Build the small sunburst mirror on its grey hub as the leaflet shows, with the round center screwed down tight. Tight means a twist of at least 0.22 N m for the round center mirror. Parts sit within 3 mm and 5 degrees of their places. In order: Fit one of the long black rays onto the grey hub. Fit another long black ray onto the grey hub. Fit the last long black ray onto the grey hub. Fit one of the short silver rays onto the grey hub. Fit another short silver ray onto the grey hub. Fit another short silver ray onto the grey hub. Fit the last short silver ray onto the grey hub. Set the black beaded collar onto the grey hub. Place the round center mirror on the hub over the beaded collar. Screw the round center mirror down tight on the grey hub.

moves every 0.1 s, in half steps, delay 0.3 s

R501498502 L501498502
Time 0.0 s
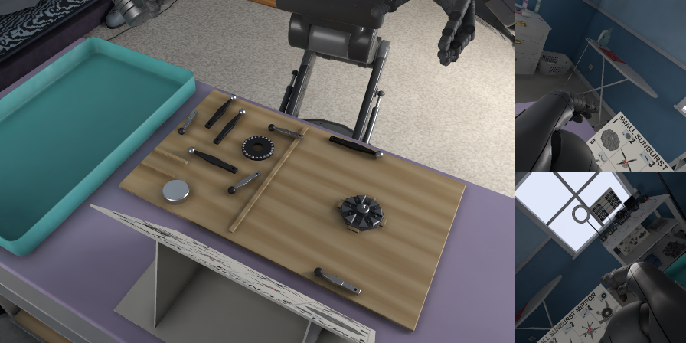C548 R474589427541519411409503459096t515488623i521606624m504606625r487607622l472604602e430637507 L556585392427539443439502579096t515512623i521394624m504394625r487393622l472396602e636616431

hold
Li501500500r500511501l500502501
L499498502i502500500m501500500r500542494l502524507
Lm502500500r502564467l506554496
Li502500500r503553448l507562468
Lr502524454l504539454
Lr501504475l502513462
Ll500499484
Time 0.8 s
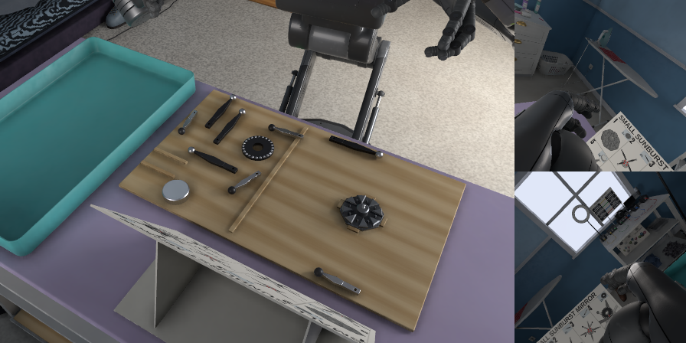C548 R474589427541519411409503458096t515488623i521606624m504606625r487607622l472604602e430637507 L556585392427539443439502579096t515512623i523395624m505394625r488435615l474421609e636616431

Lr500500498l501500495
Lr500500498
L497502503499502496500l500500498
L493508504500506492500l500500499
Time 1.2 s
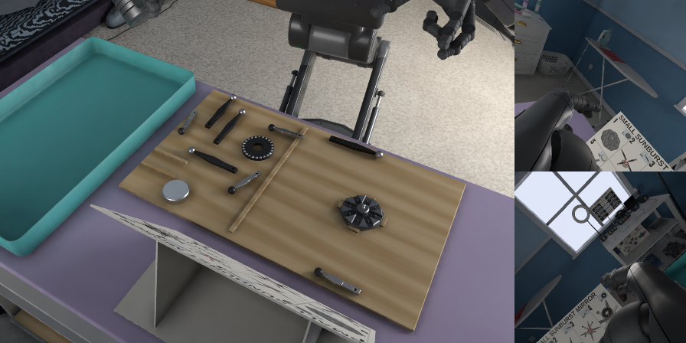C548 R474589427541519411409503458096t515488623i521606624m504606625r487607622l472604602e430637507 L556585392427539443439502579096t515512623i524395624m506394625r490460568l478461562e636616431

L488514505502510484500
R499498502 L486522504502514478500
L482528505502518471500e494506498
L479538507501522467500e496514499
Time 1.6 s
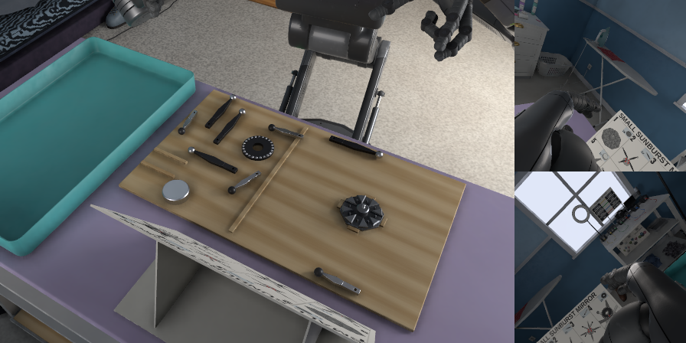C548 R474589427541519411409503458096t515488623i521606624m504606625r487607622l472604602e430637507 L555587392427542445441504581096t515512623i524395624m506394625r490460566l478461560e636616431

L474544509502528463500e494514498
L471548513501532459500e496512499
L471554515501538454500e496512499
L472558519500542450500e496512499
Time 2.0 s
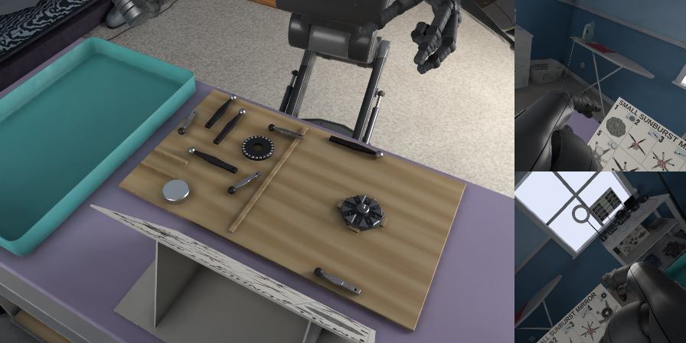C548 R474589427541519411409503458096t515488623i521606624m504606625r487607622l472604602e430637507 L552594394431557455454513588096t515512623i524395624m506394625r490460566l478461560e636618431

L473562521498546449500e496514499
L472562525498552449500e496514499
L474568526496556449500e496518499
L477566529493560450500e496518501
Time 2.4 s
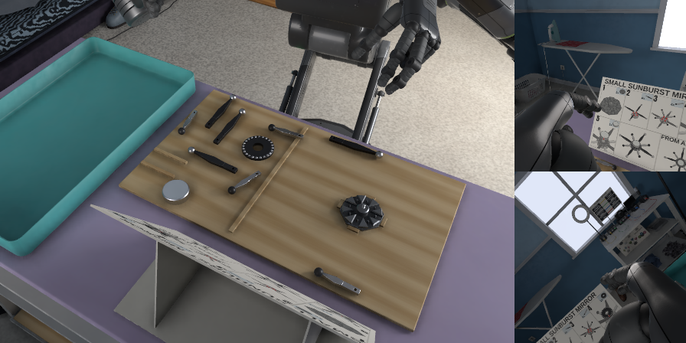C548 R474589427541519411409503458096t515488623i521606624m504606625r487607622l472604602e430637507 L546606397443577472484523596096t515512623i524395624m506394625r490460566l478461560e635620431

L479566529492562454500e496518501
L481562532492566456500e494518500
L482562532489568459500
L484560533488570463500
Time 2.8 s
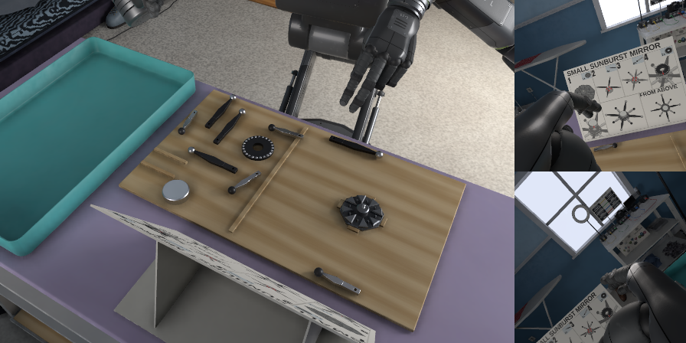C548 R474589427541519411409503458096t515488623i521606624m504606625r487607622l472604602e430637507 L542620402465593487530524592096t515512623i524395624m506394625r490460566l478461560e634623431

L484558533486572469500
L485552531487570473500
L485548529485570479500
L485544529484568483500
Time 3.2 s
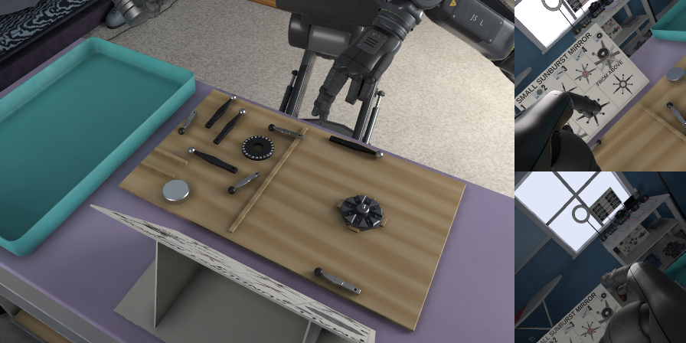C548 R474589427541519411409503458096t515488623i521606624m504606625r487607622l472604602e430637507 L539633409487599491574515566096t515512623i524395624m506394625r490460566l478461560e633626431

L486542527485566487500
L487536525484562491500
L485534523485558496500
L485530523485554500500
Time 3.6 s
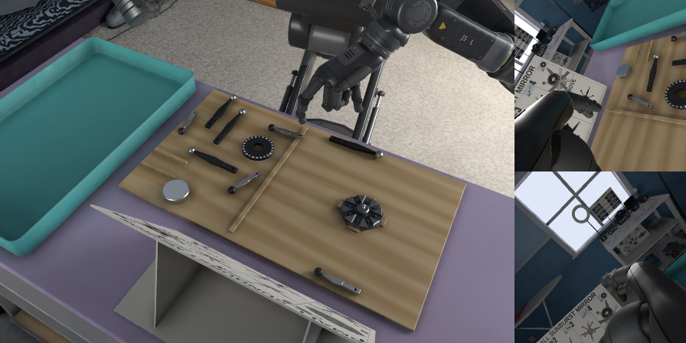C548 R474589427541519411409503458096t515488623i521606624m504606625r487607622l472604602e430637507 L537643414496599485597507523096t515512623i524395624m506394625r490460566l478461560e632630431

L486528521487550502500e499514502
L487522517486546504500e501510502
L487518515486540504500e499510502
L489514516488534505500e498510501
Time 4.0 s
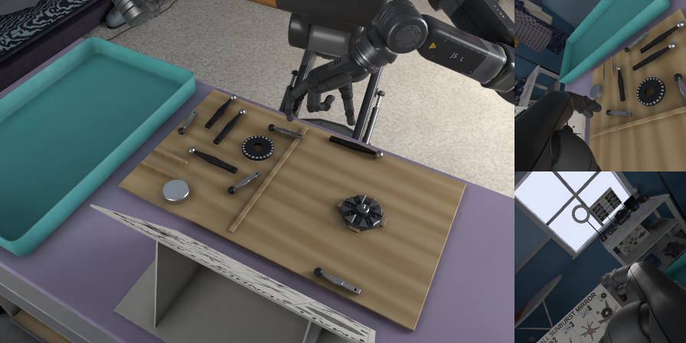C548 R474589427541519411409503458096t515488623i521606624m504606625r487607622l472604602e430637507 L534650418493597478599505488096t515512623i524395624m506394625r490460566l478461560e631634432

L490514514490530506500e498510501
L491510510492524506500e499508502
L493508509495518505500
L496504507495512503500
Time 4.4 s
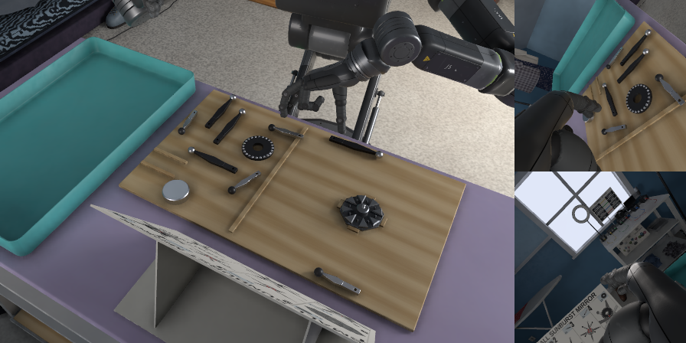C548 R474589427541519411409503458096t515488623i521606624m504606625r487607622l472604602e430637507 L530654421482594472590505458096t515512623i524395624m506394625r490460566l478461560e631636432

L496502505497508503500
hold
hold
hold
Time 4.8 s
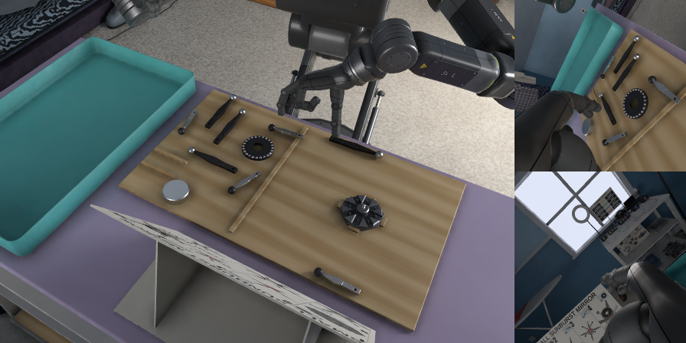C548 R474589427541519411409503458096t515488623i521606624m504606625r487607622l472604602e430637507 L529656422476593471584506447096t515512623i524395624m506394625r490460566l478461560e631637432

hold
hold
L501496502
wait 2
L501498502
hold
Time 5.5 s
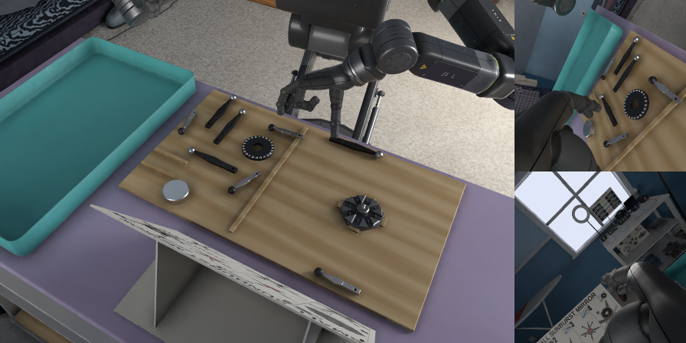C548 R474589427541519411409503458096t515488623i521606624m504606625r487607622l472604602e430637507 L529656422474592471584506446096t515512623i524395624m506394625r490460566l478461560e631637432

L501498502
B500501497
B500503484
B501506468
B501508458
B501507462
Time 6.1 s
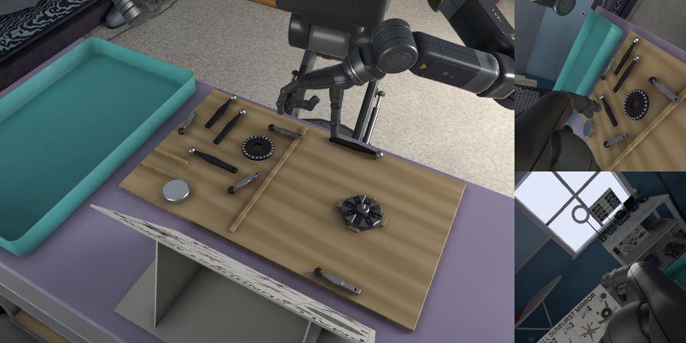C548 R473589427541519411409503459096t515488623i521606624m504606625r487607622l472604602e430637507 L528656422474592471584506446096t515512623i524395624m506394625r490460566l478461560e631637432

B501504477
hold
hold
hold
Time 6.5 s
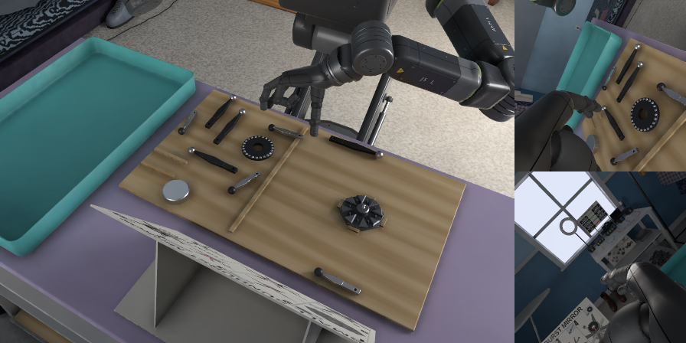C548 R465589435531519407405503469096t515488623i521606624m504606625r487607622l472604602e430637519 L518656424471592474577506437096t515512623i524395624m506394625r490460566l478461560e622637424

hold
hold
L494500507t500496501i500507501m500504500
L485502515t500491501i500512501m500509500
L474504524502498501500t500489501i500514501m500512500
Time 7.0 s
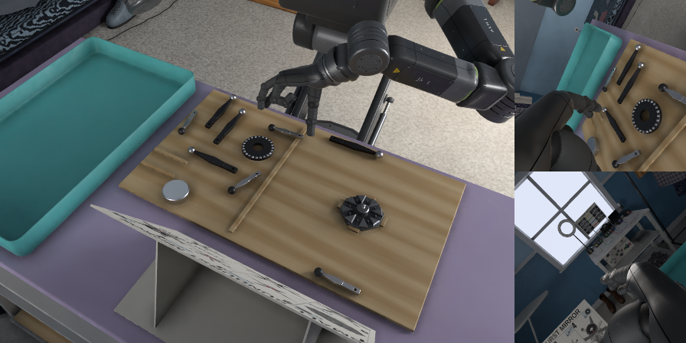C548 R464589436531519407405503469096t515488623i521606624m504606625r487607622l472604602e430637520 L518656424471592474577506437096t515512623i524395624m506394625r490460566l478461560e621637422

L467506530503498503500t500487500i500512500m500512500
L463510533505498504500t500488500i500511500m500512500
L463512533507496506500t500487500i500511500m500512500
L463512533507496506500t500486500i500511500m500512500
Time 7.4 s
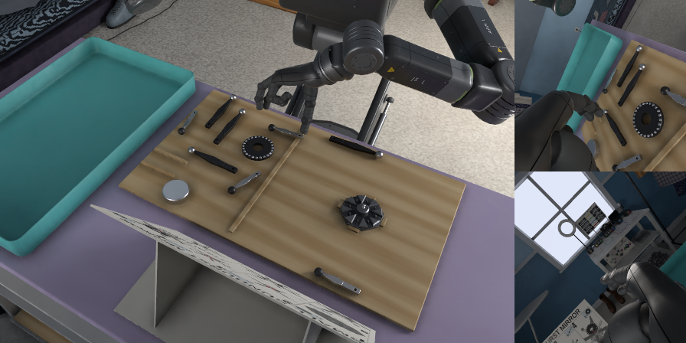C548 R464589435531519407405503469096t515488623i521606624m504606625r487607622l472604602e430637520 L515656427471592475577507437085t515504624i524406626m506402625r490460566l478461560e618638422

L463514533507496506500t500487500i500512500m500512500
L463514533505496504500t500489500i500512500m500512500
L463514533505496504500t500491500i500512500m500512500
L467508530505496504500t500491500i500506500m500511500
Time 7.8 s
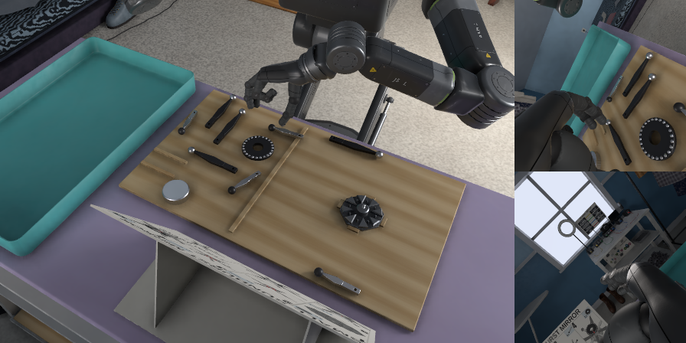C548 R464589436531519407405503469096t515488623i521606624m504606625r487607622l472604602e430637520 L507659433469592478579512439056t515489624i524420626m506417625r490460566l478461560e612641422

L470504527505496505500t500492500i500505500m500505500
L469504529505496505500t500497500m500504500
L468512531503496503500m500501500
L467518530503496503500t500496499i499503499m500504499r500500499l500500499
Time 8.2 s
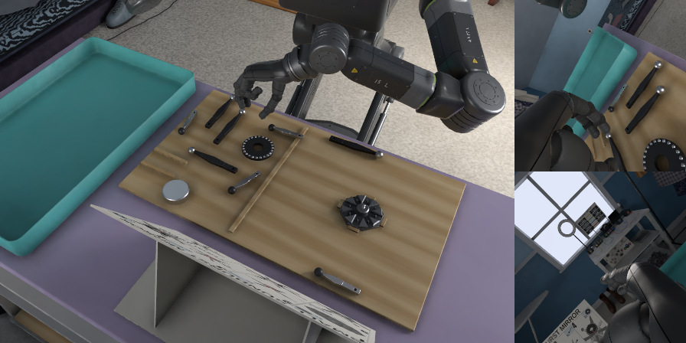C548 R464589436531519407405503469096t515488623i521606624m504606625r487607622l472604602e430637520 L500662439467593481580516442029t515476624i524434626m506432625r490460566l478461560e606645422

L467522528506496502500t500498500i500500499m500501500r500499500
L470524525510496494500t500496499i500502499m500502499
L475524522513496483500t500500501i500498500m501499500l501500500
L479522515513498475500
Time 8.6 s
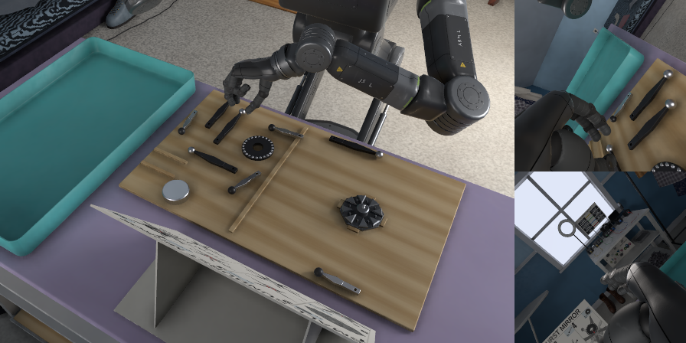C548 R464589436531519407405503469096t515488623i521606624m504606625r487607622l472604602e430637520 L494664444466592482581519444023t515473624i524436626m506435625r490460566l478461560e600648424

L483518510515498471500
L488520507515498471500
L490522507513498470500
L490524506511498476500
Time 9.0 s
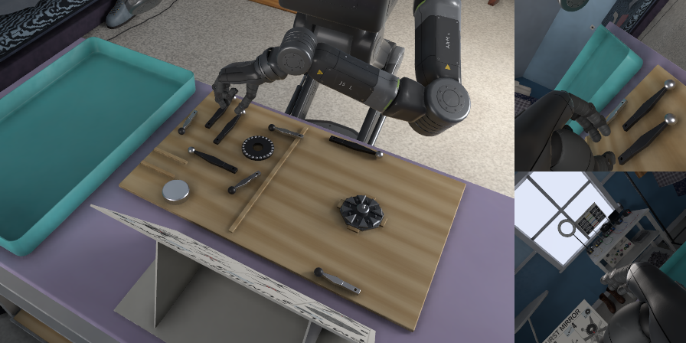C548 R464589436531519407405503469096t515488623i521606624m504606625r487607622l472604602e430637520 L488669449475596489584516448019t515470625i523436625m507436625r490459566l479461559e591649425

L490524506507498481500
L497520503505498489500
L499512502
hold
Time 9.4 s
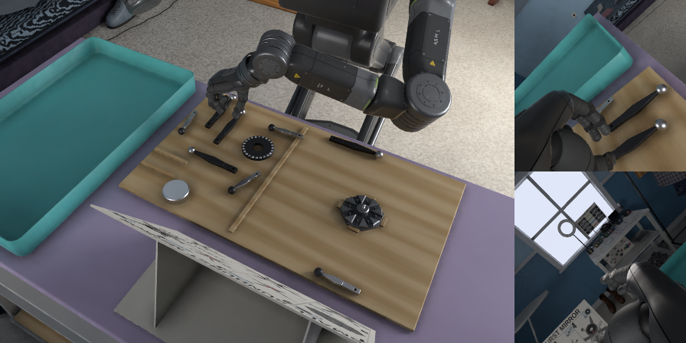C548 R464589436531519407405503469096t515488623i521606624m504606625r487607622l472604602e430637520 L486674451495600498587504450020t515471625i523436625m507436625r490459566l479461559e582647425

hold
L502498501
hold
hold
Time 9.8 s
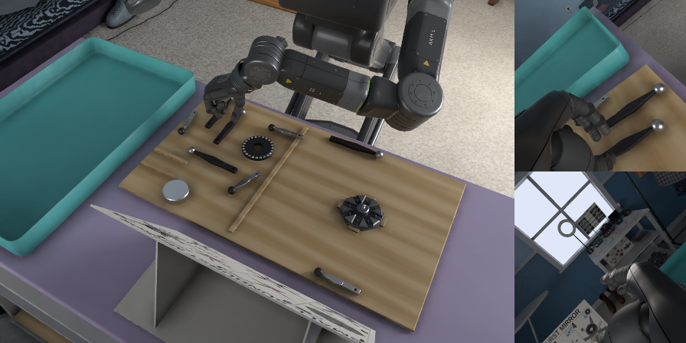C548 R464589436531519407405503469096t515488623i521606624m504606625r487607622l472604602e430637520 L485678451500600500587500451020t515470625i523436625m507436625r490459566l479461559e579647426

L499518502
L497538503500502500500
L498544506e500514506
L501534502
L502522501
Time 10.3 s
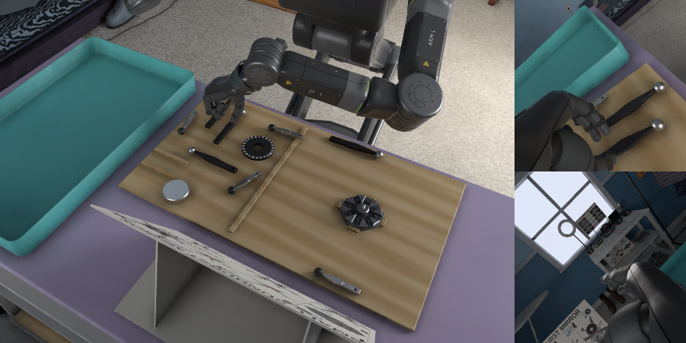C548 R464589436531519407405503469096t515488623i521606624m504606625r487607622l472604602e430637520 L485680451500600500587501451020t515470625i523436625m507436625r490459566l479461559e580648426

L502516501
L502510501
L502508501
L502504501
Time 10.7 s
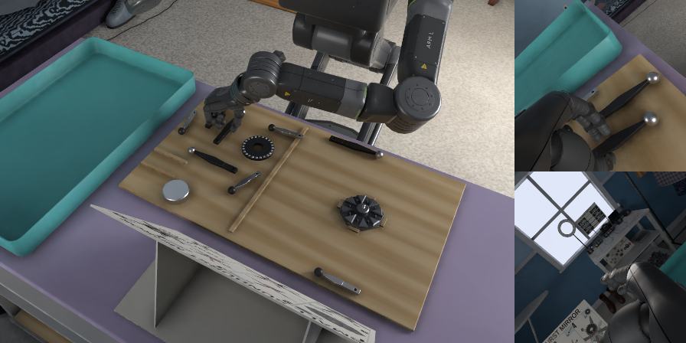C548 R464589436531519407405503469096t515488623i521606624m504606625r487607622l472604602e430637520 L484687452500600500587500450020t515470625i523436625m507436625r490459566l479461559e580651427

Lt500500499
hold
hold
hold
Lt499496500i500503500m500504500
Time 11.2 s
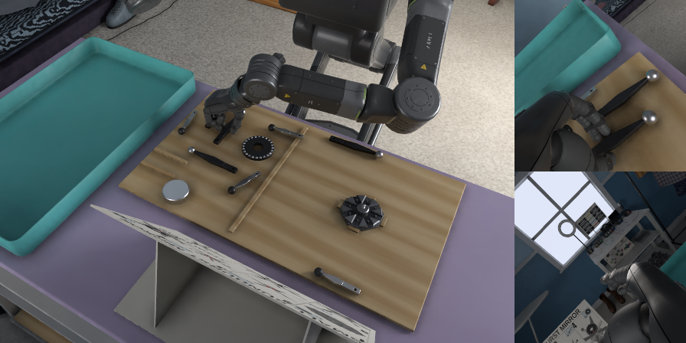C548 R464589436531518407405503469096t515488623i521606624m504606625r487607622l472604602e430637520 L484688452500600500587500450020t515471625i523436625m507436625r490459566l479461559e580651428

L502498501
Li500504500m500504500
Lt500496500i500504500m500504500
Lt500496500i500504500m500505500
Lt500501500i500499500m500502500
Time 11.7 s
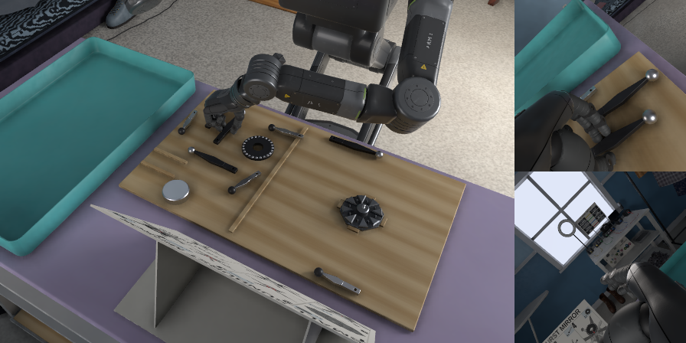C548 R464589436531519407405503469096t515488623i521606624m504606625r487607622l472604602e430637520 L484688452500600500587500450017t515470624i523438625m507438625r490459566l479461559e580651428

Lt501493498i500502499m499502499r500500499
Lt501487496i499505498m499504497r500500497l500500498
Lt502481494i499508498m499507497
L504494501t501483495m500507497r500500497l501500497
L501486502m500508497r500500497
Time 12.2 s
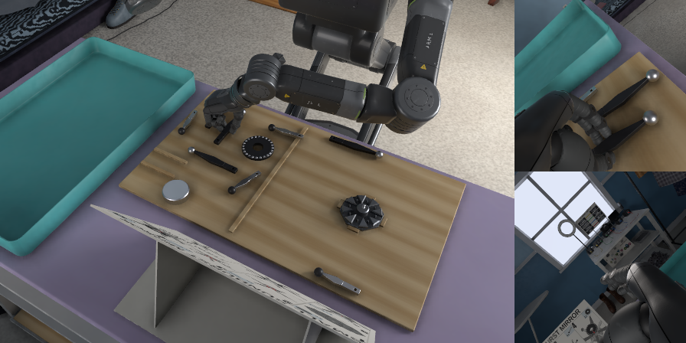C548 R464589436531519407405503469096t515488623i521606624m504606625r487607622l472604602e430637520 L484688452500600500587500450014t515469625i524439625m507441625r490459566l479461559e580651428

L504474501499498502500i499509497l501499497
L505464497r500500497
L518454488493490517500m499508496r500500497l500500498
L535438479484476541500i498508497l500500498
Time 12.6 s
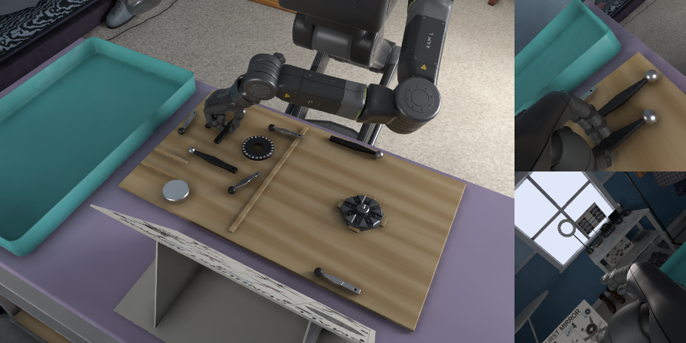C548 R464589436531519407405503469096t515488623i521606624m504606625r487607622l472604602e430637520 L484687452500600500587500450011t515466624i524440625m507441625r490459563l479461556e580651428

L555432466479460560500r500499497l500500498
L569436453477452566500
L576450436487444554500
L578466416501438534500t502484494r499499498l500499499
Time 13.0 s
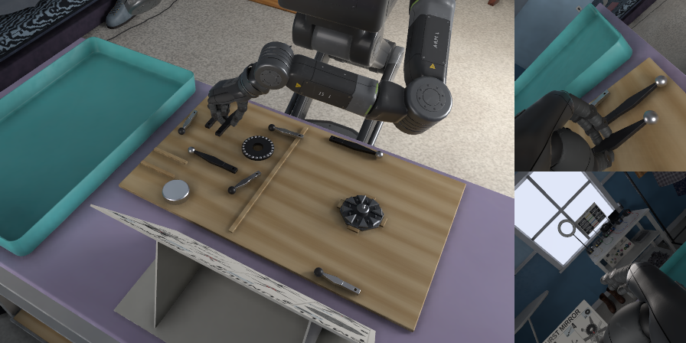C548 R463589436531518407405503469096t515488623i521606624m504606625r487607622l472604602e430637520 L487679449488599495590509457011t515467624i524440625m507441625r490460559l479460554e588650426

L575480397512432518500
L570492385515430513500
L573502383514430510500
L580510388514430510500m499507497r500499499l500499499
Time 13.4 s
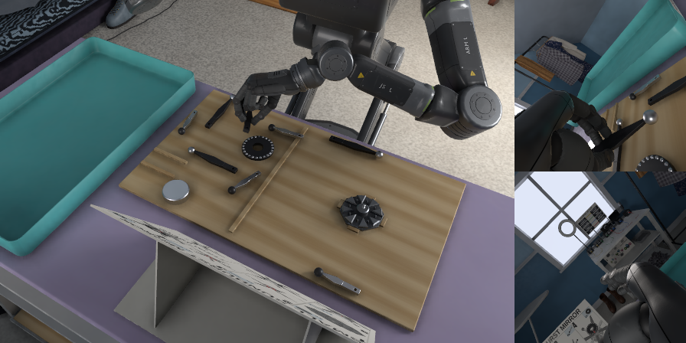C548 R464589436531519407405503469096t515488623i521606624m504606625r487607622l472604602e430637520 L500668436459588475591539489011t515467624i523440625m507441625r490459557l479460552e615658430

L591518399516432509500
L599528414522434504500
L599534439534438491500
L592540468551446475500
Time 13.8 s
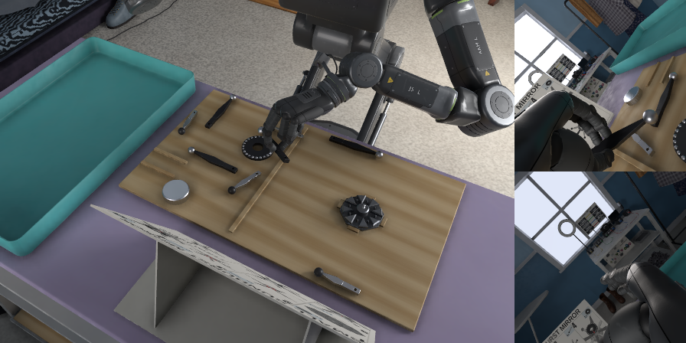C548 R464589435531519407405503469096t515488623i521606624m504606625r487607622l472604602e430637520 L515668413466588466582545535011t515467624i523440625m506441625r490458556l478459551e626662437

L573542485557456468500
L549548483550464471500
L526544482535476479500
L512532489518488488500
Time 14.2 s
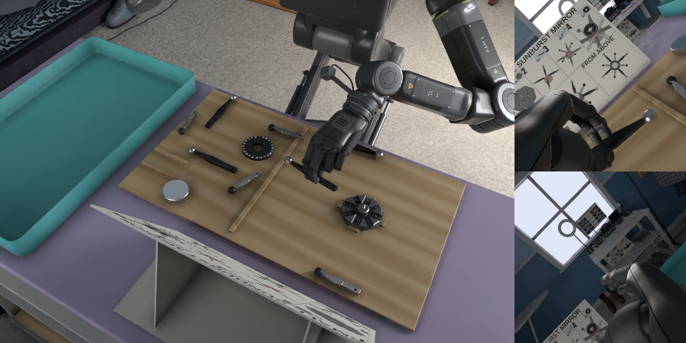C548 R464589436531519407405503469096t515488623i521606624m504606625r487607622l472604602e430637520 L534674401483596476561529573011t515467624i523440625m506441625r490457556l478458551e631663440

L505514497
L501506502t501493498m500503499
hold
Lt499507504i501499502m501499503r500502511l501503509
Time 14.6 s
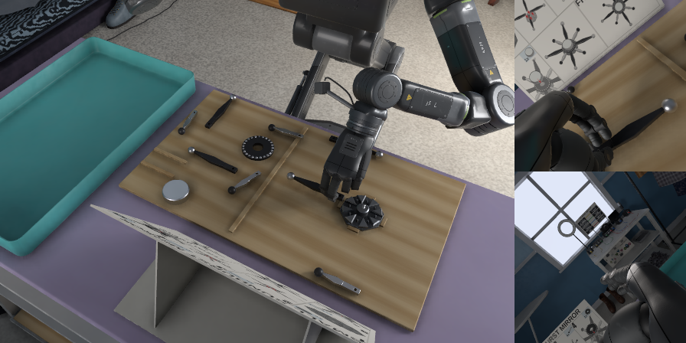C548 R464589435531519407405503469096t515488623i521606624m504606625r487607622l472604602e430637520 L542683399499600500549501587000t516458621i523445623m506446623r490457556l478458551e627662437

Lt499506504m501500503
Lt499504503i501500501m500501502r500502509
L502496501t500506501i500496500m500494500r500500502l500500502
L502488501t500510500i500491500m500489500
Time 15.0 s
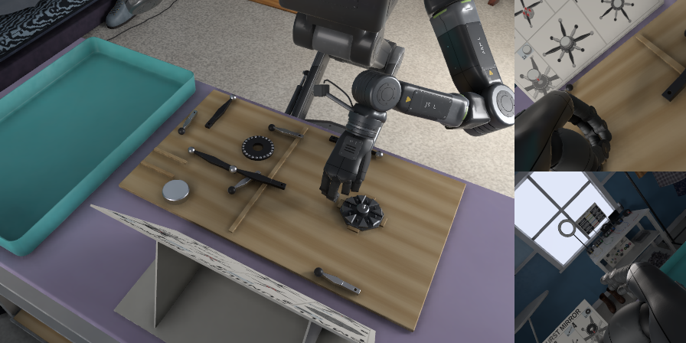C548 R464589436531519407405503469096t515488623i521606624m504606625r487607622l472604602e430637520 L542684399499600500549500587000t516456621i523445624m506447623r490458557l478459552e627663437

L499478502m500489500
L494466507490498506500
L485458510477496514500r500500501
L463458514463492527500
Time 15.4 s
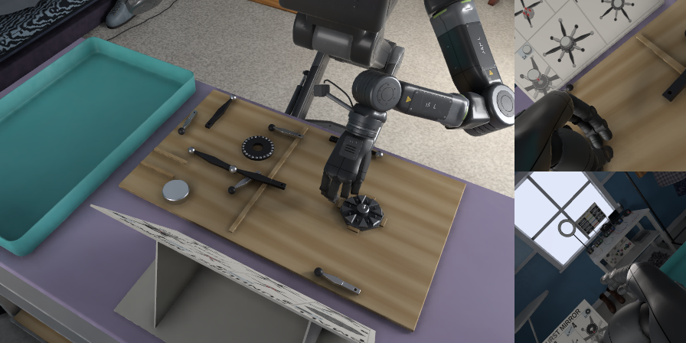C548 R464589435531519407405503469096t515488623i521606624m504606625r487607622l472604602e430637520 L542683399500600500549500587008t515464624i523441625m506442625r490460566l479461559e627662437

L438460520457488534500
L409468534472486532500
L391476546494482521500e381540502
L384494544515482506500e350522493
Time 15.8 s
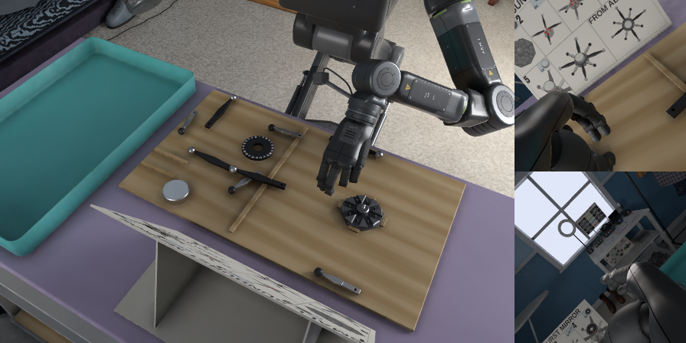C548 R464589435531519407405503469096t515488623i521606624m504606625r487607622l472604602e430637520 L538676399491599486546516587020t515470624i524436625m506436625r490460566l478461559e626663438

L390508537525482493500e344504493
L417518522534486476500
L447522512539492465500
L474522505529496471500
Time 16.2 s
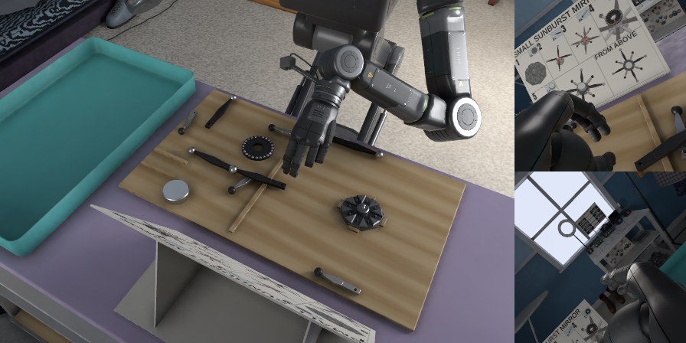C548 R464589435531519407405503470096t515488623i521606624m504606625r487607622l472604602e430637520 L518672406479595476532530590020t515471624i524436625m506436625r490460566l479461559e606671439

L488520505515498485500
L497512503
hold
hold
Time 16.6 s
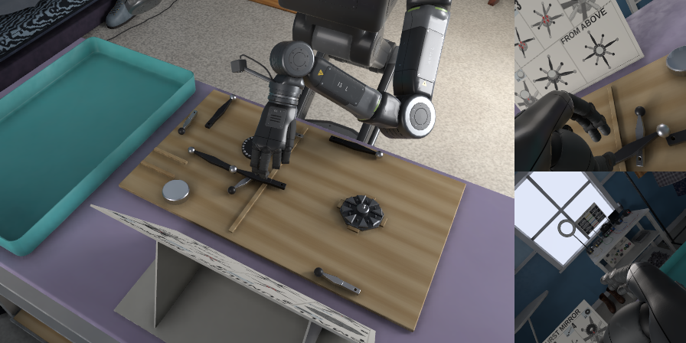C548 R464589436531519407405503469096t515488623i521606624m504606625r487607622l472604602e430637520 L506677410498600498528502596020t515471624i524436625m506436625r490460566l479461559e583667438

L502498501500500500500
hold
L501506502500502500500
L501520504500508500500
L501530504500508500500
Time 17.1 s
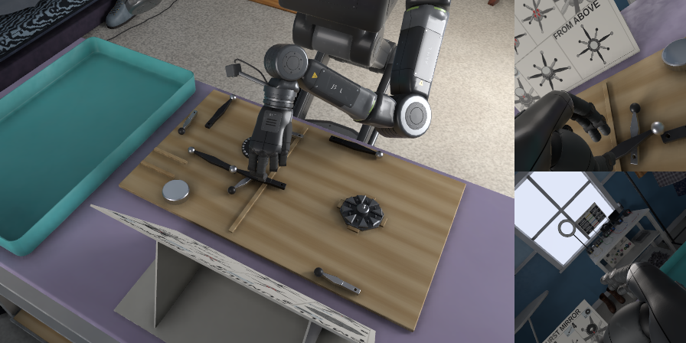C548 R464589436531519407405503469096t515488623i521606624m504606625r487607622l472604602e430637520 L505678410500600500528500596020t515471624i524436625m506436625r490460566l479461559e582668438

L501532502
L502526501
L502520501
L502510501t500495500i500504500m500505500
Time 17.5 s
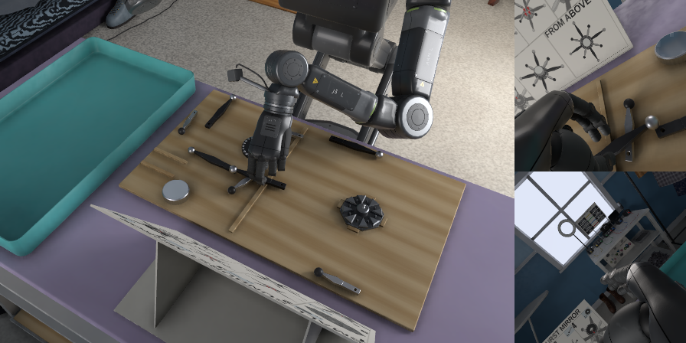C548 R464589436531519407405503469096t515488623i521606624m504606625r487607622l472604602e430637520 L505683411500600500531500595020t515471624i524436625m506436625r490460566l479461559e583669439

L502504501
L502502501t500495500i500504500m500505500
L502500501t500499500i500501500m500501500
Lt501493498i499503499m500503498r500500499
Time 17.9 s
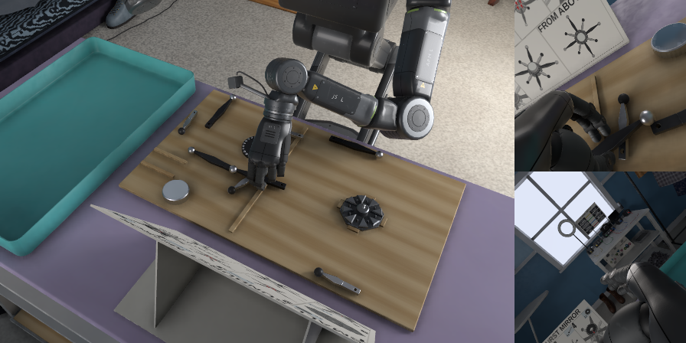C548 R464589436531519407405503469096t515488623i521606624m504606625r487607622l472604602e430637520 L505687411500600500531500595016t515469624i524437625m506438625r490460566l479461559e585671440

Lt501487496i499506498m500506497r500500497l501500498
Lt502483494i499508497m500508496
Lr500500497l501499497
Lm499508497r500500497
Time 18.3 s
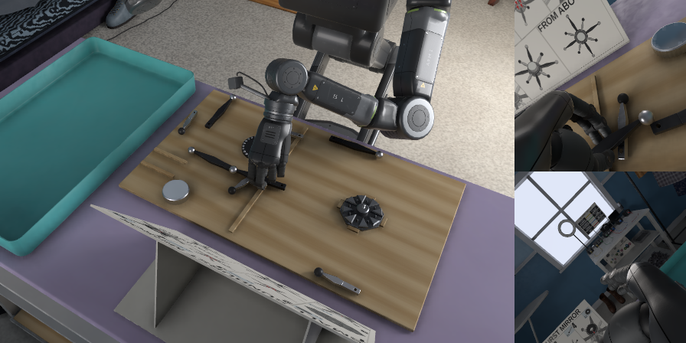C548 R464589436531519407405503469096t515488623i521606624m504606625r487607622l472604602e430637520 L505687411500600500531500595013t515467624i523439625m506440625r490460566l479461559e585671441

Lt501484495i499508498r500500497l501500498
L502496501r500500497l500500498
L502490501
L502480501r500500497l500500498
L507464498499498502500
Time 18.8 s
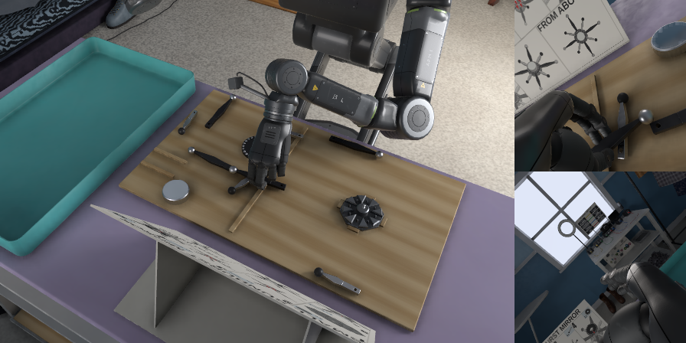C548 R464589436531519407405503469096t515488623i521606624m504606625r487607622l472604602e430637520 L505687411500600500531500595011t515466624i524439625m506440625r490460562l479460556e585671441

L515452492497490503500i498508497r500499497l500499498
L539436472490464512500e504484485
L561428453484440518500
L564444452487442517500
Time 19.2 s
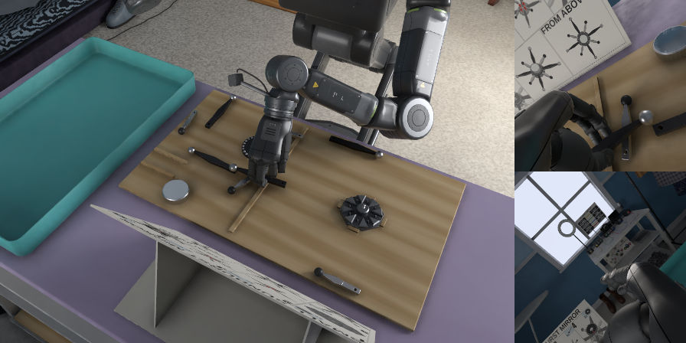C548 R464589436531519407405503469096t515488623i521606624m504606625r487607622l472604602e430637520 L505684411500600500531500595012t515466624i524439625m506440625r490460559l479460553e584670440

L550470462495456509500t502484494r500499499l500499499e505490489
L533482470501468504500e532438447
L535486471502468501500e552392419
L543486466502466501500r499499499e555384424
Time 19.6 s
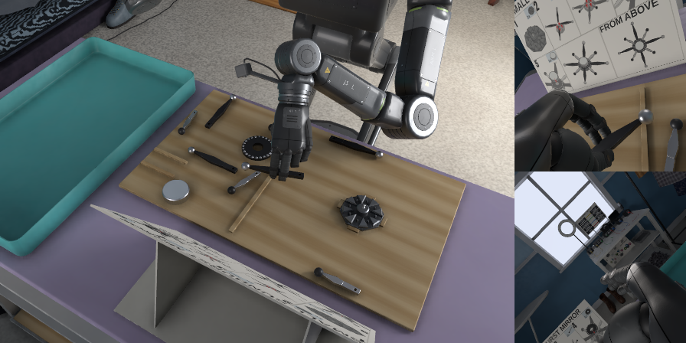C548 R464589436531518407405503469096t515488623i521606624m504606625r487607622l472604602e430637520 L514672403491599491500509600011t515466624i523439625m506440625r490459557l478459552e586668437

L555492460504456501500e547392445
L573494440505438505500e544388454
L593502421507420504500e540392463
L601520414512412503500e525420478
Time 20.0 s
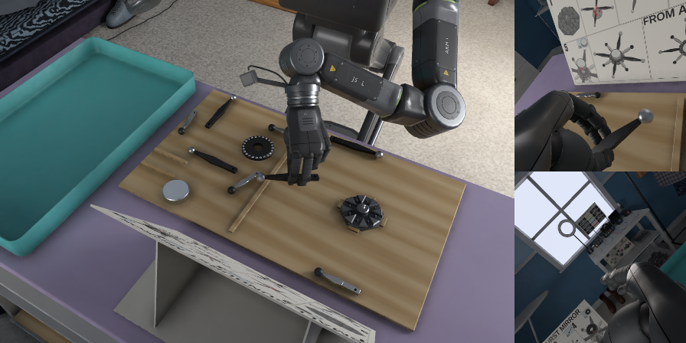C548 R464589436531519407405503469096t515488623i521606624m504606625r487607622l472604602e430637520 L521669396492599489477509597011t515466624i523439625m506440625r490458556l478458551e594652426

L586540425515420500500e503452488
L564558441518434495500e481468495
L540558463517456492500e472480496
L519540483510478494500e479490500
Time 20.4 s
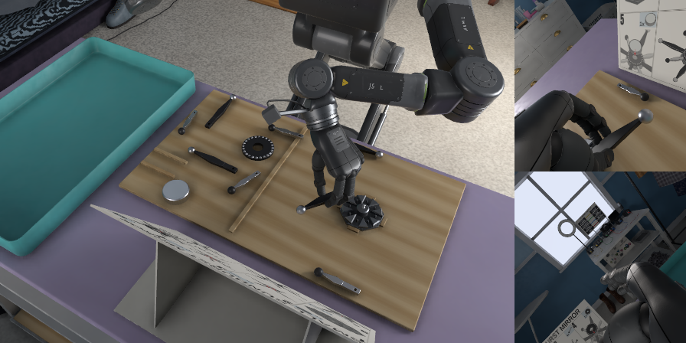C548 R464589436531519407405503469096t515488623i521606624m504606625r487607622l472604602e430637520 L538671383495599490434504575011t515466624i523439625m506440625r490458556l478458551e601632418

L507520496e492494500
hold
L501500502
hold
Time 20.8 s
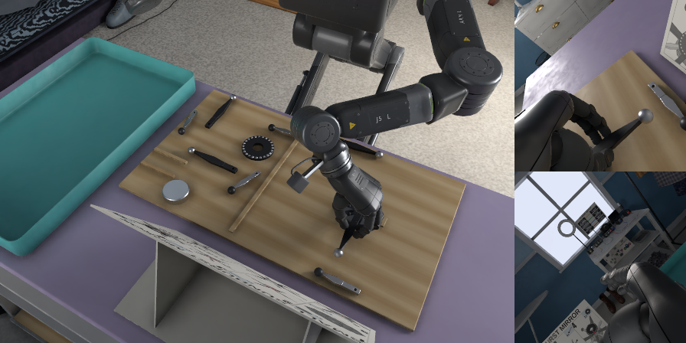C548 R464589435531519407405503469096t515488623i521606624m504606625r487607622l472604602e430637520 L548682374500600500412500548011t515466624i523439625m506440625r490458556l478458551e597628418

hold
L499508502
L499516502
L501518502
L501512502
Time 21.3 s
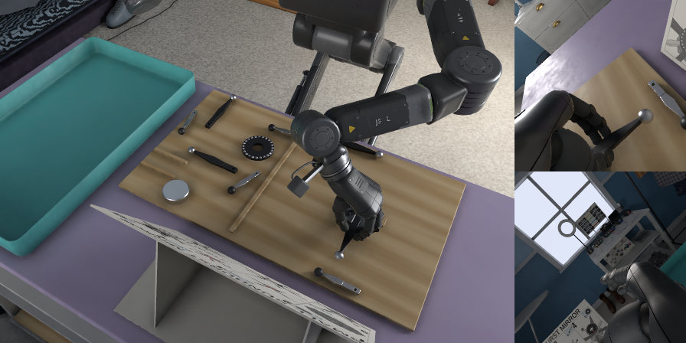C548 R464589435531519407405503469096t515488623i521606624m504606625r487607622l472604602e430637520 L548683374500600500412500548011t515466624i523439625m506440625r490458556l478458551e597627418

L501510502
L501508502
L501506502
L501504502
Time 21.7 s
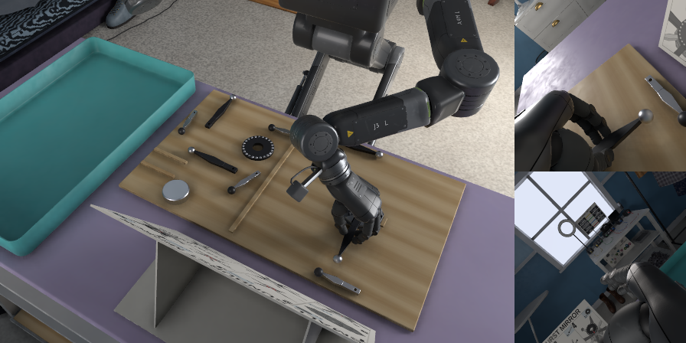C548 R464589435531519407405503469096t515488623i521606624m504606625r487607622l472604602e430637520 L548686374500600500413500548011t515466624i523439625m506440625r490458556l478458551e597629418

hold
hold
L499500502499502502500t500492498i500504499m500504499
L499498502499504502500t500500501i500501500m500501500
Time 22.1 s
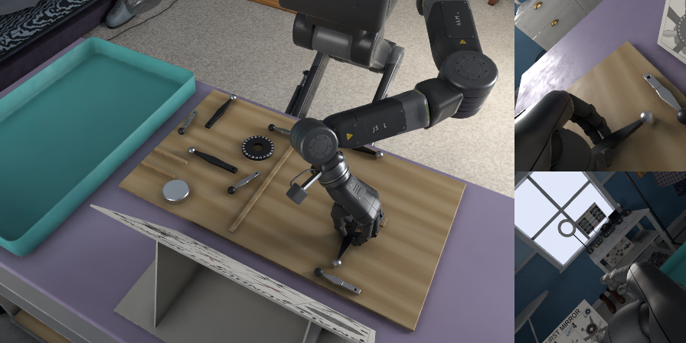C548 R464589436531519407405503469096t515488623i521606624m504606625r487607622l472604602e430637520 L548687374500600500413500548011t515466624i523439625m506441625r490458556l478458551e597630418

L499498502500504500500t500501500i500499500m500499500
Lt500501500i500498500m500498500
Lt500501499i500497500m500497500
Lt500502500i500497500m500497500
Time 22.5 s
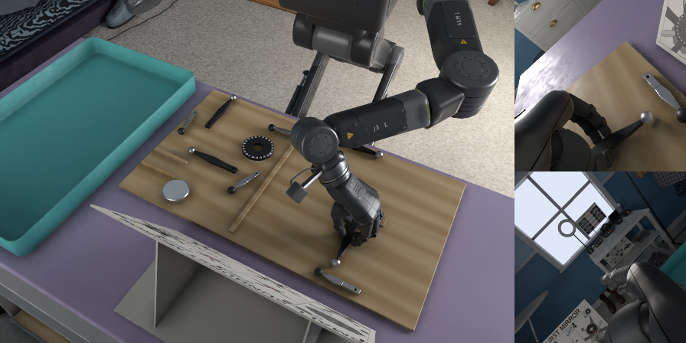C548 R464589436531519407405503469096t515488623i521606624m504606625r487607622l472604602e430637520 L547687374500600500413500550013t515468625i524439625m506440625r490458556l478458551e597630418

Lt500506500i500495500m500494500r500500503l501502502
Lr500501504l501503503
Lr500502507l500501504
Ll500501503
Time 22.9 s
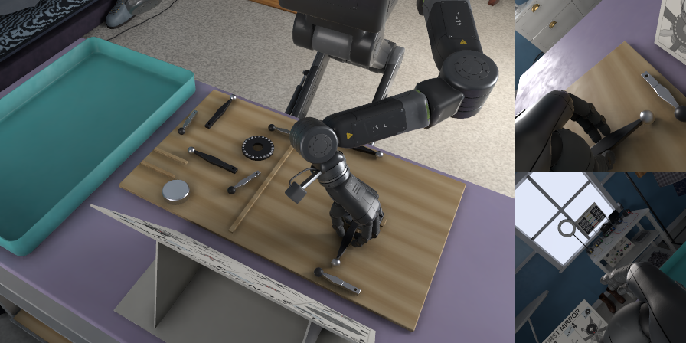C548 R464589435531519407405503469096t515488623i521606624m504606625r487607622l472604602e430637520 L547688374500600500414500550018t515469624i523435625m506437625r490458556l478458551e597630418

L502494501r500500504
L502484501r500500502l501500502
L499474502499502502500r500500502l501500502
L496464507497504503500r500500502e505470495
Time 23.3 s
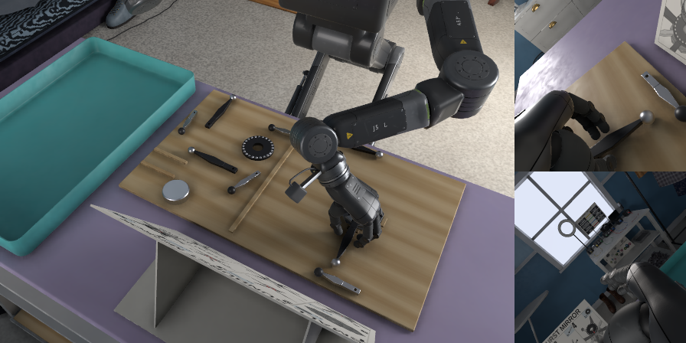C548 R464589436531519407405503469096t515488623i521606624m504606625r487607622l472604602e430637520 L547688374500600500414500550027t515474624i524432625m506432625r490460563l478461555e597630418

L487458517481512507500t500499500i500501500m500501500r500500502l500500503e518462495
L472452532456524517500t500495499i500503499m500502499r500500501l500500502e540472497
L457454548438536522500t500499500i500502500m500501500e546490501
L441458560435544523500t500498500i500501500e529498500
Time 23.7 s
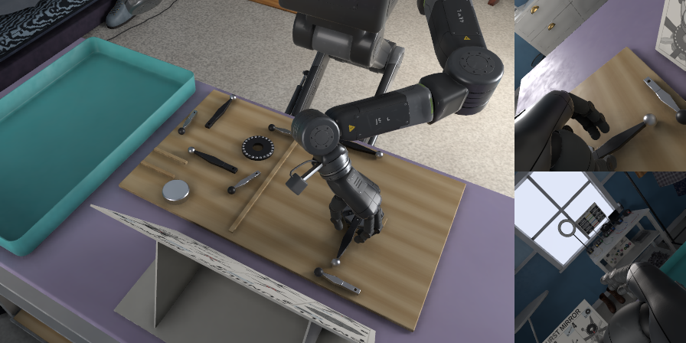C548 R464589435531519407405503469096t515488623i521606624m504606625r487607622l472604602e430637520 L547683375498600498414500552027t515474624i524432625m506432625r490459565l479461558e598627418

L424464570448552516500t501493498i500503499m500503499r500500498l501500499e500498500
L408468576468558503500t500501500i500499500m500499500r500501500l501500500e471492498
L396470581482562491500t500495499i500503500m500502500r500500499e451482496
L392478581487564486500t499503501i500499501m500500501r500500501l500500501e440480498
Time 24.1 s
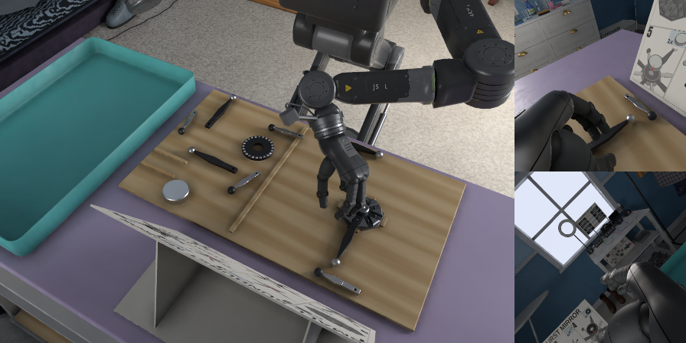C548 R464589436531519407405503469096t515488623i521606624m504606625r487607622l472604602e430637520 L537674383480590462429513570023t515472624i524434625m506434625r490459566l478461559e605623417

L391486583487564486500t500499500e439482501
L393492582487564486500t501493499i499503499m500504499r500500498l500500499e438486505
L393498582488564484500t500500501i500501500m500501500r500500501l501500500e438486507
L394508580491564481500t500503501r500500501e435486509
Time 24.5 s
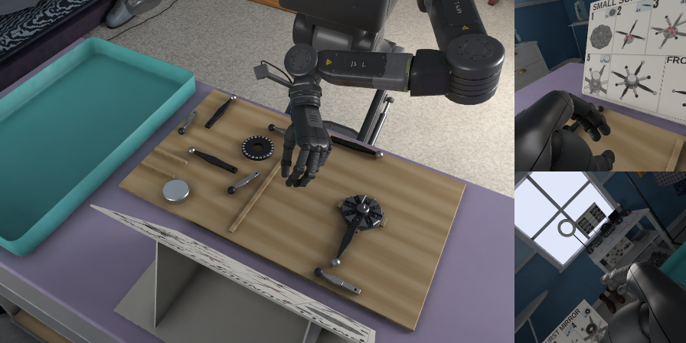C548 R464589436531519407405503469096t515488623i521606624m504606625r487607622l472604602e430637520 L515669398468587462465527590019t515469624i524435625m506435625r490460566l479461559e597621417

L399514571502562471500r500500501l500500501e436478513
L413522556519554454500e435470515
L430524540530544444500e436468519
L448532531535536443500
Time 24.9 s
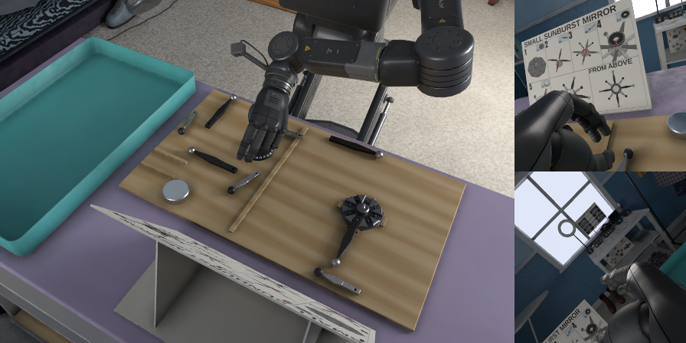C548 R464589436531519407405503469096t515488623i521606624m504606625r487607622l472604602e430637520 L494670414464588471510535593018t515469624i523436625m506436625r490460566l479461559e584618418

L462532523527528458500
L480528513515516477500
L495520505
hold
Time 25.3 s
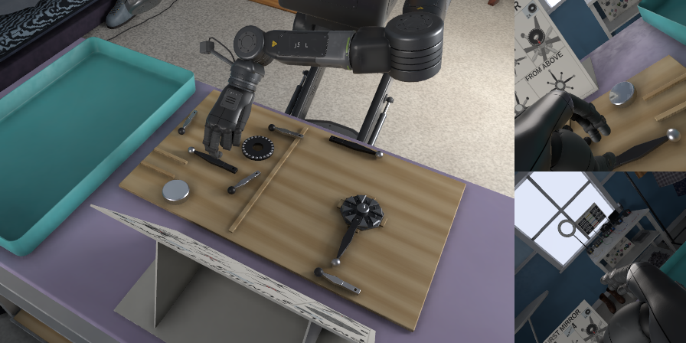C548 R464589436531518407405503469096t515488623i521606624m504606625r487607622l472604602e430636520 L481676423494600496545507589020t515471624i524436625m506436625r490460566l478461560e571612422

hold
L502498501
hold
hold
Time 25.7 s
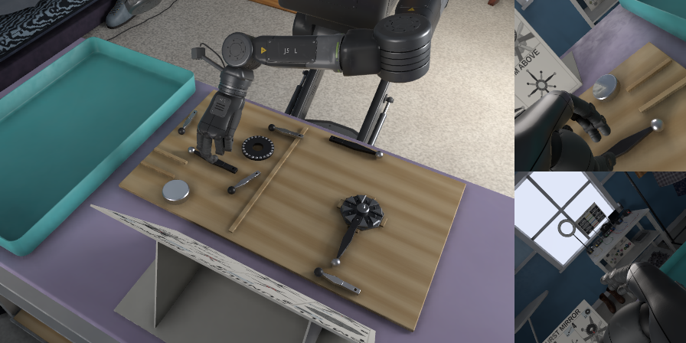C548 R464589436531519407405503469096t515488623i521606624m504606625r487607622l472604602e430637520 L480680424500600500550500587020t515471624i524436625m506436625r490460566l478461560e567614424

L502510501
L502522501
L502532501
L502528501
L504522501e496510501
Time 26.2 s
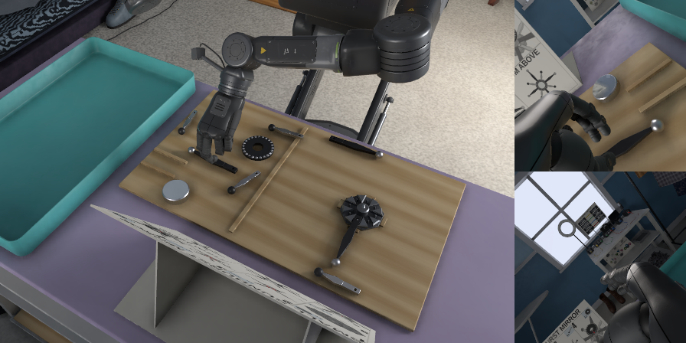C548 R464589436531519407405503469096t515488623i521606624m504606625r487607622l472604602e430637520 L479681425500600500549501587020t515471624i524436625m506436625r490460566l478461560e567615424

L504514501t500497500i500502500m500502500e498504501
L502510501t500494500i500505500m500504500
Lm500504500
Lt500495500i500505500m500505500
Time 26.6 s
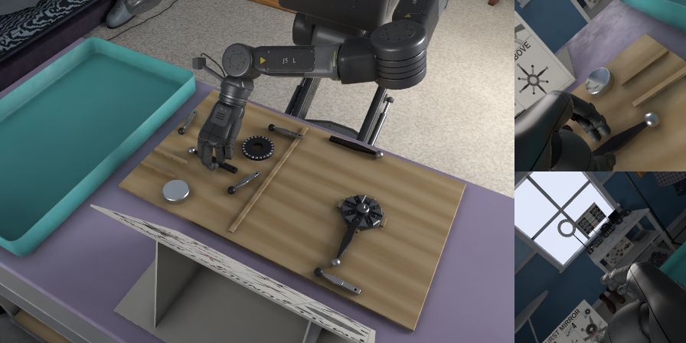C548 R464589436531519407405503469096t515488623i521606624m504606625r487607622l472604602e430637520 L479687425500600500549500587020t515471624i524436625m506436625r490460566l478461560e566618424

Lt500500499i500500499m500505500
Lt500493498i499504499m500502499
Lt501486496i499506498m500504498r500500497l501500498
Lt502480493i499509497m500506496
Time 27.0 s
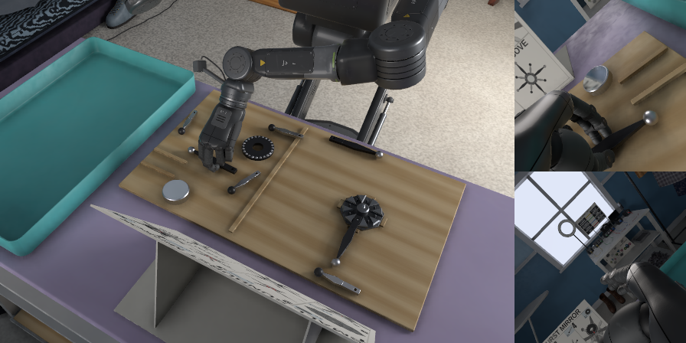C548 R464589436531518407405503469096t515488623i521606624m504606625r487607622l472604602e430637520 L479688425500600500549501587014t515468625i524439626m506439625r490460566l478461560e566618424

Lt502481494r500500497l501499497
L502500501i498510497m499508496r500500497l501499497
L502496501
L502486501r500500497l500500498
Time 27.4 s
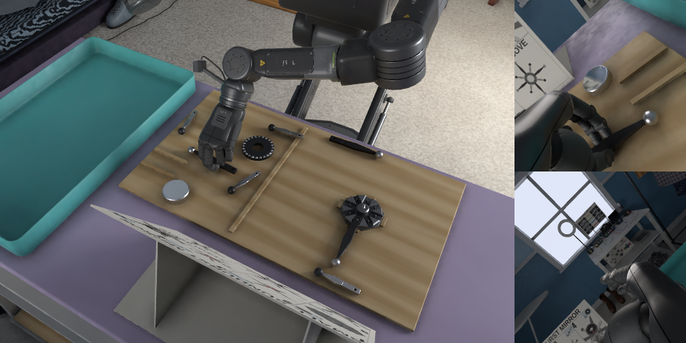C548 R464589436531519407405503469096t515488623i521606624m504606625r487607622l472604602e430637520 L479688425500600500549500587011t515466624i524440626m507440625r490460564l479461558e566618424

L504474499r500500497l500500498
L507464498499500502500
L518458497490500514500r500499497l500499498
L538448492474500538500
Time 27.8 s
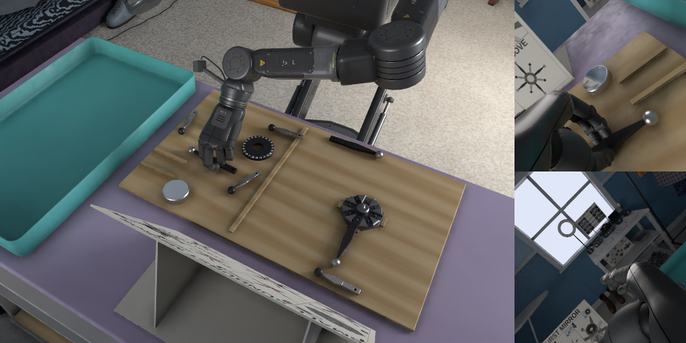C548 R464589436531519407405503469096t515488623i521606624m504606625r487607622l472604602e430637520 L479688425500600500549500587011t515466624i523440626m506440625r490460561l479460555e566618424

L562442486461500556500e594496469
L583444478456498558500r500499498l500499498e608506470
L600454470463498543500e614508478
L613466461476498520500e620496486
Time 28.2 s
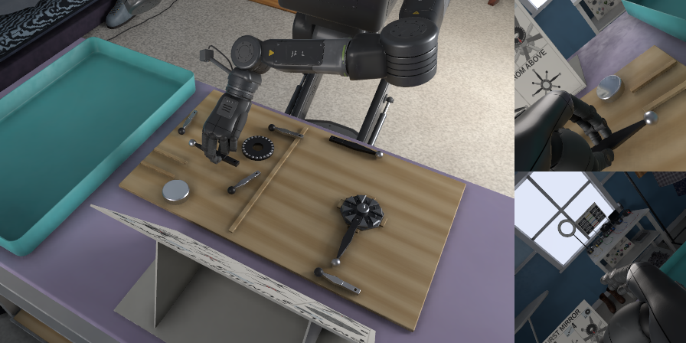C548 R463589436531518407405503469096t515488623i521606624m504606625r487607622l472604602e430637520 L482680423489599492549512587011t515466624i523440626m506440625r490459558l478459553e572615421

L618480450486496498500r499498499e620480495
L616492437491496489500e620476503
L611504430494496486500e615482512
L610516427496496484500e611486519
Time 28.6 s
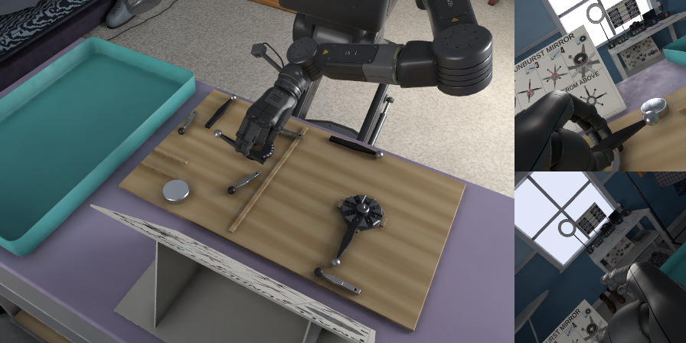C548 R464589436531519407405503469096t515488623i521606624m504606625r487607622l472604602e430637520 L499670417462587469539546580011t515466624i523440626m506440625r490458556l478458551e595616417

L608526443511496476500e593478524
L600534470538496463500e576458524
L582536490554498457500e543450518
L554542493554500463500e508462509
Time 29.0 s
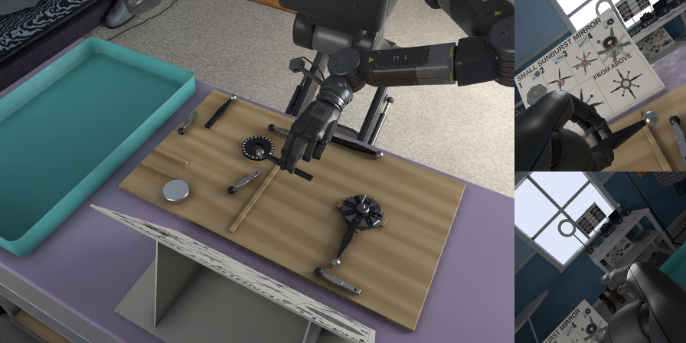C548 R464589436531519407405503469096t515488623i521606624m504606625r487607622l472604602e430637520 L519670405469588464541547578011t515466624i523440626m506440625r490457555l478458551e618612419

L529542492539500474500
L512530493520500487500
L506516500
L501504502
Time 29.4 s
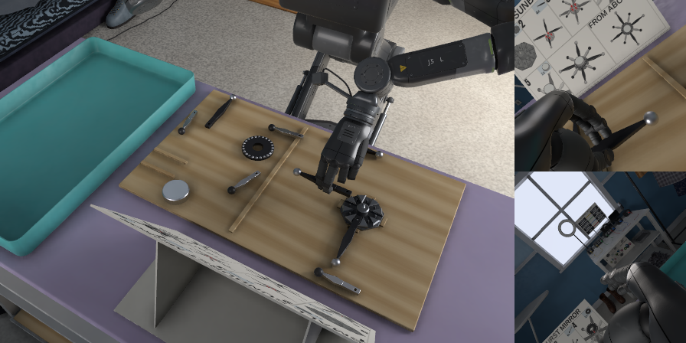C548 R464589436531519407405503469096t515488623i521606624m504606625r487607622l472604602e430637520 L540679400494599491548511587011t515466624i523440626m506440625r490457555l478458551e628604422

hold
hold
hold
hold
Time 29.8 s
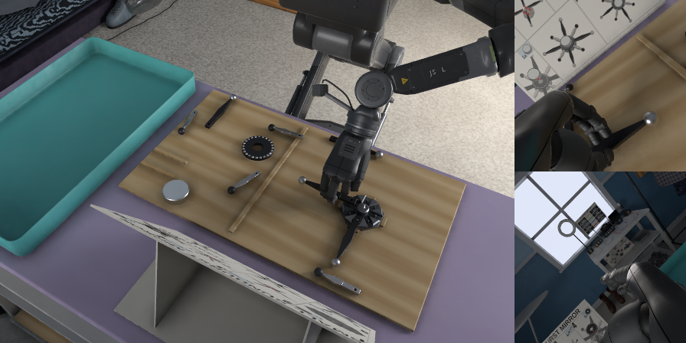C548 R464589435531519407405503469096t515488623i521606624m504606625r487607622l472604602e430637520 L541684399500600500548500588011t515466624i523440626m506440625r490457555l478458551e627604422

L501502502500498500500
L501508504
L499510504500498500500
L499510502
L500508500
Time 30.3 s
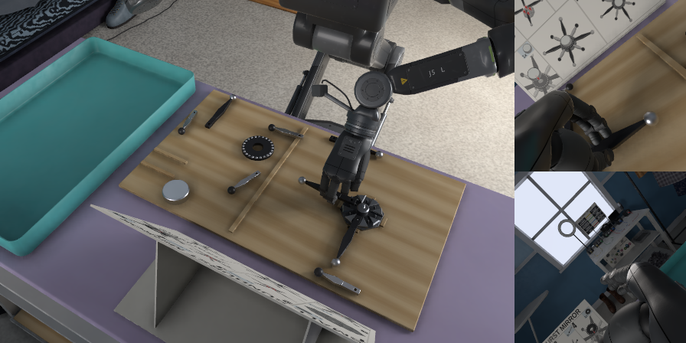C548 R464589435531519407405503469096t515488623i521606624m504606625r487607622l472604602e430637520 L541684399500600500547500588011t515466624i523440626m506440625r490457555l478458551e627604422

L501508502
L501506502
L501506502
hold
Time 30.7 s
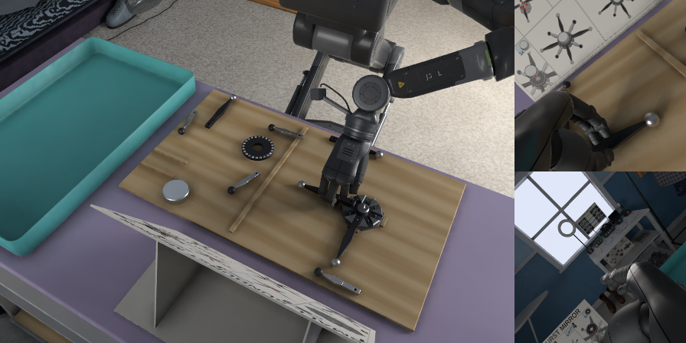C548 R464589435531519407405503469096t515488623i521606624m504606625r487607622l472604602e430637520 L541686399500600500547500588011t515466624i523440626m506441625r490457555l478458551e626605422

hold
Lt502487496i499508497m500506498
Lt501496499i500503499m500502499
Lt500501500i500499500m500499500
Lt500501500i500498500
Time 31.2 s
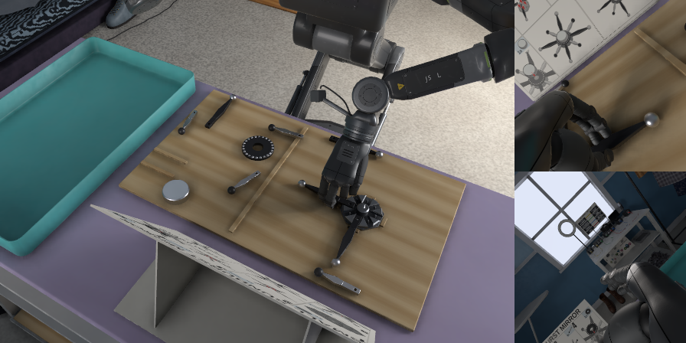C548 R464589436531519407405503469096t515488623i521606624m504606625r487607622l472604602e430637520 L541687399500600500547500588011t514466624i523440626m506440625r490457555l478458551e626606421

Lt500502500i500498500m500498500
Lt500502500i500498500m500498500
L499496502t500505500i500495500m500494500r500501501l500501501
Lm500495500r500501502
Lt501503500m500497500r500502506l501502505
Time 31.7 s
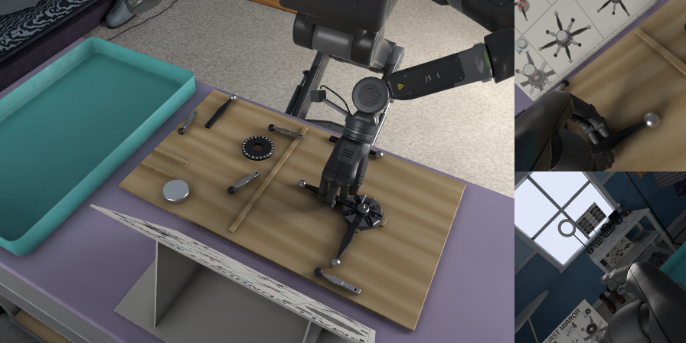C548 R464589435531519407405503469096t515488623i521606624m504606625r487607622l472604602e430637520 L541687399500600500547500588015t514468625i524438626m506439625r490457555l478458551e626606421

L500494500r500501504l501501504
L502488501r500502507l501502504
L499478502r500501505l501501505
L496466507500504500500r500501505
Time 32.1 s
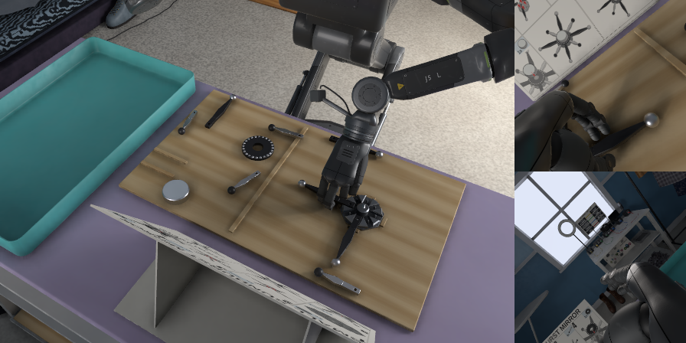C548 R464589435531519407405503469096t515488623i521606624m504606625r487607622l472604602e430637520 L541687399500600500547500588024t514473625i524433626m506433625r490458558l478460552e626606421

L482456520500514500500t500499500i500502500e495470503
L457444548500534500500t500494499i500504499m500502500r500500501l500499500
L431440576500554500500t500498500i500502500l500499500
L414446592500566500500t500494498i500503499m500502499r500500499
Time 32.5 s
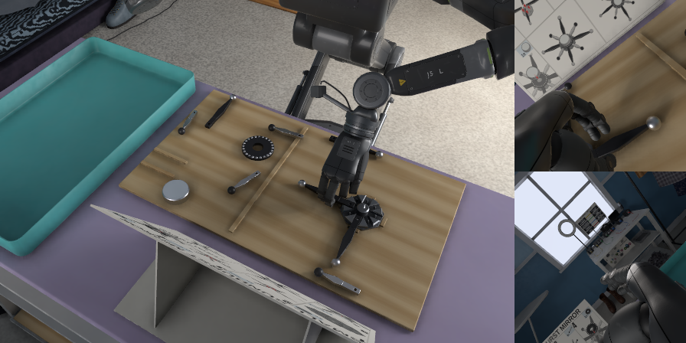C548 R464589435531519407405503469096t515488623i521606624m504606625r487607622l472604602e430637520 L541684399500600500548500588025t515473625i524433626m506434625r490460565l479462559e626605422

L408462598500568500500t500501500i500499500m500501500r501500500e438468491
L406472598500566500500r501500500e424470491
L405480602500566500500t500503501i500499500r500500501e410472493
L405486602499564502500e405480496
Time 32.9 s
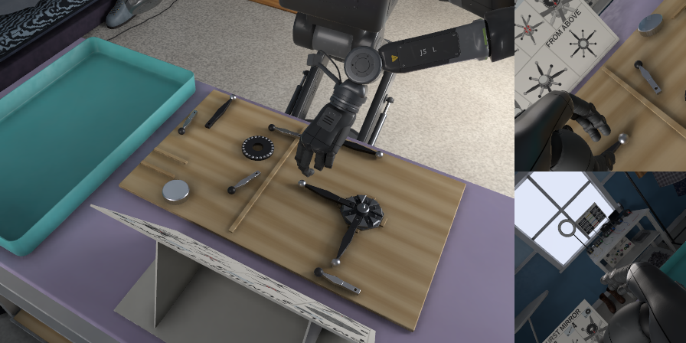C548 R464589435531519407405503469096t515488623i521606624m504606625r487607622l472604602e430637520 L531674410500600500568500573019t515470624i524436625m506435625r490460566l479461559e622598421

L404492604499566502500e398484500
L405500602502566501500e393492505
L405506602502566501500e387504509
L405514600501566502500e388522512
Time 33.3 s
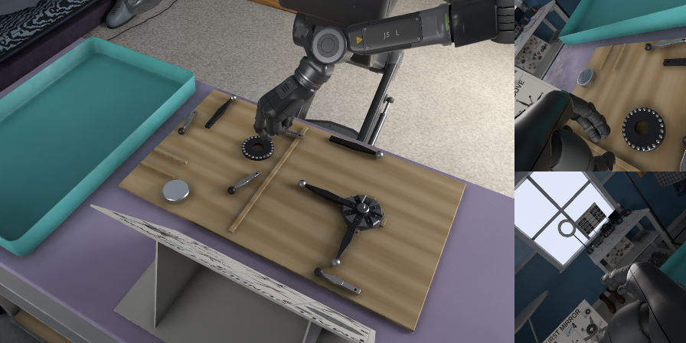C548 R464589435531519407405503469096t515488623i521606624m504606625r487607622l472604602e430637520 L510669431500600500595500530020t515470624i524436625m506436625r490460566l479461559e605592420

L411524595499566502500
L423536582499562502500
L442542567501552502500
L468538539501530502500
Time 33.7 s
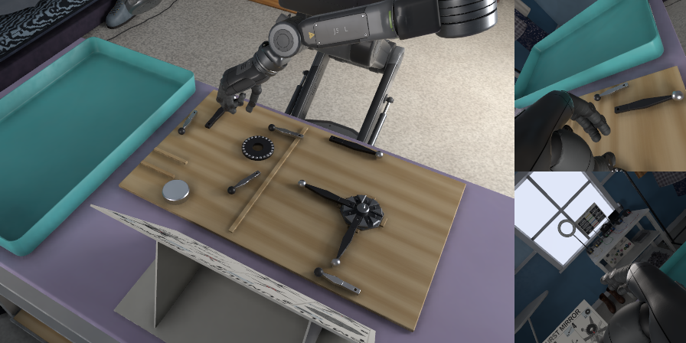C548 R464589436531519407405503470096t515488623i521606624m504606625r487607622l472604602e430637520 L491671452500600500599500485020t515471624i524436625m506436625r490460566l479460559e583592422

L487524515499512502500
L499510502
L502504501500500500500
hold
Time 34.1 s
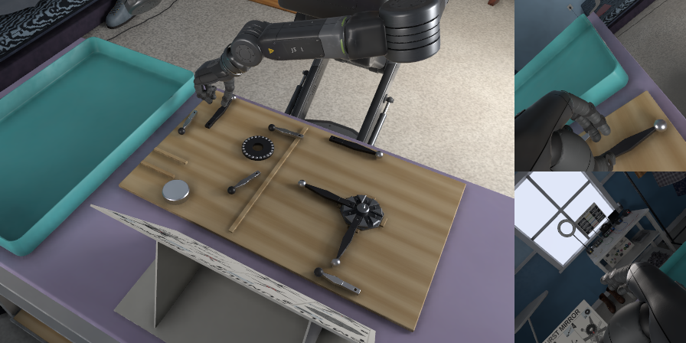C548 R463589436531519407405503470096t515488623i521606624m504606625r487607622l472604602e430637520 L478678465500600500588500452020t515471624i524436625m506436625r490460566l479460559e567605424

hold
L504510501
L504524501
L504532501e493516502
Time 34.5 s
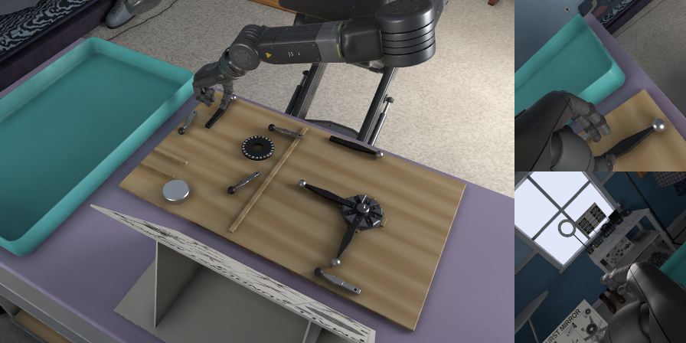C548 R464589436531519407405503469096t515488623i521606624m504606625r487607622l472604602e430637520 L478680465500600500587500451020t515471624i524436625m506436625r490460566l479460559e567607424

L502528501e493512502
L502522501
L504516501t500497500i500501500m500502500
L502508501t500495500i500504500m500504500
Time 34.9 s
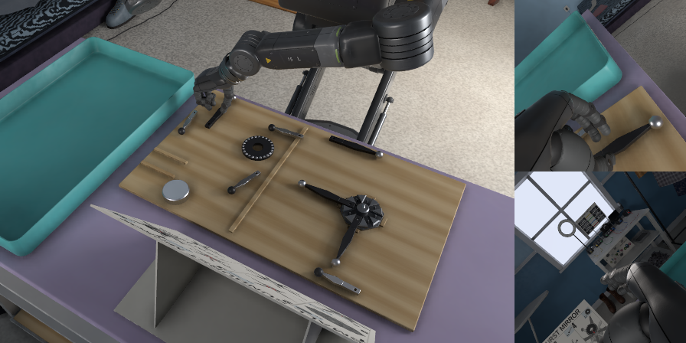C548 R464589436531519407405503469096t515488623i521606624m504606625r487607622l472604602e430637520 L478684465500600500587500451020t515471624i524436625m506436625r490460566l479460559e566609424

L502504501m500504500
Lt500495500i500504500m500504500
Lt500500499i500500501m500505500
Lt500496499i500501500m500501500r500500499
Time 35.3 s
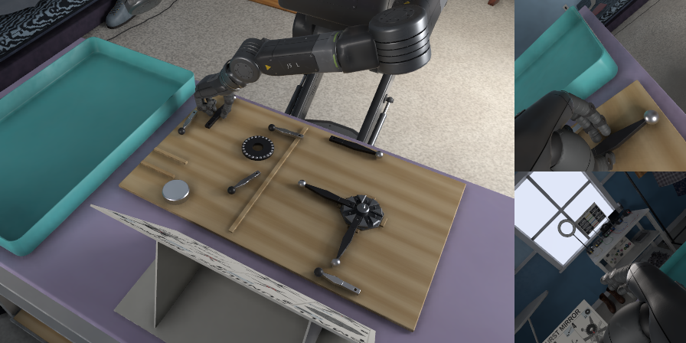C548 R464589436531519407405503469096t515488623i521606624m504606625r487607622l472604602e430637520 L478688465500600500587500451016t515468624i524437625m506438625r490460566l479460559e565611424

Lt501490497i499504498m500503498r500500498l500500498
Lt502483495i499507497m500505497r500500497
Lt502482494i499508497m500507496r500500497l501500497
Lr500500497
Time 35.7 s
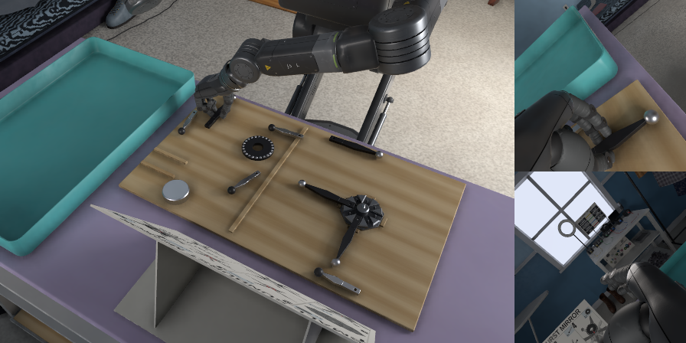C548 R464589436531519407405503469096t515488623i521606624m504606625r487607622l472604602e430637520 L478688465500600500587500451014t515468624i524439626m506441626r490460566l479460559e565611424

L501494502r500500497l501499498
L501486502r500500497l500500498
L504474501t501484495r500500497l500500498
L509464496499500502500
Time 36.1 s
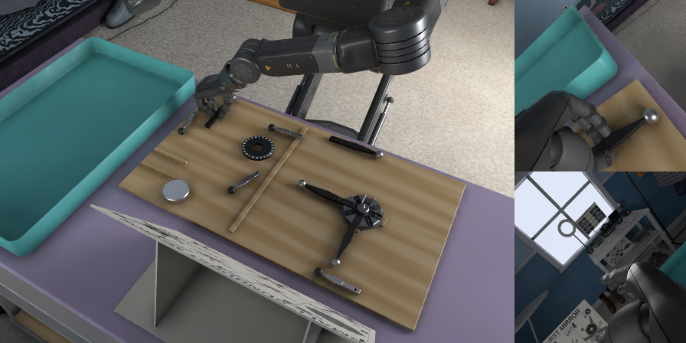C548 R464589436531519407405503469096t515488623i521606624m504606625r487607622l472604602e430637520 L478688465500600500587500451011t515466624i524440625m507441625r490460563l479460557e565611424

L532450482494500513500r500499497l500499498
L565434460489500530500e599446472
L598428441486500535500e644440468
L615436431486500527500r500499498l500499498e658460476
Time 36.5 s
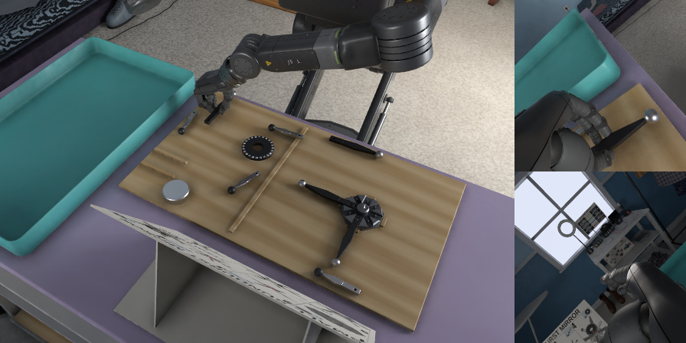C548 R463589436531519407405503469096t515488623i521606624m504606625r487607622l472604602e430637520 L478684465500600500587500451011t515466624i524440625m507440624r490460560l479460554e566609424

L621456426488500513500e655480490
L620470422491500502500
L621482418493500494500r499498499
L621488418494500492500
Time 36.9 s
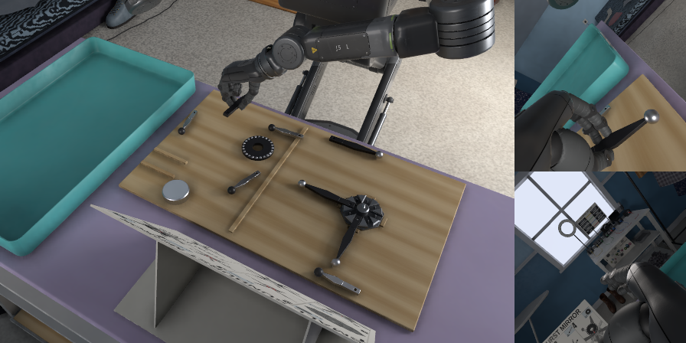C548 R464589436531519407405503469096t515488623i521606624m504606625r487607622l472604602e430637520 L494671454480598491586513451011t515466624i524440625m507440625r490459557l478459552e591599419

L624494417494500492500e632530531
L625500417494500492500e621526541
L625506417494500490500e610528546
L623512419495500488500e593526547
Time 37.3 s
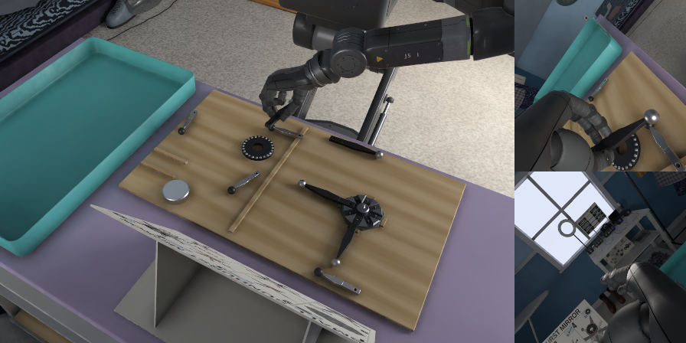C548 R464589436531519407405503469096t515488623i521606624m504606625r487607622l472604602e430637520 L517667438480597485586510450011t515466624i524440625m507440625r490457556l478458551e620600421

L620524416502500484500
L613542416516500480500
L600560427527500479500
L575568440528502481500
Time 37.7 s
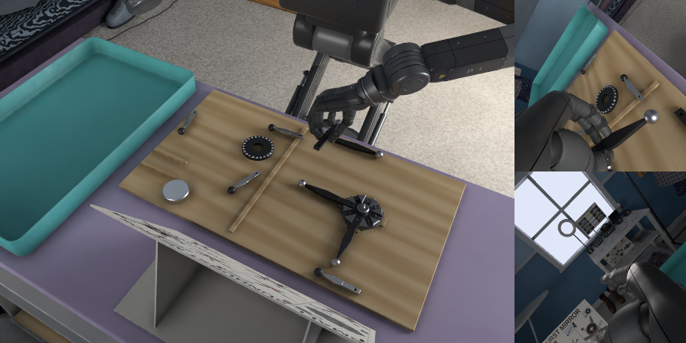C548 R464589435531519407405503469096t515488623i521606624m504606625r487607622l472604602e430637520 L542668421485597481587504451011t515466624i524440625m507440625r490457556l478458551e643606430

L548560464522502488500
L521538483e481508486
L507516498
hold
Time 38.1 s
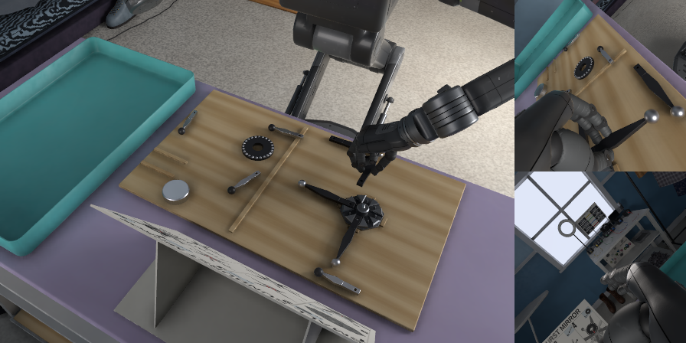C548 R464589435531519407405503469096t515488623i521606624m504606625r487607622l472604602e430637520 L561676408495600493587500451011t515466624i524440625m507440625r490457556l478458551e648611432

hold
hold
hold
hold
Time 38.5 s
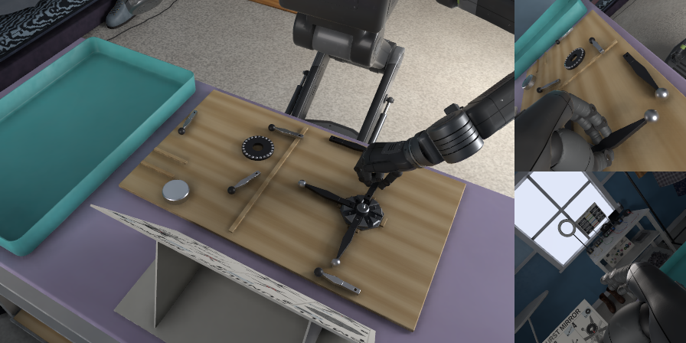C548 R464589435531519407405503469096t515488623i521606624m504606625r487607622l472604602e430637520 L565684405499600500587501450011t515466624i524440625m507440625r490457556l478458551e646612431

hold
L498496501t503484494
hold
hold
L499498502
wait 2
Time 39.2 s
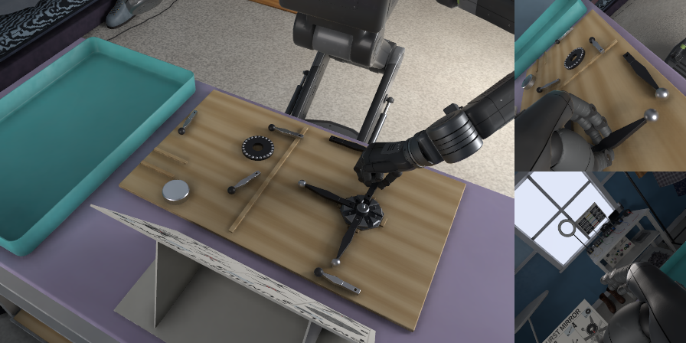C548 R464589435531519407405503469096t515488623i521606624m504606625r487607622l472604602e430637520 L565684405499600500587501450011t516465624i524439625m507440625r490457556l478458551e646612431

L501502502
L501508502
L501512502
L499510502
L499508502
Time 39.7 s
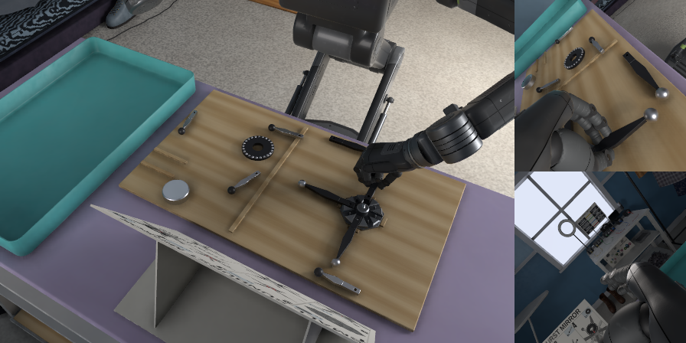C548 R464589435531519407405503469096t515488623i521606624m504606625r487607622l472604602e430637520 L565685405499600500587501450011t516465624i524439625m507440624r490457556l478458551e646613431

L499508502
L499506502
L499504502
hold
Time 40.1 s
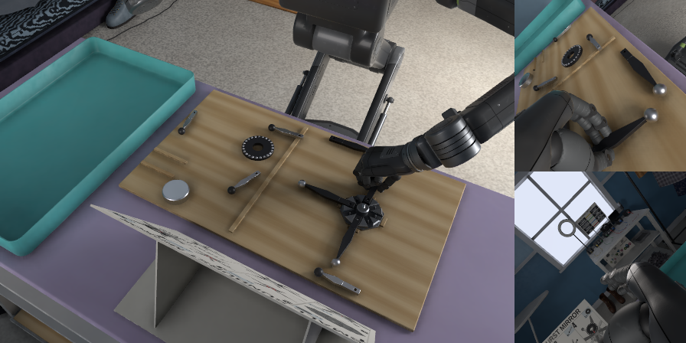C548 R464589435531519407405503469096t515488623i521606624m504606625r487607622l472604602e430637520 L565687405499600500587501450011t516465624i524439625m507440624r490457556l478458551e645613430

Lt501484495i498508497m499506498
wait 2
L501500502t501492498i500504499m500503499
L501498502t501500500i501500500m501500500
Lt500501500i500499500m500499500
Lt500502500i500498500m500498500
Lt500502500i500498500m500498500
Lt500502500i500497500m500497500
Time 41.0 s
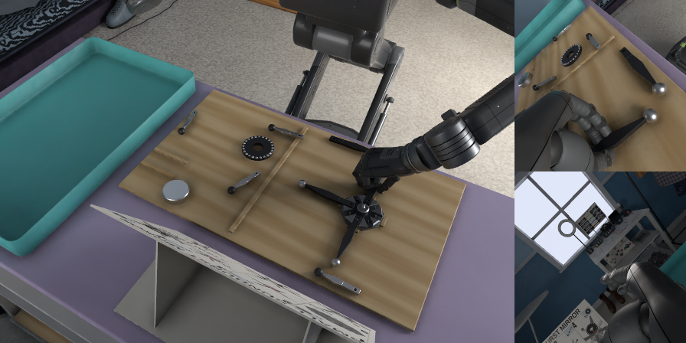C548 R464589435531519407405503469096t515488623i521606624m504606625r487607622l472604602e430637520 L565688405499600500587501451013t516467624i524438625m507440625r490457556l478458551e645614430

Lt500506500i500495500m500495500r500501504l500501503
Li500496500m500495500
Lt499504500r500502507l501502506
Ll500501503
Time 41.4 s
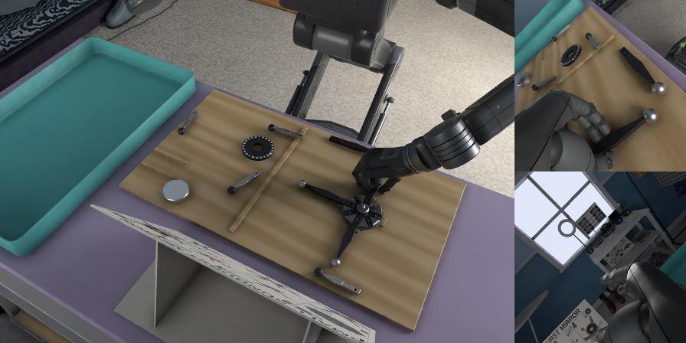C548 R464589435531519407405503469096t515488623i521606624m504606625r487607622l472604602e430637520 L565688405499600500587501450018t516469624i524436625m507437625r490457556l478458551e645614430

L499492502r500500504l500500503
L499482502t500501500r500500502l500500502
L499472504498504499500r500500502
L498464508494510500500t500499500r500501502l501501502
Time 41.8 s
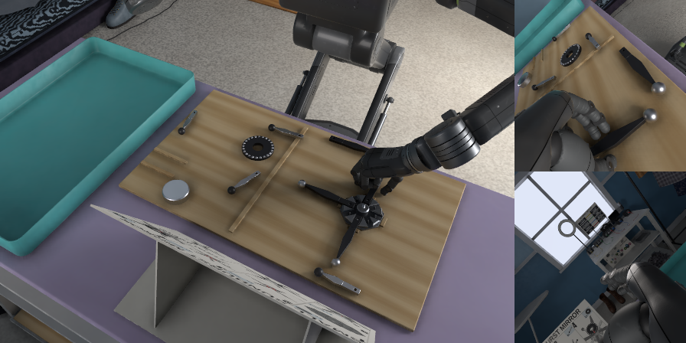C548 R464589435531519407405503469096t515488623i521606624m504606625r487607622l472604602e430637520 L565688405499600500587501450026t515474624i524432625m507433625r490459563l478460556e645614430

L496456522477524506500i499500500
L495450538459542511500t500494499i499502500m499502500
L493454554458562509500t500497500e520480516
L489460561471574498500t500496499i500501500m500501500e488476492
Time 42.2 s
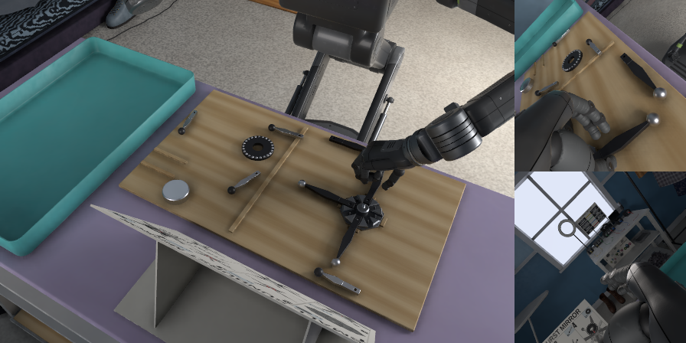C548 R464589435531519407405503469096t515488623i521606624m504606625r487607622l472604602e430637520 L565682406499600497584499446027t515474624i524432625m507433625r490460565l478461559e646613431

L483470566484580489500t500502500e462476474
L481480567490582483500t500499500e449478467
L481488567492582483500t500494498i500503499m500503499r500500499l500500499e438480464
L484498570493582481500t501486496i499507498m500506498r500500497l501500497e427480463
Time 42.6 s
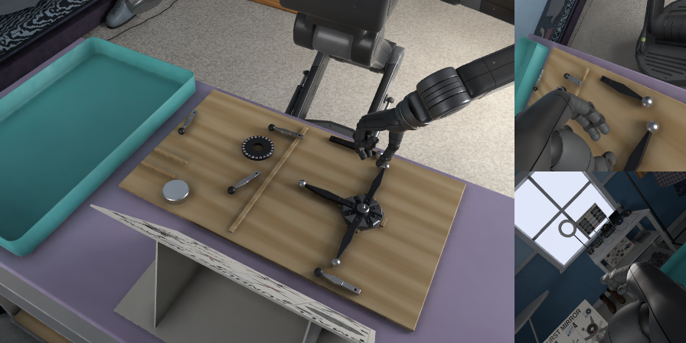C548 R464589436531519407405503469096t515488623i521606624m504606625r487607622l472604602e430637520 L563674415489596476555486418021t515470624i523434625m506434625r490460566l479461559e649609433

L485506566501580482500t501485496i499507498m499507498e417486462
L483512560510576478500t500507502i500497501m500498501r500500499l501500500e403490460
L485524546522566475500t499512504i501496502m500496502r500500502l500500502
L486528534529554473500m500496502
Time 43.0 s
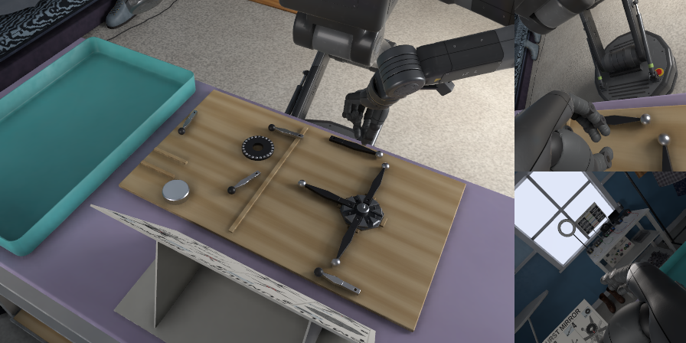C548 R464589435531519407405503469096t515488623i521606624m504606625r487607622l472604602e430637521 L559672428487596477500477403009t516462621i523438624m506438623r490460564l479461557e638605427

L492526521524536480500m500499501r500500502l500500502
L496522513513518489500t500501500
L500514506505506497500
hold
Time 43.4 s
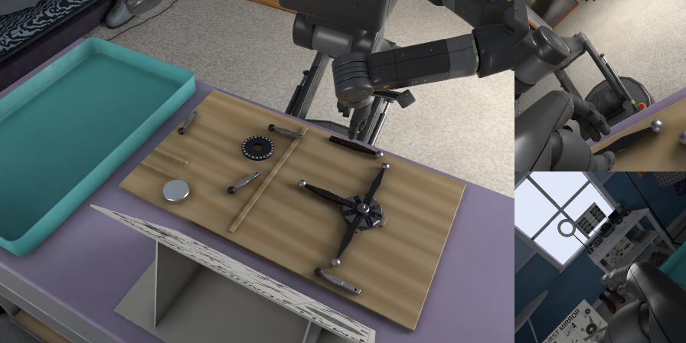C548 R464589435531519407405503469096t515488623i521606624m504606625r487607622l472604602e430637520 L557677437495600494459492409020t515470624i524435625m506435625r490460565l479461558e619606419

hold
hold
hold
L502512501
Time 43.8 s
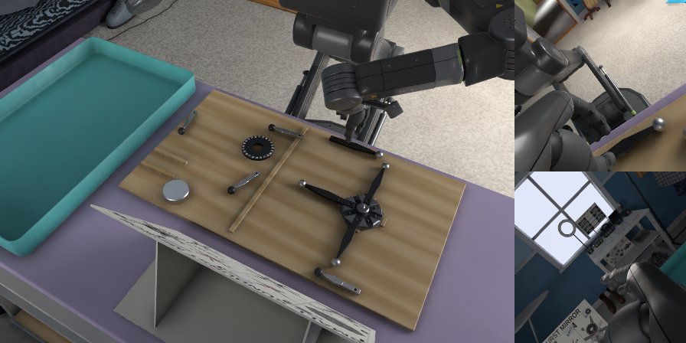C548 R464589436531519407405503469096t515488623i521606624m504606625r487607622l472604602e430637520 L557680439499600500451500413020t515471624i524435625m506435625r490460566l479461560e613608418

L502526501
L502534501
L500530500e490510497
L499522502
L499514502t500497500i500503500m500503500
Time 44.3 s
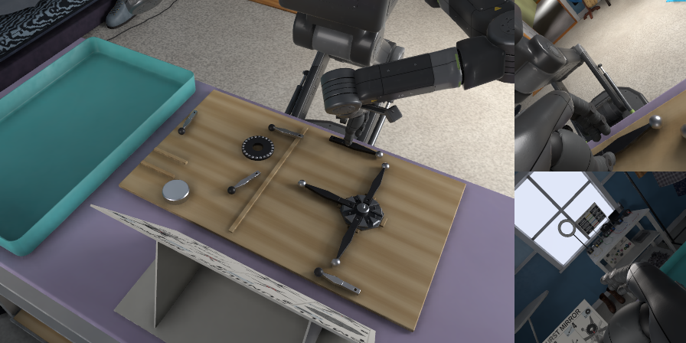C548 R464589436531519407405503469096t515488623i521606624m504606625r487607622l472604602e430637520 L557684438499600500452500412020t515471624i524435625m506435625r490460566l479461560e613610418

L501508502t500495500i500505500m500505500
Li500505500m500505500
Lt500495500i500505500m500505500
Lt500496500m500505500
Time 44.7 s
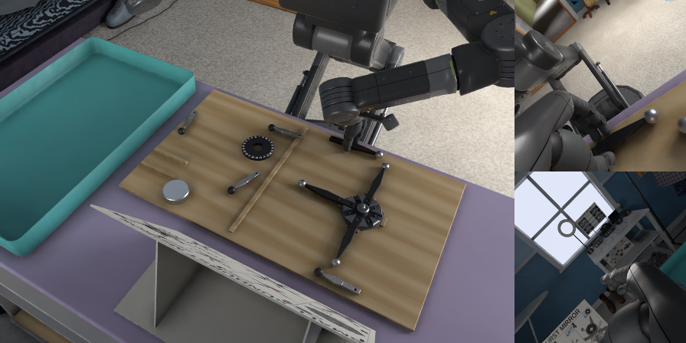C548 R464589436531519407405503469096t515488623i521606624m504606625r487607622l472604602e430637520 L557688438499600500452500412018t515470624i524437625m506437625r490460566l479461560e612611418

Lt500499500i500501500m500503500
Lt501492497i499504498m500503498l500500499
L502504501t501485495i499507498m500505497r500500497l500500498
Lt502480493i498509497m500507496l501500497
Lr500500497
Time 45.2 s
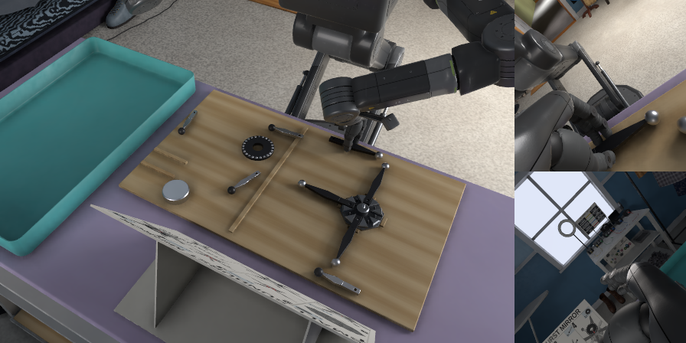C548 R464589436531519407405503469096t515488623i521606624m504606625r487607622l472604602e430637520 L557688438499600500452500412013t515469625i524440626m506442626r490460566l479461560e612612418

L501498502r500500497l501499497
L501488502m499507496r500500497
L502474501498500499500l500500498
L503462497498500501500r500500497l500500498
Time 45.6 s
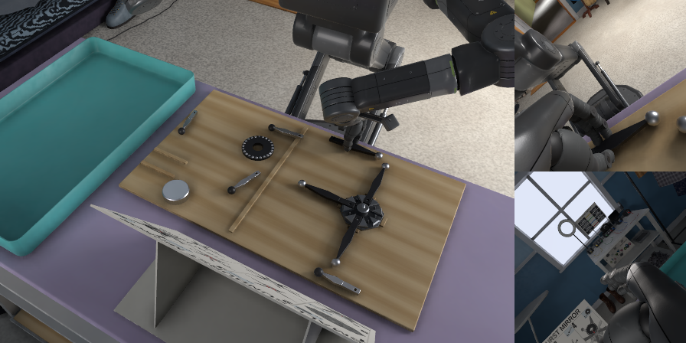C548 R464589436531519407405503469096t515488623i521606624m504606625r487607622l472604602e430637520 L557688438499600500452500412011t515467624i524442625m507442625r490460563l479461557e612612418

L508452488480500511500
L516444471452500530500r500499497l500499498e573452523
L525440443438500534500e591446532
L531444411445500524500
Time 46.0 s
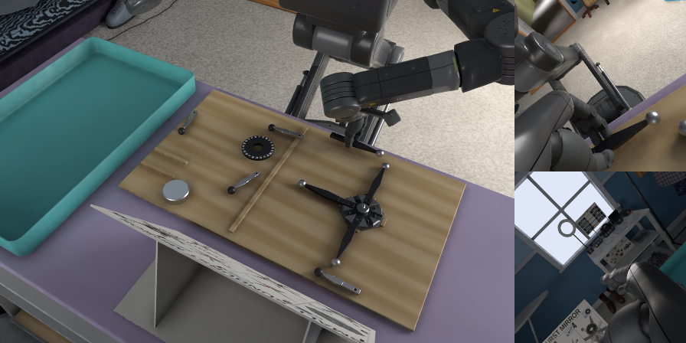C548 R464589435531519407405503469096t515488623i521606624m504606625r487607622l472604602e430637520 L557684438499600499452499413011t515467624i523441626m506442625r490460560l479461554e613610418

L534458381462498508500r500499499l500499499
L534474366480496496500
L534492360493496490500
L536508360499498487500m499507497r500499499l500499499e476506489
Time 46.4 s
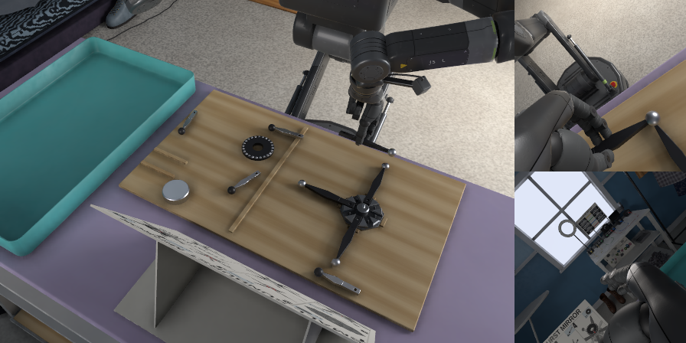C548 R464589436531518407405503469096t515488623i521606624m504606625r487607622l472604602e430636521 L560673426481592466455461419011t515467624i523441626m506442625r490459557l479460552e628601423

L530520382515498485500e452510480
L521524412536500483500e427518473
L511528441551500483500e401528468
L506540456554500484500
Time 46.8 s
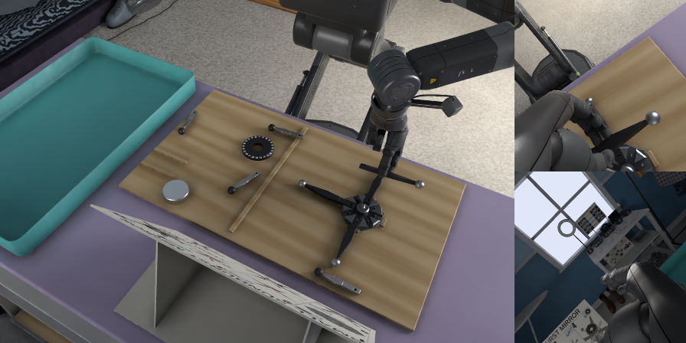C548 R464589435531519407405503469096t515488623i521606624m504606625r487607622l472604602e430637520 L567671398486590458455457422011t515467624i523441626m506442625r490459557l478459551e630602424

L504546466547500488500
L502540480529500492500
L502526492
hold
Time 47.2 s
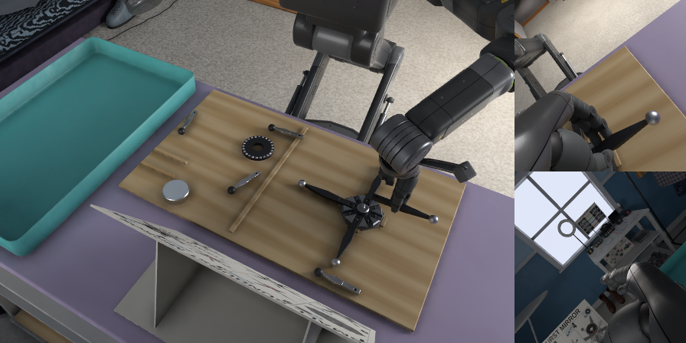C548 R464589435531519407405503470096t515488623i521606624m504606625r487607622l472604602e430637520 L571677384496599487452487413011t515467624i523441626m505442625r490458556l478458551e613607418

L501502502
L499498502
hold
hold
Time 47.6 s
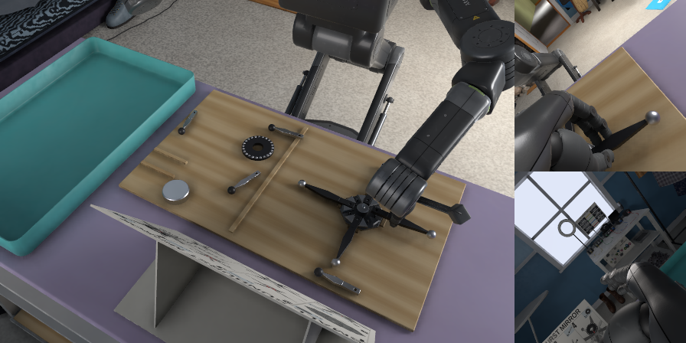C548 R464589435531519407405503469096t515488623i521606624m504606625r487607622l472604602e430637520 L571684382500600501452500412011t515467624i523441626m505442625r490458556l478458551e604614417

L500502500
L502506501499498502500
L502510501
L502510501
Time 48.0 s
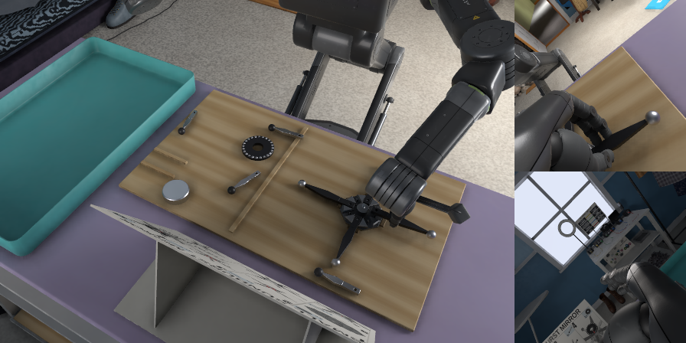C548 R464589435531519407405503469096t515488623i521606624m504606625r487607622l472604602e430637520 L571684382500600500452500412011t515467624i523441626m505442625r490458556l478458551e604614417

L499510502
L499508502
L499506502
hold
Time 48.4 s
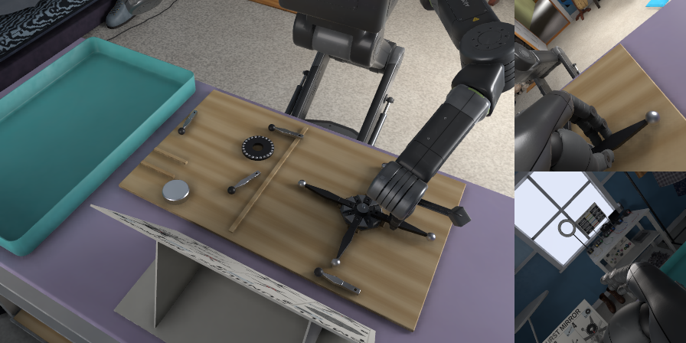C548 R464589435531519407405503469096t515488623i521606624m504606625r487607622l472604602e430637520 L572686382499600500453499412011t515467624i523441626m505442625r490458556l478458551e603615417

L501500502
hold
hold
Lt501491498i499505499m500503499
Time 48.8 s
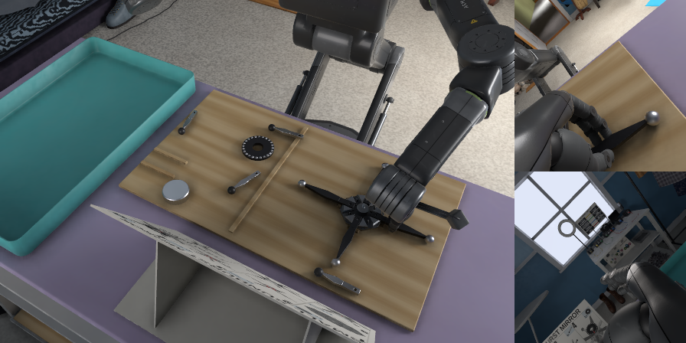C548 R464589436531519407405503469096t515488623i521606624m504606625r487607622l472604602e430637520 L571687382499600500453500412011t515467624i523441626m505442625r490458556l478458551e603616417

L501498502t501500500i500501500m500501500
Lt500501500i500499500m500499500
Lt500501500i500498500m500498500
Lt500501500i500497500m500497500
L499498502t500502500i500497500m500497500
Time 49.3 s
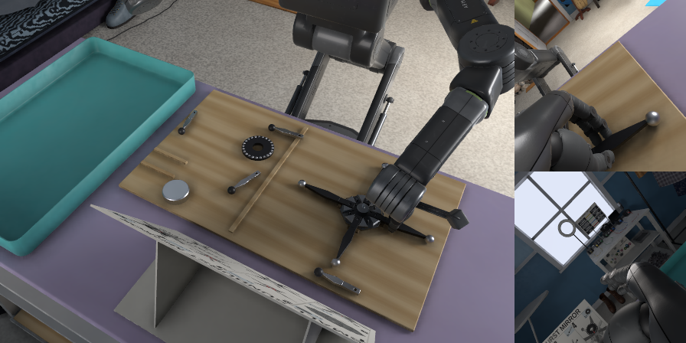C548 R464589436531519407405503469096t515488623i521606624m504606625r487607622l472604602e430637520 L571687382499600500453499412012t514468624i523441626m505442625r490458556l478458551e603616417

Lt500505500i500494500m500494500r500501504l500502503
Lt500503500l500501503
Lr500501507l501502506
Lt501500500l501501503
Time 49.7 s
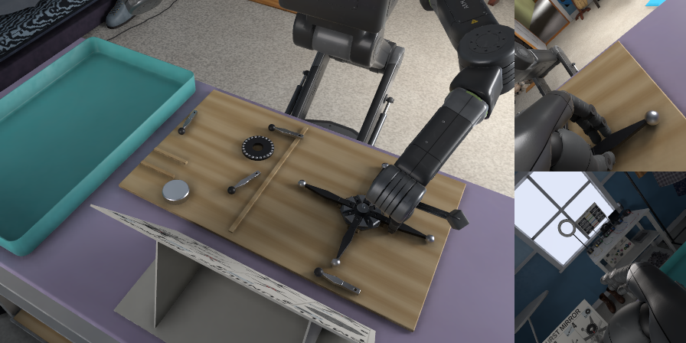C548 R464589435531519407405503469096t515488623i521606624m504606625r487607622l472604602e430637520 L571688382499600500453499412018t514470625i523438626m506438625r490458556l478458551e603616417

L501490502r500501504l500500502
L501482502m501499501r500500502l500500502
L498470506498500499500r500500502
L494460513493500502500t500498500i500503499m501501500l501501503e516468501
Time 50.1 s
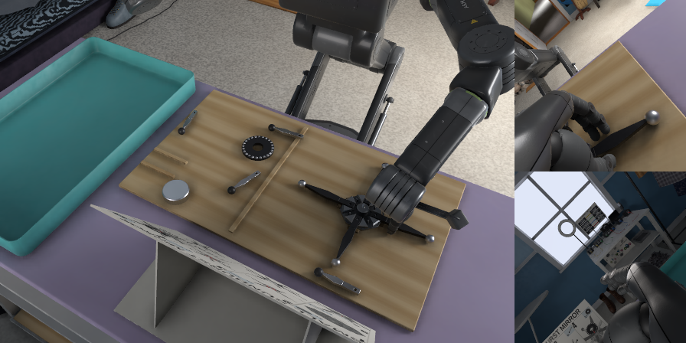C548 R464589435531519407405503469096t515488623i521606624m504606625r487607622l472604602e430637520 L571688382499600500453500412025t515473625i523433626m506434625r490459563l479460556e603616417

L487454523477500506500i500502499
L482456534462498510500t500493499i500504499m500504499
L477458545452498515500t500497500i500503500m500504500r500500501
L463458564450498521500t500495499i500501500m500502499r499500500
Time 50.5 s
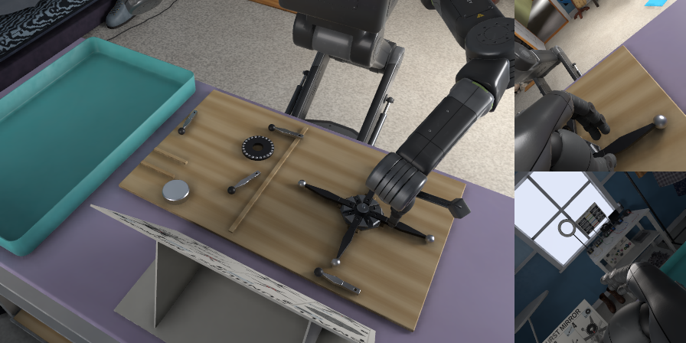C548 R464589435531519407405503469096t515488623i521606624m504606625r487607622l472604602e430637520 L571682383498600496453496412023t515472625i523435625m507434626r490460565l479461559e605613417

L444456586456500525500t500501500m500501500e559466521
L426462606473500523500t500498500i500501500m500501500e524474511
L415470615495500519500t500493498i500504499m499504499r500500498l500500498e484478499
L410480620510502517500t500501500i501500500m500501500r501500500l500500501e463490492
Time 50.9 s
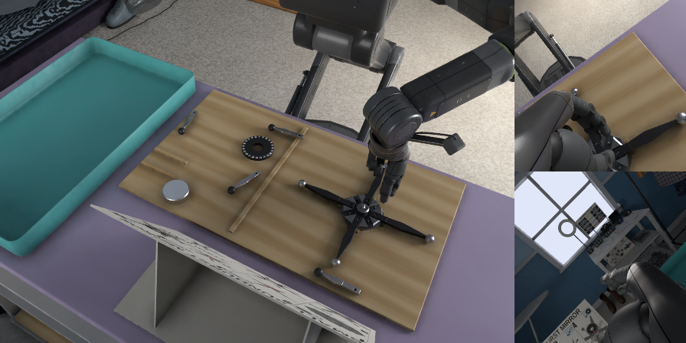C548 R464589436531519407405503469096t515488623i521606624m504606625r487607622l472604602e430637520 L566674390490594468455467417016t515468624i523437625m507437625r490460566l479461559e621603420

L408484619514502516500t500502500i500500501r500500501l500500501e447490489
L409498622516502515500t500504501i500499501l500500501e437500486
L409504622517502513500e427506486
L411516614530502498500e396520485
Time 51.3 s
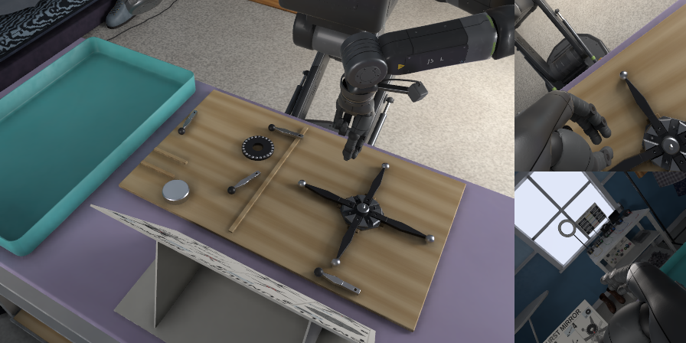C548 R464589435531519407405503469096t515488623i521606624m504606625r487607622l472604602e430637520 L547668413475588460461453420011t515465623i524439625m506440624r490460565l479461559e621598421

L415528603544502477500e364534488
L426538579551500460500e351548497
L442544556545498452500e362558509
L465540534531498465500e403550512
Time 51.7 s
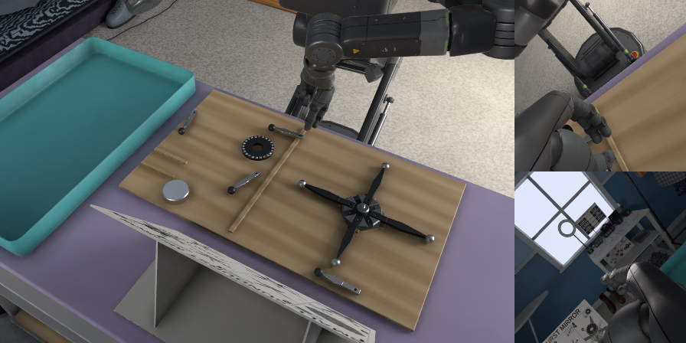C548 R464589436531519407405503469096t515488623i521606624m504606625r487607622l472604602e430637520 L529670437473593474462465414014t515468624i524438626m507439625r490460566l478461560e607599419

L484532520513500483500
L498516508
L503506503
hold
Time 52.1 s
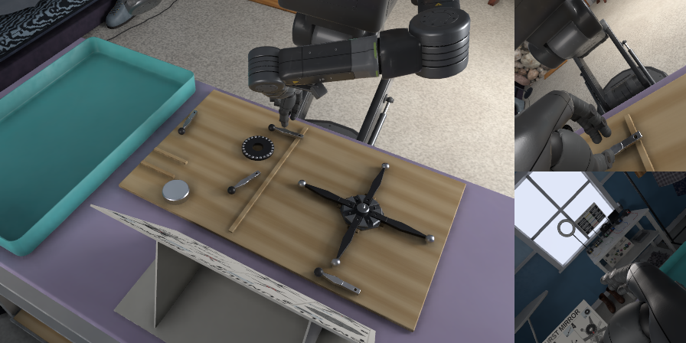C548 R463590435531519407405503470096t515488623i521606624m504606625r487607622l472604602e430637520 L520678448499600500459499409014t515468624i524438626m507439625r490460566l478461560e580609419

hold
hold
hold
hold
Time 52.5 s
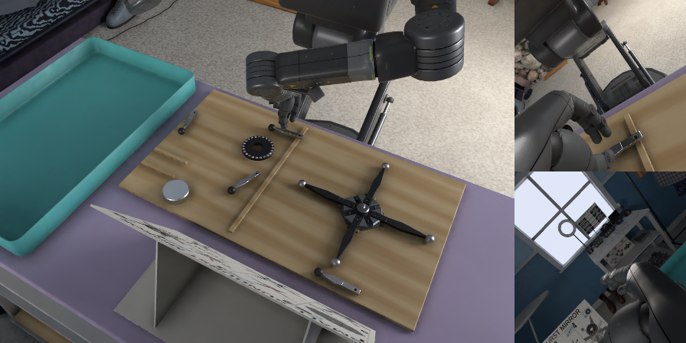C548 R464589436531519407405503469096t515488623i521606624m504606625r487607622l472604602e430637520 L520680448500600500458499409014t515468624i524438626m507439625r490460566l478461560e579610420

L504498501
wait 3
L502512499
L504526499
L504534499
L504530501
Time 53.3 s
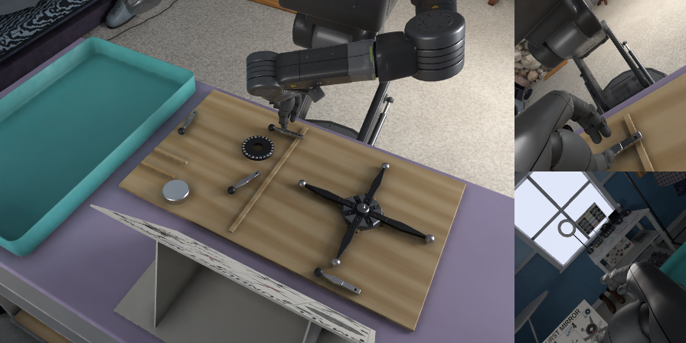C548 R464589436531519407405503469096t515488623i521606624m504606625r487607622l472604602e430637520 L520680448500600500458499409014t515468624i524438626m507439625r490460566l478461560e579610420

L502522501
L501514502t500498501i500503500m500502501
L502508501500500500500t500496501i500505500m500504501
L502504501t500495500i500506500m500505500
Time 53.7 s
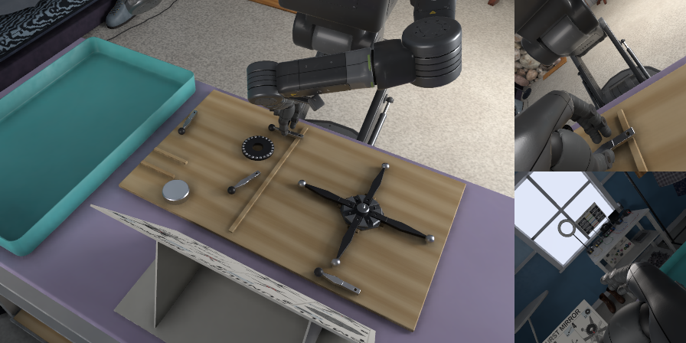C548 R464589436531519407405503469096t515488623i521606624m504606625r487607622l472604602e430637520 L520685448500600500458499409014t515468624i524438626m507439625r490460566l478461560e579614419

Lt500494500i500506500
Lt500495498i500502499
Lt501488496i499504498m499505497r500500498l501500498
Lt501482493i498507496m499508496r500500497
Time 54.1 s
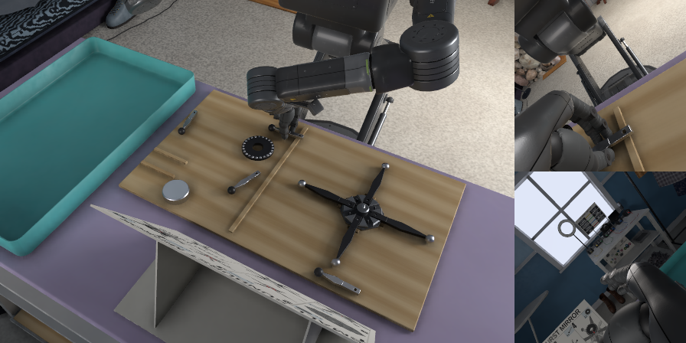C548 R464589436531519407405503469096t515488623i521606624m504606625r487607622l472604602e430637520 L520688448500600500458500409010t515466625i524442626m507441626r490460566l478461560e578616420

Lt502481493i498508497m499509496l501500497
Li498509497r500500497
Lr500500497l501500497
L502494501t501483494
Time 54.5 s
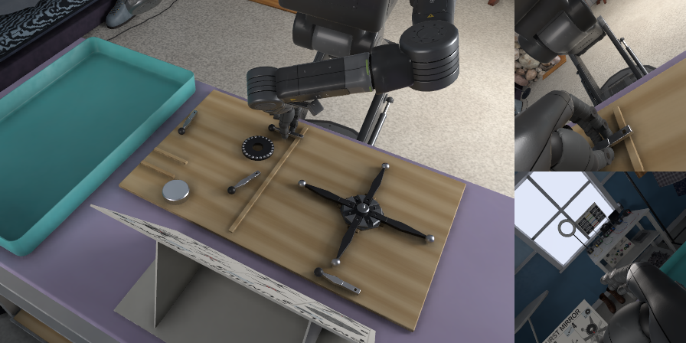C548 R464589436531519407405503469096t515488623i521606624m504606625r487607622l472604602e430637520 L520688448500600500458500409007t515464625i524443625m506441625r490460565l479461558e578616420

L502486501r500500497l500500498e500488500
L502474499l500500498e504482499
L503466497499500502500e509478498
L510456488489494516500r500499497l500499498e544466492
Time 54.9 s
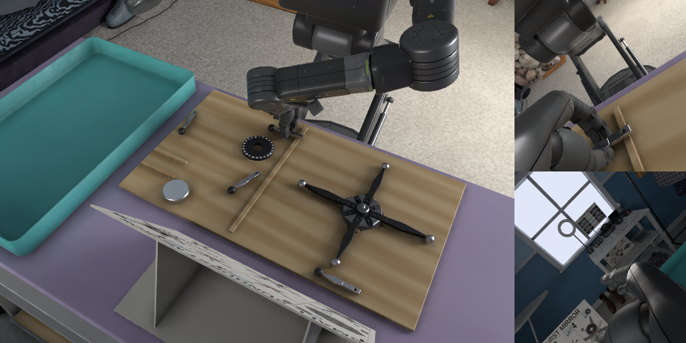C548 R464589436531519407405503469096t515488623i521606624m504606625r487607622l472604602e430637520 L520688448500600500458500409007t515464624i523443626m506442626r490460561l479461555e578616420

L520448473472488540500e596448486
L533442449462480554500e639444487
L542444427462472552500r500499499l500499499e648456498
L544452402473466538500e631474508
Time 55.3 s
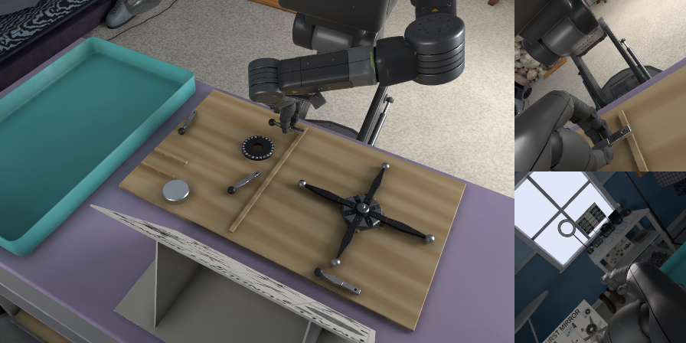C548 R464589436531519407405503469096t515488623i521606624m504606625r487607622l472604602e430637520 L520683447499600499459499409007t515464624i523443626m506441626r490460559l479461553e581611419

L543466385486464521500e599492511
L544482375495462509500r500499499l500499499e572506510
L545492371499462504500e552512508
L544506373506462500500e530516504
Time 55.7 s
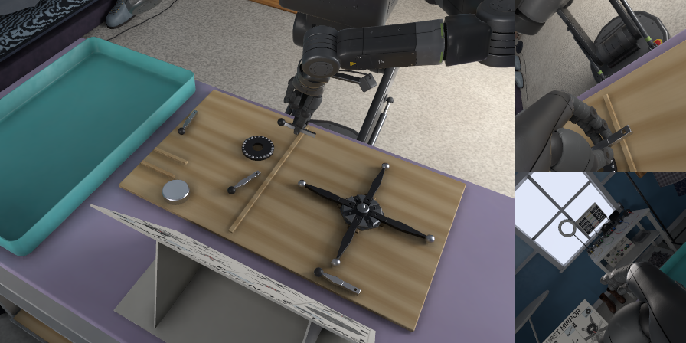C548 R464589436531518407405503469096t515488623i521606624m504606625r487607622l472604602e430637520 L525672435469591473479466408007t515464624i523443626m506441626r490459557l478459552e608602418

L543518379514464496500
L533530397527470487500
L521530425537478479500
L511530447546484476500
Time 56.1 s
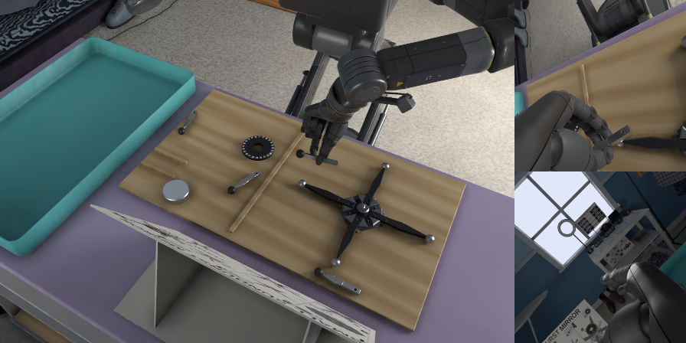C548 R464589435531519407405503469096t515488623i521606624m504606625r487607622l472604602e430637520 L535669406473589462508463407007t515464624i523443626m506441626r490458556l478458551e620604420

L507536462544488477500
L505544468537488479500
L504540478525492486500
L503526490510496493500
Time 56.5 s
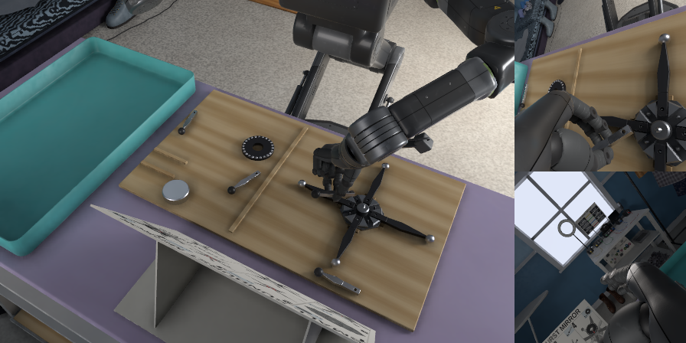C548 R464589435530519407405503470096t515488623i521606624m504606625r487607622l472604602e430637520 L541676390489598482521484403007t515464624i523443626m506441626r490458556l478458551e609610417

L502510499
hold
hold
hold
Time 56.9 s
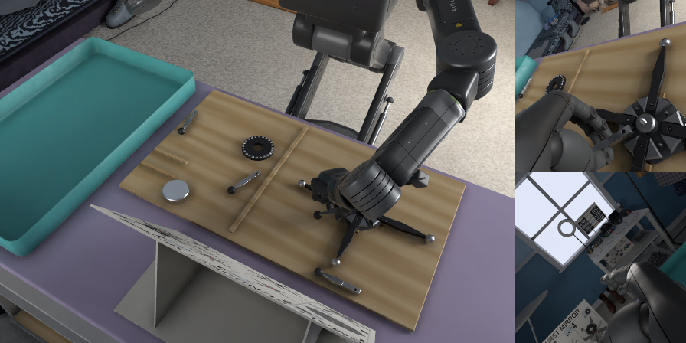C548 R464589435531519407405503469096t515488623i521606624m504606625r487607622l472604602e430637520 L542684386499600501526501403007t515464624i523443626m506441626r490458556l478458551e593619417

hold
hold
hold
L499498504
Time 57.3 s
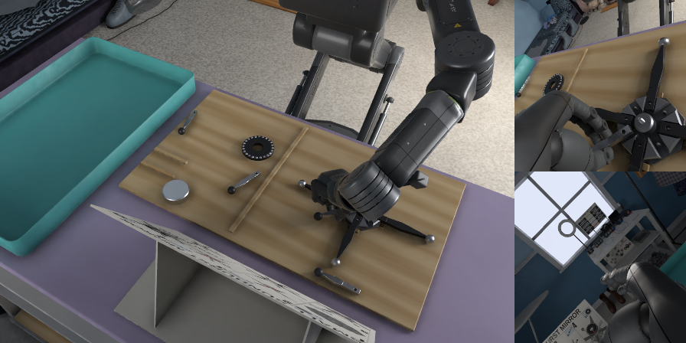C548 R464589436531519407405503469096t515488623i521606624m504606625r487607622l472604602e430637520 L542684386500600500526500403007t515464624i523443626m506441626r490458556l478458551e593619417

hold
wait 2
L501502502500498500500
L502506501
L502510501500498500500
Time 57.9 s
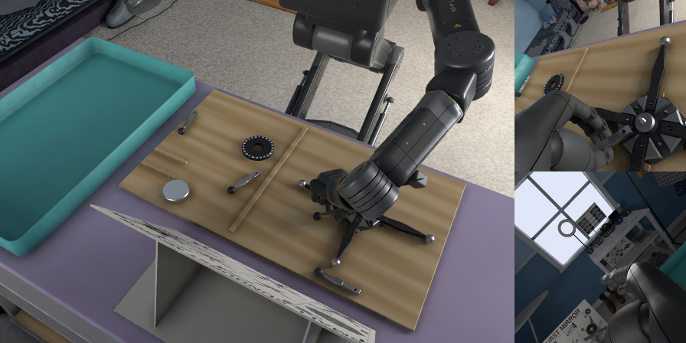C548 R464589436531519407405503469096t515488623i521606624m504606625r487607622l472604602e430637520 L542685386500600500526500403007t515464624i523443626m506441626r490458556l478458551e593619417

L499510502
L499510502
L501508502e494500500
L501506502
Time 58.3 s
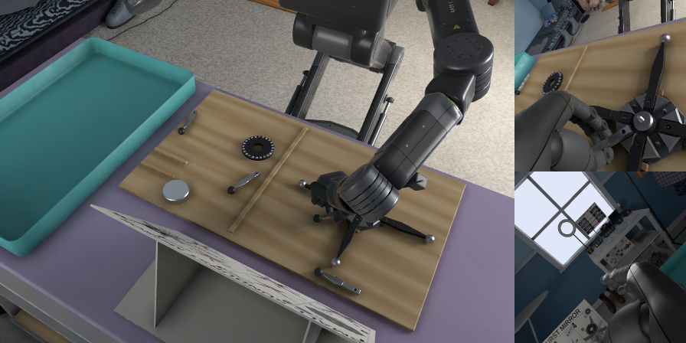C548 R464589436531519407405503469096t515488623i521606624m504606625r487607622l472604602e430637520 L542686386500600500527500404007t515464624i523443626m506441626r490458556l478458551e593620417

L501502502
hold
hold
Lt501487496i499507498m500507497r500499500
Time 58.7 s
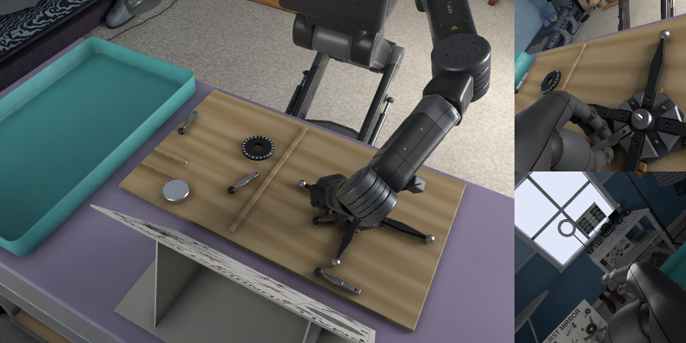C548 R464589436531519407405503469096t515488623i521606624m504606625r487607622l472604602e430637520 L542688386500600500527500404007t515464624i523443626m506441626r490458556l478458551e593621417

L501498502t500496499i500502499m500503499
Lt500501500i500499500m500499500r500501500
Lt500501500i500498500r500501500
L502498501t500502500i500498500m500498500
Lt500502500i500498500m500497500
Lt500505500i500495500m500494500r500500501l500501501
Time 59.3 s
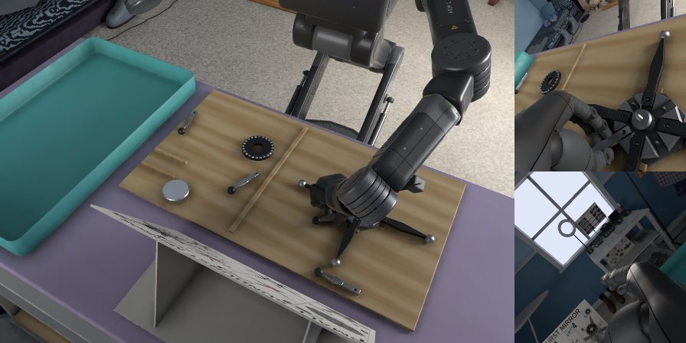C548 R464589436531519407405503469096t515488623i521606624m504606625r487607622l472604602e430637520 L542688386500600500527500404009t515465625i524442626m506441626r490458556l478458551e593620417

Lt500506500r500502503
Lm500498500r500501506l501502505
Lt501504500r500501504l501501503
L499492502r500500503l501501506
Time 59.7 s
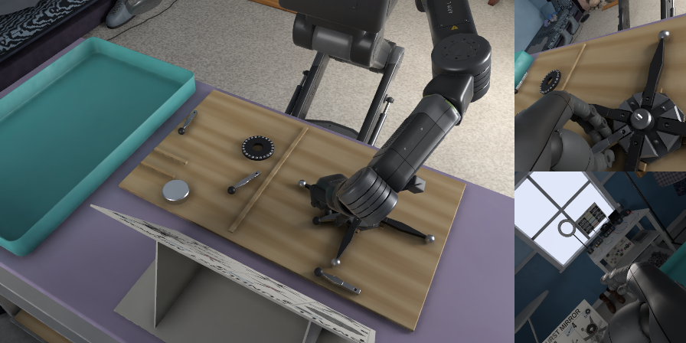C548 R464589435531519407405503469096t515488623i521606624m504606625r487607622l472604602e430637520 L542688386500600500527500404016t515468625i524438626m506436626r490458557l478459551e593620417

L499484502r500500502
L499474504498498501500t500499500l500501504
L498464506495498503500t500498500r500500502l500500502
L493460509487498509500i500501500m500501500r500500503
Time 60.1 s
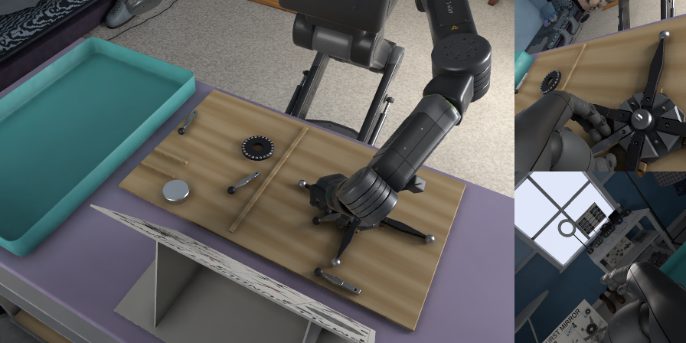C548 R464589435531519407405503469096t515488623i521606624m504606625r487607622l472604602e430637520 L542687386500600500527500404022t515473625i524436626m506435626r491460562l479460556e593620417

L488458513472496517500t500494499i500504499m500504499
L486458519460492524500t499498500i500502500m500503500e596452505
L476456526456488529500t500496499i500503499m500503499e597456511
L454454537456484537500t500501500i500499500m500501500e585466516
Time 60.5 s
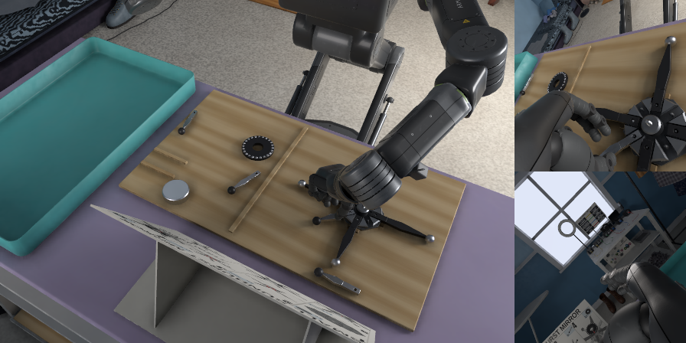C548 R464589435531519407405503469096t515488623i521606624m504606625r487607622l472604602e430637520 L541681387496600494528495404020t516471624i524437626m506436626r491460565l478461559e597616417

L426454550468480541500t500499500m500499500e553482511
L400460559489478538500i500499500m500499500e510492503
L384476563508476531500e467504493
L378494565520474526500e445514489
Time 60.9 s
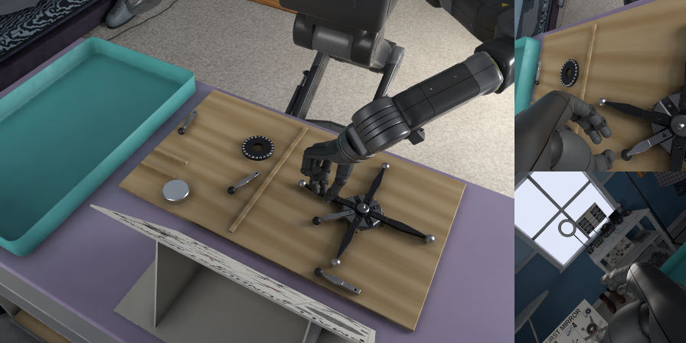C548 R464589436531519407405503469096t515488623i521606624m504606625r487607622l472604602e430637520 L533673391478591464540475412014t515468624i524439625m506439625r491460566l479461559e616608418

L385512561527474514500e420516488
L404524545544478485500e386518491
L425530529555482461500e359518499
L445536520555486451500
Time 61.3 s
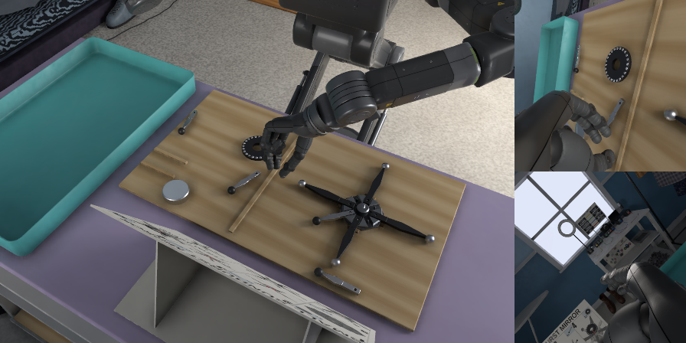C548 R464589435531519407405503469096t515488623i521606624m504606625r487607622l472604602e430637520 L510669403467587464558489420014t515468624i524439625m506438625r491460566l479461559e613607418

L463534512543490460500
L481530507523494477500
L495520505
L501510502
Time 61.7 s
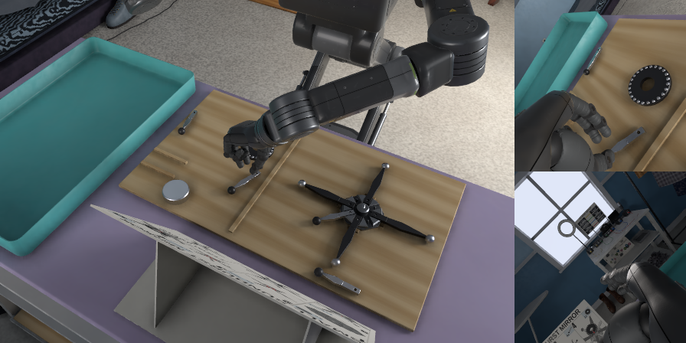C548 R464589435531519407405503470096t515488623i521606624m504606625r487607622l472604602e430637520 L497676409493600494567500425014t515467624i524439625m506438625r491460566l479461559e588611418

hold
hold
hold
hold
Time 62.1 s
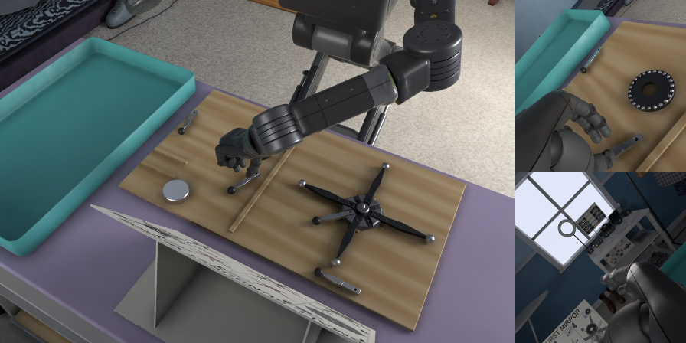C548 R464589436531519407405503469096t515488623i521606624m504606625r487607622l472604602e430637520 L496680410499600500568501427014t515467624i524439625m506438625r491460566l479461559e579615419

hold
L504498501
hold
L504498501
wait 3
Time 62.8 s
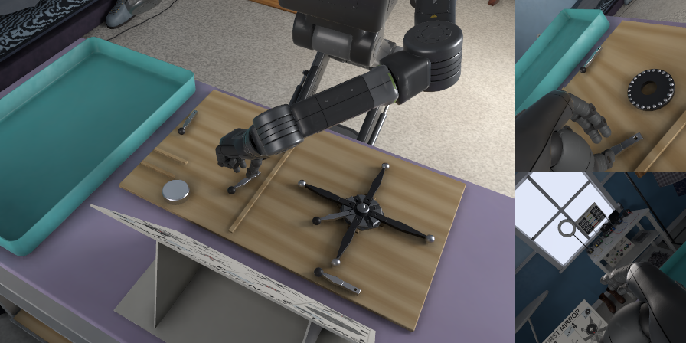C548 R464589436531519407405503469096t515488623i521606624m504606625r487607622l472604602e430637520 L496680410499600500568500427014t515467624i524439625m506438625r491460566l479461559e579615419

L502512501
L502524501
L501532502
L501528502
L502522501
L502516501t500498500i500501500m500502500
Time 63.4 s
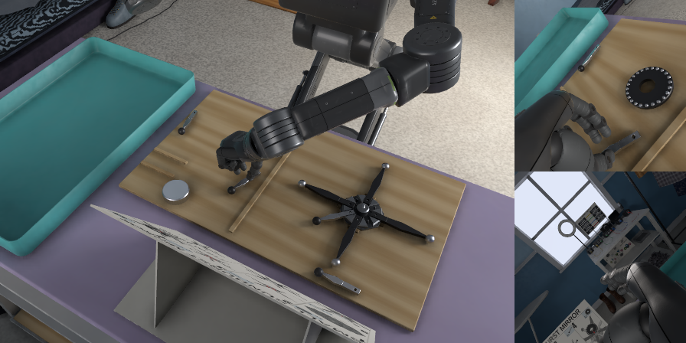C548 R464589436531519407405503469096t515488623i521606624m504606625r487607622l472604602e430637520 L496682410499600500568500427014t515467624i524439625m506438625r491460566l479461559e579617419

L502508501t500496500i500503500m500505500
Lt500496500
L502500501t500498500i500504500m500505500
Lt500501500i500504501m500499500e494496500
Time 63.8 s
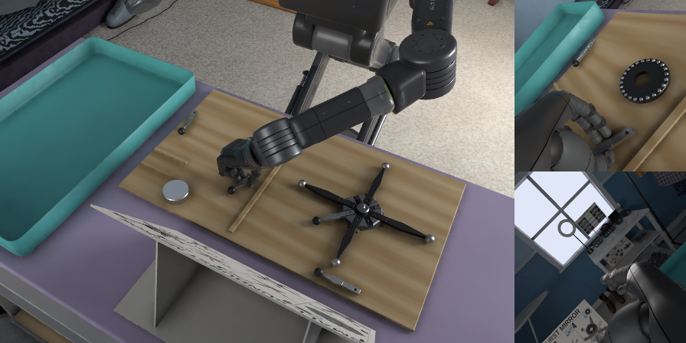C548 R464589436531519407405503469096t515488623i521606624m504606625r487607622l472604602e430637520 L496687410499600500568500427014t515467624i524439625m506438625r491460566l479461559e578620420

hold
Lt500495499i500500499m500503499
Lt501487497i499503498m500507498r500500498l500500498
Lt502481494i499506497m499510496r500500497
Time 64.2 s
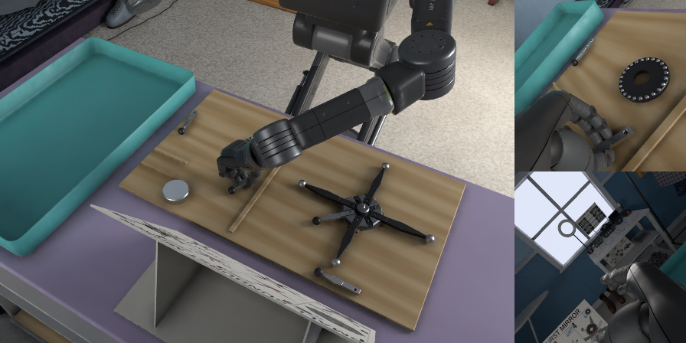C548 R464589436531519407405503469096t515488623i521606624m504606625r487607622l472604602e430637520 L496688410499600500568501427010t515466625i524442626m506441626r491460566l479461559e578620420

Ll501500497
L501494502t501482493i498508497m499510495r500500497
L501486502t501483494i498508497r499500497l501499498
L504474501m500510496l500500498
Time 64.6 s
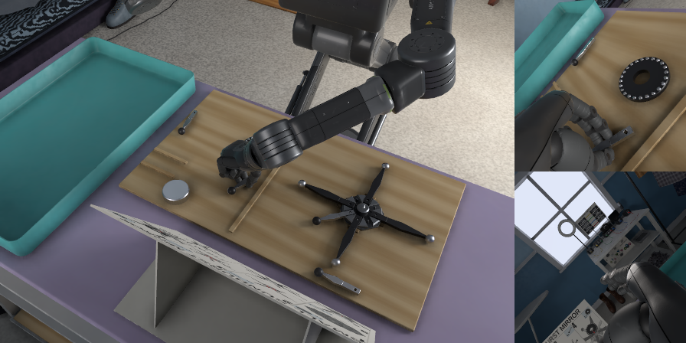C548 R464589436531519407405503469096t515488623i521606624m504606625r487607622l472604602e430637520 L496688410499600500568500427008t516464624i524442625m506442626r491460564l478460558e578620420

L509462498499498502500r500500497l500500498
L523452492491490508500
L547440480481478522500r500499497l500499498e607452483
L570434472475466530500e647442488
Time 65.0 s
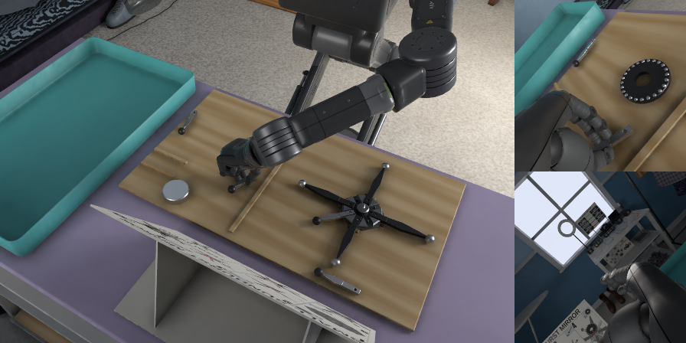C548 R464589436531519407405503469096t515488623i521606624m504606625r487607622l472604602e430637520 L496687410499600500568500427007t516464624i523443625m506442625r490460561l479460556e579619419

L595438458480454527500e660448502
L615450447490446520500r500499499l500499498e656464515
L626468436499442512500e642472528
L629482433504442507500e627480536
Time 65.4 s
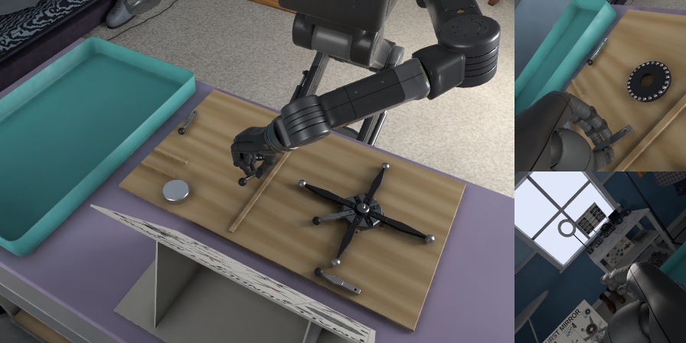C548 R464589436531518407405503469096t515488623i521606624m504606625r487607622l472604602e430636520 L503675406489599488577501436007t516464624i523443625m506442626r490459558l478459553e597610417

L630492431505442505500r499499499e607490539
L629508433505440504500e598498542
L625526432515440498500e573502535
L614542435527442493500e542518520
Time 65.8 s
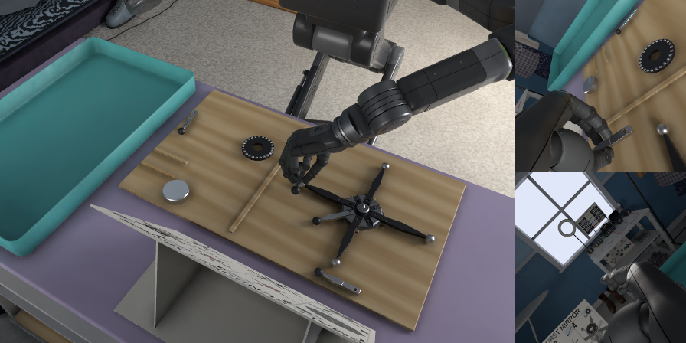C548 R464589435531519407405503469096t515488623i521606624m504606625r487607622l472604602e430637520 L527668394485597479595508470007t516464624i523443625m506442626r490458557l478458551e626603422

L589560444534452489500e513528504
L561568459534464489500
L533552480523482492500
L512526495
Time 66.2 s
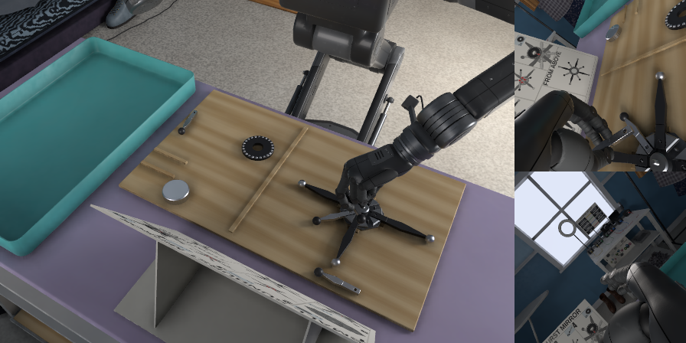C548 R464589436531519407405503469096t515488623i521606624m504606625r487607622l472604602e430637520 L552673380493599484599509511007t516464624i523443625m506442626r489458556l478458551e641604429

L501506502
hold
hold
hold
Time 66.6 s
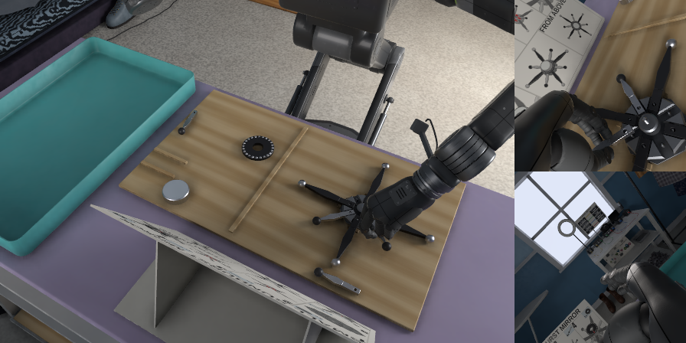C548 R464589435531519407405503469096t515488623i521606624m504606625r487607622l472604602e430637520 L561684375499600501596501528007t516464624i523443625m506442626r489458556l478458551e640609427

hold
L499498502
L497498503
hold
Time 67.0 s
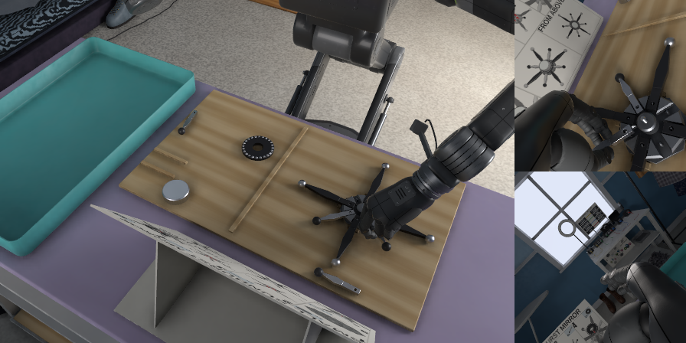C548 R464589435531519407405503469096t515488623i521606624m504606625r487607622l472604602e430637520 L561684375499600500596501528007t516464624i523443625m506442626r489458556l478458551e640609427

hold
Lt500484494m499511495r500499500
hold
hold
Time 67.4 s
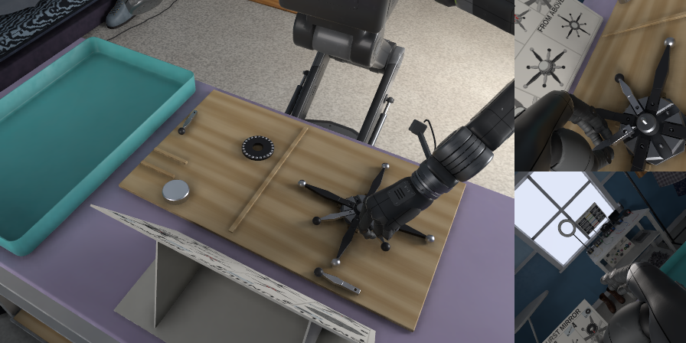C548 R464589435531519407405503469096t515488623i521606624m504606625r487607622l472604602e430637520 L560684375499600500596501527007t516464624i523443625m506442626r489458556l478458551e640609427

L499502502500504500500
L499506504500508500500
L499510504
L501510502
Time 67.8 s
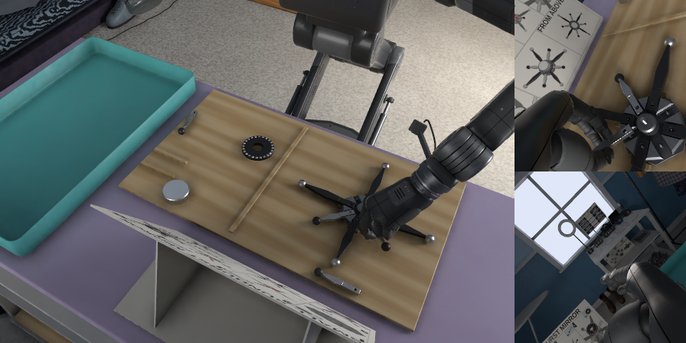C548 R464589435531519407405503469096t515488623i521606624m504606625r487607622l472604602e430637520 L560684375499600500596501527007t515464624i523443625m505443626r490457556l478458551e640609427

L501508502
L499508502
L499504502
L499504502
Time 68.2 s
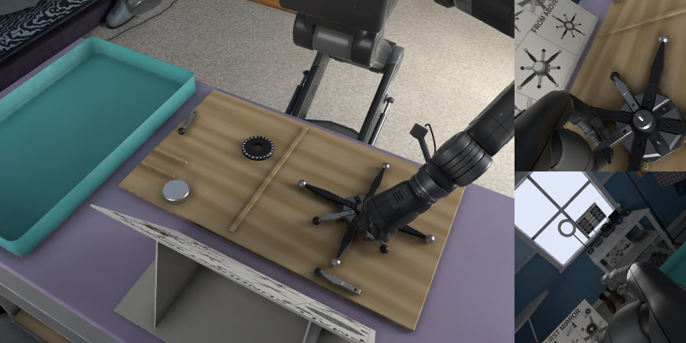C548 R464589435531519407405503469096t515488623i521606624m504606625r487607622l472604602e430637520 L560687376499600500597501524007t515464624i523443625m505443626r490457556l478458551e639611427

hold
hold
L501500502t500487496i499505498m500507496
Lt500496499i500502500m500503499
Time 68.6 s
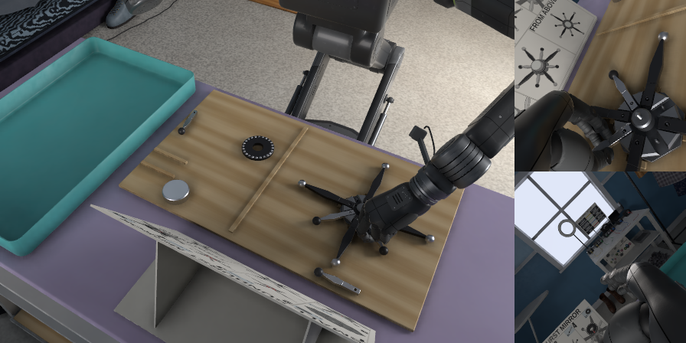C548 R464589436531519407405503469096t515488623i521606624m504606625r487607622l472604602e430637520 L560688376499600500597501524007t515465624i523443625m505443626r490457556l478458551e639611427

Lt500501500i500499500m500499500
Lt500501500i500499500m500499500
Lt500502500i500498500m500498500
L499498502t500502500i500497500m500498500
Lt500505500i500494500m500494500r500501501l500501501
Li500495500r500500503l500500503
Lr500502506l500501503
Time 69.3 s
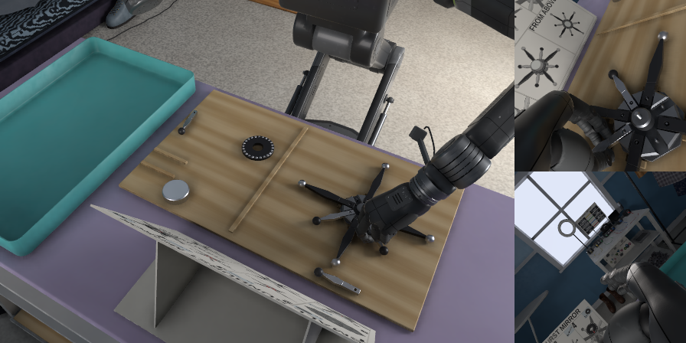C548 R464589435531519407405503469096t515488623i521606624m504606625r487607622l472604602e430637520 L560688376499600500597501524011t515467625i523441625m506441626r490457556l478458551e639612427

L499494502t500501500m501499500r500501504l501502506
hold
Lr500502503l500500503
Lr500502503l500500502
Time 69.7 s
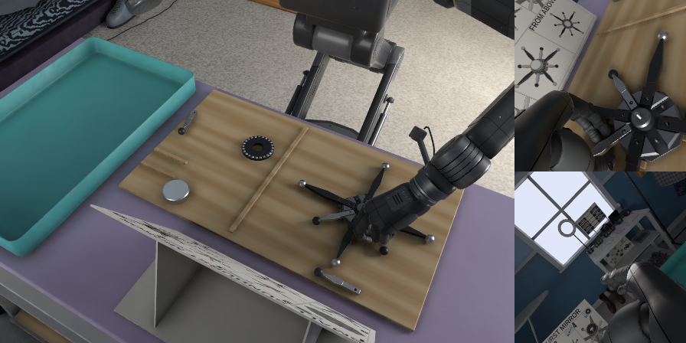C548 R464589435531519407405503469096t515488623i521606624m504606625r487607622l472604602e430637520 L560688376499600500597501524021t515471625i523436625m506435626r490458559l478459553e639611427

Lr500501503
Ll501500501
L499492502r500499501l501500501
L499484502r500499501
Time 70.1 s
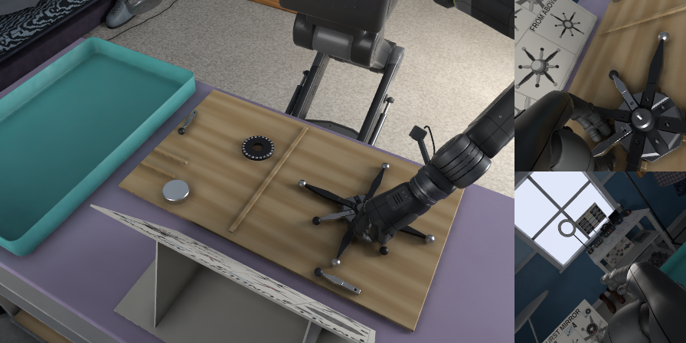C548 R464589435531519407405503469096t515488623i521606624m504606625r487607622l472604602e430637520 L560687376499600500597501524021t515472625i524436625m507435626r490460564l478460558e639611427

L498472501498498499500
L496462499496494501500r500500501
L487456488491484504500t500498499m500502499e499472502
L473454470486468506500t500493498i500502499m500504498r500500499l500500499
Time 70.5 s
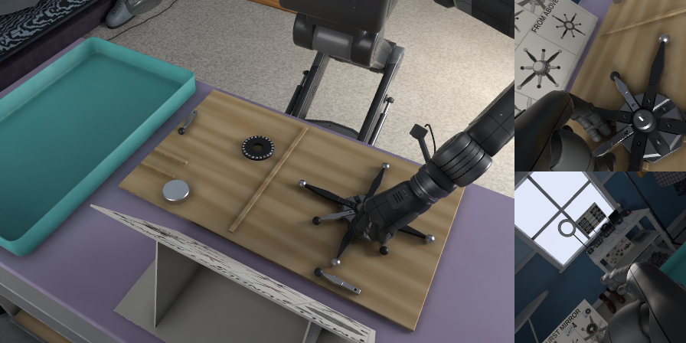C548 R464589435531519407405503469096t515488623i521606624m504606625r487607622l472604602e430637520 L560686375499600500597501524021t515472625i524436625m507435626r490460565l479461559e639611427

L462454458483456510500t500497500i500502500m500503500r501500500l500501500
L456460450485450510500t500497500i500501500m500501500r500499500
L449472444491446510500t501493498i499503499m499503499r500500498l500500498e443464482
L445484439497444510500t500501500i500501500m499500500r499500500l501500500e431494472
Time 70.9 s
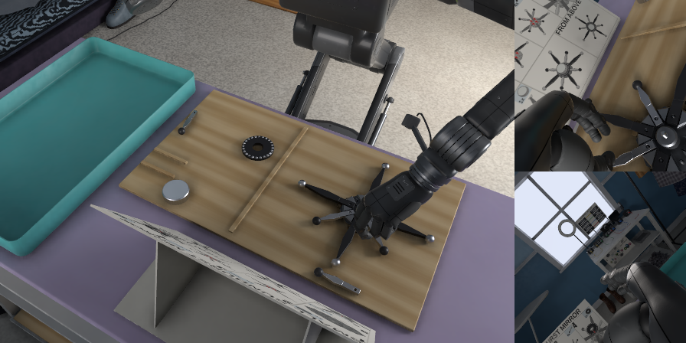C548 R464589435531519407405503469096t515488623i521606624m504606625r487607622l472604602e430637520 L557678371497600493592505538016t515468623i523437625m507438624r490460565l479461559e639606427

L446498435504442507500t500497500i500501500m500502500e428522469
L448516433516442501500t500494498i500503499m500504499r500500498l500499499e405528467
L458530444526448495500t500503501i500500501m501499501r500500501l500500501e394530470
L470532467523466494500m500498501
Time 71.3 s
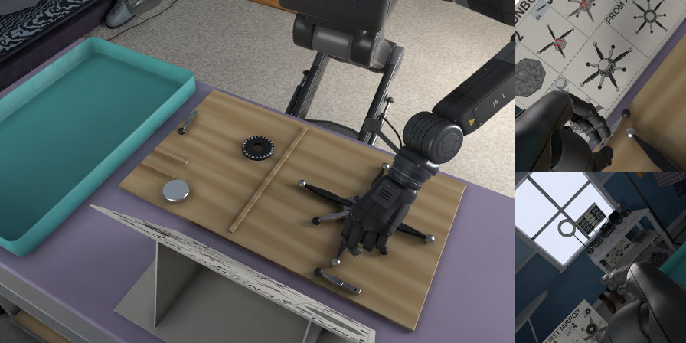C548 R464589435531519407405503470096t515488623i521606624m504606625r487607622l472604602e430637520 L547673359495599487572513568011t516465623i523439625m506439624r490460565l479461559e629599424

L487524488511484497500
L498512499
hold
L501500502
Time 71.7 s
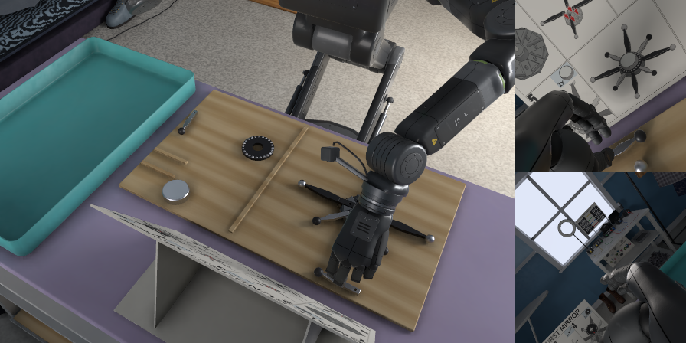C548 R464589435531519407405503469096t515488623i521606624m504606625r487607622l472604602e430637520 L540678350499600499550501587011t515465624i523439625m506440625r490460565l479461559e612604418

hold
hold
hold
hold
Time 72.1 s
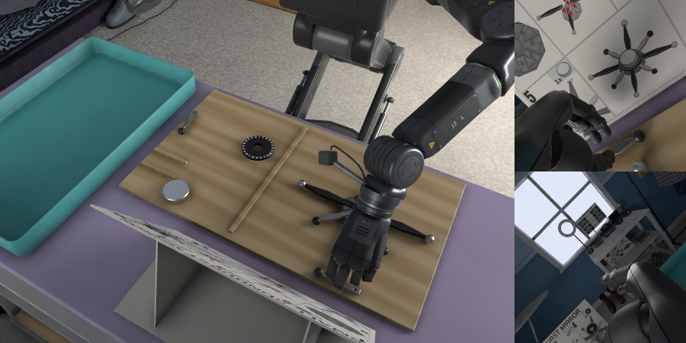C548 R464589436531519407405503469096t515488623i521606624m504606625r487607622l472604602e430637520 L539680350499600500548500588015t515468624i523438626m506439625r490460566l479461560e610605418

L504498501
hold
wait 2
L499510504
L499524504
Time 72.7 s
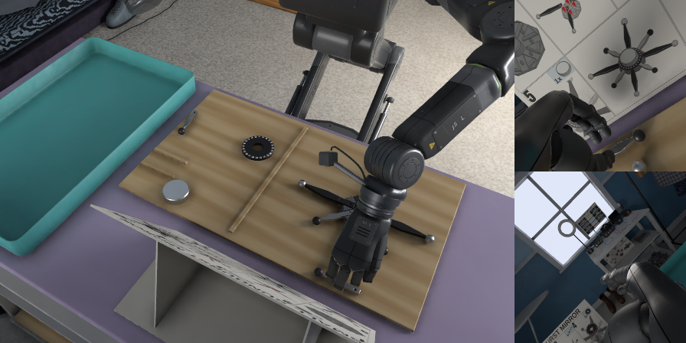C548 R464589435531519407405503469096t515488623i521606624m504606625r487607622l472604602e430637520 L540680350499600500548500588015t515468624i523438626m506439625r490460566l479461560e610606418

L499532504
L499530502
L499522502
L501514502t500497500i500504500m500503500
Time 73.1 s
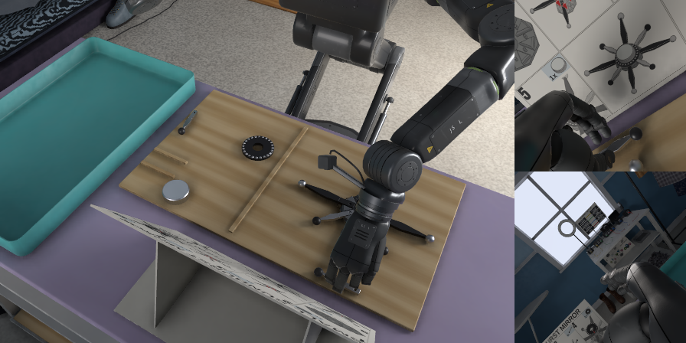C548 R464589436531519407405503469096t515488623i521606624m504606625r487607622l472604602e430637520 L539683350499600500548500588015t515468624i523438626m506439625r490460566l479461560e610607418

L501506502t500495500i500506500m500505500
L499502502t500495500i500506500m500505500
L499502502t499500500i500502499m500505500
L499502504501500498500t500496499i500504499m500502499
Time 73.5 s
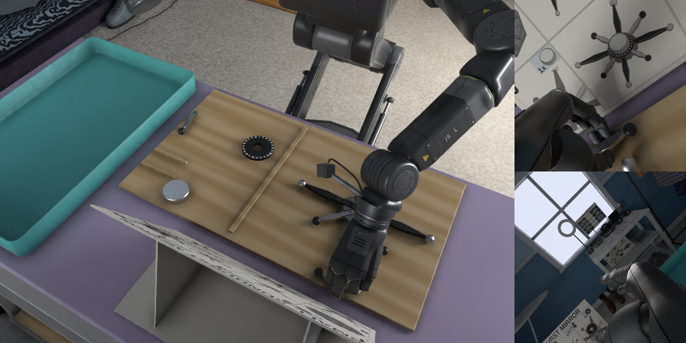C548 R464589435531519407405503469096t515488623i521606624m504606625r487607622l472604602e430637520 L539688350499600500548500588012t515467624i523440626m506440626r490460566l479461560e609610417

L501502502t501488496i499506497m500504497r500500498l500499498
Lt502482494i498509497m500506496r500500497l501500497
Lt502481493i498510496m500507496
Lr500500497l501499497
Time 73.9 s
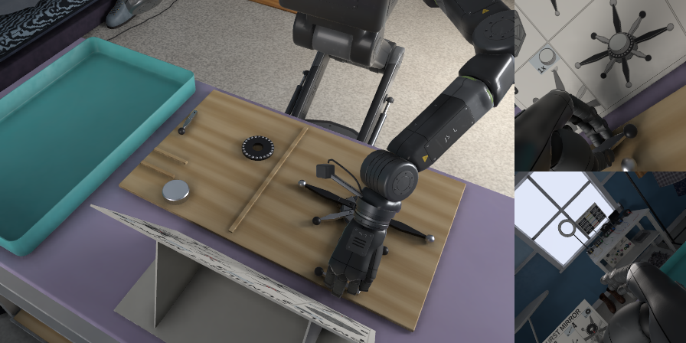C548 R464589436531519407405503469096t515488623i521606624m504606625r487607622l472604602e430637520 L539688350499600500548500588009t515466625i524442626m506443626r490460566l479461560e609610417

Lm499507497r500500497l501499497
L501496502
L501486504t503483494r500500497l500500498
L501474504
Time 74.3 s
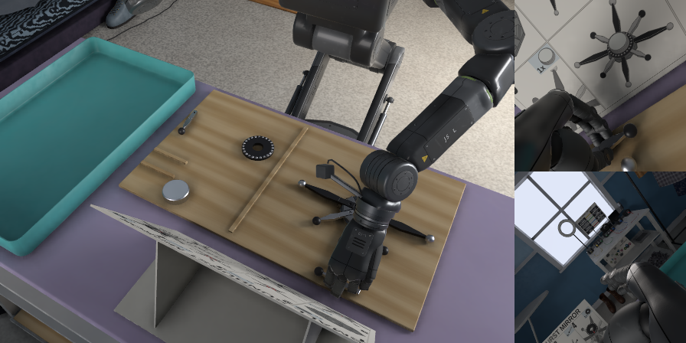C548 R464589435531519407405503469096t515488623i521606624m504606625r487607622l472604602e430637520 L539688350500600500548500588007t515465624i524443626m507443625r490460562l479460556e608610417

L502462507498502501500r500499497l500500498
L507454521488506505500e531468507
L513448541473516509500e568460517
L516446561461524512500r500499498l500499499e599490524
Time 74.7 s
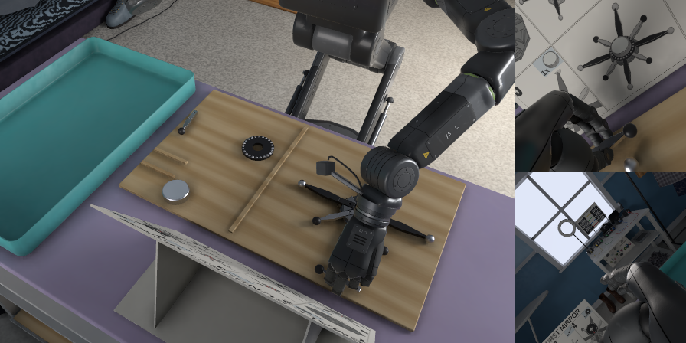C548 R464589435531519407405503469096t515488623i521606624m504606625r487607622l472604602e430637520 L539685350500600500548500588007t515465624i524443626m506443625r490460559l479460554e609609417

L520446585464532510500
L526448607477540502500
L530460629489548495500r500499499l500499499
L532480642497554489500e592500549
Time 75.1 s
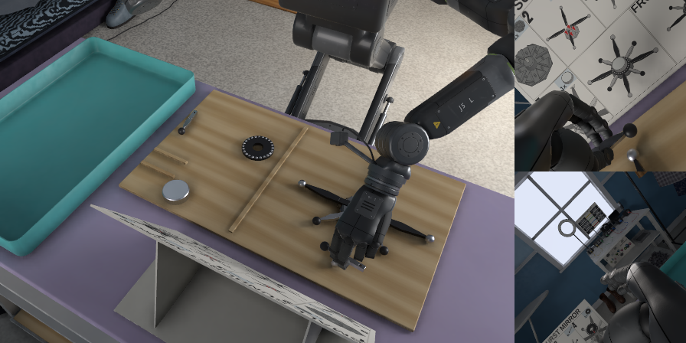C548 R464589436531519407405503469096t515488623i521606624m504606625r487607622l472604602e430637520 L542675358493598481558519579007t515465624i524443626m506443625r490459557l478460552e622604420

L532504642504554485500e577512545
L531528633516554482500e549518531
L525550611526548480500e523516515
L515568579535538479500
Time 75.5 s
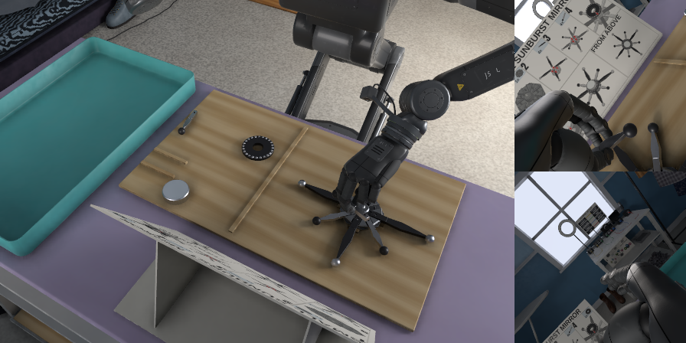C548 R464589436531519407405503469096t515488623i521606624m504606625r487607622l472604602e430637520 L547669383489597476581523555007t515465624i524443626m506443625r490458556l478458551e642604429

L506560545530524483500
L504544522
L502520509
L501504502
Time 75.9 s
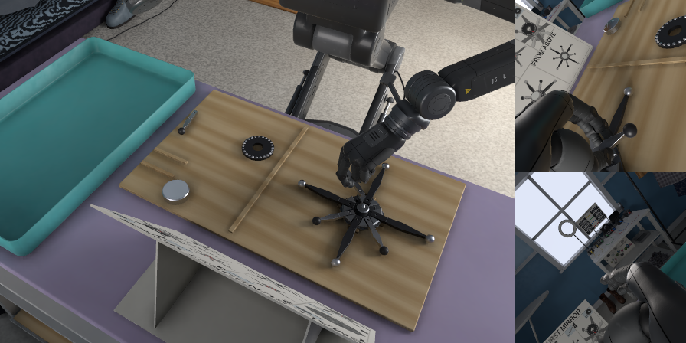C548 R464589435531519407405503469096t515488623i521606624m504606625r487607622l472604602e430636520 L552679403497600495595504531007t515465624i524443626m506443625r490458556l478458551e648607433

hold
hold
hold
L499502502
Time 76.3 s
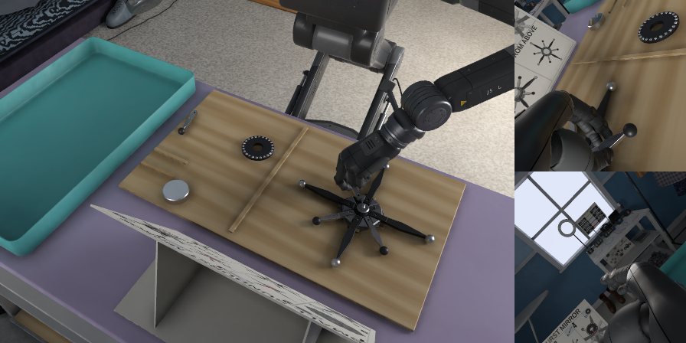C548 R464589435531519407405503469096t515488623i521606624m504606625r487607622l472604602e430637520 L552684405499600500596501529007t515465624i524443626m506443625r490458556l478458551e646608431

L501508502
L501512502
L499510502
L499508502
L499508502
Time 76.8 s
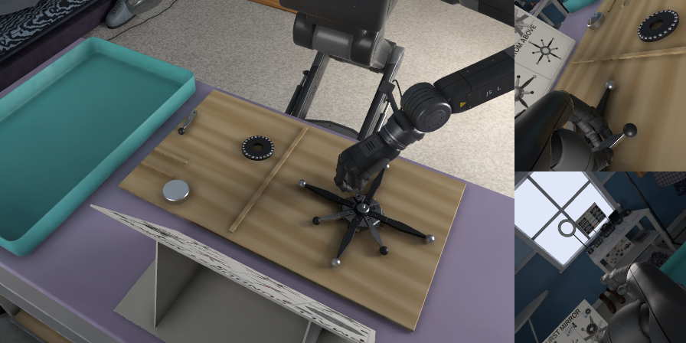C548 R464589435531519407405503469096t515488623i521606624m504606625r487607622l472604602e430637520 L553685405499600500596501529007t515465624i524443626m506443625r490458556l478458551e646608431

L499506502
L499504502t504483494r499499500
hold
hold
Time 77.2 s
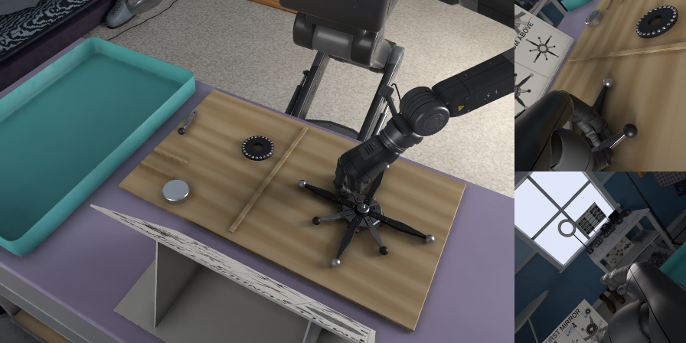C548 R464589435531519407405503469096t515488623i521606624m504606625r487607622l472604602e430637520 L552687405499600500596501529007t515465624i524443626m506443625r490458556l478458551e646609431

Lt503487496i498508498m500505498
L501498502t501495499i499503499m500502499
Lt500501500i500499500m500499500
Lt500501500m500499500
Lt500502500i500498500m500498500
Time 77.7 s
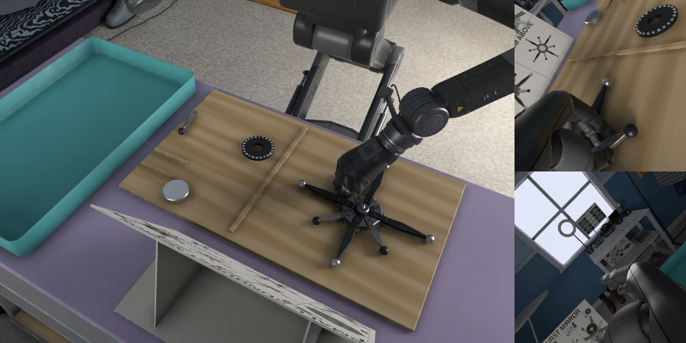C548 R464589435531519407405503469096t515488623i521606624m504606625r487607622l472604602e430637520 L552688405499600500596501529007t515465624i524442626m506443625r490457556l478458551e645609431

Lt500502500i500498500m500498500
Lt500505500i500493500m500494500r500501501l500501501
Li500495500r500500503
Lt500503500r500501504l501502505
Lm500498500r500501503l501501503
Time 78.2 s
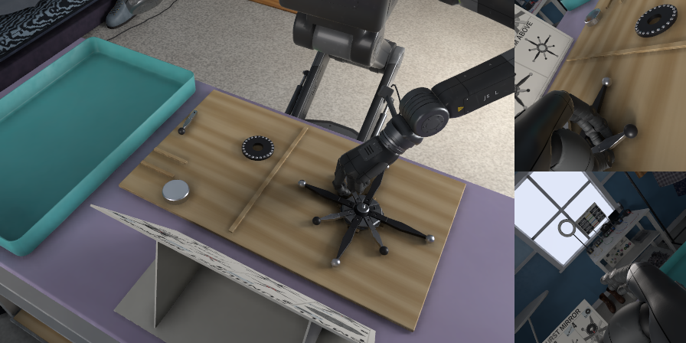C548 R464589435531519407405503469096t515488623i521606624m504606625r487607622l472604602e430637520 L553688405499600500596501529012t515468624i524440626m506441625r490457556l478458551e645609431

L499492502r500502506l501501503
L499484502l501501505
L497472503500502500500r500501505
L492464506r500500502
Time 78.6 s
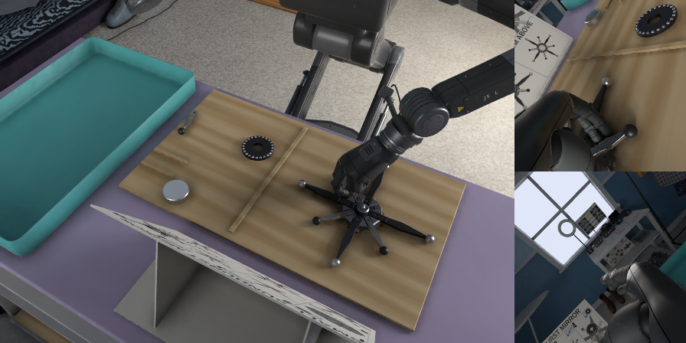C548 R464589435531519407405503469096t515488623i521606624m504606625r487607622l472604602e430637520 L553688405499600500596501529021t515471624i524435626m506436625r490458560l478460555e645610431

L471454523490506507500t500499500i500502499r500500501
L437442545472514517500t501494499i499505499m500502500l500499500
L407440563467522520500t500497500i500503500e466490480
L390452571476524518500t500496499i500501500e440490464
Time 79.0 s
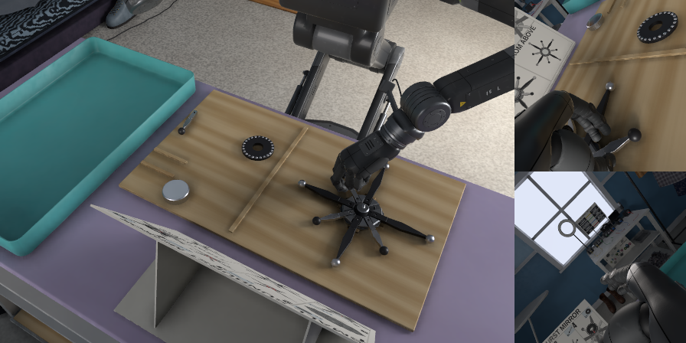C548 R464589435531519407405503469096t515488623i521606624m504606625r487607622l472604602e430637520 L552684405499600500596501528022t515472624i524435626m506435625r490460565l479461559e646608431

L382464572488524513500t500491498i500504499m500504499r500500498l500500498e413492454
L379474574496524507500t500499500i500501500m500501500r500500501l500501500e393494453
L380478572501524504500t500495499i499503499m500503499r500500499l500500499e381492458
L380486572501522504500t500505502i500498501m500499501r500500501l501500501e377494465
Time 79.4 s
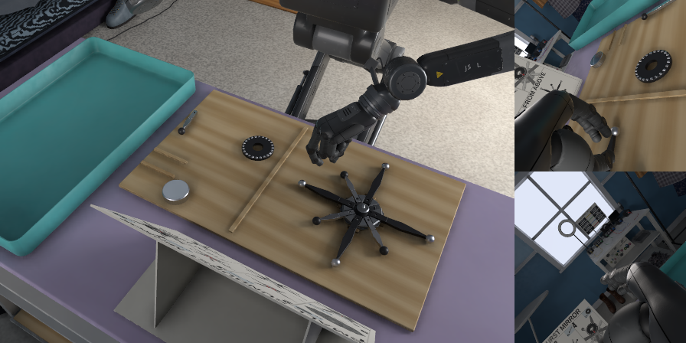C548 R464589436531519407405503469096t515488623i521606624m504606625r487607622l472604602e430637520 L536673415487598483598515515015t515468624i524439625m506437625r490460566l479461559e640606428

L380490572501522504500t500504501r500500501
L377494573501522504500m500499501
L380498572501522502500l500500501
L380502572501524502500i500499500e365502505
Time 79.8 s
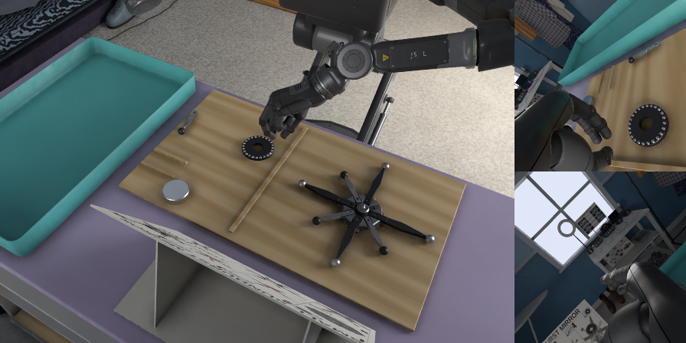C548 R464589435531519407405503470096t515488623i521606624m504606625r487607622l472604602e430637520 L511669429481597485598519499009t515464623i523441625m506439625r490460565l478461558e618605419

L378510571503524497500e355486521
L379520567506524485500e346486537
L386528559508522473500e354514546
L403538547510520465500
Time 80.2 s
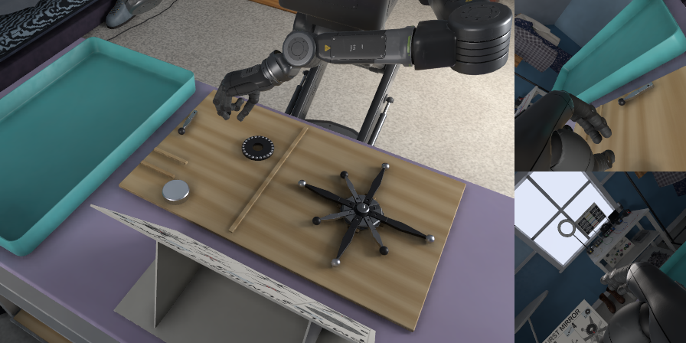C548 R464589436531519407405503470096t515488623i521606624m504606625r487607622l472604602e430637520 L487669443478597489597520484014t515468624i524439626m506438626r490460566l479461560e592605418

L433540537511516470500
L467532522
L491518508
hold
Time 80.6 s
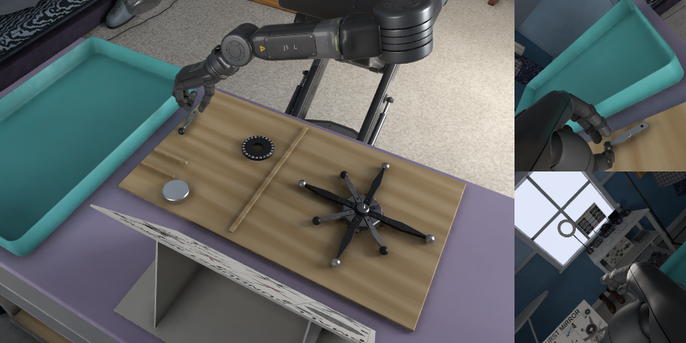C548 R463589436531519407405503470096t515488623i521606624m504606625r487607622l472604602e430637520 L464675455493600497595506470015t515468624i523438626m506438626r490460566l479461560e562607426

hold
hold
hold
hold
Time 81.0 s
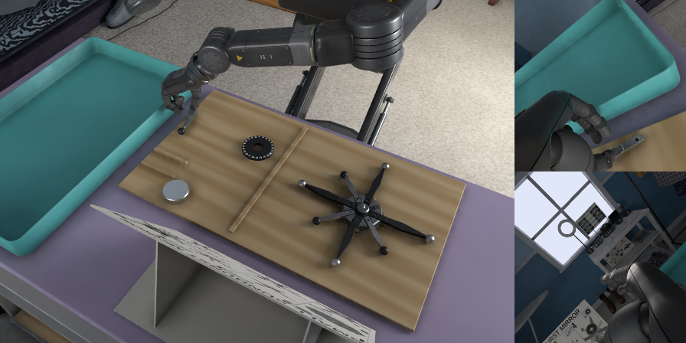C548 R464589436531519407405503469096t515488623i521606624m504606625r487607622l472604602e430637520 L460680458500600500594500466015t515468624i524438626m506438626r490460566l479461560e556612430

hold
L504498499
hold
hold
hold
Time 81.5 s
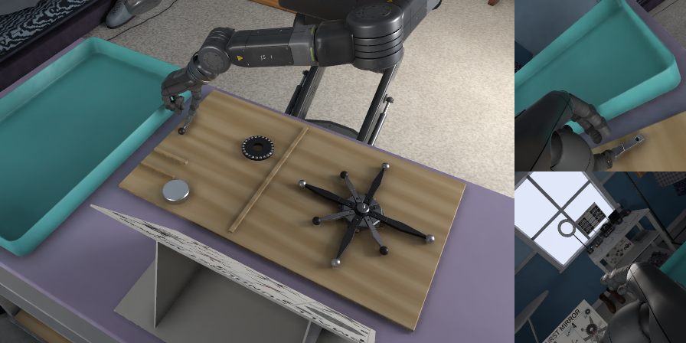C548 R464589436531519407405503469096t515488623i521606624m504606625r487607622l472604602e430637520 L460680458500600500594500466015t515468624i523438626m506438626r490460566l479461560e556612430

L504512501
L504524501
L503532503
L501528502
L502522501
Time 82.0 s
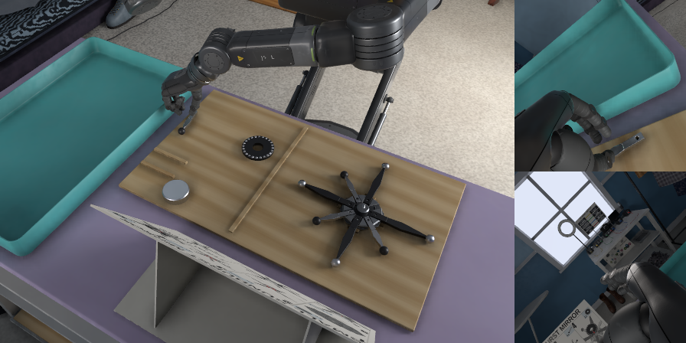C548 R464589436531519407405503469096t515488623i521606624m504606625r487607622l472604602e430637520 L460680458499600499594500466015t515468624i524438626m506438626r490460566l479461560e556613429

L502516499t500497500i500504500m500503500e495508503
L502508501t500495500i500506500m500506500e497504503
L502504501i500506500e497502503
Lt499500500i500507500m500501500
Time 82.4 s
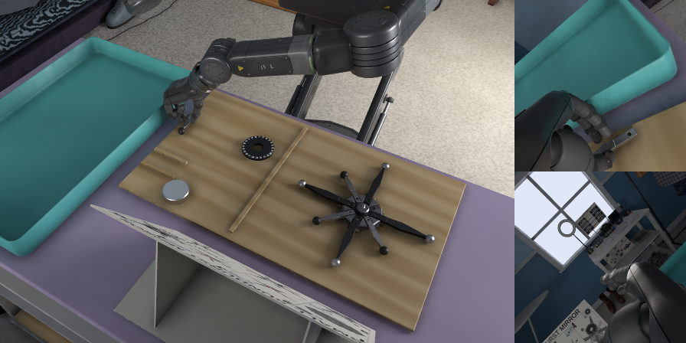C548 R464589436531519407405503469096t515488623i521606624m504606625r487607622l472604602e430637520 L460686458500600500594500466015t515468624i523438626m506438626r490460566l479461560e555617430

L504500501t500493498i499503499m500503498r500500499l500500499
Lt501486495i499505497m499505497r500500497l500500497
Lt502480493i498507496m499508496l501500497
Lr500500497
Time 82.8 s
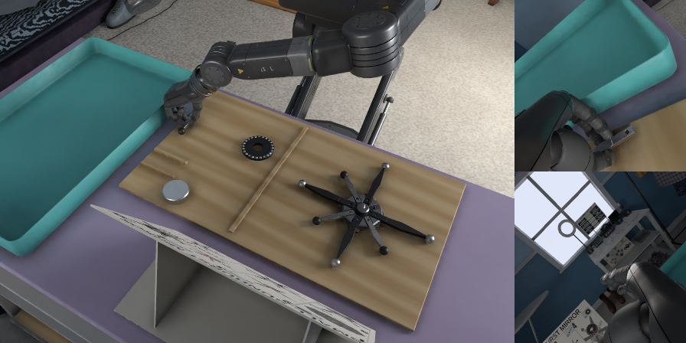C548 R464589436531518407405503469096t515488623i521606624m504606625r487607622l472604602e430637520 L460688458499600500594501466009t515467625i524443626m507442626r490460566l479461560e555617430

Li498509497m500509496r500500497l501499497
hold
L502494501r500500497
L502484501r500500497l500500498
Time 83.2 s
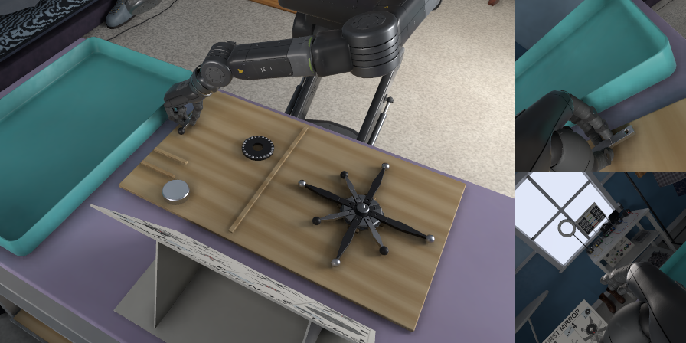C548 R464589436531519407405503469096t515488623i521606624m504606625r487607622l472604602e430637520 L460688458499600500594500466007t515464624i524443626m506442625r490460563l479461557e555617430

L504472499
L511464497501498502500r500499497l500499498
L524462490498490508500
L538464482495478517500e549454472
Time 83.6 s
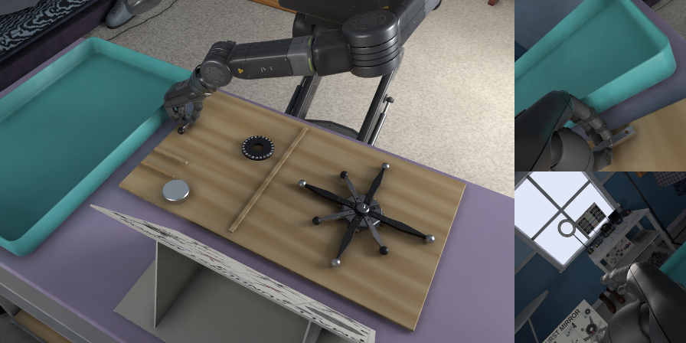C548 R464589436531519407405503469096t515488623i521606624m504606625r487607622l472604602e430637520 L460687458500600500594500466007t515465624i523443626m507442625r490460560l479460554e555616430

L550466477495470526500r500499499l500499499e568470465
L554468478496470530500e584506461
L566468473495464532500e605564459
L586470460495452534500r500499499l500500499e627604463
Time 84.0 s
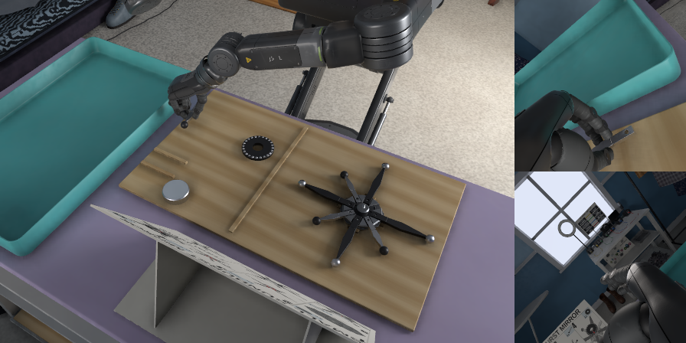C548 R464589436531518407405503469096t515488623i521606624m504606625r487607622l472604602e430637520 L464680456494600498596505473007t515465624i523443626m507442625r490459557l479459552e561610427

L606472443497442532500e640606475
L619474432504436524500e632570490
L620478422509432513500e615538499
L606484403511430505500e593518503
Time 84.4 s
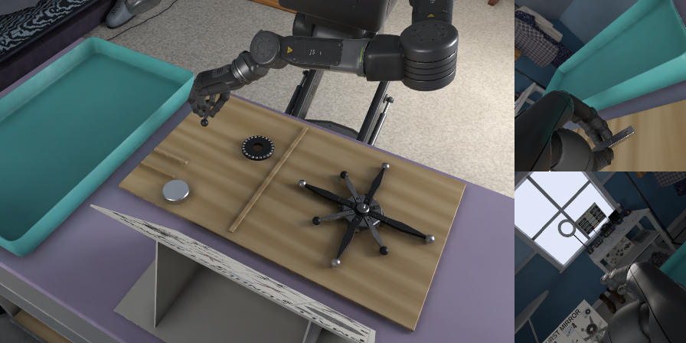C548 R464589436531519407405503469096t515488623i521606624m504606625r487607622l472604602e430637520 L476675450475596490597525497007t515465624i523443626m507442625r490458557l478458551e581619419

L590490388512430503500e573506506
L586496379512430503500e566502508
L594498383510434503500e566500510
L607500395507436504500e571500514
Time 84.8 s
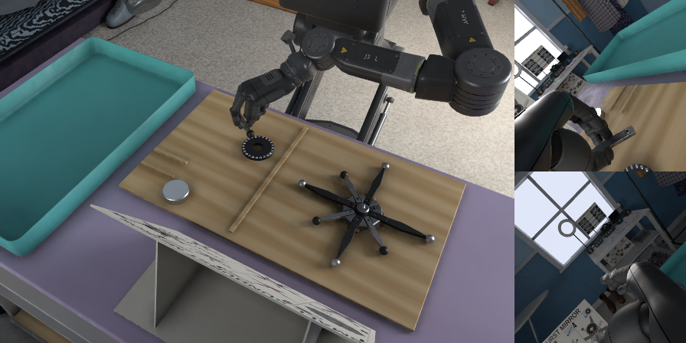C548 R464589436531519407405503469096t515488623i521606624m504606625r487607622l472604602e430637520 L498670434469593481585536540007t515465624i523443626m507442625r490458556l478458551e605629418

L619504409507438504500e576500519
L624506421507438506500e576500524
L629508427507438504500e571498527
L633514436510438501500e565494527
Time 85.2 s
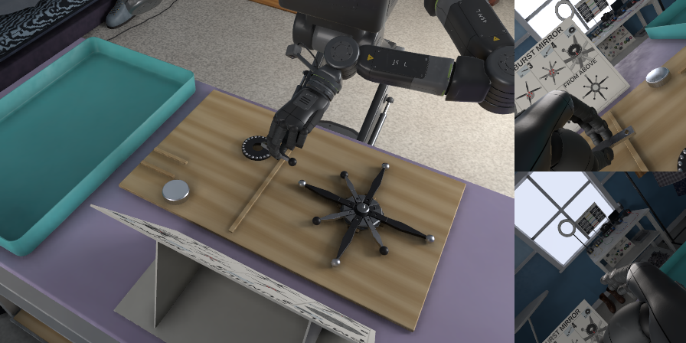C548 R464589435531519407405503469096t515488623i521606624m504606625r487607622l472604602e430637520 L517669411476594476557534575007t515465624i523443626m507442625r490458556l478458551e619629420

L636518447518438497500e561490528
L635526478532440490500e551488525
L626536503543442487500e538490521
L600546508541450489500e523496513
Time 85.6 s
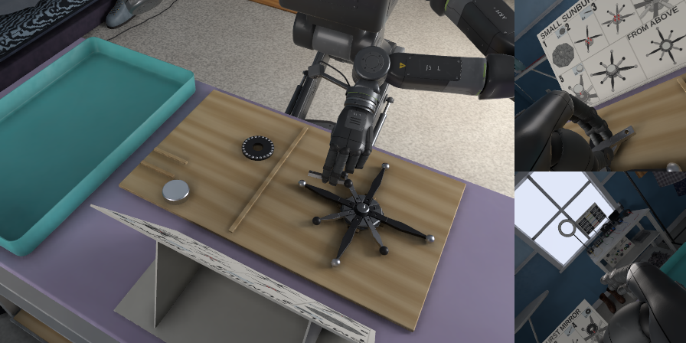C548 R464589436531519407405503469096t515488623i521606624m504606625r487607622l472604602e430637520 L542671396483595473519530593007t515465624i523443626m507442625r490458556l478458551e634628425

L569548499532460490500
L535538495519478493500
L513520499
L501508502
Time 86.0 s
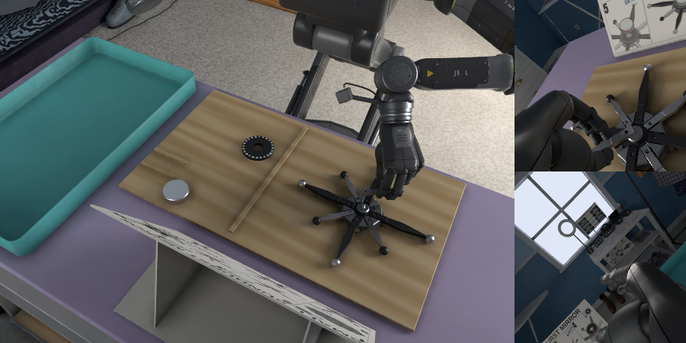C548 R464589436531519407405503469096t515488623i521606624m504606625r487607622l472604602e430637520 L567678395496600492482507598007t515465624i523443626m507442625r490458556l478458551e644626430

hold
hold
hold
hold
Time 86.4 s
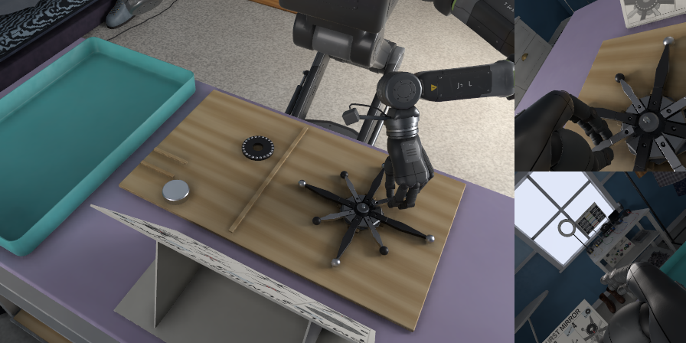C548 R464589435531519407405503469096t515488623i521606624m504606625r487607622l472604602e430637520 L572684394500600500473500596007t515465624i523443626m507442625r490458556l478458551e644628430

Lt503482494r499499500
L497496503
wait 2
L499498502
hold
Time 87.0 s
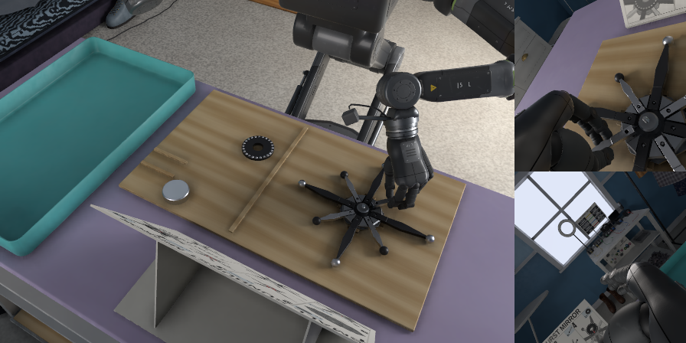C548 R464589435531519407405503469096t515488623i521606624m504606625r487607622l472604602e430637520 L572684394500600500473500596007t515465624i523443626m507442625r490457556l478458551e643628430

hold
L499502502
L499506504
L499510504
L499510502
L500510500
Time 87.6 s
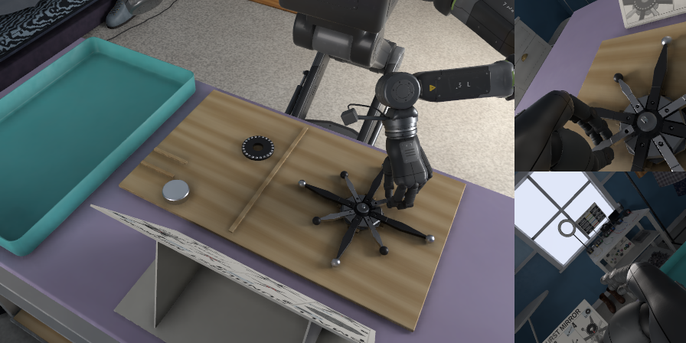C548 R464589435531519407405503469096t515488623i521606624m504606625r487607622l472604602e430637520 L571685394500600500473500596007t516464624i523443626m507442625r489457556l478458551e643628430

L501508502
L501508502
hold
hold
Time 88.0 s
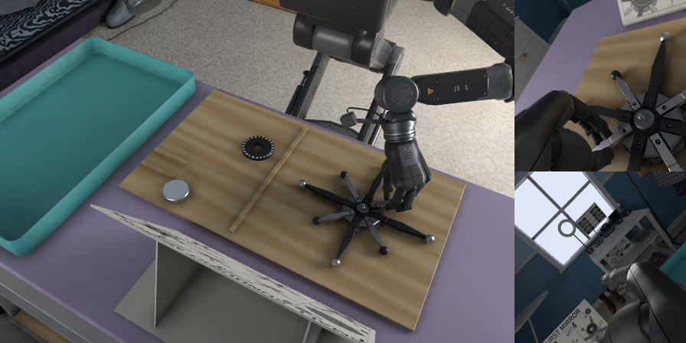C548 R464589436531519407405503469096t515488623i521606624m504606625r487607622l472604602e430637520 L571687394500600500473500596007t515464624i523443626m507442626r489457556l478458551e643629430

hold
L499494502
L499484502
L499484502
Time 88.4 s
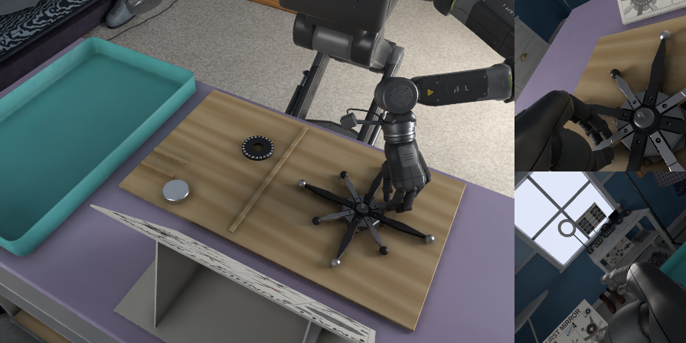C548 R464589435531519407405503469096t515488623i521606624m504606625r487607622l472604602e430637520 L571688394500600500473500596007t516464624i523443626m507442625r489457556l478458551e643629430

hold
hold
hold
L502504501
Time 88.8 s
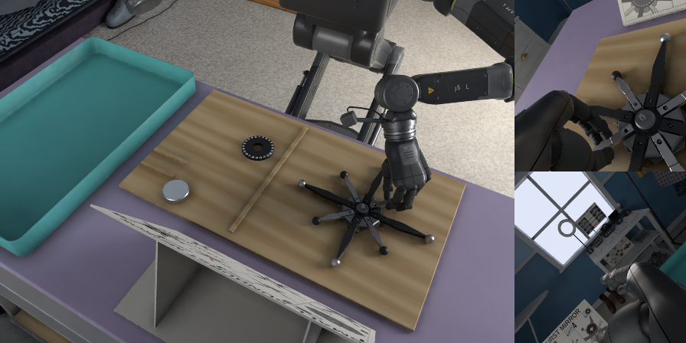C548 R464589435531519407405503469096t515488623i521606624m504606625r487607622l472604602e430637520 L571686394500600500473500596007t516464624i523443626m507442625r489457556l478458551e643629430

L504510499
L504512499500498500500
L502510501
L502508501
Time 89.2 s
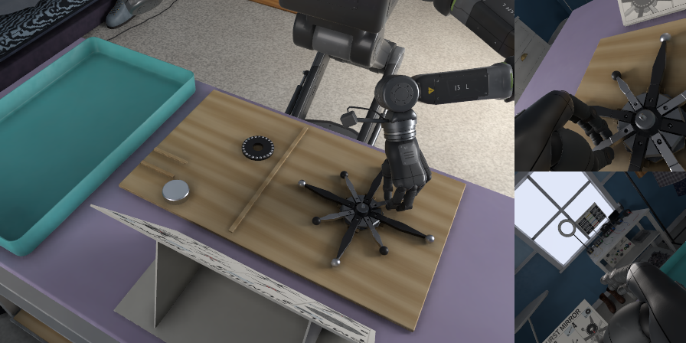C548 R464589435531519407405503469096t515488623i521606624m504606625r487607622l472604602e430637520 L571686394500600500473500596007t516464624i523443626m507442625r489457556l478458551e643629430

L502508501
hold
L501508502500500500500
hold
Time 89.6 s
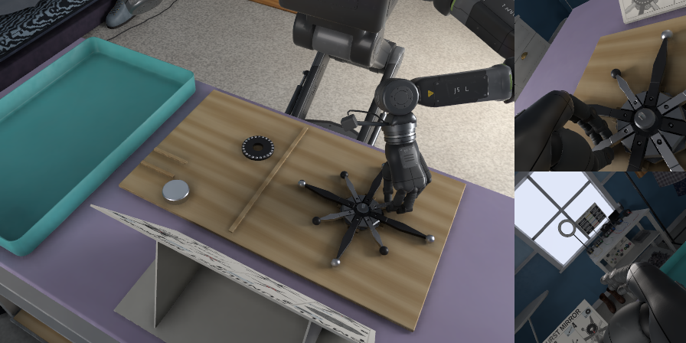C548 R464589436531519407405503469096t515488623i521606624m504606625r487607622l472604602e430637520 L572688394500600500473500596007t516465624i523443626m507442625r489457556l478458551e643629430

hold
L501502502t501487496i499506498m499506498
L501500502t500495498i500502499m500502499
L501500502t500501500i500499500m500499500
Lt500501500i500499500
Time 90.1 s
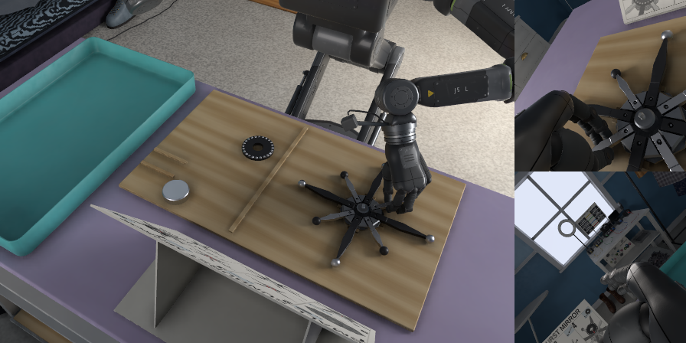C548 R464589436531519407405503469096t515488623i521606624m504606625r487607622l472604602e430637520 L572688394499600499473500596007t516465624i523443626m507443625r489457556l478458551e643629430

L501500502t500502500i500498500m500498500
Lt500502500i500498500m500498500
Lt500505500i500493500m500494500r500501501l500501501
Lt500505500i500494500m500495500r500500503
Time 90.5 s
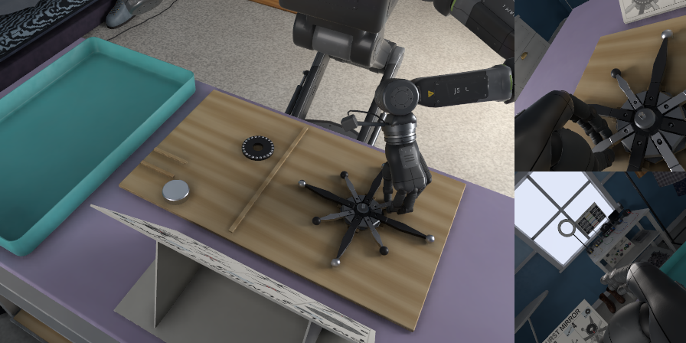C548 R464589435531519407405503469096t515488623i521606624m504606625r487607622l472604602e430637520 L572688394500600500473500596010t515467625i524442626m507441625r489457556l478458551e643629430

Lt500505500i500496500r500502506l501502505
Lr500501503l501501504
L499492502t500505500i500496500m499496500r501503504l501502504
L499484502t500509500i500490500m499490500r500501505l501501505
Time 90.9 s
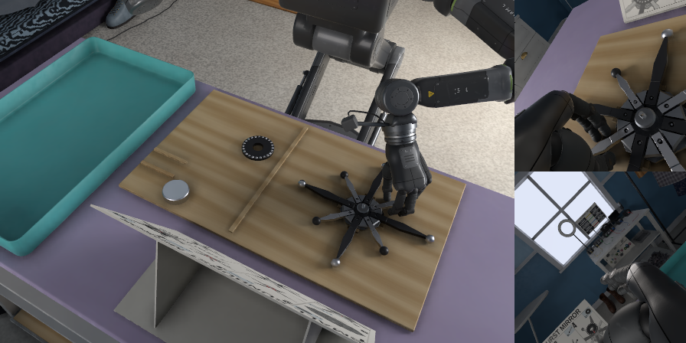C548 R464589435531519407405503469096t515488623i521606624m504606625r487607622l472604602e430637520 L572688394500600500473500596020t515471624i524436626m507436625r490457558l478459552e643629430

L499474504t500514500i500485500m500485500
L496466505498500501500t500517500i500483500m500483500r500500502
L478456498480502505500t500518500i500482500m500482500r500500501
L451446482452504514500t500514500i500486500m500486500e480500488
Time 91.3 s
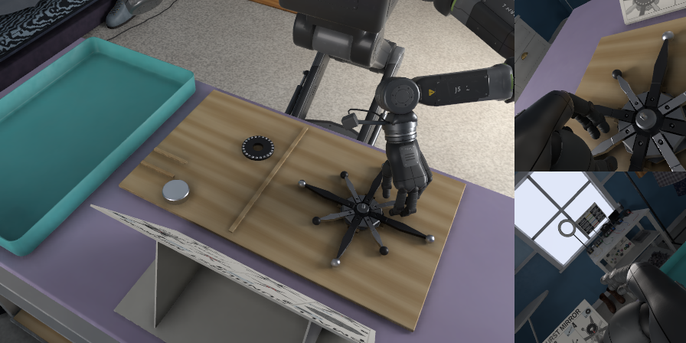C548 R464589435531519407405503469096t515488623i521606624m504606625r487607622l472604602e430637520 L572686394500600500473500596034t515478624i524429626m506429625r490460564l479462558e643629430

L419444479438508522500e460512480
L395450489440510527500e439524472
L384462515460512524500e419532469
L381470539482512518500e407526467
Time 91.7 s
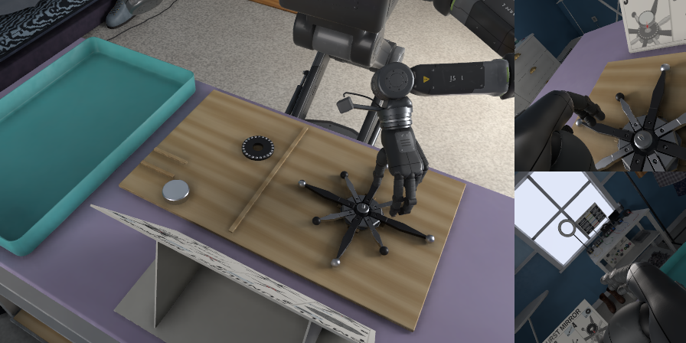C548 R464589435531519407405503469096t515488623i521606624m504606625r487607622l472604602e430637520 L566677391494598480474518595074t515497625i524409626m506409625r490460566l479461560e642628429

L385476561497512512500e400520472
L389482576504512509500e394520476
L395490584506514510500e394522484
L401496592506514508500e394524491
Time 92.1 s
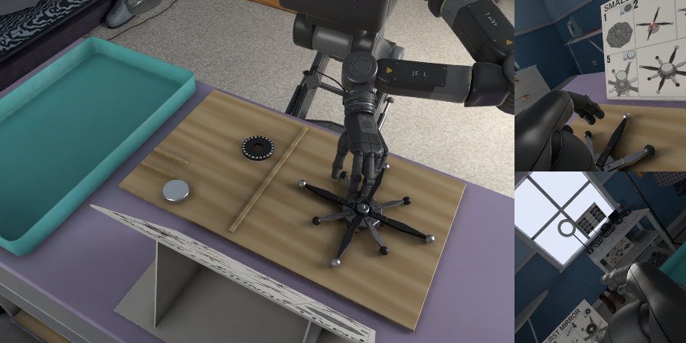C548 R464589435531519407405503469096t515488623i521606624m504606625r487607622l472604602e430637520 L545671392479589459476536590078t515500625i524407626m506407625r490460566l479461560e628633424

L411502600506514508500e396526500
L417506608509514507500e398530508
L432514601519512493500e401524513
L445522592533512470500e397488510
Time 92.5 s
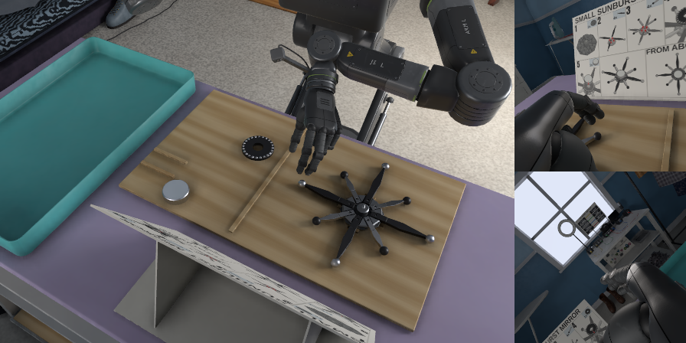C548 R464589435531519407405503469096t515488623i521606624m504606625r487607622l472604602e430637520 L521668411469588465483531593078t515500625i524407626m506407625r490460566l479461560e607637420

L452528574542510454500e399448505
L453532547540510447500e407426505
L461534526531506457500e427438508
L478528510517502478500e461464506
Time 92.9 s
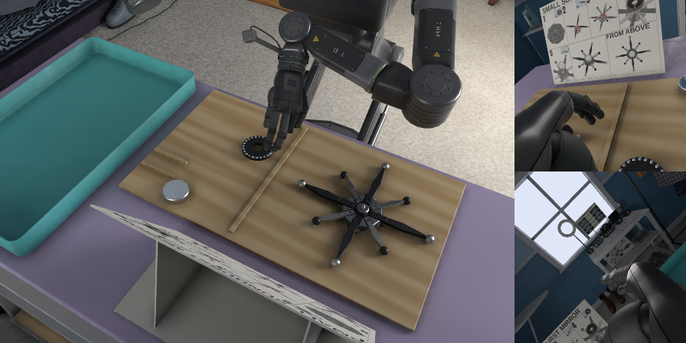C548 R464589436531519407405503469096t515488623i521606624m504606625r487607622l472604602e430637520 L509672429473594478492520598078t515500625i524407626m506407625r490460566l479461560e586640422

L495518505506500493500e487486502
L504508501e501496498
hold
hold
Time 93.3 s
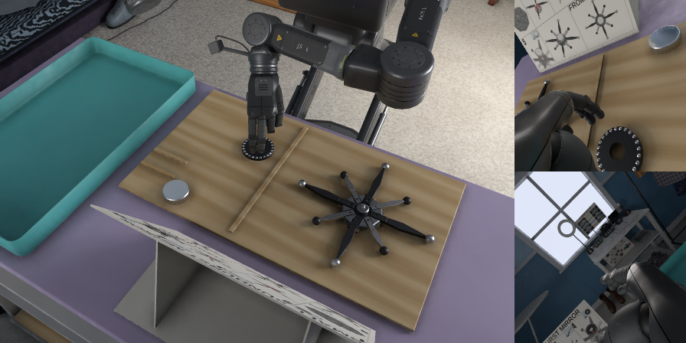C548 R463589436531519407405503470096t515488623i521606624m504606625r487607622l472604602e430637520 L502679436500600500499500600078t515500625i524407626m506407625r490460566l479461560e571629423

hold
hold
L502498501
hold
L504498499
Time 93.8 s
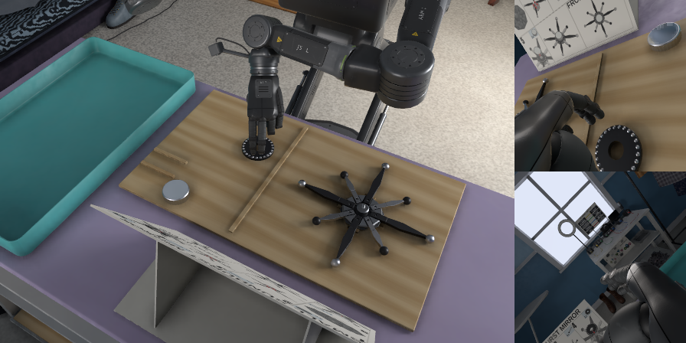C548 R464589436531519407405503469096t515488623i521606624m504606625r487607622l472604602e430637520 L502680436500600500499500600078t515500625i524407626m506407625r490460566l479461560e571628423

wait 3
L502512501e498494499
L502524501e496488499
L502530501e496494501
L502526501
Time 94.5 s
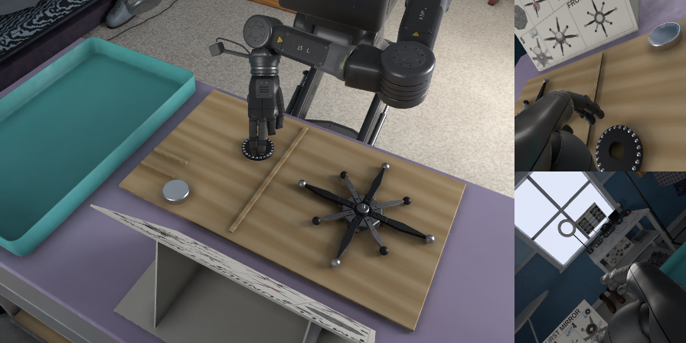C548 R464589436531519407405503469096t515488623i521606624m504606625r487607622l472604602e430637520 L503680436500600500499500600078t515500625i524407626m506407625r490460566l479461560e571628423

L502520501
L502516501
L502514501
L502512501
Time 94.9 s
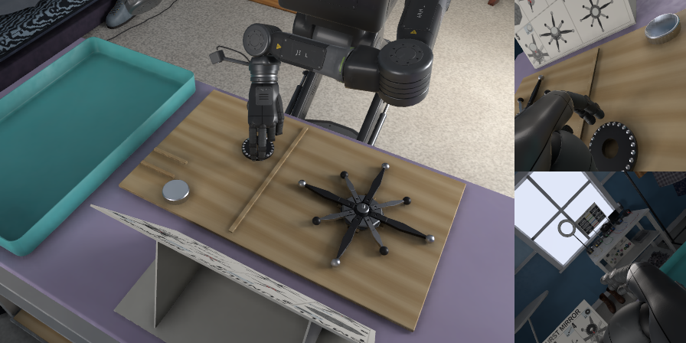C548 R464589436531519407405503469096t515488623i521606624m504606625r487607622l472604602e430637520 L502685436500600500499500600078t515500625i524407626m506407625r490460566l479461560e571628423

L502508501
hold
Lt500498500i500501500m500503501
Lt500495500i500503500m500505501
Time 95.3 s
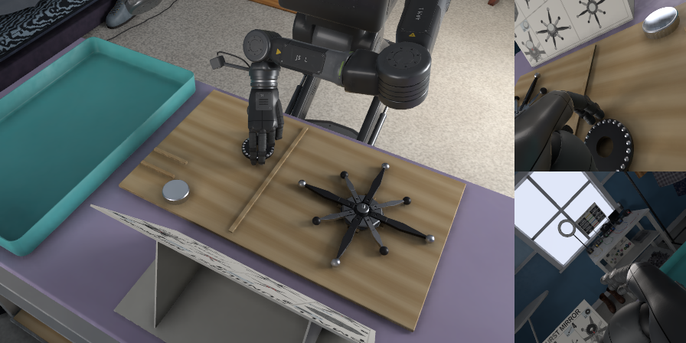C548 R464589436531519407405503469096t515488623i521606624m504606625r487607622l472604602e430637520 L502688436500600499499501600078t515500625i524407626m506407625r490460566l479461560e570629423

hold
Li500503499m500505500
Lt500494500i500503500
Li500504500
Lt500494500i500506500m500505500
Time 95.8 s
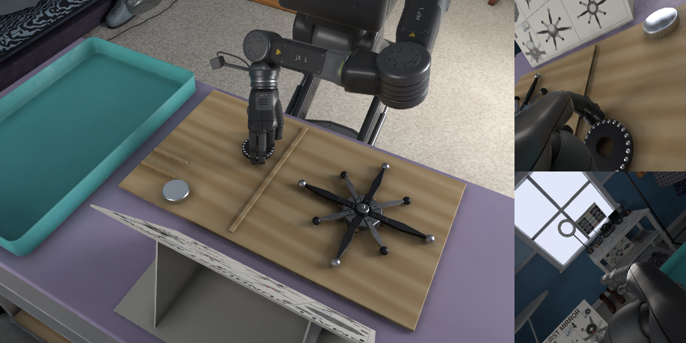C548 R464589436531519407405503469096t515488623i521606624m504606625r487607622l472604602e430637520 L502688436500600499499501600075t515499624i524410626m506408625r490460566l479461560e570629423

Lt500498500i500501500
Lm500505501
Li500499500m500505501
hold
Lt500496501i500501500m500501501
Lt500491501i500504500m500503500r500500499l500499499
Lt501488501i499505500m500505500r500500497l501500497
L503506503
Lr500500497l501500497
Lr500500497l501500497
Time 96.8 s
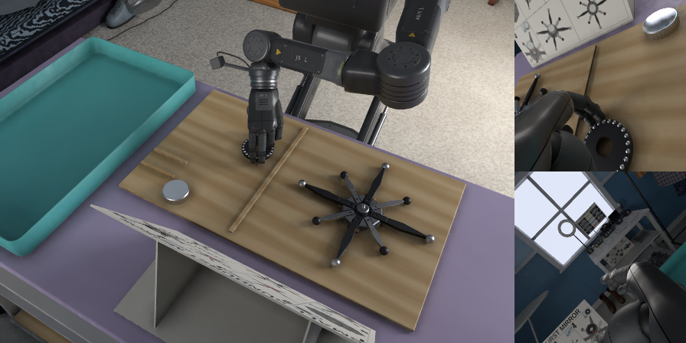C548 R464589436531519407405503469096t515488623i521606624m504606625r487607622l472604602e430637520 L502688436500600499499501600072t515498624i524412625m506411625r490460566l479461559e570629423

hold
Lr500500497l500500498
hold
L504500501t500490500r500499497l500499498
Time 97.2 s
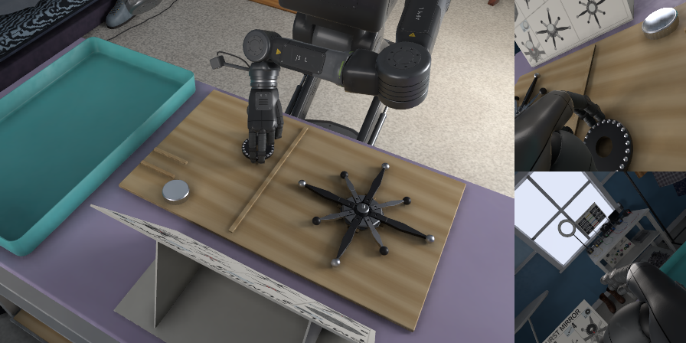C548 R464589436531519407405503469096t515488623i521606624m504606625r487607622l472604602e430637520 L502688436500600499499501600070t515497624i524412625m506411625r490460563l479461556e570629423

L504488501
L504476499
L505464497499500502500i500505500r500499498l500499499
L519450491489502516500e525454486
L537436481470502541500e555440474
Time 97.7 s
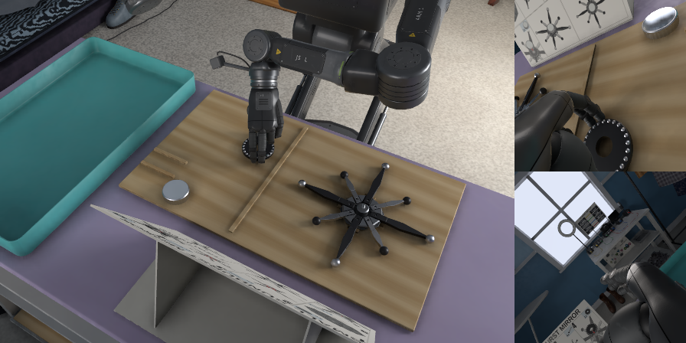C548 R464589436531519407405503469096t515488623i521606624m504606625r487607622l472604602e430637520 L503688436500600500499500600070t515496624i524412625m506411625r490459558l479460553e571629423

L551428458456504554500r499499499l500499499e583446472
L552436434455504549500e594468477
L553446407463504529500e601468483
L560462392473502507500e605462488
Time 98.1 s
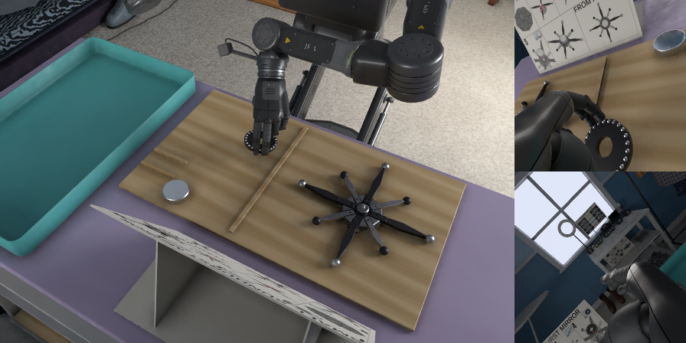C548 R463589436531518407405503469096t515488623i521606624m504606625r487607622l472604602e430637520 L505679434488599491499509600070t515496624i524412625m506411625r490459557l479459552e576622421

L573474390483502493500e618472496
L587482392487502488500
L599492401488502484500
L607500410488502484500e622490524
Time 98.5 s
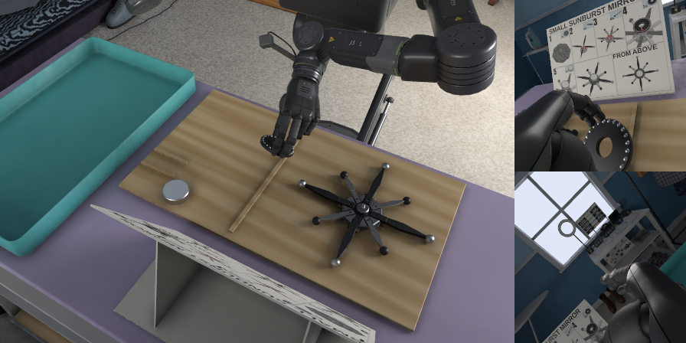C548 R464589436531519407405503469096t515488623i521606624m504606625r487607622l472604602e430637520 L515668416466588467498534594070t515496624i524412625m506411625r490458556l478458551e595614417

L612512436504504478500e615484533
L616526471530504469500e607476539
L600538491552504465500e576476534
L566544488559504467500
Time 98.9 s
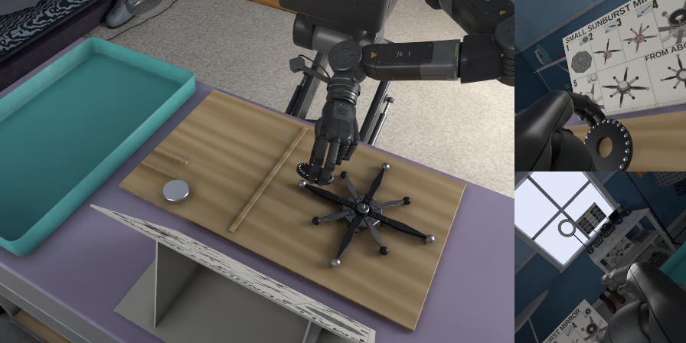C548 R464589436531519407405503469096t515488623i521606624m504606625r487607622l472604602e430637520 L533666396474588460503542591070t515496624i524412625m506411625r490458556l478458551e620612419

L534542483548502476500
L514532487529502487500
L505520495
L504508501
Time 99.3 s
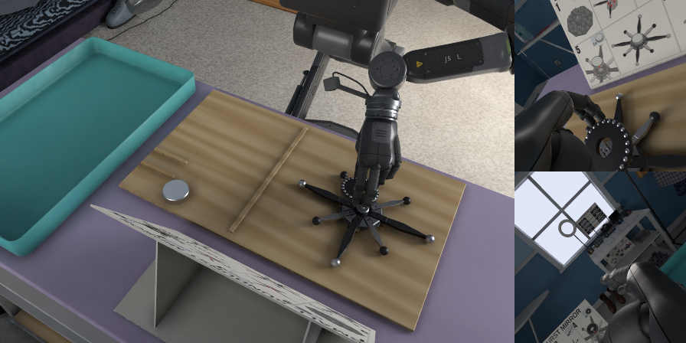C548 R464589436531519407405503469096t515488623i521606624m504606625r487607622l472604602e430637520 L554674392494599488512513598069t515496624i524412625m506412625r490458556l478458551e636607426

hold
hold
hold
hold
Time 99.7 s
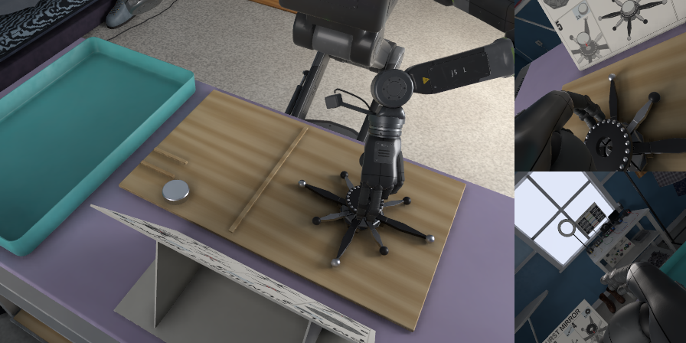C548 R464589435531519407405503469096t515488623i521606624m504606625r487607622l472604602e430637520 L556679390499600501513500599069t515496624i524412625m506412625r490458556l478458551e635608425

hold
L498498501
hold
hold
hold
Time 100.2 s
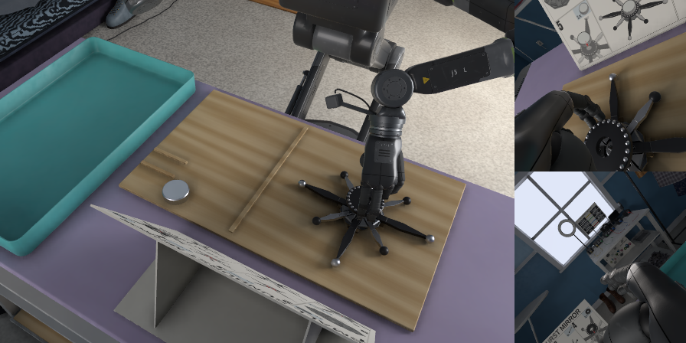C548 R464589435531519407405503469096t515488623i521606624m504606625r487607622l472604602e430637520 L556679390499600500513500599069t515496624i524412625m506412625r490458556l478458551e635608425

L499504502
L499510502
L499514502
L500512500
L500512500
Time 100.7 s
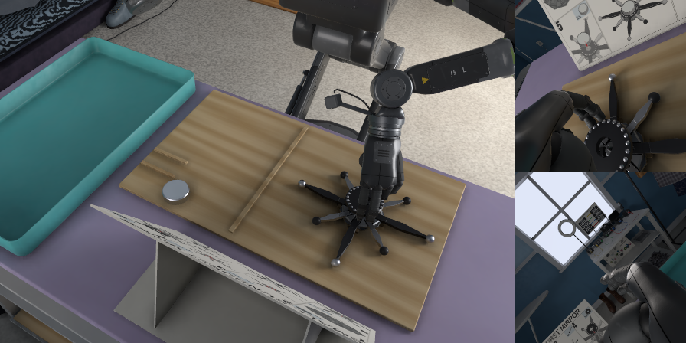C548 R464589435531519407405503469096t515488623i521606624m504606625r487607622l472604602e430637520 L556680390499600500513500599069t515496624i524412625m506412625r490458556l478458551e635608425

L501510502
L501510502
L499506502
L499506502
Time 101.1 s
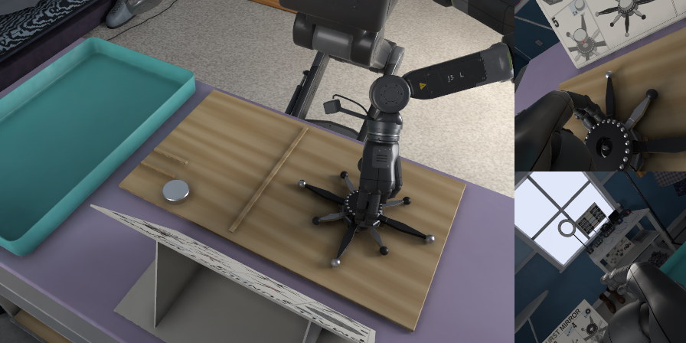C548 R464589435531519407405503469096t515488623i521606624m504606625r487607622l472604602e430637520 L556683390500600500513500599069t515496624i524412625m506412625r490458556l478458551e634609424

L499502502
hold
hold
Lt500495500i500502500m500502500
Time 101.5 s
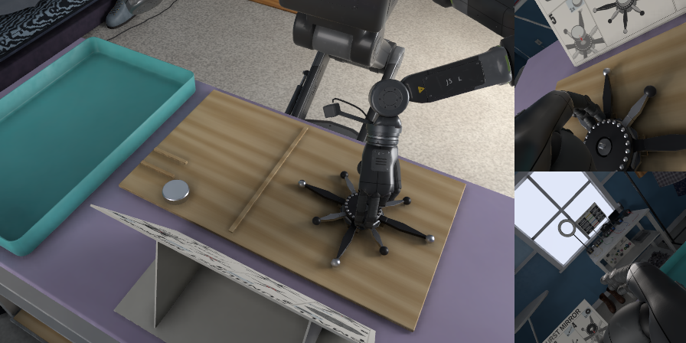C548 R464589435531519407405503469096t515488623i521606624m504606625r487607622l472604602e430637520 L556685390499600500513500599069t514496624i524412625m506411625r490458556l478458551e634610424

Lt500501500i500501500m500501500
Li500499500m500499500
Lt500502500i500498500m500498500
Lt500502500i500497500m500497500
Lt500503500i500497500m500497500
Lt500504500i500494500m500495500r500500503l500500502
Lt501502500r500501504l500501503
Lr501503505l501502506
L499492502r500501506l501502505
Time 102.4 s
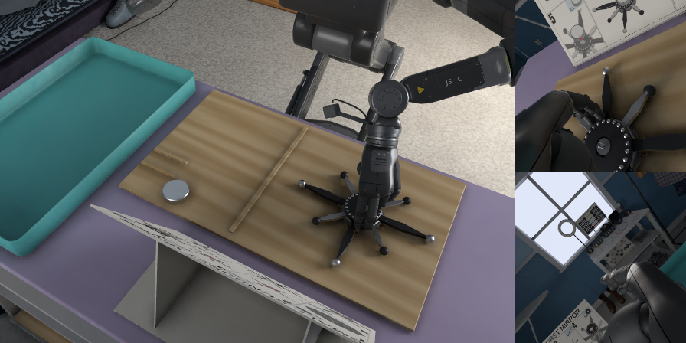C548 R464589435531519407405503469096t515488623i521606624m504606625r487607622l472604602e430637520 L556685390499600500513500599077t514500624i524409625m506408625r490458556l478458551e634610424

L499484502l500500503
L495470503496500501500r500499503l500500502e502484501
L486456506488500505500r500500502l500500502e500482500
L466446511471500513500t500494500i500506500m500505500r500500502l501501502e495490496
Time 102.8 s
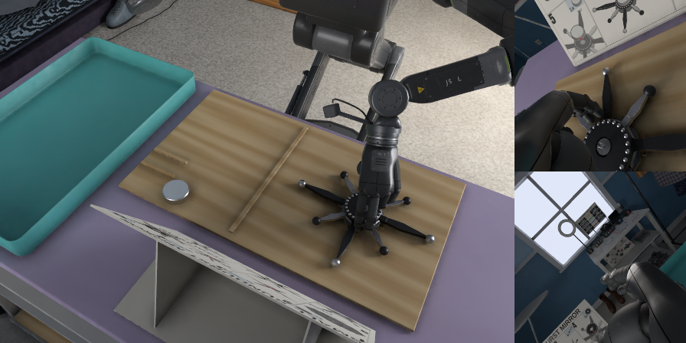C548 R464589435531519407405503469096t515488623i521606624m504606625r487607622l472604602e430637520 L556684390499600500513500599082t515502624i524405625m506405625r490460563l479461557e634610424

L443440517447502525500m500511500e482508491
L416442524438504534500t500494500i500506500m500505500e452518480
L390450527450506536500t500494500i500506500m500505500e419522471
L373462524471506529500t500498500i500502500m500501500e397516467
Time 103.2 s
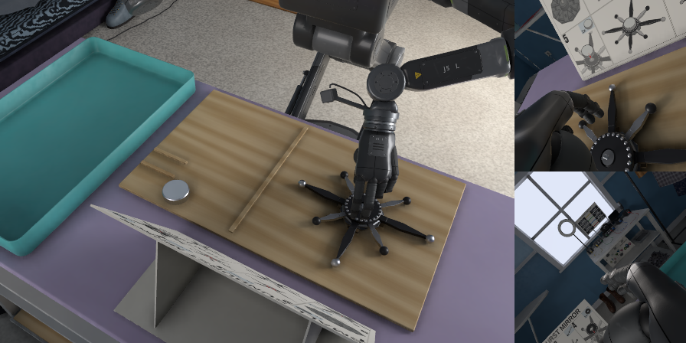C548 R464589435531519407405503469096t515488623i521606624m504606625r487607622l472604602e430637520 L551676391494599487513514598077t515499624i524408625m506407625r490460566l479461559e634608424

L363474519488508520500t500493500i500503500m500504500r500500499l500500499e385510472
L362482519498508514500t500499500i500501500m501500500r500501500l500500501e381508481
L361488521503508511500t500495500i500504500m500502500r500500499l500500499e380508489
L363492519504508509500t500501500i500501500r500500501l500500501e387510497
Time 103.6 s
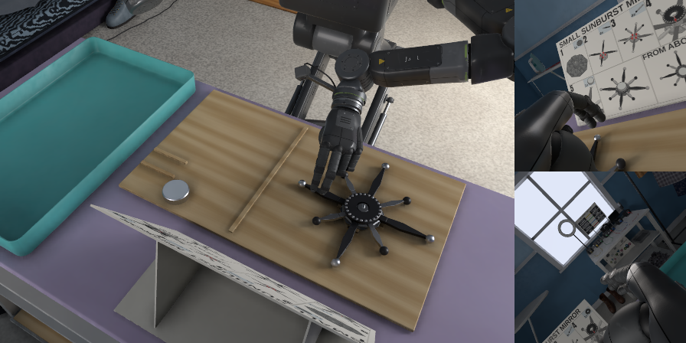C548 R464589435531519407405503469096t515488623i521606624m504606625r487607622l472604602e430637520 L529667394473588460510544589065t515494624i524413625m506413625r490460566l479461559e621611419

L363498521504508509500m500501500e382516506
L363504519506508508500t500501500e384518515
L363510519507508504500e385518523
L371516513515506492500e385512532
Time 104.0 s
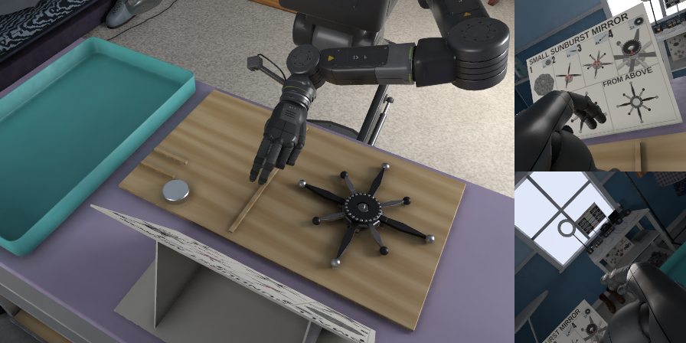C548 R464589436531519407405503470096t515488623i521606624m504606625r487607622l472604602e430637520 L501665397465586463512543589060t515490624i524416625m506415625r490460566l479461559e597613417

L391522509527504472500e387500541
L409528505537504457500
L430528503538504455500
L449528502532502459500e403526562
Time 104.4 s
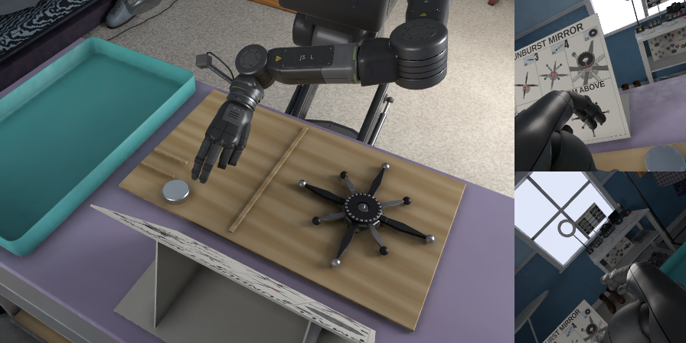C548 R464589436531519407405503470096t515488623i521606624m504606625r487607622l472604602e430637520 L474668401465589472516536592061t515491624i524415625m506415625r490460566l479461560e574616421

L463528500524502467500e415540565
L477530502516502480500e437540553
L491524502507502491500e467528528
L500514500501500498500
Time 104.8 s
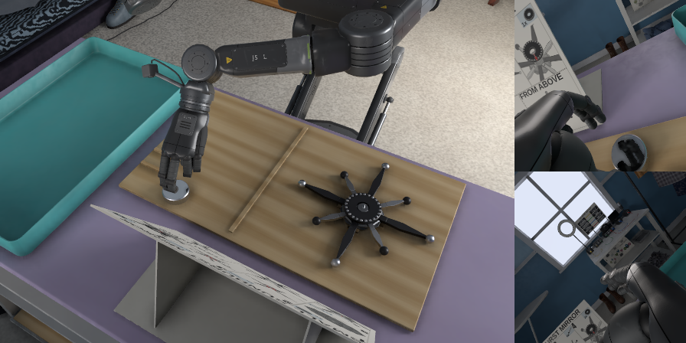C548 R463589436531519407405503470096t515488623i521606624m504606625r487607622l472604602e430637520 L461674402493600495524506597061t515491624i524415625m506415625r490460566l479461560e553617432

hold
hold
hold
hold
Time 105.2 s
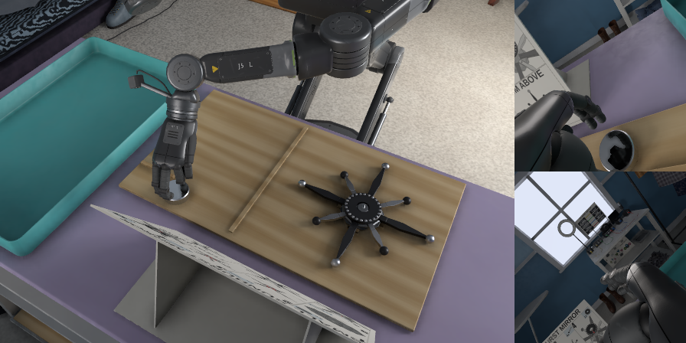C548 R464589436531519407405503469096t515488623i521606624m504606625r487607622l472604602e430637520 L459679403500600500525500597061t515491624i524415625m506415625r490460566l479461560e545623439

hold
L504496501
L506496502
hold
L504498499
hold
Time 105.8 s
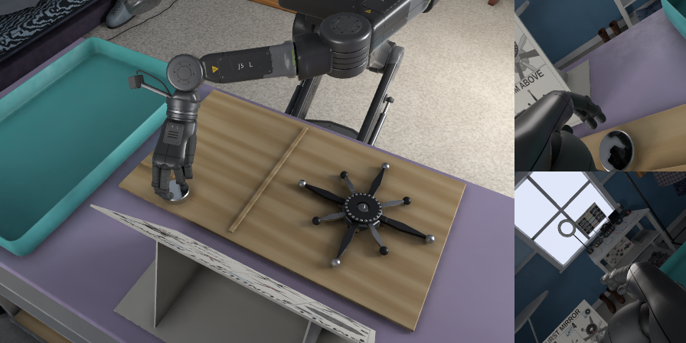C548 R464589436531519407405503469096t515488623i521606624m504606625r487607622l472604602e430637520 L459679403499600500525500597061t515491624i524415625m506415625r490460566l479461560e544623439

hold
L502508501
L502520501
L502528501
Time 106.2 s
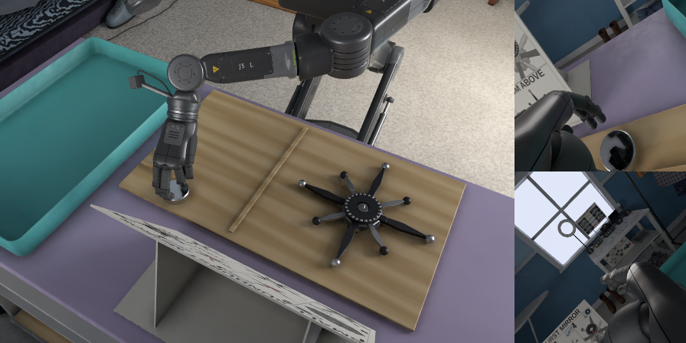C548 R464589436531519407405503469096t515488623i521606624m504606625r487607622l472604602e430637520 L459679402499600500525500597061t515491624i524415625m506415625r490460566l479461560e545623438

L502526501
L504522501
L504516501t500497500i500503500m500503500
L502508501t500495500i500505500m500505500
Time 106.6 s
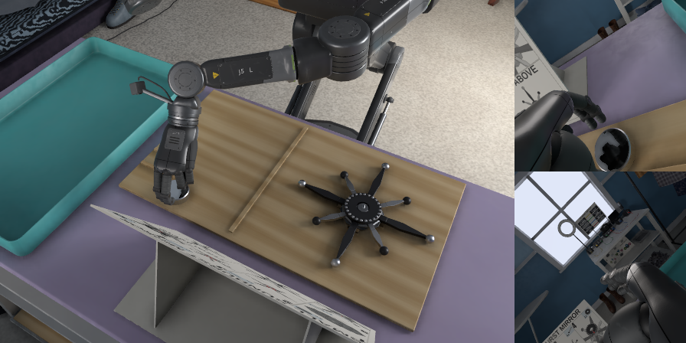C548 R464589436531519407405503469096t515488623i521606624m504606625r487607622l472604602e430637520 L459683402499600500525500597061t515491624i524415625m506415625r490460566l479461560e544625439

Lt500495500i500505500m500505500
L501500502t500501500i500505500m500505500
Lt500499500i500501500m500501500
Lt500494500i499502500m500502500r500500499l500500499
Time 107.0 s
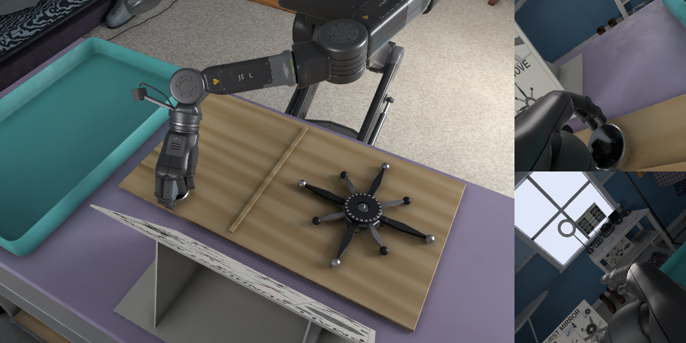C548 R464589436531519407405503469096t515488623i521606624m504606625r487607622l472604602e430637520 L459686402499600500525500597057t515490624i524418625m506418625r490460566l479461560e544627440

L504498501t501488499i499503500m500503499r500500497l501500497
Lt501486499i499504500m500504499
Li500505500m500505499r500500497
Li500507500m500507499r500500497l501500497
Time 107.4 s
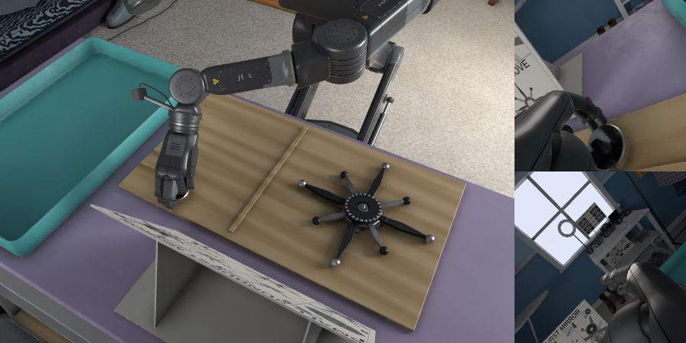C548 R464589436531519407405503469096t515488623i521606624m504606625r487607622l472604602e430637520 L459687402499600500525500597054t515489624i524420625m506420625r490460566l478461560e544627440

Lt500488499i500507499
Lr500500497
L504494501r500500497l500500498
L504484501
L508472500500498500500r500499497l500500498
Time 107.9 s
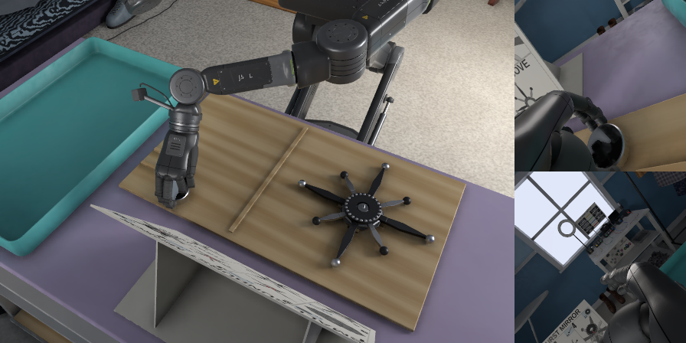C548 R464589436531519407405503469096t515488623i521606624m504606625r487607622l472604602e430637520 L459687402499600500525500597052t515487624i524420626m506420625r490460562l479461556e544627440

L515458500498494501500
L540450497496478507500
L577442493491456516500i499505500r500499499l500499499
L609444489490438520500e579474441
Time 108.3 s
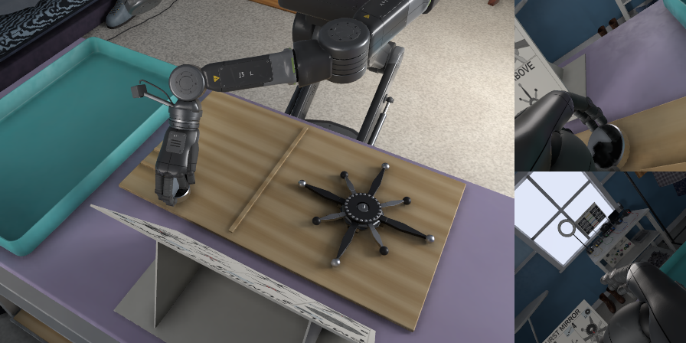C548 R464589436531519407405503469096t515488623i521606624m504606625r487607622l472604602e430637520 L460684402500600500524500597052t515488624i524421625m507420625r490460558l479461553e545626439

L630450487493430517500e579478448
L642462484501426511500r499499499l500499499e575488457
L647474481505426505500e572500464
L647482481508426502500e573486469
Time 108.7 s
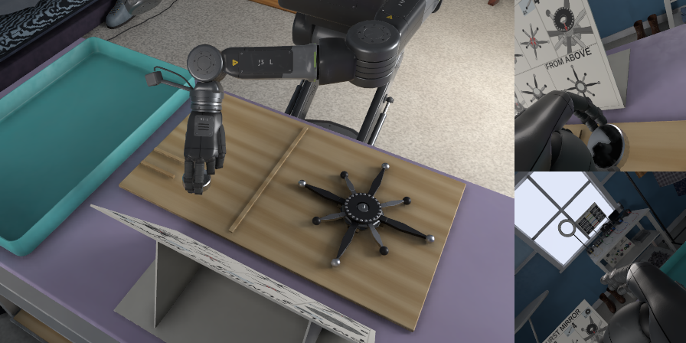C548 R464589436531519407405503469096t515488623i521606624m504606625r487607622l472604602e430637520 L475673401490599492493507600052t515487624i524420625m507420625r490459557l479460552e556622430

L646488483508426502500e572462473
L649492482508426502500e576442476
L649496482506426502500e578436483
L651502483506424502500e576434488
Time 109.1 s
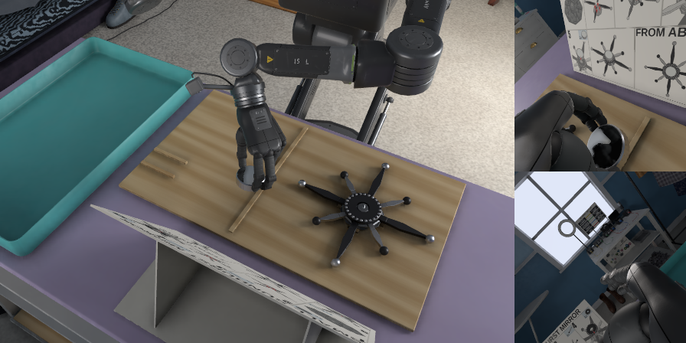C548 R464589436531519407405503469096t515488623i521606624m504606625r487607622l472604602e430637520 L503669397490599490446503584052t515487624i524420626m507420625r490458556l478459551e571620422

L649508482510422501500e574438494
L642518482515422498500e563448499
L623528483518428495500e541468501
L598532486519440493500e527496499
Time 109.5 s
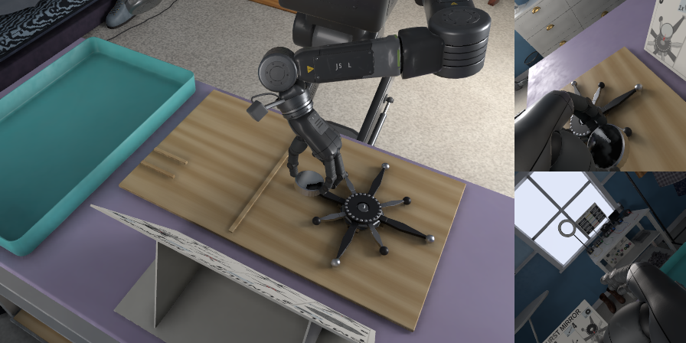C548 R464589436531518407405503469096t515488623i521606624m504606625r487607622l472604602e430637520 L532669393493599489412499547052t515487624i524420626m507420625r490458556l478459551e587608418

L560530492514462494500
L530524498507482496500
L508514500
L502502501
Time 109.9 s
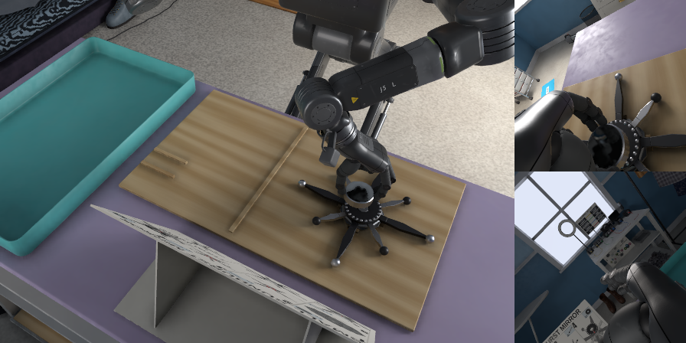C548 R464589436531519407405503469096t515488623i521606624m504606625r487607622l472604602e430637520 L554674390499600498400499504052t515487624i524420626m507420625r490458556l478459551e598601418

hold
hold
hold
hold
hold
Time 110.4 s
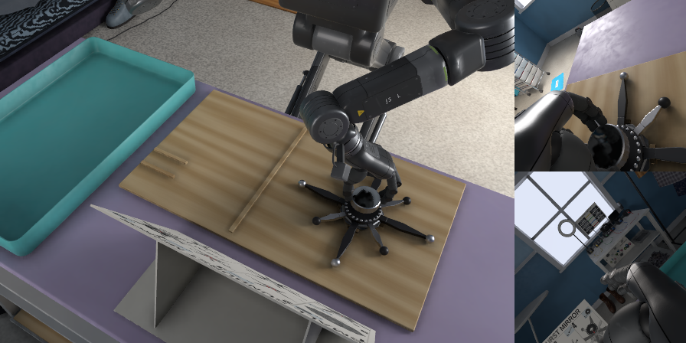C548 R464589436531519407405503469096t515488623i521606624m504606625r487607622l472604602e430637520 L557677390500600500400500499052t515487624i524420626m507420625r490458556l478459551e598603418

L499498502
hold
L499498502
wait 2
L499504502
L499512502
L500514500
L502510501
L499506502
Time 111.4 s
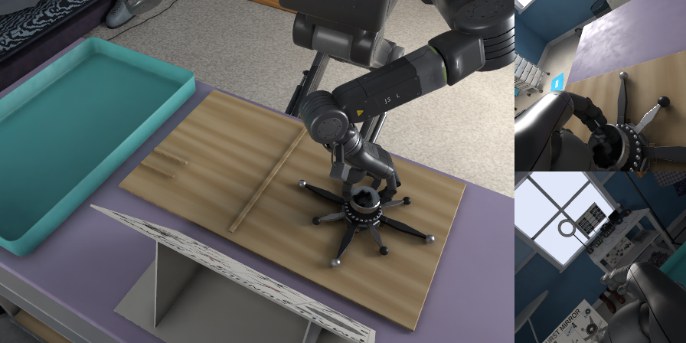C548 R464589436531519407405503469096t515488623i521606624m504606625r487607622l472604602e430637520 L556678390500600500400500499052t515487624i524420626m507420625r490458556l478459551e598603418

L499506502
L499502502
L499502502
hold
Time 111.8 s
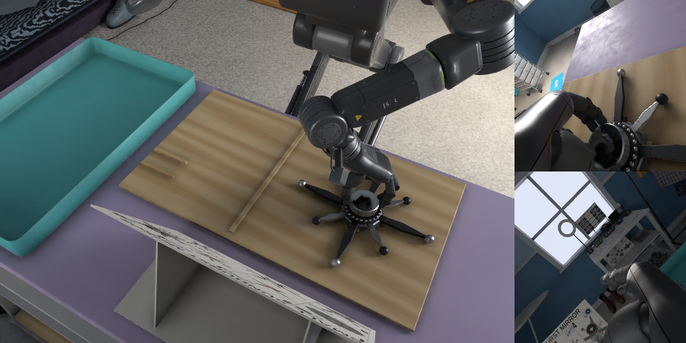C548 R464589435531519407405503469096t515488623i521606624m504606625r487607622l472604602e430637520 L556680390500600500400500499052t515487624i524420626m507420625r490458556l478459551e598605417

hold
L499502502499506502500
L499504502499512502500t501489499m499506499r500499499l500499500
L501504502500526500500t501490499
L501504502500542500500
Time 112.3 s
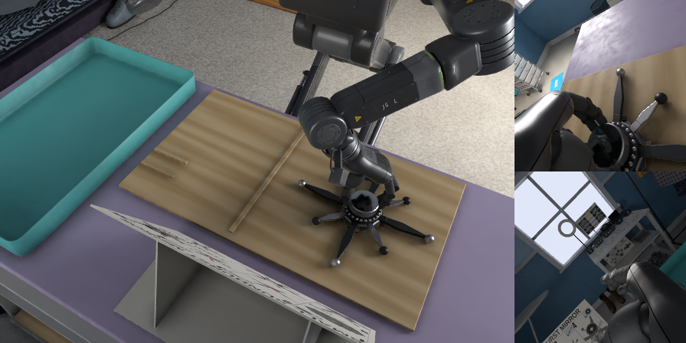C548 R464589436531519407405503469096t515488623i521606624m504606625r487607622l472604602e430637520 L556681390500600500400500500052t515487624i524420626m507420625r490458556l478459551e597605417

L501502502500574500500m500505499e530482502
L501502502500602500500t500491499
L501504502500616500500e566474508
L501504502500620500500t499491499
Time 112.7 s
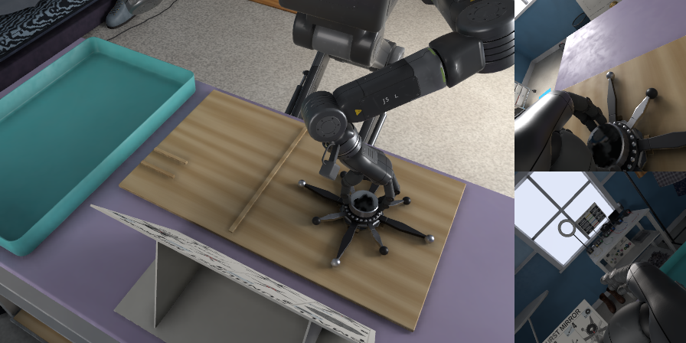C548 R464589436531519407405503469096t515488623i521606624m504606625r487607622l472604602e430637520 L556681390500600500402500521052t516487624i524420626m506420625r490457556l478458551e599604417

L501502504500622500500i500505499e601504516
L501502504500622500500
L501502502500620500500e618532531
L503502503500620500500
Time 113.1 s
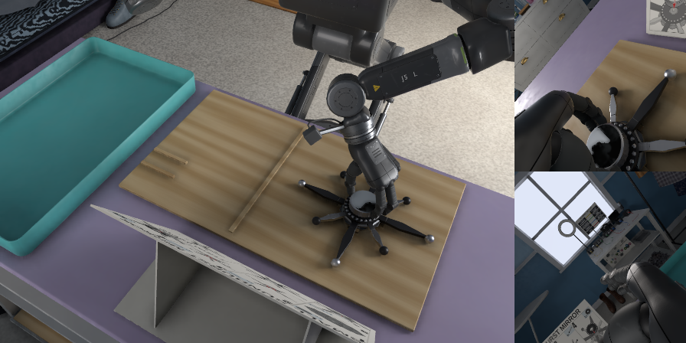C548 R464589436531519407405503469096t515488623i521606624m504606625r487607622l472604602e430637520 L556681390500600500446500584052t516487624i524420626m506420625r490457556l478458551e611599419

L503502503499612502500
L503502503499604502500e573502537
L503502503499592502500
L503502503499576502500
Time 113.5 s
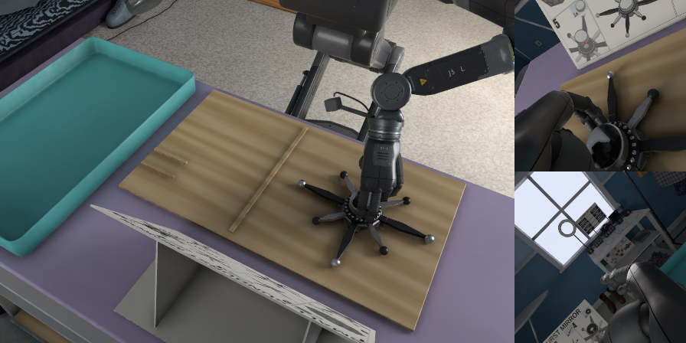C548 R464589436531519407405503469096t515488623i521606624m504606625r487607622l472604602e430637520 L556681390500600501523499597053t515487624i524420625m506420625r490457556l478458551e633604425

L503504503500566500500
L503502503500560500500
L502502501500560500500e506510502
L504502501500560500500e506528500
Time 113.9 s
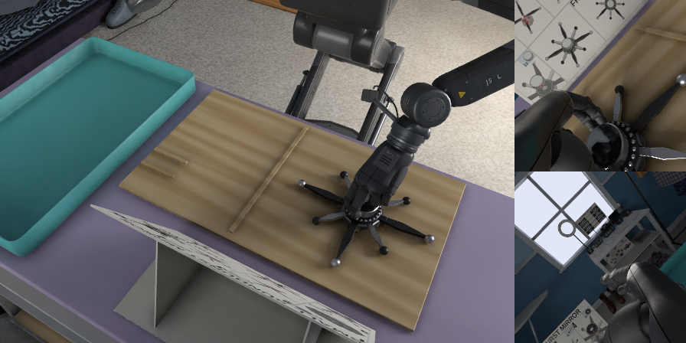C548 R464589436531519407405503469096t515488623i521606624m504606625r487607622l472604602e430636521 L556681390500600500573500568052t515487624i524420625m506420625r490457556l478458551e643604430

L504502501500562500500
L504502501499562502500
L502502501500570500500
L502502501500582500500
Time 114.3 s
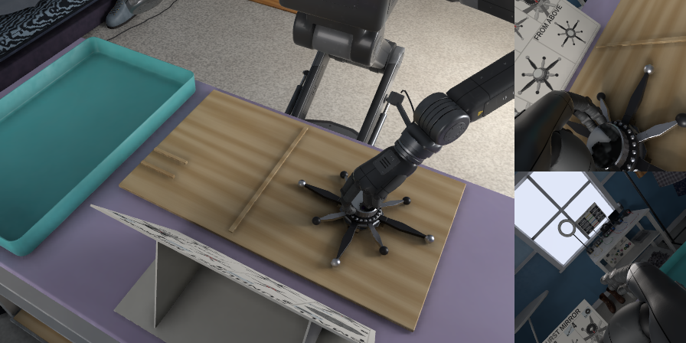C548 R464589436531519407405503469096t515488623i521606624m504606625r487607622l472604602e430637521 L556681390500600500594500533053t515487624i524420625m506420625r490457556l478458551e644605430

L502502501500596500500
L502502501500606500500e426522462
L501502502500616500500
L500502500500620500500e389512460
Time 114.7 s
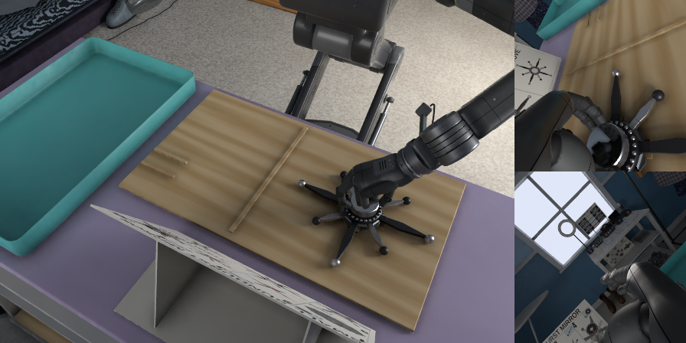C548 R464589436531519407405503469096t515488623i521606624m504606625r487607622l472604602e430637520 L556681390500600500599500484053t516487624i524420625m506420625r490457556l478458551e641611428

L500502500500622500500t498491500
L499502502501622498500
L501502502501622498500e388502485
L501502502501624498500
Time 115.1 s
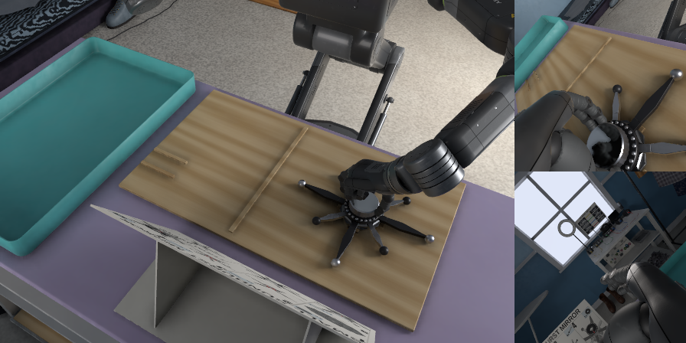C548 R464589435531519407405503469096t515488623i521606624m504606625r487607622l472604602e430637520 L556681390499600499559500419053t516487624i524420625m506420625r490457556l478458551e624615420

L500500500499616498500t499493499i500504500m501503500
L499500502499582498500t500498500i500501500m500501500
L500500500501542498500t501501500i500499500m500499500e474492503
L502500501500516500500t500502500i500499500
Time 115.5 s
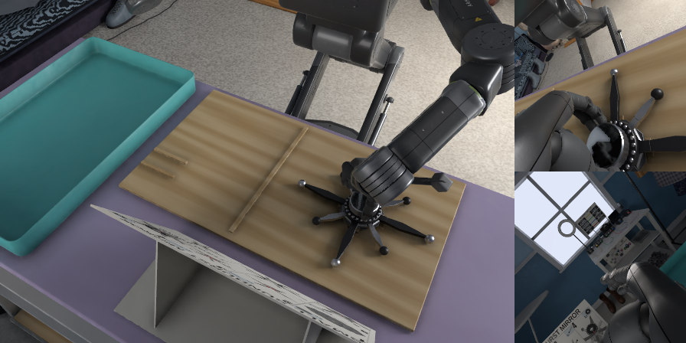C548 R464589435531519407405503469096t515488623i521606624m504606625r487607622l472604602e430637520 L556681390499600500481500402052t514487625i524420625m506420625r490457556l478458551e604615417

Lt500502500i500498500m500498500
Lt500503500i500498500m500498500
Lt500502500
Lr500501502l500501501
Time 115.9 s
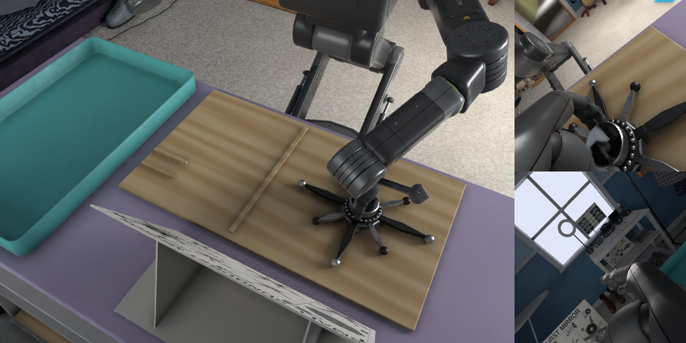C548 R464589435531519407405503469096t515488623i521606624m504606625r487607622l472604602e430637520 L556682390499600500454500411055t515488625i524418625m506419625r490457556l478458551e597614417

L501496502501484498500r500503503l501502505
L501496502501456498500r500502506l500501503
L501496502500426500500r500501504l501501506
L502498501499400502500r500500503l501501504e562506501
L504498501499386502500r500500502
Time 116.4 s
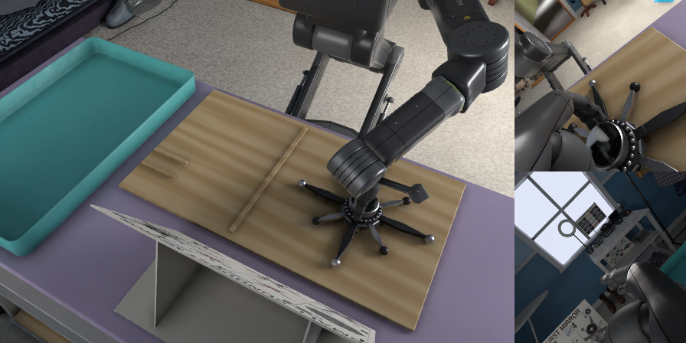C548 R464589436531519407405503469096t515488623i521606624m504606625r487607622l472604602e430637520 L556681390500600500456500410059t515490625i524416625m506417625r490459557l478459552e598614417

L504498501502380501500r500500502l500500502e600498514
L501496502502378501500r500500502l500500502
L501496502499380502500r500500502
L501496504499380502500r500500502e612486538
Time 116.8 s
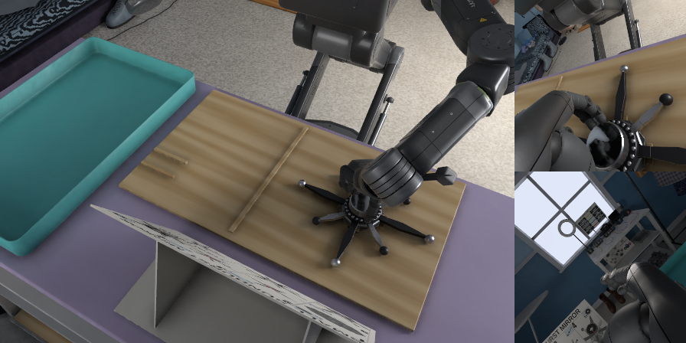C548 R464589435531519407405503469096t515488623i521606624m504606625r487607622l472604602e430637520 L556682390500600500516499401059t515490625i524416625m506417625r490460562l479461558e609616417

L501496502499380502500r500500502
L499496502499388502500
L499496504499404502500e559470533
L499496504499418502500
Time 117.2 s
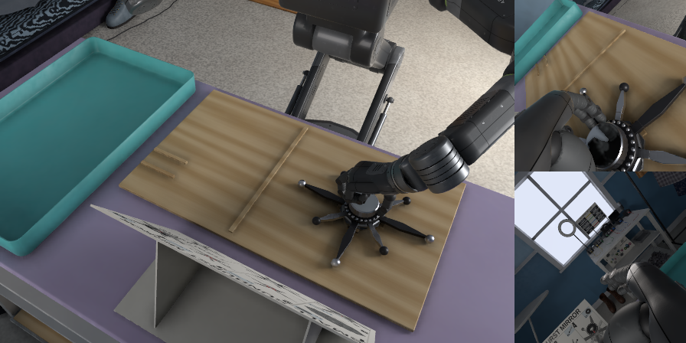C548 R464589435531519407405503469096t515488623i521606624m504606625r487607622l472604602e430637520 L557682390501600500584499445059t515490625i524416625m506417625r490460565l478461560e631614423

L499496504499428502500
L499498504500432500500
L499496504500436500500e507488506
L499498504500438500500e507508504
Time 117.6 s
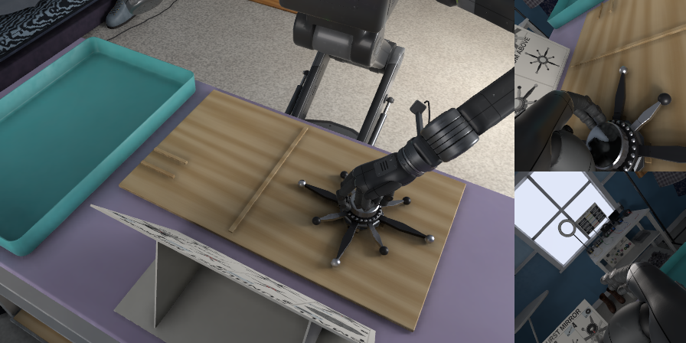C548 R464589435531519407405503469096t515488623i521606624m504606625r487607622l472604602e430637520 L557681390500600501599500510059t515490625i524416625m506417625r490460566l478461560e643609429

L499498504500434500500e508526502
L499496502500426500500
L500498500498420499500
L498498499498410499500
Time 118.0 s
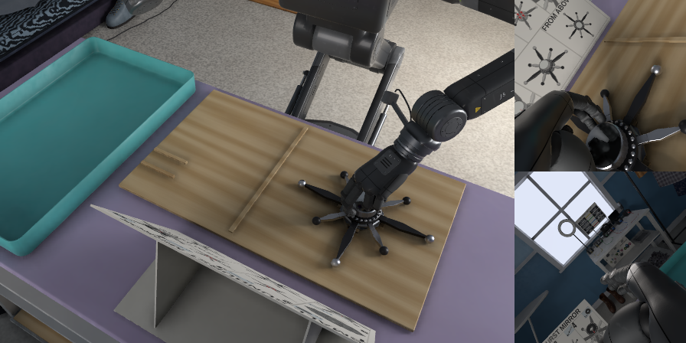C548 R464589435531519407405503469096t515488623i521606624m504606625r487607622l472604602e430637520 L557682390500600501586500552059t515490625i524416625m506417625r490460566l478461560e645607431

L498496499498396499500m501500500e438502464
L498496499500382500500
L498498501500380500500e401498455
L499498502500378500500
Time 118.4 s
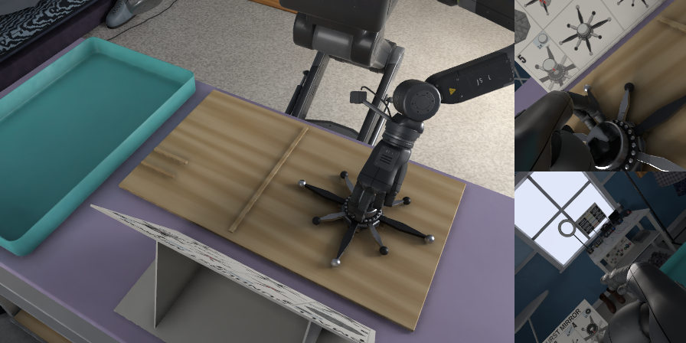C548 R464589435531519407405503469096t515488623i521606624m504606625r487607622l472604602e430637520 L557682390500600501547499588060t515490625i524416625m506416625r490460566l478461560e643610429

L499496502501380498500
L501498504501378496500e395514474
L499500504503378497500e401508482
L499500504502380499500e405484490
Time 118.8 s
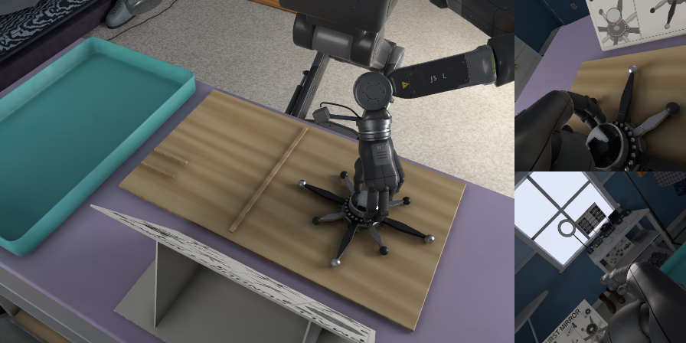C548 R464589435531519407405503469096t515488623i521606624m504606625r487607622l472604602e430637520 L556681390498600500469500595060t515491625i524416625m507416625r490460566l478461560e625610421

L499498502502380499500e411462498
L500494500501408498500t500495500i499506500m499505500
L500494500500462500500e473486501
L503498503500526500500i500506500m500501500
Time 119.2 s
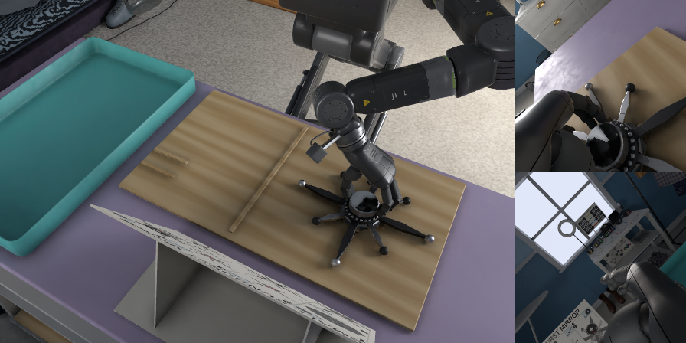C548 R464589435531519407405503469096t515488623i521606624m504606625r487607622l472604602e430637520 L556682390499600500409499542060t515491625i524416625m507416625r490460566l478461560e607612417

L501498502499580502500t500499500i500501500m500501500e530474502
L501498502500610500500t500495499i500502500m500502499r500500499l501500499
L501498502500620500500t500490499i499504500m500505499r500500497l501500497
L501498502500624500500t500488499i499505500m500506499e584480513
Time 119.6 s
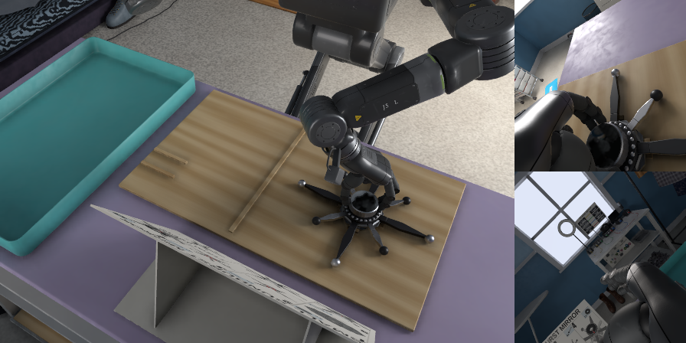C548 R464589435531519407405503469096t515488623i521606624m504606625r487607622l472604602e430637520 L556681390500600499401500511054t515488625i524419625m506419625r490460566l478461560e600607417

L501498502500622500500i500506500r500500497
L501498502500624500500t500488499i500507500m500506500r500500497l501500497
L501498502499624502500m500506499
L501498502499622502500t499489499r500500497
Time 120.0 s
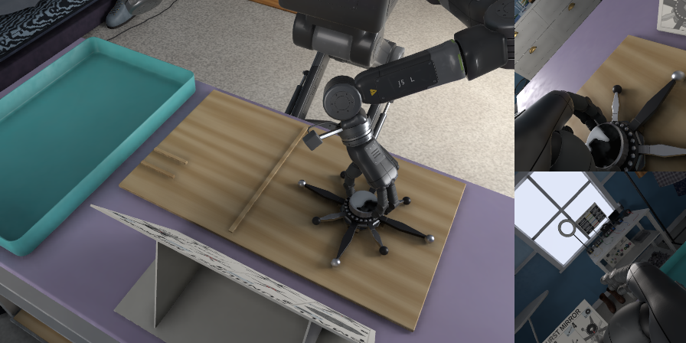C548 R464589436531519407405503469096t515488623i521606624m504606625r487607622l472604602e430637520 L556681390499600500438500578053t516487624i523419625m506419625r490460564l479461558e613602419

L501498502499614502500i499507499r500499497l500500498
L502498501499604502500
L502498501499586502500t500489499m500507499r500499497l500500498e541500524
L502498501499570502500
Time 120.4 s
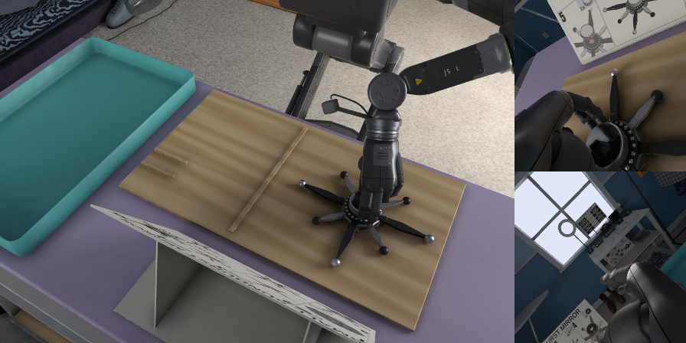C548 R464589435531519407405503469096t515488623i521606624m504606625r487607622l472604602e430637520 L556681390500600501517499599052t515486624i524419626m506419625r490460561l479461555e634603425

L502498501499562502500
L502498501499560502500r499499499l500499499
L500498500500558500500e508520502
L501498498500558500500e505544497
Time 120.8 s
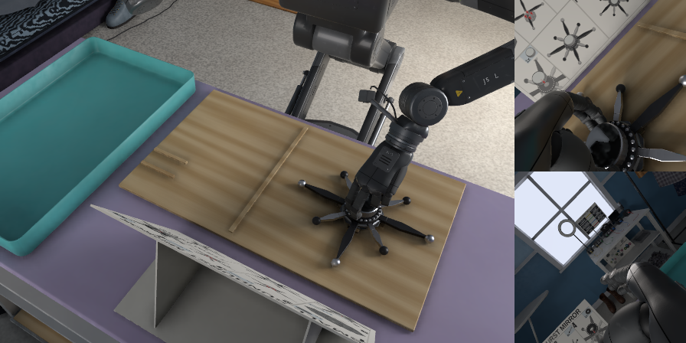C548 R464589435531519407405503469096t515488623i521606624m504606625r487607622l472604602e430637520 L556681390500600500571500571052t515486624i524420625m506419625r490459557l479461553e643603430

L502498501500560500500m500506499r500498499l500499499
L502498501499564502500
L500498500500572500500
L500498500500580500500
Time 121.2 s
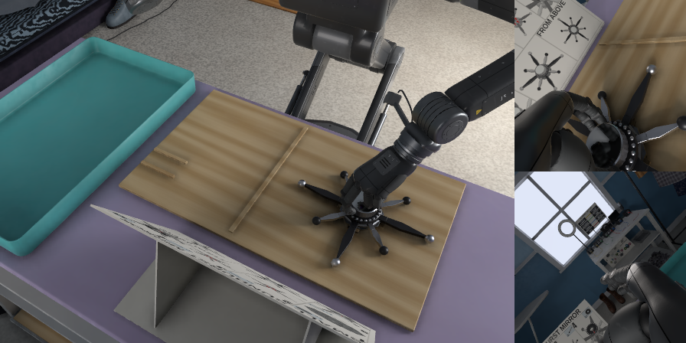C548 R464589435531519407405503469096t515488623i521606624m504606625r487607622l472604602e430637520 L556681390500600500591500542052t515487624i524420625m506420625r490459557l478460552e645607431

L500498500500592500500
L500498500498606499500e422520461
L499498502498618499500
L499498502500622500500e388508462
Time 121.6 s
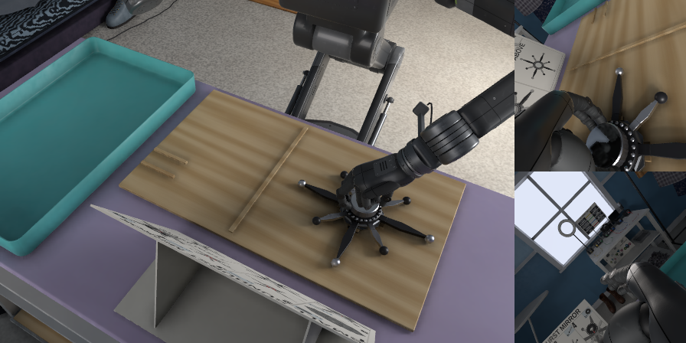C548 R464589435531519407405503469096t515488623i521606624m504606625r487607622l472604602e430637520 L556682390500600501600500491052t515487625i524420625m506420625r490457556l478459551e641613428

L499498502500624500500
L498496501499626498500
L498498501499626498500e385498486
L498496501499624498500
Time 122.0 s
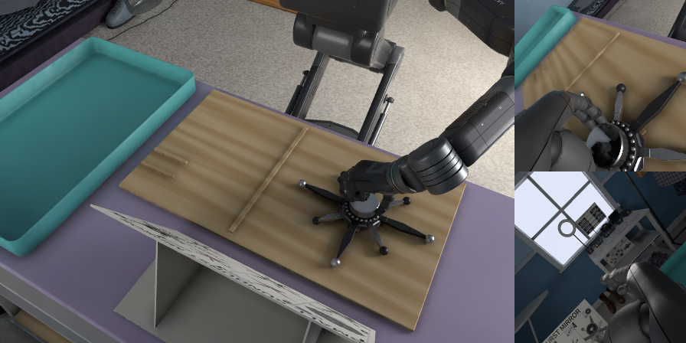C548 R464589435531519407405503469096t515488623i521606624m504606625r487607622l472604602e430637520 L557682390499600500566500425052t515487625i524420625m506420625r490457556l478459551e624616420

L499496502499612498500t499492499i500504500m500503499
L499496502499576498500t500498500i500501500m500501500
L499496502499538496500t500501500i500499500m500499500
L502496501499514498500t499501500i500498500m500498500
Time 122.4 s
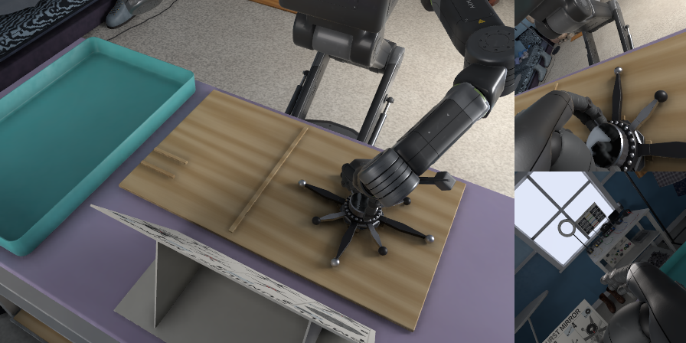C548 R464589435531519407405503469096t515488623i521606624m504606625r487607622l472604602e430637520 L556682390498600500488500401052t516487625i524420625m506420625r490457556l478459551e603616417

Lt499501500i500498500m500497500e490492499
L502498501t499502500i500498500m500497500
hold
L499498502499498498500r500501502l500501501
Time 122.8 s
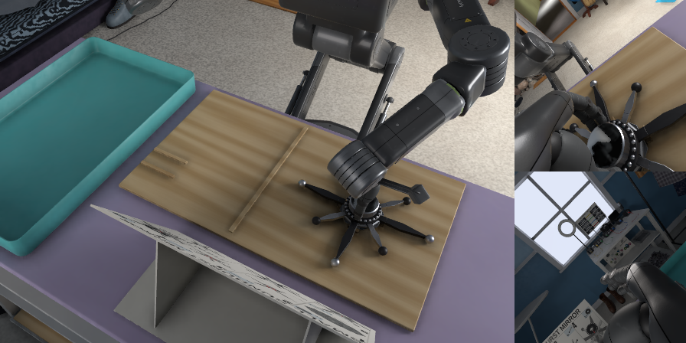C548 R464589436531519407405503469096t515488623i521606624m504606625r487607622l472604602e430637520 L556682390499600501454500411055t516489625i524419625m506419625r490457556l478459551e598616417

L501498502499478498500r500502504l500501503
L501498502500450500500r500503505
L504498501499418502500r500501506l501501505
L502498501499396502500t500499500e566506502
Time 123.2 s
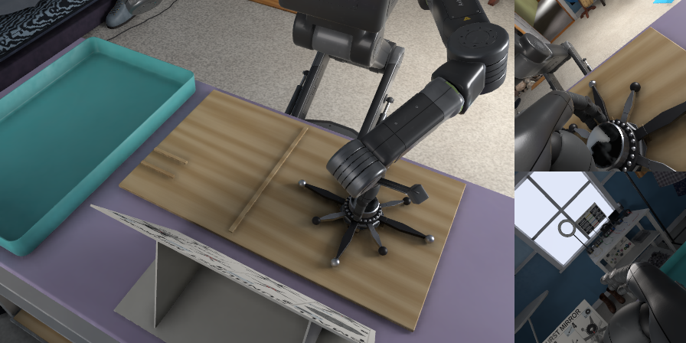C548 R464589436531519407405503469096t515488623i521606624m504606625r487607622l472604602e430637520 L556682390500600500454500411059t515491625i524417625m506416625r490457556l478459551e597615417

L504498501500386500500r500500504
L502496501500380500500l500500502
L501496502502378501500r500500502e612496524
L501496502501378502500l500500502
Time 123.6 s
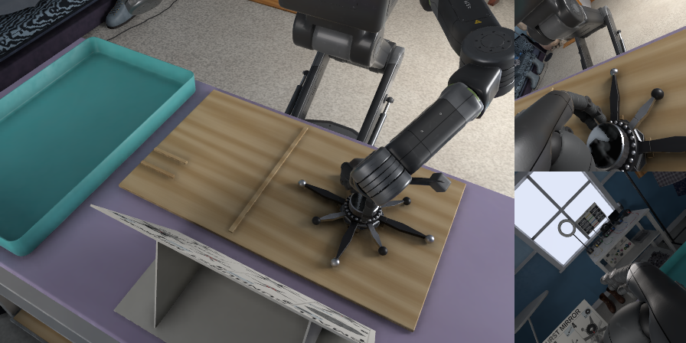C548 R464589435531519407405503469096t515488623i521606624m504606625r487607622l472604602e430637520 L556682390500600500500500400059t515491625i524417625m506416625r490459563l478461556e605617417

L501496502499380502500r500500501e609484539
L501496502499380502500
L499494504499390502500e574470538
L499498504499408502500
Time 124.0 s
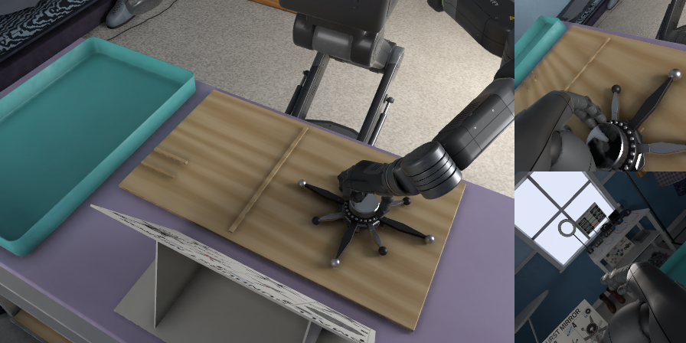C548 R464589435531519407405503469096t515488623i521606624m504606625r487607622l472604602e430637520 L556682390501600501573500432059t515490625i524417625m506416625r490459565l478461558e626616421

L499496502498420501500
L499498502499428502500e524468517
L499496504499432502500
L499498504500436500500e507486506
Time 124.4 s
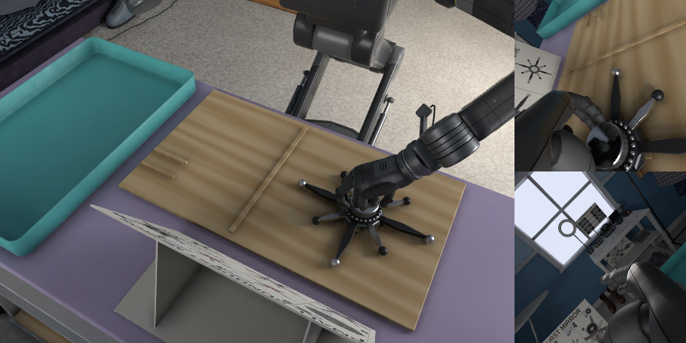C548 R464589436531519407405503469096t515488623i521606624m504606625r487607622l472604602e430637520 L556681390500600501600500499059t515490625i524417625m506416625r490460566l478461559e642611428

L499498504500438500500e509514505
L499498504500434500500e508532502
L499498502500424500500
L500496500500414500500
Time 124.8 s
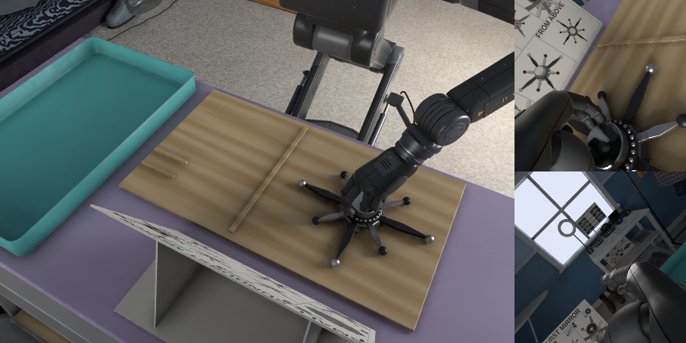C548 R464589435531519407405503469096t515488623i521606624m504606625r487607622l472604602e430637520 L556682390500600500589500545059t515490625i524417625m506416625r490460566l478461559e645606431

L498496499500402500500
L498496499498390499500
L498498499498382499500e409504453
L499498502501380498500
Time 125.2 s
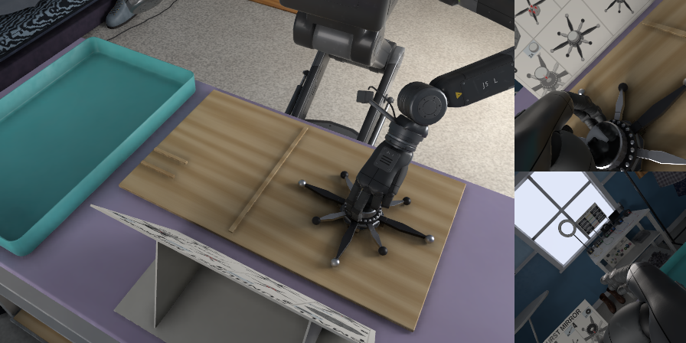C548 R464589435531519407405503469096t515488623i521606624m504606625r487607622l472604602e430637521 L557682391500600501557499582059t515490625i524417625m506416625r490460566l478461559e644611430

L499496502501378498500e389504460
L499496502501378498500
L499498502501380498500e398514477
L501500504502380499500e405496483
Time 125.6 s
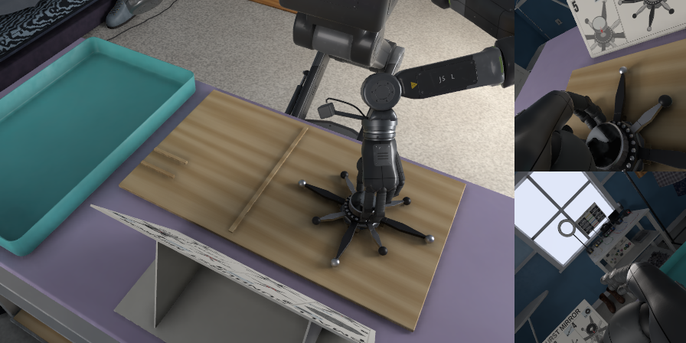C548 R464590435531519407405503469096t515488623i521606624m504606625r487607622l472604602e430637520 L556682390498600500483500599059t515490625i524416625m506416625r490460566l478461559e629612422

L499498504502378499500e407468490
L499496502502382499500t500499500i500502500m500502500e411450498
L499494502502424499500t500495500i500505500m500505500e439458501
L500494500500480500500i500505500
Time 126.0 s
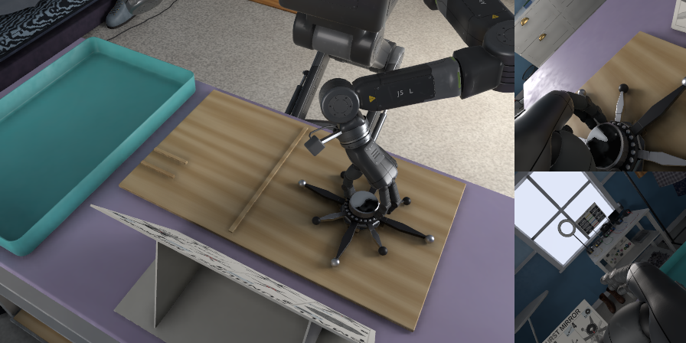C548 R464589436531519407405503470096t515488623i521606624m504606625r487607622l472604602e430637520 L556682390499600499416499555059t515490625i524416625m506416625r490460566l478461559e610614417

L501498502500544500500i500501500m501500500
L502496501500590500500t499499500i499501500m500501500e536474504
L501496502500616500500t500494499i499503500m500503499r500500499l501500499
L501496502500624500500t500490499i499506500m500506499r500500497l501500497
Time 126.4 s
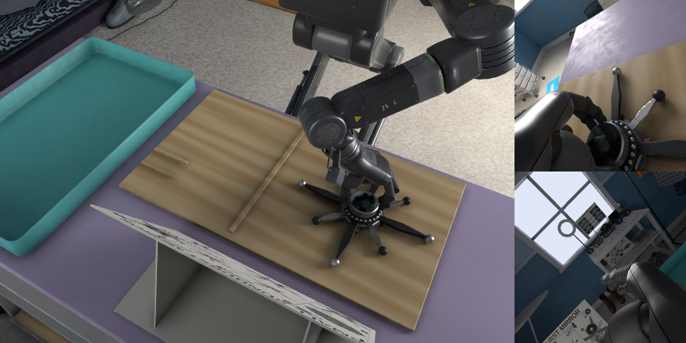C548 R464590435531519407405503469096t515488623i521606624m504606625r487607622l472604602e430637520 L556682390500600500400500505054t516488625i524419625m506419625r490460566l478461559e599607417

L501498502500624500500t500488499e587482514
L501498502500624500500i500508499m500507499r500500497e602498521
L501498502499622502500t499488499r500500497l501500498
L501498502499624502500l501499498e624532538
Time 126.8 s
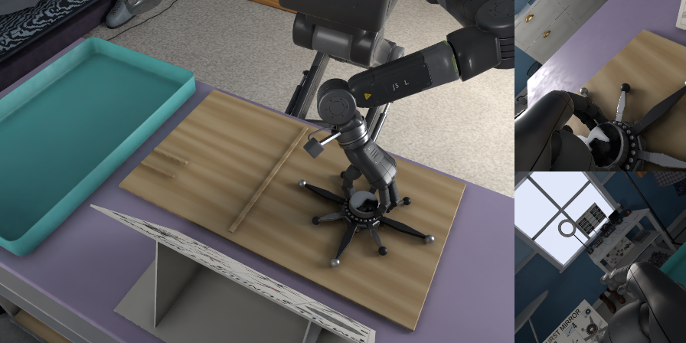C548 R464589436531519407405503469096t515488623i521606624m504606625r487607622l472604602e430637520 L556681390499600500427500568053t516487624i524419625m506419625r490460565l479461558e609602418

L501498502498620501500r500500497l500499498
L501498502498614501500r500500497l500500498
L501496502499598502500
L502498501499582502500r500499497l500499498
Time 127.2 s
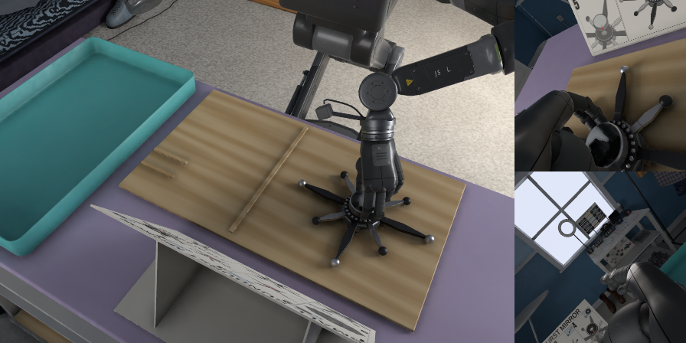C548 R464589435531519407405503469096t515488623i521606624m504606625r487607622l472604602e430637520 L556682390500600501502499600052t516486625i524420625m506420625r490460561l479460555e630603423

L502498501499570502500
L502498501499564502500e507488506
L500498500499562502500e505498504
L500496500499560502500r499499499l500499499e501522498
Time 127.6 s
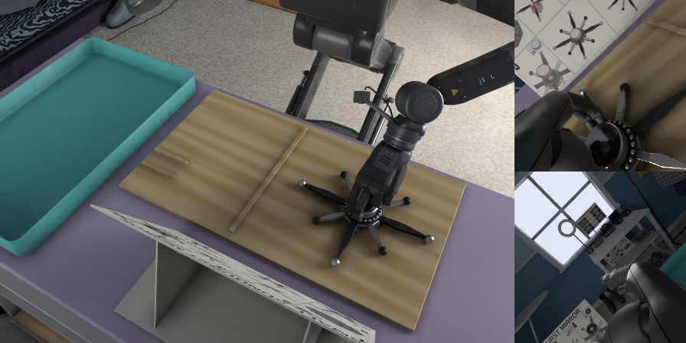C548 R464589435531519407405503469096t515488623i521606624m504606625r487607622l472604602e430637520 L556682390500600501565499576052t515486625i524420625m506419625r490460558l479460553e644606430

L500498500499560502500
L500498500499560502500
L500496500498568501500
L500496500498578501500
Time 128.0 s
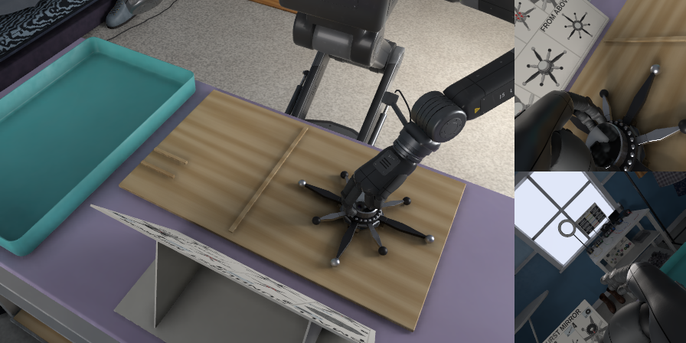C548 R464589436531519407405503469096t515488623i521606624m504606625r487607622l472604602e430637520 L556682390500600501591500542052t515486625i524420625m506420625r490459557l478459552e645606431

L500498500500586500500
L499498502500596500500e433520464
L499498502500610500500
L499496502500620500500
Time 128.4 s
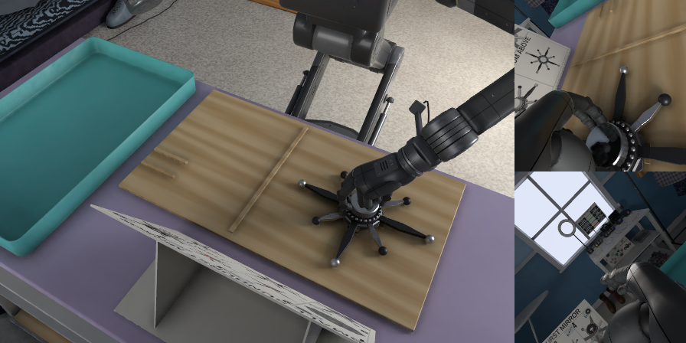C548 R464589435531519407405503469096t515488623i521606624m504606625r487607622l472604602e430637520 L557682390500600500600500497052t516486625i524420625m506420625r490458556l478458551e642612428

L498498501500624500500e383512465
L498498501500626500500
L499496502498626499500e381498479
L499496504499626498500
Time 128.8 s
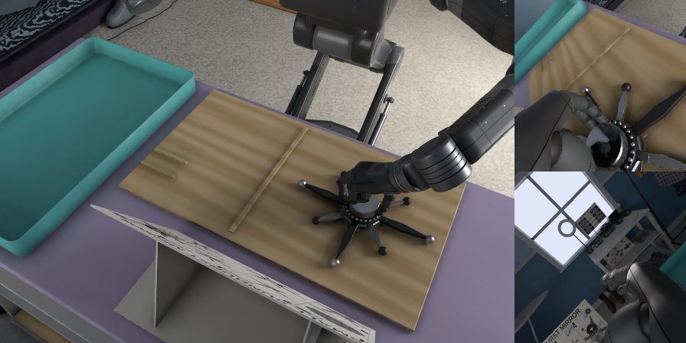C548 R464589435531519407405503469096t515488623i521606624m504606625r487607622l472604602e430637520 L557682390500600500574500432052t516486625i524420625m506420625r490458556l478458551e627616421

L499496504499624498500t499489499i499505500m500505499r500499499
L499496504499594496500t500495500i499502500m500502500r500499500e436492498
L499496502499556496500t499500500i500499500m500499500r500501500
L499496502499524498500t499501500i500499500r500501500
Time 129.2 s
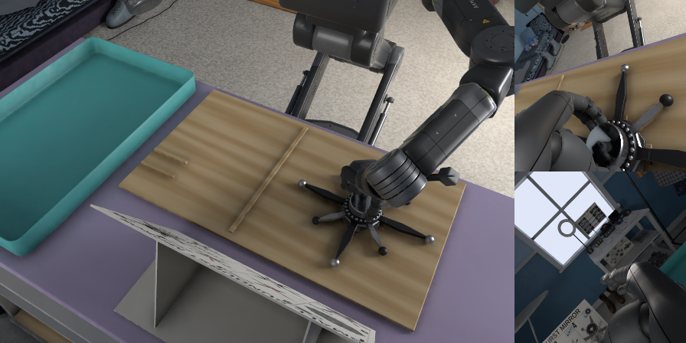C548 R464589435531519407405503469096t515488623i521606624m504606625r487607622l472604602e430637520 L556682390498600500498500400052t516487625i524420625m506420625r490458556l478458551e606616417

Lt499501500i500498500m500498500
Lt499502500i500498500m500497500
Li500498500
hold
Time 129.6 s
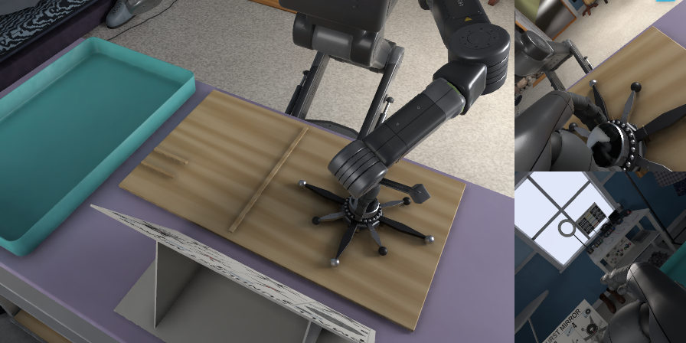C548 R464589436531519407405503469096t515488623i521606624m504606625r487607622l472604602e430637520 L556682390499600500454500411055t517488625i524419625m506419626r490458556l478458551e598615417

Lr500501504l500501501
Lr500501503l501502505
L504498501r500501507l500502504
Ll501502506
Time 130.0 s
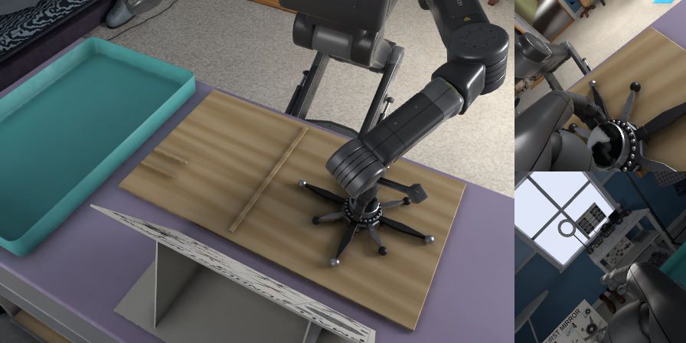C548 R464589436531519407405503469096t515488623i521606624m504606625r487607622l472604602e430637520 L556682390500600500453500411059t516490625i524417625m506416626r490459556l478458551e598615417

hold
Lt499500500r500500502l501501504
Lr500500502
Lr500500502l500500501
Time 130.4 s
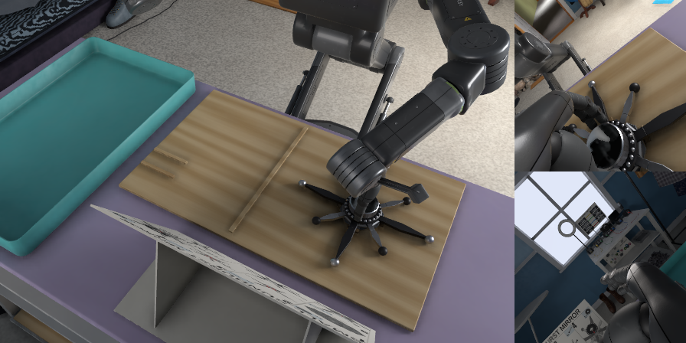C548 R464589436531519407405503469096t515488623i521606624m504606625r487607622l472604602e430637520 L556682390500600500454500411059t516490625i524417625m506416626r490460563l478461557e598615417

L501498502500492500500
L501498502500464500500
L501498502500434500500e527506499
L502498501500406500500
L502498501500390500500
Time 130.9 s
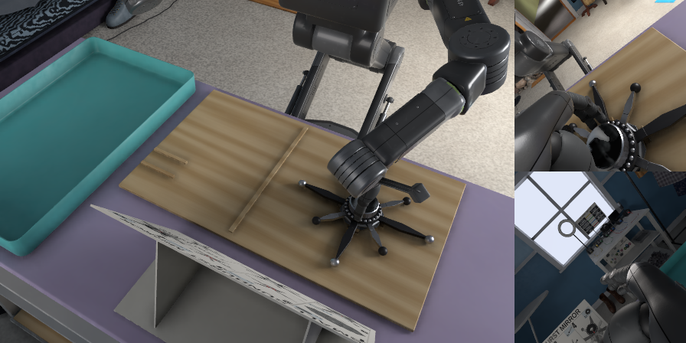C548 R464589436531519407405503469096t515488623i521606624m504606625r487607622l472604602e430637520 L556682390500600500457500410059t515490625i524417625m506416626r490460566l479461559e598615417

L503498503501382502500e597502511
L503496503501378502500
L501496502499378502500
L501498502499378502500e614490537
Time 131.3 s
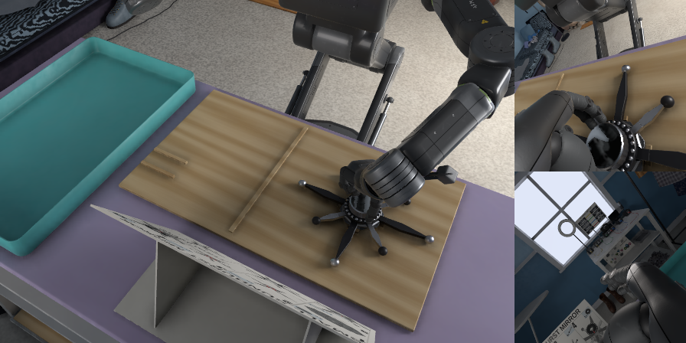C548 R464589435531519407405503469096t515488623i521606624m504606625r487607622l472604602e430637520 L556682390501600500520500402059t515490625i524417625m506416626r490460566l479461559e607617417

L499496502499380502500
L499496502499384502500
L499496504499400502500e565472535
L499496504499414502500i499500500
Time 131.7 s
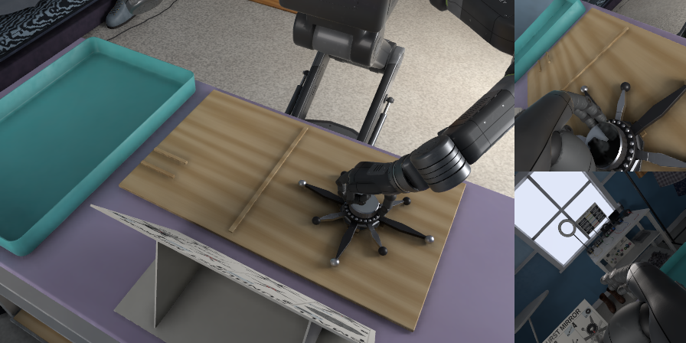C548 R464589435531519407405503469096t515488623i521606624m504606625r487607622l472604602e430637520 L557682390501600500586499449059t515490625i524417625m506416626r490460566l479461559e629616422

L499496504499424502500e524464517
L499498504499430502500
L499496504499434502500e510478509
L499498504500438500500e510500507
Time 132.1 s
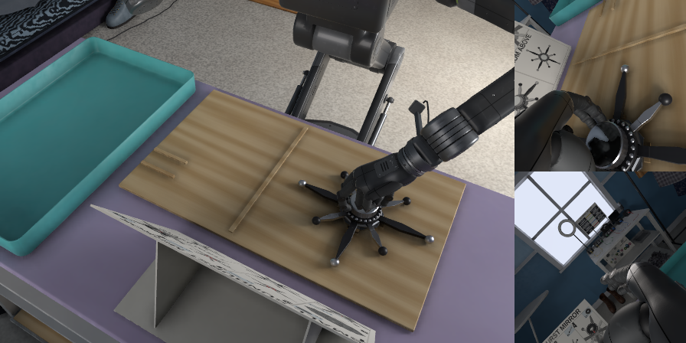C548 R464589435531519407405503469096t515488623i521606624m504606625r487607622l472604602e430637520 L557682390501600501600499506059t515490625i524416625m506416626r490460566l479461559e643610429

L499498504500436500500e506520502
L499498502500428500500e502532499
L500498500500420500500
L499492498498412499500
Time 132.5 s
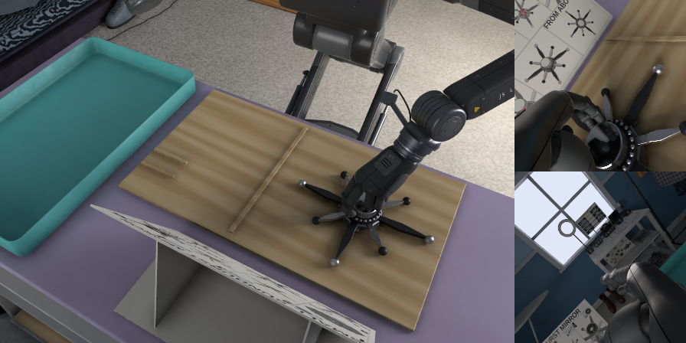C548 R464589435531519407405503469096t515488623i521606624m504606625r487607622l472604602e430637520 L557682390500600501584500554059t515490625i523416625m506416626r490460566l479461559e646607431

L499498502500400500500
L498498501500388500500e423502457
L498498501500380500500
L498498501499378498500e390502454
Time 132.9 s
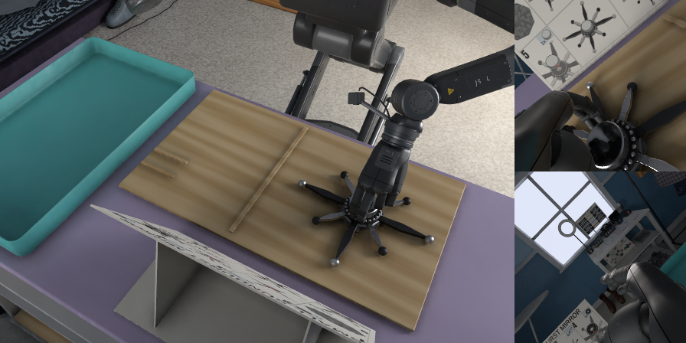C548 R464589435531519407405503469096t515488623i521606624m504606625r487607622l472604602e430637520 L557682390499600501544500590060t515490625i523416625m506416626r490460566l479461559e644611430

L499498502501380498500
L499496502501380498500e394512472
L501498504503378497500e400508480
L501500504503378497500e402482487
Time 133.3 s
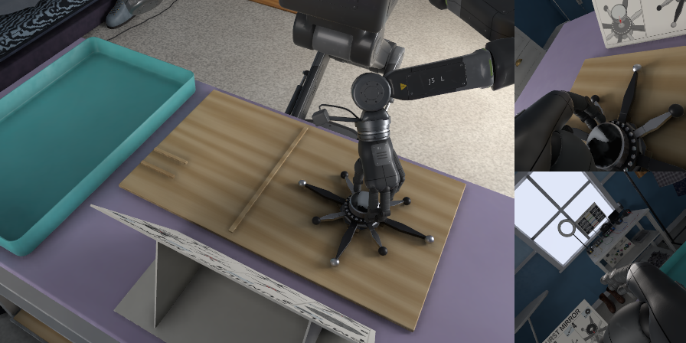C548 R464589435531519407405503469096t515488623i521606624m504606625r487607622l472604602e430637520 L556682390498600500465500594059t515490625i523416625m506416626r490460566l479461559e627613421

L499500504502380499500e404458494
L499494502501396498500t500497500i500504500m500504500e425454500
L500494500500446500500t500496500i500505500m500505500e456466502
L502496501502506501500i500505500m500505500
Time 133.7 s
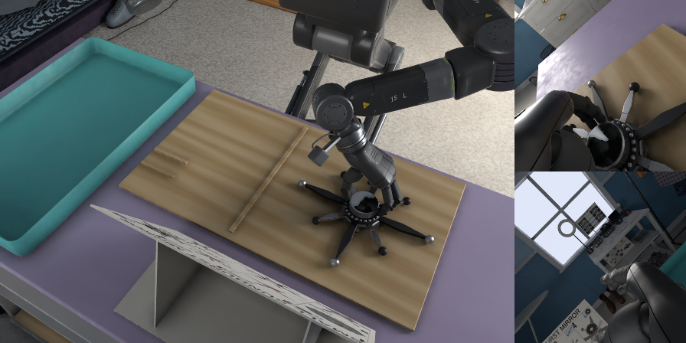C548 R464589435531519407405503469096t515488623i521606624m504606625r487607622l472604602e430637520 L557682390499600500407500538060t515490625i523416625m506416626r490460566l479461559e608613417

L502496501500566500500t500501500i501500500m500505500
L501498502500604500500t500499500i500501500m500501500
L501498502500620500500t500494499i500503500m500502499r500500499l500500499e564472508
L499498502500622500500t501489499i499506500m500505499r500500497l501500497
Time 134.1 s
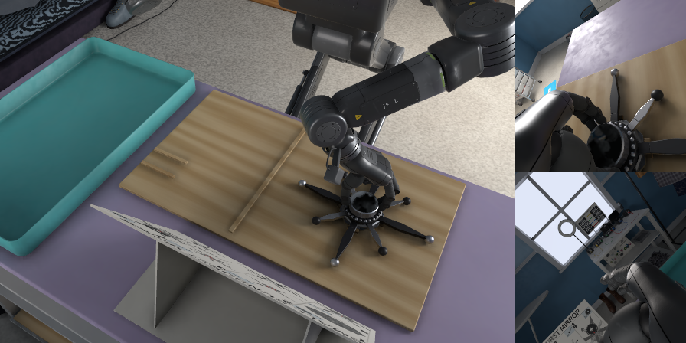C548 R464589436531519407405503469096t515488623i521606624m504606625r487607622l472604602e430637520 L556682390500600500401500513054t515489625i523419625m506420626r490460566l479461559e599606417

L499498502500622500500t500489499
L499498502499624502500t500489499i500508499m500508498r500500497l501499497
L501498502499624502500i500508499r500500497l501499497e622518533
L501498504499622502500e620534540
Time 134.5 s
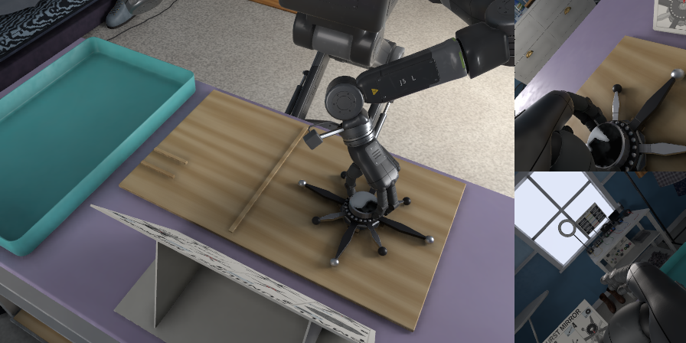C548 R464589436531519407405503469096t515488623i521606624m504606625r487607622l472604602e430637520 L557682390500600500433500574053t515488624i524419626m506420625r490460565l479461558e611601419

L501496504500616500500r500500497l500500498
L501496504500610500500t501489499r500499497l500500498
L499498504499592502500
L499498504499576502500
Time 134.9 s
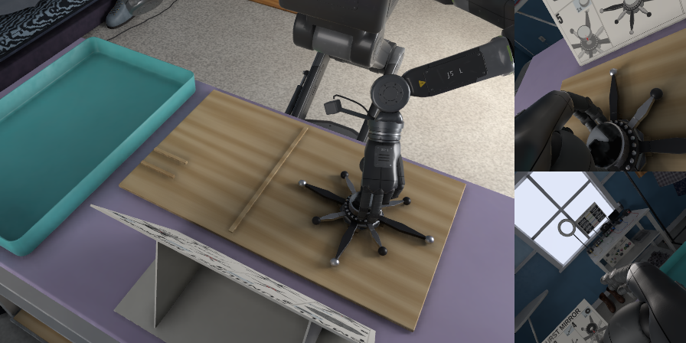C548 R464589435531519407405503469096t515488623i521606624m504606625r487607622l472604602e430637520 L557682390500600500520500598052t515487624i524420625m506421625r490460561l479460554e633604424

L501498504501566502500r500499498l500499498
L501496502502562501500
L501496502502560501500
L501498502500560500500t502490499r499499499l500499499e501520498
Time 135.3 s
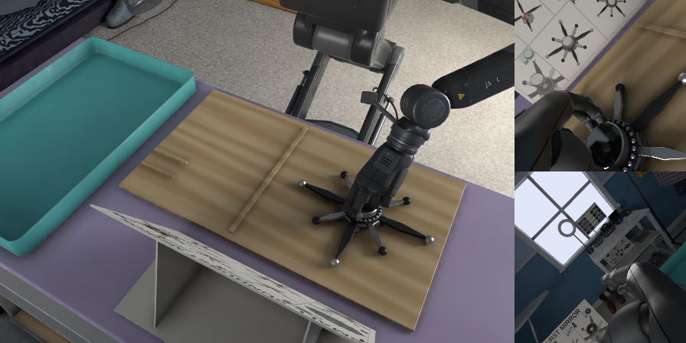C548 R464589435531519407405503469096t515488623i521606624m504606625r487607622l472604602e430637520 L556682390500600500569500573052t514487624i524420625m506421625r490459558l479460553e644606430

L501498502500560500500
L501498502502560501500
L499496504502570501500
L499496504502580501500
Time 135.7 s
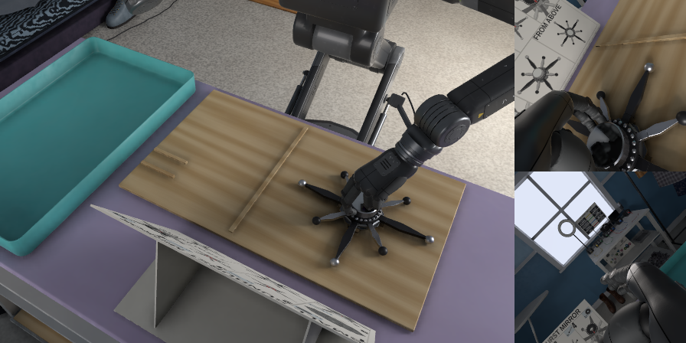C548 R464589435531519407405503469096t515488623i521606624m504606625r487607622l472604602e430637520 L557682390500600499594500533052t515487624i524420625m506421625r490458556l478459551e645607431

L499496504502588499500
L499496504502602499500e426522462
L501496504502616501500
L501498504502624501500e387512459
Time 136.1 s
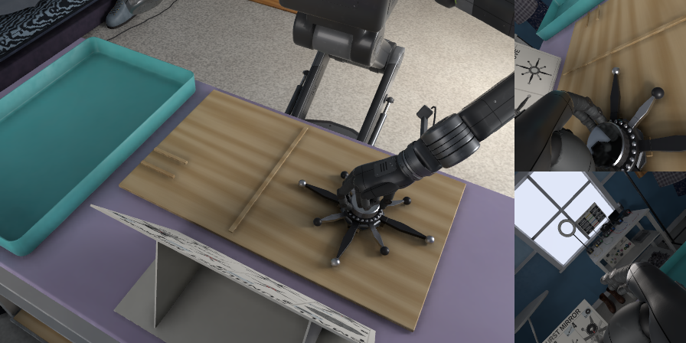C548 R464589435531519407405503469096t515488623i521606624m504606625r487607622l472604602e430637520 L557682390500600499599500484052t515487624i524420625m506421625r490458556l478458551e641612428

L501496504500624500500
L501496504498624499500e380500474
L501496502498624499500
L501496502499624498500
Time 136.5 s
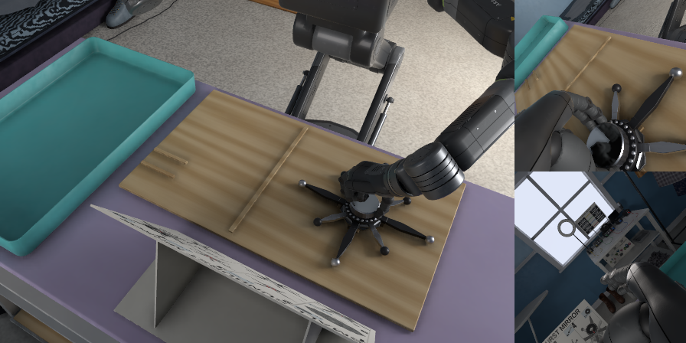C548 R464589435531519407405503470096t515488623i521606624m504606625r487607622l472604602e430637520 L556682390499600500559501419052t515487624i524420625m506421625r490458556l478458551e624616420

L501496502501614498500t501492499i499505499m500504499r500499500e420492496
L500496500501580498500t500498500i500501500m500501500r500499500
L500496500500540500500t500501500i500499500m500499500r500501500
Li500499500m500499500r500501500
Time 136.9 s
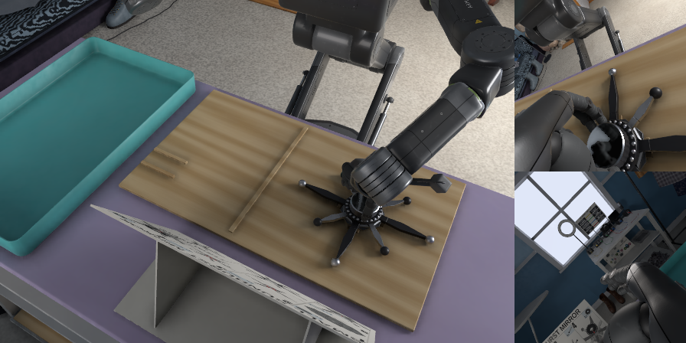C548 R464589436531519407405503469096t515488623i521606624m504606625r487607622l472604602e430637520 L556682390499600500489500401052t515487624i524420625m506421625r490458556l478458551e604617417

Lt500502500i500498500m500498500
Lt500503500i500498500m500498500
Li500498500m500498500
Lt500501500
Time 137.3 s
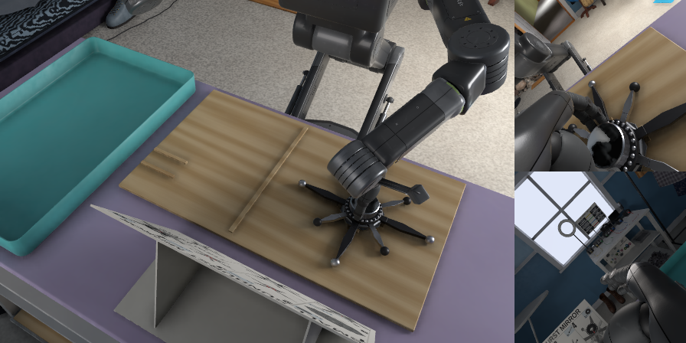C548 R464589436531519407405503469096t515488623i521606624m504606625r487607622l472604602e430637520 L556682390499600500454500411055t515489624i524419625m505420625r490458556l478458551e598615417

L501498502m500498500r500500503l501502502
L501498502500494500500t500499500r500501503l500502505
L501498502500468500500m501499500r500501507l500501504
L501498502500438500500l500501506
L502498501500408500500e549506502
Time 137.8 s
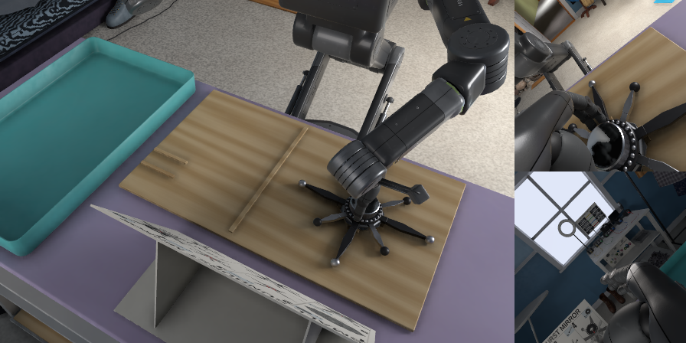C548 R464589435531519407405503469096t515488623i521606624m504606625r487607622l472604602e430637520 L556682390499600500454500411059t515491624i524417625m505417625r490458557l478459551e598615417

L504498501500392500500r500500502l501501504
L504496501500382500500r500500502l501500502
L501498502500380500500r500500502e605498517
L501498502499380502500
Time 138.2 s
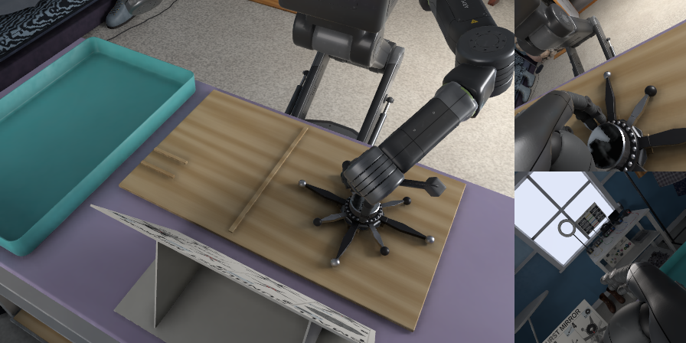C548 R464589435531519407405503469096t515488623i521606624m504606625r487607622l472604602e430637520 L556682390500600500489500401059t515491624i524417625m506416625r490459563l478461558e603617417

L501496502499378502500
L501496502499378502500e610484544
L499496502499382502500
L499496504499398502500e565466535
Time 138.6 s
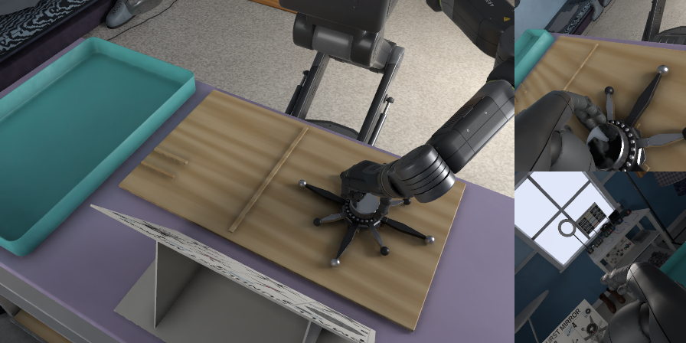C548 R464589435531519407405503469096t515488623i521606624m504606625r487607622l472604602e430637520 L556682390501600500564499423059t515491624i524417625m506416625r490459565l479461560e623616420

L499496504499414502500
L499496502498424501500
L499498504499430502500
L499498504499436502500
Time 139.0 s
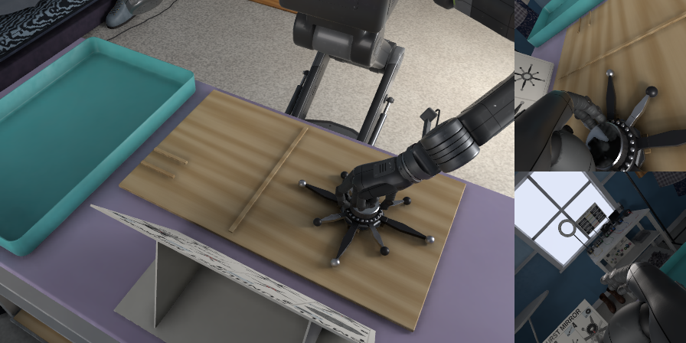C548 R464589436531519407405503469096t515488623i521606624m504606625r487607622l472604602e430637520 L557682390501600501600499491059t515491624i524416625m506416625r490459566l479461560e641612428

L499498504500438500500e509492507
L499498504500438500500e504516501
L499496502500430500500e502532499
L500498500500420500500
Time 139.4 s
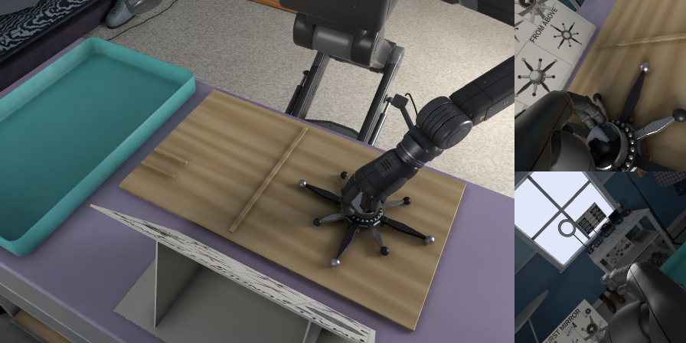C548 R464589435531519407405503469096t515488623i521606624m504606625r487607622l472604602e430637520 L557682390500600500592500539059t515491624i524416625m506416625r490459566l479461560e645607431

L499494498498412501500
L498496501498400499500
L498498501500390500500e425504458
L498498501500382500500
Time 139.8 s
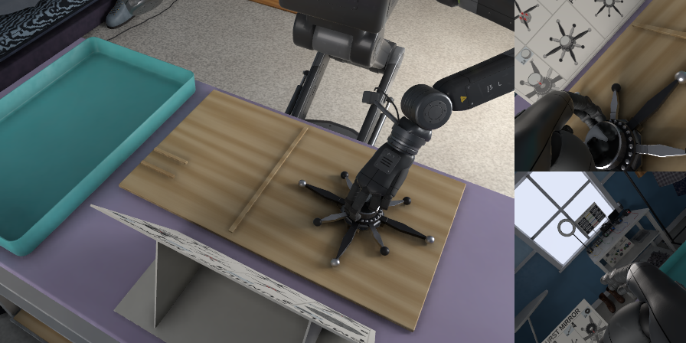C548 R464589435531519407405503469096t515488623i521606624m504606625r487607622l472604602e430637520 L557682390500600501564499577060t515491624i524416625m506416625r490459566l479461560e646611431

L499498502501380498500e392502457
L499496504501378498500
L499496502501378498500e392510471
L499500502502378499500
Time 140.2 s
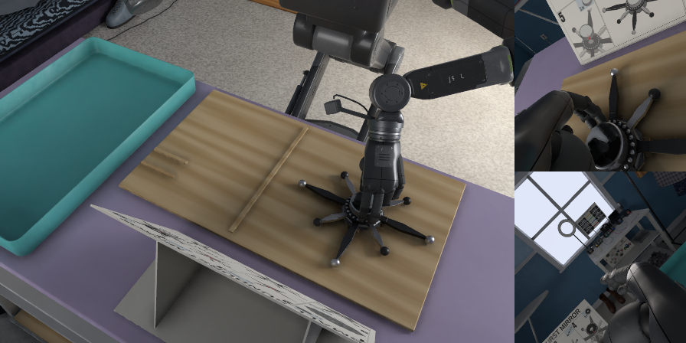C548 R464589435531519407405503469096t515488623i521606624m504606625r487607622l472604602e430637520 L557682390498600500498500600059t515491624i524416625m506416625r490459566l479461560e633612424

L499500502502380499500e404496485
L501500504502380499500e411470491
L499496502501392498500t500496500i500504500m500503500e420452498
L499494502t500495500i500505500m500505500
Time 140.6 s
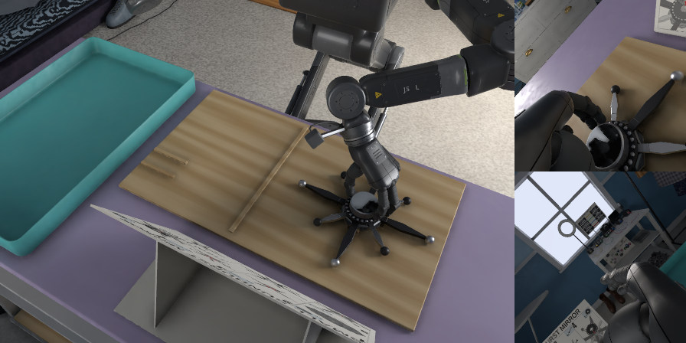C548 R464589436531519407405503469096t515488623i521606624m504606625r487607622l472604602e430637520 L556682390498600499425499566059t515491624i524416625m506416625r490459566l479461560e614615418

L499494502500498500500t500495500i500505500m500505500
L501498502502560501500t500501500i499500500m500501500e520480502
L502498501500600500500t500496500i499502500m500501500
L502498501500620500500t500491499i500504500m500503499r500500498l500500498e562468507
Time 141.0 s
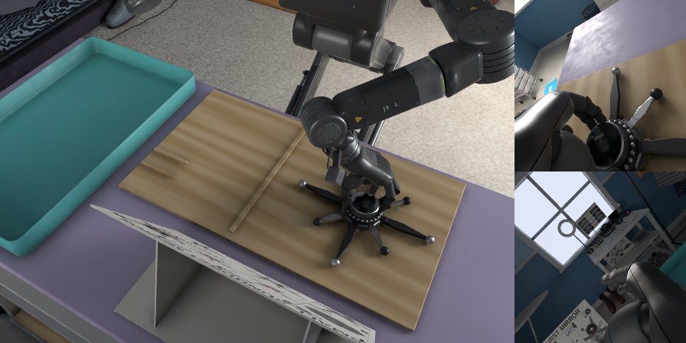C548 R464589435531519407405503469096t515488623i521606624m504606625r487607622l472604602e430637520 L556682390500600499400500504055t515488624i524418625m506418625r490459566l479461560e600609417

L501496502500624500500t500487499i500506500m500505499r500500497l501500497
L501496502500624500500e591482517
L501496502500624500500t500488499i500507499m500506499r500500497l501499497
L501496502499624502500r500500497
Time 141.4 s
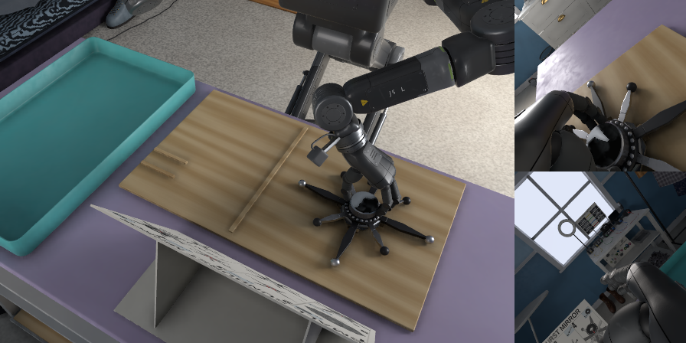C548 R464589436531519407405503469096t515488623i521606624m504606625r487607622l472604602e430637520 L556682390499600500412500548054t516488624i523419625m506419626r490459565l479461560e607604418

L501496502499620502500l500500498
L501496502498616501500r500500497l500500498
L499496502498610501500
L499496502499594502500t499489499r500499497l500499498
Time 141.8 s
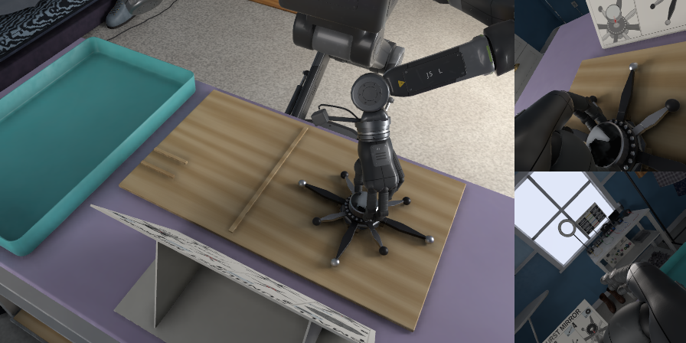C548 R464589435531519407405503469096t515488623i521606624m504606625r487607622l472604602e430637520 L556682390500600501489499599052t516486625i524420625m506420625r490459561l479460556e627602422

L499496502501574502500
L501496502501562502500e514486510
L502496501499558502500t501489499m500507499r500499499l500499498
L500496500499556502500e504512501
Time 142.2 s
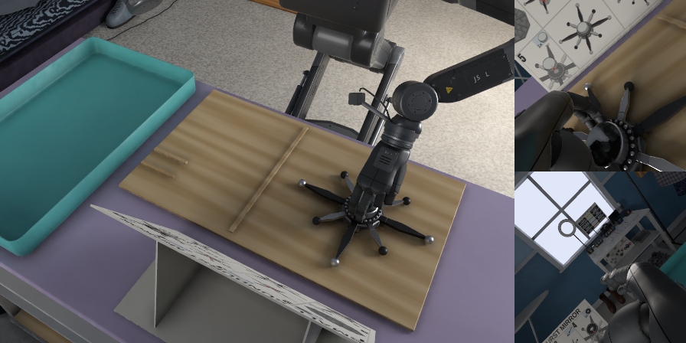C548 R464589435531519407405503469096t515488623i521606624m504606625r487607622l472604602e430637520 L557682390501600500559500580052t515486625i524419625m506419625r490459558l479460553e642605429

L500496500500556500500e508534500
L500496500502558501500r499499499e505550497
L500496500500560500500e499546496
L499496502499566502500
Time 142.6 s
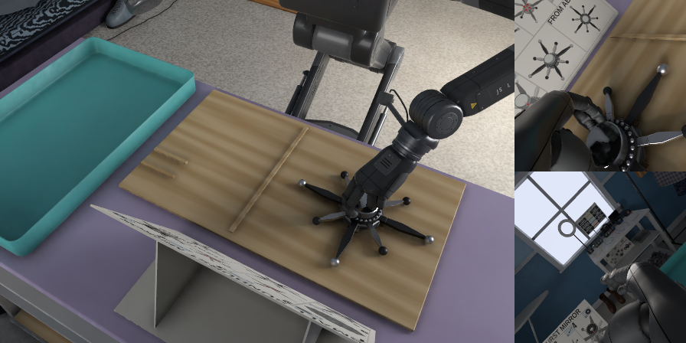C548 R464589435531519407405503469096t515488623i521606624m504606625r487607622l472604602e430637520 L557682390500600500587500549052t514486625i524419625m506419626r490458557l478459551e644603431

L499496502500578500500
L499496502500588500500
L499496502500600500500
L501496502499612502500e412516458
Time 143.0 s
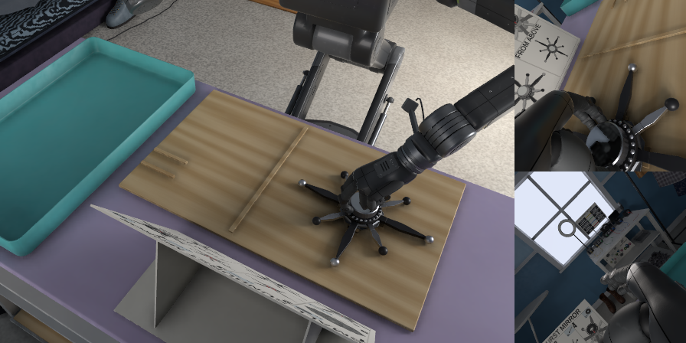C548 R464589435531519407405503469096t515488623i521606624m504606625r487607622l472604602e430637520 L557682390500600500599500511052t515486625i524419625m506419626r490457556l478459551e644612430

L499496502499622502500
L499496502498624499500
L499496504498626499500e377504471
L501496504499624498500t501490499i499506500m500506499
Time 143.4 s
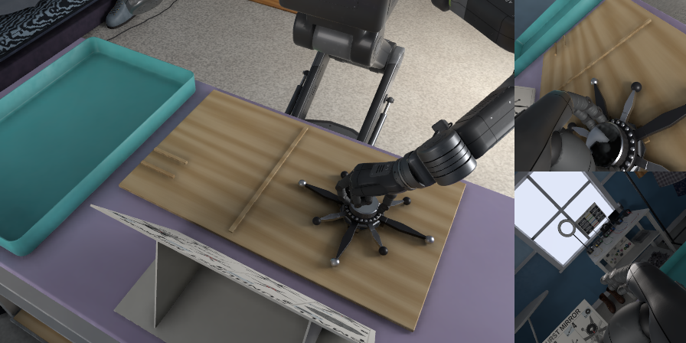C548 R464589435531519407405503470096t515488623i521606624m504606625r487607622l472604602e430637520 L557682390500600500585500447052t515486625i524419625m506420626r489457556l478459551e632617423

L501494504499596498500t500495500i499502500m500502500
L501496502501556498500t500499500i500499500m500499500
Lt499500500i500498500m500498500
L501496502499506498500t500501500i501498500m500498500
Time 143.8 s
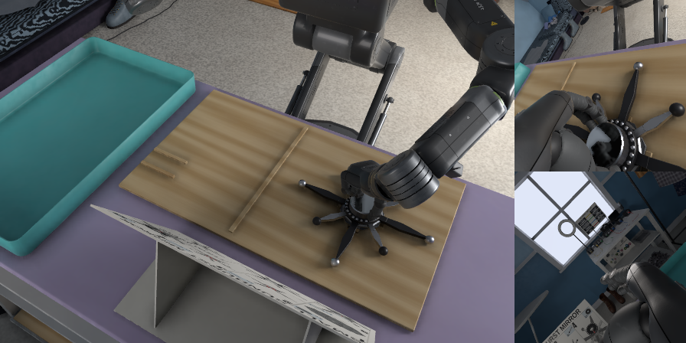C548 R464589435531519407405503469096t515488623i521606624m504606625r487607622l472604602e430637520 L556682390499600500517500402052t515486625i524420625m506420626r489457556l478459551e610618417

L501498502t500502500i500497500m500497500
hold
Lt500501500i500499500
hold
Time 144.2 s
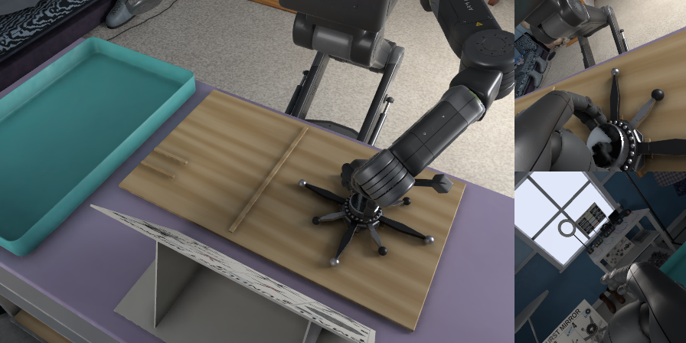C548 R464589436531519407405503469096t515488623i521606624m504606625r487607622l472604602e430637520 L556682390499600501493501400056t515488625i524418625m506418626r489457556l478459551e604618417

Lr500500503l500500503
L501498502500480500500r500501504l500501503
L501498502500450500500i499500500r501503505l501502506e535498502
L502498501500418500500r500502506l500501504
L502496501500396500500r500501505l500500503
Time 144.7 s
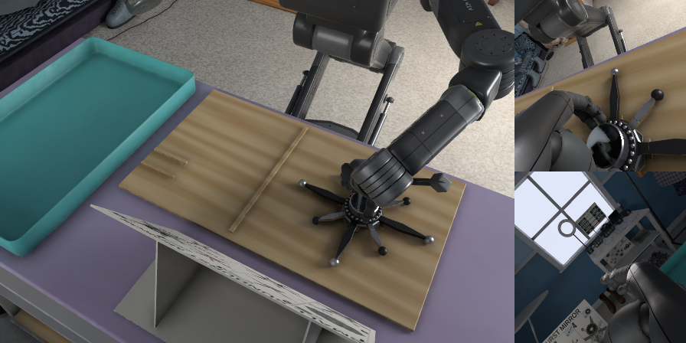C548 R464589435531519407405503469096t515488623i521606624m504606625r487607622l472604602e430637520 L556682390500600500492500400059t515490625i524416625m506416626r489457557l478459551e604618417

L502496501499384502500l500500502e609496525
L503496503499378502500r500500502
L501496502499378502500e611484540
L501498502501378502500r500500501l501500501
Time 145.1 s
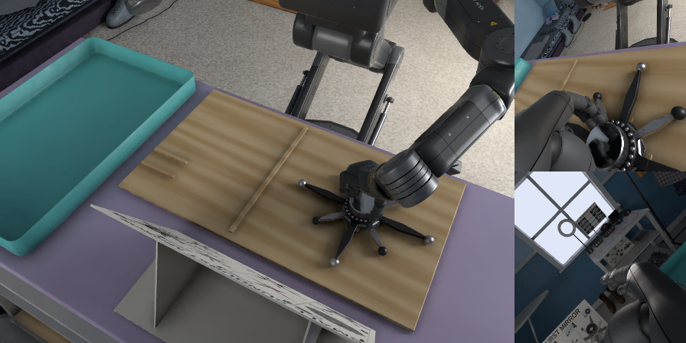C548 R464589435531519407405503469096t515488623i521606624m504606625r487607622l472604602e430637520 L556682390501600500540500408059t515490625i524416625m506416626r490460564l478460557e615618418

L499496502499390502500l501500501e576476538
L499496504499408502500
L499496504499420502500e535468522
L499498504499426502500l500500501
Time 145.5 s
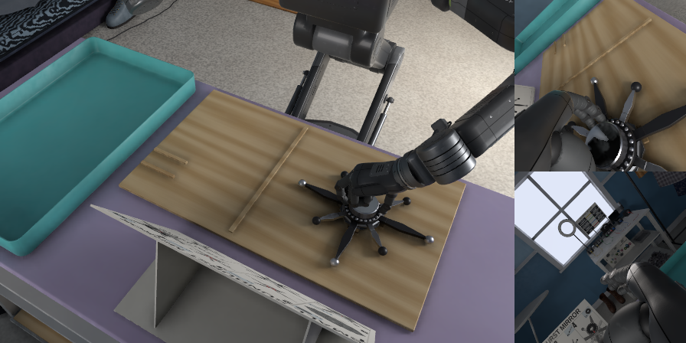C548 R464589436531519407405503469096t515488623i521606624m504606625r487607622l472604602e430637520 L557682390501600500594499467059t515490625i523416625m506416626r490460565l478461558e637616425

L499496502499430502500
L499496504500434500500e509496507
L499498504500434500500e509518505
L499498504500428500500e504534501
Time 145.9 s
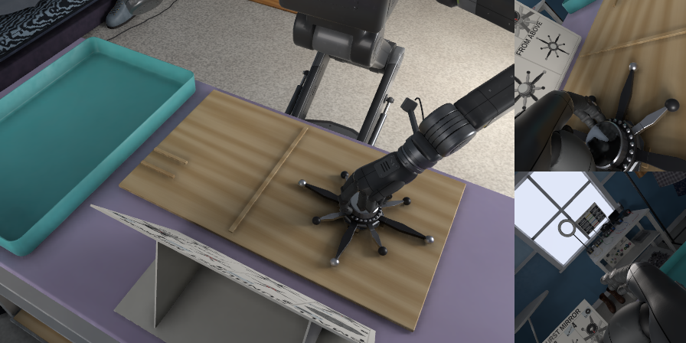C548 R464589435531519407405503469096t515488623i521606624m504606625r487607622l472604602e430637520 L557682390500600501597500525059t515490625i523416625m506416626r490460566l479461559e645610430

L499498502500420500500e491542493
L498494499498412499500e479544486
L498498499498400499500
L498496499498388499500
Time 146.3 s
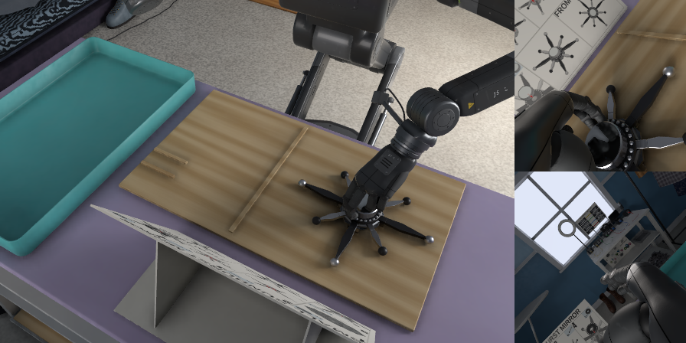C548 R464589435531519407405503469096t515488623i521606624m504606625r487607622l472604602e430637520 L557682391500600501576499565059t515490625i523416625m506416626r490460566l478461560e647612431

L498498501500378500500
L498496501500388500500t500499499i500503500m500503499e404512458
L499498502501434498500t500497499i500505500m500506499
L501496502499492498500t500496500i500505500
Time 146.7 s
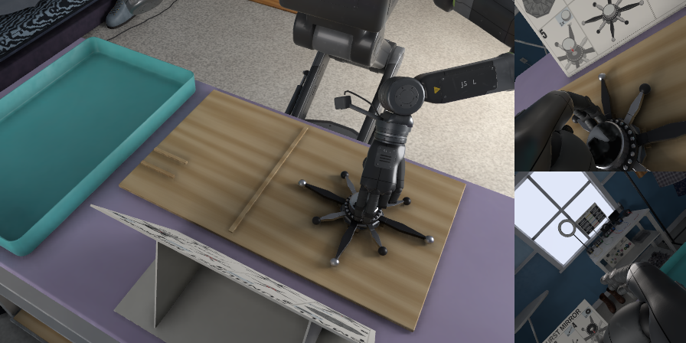C548 R464589435531519407405503469096t515488623i521606624m504606625r487607622l472604602e430637520 L557682390499600500519500598059t515490625i523416625m506416626r490460566l478461560e639619427

L503498503501548498500t499495500i500505500m500505500
L503498503501586498500t500497500i500501500m500501500
L501498502500606500500t500496500i500502500r500500498l501500498
L501498502500610500500r500500497e576484540
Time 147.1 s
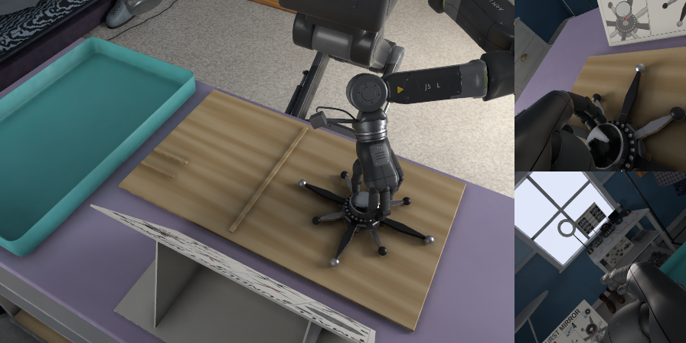C548 R464589435531519407405503469096t515488623i521606624m504606625r487607622l472604602e430637520 L556682390499600500470500595055t516489624i524419625m506419625r490460566l478461560e628621422

L501498502499604502500t499497500l500500497
L499498502499594502500m500502500r500500497e539478524
L499498502499588502500r500499498l500500498
L499496502499580502500
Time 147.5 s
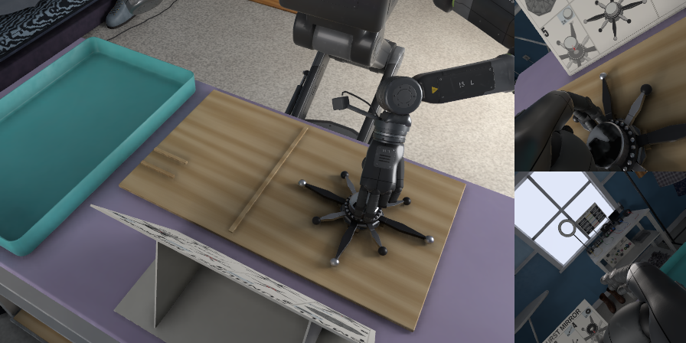C548 R464589436531519407405503469096t515488623i521606624m504606625r487607622l472604602e430637520 L557682390500600501535499594053t516487625i524418626m506419625r490460564l479461558e642619429

L501494502499576502500r500499499
L499494502499562502500
L499494502499542502500l500499499
L499496502499520502500m501503499r500500499
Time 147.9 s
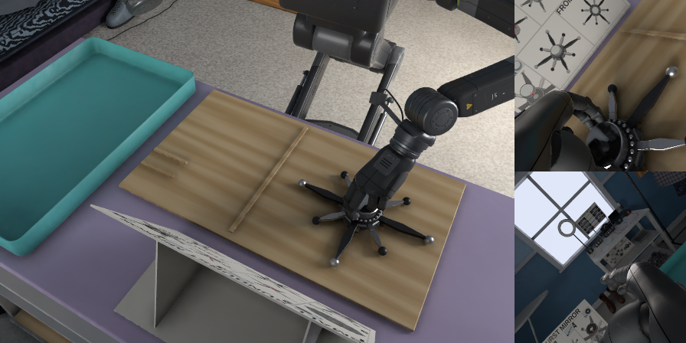C548 R464589435531519407405503469096t515488623i521606624m504606625r487607622l472604602e430637520 L557682390500600500582500557053t516487625i524418626m506419626r490459562l478460556e648616432

Lt498497500
L499498502500502500500
hold
hold
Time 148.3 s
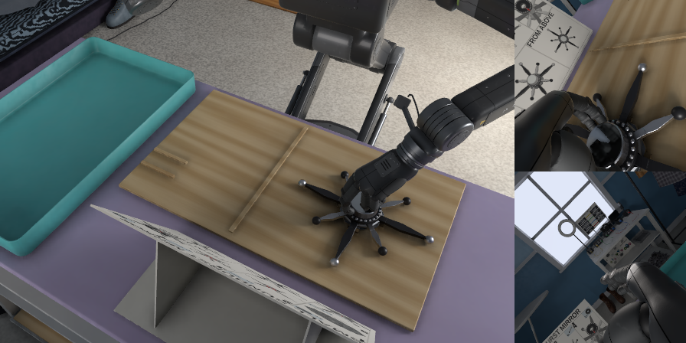C548 R464589435531519407405503469096t515488623i521606624m504606625r487607622l472604602e430637520 L557682390499600500596501529054t516487625i524418626m506419626r490459561l478460555e647617432

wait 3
L499496504
hold
hold
Lt501497500m500502500
hold
L499498504500502500500t501494499i500504499m500503499
L499498504500504500500t501487498i499507499m500507498
L499498502500510500500t501479497i499511499m500510498r500499498l501500499
L499496502500520500500t502477496i499511499m500511498l500499498
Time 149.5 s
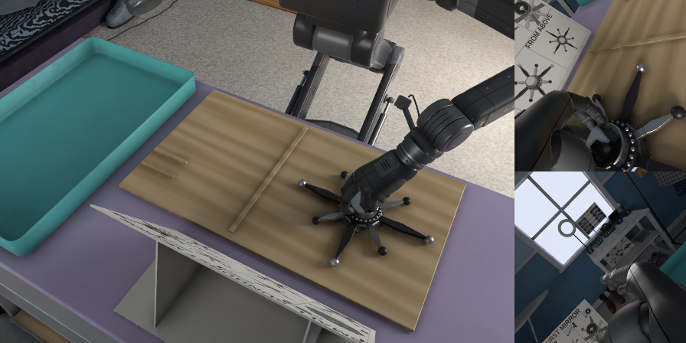C548 R464589435531519407405503469096t515488623i521606624m504606625r487607622l472604602e430637520 L556682390499600500596501528054t515488625i524419626m506419625r490459560l478459555e647617431

L499494504500530500500t501476496i499513499m500512498r500499497
L499494504500538500500l500499498
L499494504500544500500i499513498r500499498l500500498
L499496504499546502500e475504485
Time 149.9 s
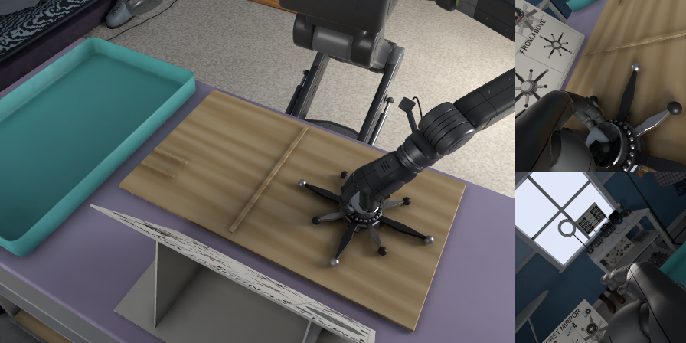C548 R464589435531519407405503469096t515488623i521606624m504606625r487607622l472604602e430637520 L557682390500600501598500519051t517486624i523420625m506420625r490458559l478459553e646617431

L499496504499546502500
L499494504500540500500
L499494504500536500500
L499494504500528500500t498476495r500499499
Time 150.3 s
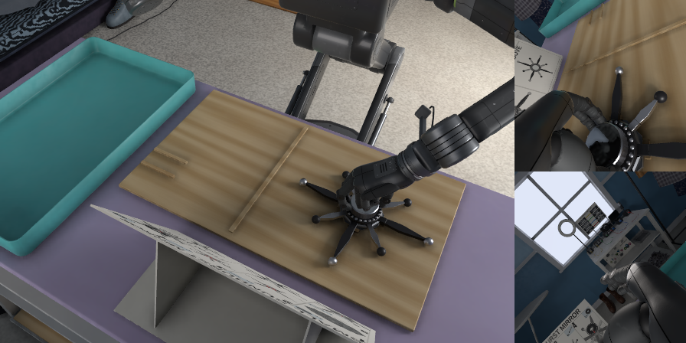C548 R464589435531519407405503469096t515488623i521606624m504606625r487607622l472604602e430637520 L556682390499600501600501491050t517486624i523421625m505421625r490457557l478459551e643619429

L499494504500520500500
hold
Lt496476495
hold
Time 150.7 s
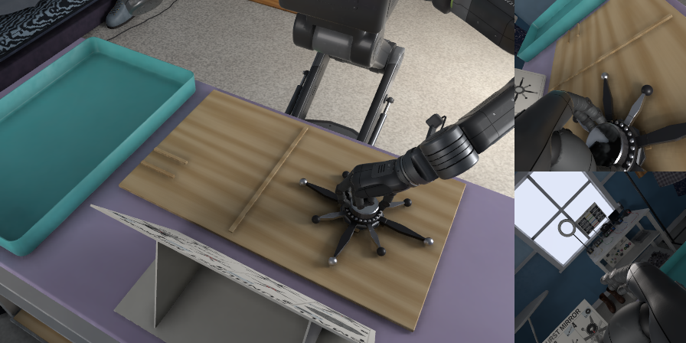C548 R464589435531519407405503469096t515488623i521606624m504606625r487607622l472604602e430637520 L556682390500600501595501469050t518486625i523421625m505421625r490457556l478459551e638620426

hold
L499494504500496500500t497488499i500506500m501506499
L499492504500490500500t501500500i500500501m500501500
L501492504499486502500t500501500i500499500m500499500
L501494504498488501500t501501500i500498500m500498500
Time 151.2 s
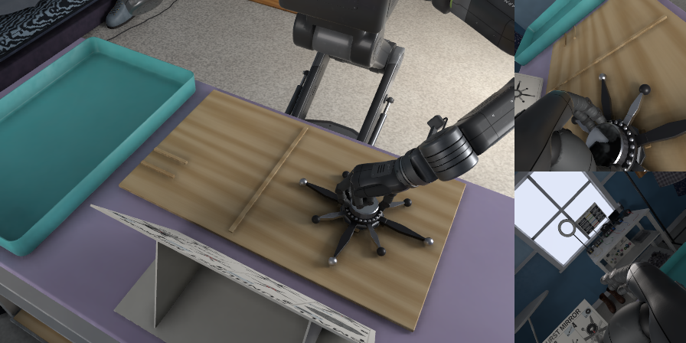C548 R464589435531519407405503469096t515488623i521606624m504606625r487607622l472604602e430637520 L556682390500600501595500467050t518486624i523421625m505421625r490456556l478459551e638620426

L501496502498492499500t501501500i500498500m500498500
Lt500502500i500497500m500498500
Lt499507500i500492500m500492500r500502503l500500502
Lt498508500i500492500m501492500r500501503l500501503
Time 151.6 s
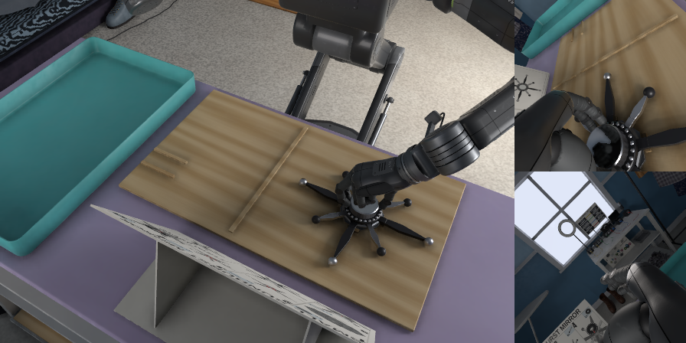C548 R464589436531519407405503469096t515488623i521606624m504606625r487607622l472604602e430637520 L556682390499600500597501475055t518489625i523419626m505419626r490456556l478459551e640620427

Lt497506500r500502506l501503504
L499492502r500501503l501502505
L499482502r500501502l501500503
L501466504500496500500r500500502l500500503
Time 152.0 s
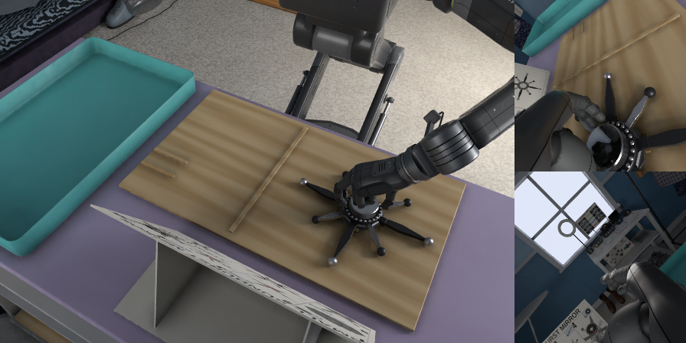C548 R464589435531519407405503469096t515488623i521606624m504606625r487607622l472604602e430637520 L556682390500600500597500476069t517496625i524411626m506411626r490458559l478459553e640620427

L504446509500484500500
L506422514500470500500l500500502e534466520
L509396521500458500500r500500502e540458526
L511386528493454504500l501500501e554464538
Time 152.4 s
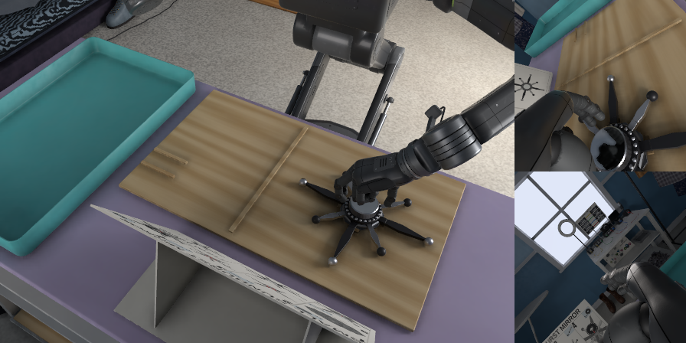C548 R464589435531519407405503469096t515488623i521606624m504606625r487607622l472604602e430637520 L556679390500600500597500477072t515497625i524410626m506410626r490459562l479461557e640619427

L510404530471462515500r500500502e566480552
L511434528452472524500
L508458523442484527500r500501501
L507474519449490525500
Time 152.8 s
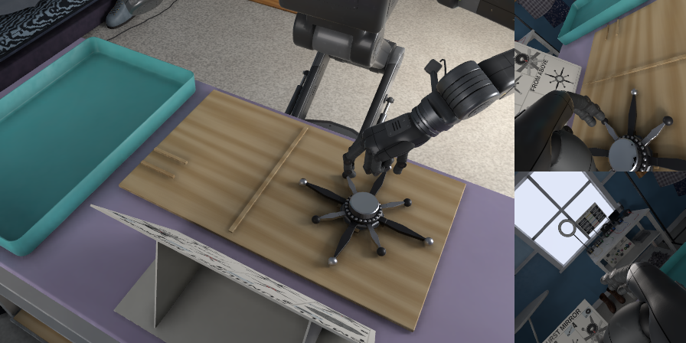C548 R464589435531519407405503469096t515488623i521606624m504606625r487607622l472604602e430637520 L558658394498600496600502505072t515497625i524410626m506410626r490459564l479461559e648612433

L502482513464496517500
L502488509481498509500
L500492506
hold
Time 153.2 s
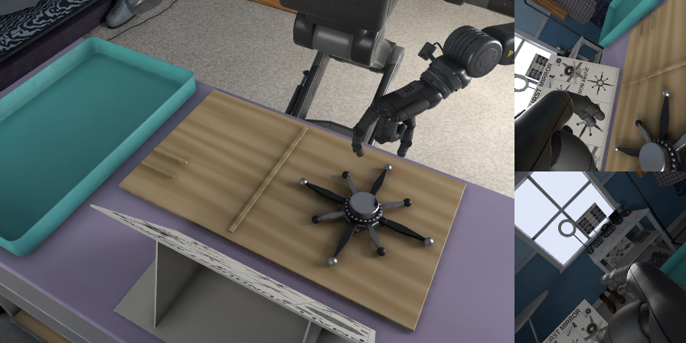C548 R464589436531519407405503469096t515488623i521606624m504606625r487607622l472604602e430637520 L559650397484591461597522512072t515497625i523410626m506410626r490460566l479461559e662613445

hold
hold
hold
hold
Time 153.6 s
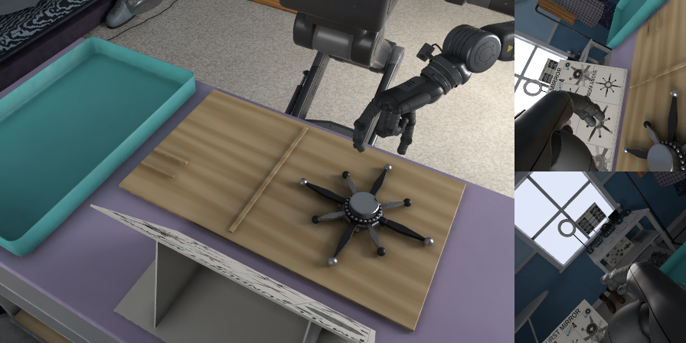C548 R464589435531519407405503469096t515488623i521606624m504606625r487607622l472604602e430637520 L559649397482588456596525511072t515497625i523410626m506410626r490460566l479461559e664614448

hold
hold
hold
hold
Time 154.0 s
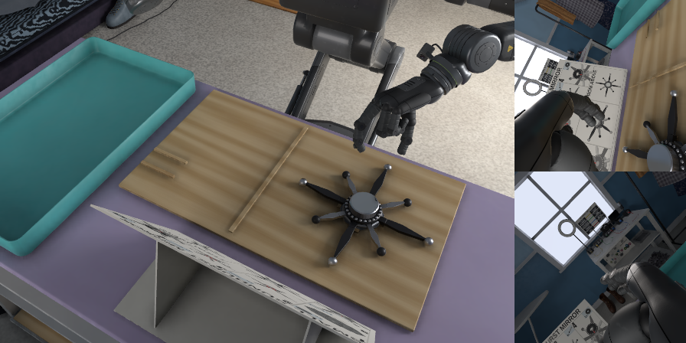C548 R464589435531519407405503469096t515488623i521606624m504606625r487607622l472604602e430637520 L559649397482588456596525511072t515497625i524410626m506410626r490460566l479461559e664614448

hold
hold
hold
hold
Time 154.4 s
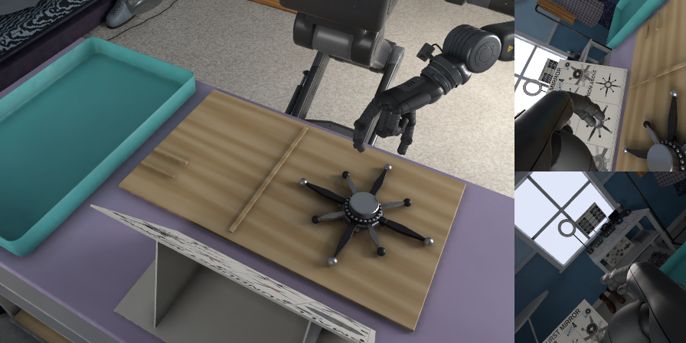C548 R464589435531519407405503469096t515488623i521606624m504606625r487607622l472604602e430637520 L559649397482588456596525511072t515497625i524410626m506410626r490460566l479461559e664614448

done
